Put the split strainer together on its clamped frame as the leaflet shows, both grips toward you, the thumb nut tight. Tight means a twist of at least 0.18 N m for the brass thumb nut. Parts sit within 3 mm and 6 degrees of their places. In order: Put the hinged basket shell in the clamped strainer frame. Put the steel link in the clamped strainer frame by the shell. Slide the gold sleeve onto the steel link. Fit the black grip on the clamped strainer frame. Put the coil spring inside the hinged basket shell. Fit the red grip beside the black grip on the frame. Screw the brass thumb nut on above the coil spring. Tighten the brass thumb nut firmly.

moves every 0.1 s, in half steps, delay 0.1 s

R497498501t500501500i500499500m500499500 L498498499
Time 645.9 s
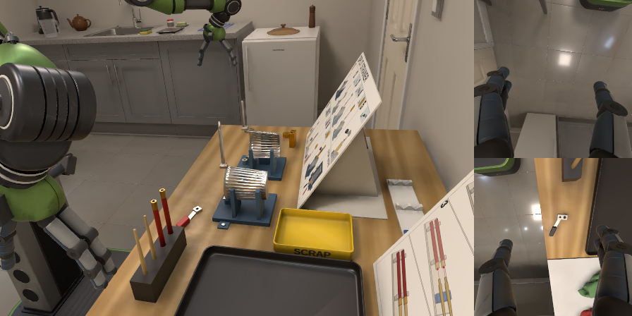C528 R432582337500600500598500478126t500425646i512574647m488574647e391497391 L475581619500600500402500522126t500575645i512426647m488426647e417508575

R516490493492502493500t500509500i500491500m500491500 L514500486501496492500
R544476481482504482500t500505502i500497501m500497501 L541504467506490481500
R583466476467514465500t500513504i500491503m500491503 L574506439506484468500
R619462479453526451500t500503499i500497499m500497499 L599506415508476458500
R638462495451544441500t500500498i500498499m500498499 L612502394505470450500
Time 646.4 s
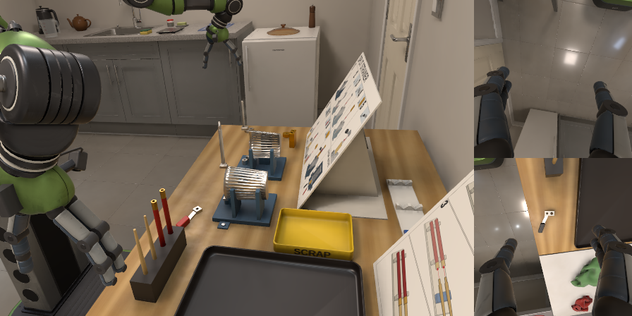C528 R441579334510599489596487475115t500435648i512567649m488567649e391499393 L482582613510599503402510517126t500575645i512426647m488426647e417509573

R644460517453556436500t500497497i500501498m500501498 L614496378502464447500
R633458539465568432500t500499499 L609488369495460448500
R620458555476572432500t500511502i500491501m500491501 L599482363490458451500
R601458569488576433500t500502500i500497500m500497500 L586478356482456454500
R588462581501578434500t500507501i500495501m500495501 L574474351477454456500
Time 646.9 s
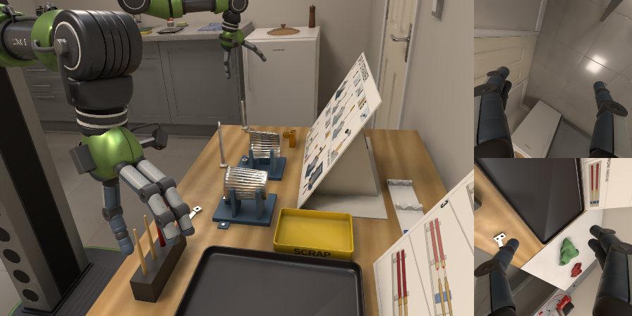C528 R468571338536580453565442451106t500438647i512562647m488562647e389507405 L505581589541591510409542492126t500575645i512426647m488426647e415512563

R572466594513578436500t500514501i500490501m500490501 L561470345470452462500
R559470604523578438500t500497499i500502499m500502499 L548466340466452467500
R548474615532576442500 L534464337461452473500
R538480623541574447500 L520464333455452478500
R528486632549572453500 L507464333452452485500
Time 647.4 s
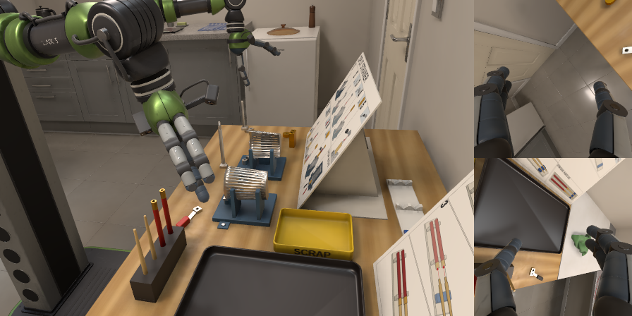C528 R482564356538570440503434425105t500438646i512561647m488561647e385514416 L517575558558581509430556455126t500575645i512426647m488426647e411516553

R521490640557570456500 L495464332447454492500
R516490647563566461500 L481462333445456497500
R512490652568562465500 L470462335445460503500
R507490647570554472500 L460464339444462510500
R503492637565546479500 L451464344444466516500
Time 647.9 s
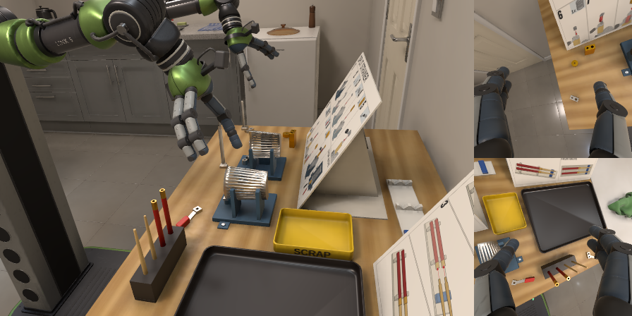C528 R487562385533582453451473417109t500436646i512562647m488562647e379519425 L515568525559580500452536420126t500575645i512426647m488426647e404520546

R501492608554534485500 L446466357447472519500
R499492573536520491500 L445466374453476520500
L454474406463484517500
R497498512506502500500 L467480437476490512500
R498500499499498502500
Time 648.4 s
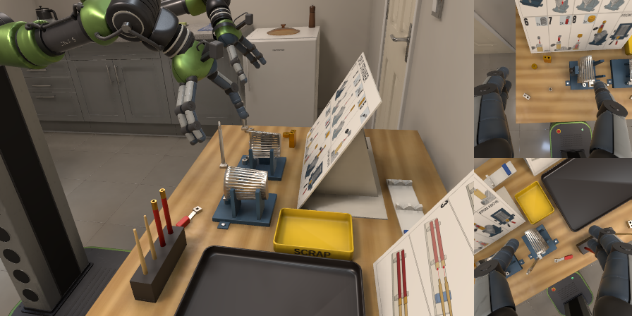C528 R487561402533590472435500424109t500436646i512562647m488562647e375521430 L506563501551585485465505407126t500575645i512426647m488426647e399522541

R500500496497498501500 L492496493
L498500504500502500500
R496498498
hold
L498498504
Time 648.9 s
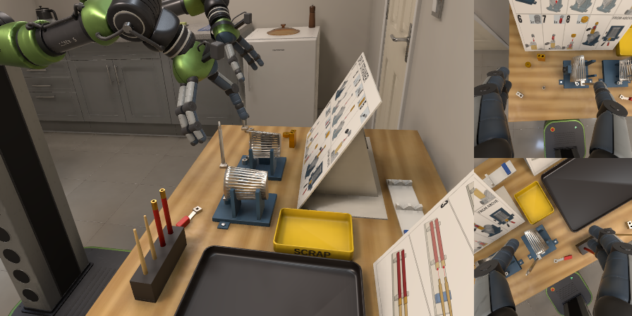C528 R487562402533590472436500424109t500436646i512562647m488562647e375521430 L504562497549585482466500406126t500575645i512426647m488426647e398522541

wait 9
R497498501 L496498500
R497496501
hold
hold
L497498501
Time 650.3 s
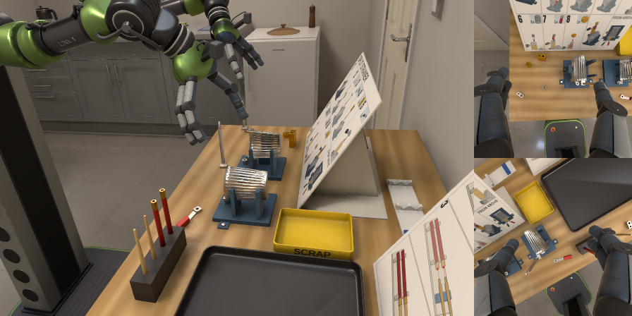C528 R487561402533590472436500424109t500436646i512562647m488562647e375521430 L504562497549585482465500406126t500575645i512426647m488426647e398522541

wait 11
B501499500
B506495500
B514487499
B523477498
B532469497
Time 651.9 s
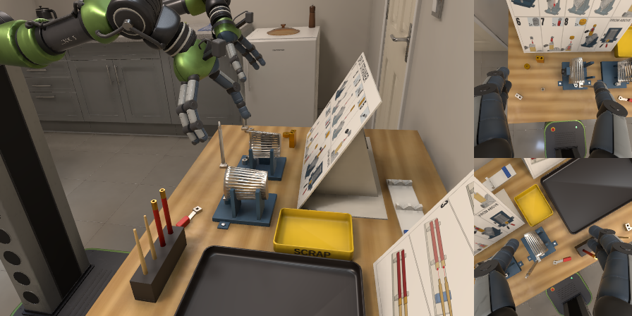C528 R489560399533590471435499424109t500436646i512562647m488562647e377521427 L506561494549585481465500406126t500575645i512426647m488426647e400522538

B539463497
B544458497
B546456496
B547456496
B545457496
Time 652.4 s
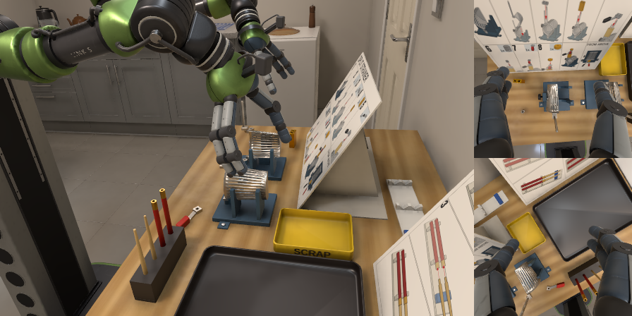C528 R506562369532590471434500425109t500436646i512562647m488562647e392521402 L524562465549585481464500407126t500575645i512426647m488426647e416522514

R493496506 B541461497
B535467497
B528474498
B519481499
B509490499
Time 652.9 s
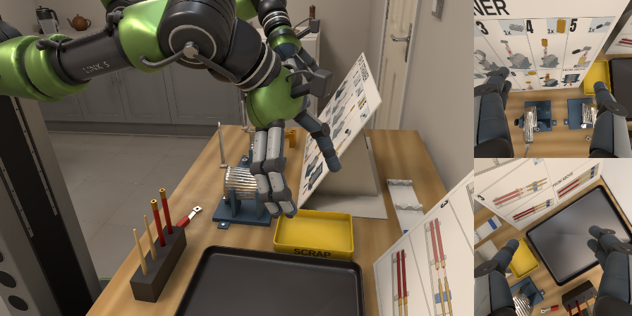C528 R519562346532590471434500425109t500436646i512562647m488562647e406521379 L538562441549585481463500407126t500575645i512426647m488426647e431522490

hold
hold
hold
hold
hold
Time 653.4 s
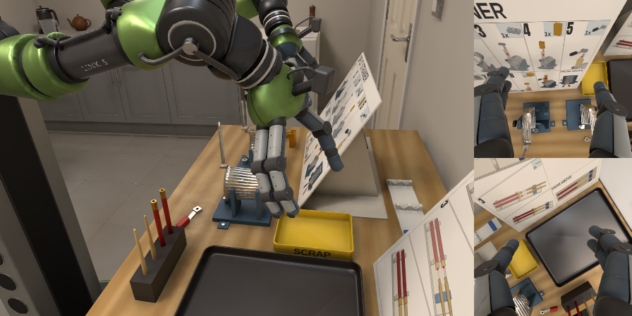C528 R518561346533590471434500425109t500436646i512562647m488562647e407521376 L538561441549585480463500407126t500575645i512426647m488426647e433522487

hold
hold
hold
hold
hold
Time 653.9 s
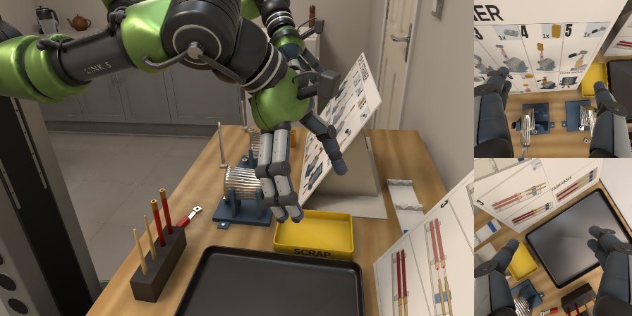C528 R519562345532590471434500425109t500436646i512562647m488562647e407521376 L539562440549585481463500407126t500575645i512426647m488426647e433522486

hold
hold
hold
R475506529493480491500t500505500i500494500m500494500 Lt500494500i500506500m500506500
R451512558485460479500t500512500i500488500m500488500 Lt500488500i500512500m500512500
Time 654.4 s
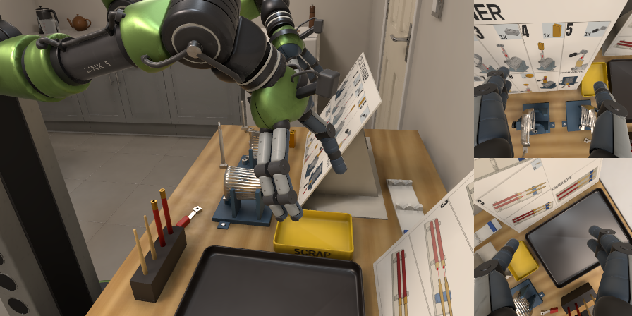C528 R519562345532590471434500425109t500436646i512562647m488562647e408521376 L539562440549585481463500407126t500575645i512426647m488426647e433522487

R429518584480442468500i500488500m500488500 Lt500488500i500512500m500512500
R423518594478436463500t500511500i500488500m500488500 Lt500489500i500511500m500511500
R422518596482432460500t500511500i500488500m500488500 Lt500489500i500511500m500511500
R425520595487432458500t500511500i500488500m500488500 Lt500489500i500511500m500511500
R426522591491432458500t500511500i500488500m500488500 Lt500489500i500511500m500511500
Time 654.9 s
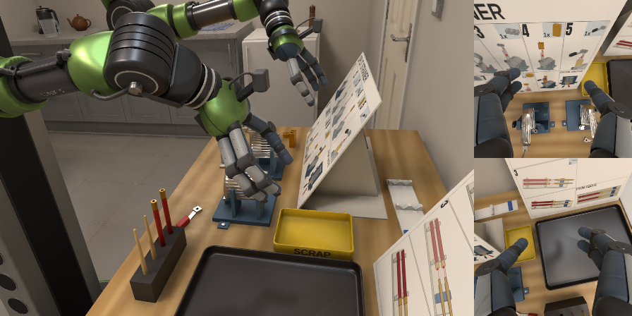C528 R507565361561577478467499406074t500453646i512544646m488545646e387527383 L538561440549585481463500407095t500557646i512444647m488444647e433522487

R427522589496434457500t500512500i500488500m500488500 Lt500489499i500511498m500511498
R427520589498434456500t500512500i500489500m500489500 Lt500489494i500511493m500511493
R427520589503434456500t500503500i500498500m500498500 Lt500489489i500512488m500512488
R427520589507434457500t500511498i500491499m500491499 Lt500487485i500512486m500512486
R430520588508432458500t500503500i500499500m500499500 Lt500488489i500511490m500511490
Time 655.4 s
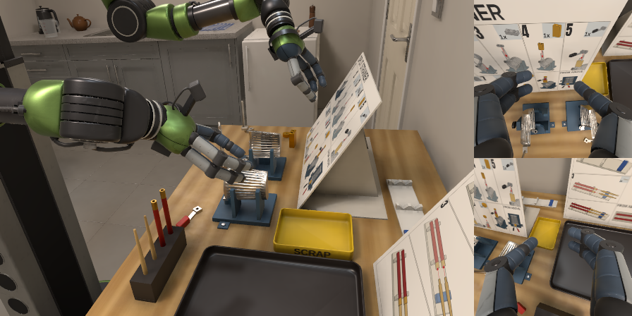C528 R495569378581558506508500400047t500467646i512531647m488531647e370528388 L539562440549585481463500407063t500541641i512461641m488461641e434522487

R430520588512432460500t500511497i500492498m500492498 Lt500489494i500511495m500511495
R432520587517432459500t500500501i500500501m500500501 Lt500490497i500510498m500510498
R434520588521434463500 Lt500494499
R439520587523436464500t500496501i500502501m500502501 Lt500494500i500505500m500505500
R448520587523440470500 Lt500495500i500505500m500505500
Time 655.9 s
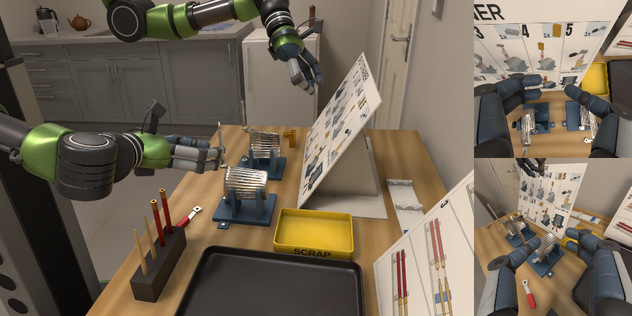C528 R480573398580529552554500416038t500472646i512528647m488528647e370528389 L538562440549585481463500407029t500524629i512478631m488478631e434522486

R462518584523448475500t500499500 Lt500499500i500501500m500501500
R487514575517462485500 Lt500496498i500503499m500503499
R510510560 Lt500499500i500501500m500501500
R514504534503492499500 Lt500496498i500503499m500503499
R507500509 Lt500494497i500505498m500505498
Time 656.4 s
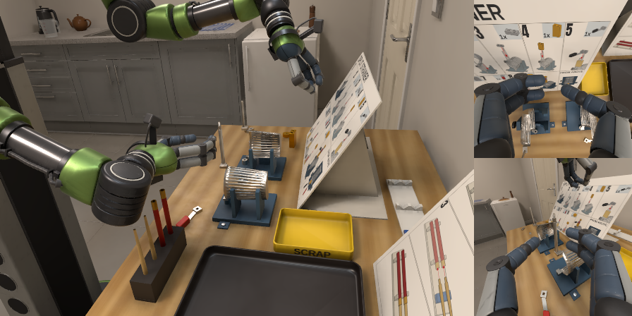C528 R476576413565511575576500434040t500471646i512528647m488528647e380528385 L538562440549585481463500407021t500520629i512481630m488481630e434522486

R499500497497502501500 Lt500501500i500500501m500500501
Lt500502502i500499501m500499501
hold
hold
R498498499
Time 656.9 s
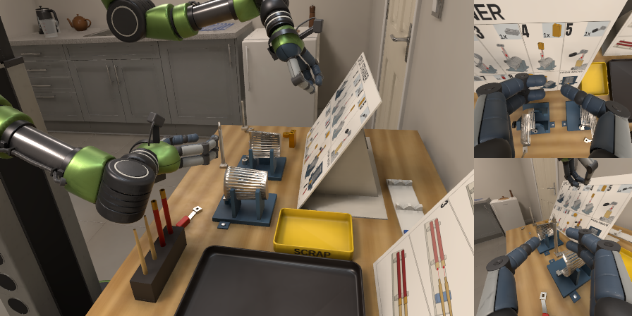C528 R476576414565512575575500434040t500471646i512528647m488528647e381528385 L538561440549585481463500407020t500519629i512482630m488482630e433522487

hold
hold
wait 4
R517508518t500505500i500495500m500495500
R535514531t500509500i500491500m500491500
R539514537t500503499i500497499m500497499
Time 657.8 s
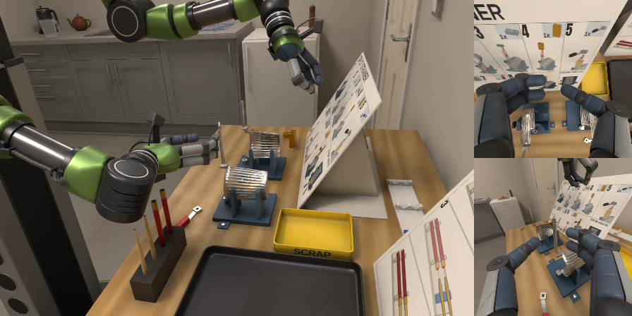C528 R476576414566513574575500434040t500471646i512528647m488528647e381528385 L538562440549585481463500407020t500520629i512482631m488482631e434522487

R534510533t500511497i500491498m500491498
R520506525t500505500i500495500m500495500
R514502519t500509498i500493499m500493499
R509500515t500499502i500500501m500500501
R506500511t500504499i500497499m500497499
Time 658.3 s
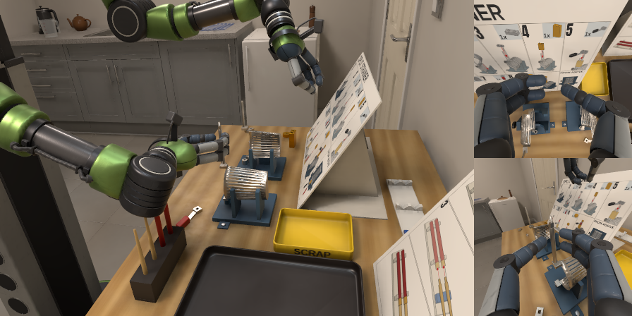C528 R483578420565512575575500434017t500483644i512517646m488517646e387527384 L539562440549585481463500407020t500520629i512482631m488482631e434522486

Rt500510496i500491497m500491497
Rt500499501i500500501m500500501
R498498499
Rt500492503i500505502m500505502
Rt500496501
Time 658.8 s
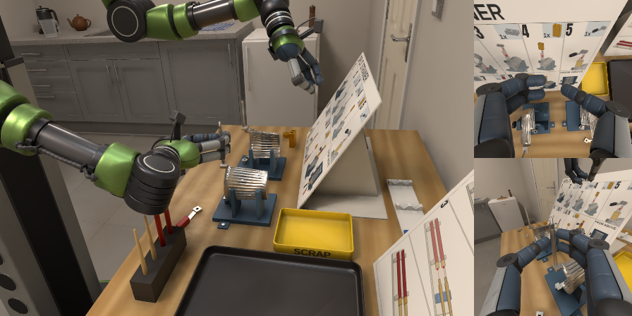C528 R484578421566513575575500434012t500485645i512515646m488514646e388527384 L538562440549585481463500407020t500520629i512482631m488482631e434522487

Rt500499500
hold
hold
R499498502503500499500t500505500i500495500m500495500
hold
Rt500505500i500495500m500495500
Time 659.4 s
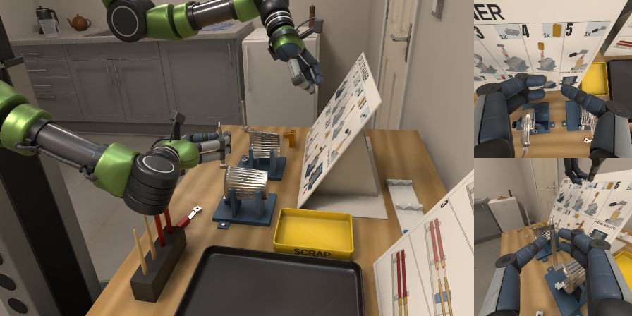C528 R484578421566512575575500434014t500484645i512515647m488515647e388527384 L538562440549585481463500407020t500520629i512482631m488482631e434522487

Rt500505500i500495500m500495500
Rt500505500i500495500m500495500
Rt500505500i500495500m500495500
Rt500503499i500497499m500497499
Rt500509495i500493496m500493496
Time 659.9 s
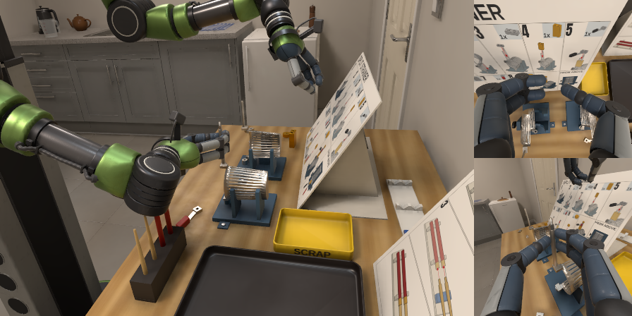C528 R484578421566511575575500434005t500489646i512510648m488510648e388527384 L538562440549585481463500407020t500520629i512482631m488482631e434522487

Rt500514492i500489494m500489494
Rt500516492i500488494m500488494
Rt500514493
Ri500488495m500487495
hold
hold
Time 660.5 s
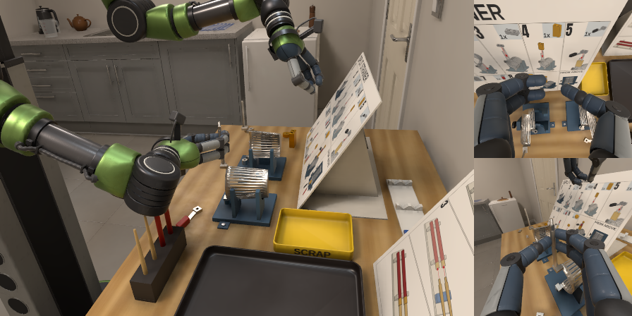C528 R484578421566511575575500434002t500490644i512510646m488510646e388527384 L538562440549585481463500407020t500520629i512482631m488482631e434522487

R497486501
R497472501
R497460501
R497456501
R497454501
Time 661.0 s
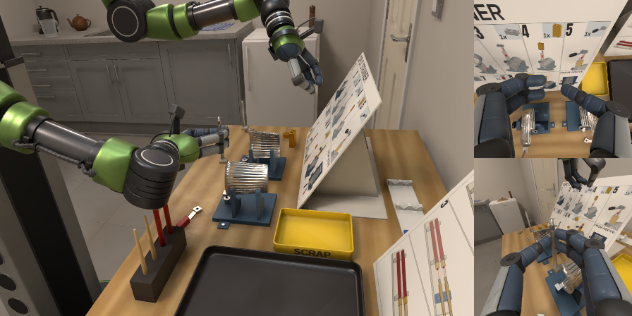C528 R484574421566512575575500434002t500491644i512510646m488509646e387527384 L538562440549585481463500407020t500520629i512482631m488482631e434522487

R498454499
hold
R498488499
hold
hold
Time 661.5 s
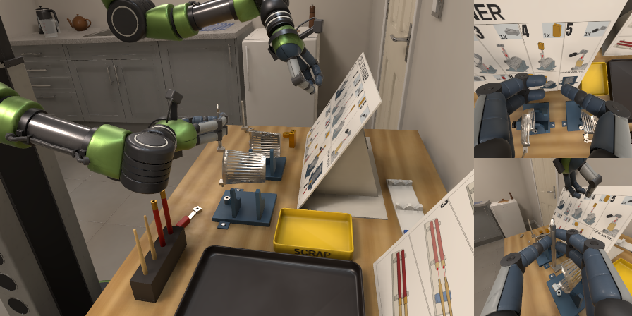C528 R484568421566512575575500434002t500491644i512510647m488509646e383527385 L538562440549585481463500407020t500520629i512482631m488482631e434522487

hold
R497500501
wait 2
R501470518498512495500 L479522547503484508500
R505440535493524491500 L462546595507466516500
R507428552493528491500 L445566635508452523500
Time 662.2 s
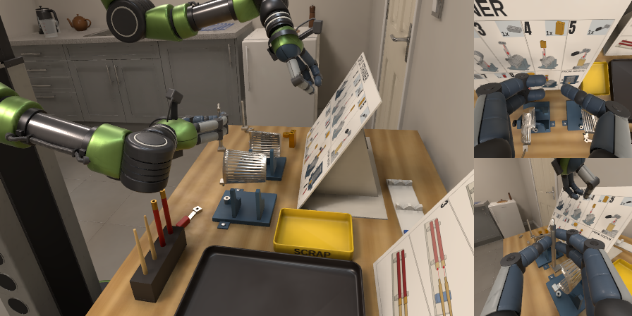C528 R485567422568511573573499432002t500491644i512510647m488509646e383527385 L537563443548586483466500406020t500520629i512482631m488482631e433522487

R507434568495524491500 L438572652507448525500
R515458590498516495500 L437574656505446526500
R526482612t500513494i500486494 L441574651505448526500
R532496623 L442574647503448525500
R532500628 L443572645502448527500
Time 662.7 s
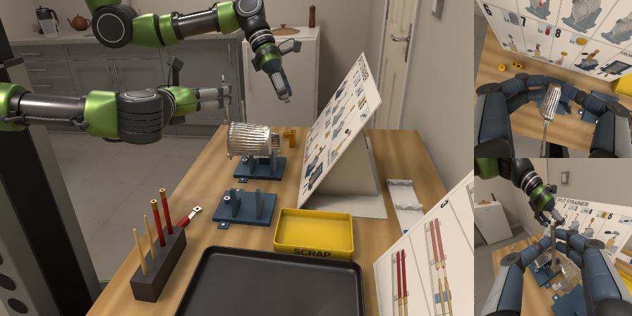C528 R488558438577511563564494423002t500491644i512510647m488509646e373528387 L526578473535594501501501400020t500520629i512482631m488482631e421526493

R529500624 L442572647500448526500
R526502623 L442570649498448525500
R522506610 L440570648497450524500
R518516594 L440570648495450524500
R509534558500498500500 L441570646493450523500
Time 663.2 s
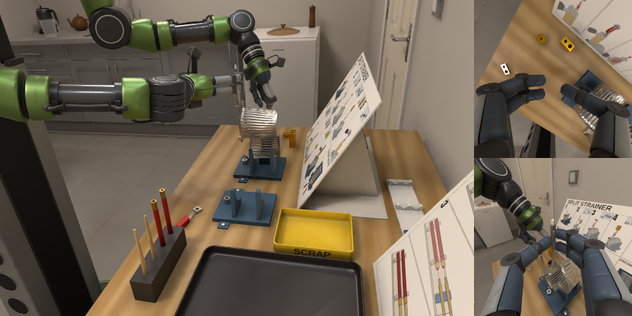C528 R495559462577510562563494423002t500491644i512510647m488509646e382528389 L515592503516598508535502406020t500520629i512482631m488482631e415527496

R502548527500496500500 L443570645493450523500
R498554506500494500500 L447572636491454522500
R496550500 L450572622492458520500
R498542499 L463568586493470512500
R497534501 L475562550497482507500
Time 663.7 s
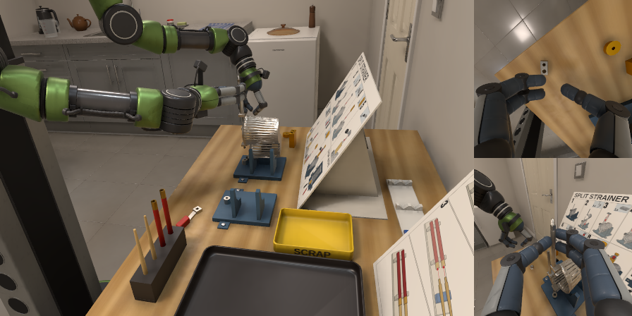C528 R496568467576510564565494424002t500491644i512510647m488509646e389527392 L504607530499600504562504422020t500520629i512482631m488482631e419526502

R496518498500498500500 L489536517
R496504498 L498510499502500501500
L500494494
hold
hold
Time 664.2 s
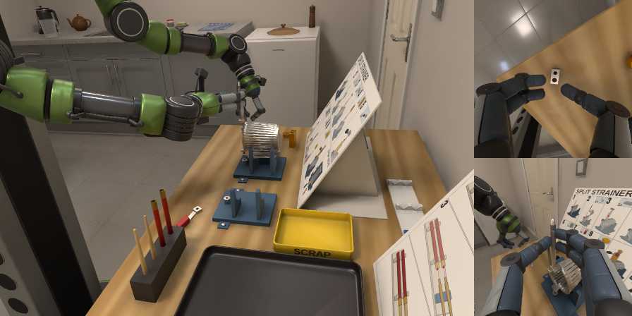C528 R495571467575510565566494425002t500491644i512510647m488509646e391526392 L503613533497600503565505424020t500520629i512482631m488482631e422525505

hold
hold
hold
hold
Rt500512495m500488494
hold
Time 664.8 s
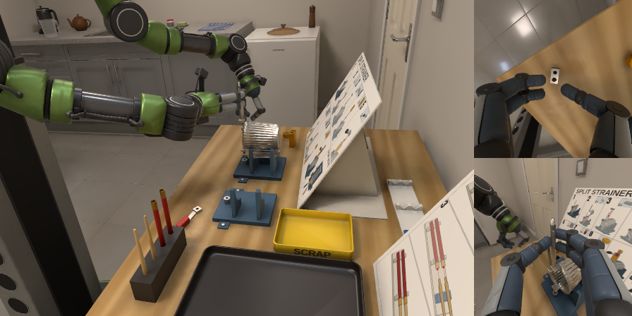C528 R495571468575511565566494425002t500491644i512510647m488509646e391526392 L503612533497600503565505424020t500520629i512482631m488482631e422525505

hold
hold
hold
hold
R497498497
hold
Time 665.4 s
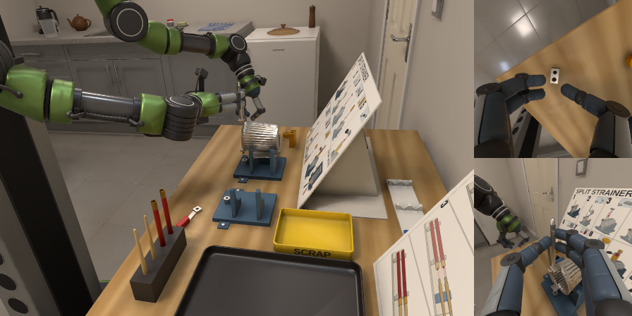C528 R495571467575511565566494425002t500490645i512510647m488509646e391526392 L503612533497600503565505424020t500520629i512482631m488482631e422525505

hold
R497510497499500497500
R498522495498500495500
R498526495
R497522497
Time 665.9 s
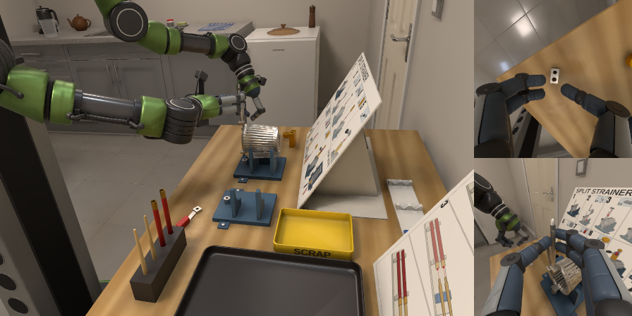C528 R495573467575510565566493425002t500490645i512510647m488509646e392526392 L503612533497600503565505424020t500520629i512482631m488482631e422525505

R496514498
R496508498
R496504498
hold
hold
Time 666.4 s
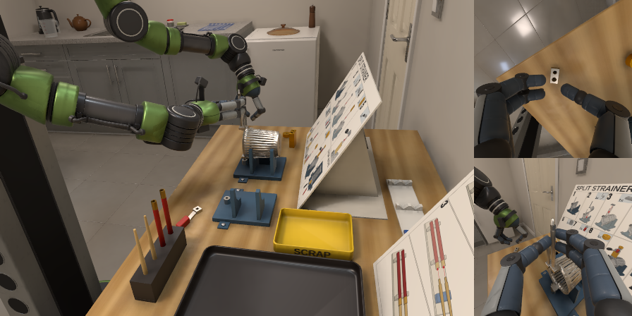C528 R495576467575510565566492425002t500490645i512510647m488509646e394526393 L503612533497600503565505424020t500520629i512482631m488482631e422525505

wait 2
R499500497
hold
R497502497
R496502498
Ri500485493m500489495
R498504499
R498506499
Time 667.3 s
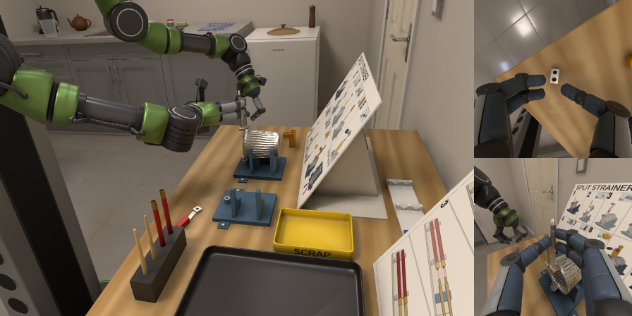C528 R495576467575510565566492425002t500490645i512510647m488509646e394526393 L503612533497600503565505424020t500520629i512482631m488482631e422525505

R498510499
R498510499
R498508499
hold
R496498498
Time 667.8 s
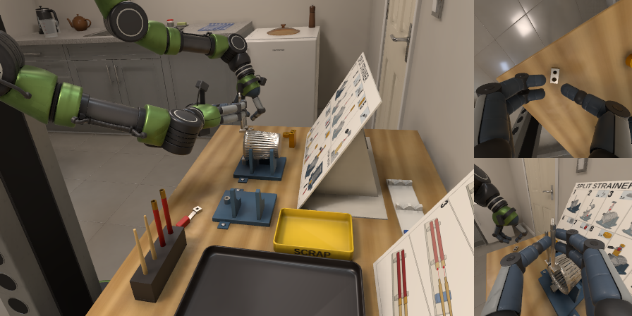C528 R495578467575509565566492425002t500490645i512510647m488509646e396525394 L503612533497600503565505424020t500520629i512482631m488482631e422525505

R497496497
hold
hold
hold
hold
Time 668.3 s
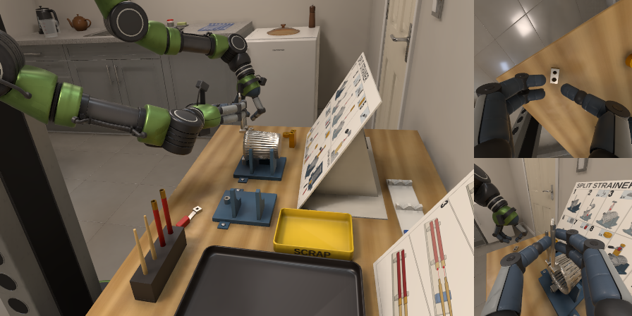C528 R495578467575510565566492425002t500490645i512510647m488509646e396525394 L503612533497600503565505424020t500520629i512482631m488482631e422525505

Rt500511495i500487494m500490496 L494536498
Rt500505498i500494497m500496498 L491570494
Rt500499500i500501500m500501500 L491574494
R495498496t500498500i500502500m500502500 L495550496
R490498492t500497500i500503500m500503500
R482496480t500497500i500503500m500504500 L498502499t500496500i500504500m500504500
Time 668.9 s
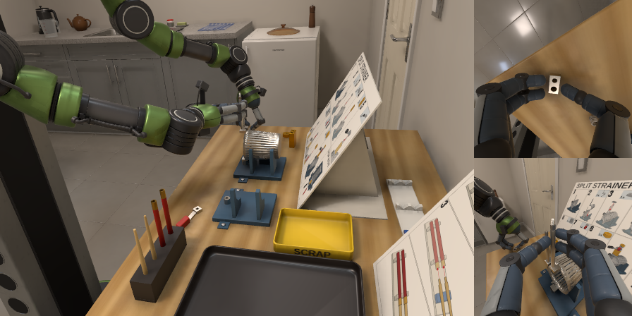C528 R495578467575510565566492425006t500488645i512512647m488510646e395525394 L502622533496600503565505424020t500520629i512482631m488482631e426523508

R459492451t500491500i500509500m500510500 Lt500495500i500505500m500505500
R441484418t500496500i500504500m500505500 Li500505500m500505500
R437478379t500489500i500510499m500511500 Lt500495500i500505500m500505500
R442470351501500498500t500488500i500512499m500513500 Lt500499500i500501500m500501500
R452468336i500511500 Lt500497498i500502499m500501499
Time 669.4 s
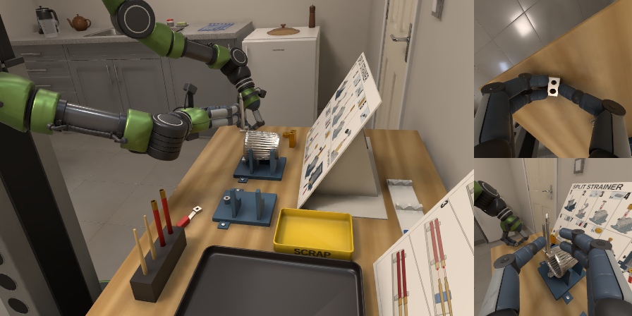C528 R489577459575510565566492425019t500481645i512518647m488517646e384527389 L502623533496600503565505424012t500516630i512486631m488486631e427523508

R457468334 Li500502498m500502498
R461470335 L498498499
R462470338t500499500 L498496499t500497499i500503499m500503499
R462470344 L498488499
R464472356 L498480499
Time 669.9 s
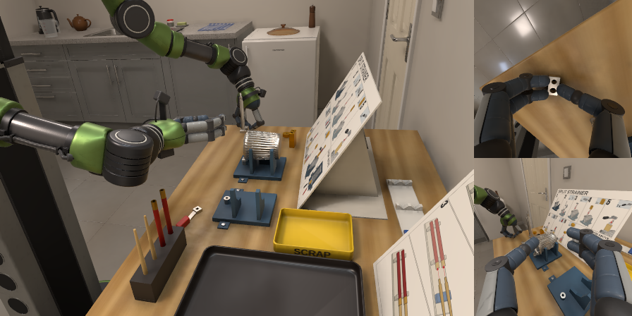C528 R480570424575509565566492425043t500469645i512529647m488530646e372528387 L502623533497600503565505424009t500513628i512487630m488487630e427523508

R468478381 L498470499t500498499
R478482411 L496460498t500497499i500502499m500502499
R488490454 L496454498t500496498i500503499m500503499
R497496486 L496452498
R500500504 Lt500495498
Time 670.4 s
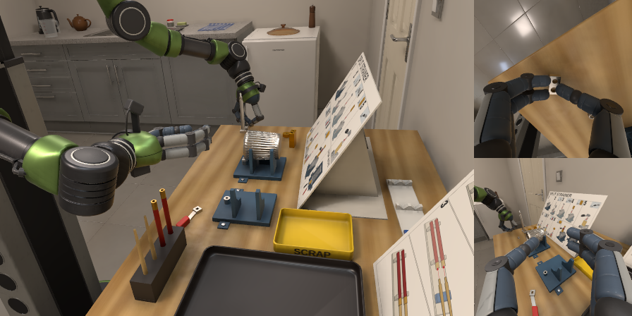C528 R474566402575509565566492425043t500469645i512529647m488530646e372528388 L502617533497600503565505424007t500512629i512489630m488488630e423524506

L498488499i500504498m500504498
hold
Lt500495497
hold
hold
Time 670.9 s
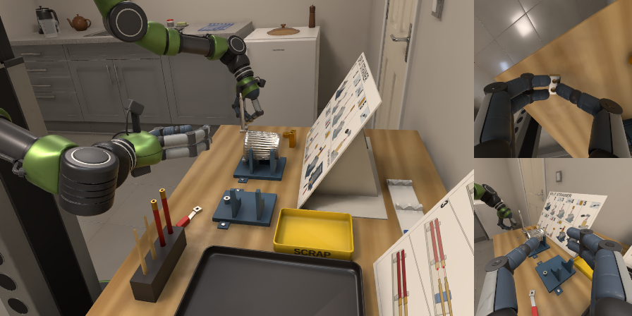C528 R475566403575509565566492425043t500469645i512529647m488530646e372528388 L502614533497600503565505424006t500512629i512489630m488488630e422525505

L504452502498482499500
L510404502498466499500
L516364504499452497500
L516350502499446497500
L516346502498444495500
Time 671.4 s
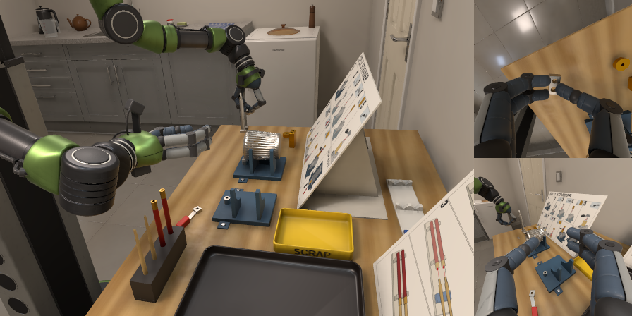C528 R475566403575509565566492425043t500469645i512529647m488530646e372528388 L503603533497600502575504434006t500512629i512488630m488488630e418526503

L514346502498444495500
L514354503498446495500
L514366503499452497500
L512392503499460497500
L508420501499472497500
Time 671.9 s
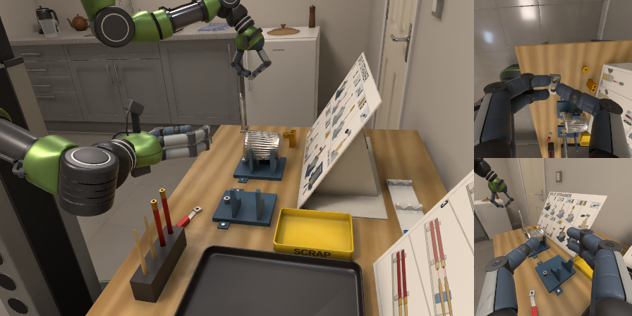C528 R475566403575509565566492425043t500469645i512529647m488530646e372528388 L506576534499600501593501462006t500512629i512488630m488488630e414527500

L502460501
L498488499500496500500
L496504498
hold
hold
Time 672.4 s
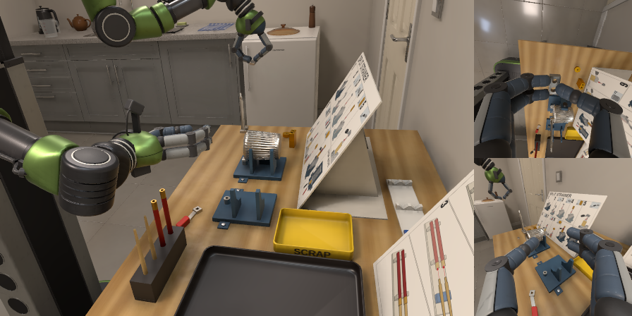C528 R475566403575509565566492425043t500469645i512529647m488530646e372528388 L508565534500600500597500477006t500512629i512488630m488488630e415527500

hold
hold
B500500499
B499497491
B496492475
B493487458
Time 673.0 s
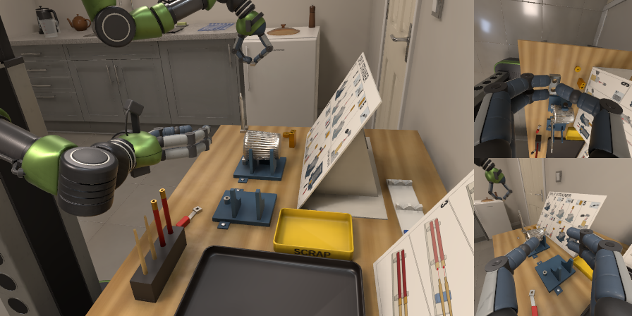C528 R474566402576509564565492425043t500469645i512529647m488530646e371528388 L509566533500600500597500475006t500512629i512488630m488488630e415527500

B491484444
B490481435
B490480432
B490480435
B491483443
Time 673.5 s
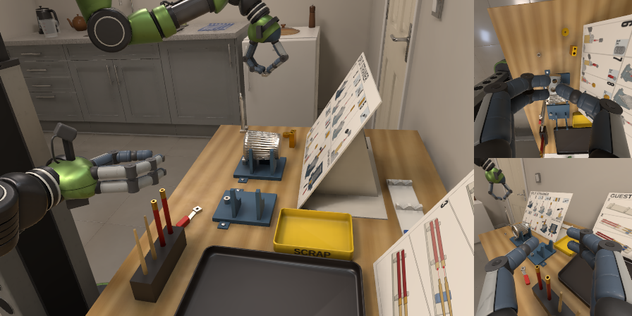C528 R456566374587509548549492413043t500469645i512529647m488530646e353528382 L516565495500600500590500456006t500512629i512488630m488488630e418527482

B493487455
R500498504 B496492472
B498497489
hold
hold
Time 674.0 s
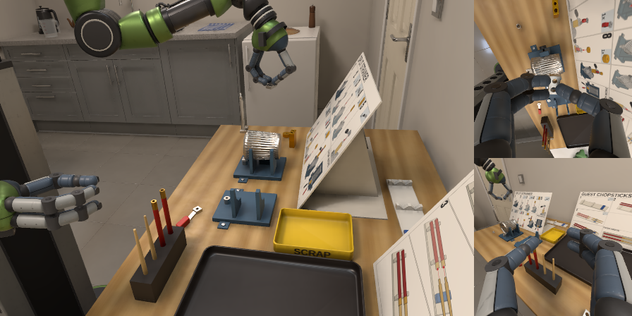C528 R440566358593509535536492407043t500469645i512529647m488530646e339528379 L517565469500600500583500444006t500512629i512488630m488488630e419527470

hold
hold
hold
hold
hold
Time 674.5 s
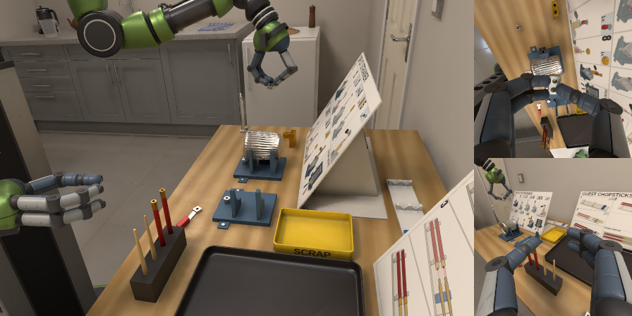C528 R441566358593509535536492407043t500469645i512529647m488530646e340528380 L518566470500600500583500444006t500512629i512488630m488488630e419527470

L499498502
hold
Lt500494496m500503499
hold
hold
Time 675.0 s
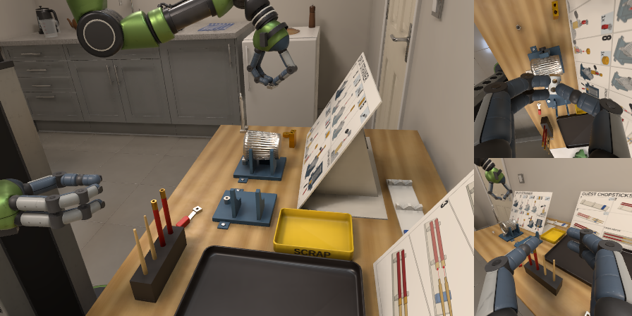C528 R441566358593509536536492407043t500469645i512529647m488530646e340528380 L518566470500600500583500444006t500512629i512488630m488488630e419527470

L444494479498472499500
L395490462494446500500
L375492456494438500500
L392496463494446498500
L439498480496470498500
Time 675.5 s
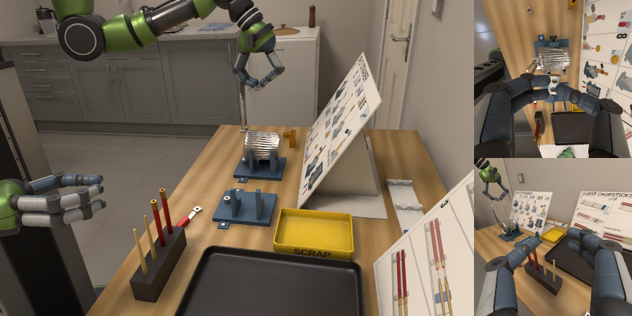C528 R441566358593509536536492407043t500469645i512529647m488530646e340528380 L506565466500600498593499462006t500512629i512488631m488488631e405528469

L481500494498490499500
L506500502500502500500
hold
hold
hold
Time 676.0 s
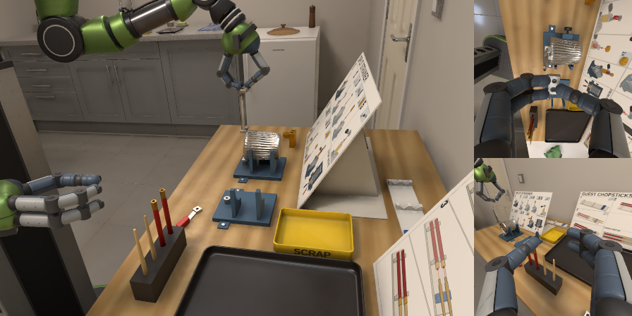C528 R441566358593509536536492407043t500469645i512529647m488530646e340528379 L500565464501600497596498473006t500512629i512488631m488488631e398528468

hold
hold
hold
hold
hold
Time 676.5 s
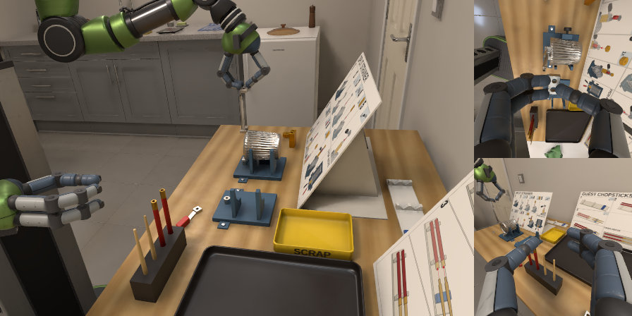C528 R441566358593509536536492407043t500469645i512529647m488530646e340528380 L500565464501600497596498473006t500512629i512488631m488488631e398528469

hold
hold
hold
hold
hold
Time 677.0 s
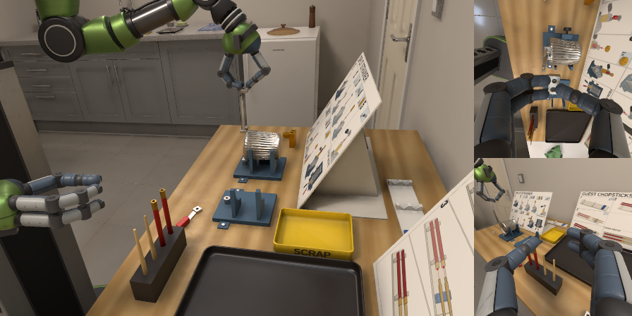C528 R441566358593509536536492407043t500469645i512529647m488530646e340528380 L500565464501600497596498473006t500512629i512488631m488488631e398528468

L496500505
L494502509500498500500
L493502512
L490502513
L490502515
L490502515500498500500
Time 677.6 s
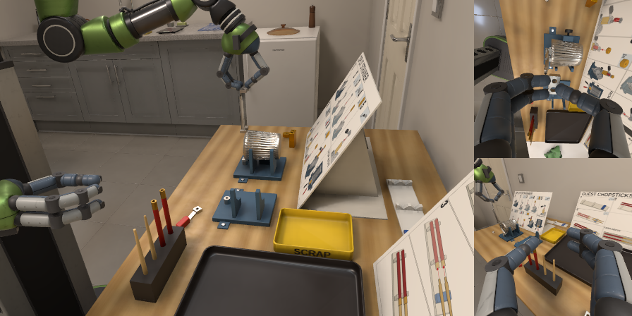C528 R441566358593509536536492407043t500469645i512529647m488530646e340528379 L499565465501600497596498474006t500512629i512488631m488488631e397528468

L492502514
L492502514
L492504514
L492504514
L492504514499498502500t500495497m500505498
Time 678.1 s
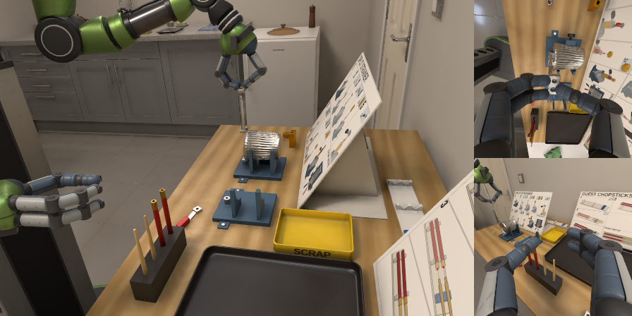C528 R441566358593509536536492407043t500469645i512529647m488530646e340528379 L498566468501600497597498474006t500512629i512488631m488488631e396527468

L493504512
L494506509
L496508505
L497512501
L497512501
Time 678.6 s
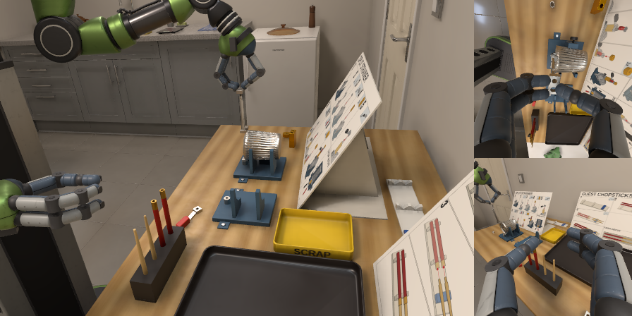C528 R441566358593509536536492407043t500469645i512529647m488530646e340528379 L497567470500600496597499475006t500512629i512488631m488488631e396527468

L497514501
L497514501
L497514501
L497514501
L497510501
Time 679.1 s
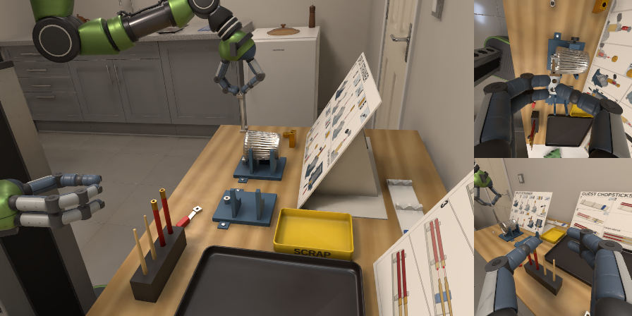C528 R441566358593509536536492407043t500469645i512529647m488530646e340528379 L497570470500600496597499475006t500512629i512488631m488488631e395527468

L498508499
L498508499
L497508501
L497510503
L495512502
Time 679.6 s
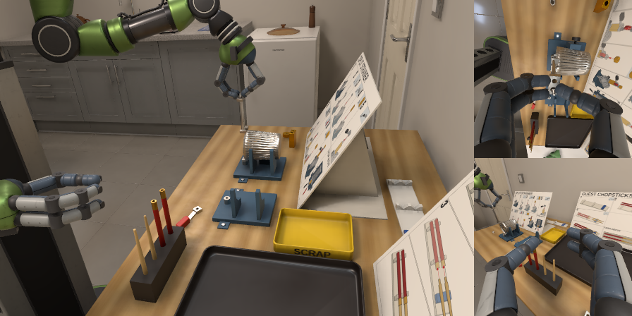C528 R441566358593509536536492407043t500469645i512529647m488530646e340528379 L497572470500600497597499475006t500512629i512488631m488488631e395527468

L496510500
L496508498
L500504500
L502504501
L500504504
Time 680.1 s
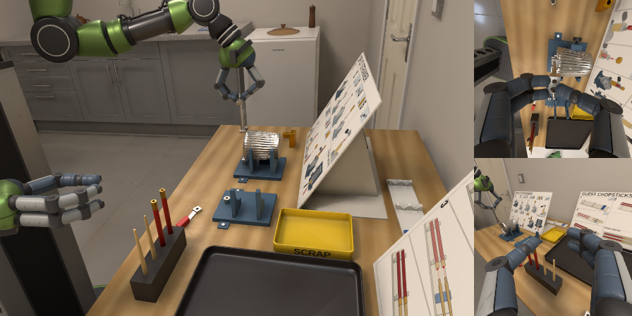C528 R441566358593509536536492407043t500469645i512529647m488530646e340528379 L497574470500600497597499475006t500512629i512488630m488488631e394527468

L498504506
L496504505
L494504500
L495500496
L497500497
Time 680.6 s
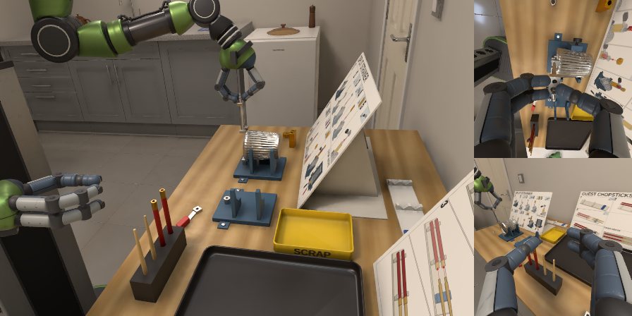C528 R441566358593509536536492407043t500469645i512529647m488530646e340528379 L497575470500600497597499475006t500512629i512488630m488488631e394527468

L497502497
L498504499
hold
L498504499
Li500503499m500505497
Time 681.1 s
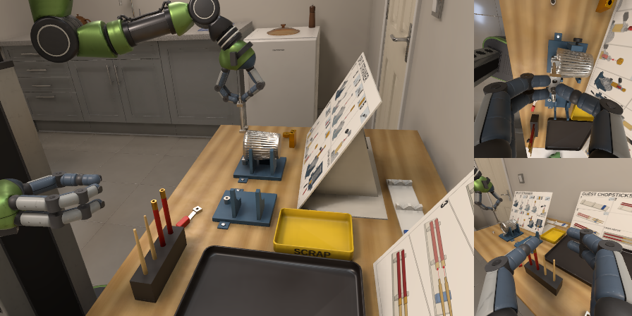C528 R441566358593509536536492407043t500469645i512529647m488530646e340528379 L497575470500600497597499475006t500512629i512488630m488488631e394527468

hold
hold
L496530498
L496558498
L496572498
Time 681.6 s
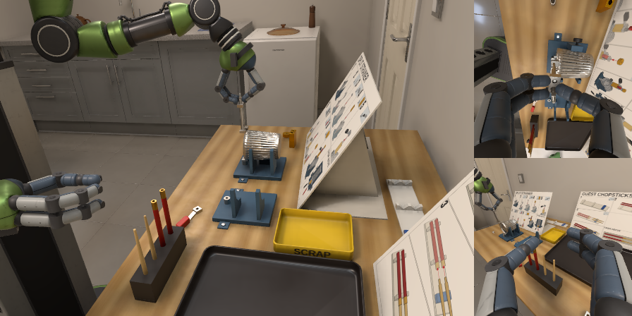C528 R441566358593509536536492407043t500469645i512529647m488530646e340528379 L497576470500600497597499475006t500512629i512488630m488488631e394527468

L496568498
L496552498
L496540500
L497526501
L498516499
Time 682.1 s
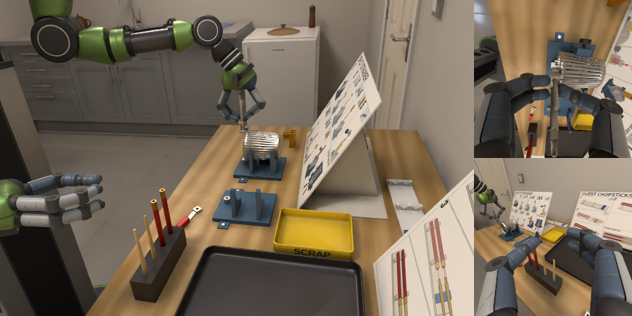C528 R441566358593509535536492407043t500469645i512529647m488530646e340528379 L497588470500600496597499475006t500512629i512488630m488488631e394527468

L498506499
Lt500496498i500503499m500504497
Lt500499499i500501500m500501499
L498496499t500501500i500499500m500499500
L498488499t500502500i500498500m500498500
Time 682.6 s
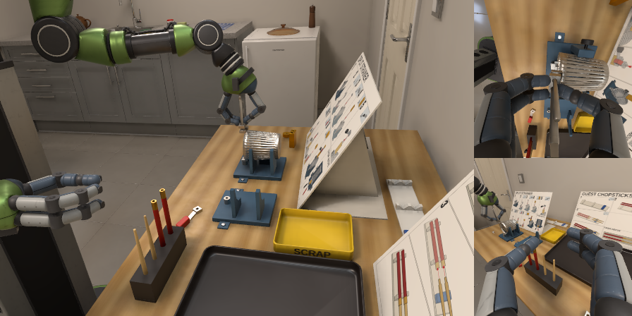C528 R441566358593509536536492407043t500469645i512529647m488530646e340528379 L497591470500600497597499475007t500512629i512488631m488488631e394527468

L497472501t500504500i500496500m500496500
L497434501t500505500i500495500m500495500
L497392501t500506500i500493500m500493500
L497358501t500505501i500495500
L497346501
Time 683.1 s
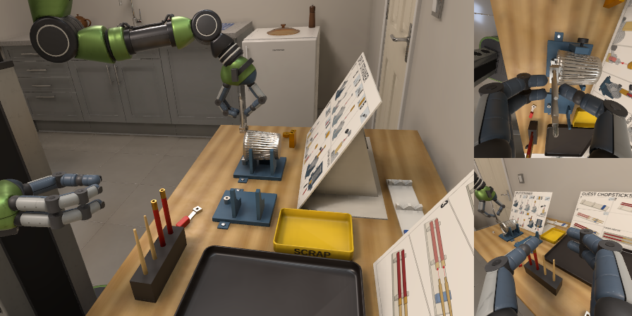C528 R441566358593509536536492407043t500469645i512529647m488530646e340528379 L497583470500600496597499475017t500517629i512483631m488483631e394527468

L497366501500500500500
L497398501t500501500
L497448501
L497486501
L497504501
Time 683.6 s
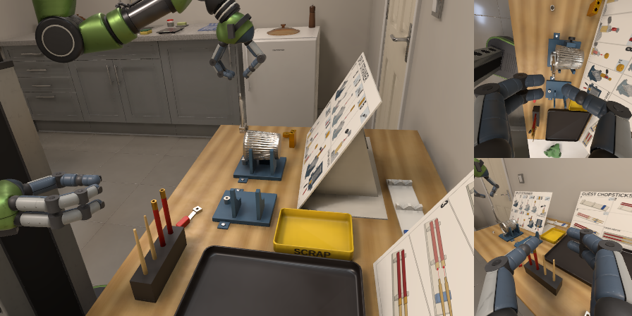C528 R441566358593509536536492407043t500469645i512529647m488530646e340528379 L497560470501600497597498475023t500521629i512480631m488480631e397528468

hold
hold
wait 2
Lt500502502i500498502m500498502
Lt500514512i500487511m500487511
Lt500534518i500467517m500467517
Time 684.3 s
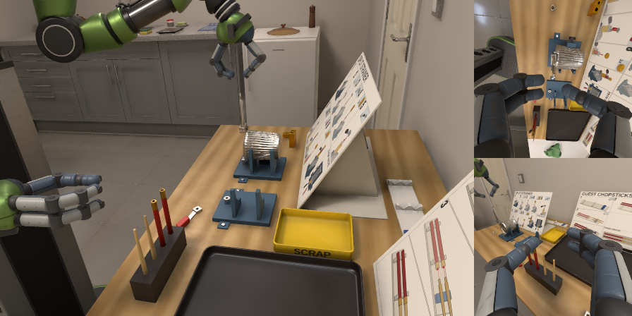C528 R441566358593509536536492407043t500469645i512529647m488530646e340528379 L497560470500600497597499475024t500521630i512480631m488480631e397528468

Lt500545514i500458514m500458514
Lt500539505i500463506m500463506
Lm500479500
Lt500510498i500487498m500487498
hold
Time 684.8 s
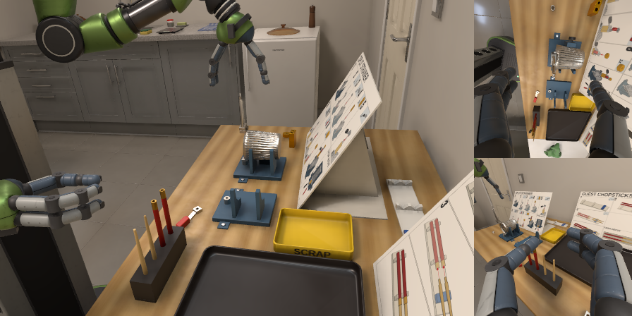C528 R441566358593509536536492407043t500469645i512529647m488530646e340528379 L497560470500600497597499475121t500571646i512433648m488432648e397528468

Lm500496499
L503504503t500492500i500508500m500508500
L511512511t500488500i500511500m500512500
L519520516500502500500t500489500i500511500
L524524521t500490499i500510499m500510499
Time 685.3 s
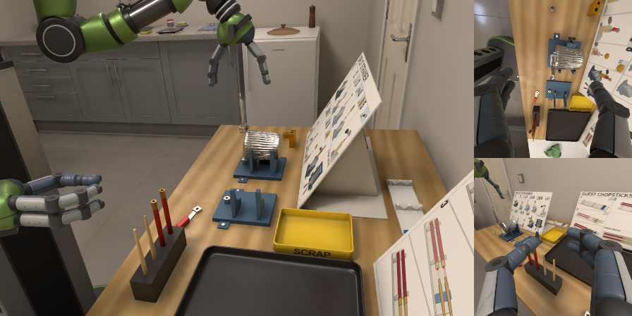C528 R441566358593509536536492407043t500469645i512529647m488530646e340528379 L497560471500600497597499475116t500568646i512434647m488434648e397528468

L526526521t500490499i500510499m500510499
L527528524t500489500i500510500m500511500
L529530525503502499500t500488500i500512500m500512500
L532532528t500488500i500512500m500512500
L532534528t500488500i500512500m500512500
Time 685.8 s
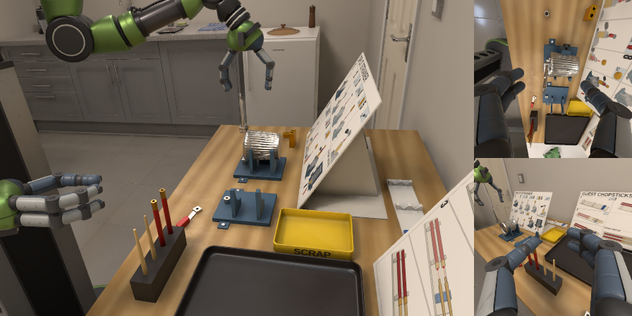C528 R441566358593509536536492407043t500469645i512529647m488530646e340528379 L502565474500600496597499474088t500553646i512448647m488448647e402528468

L536534530500502500500t500488500i500512500m500512500
L536536528t500488500i500512500m500512500
L536536530500504500500t500488500i500512500m500512500
L536536530t500488500i500512500m500512500
L536536530503502499500t500498500i500501500m500501500
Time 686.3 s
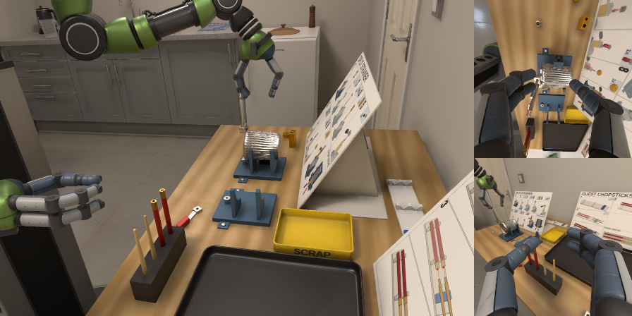C528 R441566358593509536536492407043t500469645i512529647m488530646e340528380 L510573480500600497596500473048t500533646i512467647m488467647e409528470

L534536529503502499500t500495499i500504499m500504499
L536534530t500495500i500505500m500505500
L534536529t500496499i500504499m500504499
L536534528501502498500t500498500i500502500m500502500
L534536527t500498500i500501500m500501500
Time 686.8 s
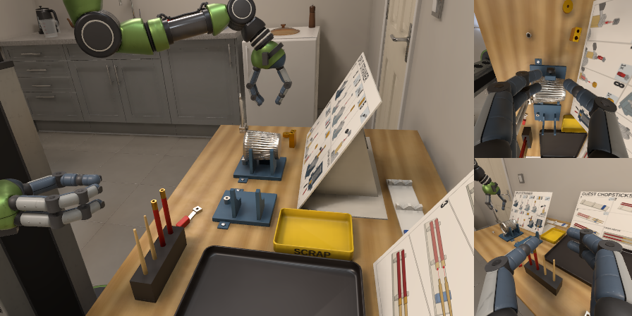C528 R441566358593509536536492407043t500469645i512529647m488530646e340528380 L517580485500600498596500471033t500525645i512475646m488475646e417527472

L536534530501502498500t500495499i500503500m500503500
L536536530503502499500t500499500i500501500m500501500
L536534530t500497499i500503499m500503499
L536534528503502499500t500502501i500501501m500501501
L534534529
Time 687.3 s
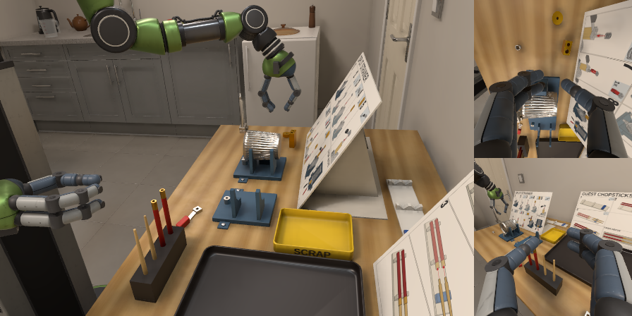C528 R441566358593509536536492407043t500469645i512529647m488530646e340528380 L525588492500600499595500470026t500521645i512478646m488478646e425525475

L533534526500504500500i500500501m500500501
L531534525
L528534522
L523532518501502498500
L516532515
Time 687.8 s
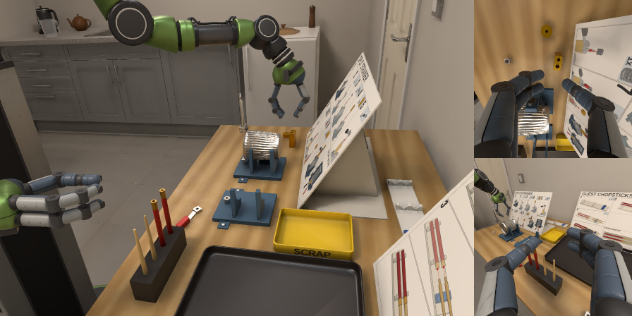C528 R441566358593509536536492407043t500469645i512529647m488530646e340528380 L532595497500600499595500468027t500523646i512478647m488478647e434522478

L509530510
L506528507
L499524502
L498516499
L496504498
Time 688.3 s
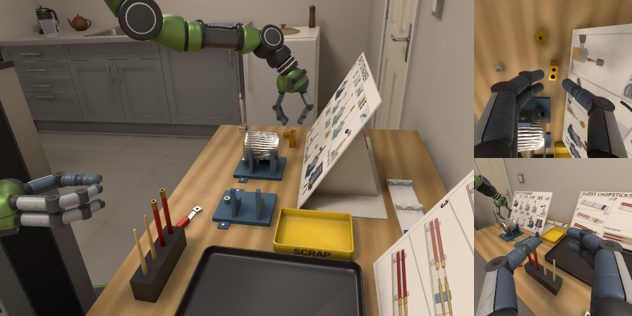C528 R441566358593509536536492407043t500469645i512529647m488530646e340528380 L535602499500600500595500468027t500523646i512478647m488478647e439520480

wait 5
L498496499
hold
hold
hold
L496530498500504500500
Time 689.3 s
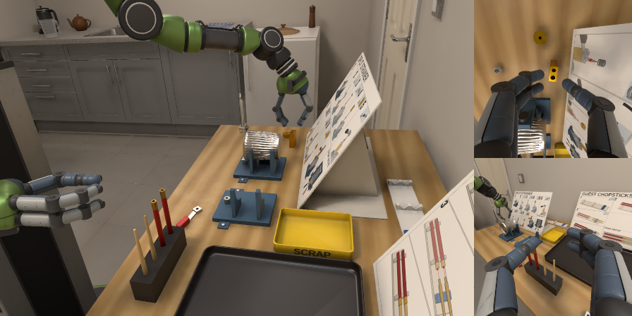C528 R441566358593509536536492407043t500469645i512529647m488530646e340528380 L535602499500600500595500468027t500523646i512478647m488478647e439520480

L496558498500510500500
L496566500
L497552501
L497534501
L496526500
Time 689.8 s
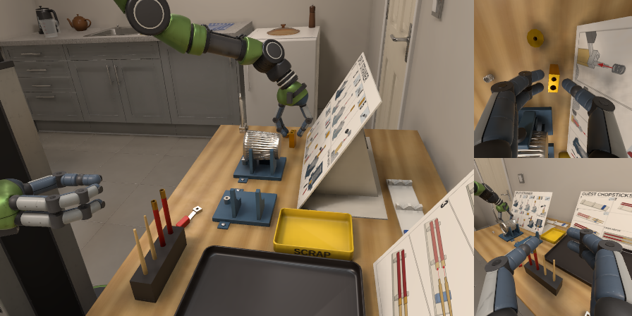C528 R441566358593509535536492407043t500469645i512529647m488530646e340528380 L534612499500600500593500464027t500523646i512478647m488478647e443518481

L497520501
L496518498
hold
L498502499t500496500i500505500m500505500
Lt500495500i500506500m500506500
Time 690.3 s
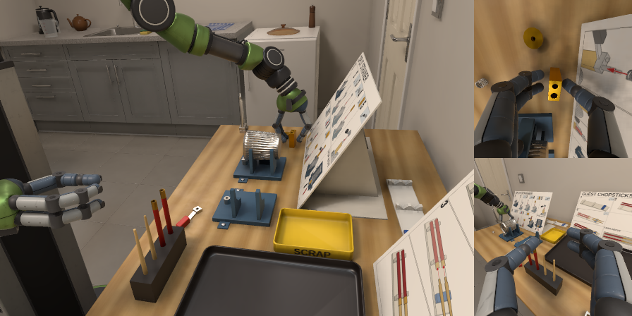C528 R441566358593509536536492407043t500469645i512529647m488530646e340528380 L534616499500600500593500464027t500523646i512478647m488478647e447516483

L498496499500498500500t500495500i500506500m500506500
Lt500495500i500506500m500506500
Lt500495500i500506500m500506500
Lt500495500i500506500m500506500
Lt500498499i500502499m500502499
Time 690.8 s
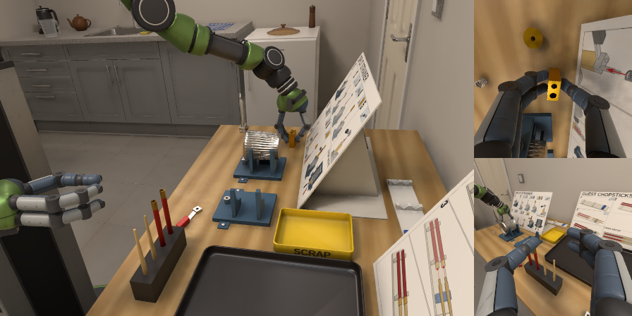C528 R441566358593509536536492407043t500469645i512529647m488530646e340528380 L534616499500600500593500464014t500517646i512486647m488486647e447516482

Lt500490495i500509496m500508496
Lt500480490i500515492m500515492
L498496499t500475486i500520490m500520490
L498492499t500476488
L497486501
L497478501t500478489
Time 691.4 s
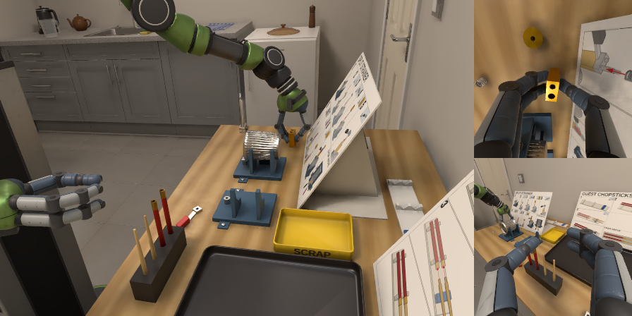C528 R441566358593509536536492407043t500469645i512529647m488530646e340528380 L534616499500600500593500464009t500514644i512487646m488487646e446516482

L497468501
L496460498
L496452498
L498450499
L496466498
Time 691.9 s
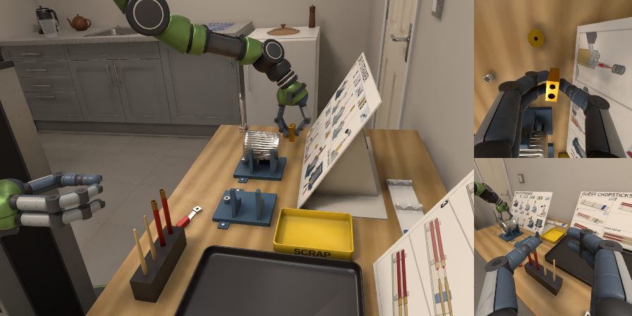C528 R441566358593509536536492407043t500469645i512529647m488530646e340528380 L534610499500600500593500464009t500514644i512487646m488487646e443519481

L498486499
hold
L498502499
hold
hold
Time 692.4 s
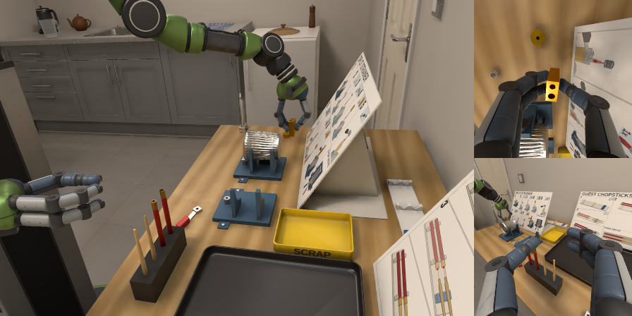C528 R441566358593509536536492407043t500469645i512529647m488530646e340528380 L534607499500600500593500464009t500514644i512487646m488487646e441519481

hold
L468460489502498501500
L437422479
L409386469501496503500
L393366465501494503500
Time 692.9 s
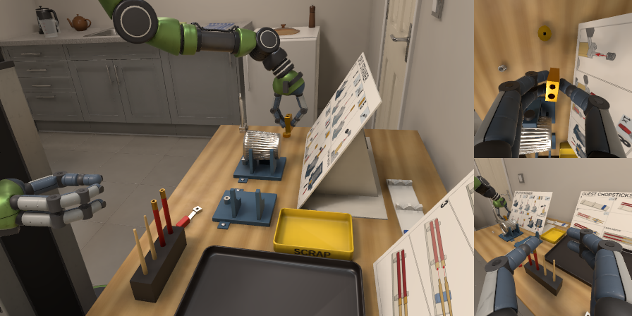C528 R442566359593509536536492407043t500469645i512529647m488530646e340528380 L530600497500600500594500465009t500514644i512487646m488487646e436522479

L387358465502492505500
L385358464
L388360463501494507500
L390362462501494507500
L393368455501494507500
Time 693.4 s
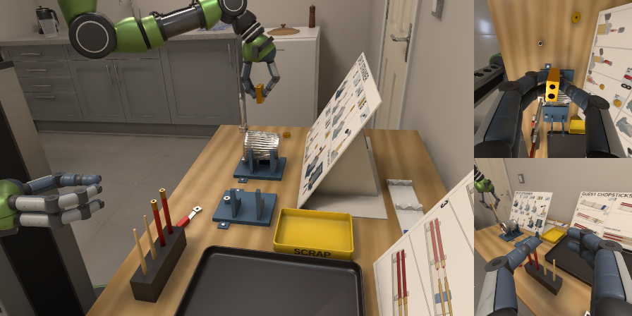C528 R441566358593509536536492407043t500469645i512529647m488530646e340528380 L509573490498600502595503469009t500514644i512487646m488487646e412527471

L398378443501492507500
L416410420500492506500
L437448399500492506500
L467492396
L494526413500496504500
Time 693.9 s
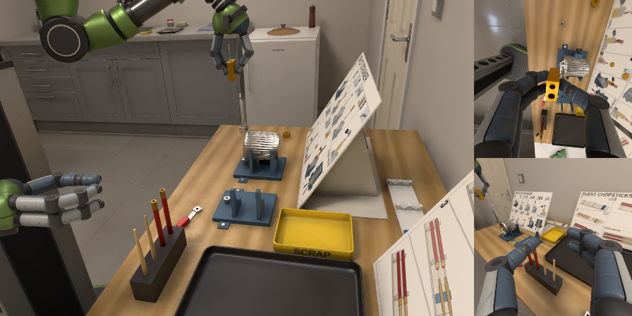C528 R441566358593509536536492407043t500469645i512529647m488530646e340528379 L493555478495600502596506473009t500514644i512487646m488487646e399528468

L506532448
L507520483
L501504503
hold
L496496505
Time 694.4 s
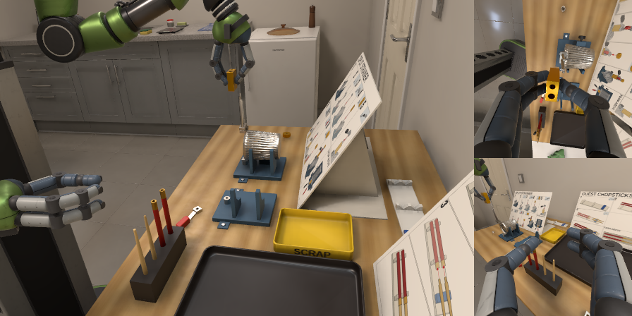C528 R441566358593509536536492407043t500469645i512529647m488530646e340528379 L493559468493600503597508475009t500514644i512487646m488487646e397528468

hold
hold
hold
hold
hold
hold
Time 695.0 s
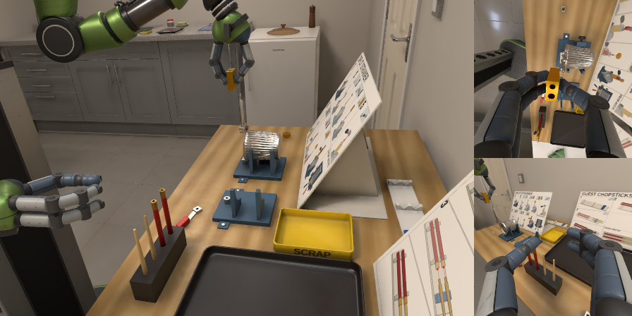C528 R441566358593509536536492407043t500469645i512529647m488530646e340528379 L492559468493600502596508475009t500514644i512487646m488487646e397528468

hold
Lt500479490i500521490m500520490
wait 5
L499500502
hold
hold
hold
hold
L503500503
L507502503500502500500
L511502505
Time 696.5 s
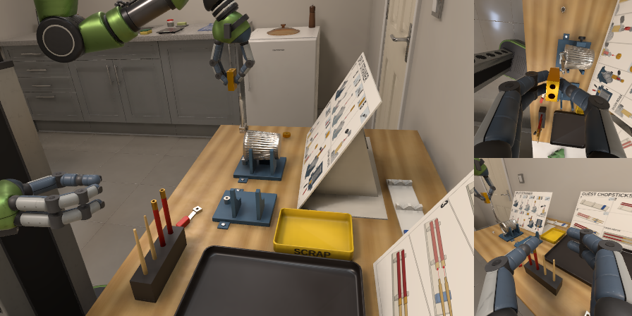C528 R441566358593509536536492407043t500469645i512529647m488530646e340528379 L493559469493600502596508475009t500514644i512487646m488487646e397528468

L513502505
L513502505
L511504505
L511504505501502498500
L512502507
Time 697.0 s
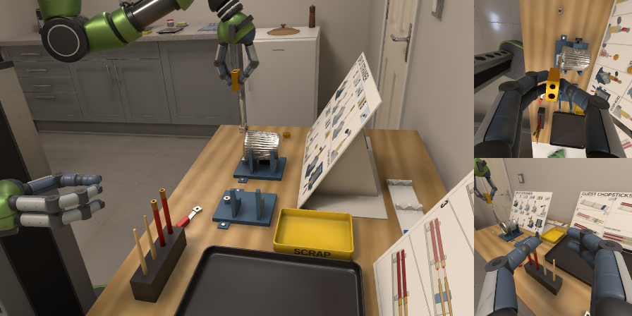C528 R441566358593509536536492407043t500469645i512529647m488530646e340528379 L495560469493600503596508474009t500514644i512487646m488487646e400528468

L510502506
L505504504
L502508501
L498512499
L497514501
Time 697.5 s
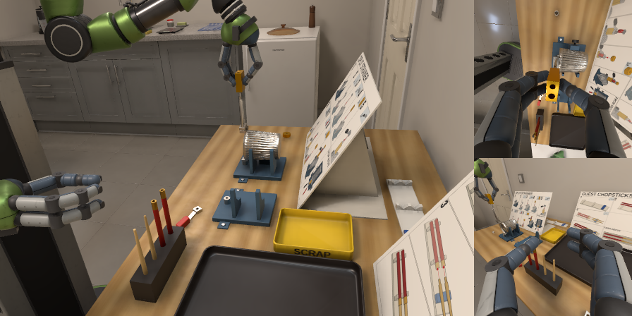C528 R441566358593509536536492407043t500469645i512529647m488530646e340528380 L497560470493600503596507473009t500514644i512487646m488487646e401528469

L497514501
L497514501
L497514501
L497514501
L497510501
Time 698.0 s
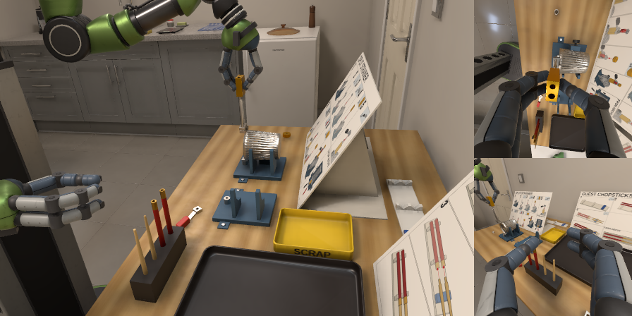C528 R441566358593509536536492407043t500469645i512529647m488530646e340528380 L497564470493600503596507473009t500514644i512487646m488487646e400528468

L497508501
L498508499
L497508501
L499510502
L498512504
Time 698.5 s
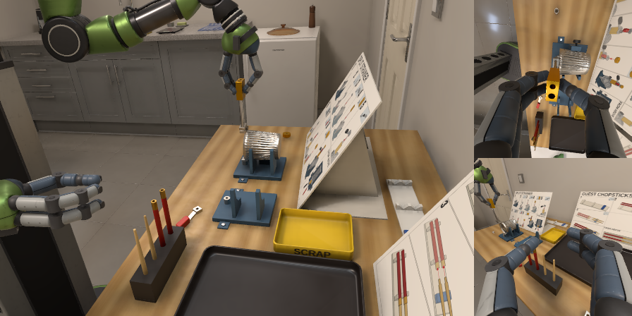C528 R441566358593509536536492407043t500469645i512529647m488530646e340528379 L497566470493600503596507473009t500514644i512487646m488487646e400528468

L497510501
L498508499
L500504500
L501502503
L500500504
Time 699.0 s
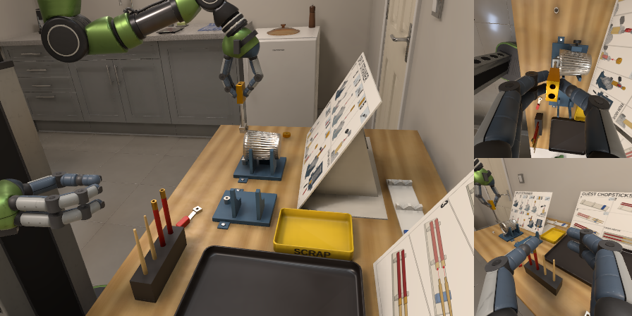C528 R441566358593509536536492407043t500469645i512529647m488530646e340528379 L497568470493600503596507473009t500514644i512487646m488487646e400528468

L498500506
L494500504
L493502501
L494502498
L497502497
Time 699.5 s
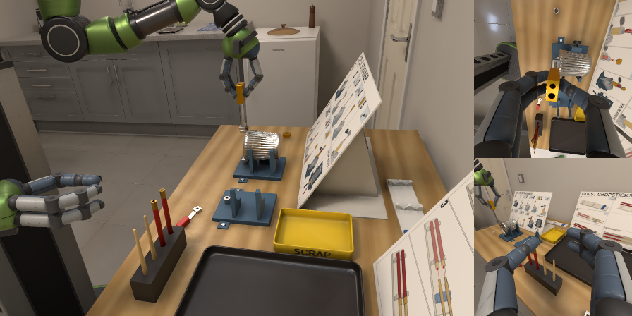C528 R441566358593509535536492407043t500469645i512529647m488530646e340528380 L497568471493600503596507473009t500514644i512487646m488487646e399528468

L498504499
L499504502
L499504502
L499502502
hold
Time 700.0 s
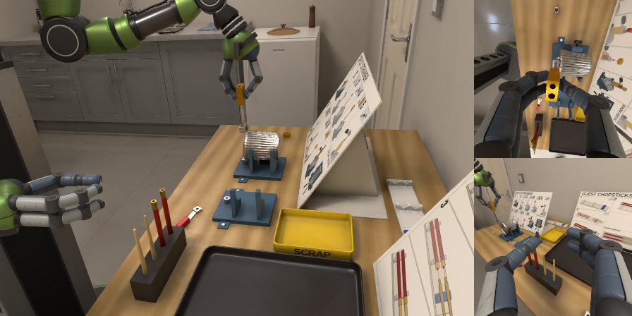C528 R441566358593509536536492407043t500469645i512529647m488530646e340528379 L497569470493600503596507473009t500514644i512487646m488487646e399528468

Lt500480491i500522489
hold
hold
L497530501
L497558501
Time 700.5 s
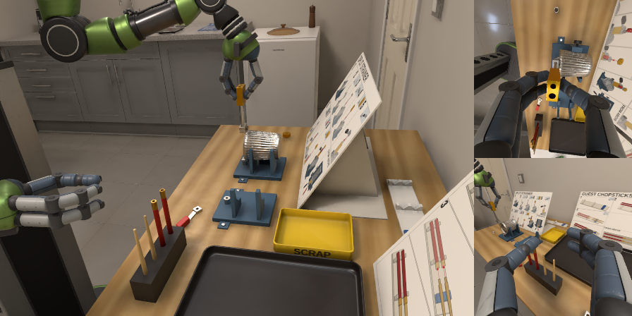C528 R441566358593509536536492407043t500469645i512529647m488530646e340528380 L497569470493600503596507473010t500515644i512488646m488488646e399528468

L497572501
L499566502
L499552502
L499538502
L499524502
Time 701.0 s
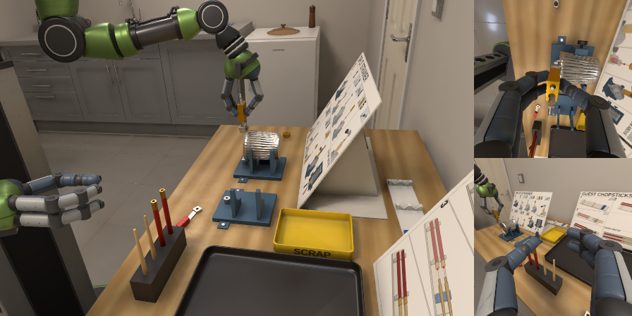C528 R441566358593509536536492407043t500469645i512529647m488530646e340528379 L497582470493600503596507473010t500514644i512488646m488488646e398528468

L499514502
hold
Lt500484493i500516492m500515493
L499498502t500495498i500506498m500505498
Lt500501500i500499500m500499500
Lt500502500i500498500m500498500
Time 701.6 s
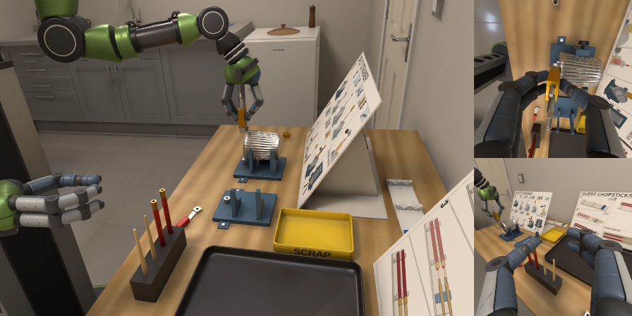C528 R441566358593509536536492407043t500469645i512529647m488530646e340528379 L497584470493600503596507473011t500515645i512487647m488487646e398528468

Lt500503500i500497500m500497500
Lt500504500i500497500m500497500
Lt500506500i500493499m500494500
Lt500504501i500495500
hold
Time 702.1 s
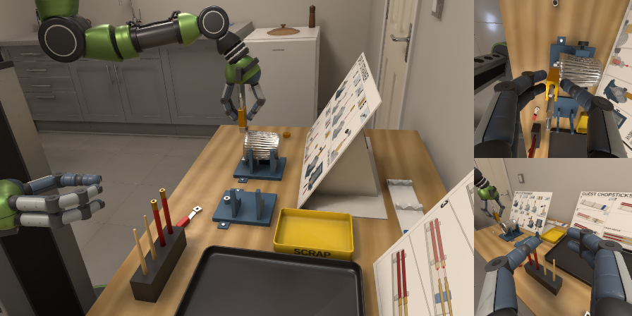C528 R441566358593509536536492407043t500469645i512529647m488530646e340528379 L498584471493600503596507473020t500520645i512482647m488483646e398528468

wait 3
L497498501
L497492501
L497480501
L497450501
L496416498498504499500
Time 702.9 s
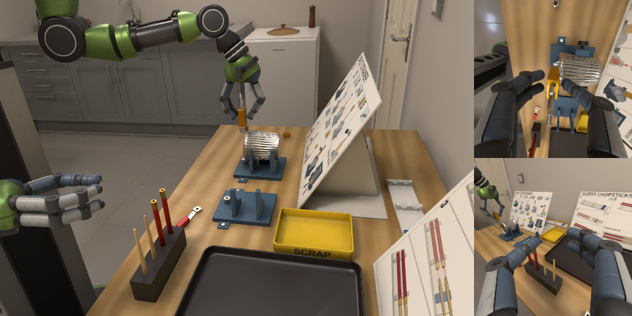C528 R441566358593509536536492407043t500469645i512529647m488530646e340528379 L497583471493600503596507473026t500522646i512479647m488479646e398528468

L491386494498512499500
L487370488497522497500
L478376480496536494500
L472392473495548491500
L472426473495550491500
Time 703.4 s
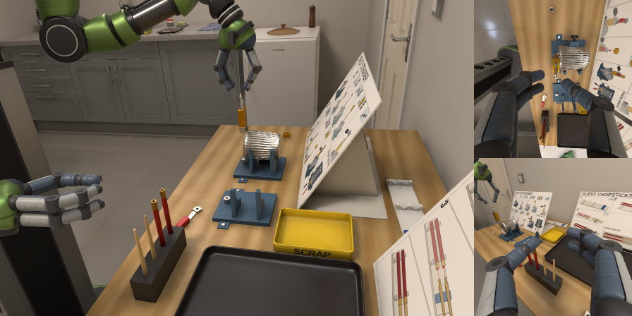C528 R441566358593509536536492407043t500469645i512529647m488530646e340528379 L496561469496600502592504461026t500522646i512479647m488479646e399528468

L476456479495542491500
L486484488495524496500
L494498498498506499500
hold
L501502503
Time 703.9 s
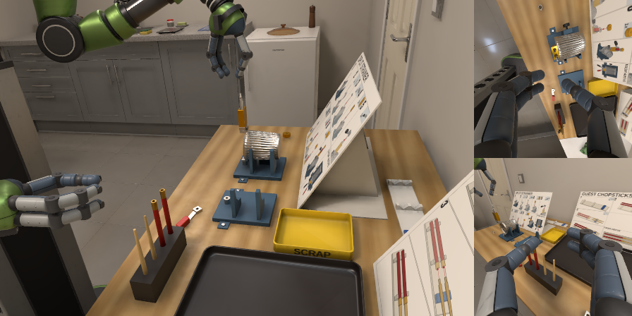C528 R441566358593509536536492407043t500469645i512529647m488530646e340528379 L492554465501600500582500443026t500522646i512479647m488479646e397528468

hold
hold
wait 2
B500507506
B500518517
B500531529
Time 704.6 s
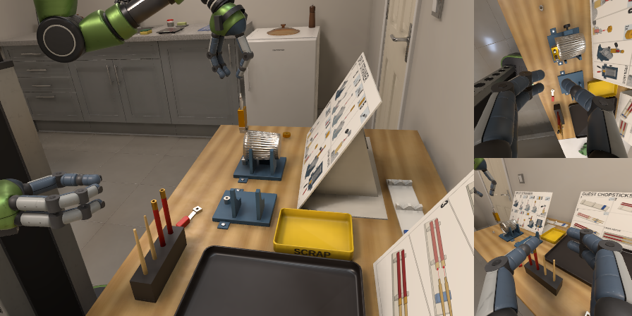C528 R441566358593509536536492407043t500469645i512529647m488530646e340528380 L493554466500600500583500444026t500522646i512479647m488479646e397528469

B500542539
B499551546
B498557551
B498559554
B499557553
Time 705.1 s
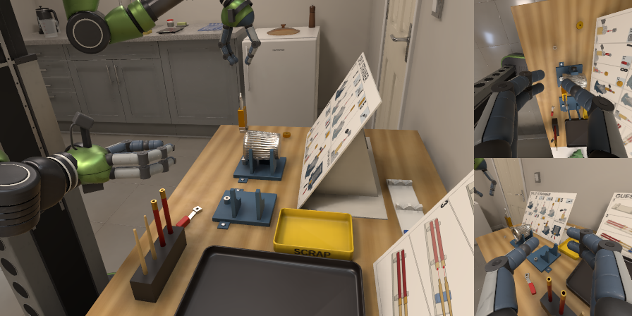C528 R464566392587509549550492414043t500469645i512529647m488530646e360528398 L499554506500600500590500457026t500522646i512479647m488479646e404528494

B499552548
B499544541
B499534532
B500522521
B500510510
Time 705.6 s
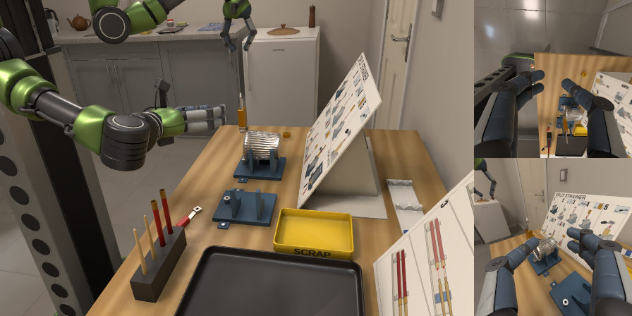C528 R482566433577509563563492423043t500469645i512529647m488530646e379528421 L498555551500600500596500472026t500522646i512479647m488479646e406528523

hold
hold
hold
hold
hold
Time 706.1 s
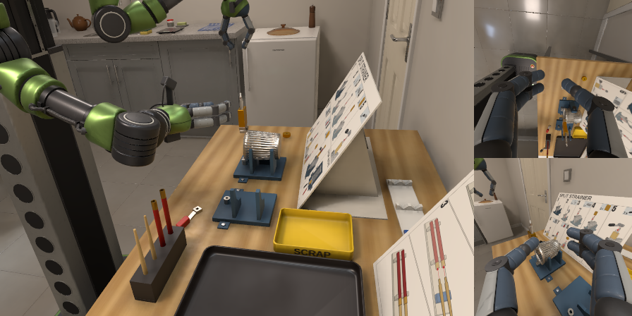C528 R483566436576509564564492424043t500469645i512529647m488530646e381528423 L497554554500600500597500474026t500522646i512479647m488479646e406528526

hold
hold
hold
hold
R482494465478498485500
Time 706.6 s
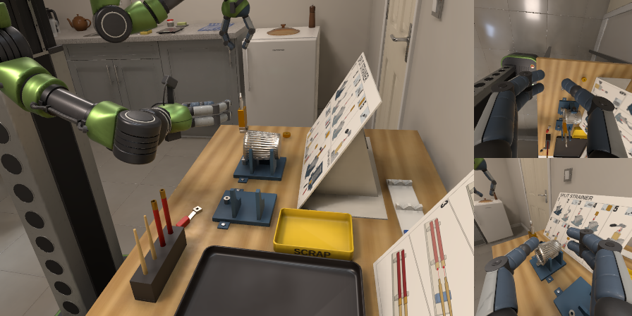C528 R484566437576509564565492424043t500469645i512529647m488530646e381528423 L498554555500600500597500474026t500522646i512479647m488479646e406528526

R470488436454496469500
R461484415431496453500
R459482410418496447500
R453482403412500456500
R447480390410504468500
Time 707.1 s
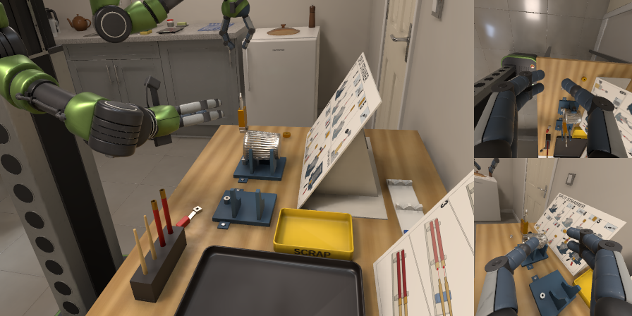C528 R479564425577512562561458433043t500469645i512529647m488530646e378528426 L497554554500600500597500474026t500522646i512479647m488479646e406528526

R436478366411512492500
R429478346411520511500
R424480335419526525500
R424486335424530532500
R425496338434532536500
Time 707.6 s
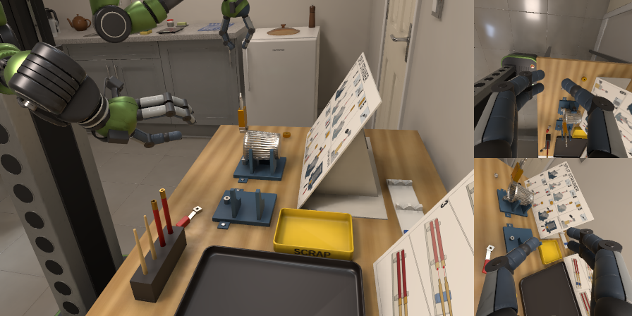C528 R467561399582539542554423466043t500469645i512529647m488530646e373526433 L497554554500600500597500474026t500522646i512479647m488479646e406528526

R426510341441532539500
R429532344449534542500
R433558350454536544500
R439586363462536547500
R445608374469536550500
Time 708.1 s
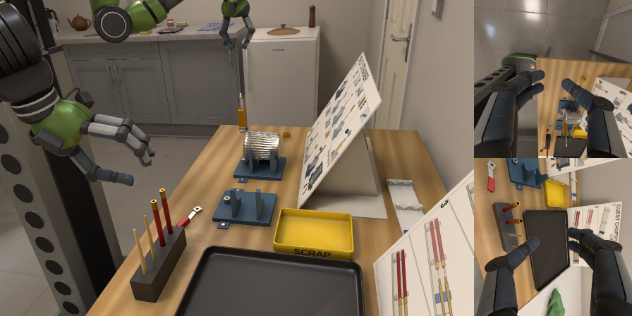C528 R454564370574566508567427483043t500469645i512529647m488530646e376527432 L497554554500600500597500474026t500522646i512479647m488479646e406528526

R453626388478534554500
R458636397487532558500
R463636405498528564500
R466628413509524568500
R477602430522518567500
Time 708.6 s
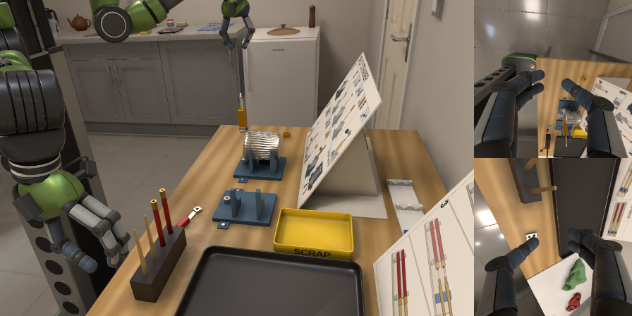C528 R443590344542589481585454475043t500469645i512529647m488530646e385528420 L497554554500600500597500474026t500522646i512479647m488479646e406528526

R484574450535512564500
R491554468537506552500
R496546483532502539500
R496534494
R497514503508500507500
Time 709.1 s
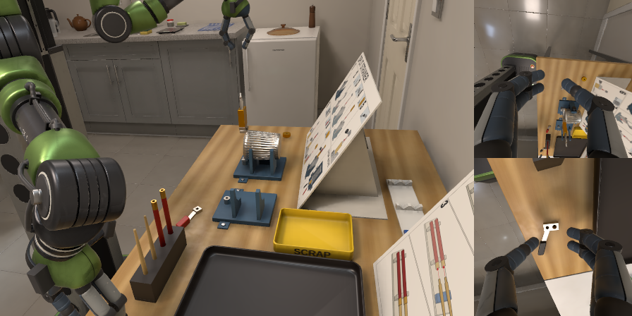C528 R439608334503600498593497463043t500469645i512529647m488530646e405521393 L498554554500600500597500474026t500522646i512479647m488479646e406528526

R496498505500500500500
hold
R498494504
hold
hold
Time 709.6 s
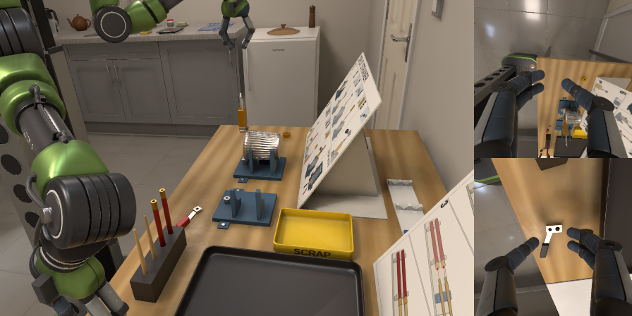C528 R439609334499600501593501463043t500469645i512529647m488530646e407519390 L497554554500600500597500474026t500522646i512479647m488479646e406528526

hold
hold
hold
hold
R498498504
hold
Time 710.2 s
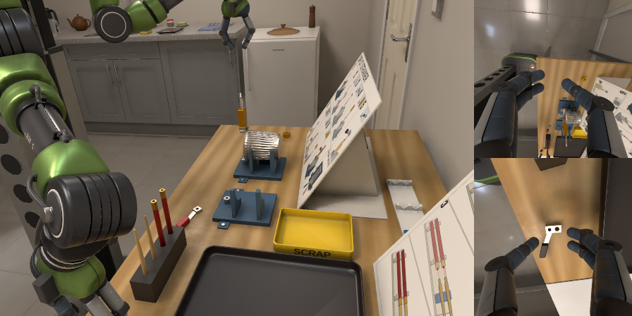C528 R439609334499600500593501463043t500469645i512529647m488530646e407519391 L497554554500600500597500474026t500522646i512479647m488479646e406528526

hold
hold
R505538504499502497500
R509572506
R506576507
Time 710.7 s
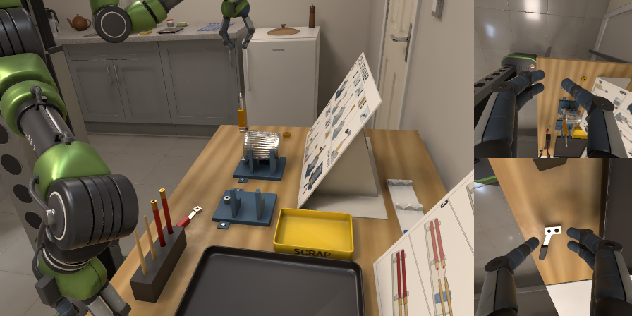C528 R440612335500600500593500463043t500469645i512529647m488530646e408519390 L497554554500600500597500474026t500522646i512479647m488479646e406528526

R502552505
R499520502500500500500
R497502503
hold
hold
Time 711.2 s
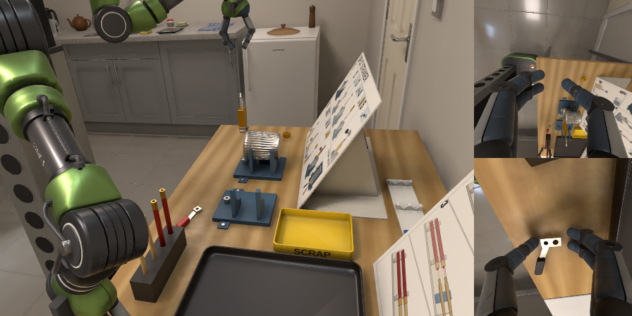C528 R441620335500600500593500462043t500469645i512530646m488530646e413515385 L497554554500600500597500474026t500522646i512479647m488479646e406528526

Rt500504500i500495500m500496500
hold
Rt500504500m500496500
Rt500504500i500495500m500496500
Rt500504500i500495500m500496500
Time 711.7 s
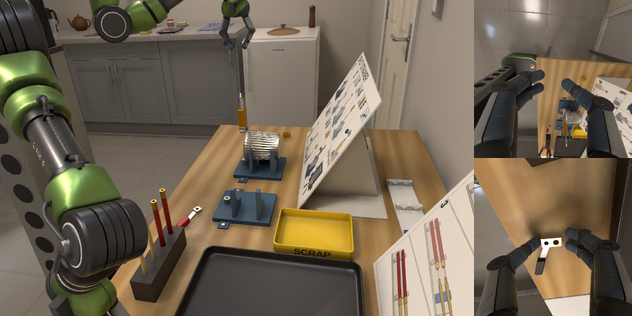C528 R440619335500600500593500462036t500473645i512526646m488526646e412515385 L497554554500600500597500474026t500522646i512479647m488479646e406528526

Rt500504500m500496500
Rt500504500i500495500m500496500
Rt500504500m500496500
R500500500t500499500i500495500m500501500
Rt500499500i500495500
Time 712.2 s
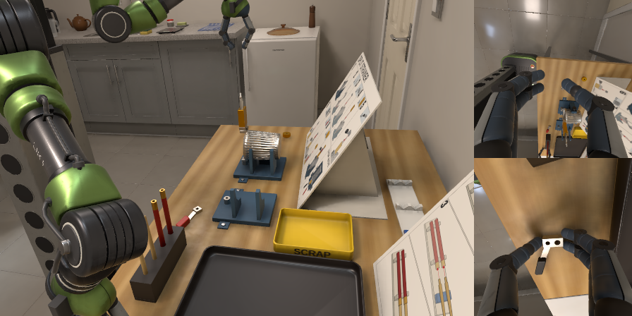C528 R440619335500600500593500462029t500476645i512521646m488522646e412515385 L497554554500600500597500474026t500522646i512479647m488479646e406528526

Ri500495500
Rt500507499i500497499m500495499
Rt500513496i500493497m500490497
Rt500519494i500490496m500486496
Rt500515495m500486496
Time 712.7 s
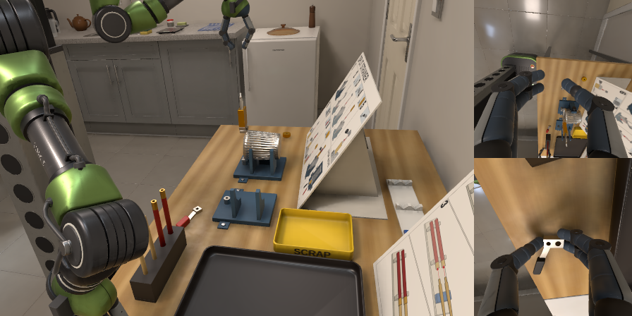C528 R440620335500600500593500462022t500479644i512514645m488522646e413515384 L497554554500600500597500474026t500522646i512479647m488479646e406528526

R497498501t500514495i500494498m500484496
Rm500483495
hold
Rm500482495
hold
hold
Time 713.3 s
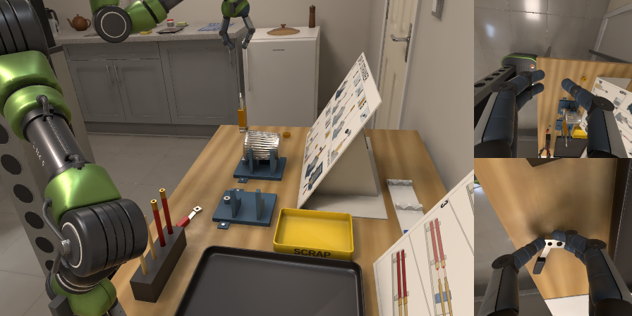C528 R440619335500600500593500463017t500481644i512507642m488523646e412515385 L497554554500600500597500474026t500522646i512479647m488479646e406528526

R499498502
R499492502
R499486502t500512496m500481494
R497476501t500512496i500498500m500479493
R497464501
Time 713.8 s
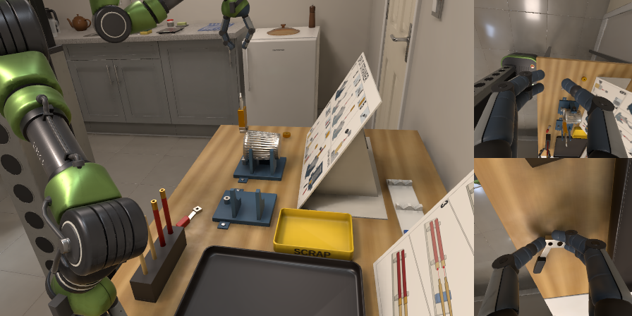C528 R441619335500600500593500463017t500482644i512506642m488524647e412516385 L497554554500600500597500474026t500522646i512479647m488479646e406528526

R497456501
R499448502
R497458503
R499478502
R497496501
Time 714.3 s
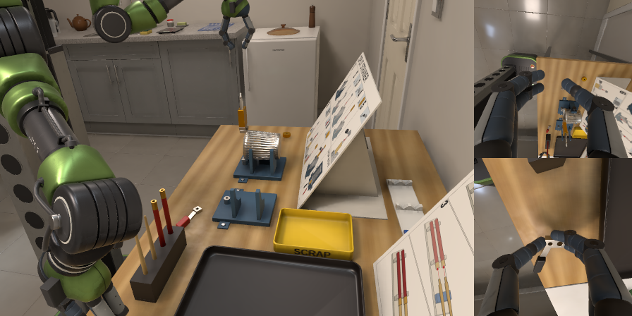C528 R440611335500600500593500463016t500481644i512505643m488524647e408519390 L497554554500600500597500474026t500522646i512479647m488479646e406528526

hold
hold
hold
R499498502
hold
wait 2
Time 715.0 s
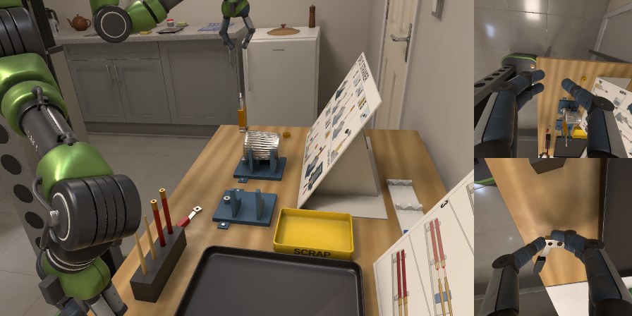C528 R440611335500600500593500463016t500481644i512505643m488524647e408519390 L497554554500600500597500474026t500522646i512479647m488479646e406528526

R497474501487506490500 L501528472500522500500
R497446503474510479500 L504556443500546500500
R493424506462516467500 L505582418500566500500
R490408509449518456500t500511497m500478492 L507602397498582499500
R490394513438520445500 L509616381498594499500
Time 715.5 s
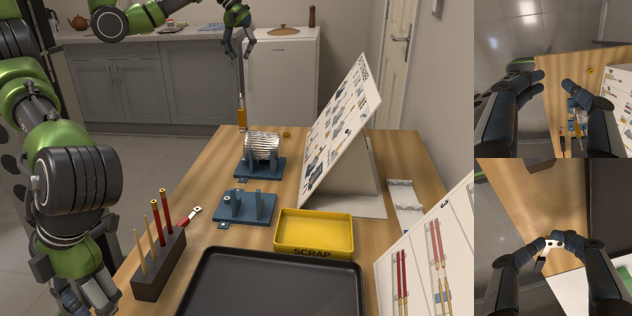C528 R441603335511598487590484459016t500481644i512505643m488523647e401523399 L498563545500600501588501452026t500522646i512479647m488479646e404527525

R495372522443524444500 L511626371498602499500
R504356534456530448500 L512628369498604499500
R520352562480534453500 L512630369498604499500
R535366594502536458500 L512628369496602498500
R550404632518534462500 L512624375496596500500
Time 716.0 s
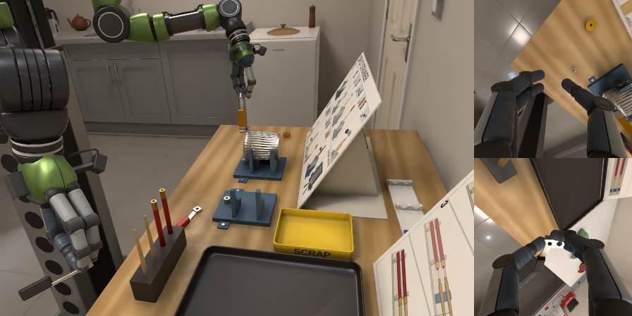C528 R442578341536581454569444454016t500481645i512505643m488523647e382528424 L501587521500600501538502407026t500522646i512479647m488479646e407528528

R558446660530530464500 L509618387496586500500
R563480674534526469500 L504602420498562499500
R562498678539522473500 L502582453498538499500
R562502676543522479500 L498544484498514499500
R562502676547522485500 L498512499498502499500
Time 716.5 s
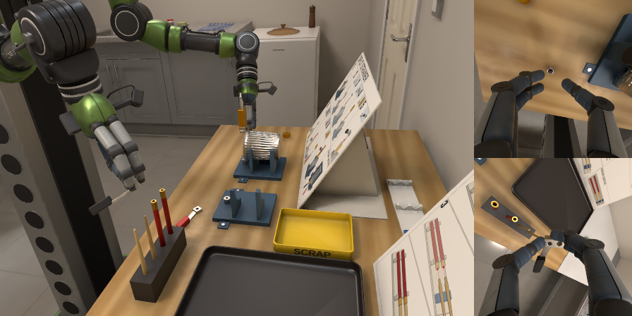C528 R454569371545581461544442431016t500480645i512505643m488523647e370526433 L502609503500600501492501400026t500522646i512479647m488479646e421527528

R563500674551522492500 L496494505
R565500675551524501500 L498492504
R566496673550526510500
R568494674547526517500
R568488674544528524500
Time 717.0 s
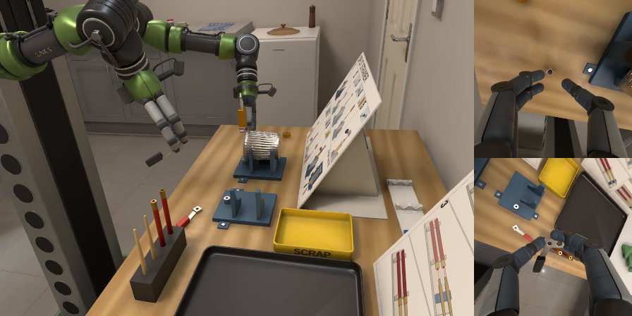C528 R467569405541589480529467410016t500480645i512505643m488523647e368526428 L502609503500600500492500400026t500522646i512479647m488479646e422527528

R567484676539530531500
R567478676533532535500i500501500
R567476676525534538500
R567472676519534538500
R567470676513534538500
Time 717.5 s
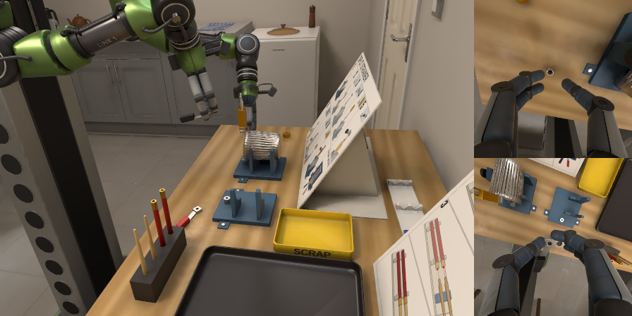C528 R481566439518598494512492401016t500480645i512505642m488523647e385528422 L502609503500600500492500400026t500522646i512479647m488479646e422527528

R563472670507534531500
R557476657502532527500
R544488626501526520500
R531496588498518514500
R512500544
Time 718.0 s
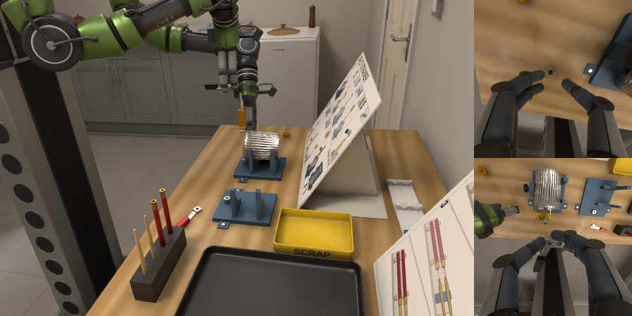C528 R491562467499600495494495400016t500480645i512505642m488523647e409524429 L503609504500600500492500400026t500522646i512479647m488479646e421527528

R501500509500502500500
hold
hold
hold
R498498499502500501500
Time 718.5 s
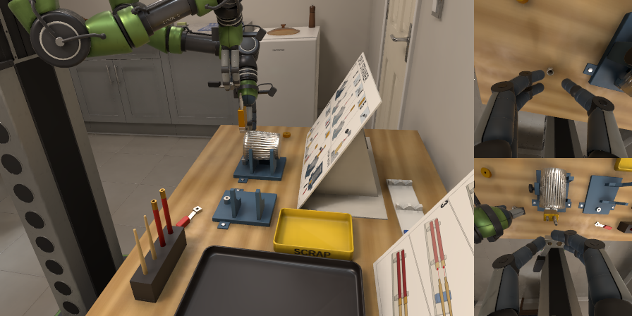C528 R493562471496600495491494401016t500480645i512505642m488523647e412523431 L502609504500600500492500400026t500522646i512479647m488479646e421527528

R498498499
hold
hold
hold
hold
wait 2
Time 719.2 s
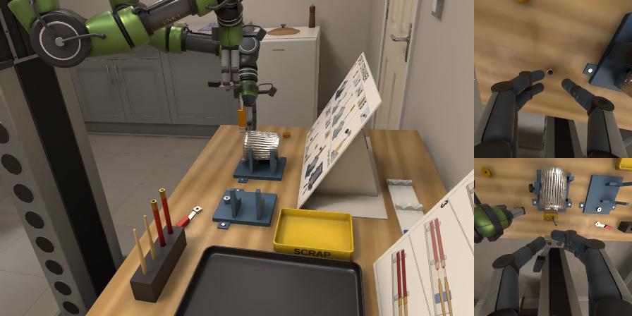C528 R493562471496600495491495401016t500480645i512505642m488523647e412523431 L502609504500600500492500400026t500522646i512479647m488479646e421527528

hold
Rm500478491
R497500497
hold
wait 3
R500500500
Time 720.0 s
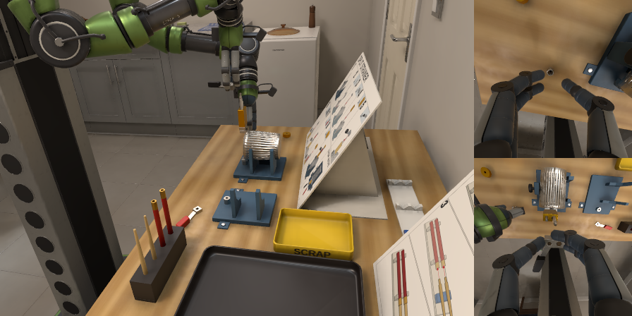C528 R493562471496600495491495401017t500480645i512505642m488522646e412523431 L502609504500600500492500400026t500522646i512479647m488479646e421527528

R504500500
R509502499
R512502498
R512502496
R514502497501502498500
R512502498
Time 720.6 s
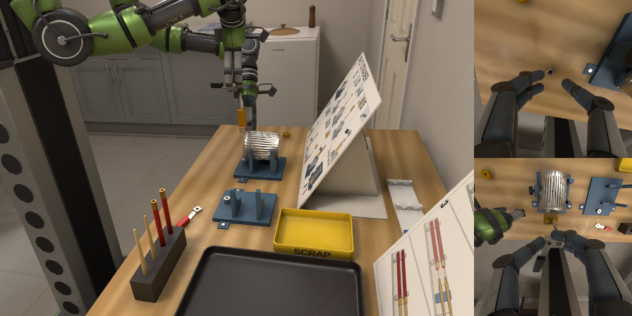C528 R495563471496600495491495401017t500480645i512505642m488522646e414522431 L502609504500600500492500400026t500522646i512479647m488479646e421527528

R512504498
R512504498
R512504498
R509504499
R504506500
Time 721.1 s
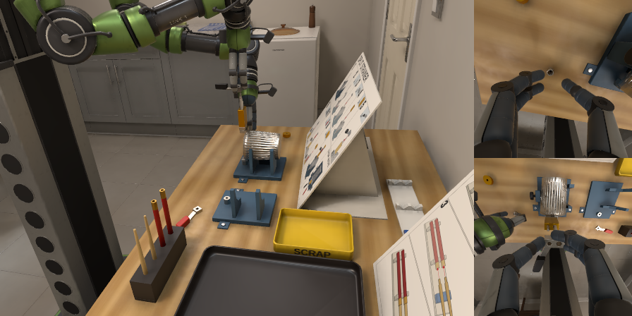C528 R497564471496600496490495401017t500480645i512505642m488522646e416522431 L502609504500600500492500400026t500522646i512479647m488479646e421527528

R501508498
R498510499
R496512498
R496514498
R496514498
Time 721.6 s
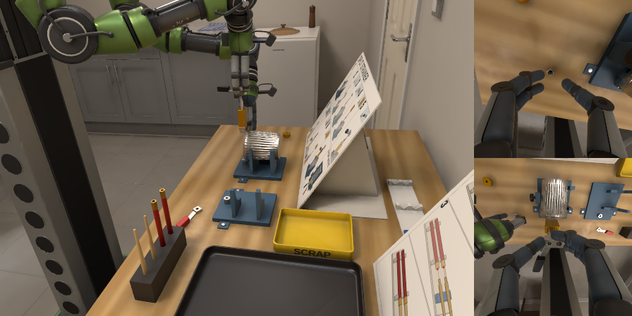C528 R498566471496600496490495401017t500480645i512505642m488522646e416521431 L502609504500600500492500400026t500522646i512479647m488479646e421527528

R498514499
R498512499
R498510499
R498508499
R498508499
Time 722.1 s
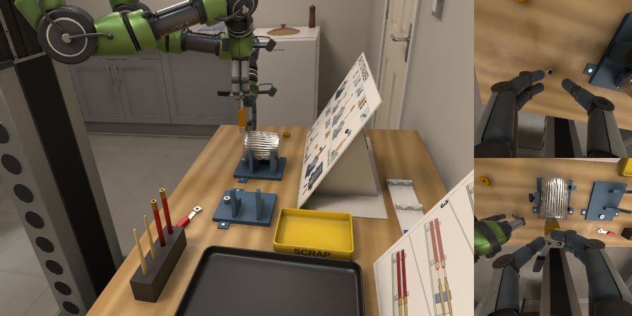C528 R498569471496600496490495401017t500480645i512505642m488522646e416522431 L502609504500600500492500400026t500522646i512479647m488479646e421527528

R496510500
R494514500
R494512498
R495508496
R497506497
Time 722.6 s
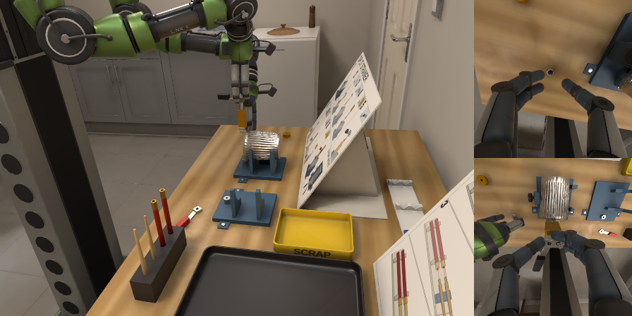C528 R498571471496600496490495401017t500480645i512505642m488522646e415522431 L502609504500600500492500400026t500522646i512479647m488479646e421527528

R499504497
R500504500
R499504502
R495506502
R493506501
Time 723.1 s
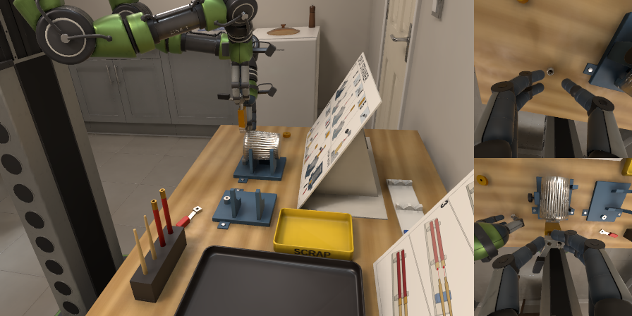C528 R498572471497600496490496401017t500480645i512506643m488522646e416522431 L502609504500600500492500400026t500522646i512479647m488479646e421527528

R493504497
R496500494
R498500495
R497502497
R497506497
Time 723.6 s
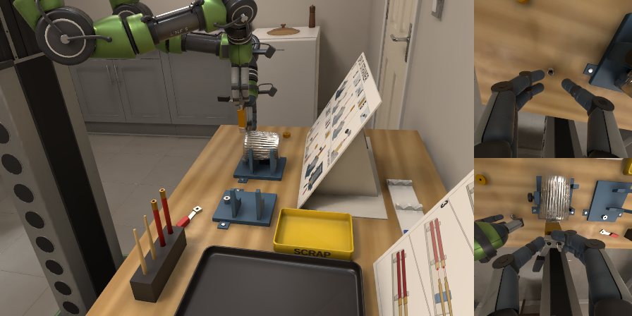C528 R498573471497600496490496401017t500480645i512506643m488522646e415522431 L503609504500600500492500400026t500522646i512479647m488479646e421527528

R496510498
R497514497
R496514498
R496514498
R496514498
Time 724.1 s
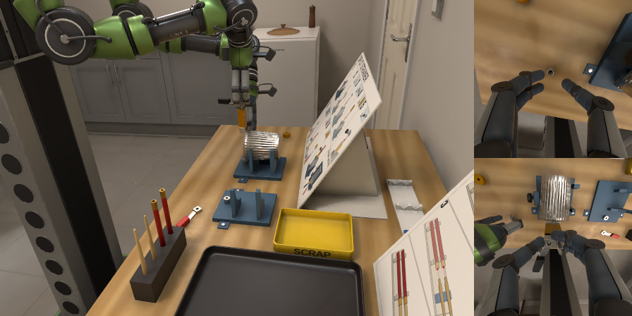C528 R498575471497600496490495401017t500480645i512506643m488522646e415522431 L503609504500600500492500400026t500522646i512479647m488479646e421527528

hold
R497506497
Ri500499500
hold
hold
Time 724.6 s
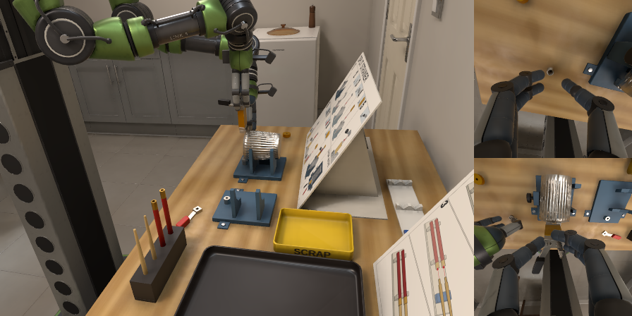C528 R498576471497600496490496401017t500480645i512505643m488522646e415522431 L502609504500600500492500400026t500522646i512479647m488479646e421527528

R496502498t500506499m500489497 L497538503500498500500
R498498499t500499500i500501500m500499500 L495572507
Rt500498500i500502500m500501500 L495576507
R498498499t500497500i500504500m500502500 L498552504
R498492499t500497500i500505501m500503500 L498522499
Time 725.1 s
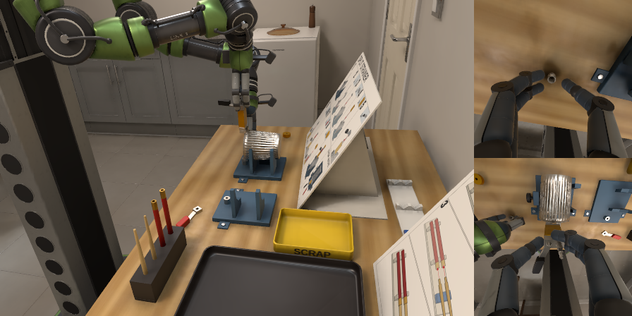C528 R498576471496600496490496401020t500478645i512506643m488524646e415522431 L502618505499600500493500400026t500522646i512479647m488479646e424527528

R495478496t500492500i500514502m500508500 L496504498t500495500i500504500m500504500
R487448490500496496500i500518503m500508500 Li500505500
R474422479497492492500t500502500i500511503m500496500 Lt500495500m500505500
R445420450493482484500i500502502m500495500 Lt500494500i500505500m500505500
R413436422488472476500t500502500i500500501m500497500 Li500505500m500505500
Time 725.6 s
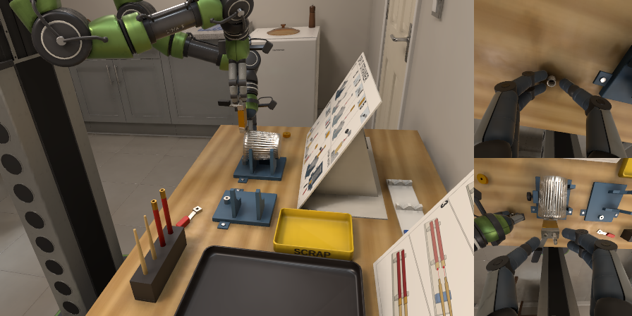C528 R496568469499600495492495400035t500473645i512522646m488528647e414522431 L502619504500600500493500400018t500518646i512483647m488483646e425527528

R388472398487464469500t500501500i500501500m500499500 Lt500494500i500505500m500505500
R375500389486458464500t500504499i500498499m500497499 Lt500494500i500505500m500505500
R376516389488460465500t500502500i500501500m500497500 Lt500494500i500505500m500505500
R386518398490464466500i500498500m500498500 Lt500494500i500505500m500505500
R409512420493472474500t500504499i500497499m500497499 L497500501t500498499i500502499m500501499
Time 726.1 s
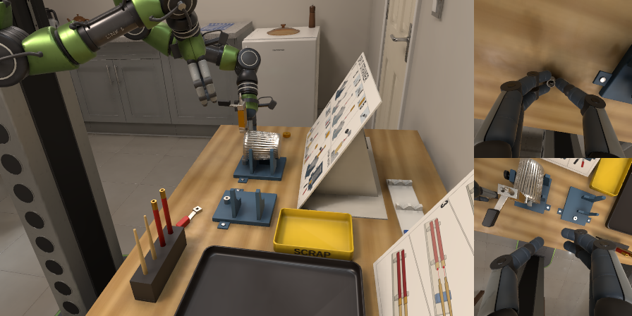C528 R476564449523597490514487402028t500477645i512521646m488523646e386528422 L502619504500600500493500400005t500512646i512489647m488489647e425527528

R435508443495480481500t500501500i500500501m500499500 Lt500495497i500504498m500503498
R466502471t500500501i500502501 L497500501t500494497m500504498
R491500494499496497500t500498501m500500501 L500496500i500505498m500505498
R503498503499500502500i500501500 L500488500
L500480500
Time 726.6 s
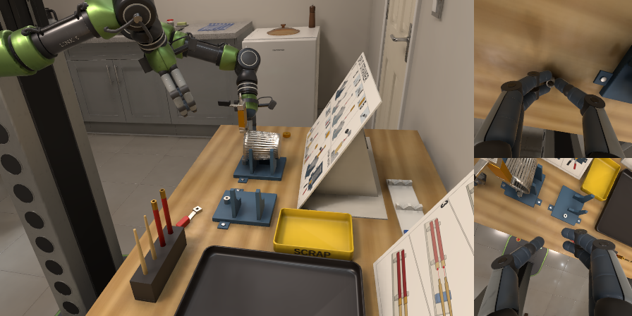C528 R466565441534594491523483404028t500477646i512522647m488522647e367526420 L502619504500600500493500400003t500510645i512490647m488490646e425527528

L498470499
L496462500
R497498501 L496452500
L497452501
hold
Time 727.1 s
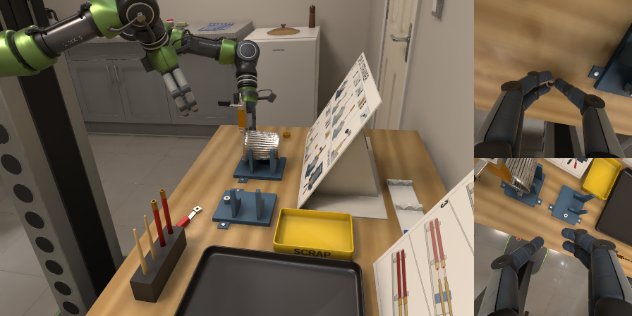C528 R467565441533594491523483404028t500477646i512522647m488522647e368527420 L502612504500600500493500400003t500510645i512490647m488490646e423527528

L500488500
L500500500
hold
hold
hold
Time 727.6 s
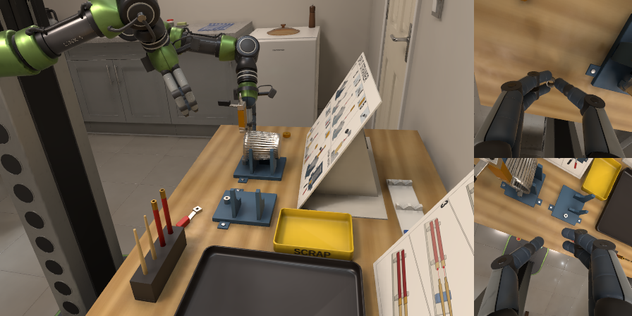C528 R467566441533594491523483404028t500477646i512522647m488522647e368527420 L502610504500600500493500400003t500510645i512490647m488490646e422527528

L497448501500502500500
L497396501502506501500
L500352500502508501500
L499336497503510499500
L496332494503510499500
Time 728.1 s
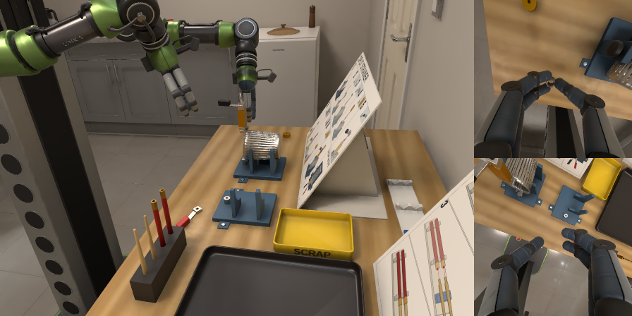C528 R467565441533594491523483404028t500477646i512522647m488522647e368527420 L502598505500600501491500400003t500510645i512490647m488490646e419528528

L492336484503512499500
L488348461504512502500
L482364432504512502500
L476398395504512502500
L470434367502512501500
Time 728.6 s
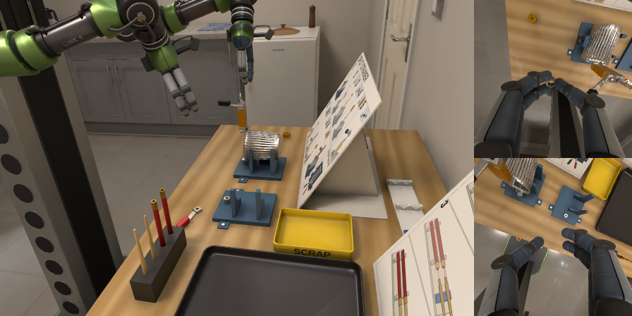C528 R467565441533594491523483404028t500477646i512522647m488522647e368527420 L501567500501600503483503401003t500510645i512490647m488490646e420527527

L466472355502510501500
L466498359500510500500
L472512387
L480516421
L490510461498502499500
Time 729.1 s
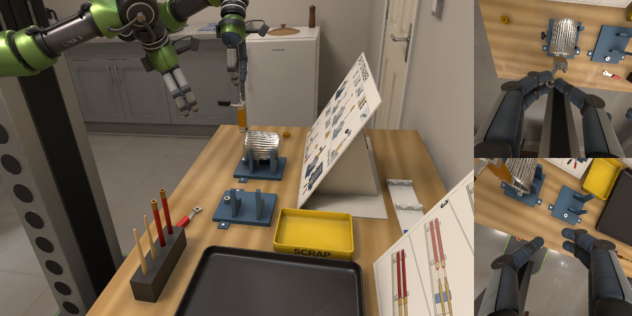C528 R467566441533594491523483404028t500477646i512522647m488522647e368527420 L495561472501600505476505403003t500510645i512490647m488490646e424527523

L497504492
hold
L499498508
hold
hold
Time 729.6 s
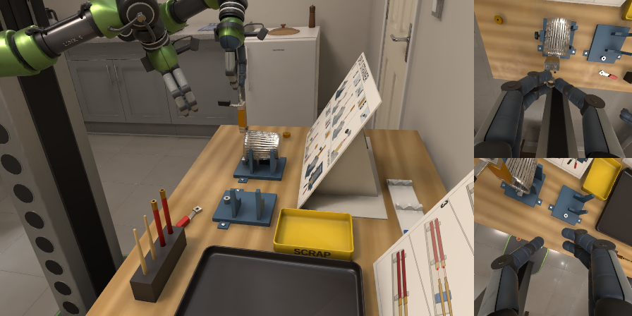C528 R467565441533594491523483404028t500477646i512522647m488522647e368527420 L495562470501600504475504403003t500510645i512490647m488490646e424527522

hold
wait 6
L499500497
L502504494
L505506493
L506508491
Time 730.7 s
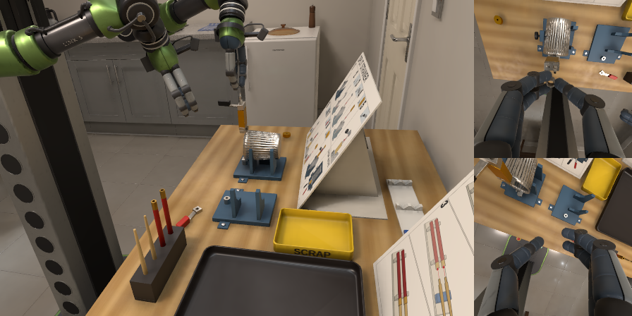C528 R467565441533594491523483404028t500477646i512522647m488522647e368527420 L495562469501600504476504403003t500510645i512490647m488490646e424527522

L506508491
L505508493
L502508496
L501508498
L498512499
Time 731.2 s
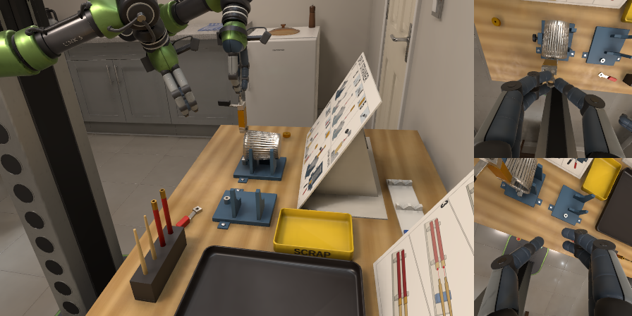C528 R467565441533594491523483404028t500477646i512522647m488522647e368527420 L496564468501600504475504403003t500510645i512490647m488490646e425527522

L497514501i500506498
L497514501
L497514501
L497514501
L497514501
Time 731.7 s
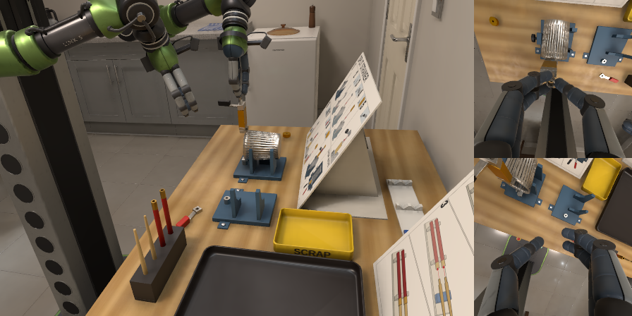C528 R467565441533594491523483404028t500477646i512522647m488522647e368527420 L496567468501600504475504403003t500510645i512490647m488490646e425527522

L497514501
L497516501t500497499i500503498m500504499
L498516499
L497514501
L497514501
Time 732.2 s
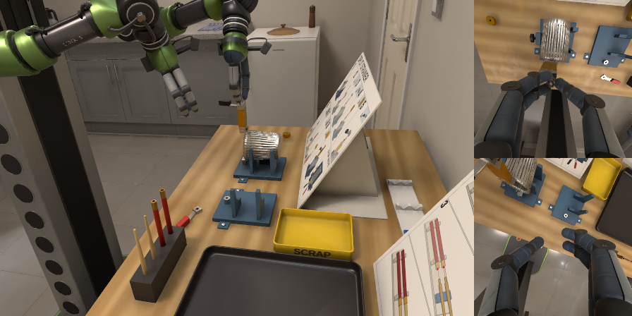C528 R467566441533594491523483404028t500477646i512522647m488522647e368527420 L496570468501600504475504403003t500511646i512490646m488490647e424527522

L497514501
L497514501
hold
hold
L497502501
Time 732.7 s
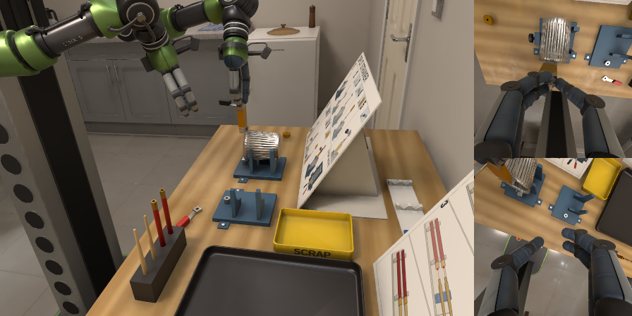C528 R467565441533594491523483404028t500477646i512522647m488522647e368527420 L496572468501600504476504403003t500511646i512490646m488490647e424527522

hold
L497498501t500495498i500504499m500505498
hold
hold
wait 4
Lt500498499i500502499m500502499
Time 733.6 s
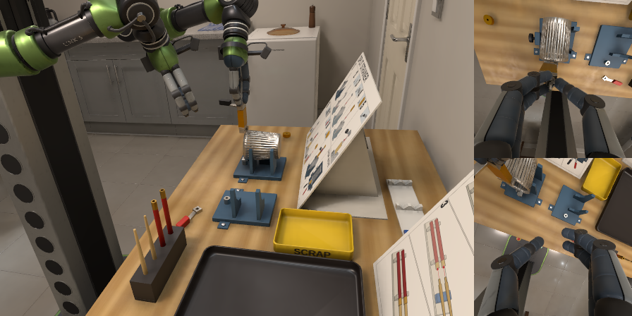C528 R467565441533594491523483404028t500477646i512522647m488522647e368527420 L496572468501600504475504403003t500511645i512490646m488490646e424527522

L499492502t500501500i500499500m500499500
L502480505500498500500t500502500i500498500m500498500
L508452518500492500500t500503500i500497500m500497500
L517428537500486500500t500500499i500499500m500499500
L538430578500470500500t500503500i500497500m500497500
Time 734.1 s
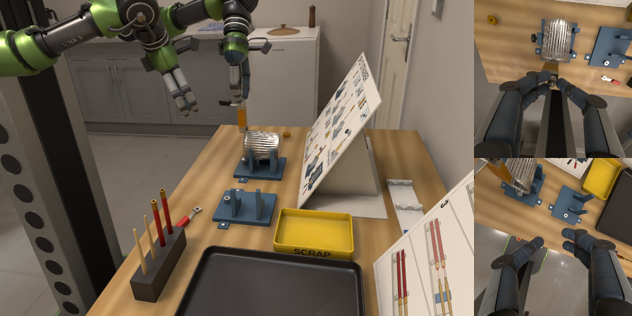C528 R467566441533594491523483404028t500477646i512522647m488522647e368527420 L497568469501600504477504403009t500514646i512488646m488488647e424527522

L558452618497456501500t500512499i500489500m500489500
L571482645497446501500t500515500i500486500m500486500
L573508655497442501500t500511500
L570528651498440499500m500494500
L569544644501440498500
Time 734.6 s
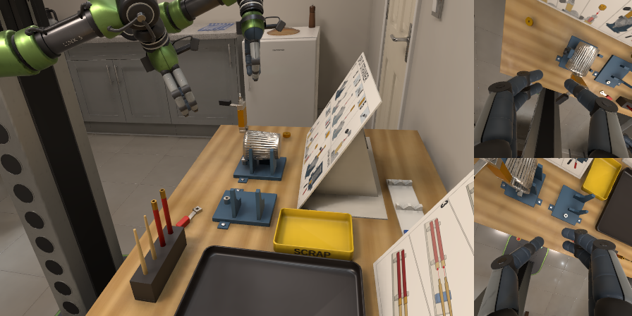C528 R467565441533594491523483404028t500477646i512522647m488522647e368527420 L508562490499600502504502400033t500527645i512476646m488476647e426527525

L567558639501442498500
L564568634501444498500
L559574625499446497500
L553574614499450497500
L542562593501460498500
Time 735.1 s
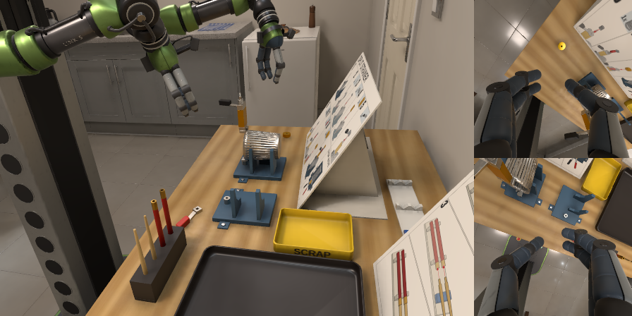C528 R467565441533594491523483404028t500477646i512522647m488522647e368527420 L521573517499600500542501409036t500528645i512474646m488474647e429526529

L531546567501472498500
L514524534
L501506507501496498500
L496496494
hold
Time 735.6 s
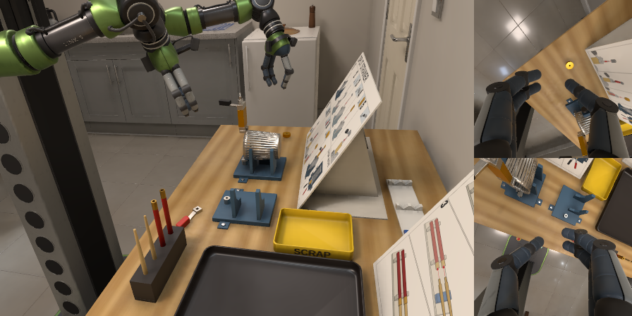C528 R467565441533594491523483404028t500477646i512522647m488522647e368527420 L527581529499600499558500419036t500528645i512474646m488474647e432526531

hold
hold
hold
B500499500
B500492500
B500479501
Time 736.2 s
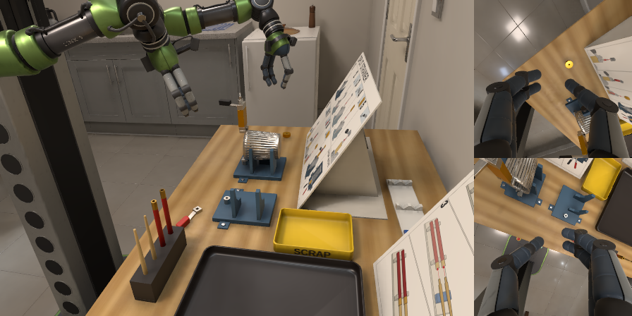C528 R467565441533594491523483404028t500477646i512522647m488522647e368527420 L527581529499600500558500418036t500528645i512474646m488474647e431526531

B500463502
B500451503
B501445503
B501444503
B500447503
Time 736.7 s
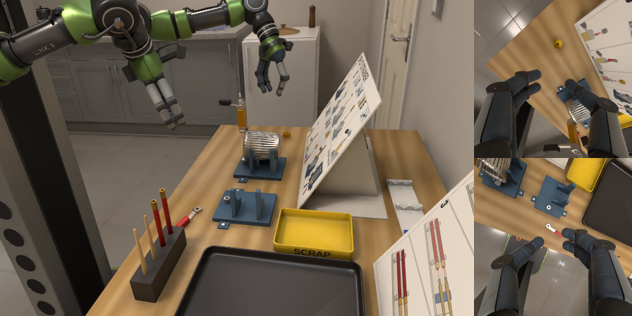C528 R462565423533594491524483404028t500477646i512522647m488522647e363526401 L521581510500600500558500419036t500528645i512474646m488474647e426526512

L502502512500500500500 B500456503
B500469502
B500485501
L500502511
hold
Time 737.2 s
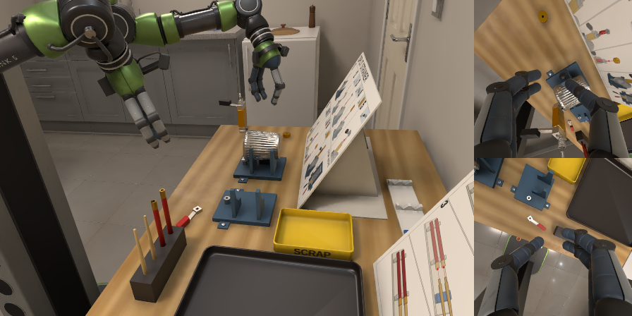C528 R457566403533594492525483405028t500477646i512522647m488522647e359527381 L516580491500600501559501419037t500528645i512474646m488474647e421526493

hold
hold
L497496492
hold
hold
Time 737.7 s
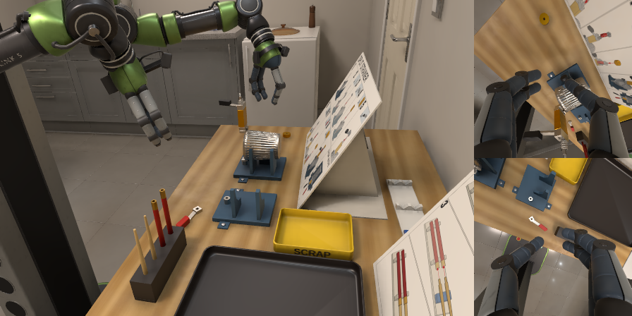C528 R458565404533594492525483405028t500477646i512522647m488522647e359527382 L516581493500600500559500419037t500528645i512474646m488474647e420526494

hold
hold
hold
hold
hold
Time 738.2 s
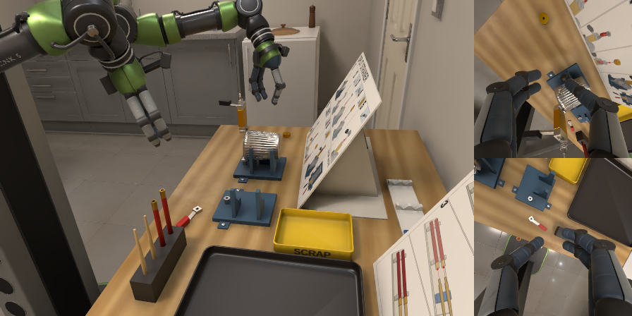C528 R458565404533594492525483405028t500477646i512522647m488522647e359527382 L516581493500600500559500419037t500528645i512474646m488474647e420526494

hold
R506554507502468512500
R513610516501438524500
R520658525500412537500
R525674529497404540500
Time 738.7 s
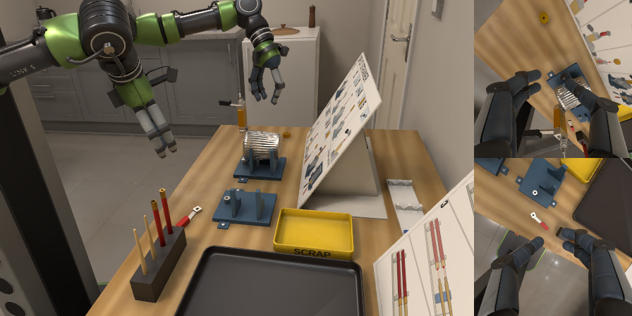C528 R459575406528596497543485411028t500477646i512522647m488522647e364527382 L516580493500600500559500419037t500528645i512474646m488474647e420526494

R523670529494408541500
R517656526491420539500
R508624518492444531500
R500588511494470521500
R495542502
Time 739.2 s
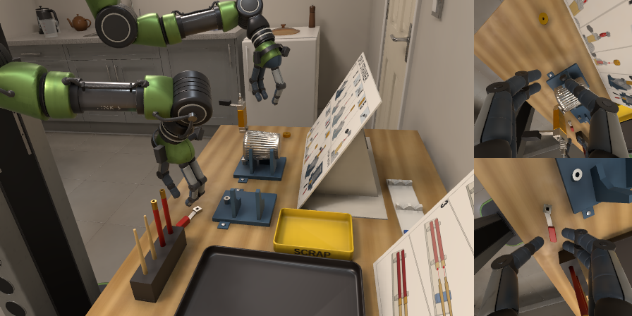C528 R463607411502600501585499447028t500477646i512522647m488522647e393526387 L517581493500600500559500419037t500528645i512474646m488474647e420526494

R493508497499500502500
R495492496
hold
hold
hold
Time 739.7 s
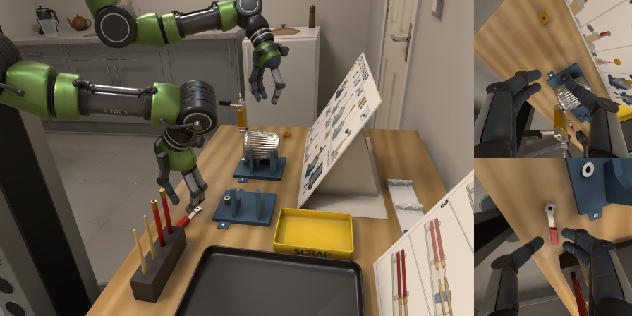C528 R462609411500600500586500449028t500477646i512522647m488522647e397525388 L516581493500600500559500419037t500528645i512474646m488474647e420526494

hold
hold
R493538486
R489572474500498500500
R488576476
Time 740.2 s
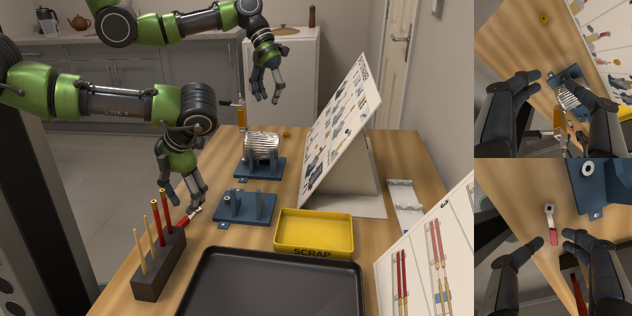C528 R462612410500600500586500448028t500477646i512522647m488522647e397525388 L516581493500600500559500419037t500528645i512474646m488474647e420526494

R494552487
R497522497
R498504499t500504500i500496500m500495500
R496500500t500505500i500496500
Rt500505500i500495500m500495500
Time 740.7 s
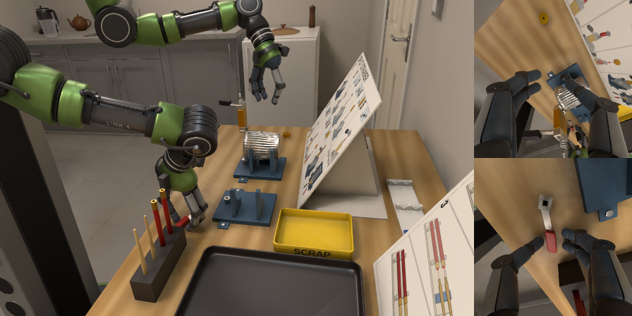C528 R461619408500600500586501449025t500478646i512520647m488521647e401524387 L516581493500600500559500419037t500528645i512474646m488474647e420526494

Rt500505500i500495500m500495500
Rt500505500i500495500m500495500
R498500499t500505500i500495500m500495500
Rt500505500i500495500m500495500
Rt500501500i500499500m500498500
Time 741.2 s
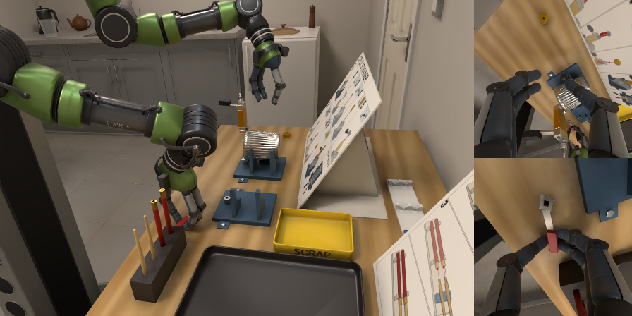C528 R461619408499600500586501449013t500484646i512514647m488514647e401524388 L516581493500600500559500419037t500528645i512474646m488474647e420526494

Rt500508497i500495498m500494498
Rt500516492i500489495m500489495
R498498499t500522489i500484493m500484493
R498490499t500520490i500484493m500484493
R496480498
R496470498i500483493
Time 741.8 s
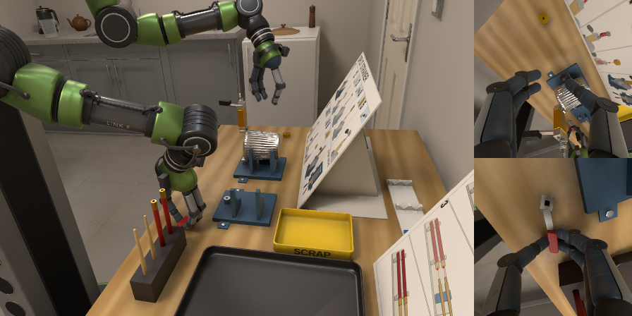C528 R461619408500600500586501449009t500487644i512513646m488513647e401524387 L516581493500600500559500419037t500528645i512474646m488474647e420526494

R498460499
R498452499
R498452499
hold
R498488499
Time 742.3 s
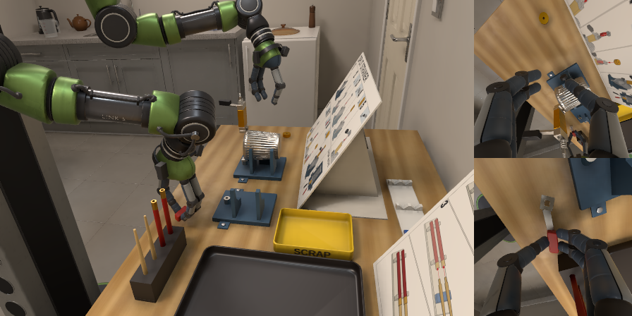C528 R461613408500600500586500449009t500487644i512513646m488513647e397525387 L516581493500600500559500419037t500528645i512474646m488474647e420526494

R497500501
hold
hold
R498500499
hold
hold
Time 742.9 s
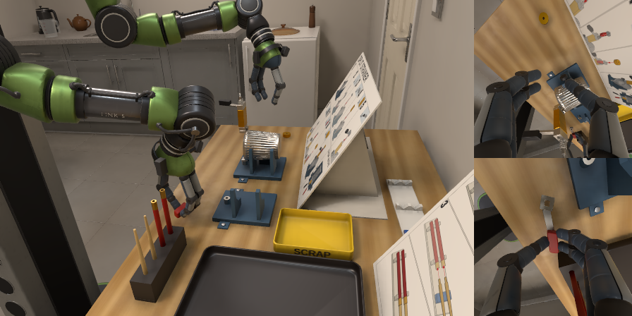C528 R461611408500600500586501449009t500487644i512513646m488513647e396525387 L516581493500600500559500419037t500528645i512474646m488474647e420526494

R514466536499518497500 L521532532500472500500
R531432573499538497500 L545564564500442500500
R544404604499552497500 L566592592500418500500
R548394616499558497500 L573602601501410498500
R549392619499560497500 L570604599502414496500
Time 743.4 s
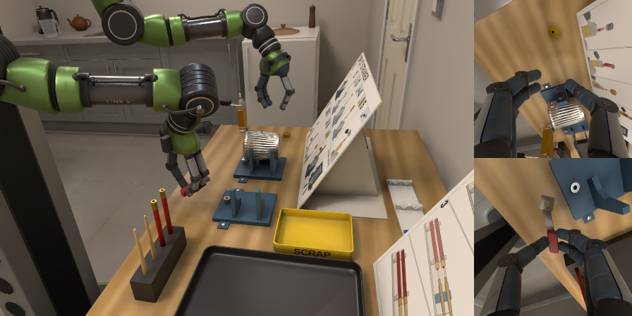C528 R466601418501600499575499434009t500487644i512513646m488513647e397525388 L523590502499600500580501440037t500528645i512474646m488474647e424525495

R547392618499560497500 L562598588502424496500
R546394616501560498500 L541586560502448496500
R547394614502558496500t500518492i500483492m500483492 L521568532503470497500
R546396611501558498500 L504538510503490497500
R546396611499558497500 L496508498
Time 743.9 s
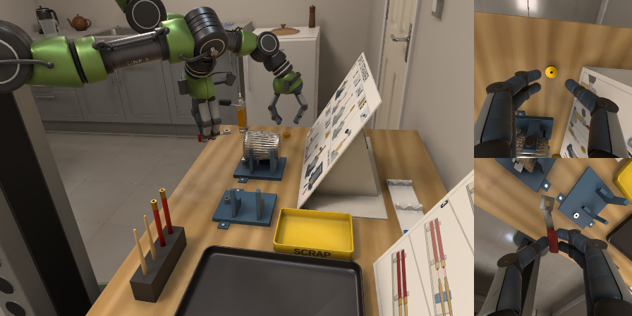C528 R477580442502600497543496410009t500487644i512513646m488513646e402523394 L533609516499600500597501476037t500528645i512474646m488474647e438520500

R543402608499556497500 L495494496501502498500
R539412600499550497500 L495492496
R530434579501540498500
R522458557501530498500
R510482528501516498500
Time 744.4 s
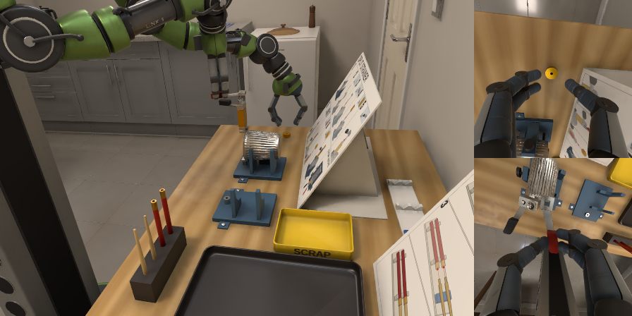C528 R485564460502600495512495401009t500486645i512513646m488513646e410518404 L533609515500600500597500476037t500528645i512474646m488474647e438520500

R500494504501504498500
hold
R494502493
hold
hold
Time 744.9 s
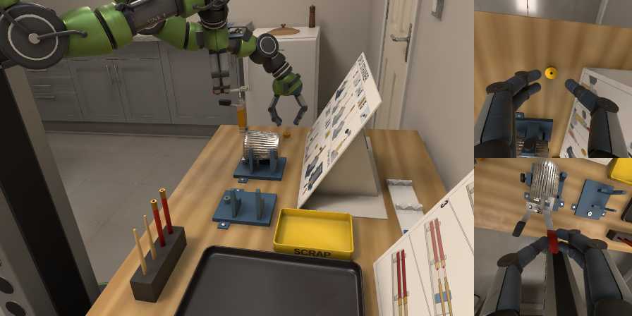C528 R486562463502600495506495400009t500486645i512513646m488513646e411518405 L533609515500600500597500475037t500528645i512474646m488474647e438520500

hold
hold
hold
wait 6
R495500502
R493500506
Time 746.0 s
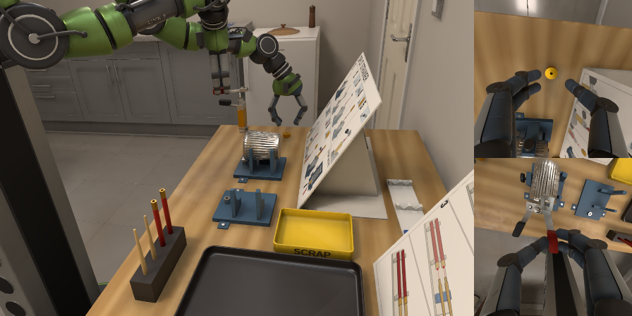C528 R486563463502600495506495400009t500486645i512513646m488513646e411518405 L533609515500600500597500475037t500528645i512474646m488474647e438520500

R490502509
R489504511500498500500
R489504511
R491504511
R491502511
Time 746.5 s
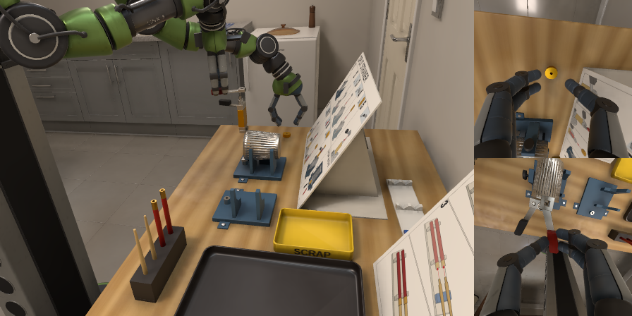C528 R484563465502600495507495400009t500486645i512513646m488513646e411518406 L533609515500600500597500475037t500528645i512474646m488474647e438520500

R491504511
R493504508
R494506504
R496508500
R496512498
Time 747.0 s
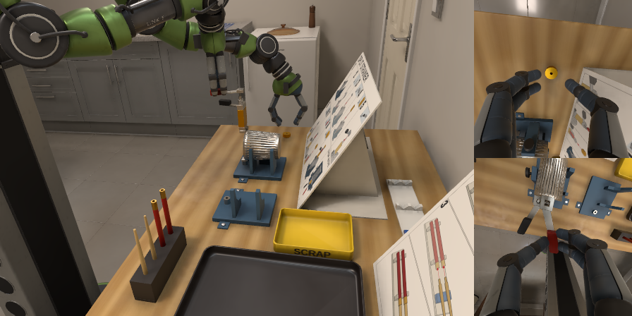C528 R484565467502600495507495400009t500486645i512513646m488513646e411517407 L533609515500600500597500475037t500528645i512474646m488474647e438520500

R496514498
R496514498
R496514498
R496516498
R496516498
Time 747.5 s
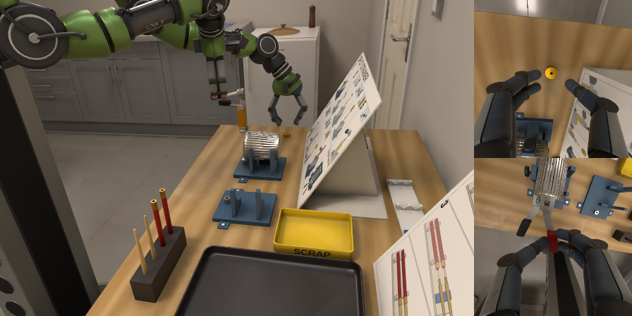C528 R483567467502600495507495400009t500486645i512512646m488513646e410518406 L533609515500600500597500475037t500528645i512474646m488474647e438520500

R498518499
hold
hold
R498494499
hold
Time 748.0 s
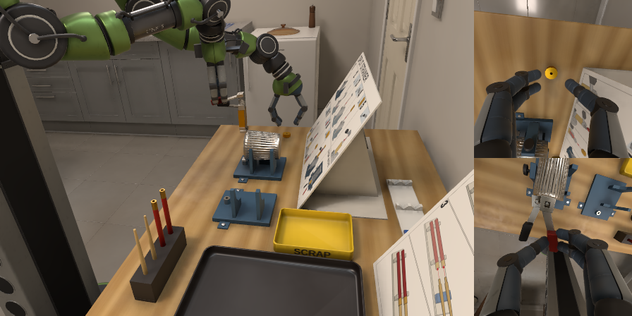C528 R484570467502600495507495400009t500486645i512513646m488513646e410518406 L533609515500600500597500475037t500528645i512474646m488474647e438520500

R496490498
hold
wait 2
R499496497
R499494497
R499492497499500502500
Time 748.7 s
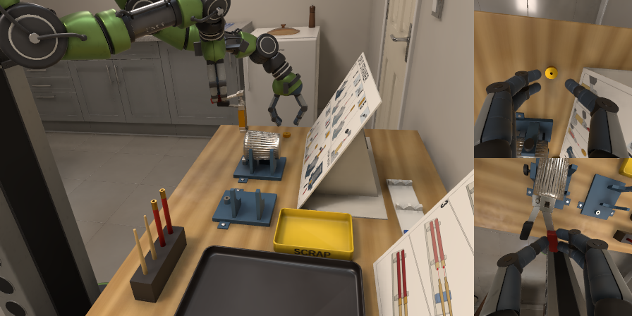C528 R483569467502600495507495400009t500486645i512513646m488513646e410518406 L533609515500600500597500475037t500528645i512474646m488474647e438520500

R498492499500500504500
R498492499499498508500
R496494498499498508500
R497494497500498511500
R499494497501500509500t500517492i500482492
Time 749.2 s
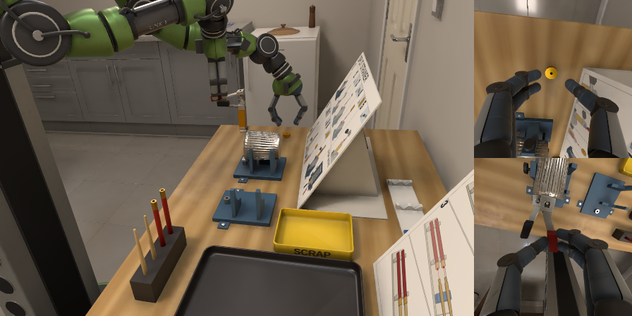C528 R484568467499600494508494400009t500486645i512513646m488513646e412517407 L533609515500600500597500475037t500528645i512474646m488474647e438520500

R499492497500500511500
R499494497498500510500
R498494499498500510500
R498492499499500508500
R499496497500500506500
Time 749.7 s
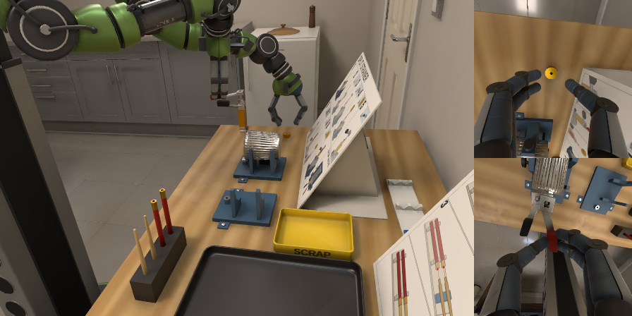C528 R484567467492599494509494401009t500486645i512512646m488512646e415515408 L533609515500600500597500475037t500528645i512474646m488474647e438520500

R497500497500500504500
R497502497
R498502499
hold
R497500501
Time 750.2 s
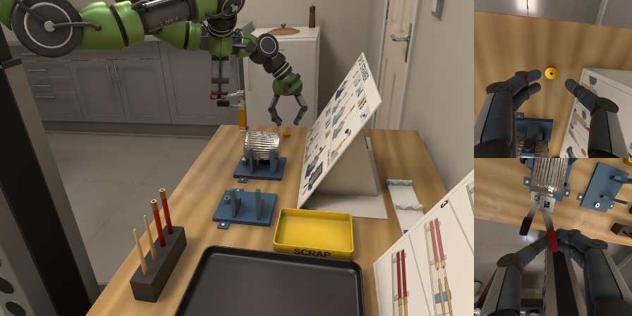C528 R484567467489599494509495401009t500486645i512512646m488512646e417514409 L533609515500600500597500475037t500528645i512474646m488474647e438520500

hold
R496500500
R494500498
R495500496
R498502495
R497506497
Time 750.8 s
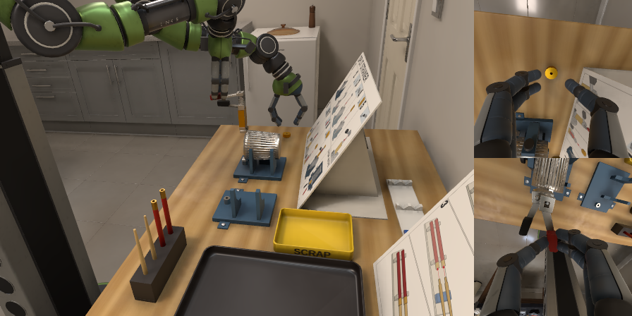C528 R484567467489599494509495401009t500486645i512512646m488512646e417514409 L533609515500600500597500475037t500528645i512474646m488474647e438520500

R499510497
R498512499
R498510499
hold
hold
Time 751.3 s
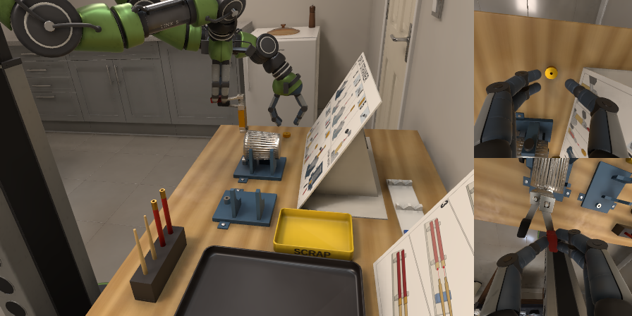C528 R484569467488599494509495401009t500486645i512512646m488512646e417514409 L533609515500600500597500475037t500528645i512474646m488474647e438520500

hold
Rt500515494i500485494m500486494 L494536498
R499496497500498500500t500506498i500494498m500494498 L494570500
R499490497t500499500i500501500m500501500 L492574499
R499478497500500500500t500498500i500502500m500502500 L496550500
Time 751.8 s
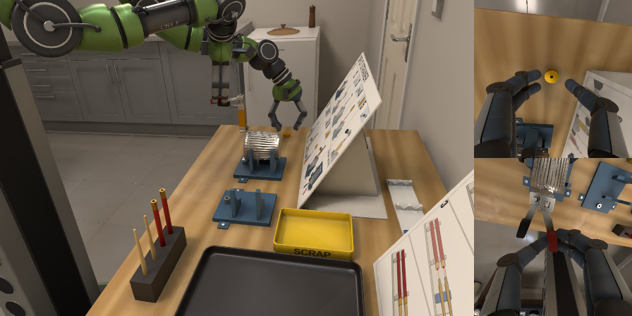C528 R484570467489599494509495401010t500485645i512513646m488513646e417514409 L533615515500600500597500475037t500528645i512474646m488474647e440519500

R498450499t500497500i500503500m500503500
R496424498t500501500i500499500m500500499 L496502498t500496500i500504500m500504500
R496414498t500498500i500503500m500503500 L494496498t500495500m500505500
R496424498t500495500i500506500m500506500 Li500505500
R496456498i500507500m500507501 Lt500495500i500505500m500505500
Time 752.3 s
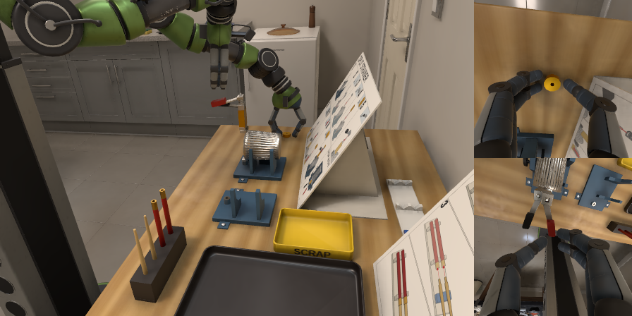C528 R484560467489599494509495401014t500483645i512515646m488515646e417514409 L532619515500600500597500475032t500525645i512476646m488476647e444517502

R498484499t500496500 Lt500495500i500505500m500505500
R496502498 L498496499t500495500i500505500m500505500
Rt500499500 Lt500495500i500505500m500505500
Lt500495500i500505500m500505500
Lt500501500i500505500m500500499
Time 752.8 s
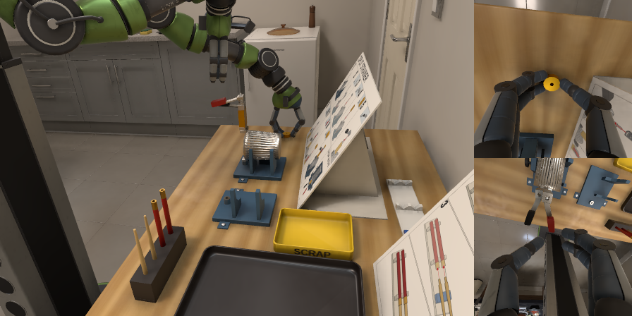C528 R484556467488599494509495401027t500477645i512521646m488521647e418513409 L533619515500600500597500475018t500518646i512483647m488482647e444517501

L496496498t500497499i500501499m500502499
L496494498t500493497i500503498m500505498
R499498497 L498488499t500490496i500504498m500506498
L498478499t500492497
L496468498m500507498
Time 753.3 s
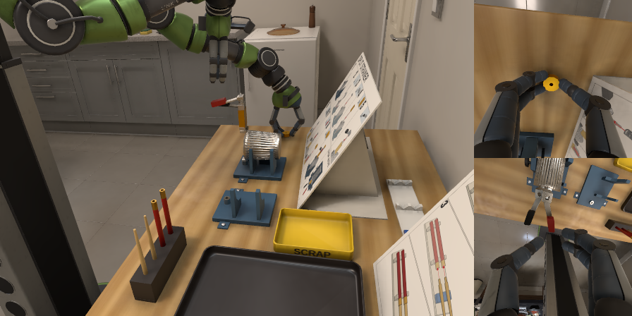C528 R484556467488599494509495401027t500477645i512521646m488521647e418513409 L532618515500600500597500475016t500516645i512484646m488483646e443517501

L496458498i500505498
L497450497
L496450498
L499466497
L498486499
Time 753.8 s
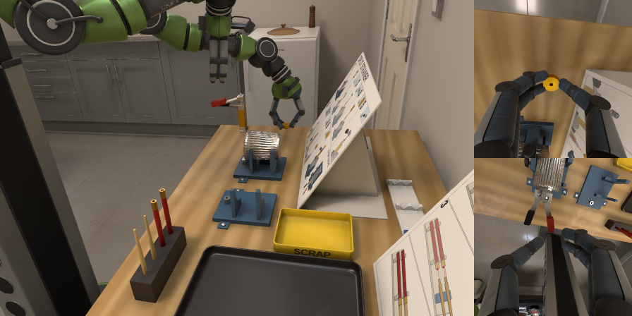C528 R484556467488599494509495401027t500477645i512521646m488521647e418513409 L532610515500600500597500475016t500516645i512484646m488483646e438520500

L498498499
hold
hold
hold
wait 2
R496498498
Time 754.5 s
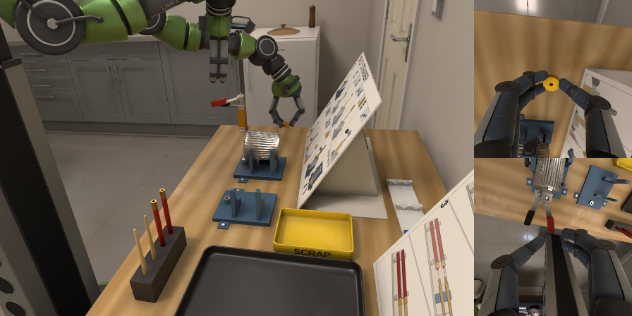C528 R484556467488599494509495401027t500477645i512521646m488521647e418513409 L532610515500600500597500475016t500516645i512484646m488483646e438520500

L497496497
R496498498
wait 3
B498505500
B493514500
B488525500
B484534500
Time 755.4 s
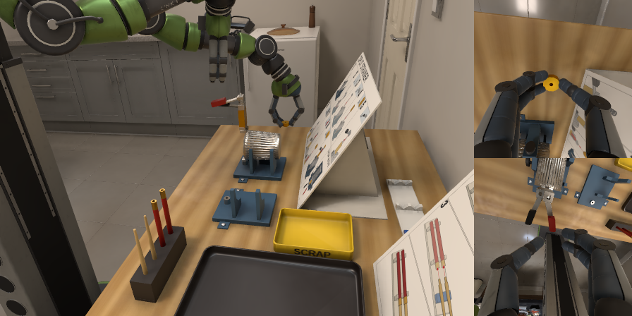C528 R483556468488599494509495401027t500477645i512521646m488521647e417513412 L532610517500600501597500475016t500516645i512484646m488483646e437520502

L496500509 B480542501
B477549501
B475554501
B474556500
B473556500
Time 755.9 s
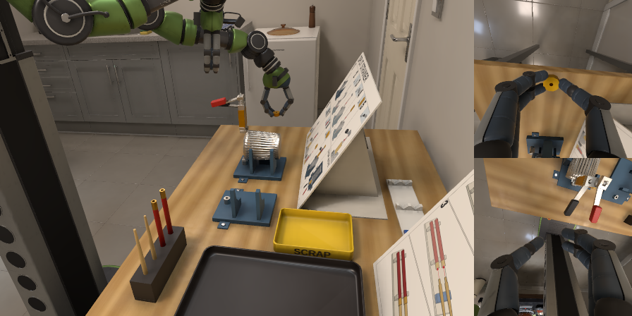C528 R478555495489599494509495401027t500477645i512521646m488521647e412513437 L527610543500600500597500476016t500516645i512484646m488483646e432520527

B474555500
B476552501
B478546501
B481539501
B485531500
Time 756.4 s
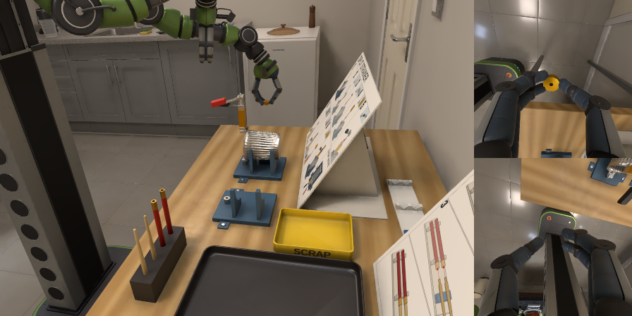C528 R472556526489599493509494401027t500477645i512521646m488521647e407513467 L521610574500600500597500476016t500516645i512484646m488483646e426520558

B490522500
B495511500
hold
hold
R494508441505500472500 L491464458500506500500 B500500500
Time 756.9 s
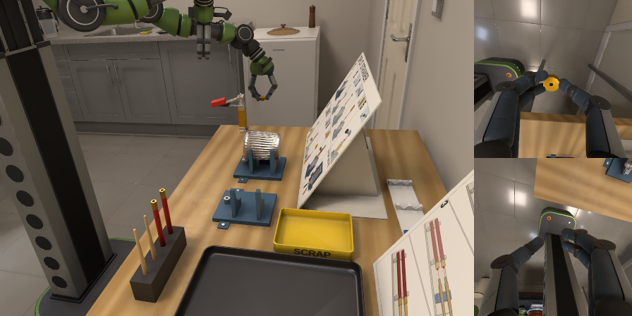C528 R470556536489599493509494401027t500477645i512521646m488521647e404513478 L518610585500600500597500476016t500516645i512484646m488483646e424520568

R485516393508498443500 L481432423500512500500
R477524344510498416500 L473404392500518500500
R472522318511498403500 L468390372502522501500i500506498m500508497
R475522306513498399500 L469384364501522503500t500492498i500507498
R478524305512498401500 L472386361501522503500t500491497i500508497m500509497
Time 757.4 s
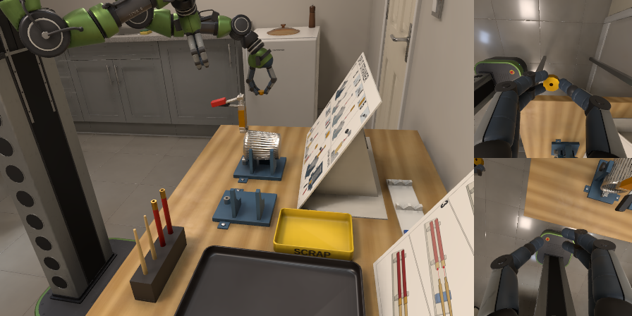C528 R469559517524597499509497400027t500477645i512521646m488521647e381525462 L516598570500600500595500468016t500516645i512484646m488483646e415524563

R484524316510498405500 L475394369499520502500
R485524330508498411500 L477402381499520502500
R487526341507498414500 L478406385499520502500i500507498
R493528348507500419500 L476406383499520502500
R503528365508502428500 L474410373499520502500
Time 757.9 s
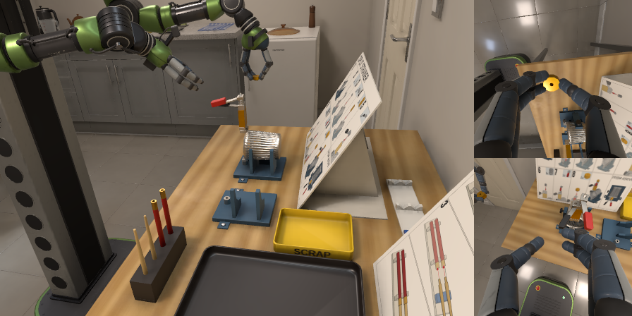C528 R467564482576565509512500401027t500477645i512521646m488521647e341526450 L511577545500600501589501455015t500517645i512485646m488483646e409525558

R522526399505504444500 L473418359499520502500
R529520438 L471432348499522502500
R521510476 L470448341499522502500
R507500499499502497500 L467464336499522502500
R495496507 L464478332499522502500
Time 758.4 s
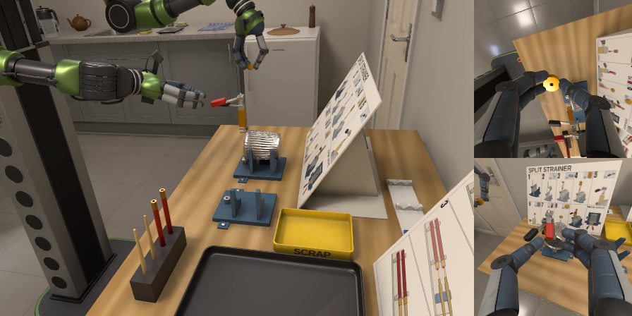C528 R470568464593535510511500401027t500477645i512521646m488521647e339525456 L506563520499600502583502444015t500517645i512485646m488483646e411524552

L463488332499522502500
L463496332499522502500
L467498342500520500500
L474500368500518500500
L478502394500514500500
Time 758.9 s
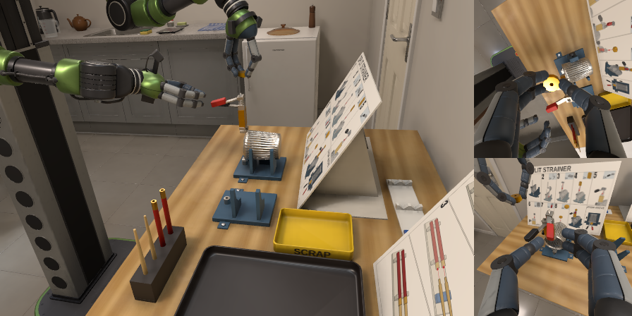C528 R470567464593535509510500401027t500477645i512521646m488521647e338525456 L499560484498600503572503431015t500517645i512485646m488483646e417521541

L480506410500512500500
L481508423498510499500
L486506449
hold
hold
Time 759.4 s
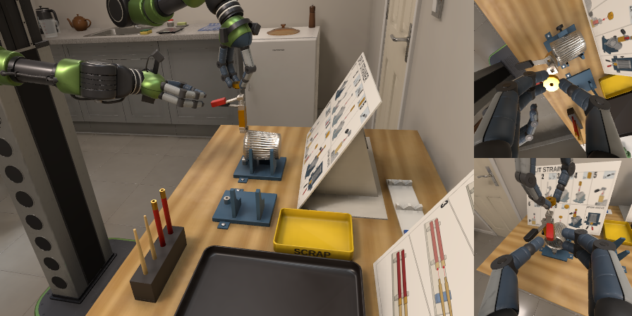C528 R471568464593535509510500401027t500477645i512521646m488521647e338525456 L496561467498600503567504426015t500517645i512485646m488483646e420518532

hold
hold
hold
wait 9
R500500504 L498498504
R500500506 L500500506
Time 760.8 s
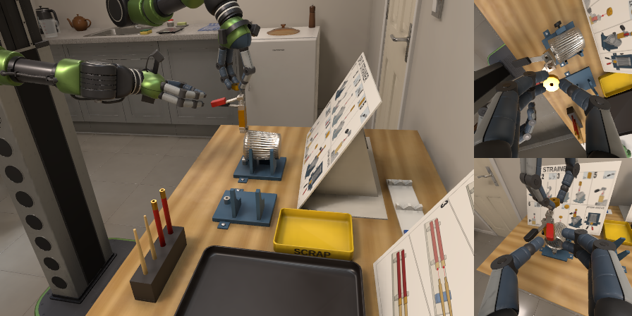C528 R471568464593535509510500401027t500477645i512521646m488521647e338525456 L496561465499600503566503425015t500517645i512485646m488483646e420518532

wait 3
L497498501
hold
hold
R511508505500500496500
R530524510500500489500
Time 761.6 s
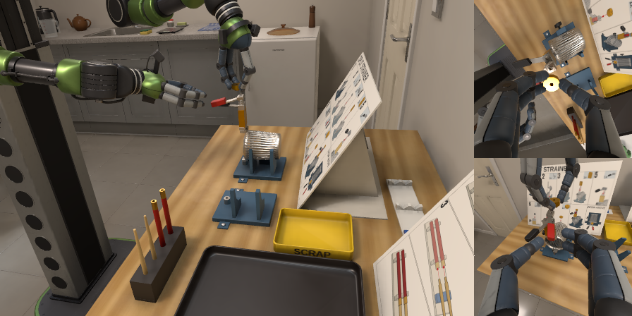C528 R471568465593535510510500401027t500477645i512521646m488521647e338525456 L496561465499600503566503425015t500517645i512485646m488483646e419518532

R544532514502498486500
R546532514502498486500
R537524511
R527514507
R520506504
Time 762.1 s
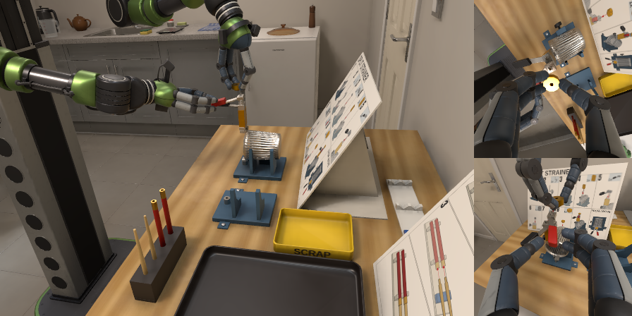C528 R478573467595528510511500401027t500477645i512521646m488521647e346527454 L496562465499600503566503425015t500517645i512485646m488483646e419518532

R516504504
hold
R504498502m500499500
R497498501t500504500i500496500m500495500
hold
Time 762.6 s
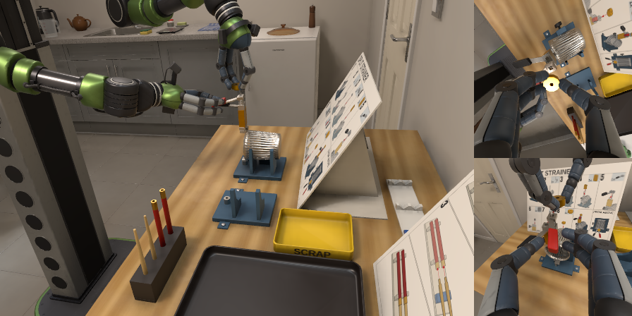C528 R481574467596527510511500401027t500477645i512521646m488521647e350527453 L496561465499600503566503425015t500517645i512485646m488483646e419518532

Rt500504500i500496500m500495500
Rt500504500i500496500m500495500
Rt500504500i500496500m500495500
Rt500504500i500496500m500495500
Rt500504500i500496500m500495500
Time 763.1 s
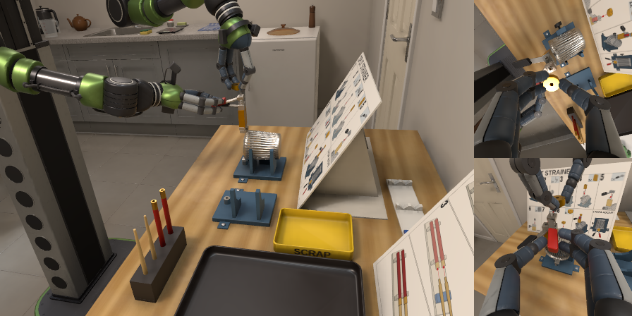C528 R481574467596528510511500401015t500483645i512516646m488514647e350527454 L496561465499600503566503425015t500517645i512485646m488483646e419518532

Rt500499500i500501500m500495500
Rt500499500i500501500m500494500
R499498502500500504500t500505498i500496498m500497498
R499494502500500511500t500511496i500492497m500494496
R499488502503500519500t500509497i500493498m500496497
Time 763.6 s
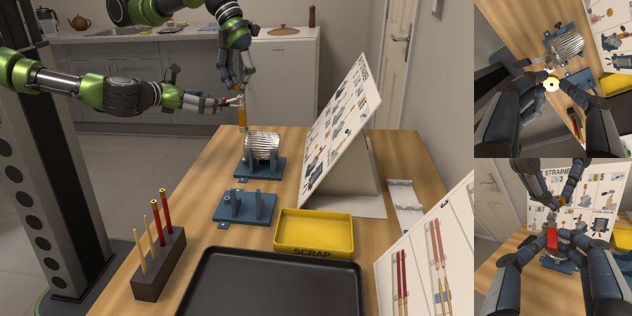C528 R481574467595528510511500401011t500484645i512515646m488508647e350527454 L496561465499600503566503425015t500517645i512485646m488483646e419518532

R498484504505500526500t500508497i500492498m500496498
R497484503506500528500t500508497i500490497
R497486501507500526500m500497499
R497488501508500523500t500508497
R497490501507500516500i500489496m500497499
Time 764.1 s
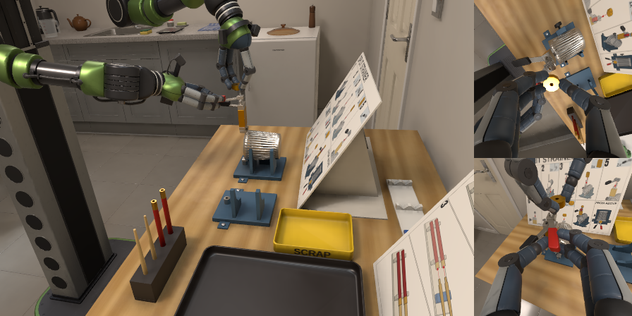C528 R481572467590542512511504401005t500488644i512514646m488506645e350527454 L496561465499600503566503425015t500517645i512485646m488483646e419518532

R499494502503500508500t500509496
R499498502500500500500
Ri500488496
Rt500509496
hold
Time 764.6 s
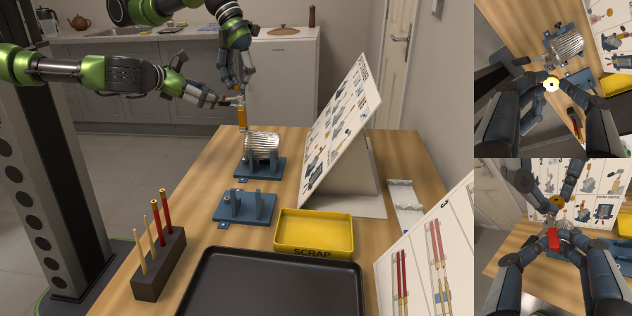C528 R481571467588547513510507401004t500488644i512514646m488505644e350527454 L496561465499600503566503425015t500517645i512485646m488483646e419518532

Rt500510496i500487495
hold
hold
Ri500486495
Rt500511495m500497499
Ri500486494
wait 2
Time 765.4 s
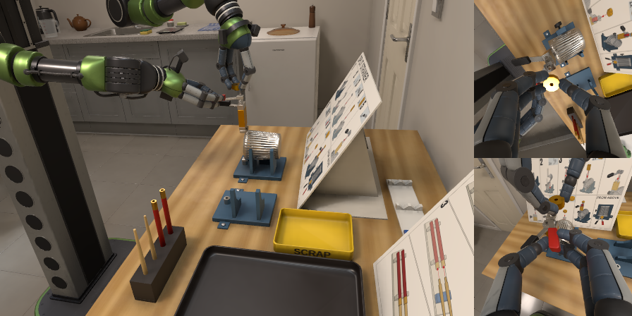C528 R481571467588546512510507401003t500489644i512514646m488504644e350527453 L496561465499600503566503425015t500517645i512485646m488483646e419518532

R497498503500502500500
R495498502500504500500
hold
R497500503
Ri500485494m500499500 Li500508497m500508498
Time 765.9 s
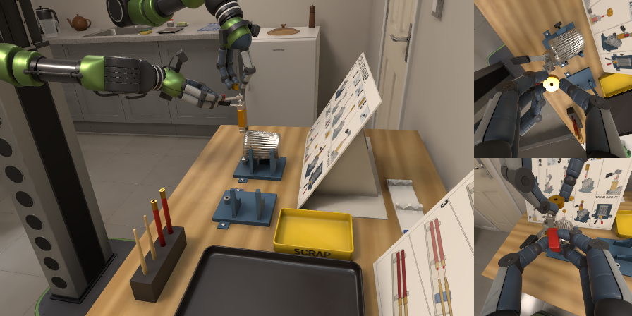C528 R481571467588546511509507401003t500489644i512514646m488504644e350527453 L496561465499600503566503425015t500517645i512485646m488483646e419518532

hold
hold
hold
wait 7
R497498501500502500500
R498498499
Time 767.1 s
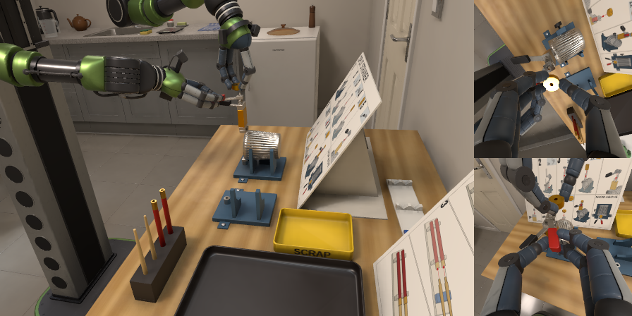C528 R481571467588546511508507401003t500489644i512514646m488505645e350527453 L496561465499600503566503425015t500517645i512485646m488483647e419518532

hold
hold
hold
hold
Ri500484493m500499500
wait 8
L498498504
L501500507
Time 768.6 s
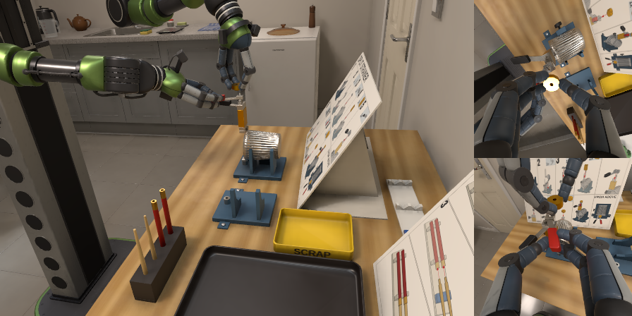C528 R481571467588546510508507401003t500489644i512514646m488505645e349527453 L496561465499600503566503425015t500517645i512485646m488483647e419518532

L504504510
L506506513
L505506515
L505504515
L503504514501500503500
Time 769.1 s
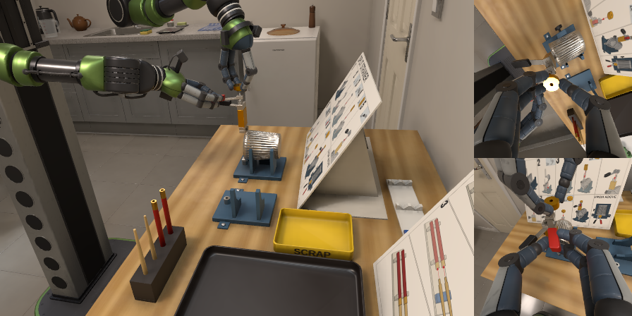C528 R481571467588546510508507401003t500489644i512514646m488505645e349527453 L497562467499600503566503425015t500517645i512485646m488483647e420518533

L502506512
L501506507
L498508504
Ri500483492 L499506502
L497506501
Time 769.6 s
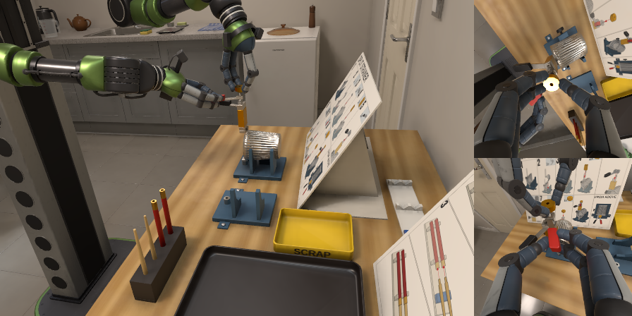C528 R481571467588546510508507401003t500489644i512514646m488505645e349527453 L497564468497600503566504425015t500517645i512485646m488483647e420518533

L497504501
L497506501
hold
Rm500500501 L497506501
L499506502
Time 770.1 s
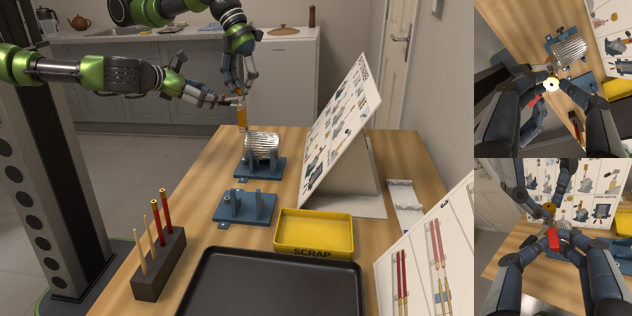C528 R481571467588546510507507401003t500489644i512514646m488505645e349527453 L497565468497600503566504425015t500516645i512485646m488483647e420518534

L499504502t500492497i500507497
Lt500494498i500505498m500506498
Rt500510496m500499499
hold
hold
L496498500495518496500
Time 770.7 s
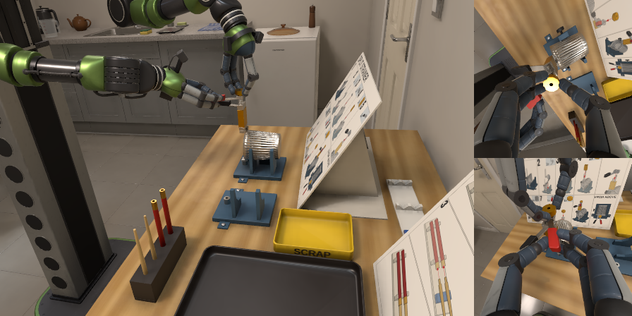C528 R481571467588546510507507401004t500489644i512514646m488505646e349527453 L497566468497600503566504425015t500516645i512485646m488483647e420518534

L494498500493540495500
L492498499493568495500
L494498498494590498500
L496498498496606498500
L497498497497614501500
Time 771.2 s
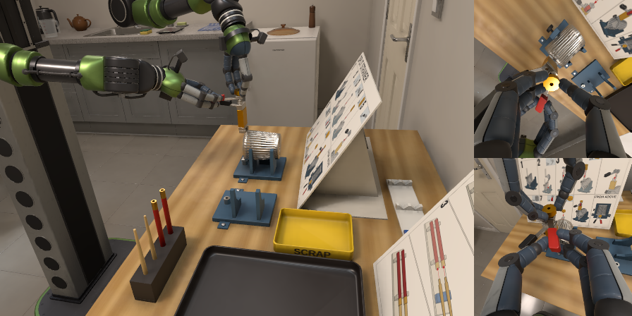C528 R481571467588546510507507401003t500489644i512514646m488505645e349527453 L497566468500600501535501406015t500517645i512485646m488483647e420519535

L497496497497618501500
L496496498497620501500
L496496500497620501500
L496496500497620501500t500493498i500507498m500508498
L497498501497620501500t500492497m500508497
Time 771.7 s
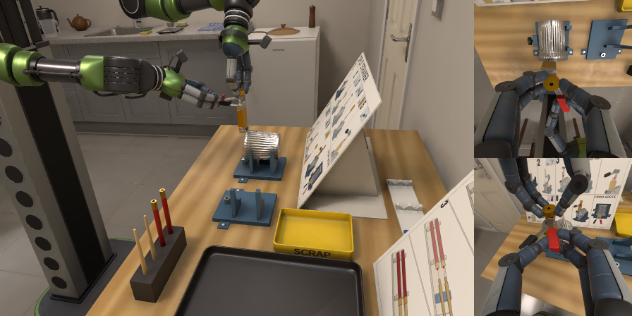C528 R481571467588546510507507401003t500489644i512514646m488505645e349527453 L497566468500600501464501407015t500517645i512484646m488483646e430513532

L497498501499612502500t500491497i500508497m500509497
L497498501499582502500
L497498501499548502500
hold
hold
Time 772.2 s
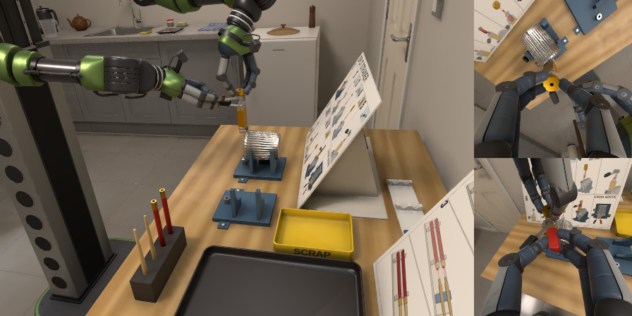C528 R481571467588546510507507401003t500489644i512514646m488505645e349527453 L496566468500600500414499450015t500517645i512485646m488484646e439505525

hold
hold
Lt500493498i500505499m500506498
R499500502 L497498501501490498500t500498499i500502499m500502499
L497498501501450498500t500501500i500499500m500499500
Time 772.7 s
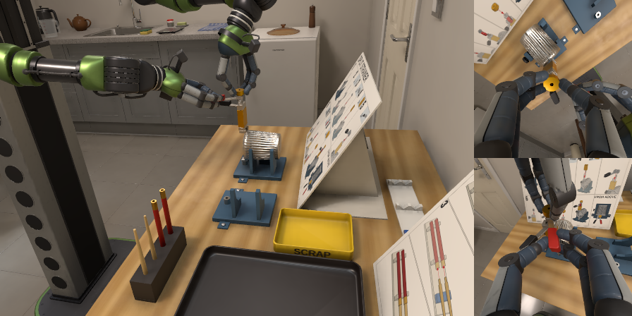C528 R481571467588546510507507401003t500489644i512514646m488505645e349527453 L496566468499600500413499451015t500517645i512485646m488484646e440504525

L498498499501402498500t500502500i500498500m500498500
L498496499500364500500t500503500i500497500m500497500
L496496498498346499500t500503500i500496500
L496496498498340499500m500498500
L499496497496338498500i500499500
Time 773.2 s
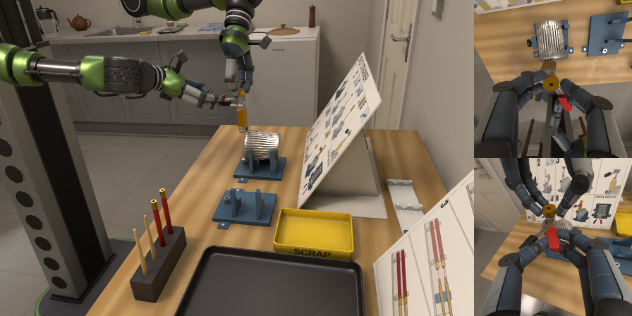C528 R481571467588546510508508401003t500489644i512513645m488505646e349527453 L497566468500600501457501410022t500520645i512482646m488480647e432512531

L501496498496340498500
L503498499497346497500t500497500i500499501m500504500
L503498499497386497500t500497499i500501500m500503499
L502498501498438495500t500490496i500507498m500508497
L499500502499514497500t500482492i500515495m500514495
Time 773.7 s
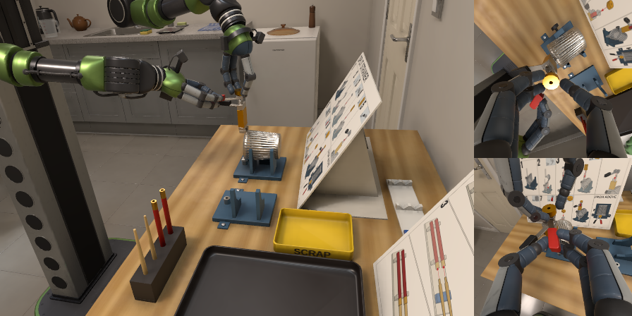C528 R481571467588546510507507401003t500489644i512513645m488505645e349527453 L497566468499600501560501420021t500519645i512480647m488481646e420519535

L497498501499578497500t500482492i500516494m500514495
L498496499500624500500t500489497i500511497m500508498
L498496499498648499500
L496496498497658501500t500489496i500511496
L496496498496664500500i500512496m500509497
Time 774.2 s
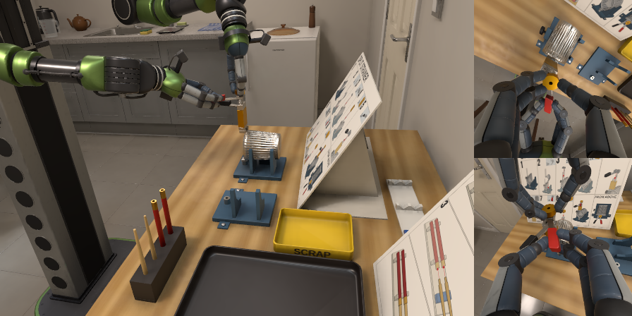C528 R481571467588546510507507401003t500489644i512513646m488505646e349527453 L497566468500600502516502401015t500515644i512482646m488484645e423517534

R497498501 L496496500497664503500t500488495
L496496500497662503500t500490496i500510496m500508497
L497496501497624503500t500496499i500504499m500503499
L497498501498572504500t500501500i500499500m500499500
L499498502499494502500t500502500i500498500m500498500
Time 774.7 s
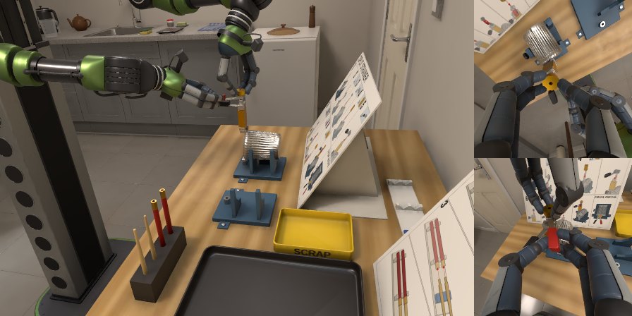C528 R481571467588546510507507401004t500488644i512513645m488505645e350527453 L496566468501600500418501443015t500515644i512481646m488484645e437507527

L497498501500424500500t500502500i500497500m500498500
L497498501500374500500
L497496501500350500500i500499500
L498496499499340502500
L499496497498338499500i500501500
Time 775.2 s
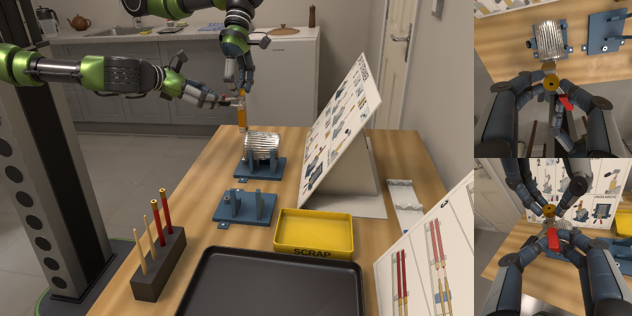C528 R481571467588546510507507401004t500488644i512513645m488505645e349527453 L497566468501600501453501412021t500518644i512479646m488481646e432512530

L499498497498340499500
L501498498497344497500t500501501m500500501
L501498498497378497500t500502501i500504500m500503501
L500498500
L499500502499500497500t500499500i500501500m500501500
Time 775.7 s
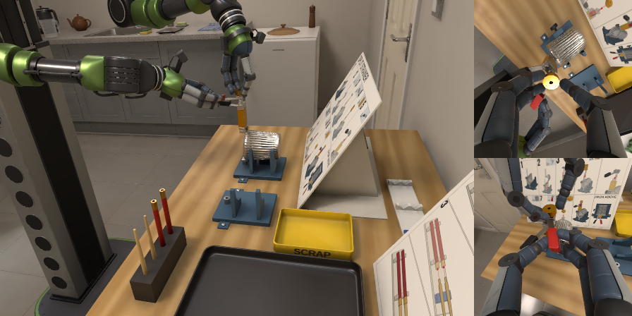C528 R481571467588546510507507401003t500488644i512513645m488505645e349527453 L497566468499600500558501419021t500519645i512480647m488482647e420519535

L497500501501566498500t500490496i500507497m500506497
L497500501501616498500t500482493i500513495m500512495
L498496499498644499500t500483492i500514495m500512495
L496496498498658499500t500490497i500509498m500507498
L496494498496662500500t500490496i500510497m500508497
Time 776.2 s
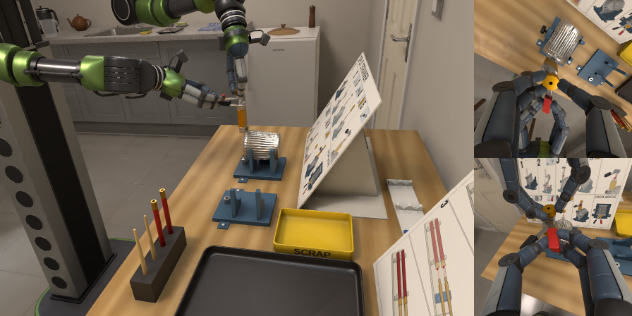C528 R481571467588546510507507401004t500488644i512513645m488505645e349527453 L497566468500600502510502400014t500515643i512482646m488485645e423517534

L497496501497664501500t500489496i500511496m500509497
L498498504497664503500t500488495i500512496m500510496
L498498504497634503500
L497496501498586504500t500489496i500510497m500509497
hold
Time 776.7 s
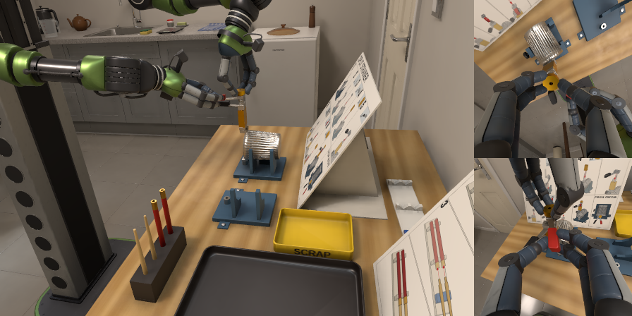C528 R481571467588546510507507401004t500488644i512513645m488505645e350527453 L496566468501600500419501441014t500515644i512483646m488485645e437507527

hold
hold
Lm500508497
Lt500490496i500509497
L499498502t500495499i500504499m500504499
Lt500501500i500499500m500500501
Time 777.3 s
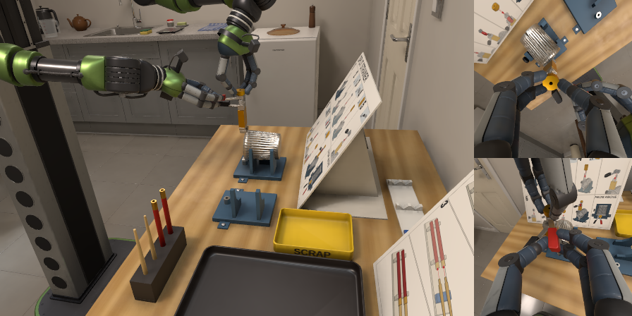C528 R481571467588546510507507401004t500488644i512513645m488505645e349527453 L496566468500600500413500451015t500515644i512482646m488485645e439504525

L497498501500468500500t500502500i500498500m500498500
L498498499500420500500t500502500i500498500m500497500
L498498499500378500500
L496498498500352500500i500499500
L496496498500342500500i500500499
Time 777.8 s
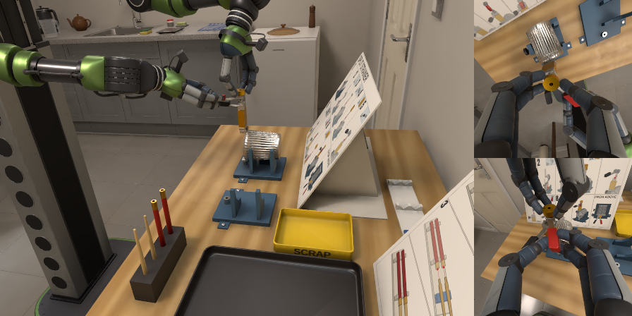C528 R481571467588546510507508401004t500488644i512513645m488505645e349527453 L497566468500600501440501420021t500519645i512480646m488481646e436509528

L499496497498338499500t500500499i500501500m500501499
L501496498498338499500
L501498498499340497500t500501500i500500501m500500499
L501498498497370497500t500503502i500498501m500502502
L500498500498416495500t500504502
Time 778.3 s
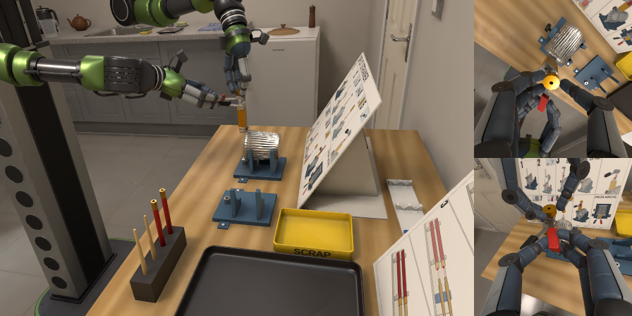C528 R481571467588546510507507401004t500488644i512513645m488505645e349527453 L497566468498600501544502410021t500519644i512480646m488481645e422518534

L499500502498484495500t500503501m500502501
L498500504499554497500t500495499i500506499m500502499
L497500503501608498500t500484494i500513496m500509496
L497496501500642500500t500477490i500519493m500515493
L499496497498656499500
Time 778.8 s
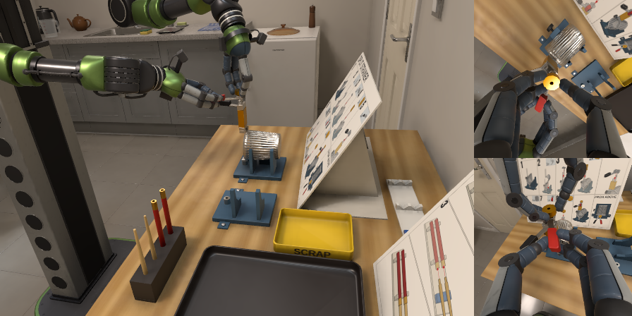C528 R481571467588546510508507401004t500488644i512513645m488505645e349527453 L497566468500600501534501406015t500516644i512482646m488485645e420519535

L497494497497662501500t500484494i500515495m500512496
L496494498497664501500t500486494i500514495m500511496
L496494500497664503500t500486495
L495494502497642503500t500492497i500508498m500506498
L497494503497594503500t500499500i500501500m500501500
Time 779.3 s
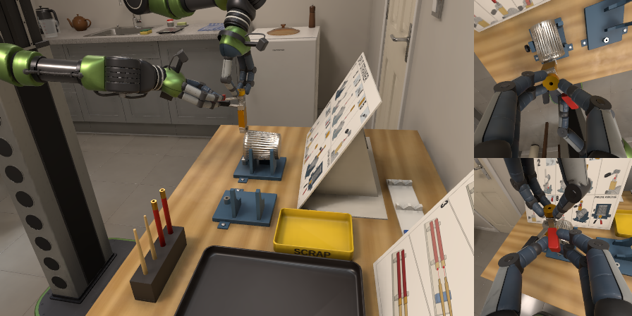C528 R481571467588546510507507401004t500488644i512513645m488505645e349527453 L496567468502600501440502420014t500515644i512483646m488485645e434510529

L497496501498526504500t500501500i500499500m500499500
L498496499499450502500t500502500i500498500m500498500
L498498499502392501500t500501499
L498496499502358501500
L498496499500344500500
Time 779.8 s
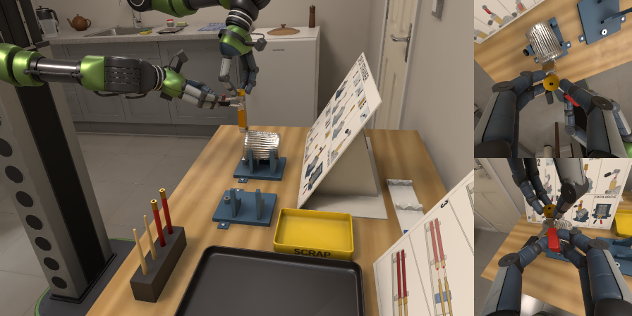C528 R481571467588546510507508401004t500488644i512513645m488505645e349527453 L497566468500600501437501422020t500518644i512480646m488482646e436508528

L499496497498338499500m500501499
L499496497498338499500
L501498498497340497500
L501498498497360497500t500500502m500502501
L500498500498406495500t500497500i500505499m500503500
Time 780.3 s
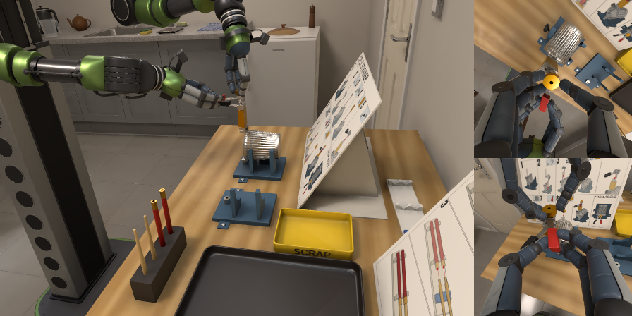C528 R481571467588546510507507401004t500488644i512513645m488505645e349527453 L497566468499600502540502408020t500518643i512480646m488482645e422518534

L499498502497468497500t500488496i500513496m500510497
L497500501499542497500t500483492i500517494m500514495
L497498501500600500500t500490495i500511496m500508497
L498498499500636500500t500490497i500511497m500508498
L498496499498654499500t500490497
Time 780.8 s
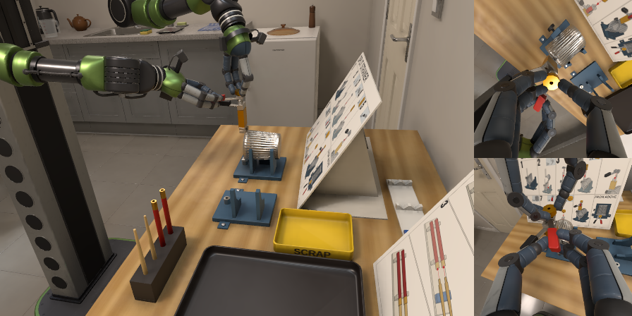C528 R481571467588546510507507401004t500488644i512513645m488505645e349527453 L497566468500600501537501407015t500516643i512483646m488486645e420519535

L496496498496662500500t500488496i500512496m500509497
L496496500496664500500t500487495i500513495m500510496
L497498501497664503500
L498498504497650503500t500489496i500512496m500508497
L497498503498606504500t500490496i500511496
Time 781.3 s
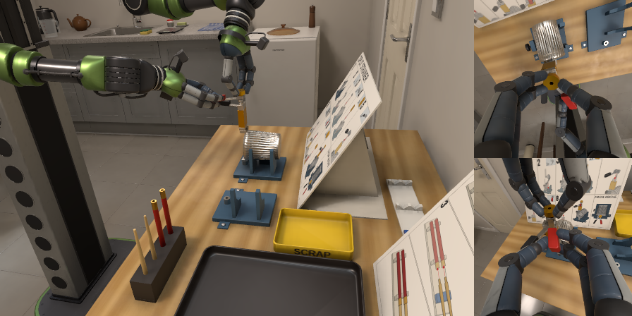C528 R481571467588546510507507401004t500488644i512513645m488505645e350527453 L496566468502600501444502417014t500516644i512483646m488486645e433511530

L497498501
Li500510497m500507498
hold
hold
hold
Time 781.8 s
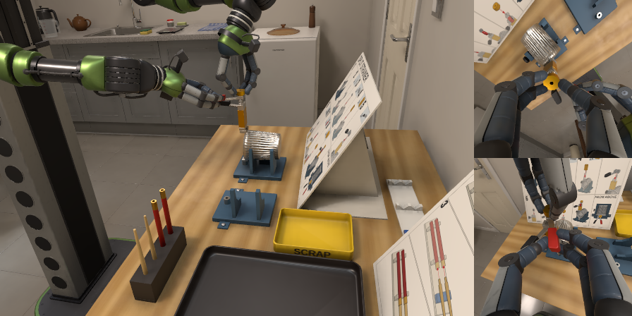C528 R481571467588546510507507401004t500488644i512513645m488505645e349527453 L496566468500600500413500450015t500516644i512483646m488486646e439505525

Lt500494498i500506498m500505498
L497500501500492500500t500499500i500502500m500501500
L497500501500450500500t500501500i500499500m500499500
L496500498500404500500t500502500i500498500m500498500
L496498498500364500500t500502500i500497500m500498500
L496496498500346500500i500498500
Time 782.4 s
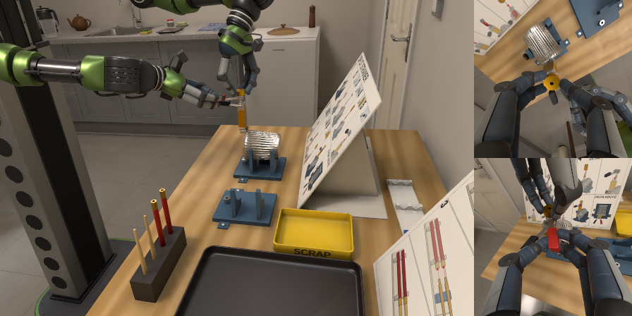C528 R481571467588546510507508401004t500488644i512513645m488505645e349527453 L497566468501600500425500434018t500518644i512482647m488483646e437507527

L496496498498340499500
L499496497498338499500
L501498498496340498500t500499500
L503498497497346497500t500499501i500503500m500502501
L501498498497386497500t500502501i500501500m500499501
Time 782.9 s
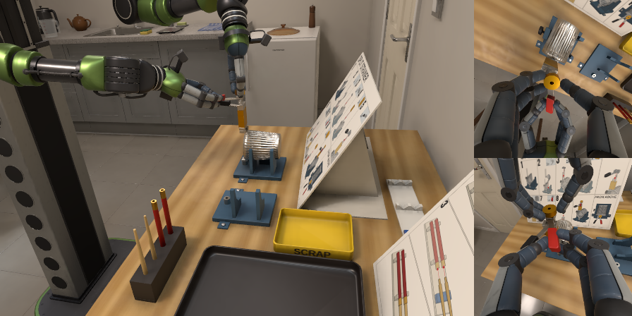C528 R481571467588546510507507401004t500488644i512513645m488505645e349527453 L497566468499600502521502402021t500520644i512480647m488482646e423517534

L500498500498440495500t500494498i500507498m500506498
L497498501499514497500t500484493i500514495m500513495
L497498501501578498500t500481492i500517494m500515494
L497498501500624500500t500485494i500514495m500512496
L498496499498648499500t500491497i500510497m500507498
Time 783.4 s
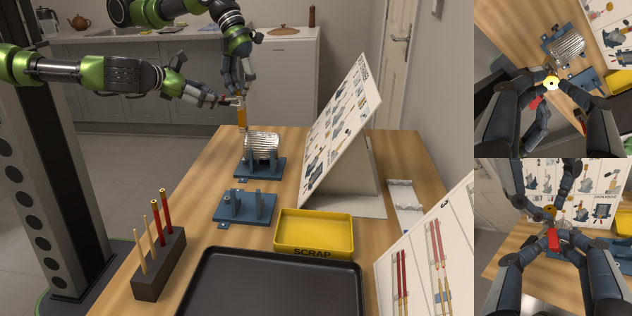C528 R481571467588546510507508401004t500488644i512513645m488505645e349527453 L497566468500600500557500418015t500516643i512483646m488485645e419519535

L496496498497660501500
L496496498497664501500m500508497
L496496500497664501500t500489496i500511496m500509497
L495496502497662503500t500490497i500510497m500508497
L495496502497624503500t500496499i500504499m500503499
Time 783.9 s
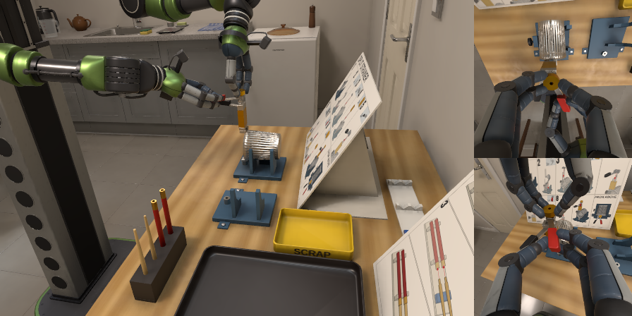C528 R481571467588546510507507401004t500488644i512513645m488505645e349527453 L497566468501600501452502412015t500516644i512483646m488485646e432512530

L495496502498572504500t500501500i500499500m500499500
L497498501499494502500t500502500i500498500m500498500
L497498501502424501500t500503500i500498500m500498500
L497498501502374501500
L498498499500350500500i500499500
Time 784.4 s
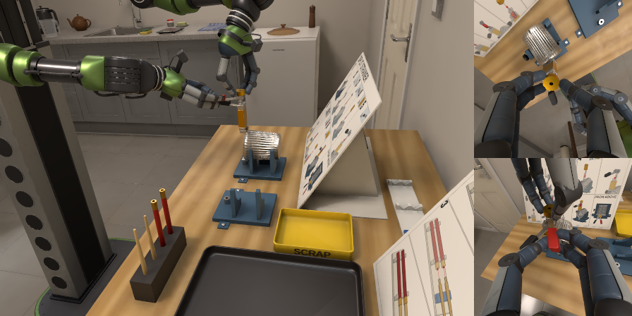C528 R481571467588546510507508401004t500488644i512513645m488505645e349527453 L497566468501600500423500436020t500518644i512481647m488482646e437507527

L498496499497340501500
L499496497498338499500
L499496497496340498500t500499500
L501498498497342497500t500502501i500502500
L501498498497378497500t500498501i500504500m500502500
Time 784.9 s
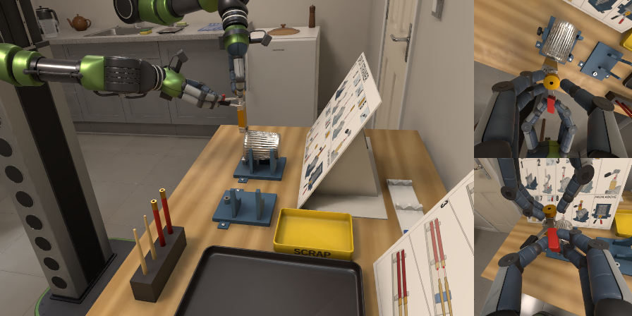C528 R481571467588546510507507401004t500488644i512513645m488505645e349527453 L497566468499600502517502402021t500520644i512480647m488482646e424517534

L502498501t500498501
L499500502499500497500t500499500i500501499m500499500
L497500501501566498500t500493497i500508497m500506498
L497500501501616498500t500486494i500514495m500512496
L498496499499644497500t500485494i500514495m500512496
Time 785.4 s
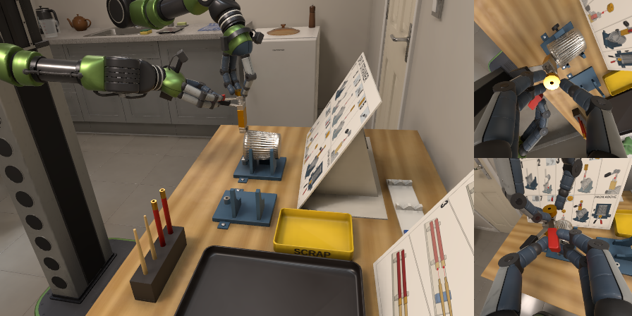C528 R481571467588546510507508401004t500488644i512513645m488505645e349527453 L497566468499600500554501416018t500518645i512482646m488483646e419519535

L496496498498658499500t500491497i500509497m500507498
L496494498497662501500t500490497i500510497m500507498
L496496500497664501500t500489496i500511497m500508498
L497498503497664503500i500512496m500509497
L497498503497634503500i500511496
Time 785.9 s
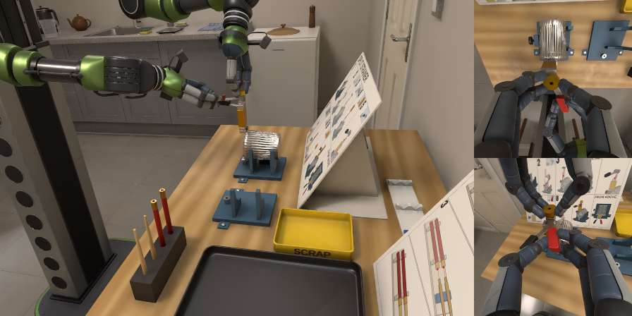C528 R481571467588546510507507401004t500488644i512513645m488505645e349527453 L496566468501600502456502410015t500516644i512483646m488485646e431512531

L497498503498586504500t500491496i500510496m500508497
Lt500492497i500509497m500507498
Li500508497
Lm500506498
L497498501t500493498
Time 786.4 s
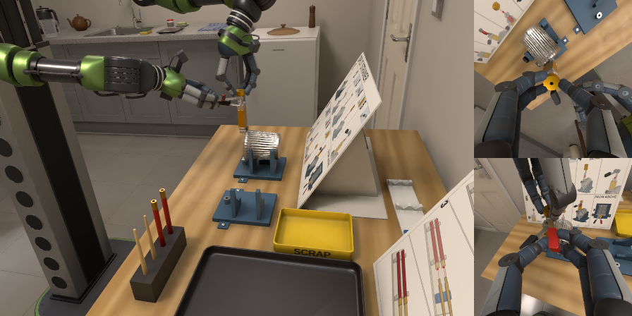C528 R481571467588546510507508401004t500488644i512513645m488505645e349527453 L496566468500600499413500451015t500517644i512484646m488485646e439505525

hold
Lt500497499i500504499m500503499
L497498501500498500500t500500499i500499500m500499500
L497498501500468500500t500501500i500498500m500498500
L498498499500420500500t500503500i500497500m500497500
L498498499501378498500
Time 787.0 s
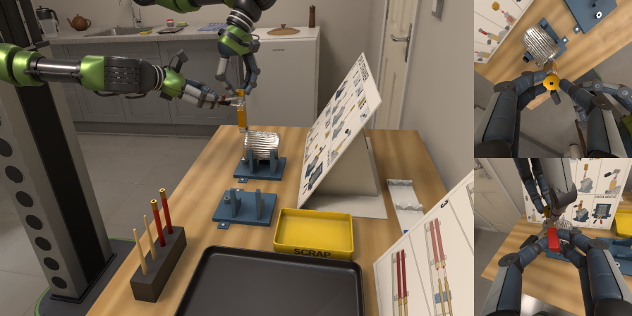C528 R481571467588546510507508401004t500488644i512513645m488505645e349527453 L496566468500600500414500448018t500518644i512482647m488484646e439505525

L498498499500352500500
L496496498498342499500
L499496497498338499500t500499500
L499496497498338499500
L501498498497340497500t500501500i500499500m500498500
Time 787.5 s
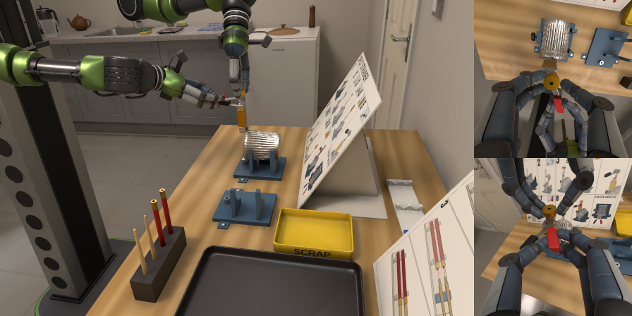C528 R481571467588546510507508401004t500488644i512513645m488505645e349527453 L497566468500600502480501402022t500520644i512480647m488481646e427515533

L503498499498368495500t500498501i500504500m500503501
L502498501498416495500t500496499i500505499m500504499
L500498500497484497500t500488496i500511497m500511497
L499498502499556497500t500485493i500513495m500512495
L497498501501610498500t500492497i500508497m500505498
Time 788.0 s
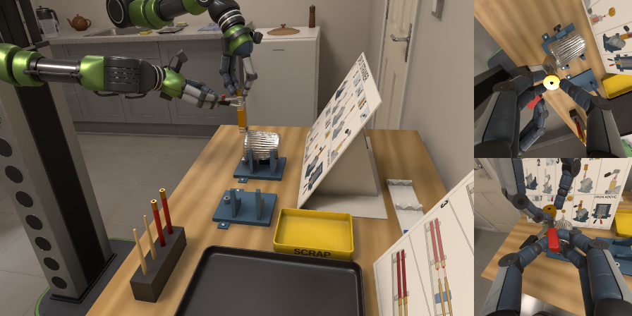C528 R481571467588546510507508401004t500488644i512513645m488505645e349527453 L497566468499600500563501422017t500517644i512482646m488484646e418519535

L498498499500642500500t500492498i500509497m500505499
L496496498498656499500t500491497i500510497m500506498
L496496498497662501500t500489496i500512496m500508497
L496496500495664502500t500488496m500509497
L495496502497664503500i500512496
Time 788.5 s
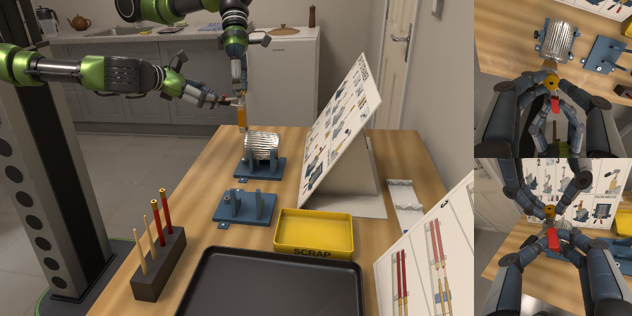C528 R481571467588546510507508401004t500488644i512513645m488505645e349527453 L497566468501600502481502402015t500516644i512483646m488485645e427515533

L495496502497642503500t500493498i500507498m500505499
L497496503498594504500t500499500i500501500m500501500
L497498501498526504500t500502500i500498500m500499500
L497498501499450502500t500503500i500497500m500497500
L498498499500392500500
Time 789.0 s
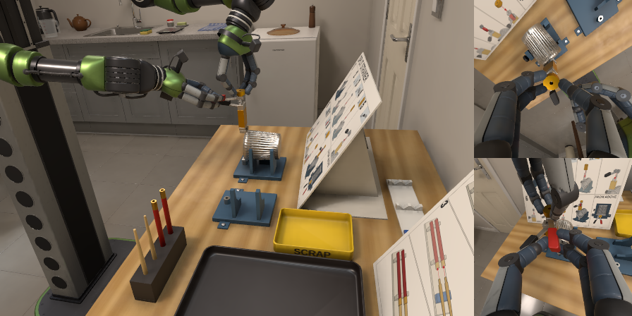C528 R481571467588546510507508401004t500488644i512514645m488505645e349527453 L496566468500600500416500446017t500517644i512481647m488484646e439505526

L498498499502358501500
L496496498500344500500
L499496497498340499500m500501499
L499496497498338499500t500499500
L501498498497340497500t500501500m500499500
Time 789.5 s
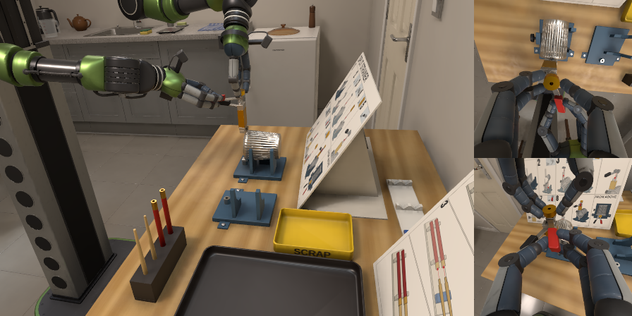C528 R481571467588546510507508401004t500488644i512513645m488505645e349527453 L497566468500600502476502403022t500519644i512479646m488481646e427515533

L501498498497360497500t500500501i500502500m500499501
L500498500498406495500t500495498i500506498m500504499
L499498502497468497500t500485494i500513495m500512496
L499500502499542497500t500478489i500519492m500518493
L497498501501600498500t500484493i500515495m500512496
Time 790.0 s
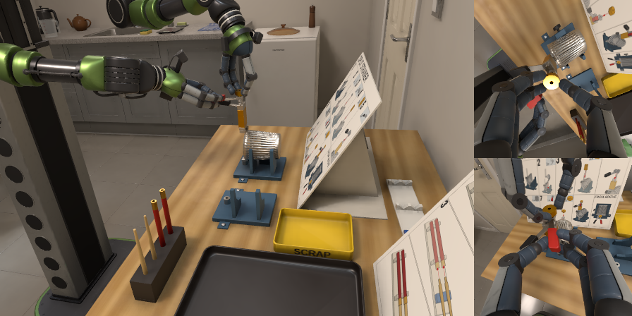C528 R481571467588546510507508401004t500488644i512513645m488505645e349527453 L497566468499600500563500422016t500516643i512481646m488484645e418519535

L497496501500636500500t500489496i500512496m500508498
L498496499498654499500t500489496i500512496
L496496498497662501500t500487495i500514496m500510497
L496496500496664500500t500484494i500515495m500511496
L497498503497664503500t500484493m500512495
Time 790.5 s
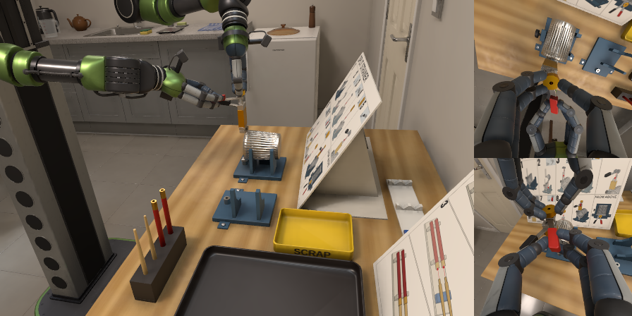C528 R481571467588546510507508401004t500488644i512514645m488505645e350527453 L497566468501600502485502401014t500516643i512482646m488486645e427515533

L498498504497650503500t500485494m500511496
L497498503498606504500t500486494i500514495
Li500513495m500510496
Lt500487495
L497498501499508502500m500509497
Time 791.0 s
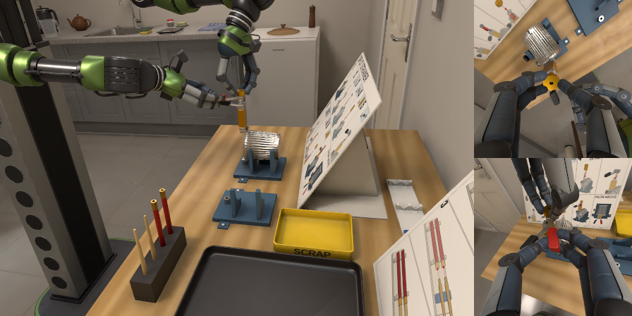C528 R481571467588546510507508401004t500488644i512514645m488505645e349527453 L496566468501600500415500448014t500515643i512483646m488486645e439505526

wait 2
Lt500488495i500512496
Lt500492497i500508497m500506498
L497500501t500498500i500502500m500501500
L497500501500484500500t500501500i500499500m500499500
L497500501501440498500t500502500i500498500m500498500
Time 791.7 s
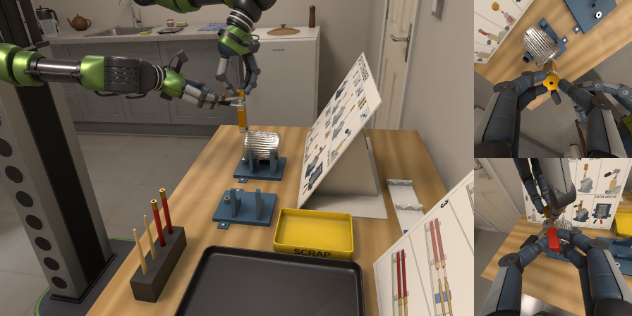C528 R481571467588546510507508401004t500488644i512514645m488505645e349527453 L496566468500600499413500451015t500516644i512482646m488485645e439505525

L498500499503394499500
L496498498500360500500
L497496497498346499500
L497496497498340499500
L499496497498338499500
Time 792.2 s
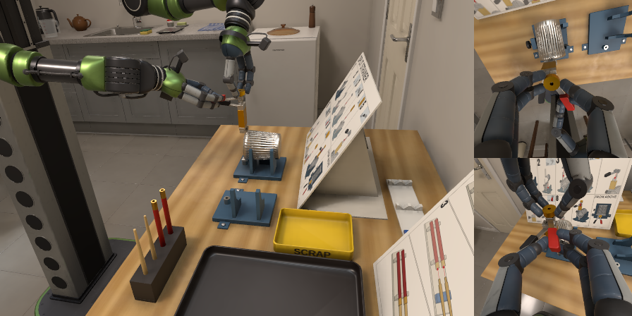C528 R481571467588546510507508401004t500488644i512514645m488505645e349527453 L497567468500600501451501413020t500519644i512480646m488482646e431513531

L501496498496340498500
L503498499497354497500t500504502i500504501m500498501
L501498498497398497500
L500498500497454497500t500502501i500499500m500499501
L497500501499528497500t500490497i500506497m500507498
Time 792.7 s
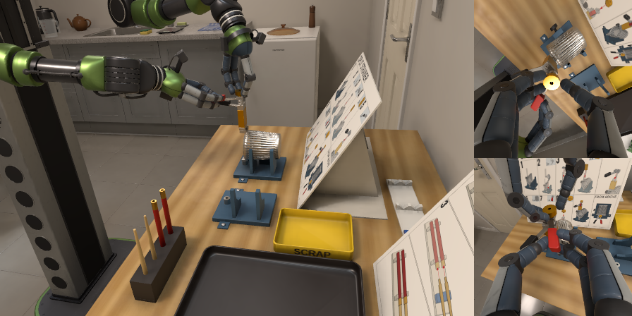C528 R481571467588546510507508401004t500488644i512514645m488505645e349527453 L497566468499600501552501415021t500520645i512481647m488482646e419519535

L497500501501588498500t500481492i500514494m500514495
L497498501501630498500t500479490i500517493m500516493
L498496499498652499500t500488495i500512496m500509497
L496494498497660501500t500489496
L496494500497664501500t500488496i500513496m500510497
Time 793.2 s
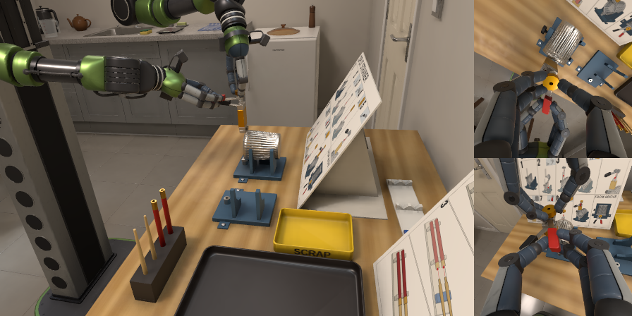C528 R481571467588546510507508401004t500488644i512514645m488505645e349527453 L497567468500600502512502401014t500515643i512483646m488485645e424517534

L495494502497664503500t500486494i500515495m500512496
L495494502497656503500t500488496i500511496m500509497
L495496502497614503500t500496499i500503499m500503499
L495496502498558504500t500501500i500499500m500499500
L497496501499480502500t500502500i500497500m500498500
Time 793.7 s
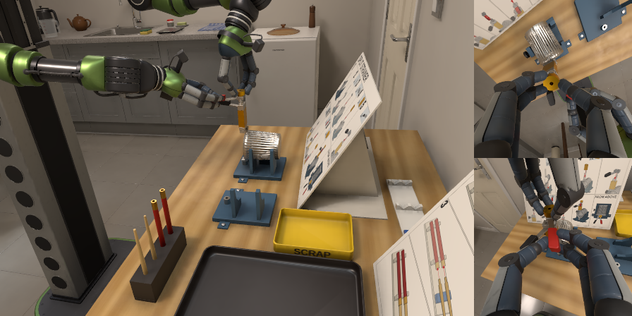C528 R481571467588546510507508401004t500488644i512514645m488505645e349527453 L496567468501600500420501440015t500516644i512483646m488485645e437507527

L497496501501414503500m500498500
L498498499502368501500
L498498499500348500500
L499496497498340499500t500499499m500501499
L499496497498338499500m500502499
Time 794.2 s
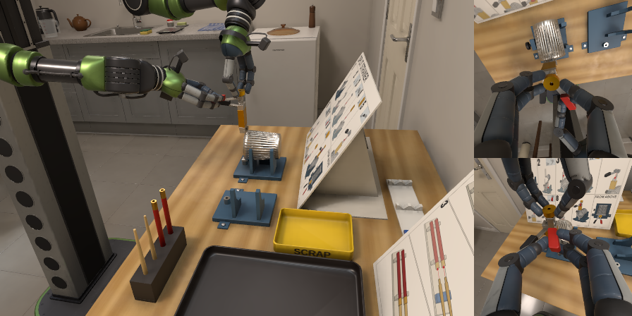C528 R481571467588546510507508401004t500488644i512514645m488505645e349527453 L497566468500600501457501410021t500519644i512480646m488481646e431512531

L499496497496340498500
L501498498497348497500t500504502i500502501m500497501
L501498498497388497500t500504502i500503500
L500498500497440497500i500504501
L497500501499514497500t500494498i500505498m500505499
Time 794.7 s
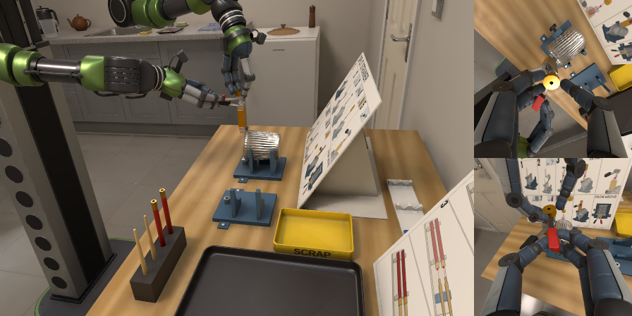C528 R481571467588546510507508401004t500488644i512514645m488505645e349527453 L497566468499600501550502413022t500520644i512480646m488481646e419519535

L497500503501578498500t500484493i500512495m500513496
L496498500500624500500t500476489i500518492m500519493
L498496499498648499500t500482492i500516494m500513495
L496496498497660501500t500487496i500512496m500509497
L496494498496664500500t500488496
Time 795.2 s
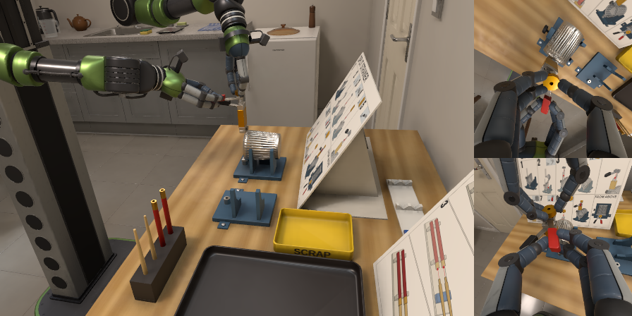C528 R481571467588546510507508401004t500488644i512514645m488505645e349527453 L497567468500600502516502401014t500516643i512484645m488485645e423517534

L496496500497664501500t500487495i500513495m500511496
L496498505497660503500t500485494i500515495m500512496
L496498505498624504500m500513495
L497496503498576504500m500512496
hold
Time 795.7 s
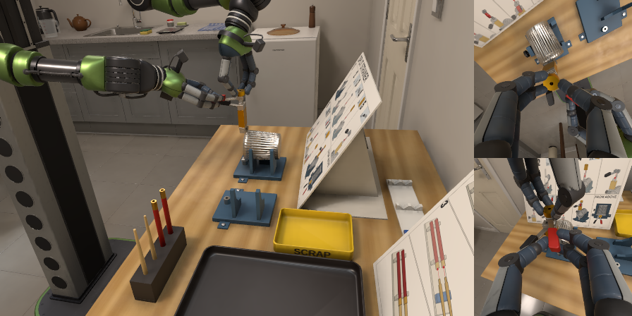C528 R481571467588546510507508401004t500488644i512514646m488505645e349527453 L497567468501600500421501438014t500516643i512484646m488485645e437507527

Lt500486494i500513495m500511496
Lt500488496i500512496m500510497
Lt500493498i500508497m500506498
hold
Lt500497499i500503499m500502499
L497500501500496500500t500500499i500499500m500499500
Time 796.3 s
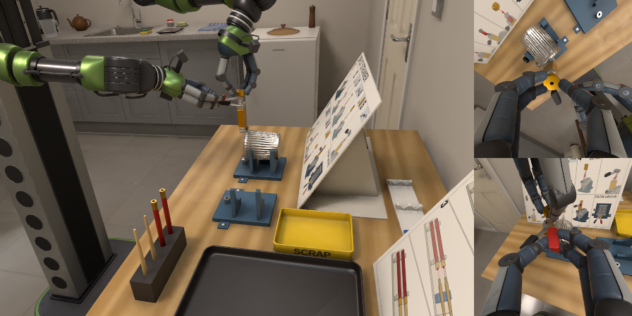C528 R481571467588546510507508401004t500488644i512514646m488505645e349527453 L496566469500600500413500451015t500517644i512484646m488485645e439505525

L497500501500460500500t500501500i500498500m500498500
L497498501500412500500t500501500
L498498499500370500500t500501500
L496496498500350500500
L497496497498340499500
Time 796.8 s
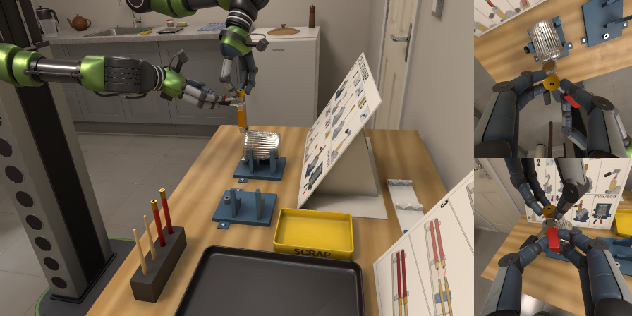C528 R481571467588546510507508401004t500488644i512514646m488505645e349527453 L497567468500600501444501417020t500519644i512481646m488482646e435509529

L499496497498338499500t500499499
L500496496496340498500
L501498498497344497500t500502502i500499501m500499501
L501498498497378497500t500498500i500503499m500502500
L500498500t500489496i500511496m500510497
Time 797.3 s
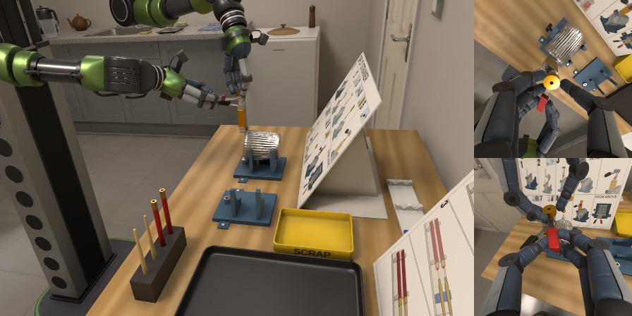C528 R481571467588546510507508401004t500488644i512514646m488505645e349527453 L497566468499600501547502412021t500520644i512481647m488482646e421518535

L497500501499500497500t500479491i500519493m500517494
L497498501501566498500i500518493m500516494
L497498501501618498500t500485494i500515495m500512496
L497496501498644499500t500490497i500511497m500507498
L496496498497658501500t500491497i500510497
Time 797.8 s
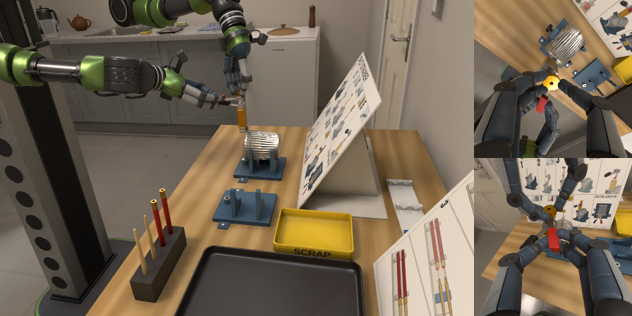C528 R481571467588546510507508401004t500488644i512514646m488505645e349527453 L497567468500600502530502405014t500516643i512483646m488486645e421518535

L496496500497662501500t500489496i500511496m500508497
L496496500497664501500i500512496m500509497
L495496502497664503500t500488495
L495496502497634503500t500494498i500506498m500505498
L495498502498584504500t500501500i500499500m500499500
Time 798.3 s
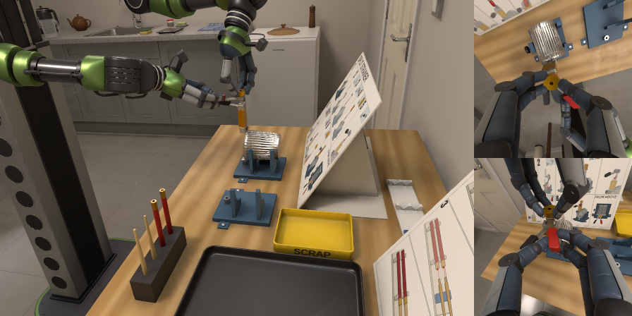C528 R481571467588546510507508401004t500488644i512514646m488505645e349527453 L497567468502600501429502429014t500516643i512483646m488486646e434510529

L497498501498510504500t500502500i500498500m500498500
L497498501501438503500t500502500i500498500m500498500
L497498501502384501500
L496498500500354500500t500501500
L496496498498342499500
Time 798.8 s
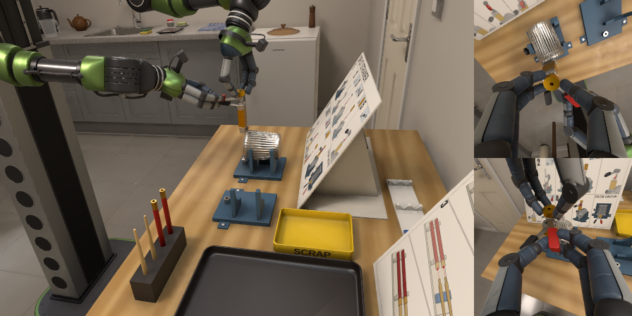C528 R481571467588546510507508401004t500488644i512514646m488505645e349527453 L497567468500600501440501420020t500519644i512481646m488482646e435509528

L499496497498338499500
L500496496498338499500t500499500
L501498498497340497500
L501498498497368497500t500499502i500504500m500502501
L500498500498416495500t500495499i500506498m500505499
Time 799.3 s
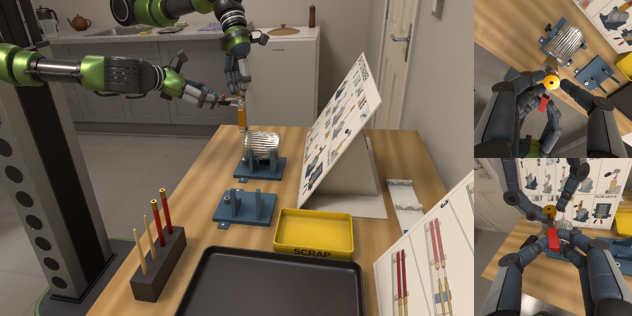C528 R481571467588546510507508401004t500488644i512514646m488505645e349527453 L497567468499600501544502410020t500519644i512480646m488482646e422518535

L499498502497484497500t500486495i500513496m500512496
L497498501499556497500t500481490i500517493m500515493
L497498501501610498500t500486493i500514494m500512495
L497496501500642500500t500490496i500512496m500509497
L496496498498656499500t500492498i500510497m500507498
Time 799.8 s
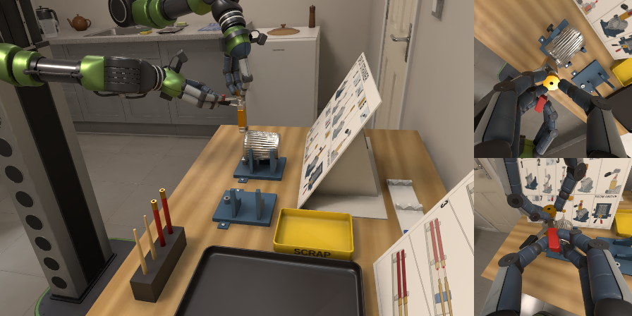C528 R481571467588546510507508401004t500488644i512514646m488505645e349527453 L497567468500600501533501406014t500516643i512483646m488486645e420519535

L496494498497662501500t500490497i500511497m500508498
L496496500497664501500t500487496i500513496m500510497
L497498503497664503500t500486494i500514495m500511496
L496498505497642503500t500488495i500513495m500510496
L497498503498594504500t500489496i500511496m500509497
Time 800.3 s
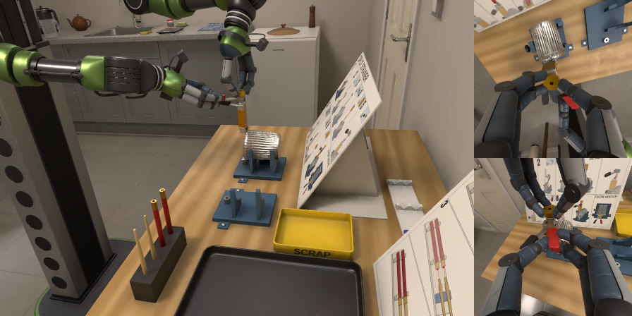C528 R481571467588546510507508401004t500488644i512514646m488505645e349527453 L497567468502600501432501427014t500516644i512484646m488486646e434510529

L497498503498550504500t500490496m500508497
Lt500491497i500510497
hold
Lm500507498
Lt500492497i500509497
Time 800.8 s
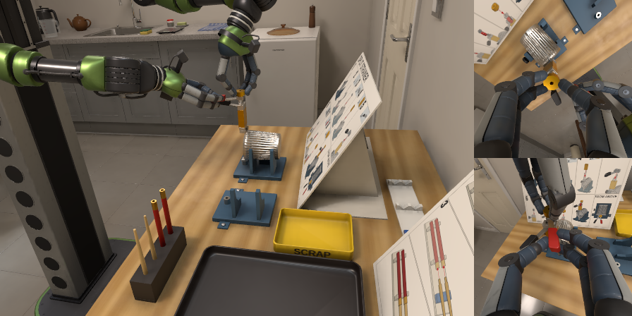C528 R481571467588546510507508401004t500488644i512514646m488505645e349527453 L496567469500600499413499451014t500516644i512483646m488486646e439505525

Lt500495499i500505499m500504499
L497500501503498499500t500499500i500501500m500501500
L497500501503476499500t500501500i500499500m500499500
L497500501501430498500t500502500i500497500m500497500
L498498499500386500500t500503500
L496498498498356499500
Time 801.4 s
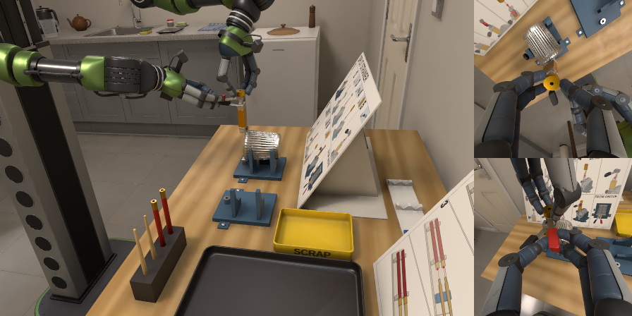C528 R481571467588546510507508401004t500488644i512514646m488505645e349527453 L497567468500600500419501441018t500518645i512481647m488484646e438506526

L497496497498344499500
L497496497498340499500m500500499
L499496497498338499500t500499499
L501496498497340497500t500499500m500498500
L501496498497360497500t500498501i500504500m500502501
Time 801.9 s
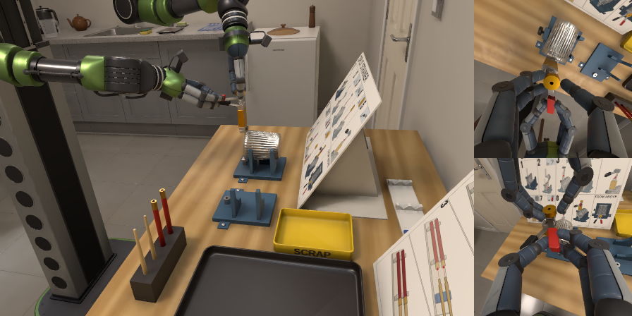C528 R481571467588546510507508401004t500488644i512514646m488505645e349527453 L497567468499600502519502402022t500520644i512480647m488482645e424517534

L501498498496406494500
L500498500497468497500t500500501i500501500m500500501
L499498502499542497500t500495498i500505498m500503499
L497498501500600500500t500487494i500511495m500509496
L497498501500636500500t500486494i500513495m500510496
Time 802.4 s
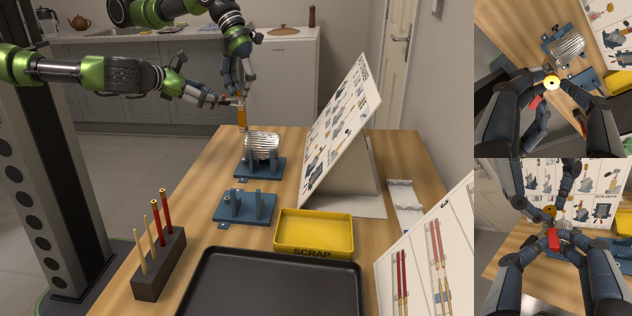C528 R481571467588546510507508401004t500488644i512514646m488505645e350527453 L497567468500600500553501415018t500518645i512481647m488484646e419519535

L496496498498654499500t500490497i500510497m500507498
L496496500497660501500t500491497
L496496500496664500500t500489496i500511497m500508497
L495496502497664501500m500509497
L495496502497650503500t500493497i500508498m500506498
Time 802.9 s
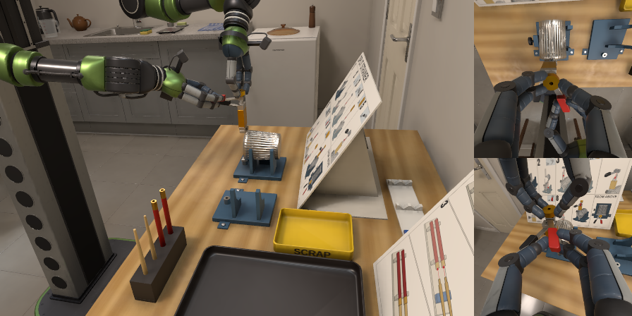C528 R481571467588546510507508401004t500488644i512514646m488505645e349527453 L497567468501600501454501411015t500516644i512483646m488485645e430513532

L495496502498604504500t500498500i500501500m500501500
L497496503498542504500t500501500i500499500m500499500
L497498501499464502500t500502500i500497500m500497500
L497498501502404501500t500502500
L497498501502364501500
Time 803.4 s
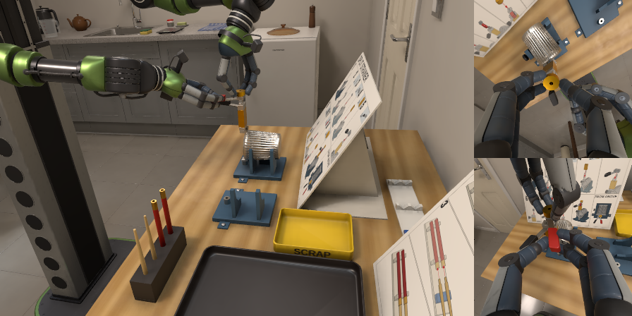C528 R481571467588546510507508401004t500488644i512514646m488505645e349527453 L497567468500600499422500437019t500518644i512481647m488483646e438506526

L496496498500346500500t500501500
L499496497498338499500
L500496496498338499500
L501496498497340497500t500501500m500498500
L501498498497354497500t500498501i500504500m500502501
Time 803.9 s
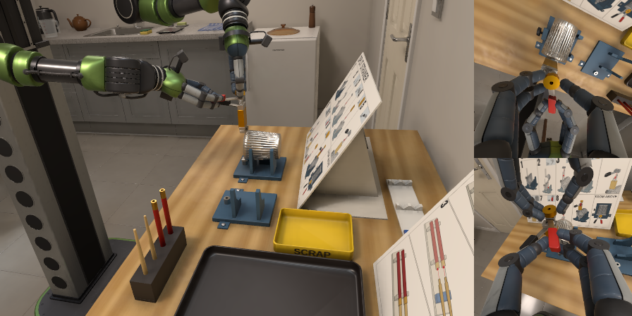C528 R481571467588546510507508401004t500488644i512514646m488505646e349527453 L497567468499600502515502401021t500519644i512480647m488482646e425516534

L500498500498396495500t500498500i500503499m500502500
L500498500497454497500t500490497i500509497m500508498
L497500501499528497500t500482492i500515494m500514494
L497498501501588498500m500513495
L497498501501630498500t500489496i500512497m500508498
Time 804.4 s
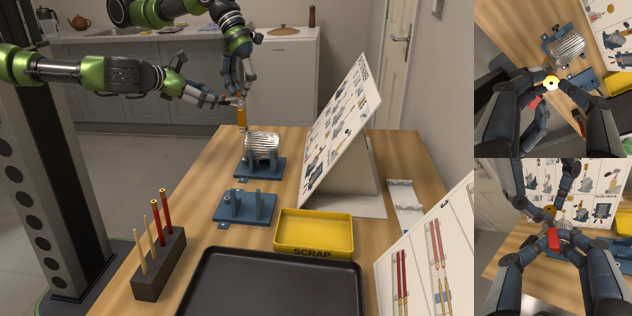C528 R481571467588546510507508401004t500488644i512514646m488505646e349527453 L497567468500600500555500416014t500516644i512482646m488485645e419519535

L497496501498652499500t500492497i500510497m500506498
L496496500497660501500t500490497i500511497m500507498
L496496500497664501500t500489496i500511496m500508497
L497498503497664501500i500512496
L496498505497658503500i500511496
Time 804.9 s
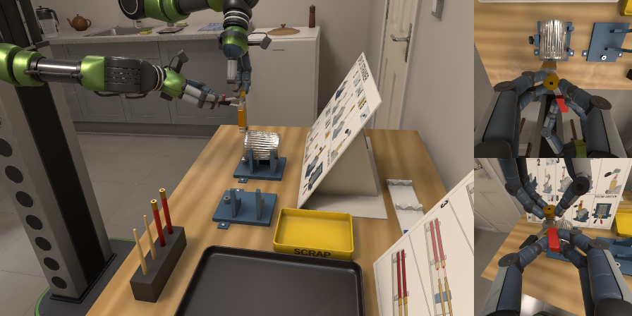C528 R481571467588546510507508401004t500488644i512514646m488505646e350527453 L497567468501600501458502409014t500516644i512483646m488485645e429514532

L496498505498616504500t500490497m500507498
L497498503498568504500
Lt500491497i500509497m500506498
hold
Lt500492497i500508497
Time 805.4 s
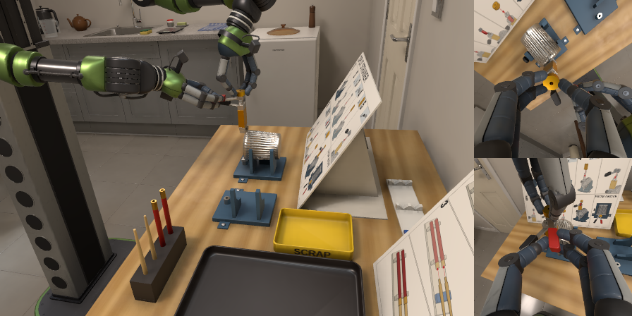C528 R481571467588546510507508401004t500488644i512514646m488505646e349527453 L496567469500600499413500450015t500516644i512483646m488485645e439505525

Lm500505498
Lt500494498i500506498m500504499
Lt500498500i500502500m500501500
L497500501500490500500t500501500i500499500m500499500
L497500501500450500500t500502500i500498500m500498500
L498498499500402500500t500503500i500497500m500497500
L496498498500366500500
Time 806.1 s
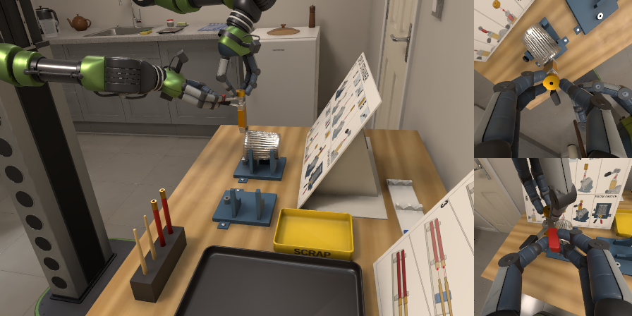C528 R481571467588546510507508401004t500488644i512514646m488505646e349527453 L497567468500600500416500445018t500518645i512481646m488484646e439505526

L496496498500348500500
L497496497498340499500
L499494497498338499500
L500496496497340497500t500501500m500499500
L501496498497348497500t500498501i500503500m500502501
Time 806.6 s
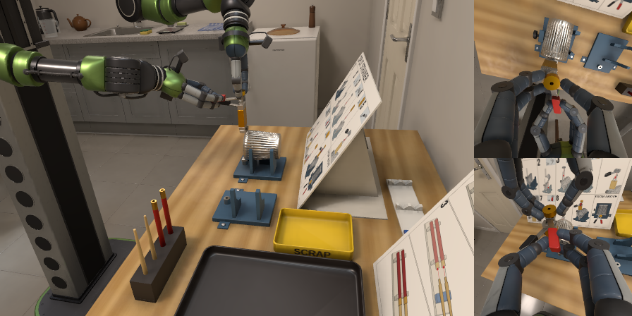C528 R481571467588546510507508401004t500488644i512514646m488505646e349527453 L497567468500600502489502401022t500520645i512479647m488481646e425516534

L501498498497388497500t500496501i500505500m500503501
L500498500498434495500
Lt500495500i500499500m500505500
L497500503t500500499i500499500m500506500
Lt500495498i500504499m500503499
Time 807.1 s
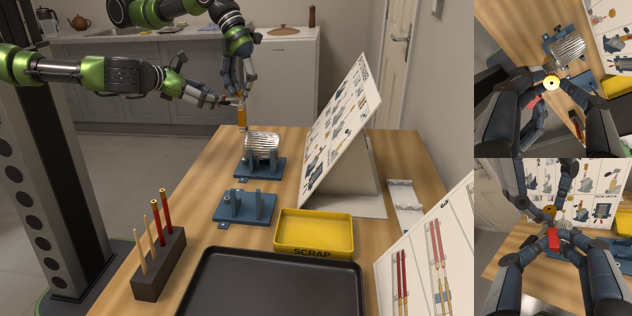C528 R481571467588546510507508401004t500488644i512514646m488505646e350527453 L497567468500600500565500424018t500517646i512481647m488484647e418519535

L497500503500500500500t500487495i500513496m500509496
Lt500486495
Lt500485494i500513496m500510496
Lt500483493i500515495m500511496
Lt500482492i500516494m500512495
L497498503500502500500
L497498503500514500500
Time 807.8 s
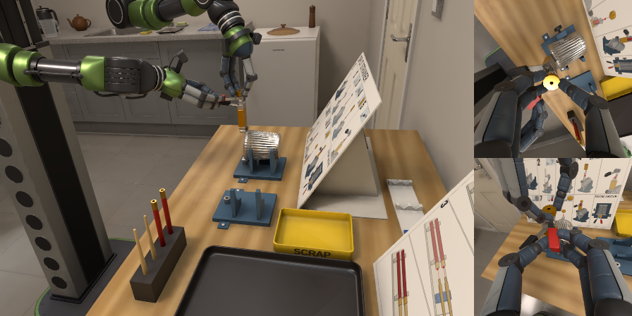C528 R481571467588546510507508401004t500488644i512514646m488505646e349527453 L497567468500600500566500424014t500516645i512482647m488486646e418520535

L497498503500528500500
L497498503498540499500
L497498503498546499500t500482492i500516494m500513495
L497498501498548499500t500483492m500512495
L497498501500550500500t500480491i500517493m500514494
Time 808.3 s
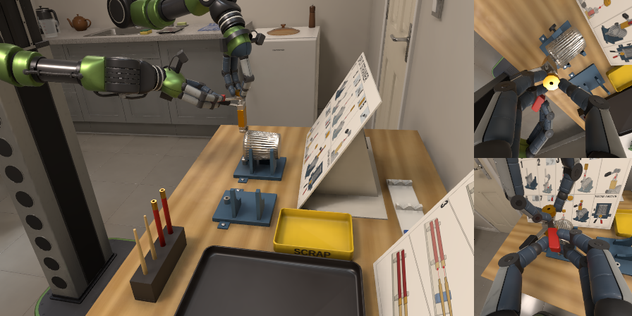C528 R481571467588546510507508401004t500488644i512514646m488505646e349527453 L497567468500600500551500414014t500515645i512482647m488486646e419519536

L497498501500550500500t500478489i500519492m500515493
L499498502500550500500t500479490
L499498502500550500500t500483493i500515495m500512496
L497498503500550500500m500512495
L497496503498550499500t500481491i500517493m500514494
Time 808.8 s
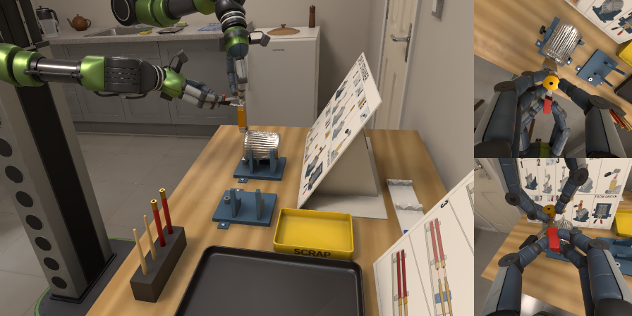C528 R481571467588546510507508401004t500488644i512514646m488505646e349527453 L497567468500600500516500401014t500515645i512482646m488486646e422518535

L497498503497550501500t500479490i500519492m500516493
L497498503499550502500t500484493i500516494m500512495
L499498502500550500500
L499498502500550500500t500482492m500513495
L497498501500550500500
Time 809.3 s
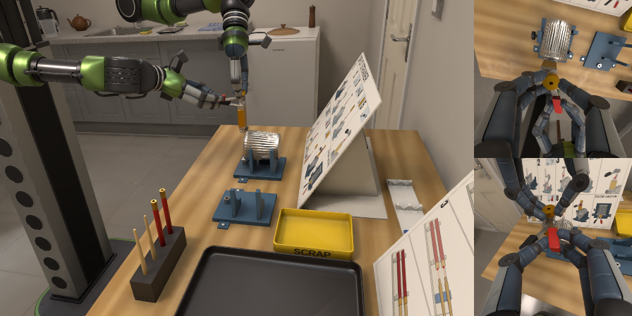C528 R481571467588546510507508401004t500488644i512514646m488505646e349527453 L497567468500600500486500401014t500515645i512482646m488486646e427515534

L497496501500550500500t500480491i500518493m500515494
L497498503500550500500t500478489i500520492m500517493
L497498503500550500500t500477488i500521491m500518492
L497498501499550502500
L497498501499550502500t500477489
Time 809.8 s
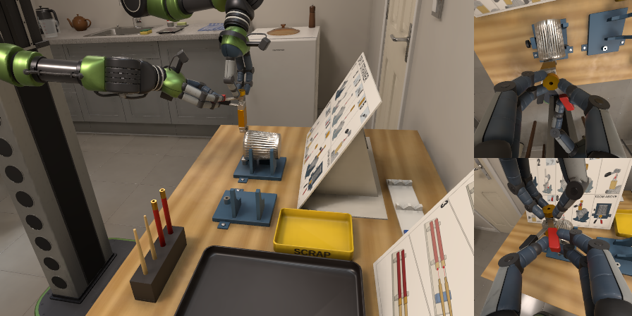C528 R481571467588546510507508401004t500488644i512514646m488505646e350527453 L496567468501600500450500413013t500515644i512482646m488486646e431512531

L497496501499550502500t500482492i500517493m500514494
L497496503500550500500
L497498501500550500500t500480490i500519492m500516493
L497498501500550500500t500477489i500521491m500518492
L499498502500548500500t500479490i500519492m500516493
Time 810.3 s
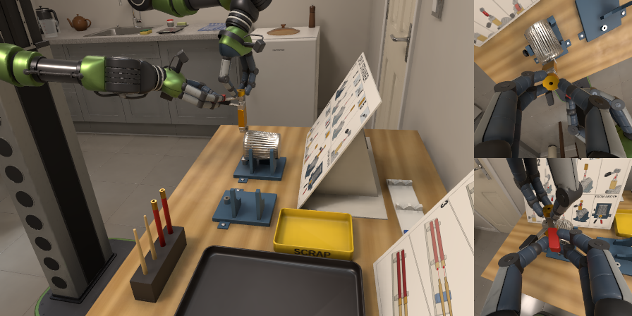C528 R481571467588546510507508401004t500488644i512514646m488505646e349527453 L496567469500600500424500435013t500515644i512482646m488486646e436508528

L499498502500536500500t500477489i500521491m500518492
L497498501500522500500
hold
hold
hold
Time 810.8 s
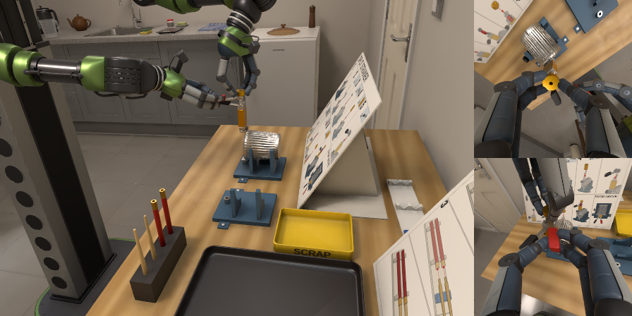C528 R481571467588546510507508401004t500488644i512514646m488505646e349527453 L496567469500600500413500451013t500515645i512483646m488486646e439505525

hold
Lt500487495i500512496m500510496
L498498499500490500500t500499500i500501500m500501500
L498498499500450500500t500501500i500499500m500499500
L498498499500404500500t500502500i500498500m500498500
L498498499498366499500t500503500i500497500m500497500
L497496497498346499500i500497500
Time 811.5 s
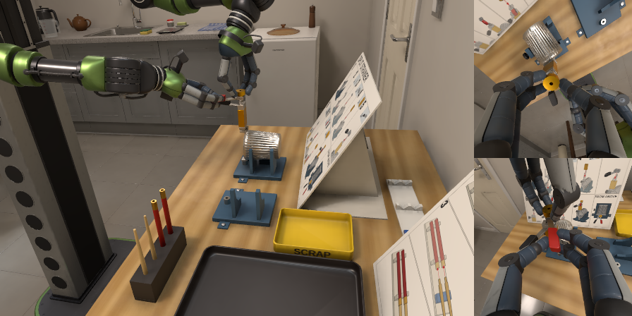C528 R481571467588546510507508401004t500488644i512514646m488505646e349527453 L497567468500600501425501434018t500517645i512481647m488483647e437507527

L497496497498340499500t500502499m500498499
L498496495498338499500i500500499
L499496497499340497500i500501500m500498500
L501496498497348497500t500498501i500503500m500502501
L501498498497388497500i500504500m500503500
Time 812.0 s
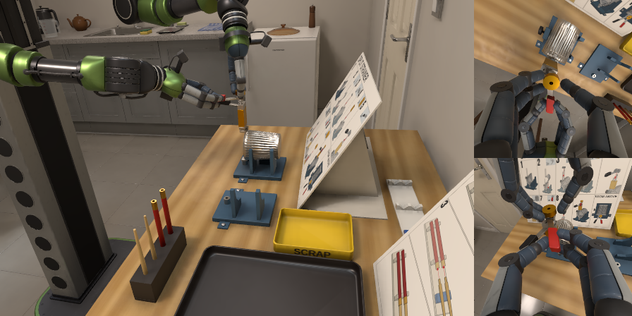C528 R481571467588546510507508401004t500488644i512514646m488505646e349527453 L497567468499600502522502402023t500520644i512479646m488481646e423517534

L500498500t500497501i500505500m500505500
L498500504499472497500t500496500i500500499m500505500
Lt500495500i500499500m500505500
Lt500497499i500504499m500502499
L497500503501500498500t500488495i500512497m500508497
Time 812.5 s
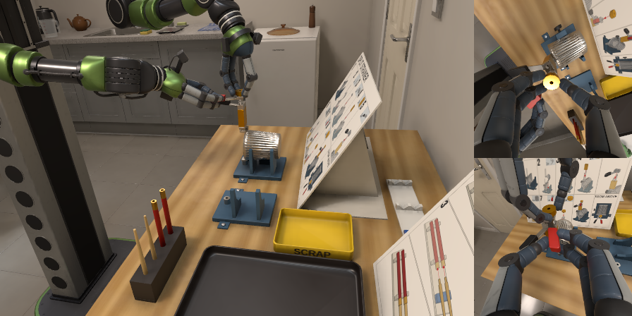C528 R481571467588546510507508401004t500488644i512514646m488505646e350527453 L497567468499600500565500424018t500517646i512480647m488484647e418519535

Lt500486493i500514495m500511495
Lt500484493i500514495m500512495
Lt500484493i500515495m500512495
hold
L497498503500502500500
L497498503500514500500
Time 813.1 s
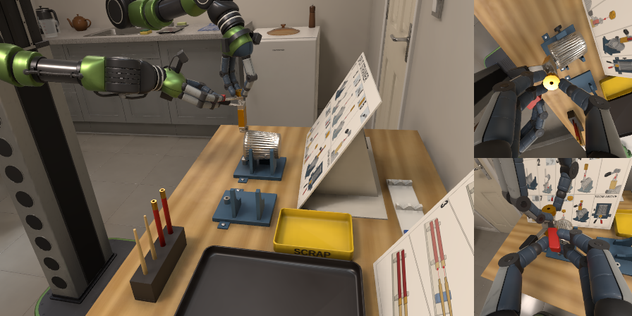C528 R481571467588546510507508401004t500488644i512514646m488505646e349527453 L497567468500600500565500424014t500516645i512482646m488486646e418520535

L497498503500528500500
L497498503500540500500
L497498501498546499500t500483492i500515495m500512495
L499498502498548499500m500511496
L499498502498548499500t500482491i500516494m500512495
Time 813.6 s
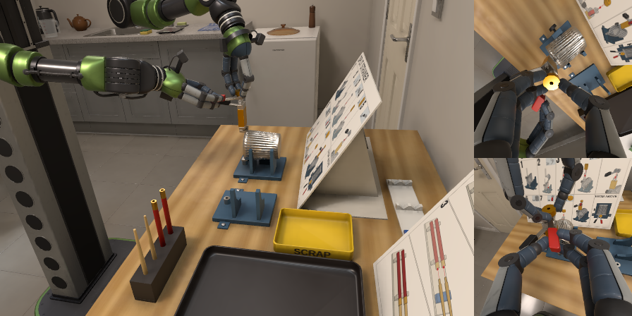C528 R481571467588546510508508401004t500488644i512514646m488505646e349527453 L497567468500600500548500412014t500515645i512482646m488486646e419519535

L497498501500550500500t500480490i500518493m500514494
L497498501500550500500t500478489i500520492m500516493
L498498504500550500500t500481491i500518493m500515494
L498498504500550500500t500485494i500514495m500511496
L497498503499550502500t500484493i500515494m500512495
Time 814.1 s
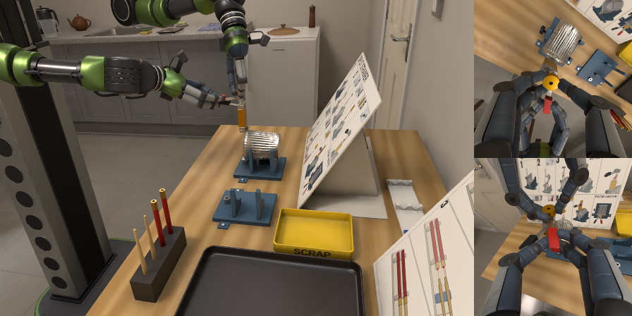C528 R481571467588546510507508401004t500488644i512514646m488505646e350527453 L497567468500600500517500401013t500515644i512482646m488486646e422518535

L497498501499550502500t500482492i500517494m500514495
L497498503497550501500t500479490i500519493m500516494
L499496502498550499500t500484493i500515495m500512496
L497498501498550499500t500483492i500516494m500513495
L497498501500550500500t500480491i500518493m500514494
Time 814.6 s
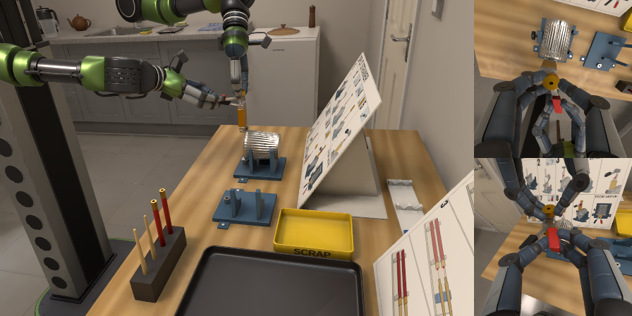C528 R481571467588546510507508401004t500488644i512514646m488505646e350527453 L497567468500600500486500401013t500515644i512482646m488487646e427515534

L497498501500550500500t500478489i500520492m500517492
L499498502500550500500
L499498502500550500500m500516493
L499496502500550500500
Rt500509496m500501500 L497498501500550500500
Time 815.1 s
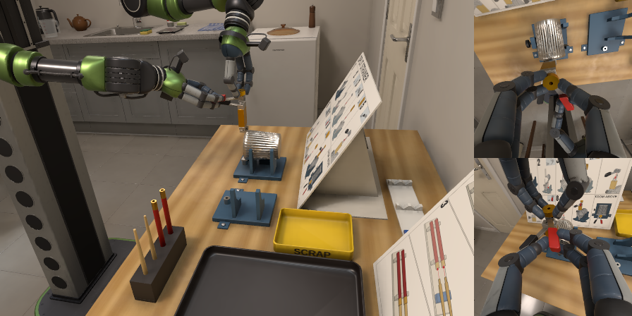C528 R481571467588546510507508401004t500488644i512514646m488505646e350527453 L496567468500600500451500413013t500515644i512482646m488487646e431512531

L497498501500552500500
L497498501500552500500
L497496501499550502500
Rm500499499 L499498502499550502500
L499498502500548500500
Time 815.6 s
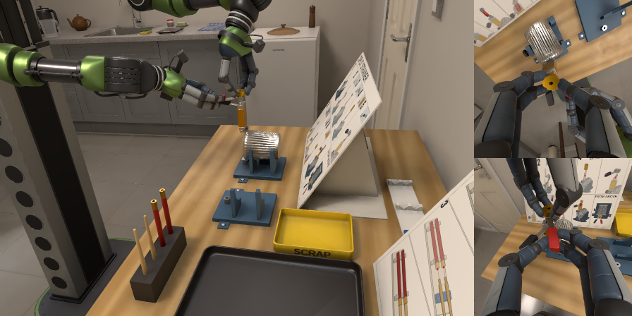C528 R481571467588546510507508401005t500488644i512514646m488506646e350527453 L496567469500600500426500432013t500515644i512482646m488487646e436508528

L497498501500536500500
L498498499500522500500
hold
hold
hold
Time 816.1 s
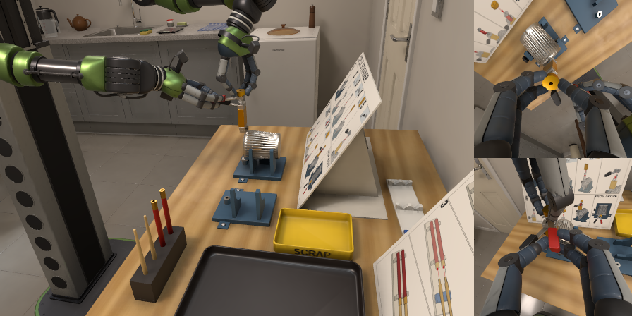C528 R481571467588546510507508401005t500488644i512514646m488506645e349527453 L496567469500600499413499451013t500515644i512482646m488487646e439505525

hold
Lt500488495i500511496m500509496
L498498499501492498500t500499500i500501500m500501500
L498498499501456498500t500501500i500499500m500499500
L499498497501416498500t500502500i500498500m500498500
L499498497500384500500t500503500i500497500m500497500
L497496497500370500500
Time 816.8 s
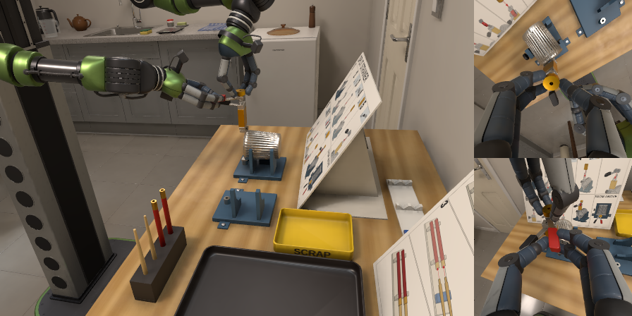C528 R481571467588546510507508401005t500488644i512514646m488506645e349527453 L496567469500600500423501436018t500517645i512480646m488484646e437507527

L496496498498364499500i500499500
L496496498498362499500t500500499i500501500
L498496499496362498500m500501499
L499496497496368498500t500497501i500504500m500503500
L498498499496404498500t500498501i500505500m500504500
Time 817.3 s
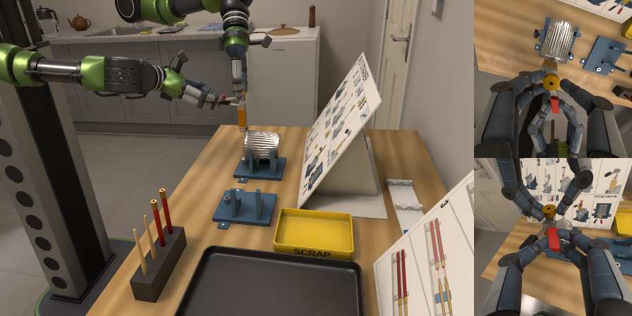C528 R481571467588546510507508401005t500488644i512514646m488506645e349527453 L497567468500600502494502400022t500519644i512479646m488482646e425516534

Lt500502501m500503501
L498500504t500497499i500503499m500502500
Lt500487495i500510497m500508497
Lt500478490i500516493m500515493
Lt500477489i500519492m500517492
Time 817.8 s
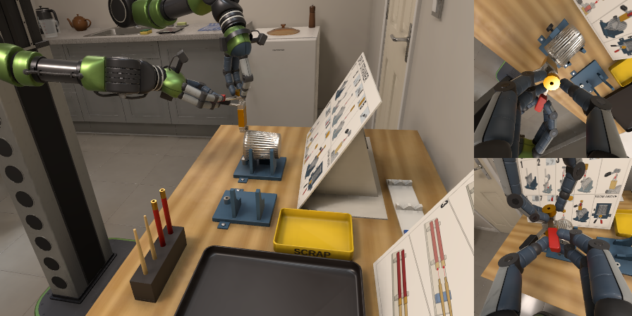C528 R481571467588546510507508401005t500488644i512514646m488506645e350527453 L497567468500600500544500410018t500518645i512482647m488484647e420519536

Li500519492m500518492
Lt500480491i500517493m500515494
Lt500485494i500513495m500511496
hold
L497498501500502500500
L497498501500512500500
L497498501500524500500
L497498503500532500500
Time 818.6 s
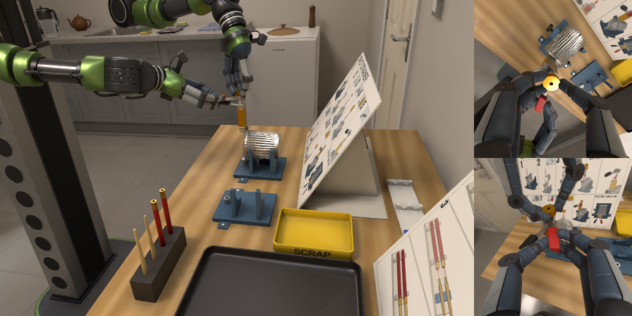C528 R481571467588546510507508401005t500488644i512514646m488506645e349527453 L497567468500600500543500410014t500516644i512483646m488486646e420519536

L497498503500536500500t500482492i500515494m500513495
L497498501500538500500t500480491i500517493m500515494
L497498501500540500500t500478489i500519492m500517493
L497498501498540499500
L497498501498540499500
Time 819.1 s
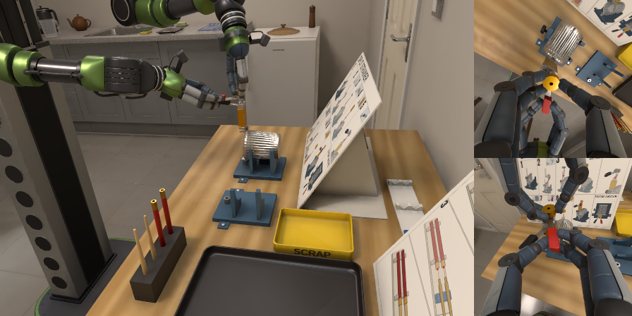C528 R481571467588546510507508401005t500488644i512514646m488506645e349527453 L497567468500600500523500403014t500516644i512483646m488486645e422518535

L497498503498540499500
L497498503500540500500
L497498503500540500500
L497498501500540500500
L497498501500540500500
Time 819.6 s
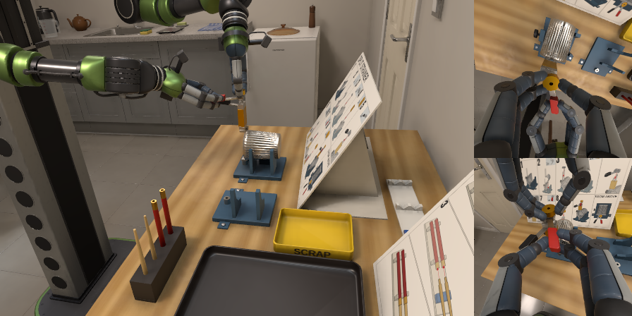C528 R481571467588546510507508401005t500488644i512514646m488506645e349527453 L497567468500600500493500400013t500515644i512483646m488486645e426516534

L497498501500540500500
L497498501500540500500
L497498501500540500500
L497498503499540502500
L497498501499540502500
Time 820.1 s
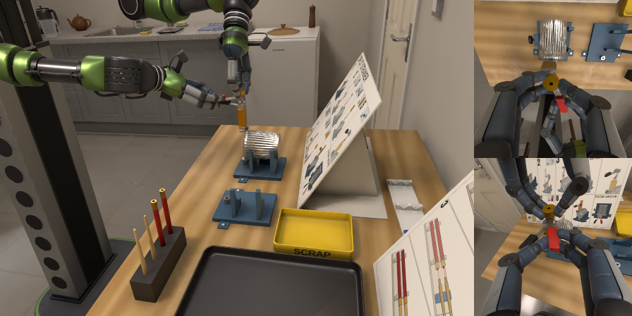C528 R481571467588546510507508401005t500488644i512514646m488506645e349527453 L497567468501600500467500406013t500515644i512483646m488486645e429514532

L497498501500540500500
L497498501500540500500
L497498501498540499500
L497498501497540501500
L497498501500532500500
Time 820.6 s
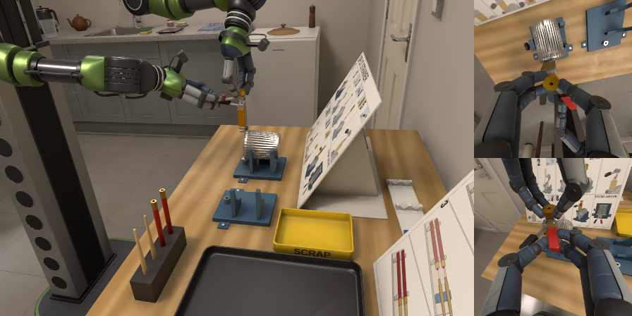C528 R481571467588546510507508401005t500488644i512514646m488506645e349527453 L496567468500600500443500418013t500515644i512483646m488486645e433511530

L497498501500524500500
L497498501500518500500
L497498501500516500500
L499498502500516500500
L499498502500514500500
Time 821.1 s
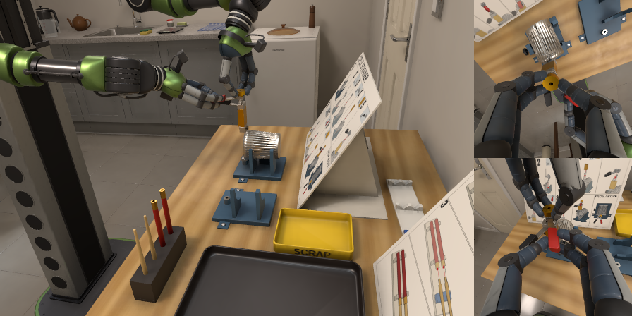C528 R481571467588546510507508401005t500488644i512514646m488506645e349527453 L496567468500600500430500429013t500515644i512483646m488486645e436509528

L497498501500514500500
L497498501500514500500
L497498501500514500500
L497498501500514500500
L497498501500514500500
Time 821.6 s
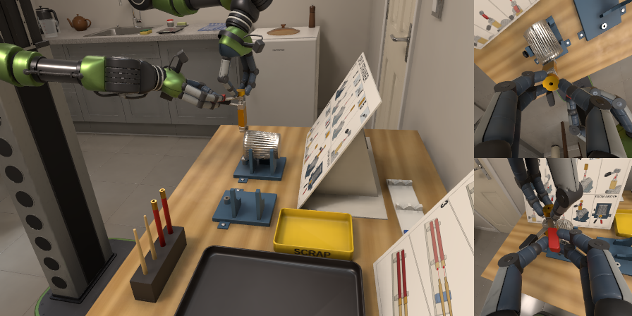C528 R481571467588546510507508401005t500488644i512514646m488506645e349527453 L496567469500600500424500435013t500515644i512483646m488486645e437507527

L497498501500514500500
L497498501500514500500
L497498501500514500500
L499498502500516500500
L499498502499516502500
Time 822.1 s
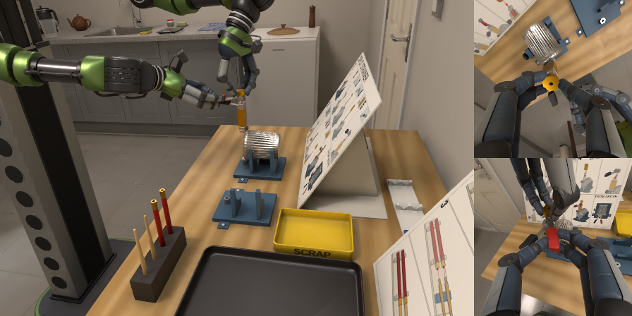C528 R481571467588546510507508401005t500488644i512514646m488506645e349527453 L496567469500600500419500441013t500515644i512483646m488486645e438506526

L497498501499514502500
L497498501500514500500
hold
Lt500479490i500520491
hold
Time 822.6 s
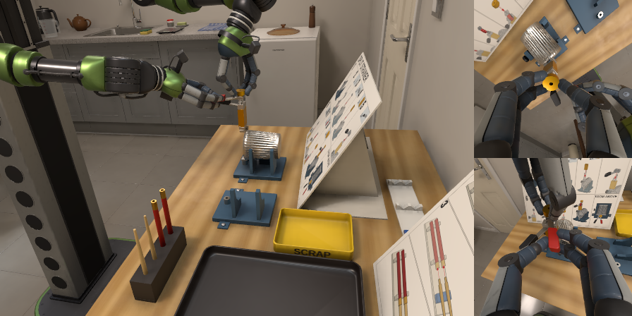C528 R481571467588546510507508401005t500488644i512514646m488506645e349527453 L496567469500600500414500450013t500515644i512483646m488486645e439505525

hold
L499498502498500499500t500484493i500515494m500512495
L497498501498492499500t500494498i500505499m500504499
L497498501500458500500t500501500i500499500m500499500
L498498499500418500500t500502500i500498500m500498500
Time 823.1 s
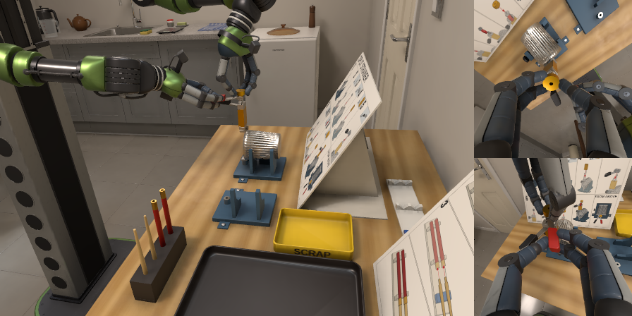C528 R481571467588546510507508401005t500488644i512514646m488506645e349527453 L496567469500600500415500448015t500516644i512483646m488485646e439505525

L498498499500386500500t500503500i500497500m500497500
L497496497498370499500t500502500
L496496498498366499500
L497496497498364499500i500500499
L499498497498362499500t500499500i500501500
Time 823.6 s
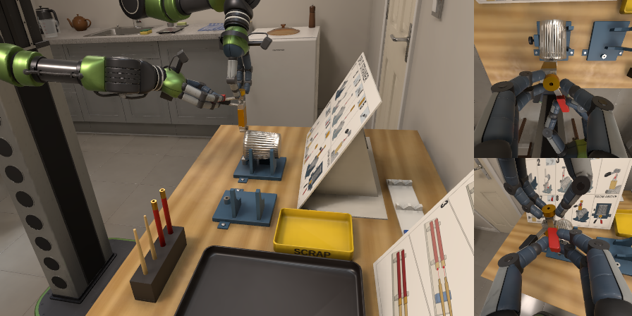C528 R481571467588546510507508401005t500488644i512514646m488506645e349527453 L497567468500600501467501406022t500519644i512480646m488481646e430513532

L499498497496368498500t500499501i500503500m500503500
L498498499496404498500t500498501i500498501m500504501
L497498501t500497501
Lt500496500i500498500m500499500
L498500504t500499500i500501500m500502499
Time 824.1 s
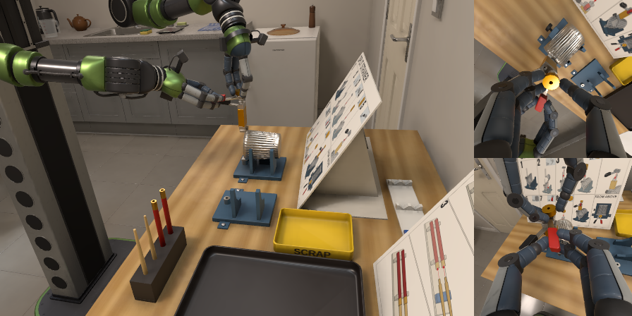C528 R481571467588546510507508401005t500488644i512514646m488506645e350527453 L497567468500600500543500410019t500518646i512479647m488483647e420519535

Lt500493497i500507498m500507497
Lt500487494i500512496m500513495
Lt500483492i500514495m500515494
Lt500481491i500514495m500515494
Lt500480490i500516494m500515494
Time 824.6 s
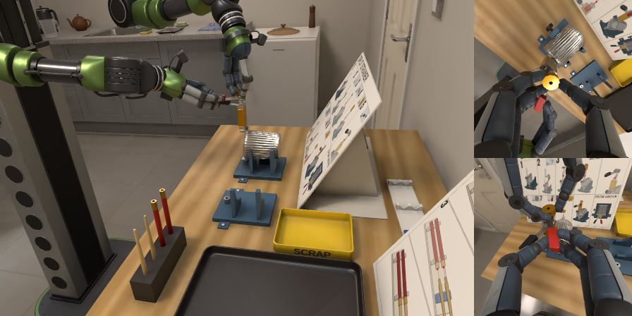C528 R481571467588546510507508401005t500488644i512514646m488506645e350527453 L497567468500600500544500410014t500515644i512481646m488487645e420519535

Lt500478489i500518493m500516493
L498498506501502498500m500516494
L498498506501512498500
L498498506500524500500m500515494
L500498506500532500500
L500498504500536500500
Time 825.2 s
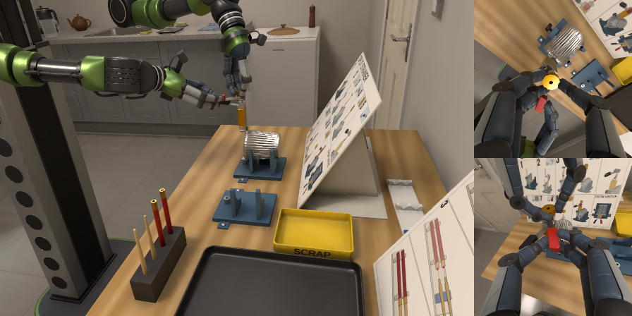C528 R481571467588546510507508401005t500488644i512514646m488506645e350527453 L497567468500600500541500409012t500515644i512481646m488489645e420519536

L500496504500538500500i500519493m500512495
L500496504500540500500
L500496504498540499500
L502496505498540499500
L503496503498542499500i500520492m500508496
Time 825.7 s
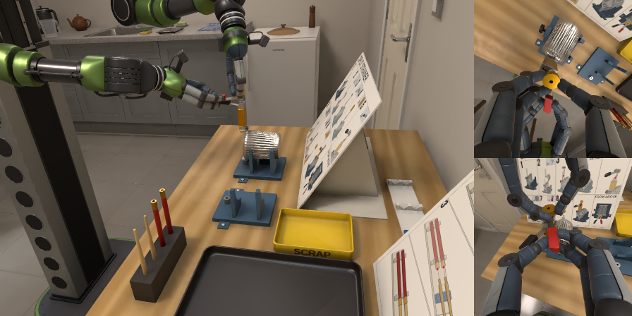C528 R481571467588546510508508401005t500488644i512514646m488506645e350527453 L496567468500600500518500402011t500514644i512481646m488492645e423518535

L503498503500540500500
L503498503500534500500
L505496504500526500500
L505496504498520499500t500480490i500522491m500506497
L505496504498516499500
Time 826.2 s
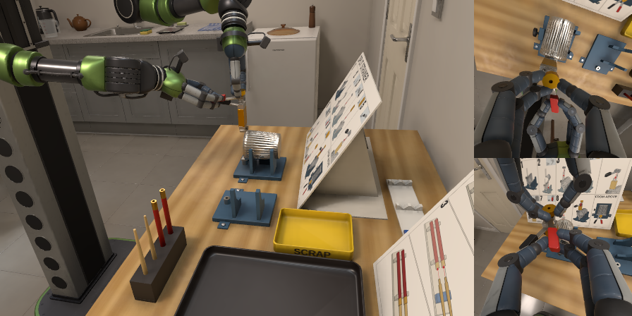C528 R481571467588546510508508401005t500488644i512514646m488506645e350527453 L496567468500600500492500400010t500514643i512480646m488493644e426516534

L506496502498516499500
L504496502501516498500
L504496502501516498500
L504496502500516500500
L506496502498516499500
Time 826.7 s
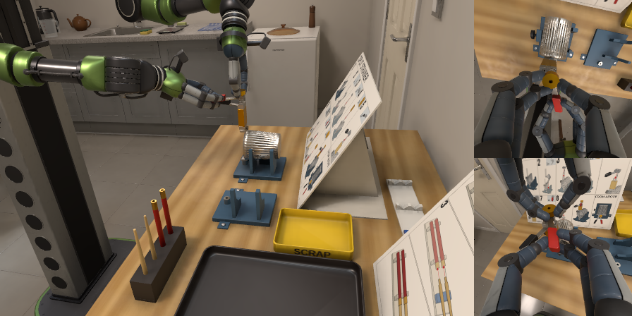C528 R481571467588546510508508401005t500488644i512514646m488506645e350527453 L496567468500600500483500401010t500514643i512480646m488493644e427515533

L506496502498516499500
L506496502498516499500i500523490m500505498
L504496502498516499500
L504496502498516499500
L504496502501516498500
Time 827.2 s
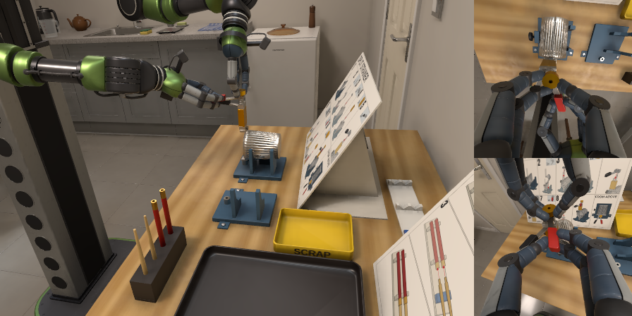C528 R481571467588546510507508401005t500488644i512514646m488506645e350527453 L496567468500600500474500404010t500514643i512480646m488493644e428514533

L504496502501516498500
L504496502501514498500
L504496502498516499500
R499498502500500500500 L499498502500500500500
hold
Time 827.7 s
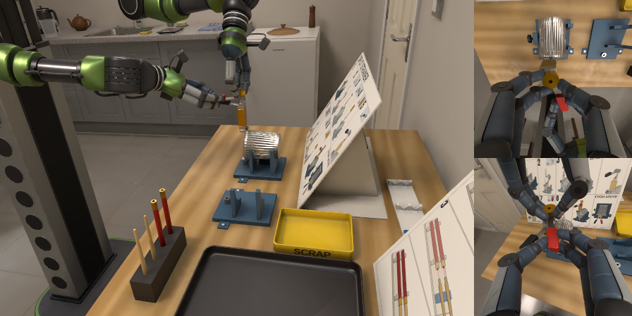C528 R481571467588546510507508401005t500487644i512514646m488506645e350527453 L496567468500600500465500406010t500514643i512479646m488493644e429514532

hold
R497498501 Li500524490m500504499
hold
Lt500483492i500522491m500503499
Lt500492497i500510497m500502499
Lt500501500i500499500m500500499
L499494502500500500500t500502500i500498500m500498500
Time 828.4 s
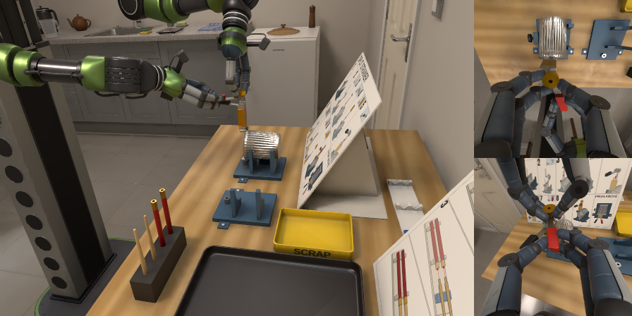C528 R481571467588546510507508401005t500488644i512514645m488506645e350527453 L496567468500600501468501405011t500514643i512479646m488493644e429514532

L499488502500496500500t500503500i500497500m500497500
L500470500498484499500t500503500i500497500m500495500
L500448500498468499500t500506501i500496500m500487501
L502448501498444499500t500506501i500498500m500484501
L501464503500422500500t500505501i500501500m500487502
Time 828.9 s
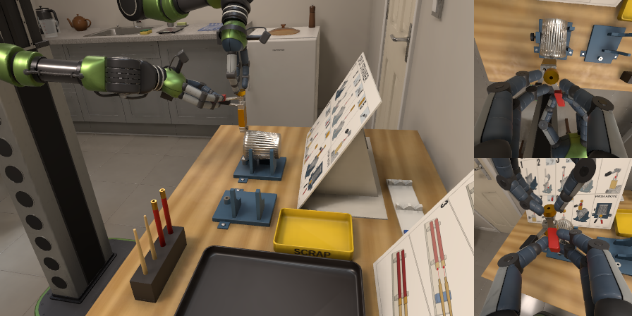C528 R481571467588546510507508401005t500488644i512514645m488506645e350527453 L496562468500600500478500403023t500520644i512474646m488485645e428515533

R497498501 L501480503500408500500t500503501m500494501
L500486500498404499500t500502501m500499501
L502484501499408497500
L500484500499414497500
L502486501499428497500
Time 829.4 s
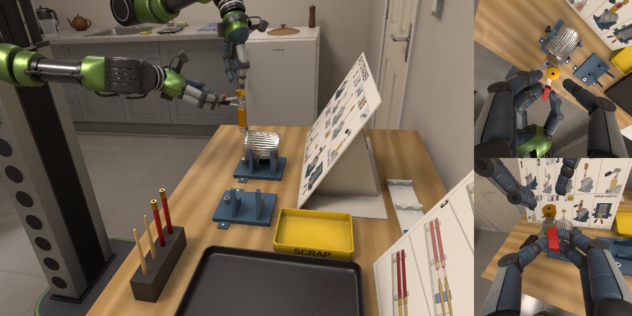C528 R481571467588546510507508401005t500488644i512514645m488506645e350527453 L497559469499600500532501405031t500524645i512476646m488476646e422518535

L500490500499444497500
hold
L499496502501488498500
L499498502500500500500
hold
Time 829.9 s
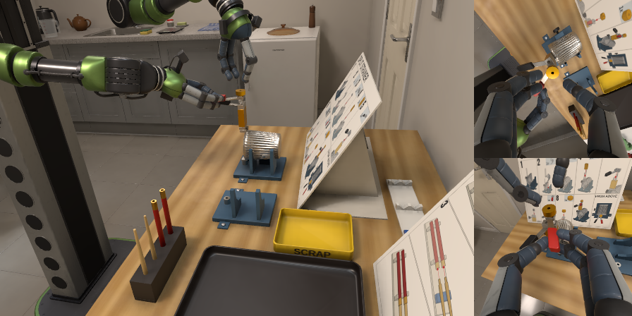C528 R481571467588546510507508401005t500488644i512514645m488506645e350527453 L497557468501600500562500422031t500524645i512476646m488476646e419519535

L497498501
hold
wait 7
Rt500507498i500489496m500499500 L491480516
Rt500502499i500497499m500499500 L486464529501502498500
Rt500499500i500501500m500501500 L482456538
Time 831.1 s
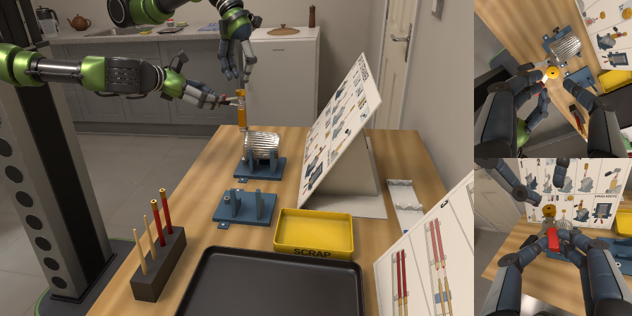C528 R481571467588546510507508401005t500488644i512514646m488506645e350527453 L497557468500600500561500421031t500524645i512476646m488476646e419519535

Rt500498500i500502500m500503500 L482456538
Rt500496500i500503500m500504500 L485464533
Rt500494500i500505500m500508500 L488468525
R494496500t500494500i500507500m500514500 L491482516
R487492499t500495501i500505500m500515500 L496494505
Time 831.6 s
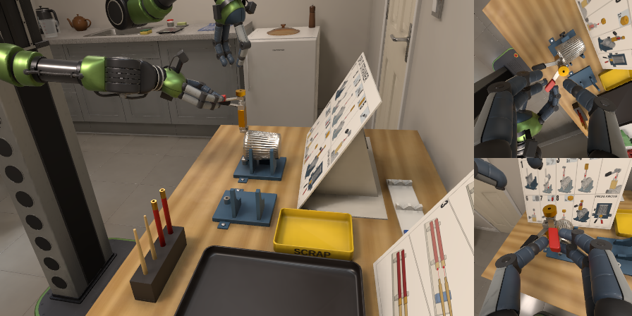C528 R481571467588546510507508401012t500484644i512517646m488509646e350527453 L494549475501600500561499421031t500524645i512476646m488476646e417521538

R469484496i500501500m500514500
R453474489t500498501m500505501
R443466477m500499501
R440462463t500499500
R446464452i500500501m500497500
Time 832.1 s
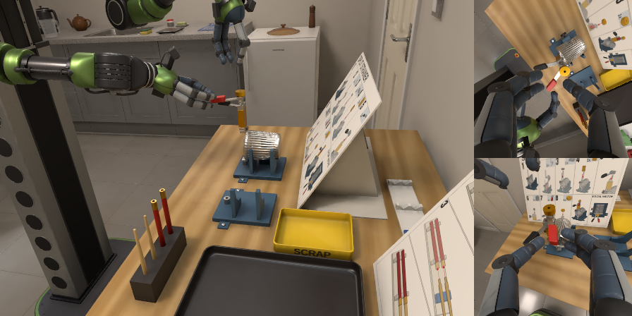C528 R476568466588546510508508401028t500478645i512521646m488525647e344526455 L494548476501600500561500421031t500524645i512476646m488476646e417521538

R458468450m500498500
R478482469
R494494489
R501500503
hold
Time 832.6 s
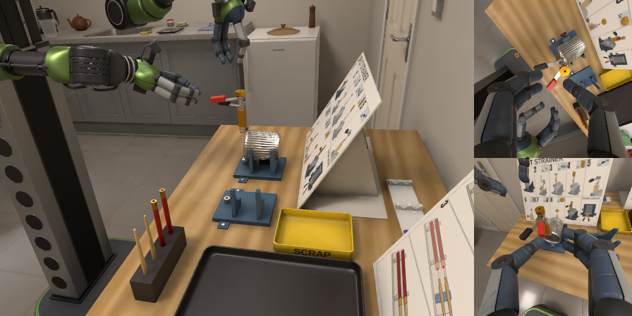C528 R468563458588546510508508401027t500478645i512521647m488522647e339525459 L494548476501600500561500421031t500524645i512476646m488476646e417521538

hold
hold
hold
R499500502
R499500502
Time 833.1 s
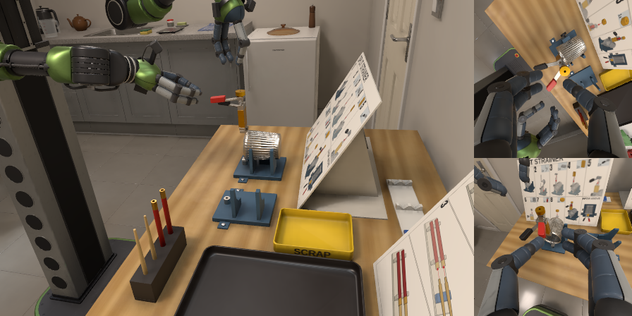C528 R469563459588546510508508401027t500478645i512521647m488522647e339525458 L494548476501600500561500421031t500524645i512476646m488476646e417521538

hold
hold
hold
hold
hold
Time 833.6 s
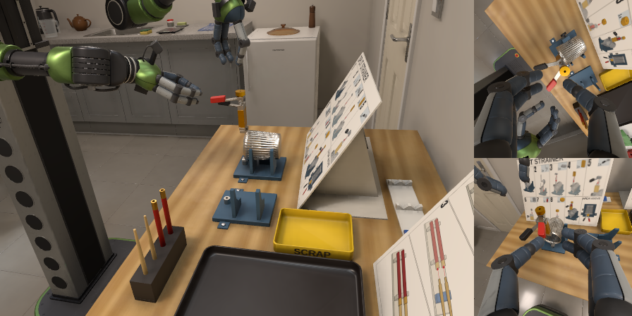C528 R469563459588546510507508401027t500478645i512521647m488522647e339525458 L494548476501600500561500421031t500524645i512476646m488476646e417521538

done
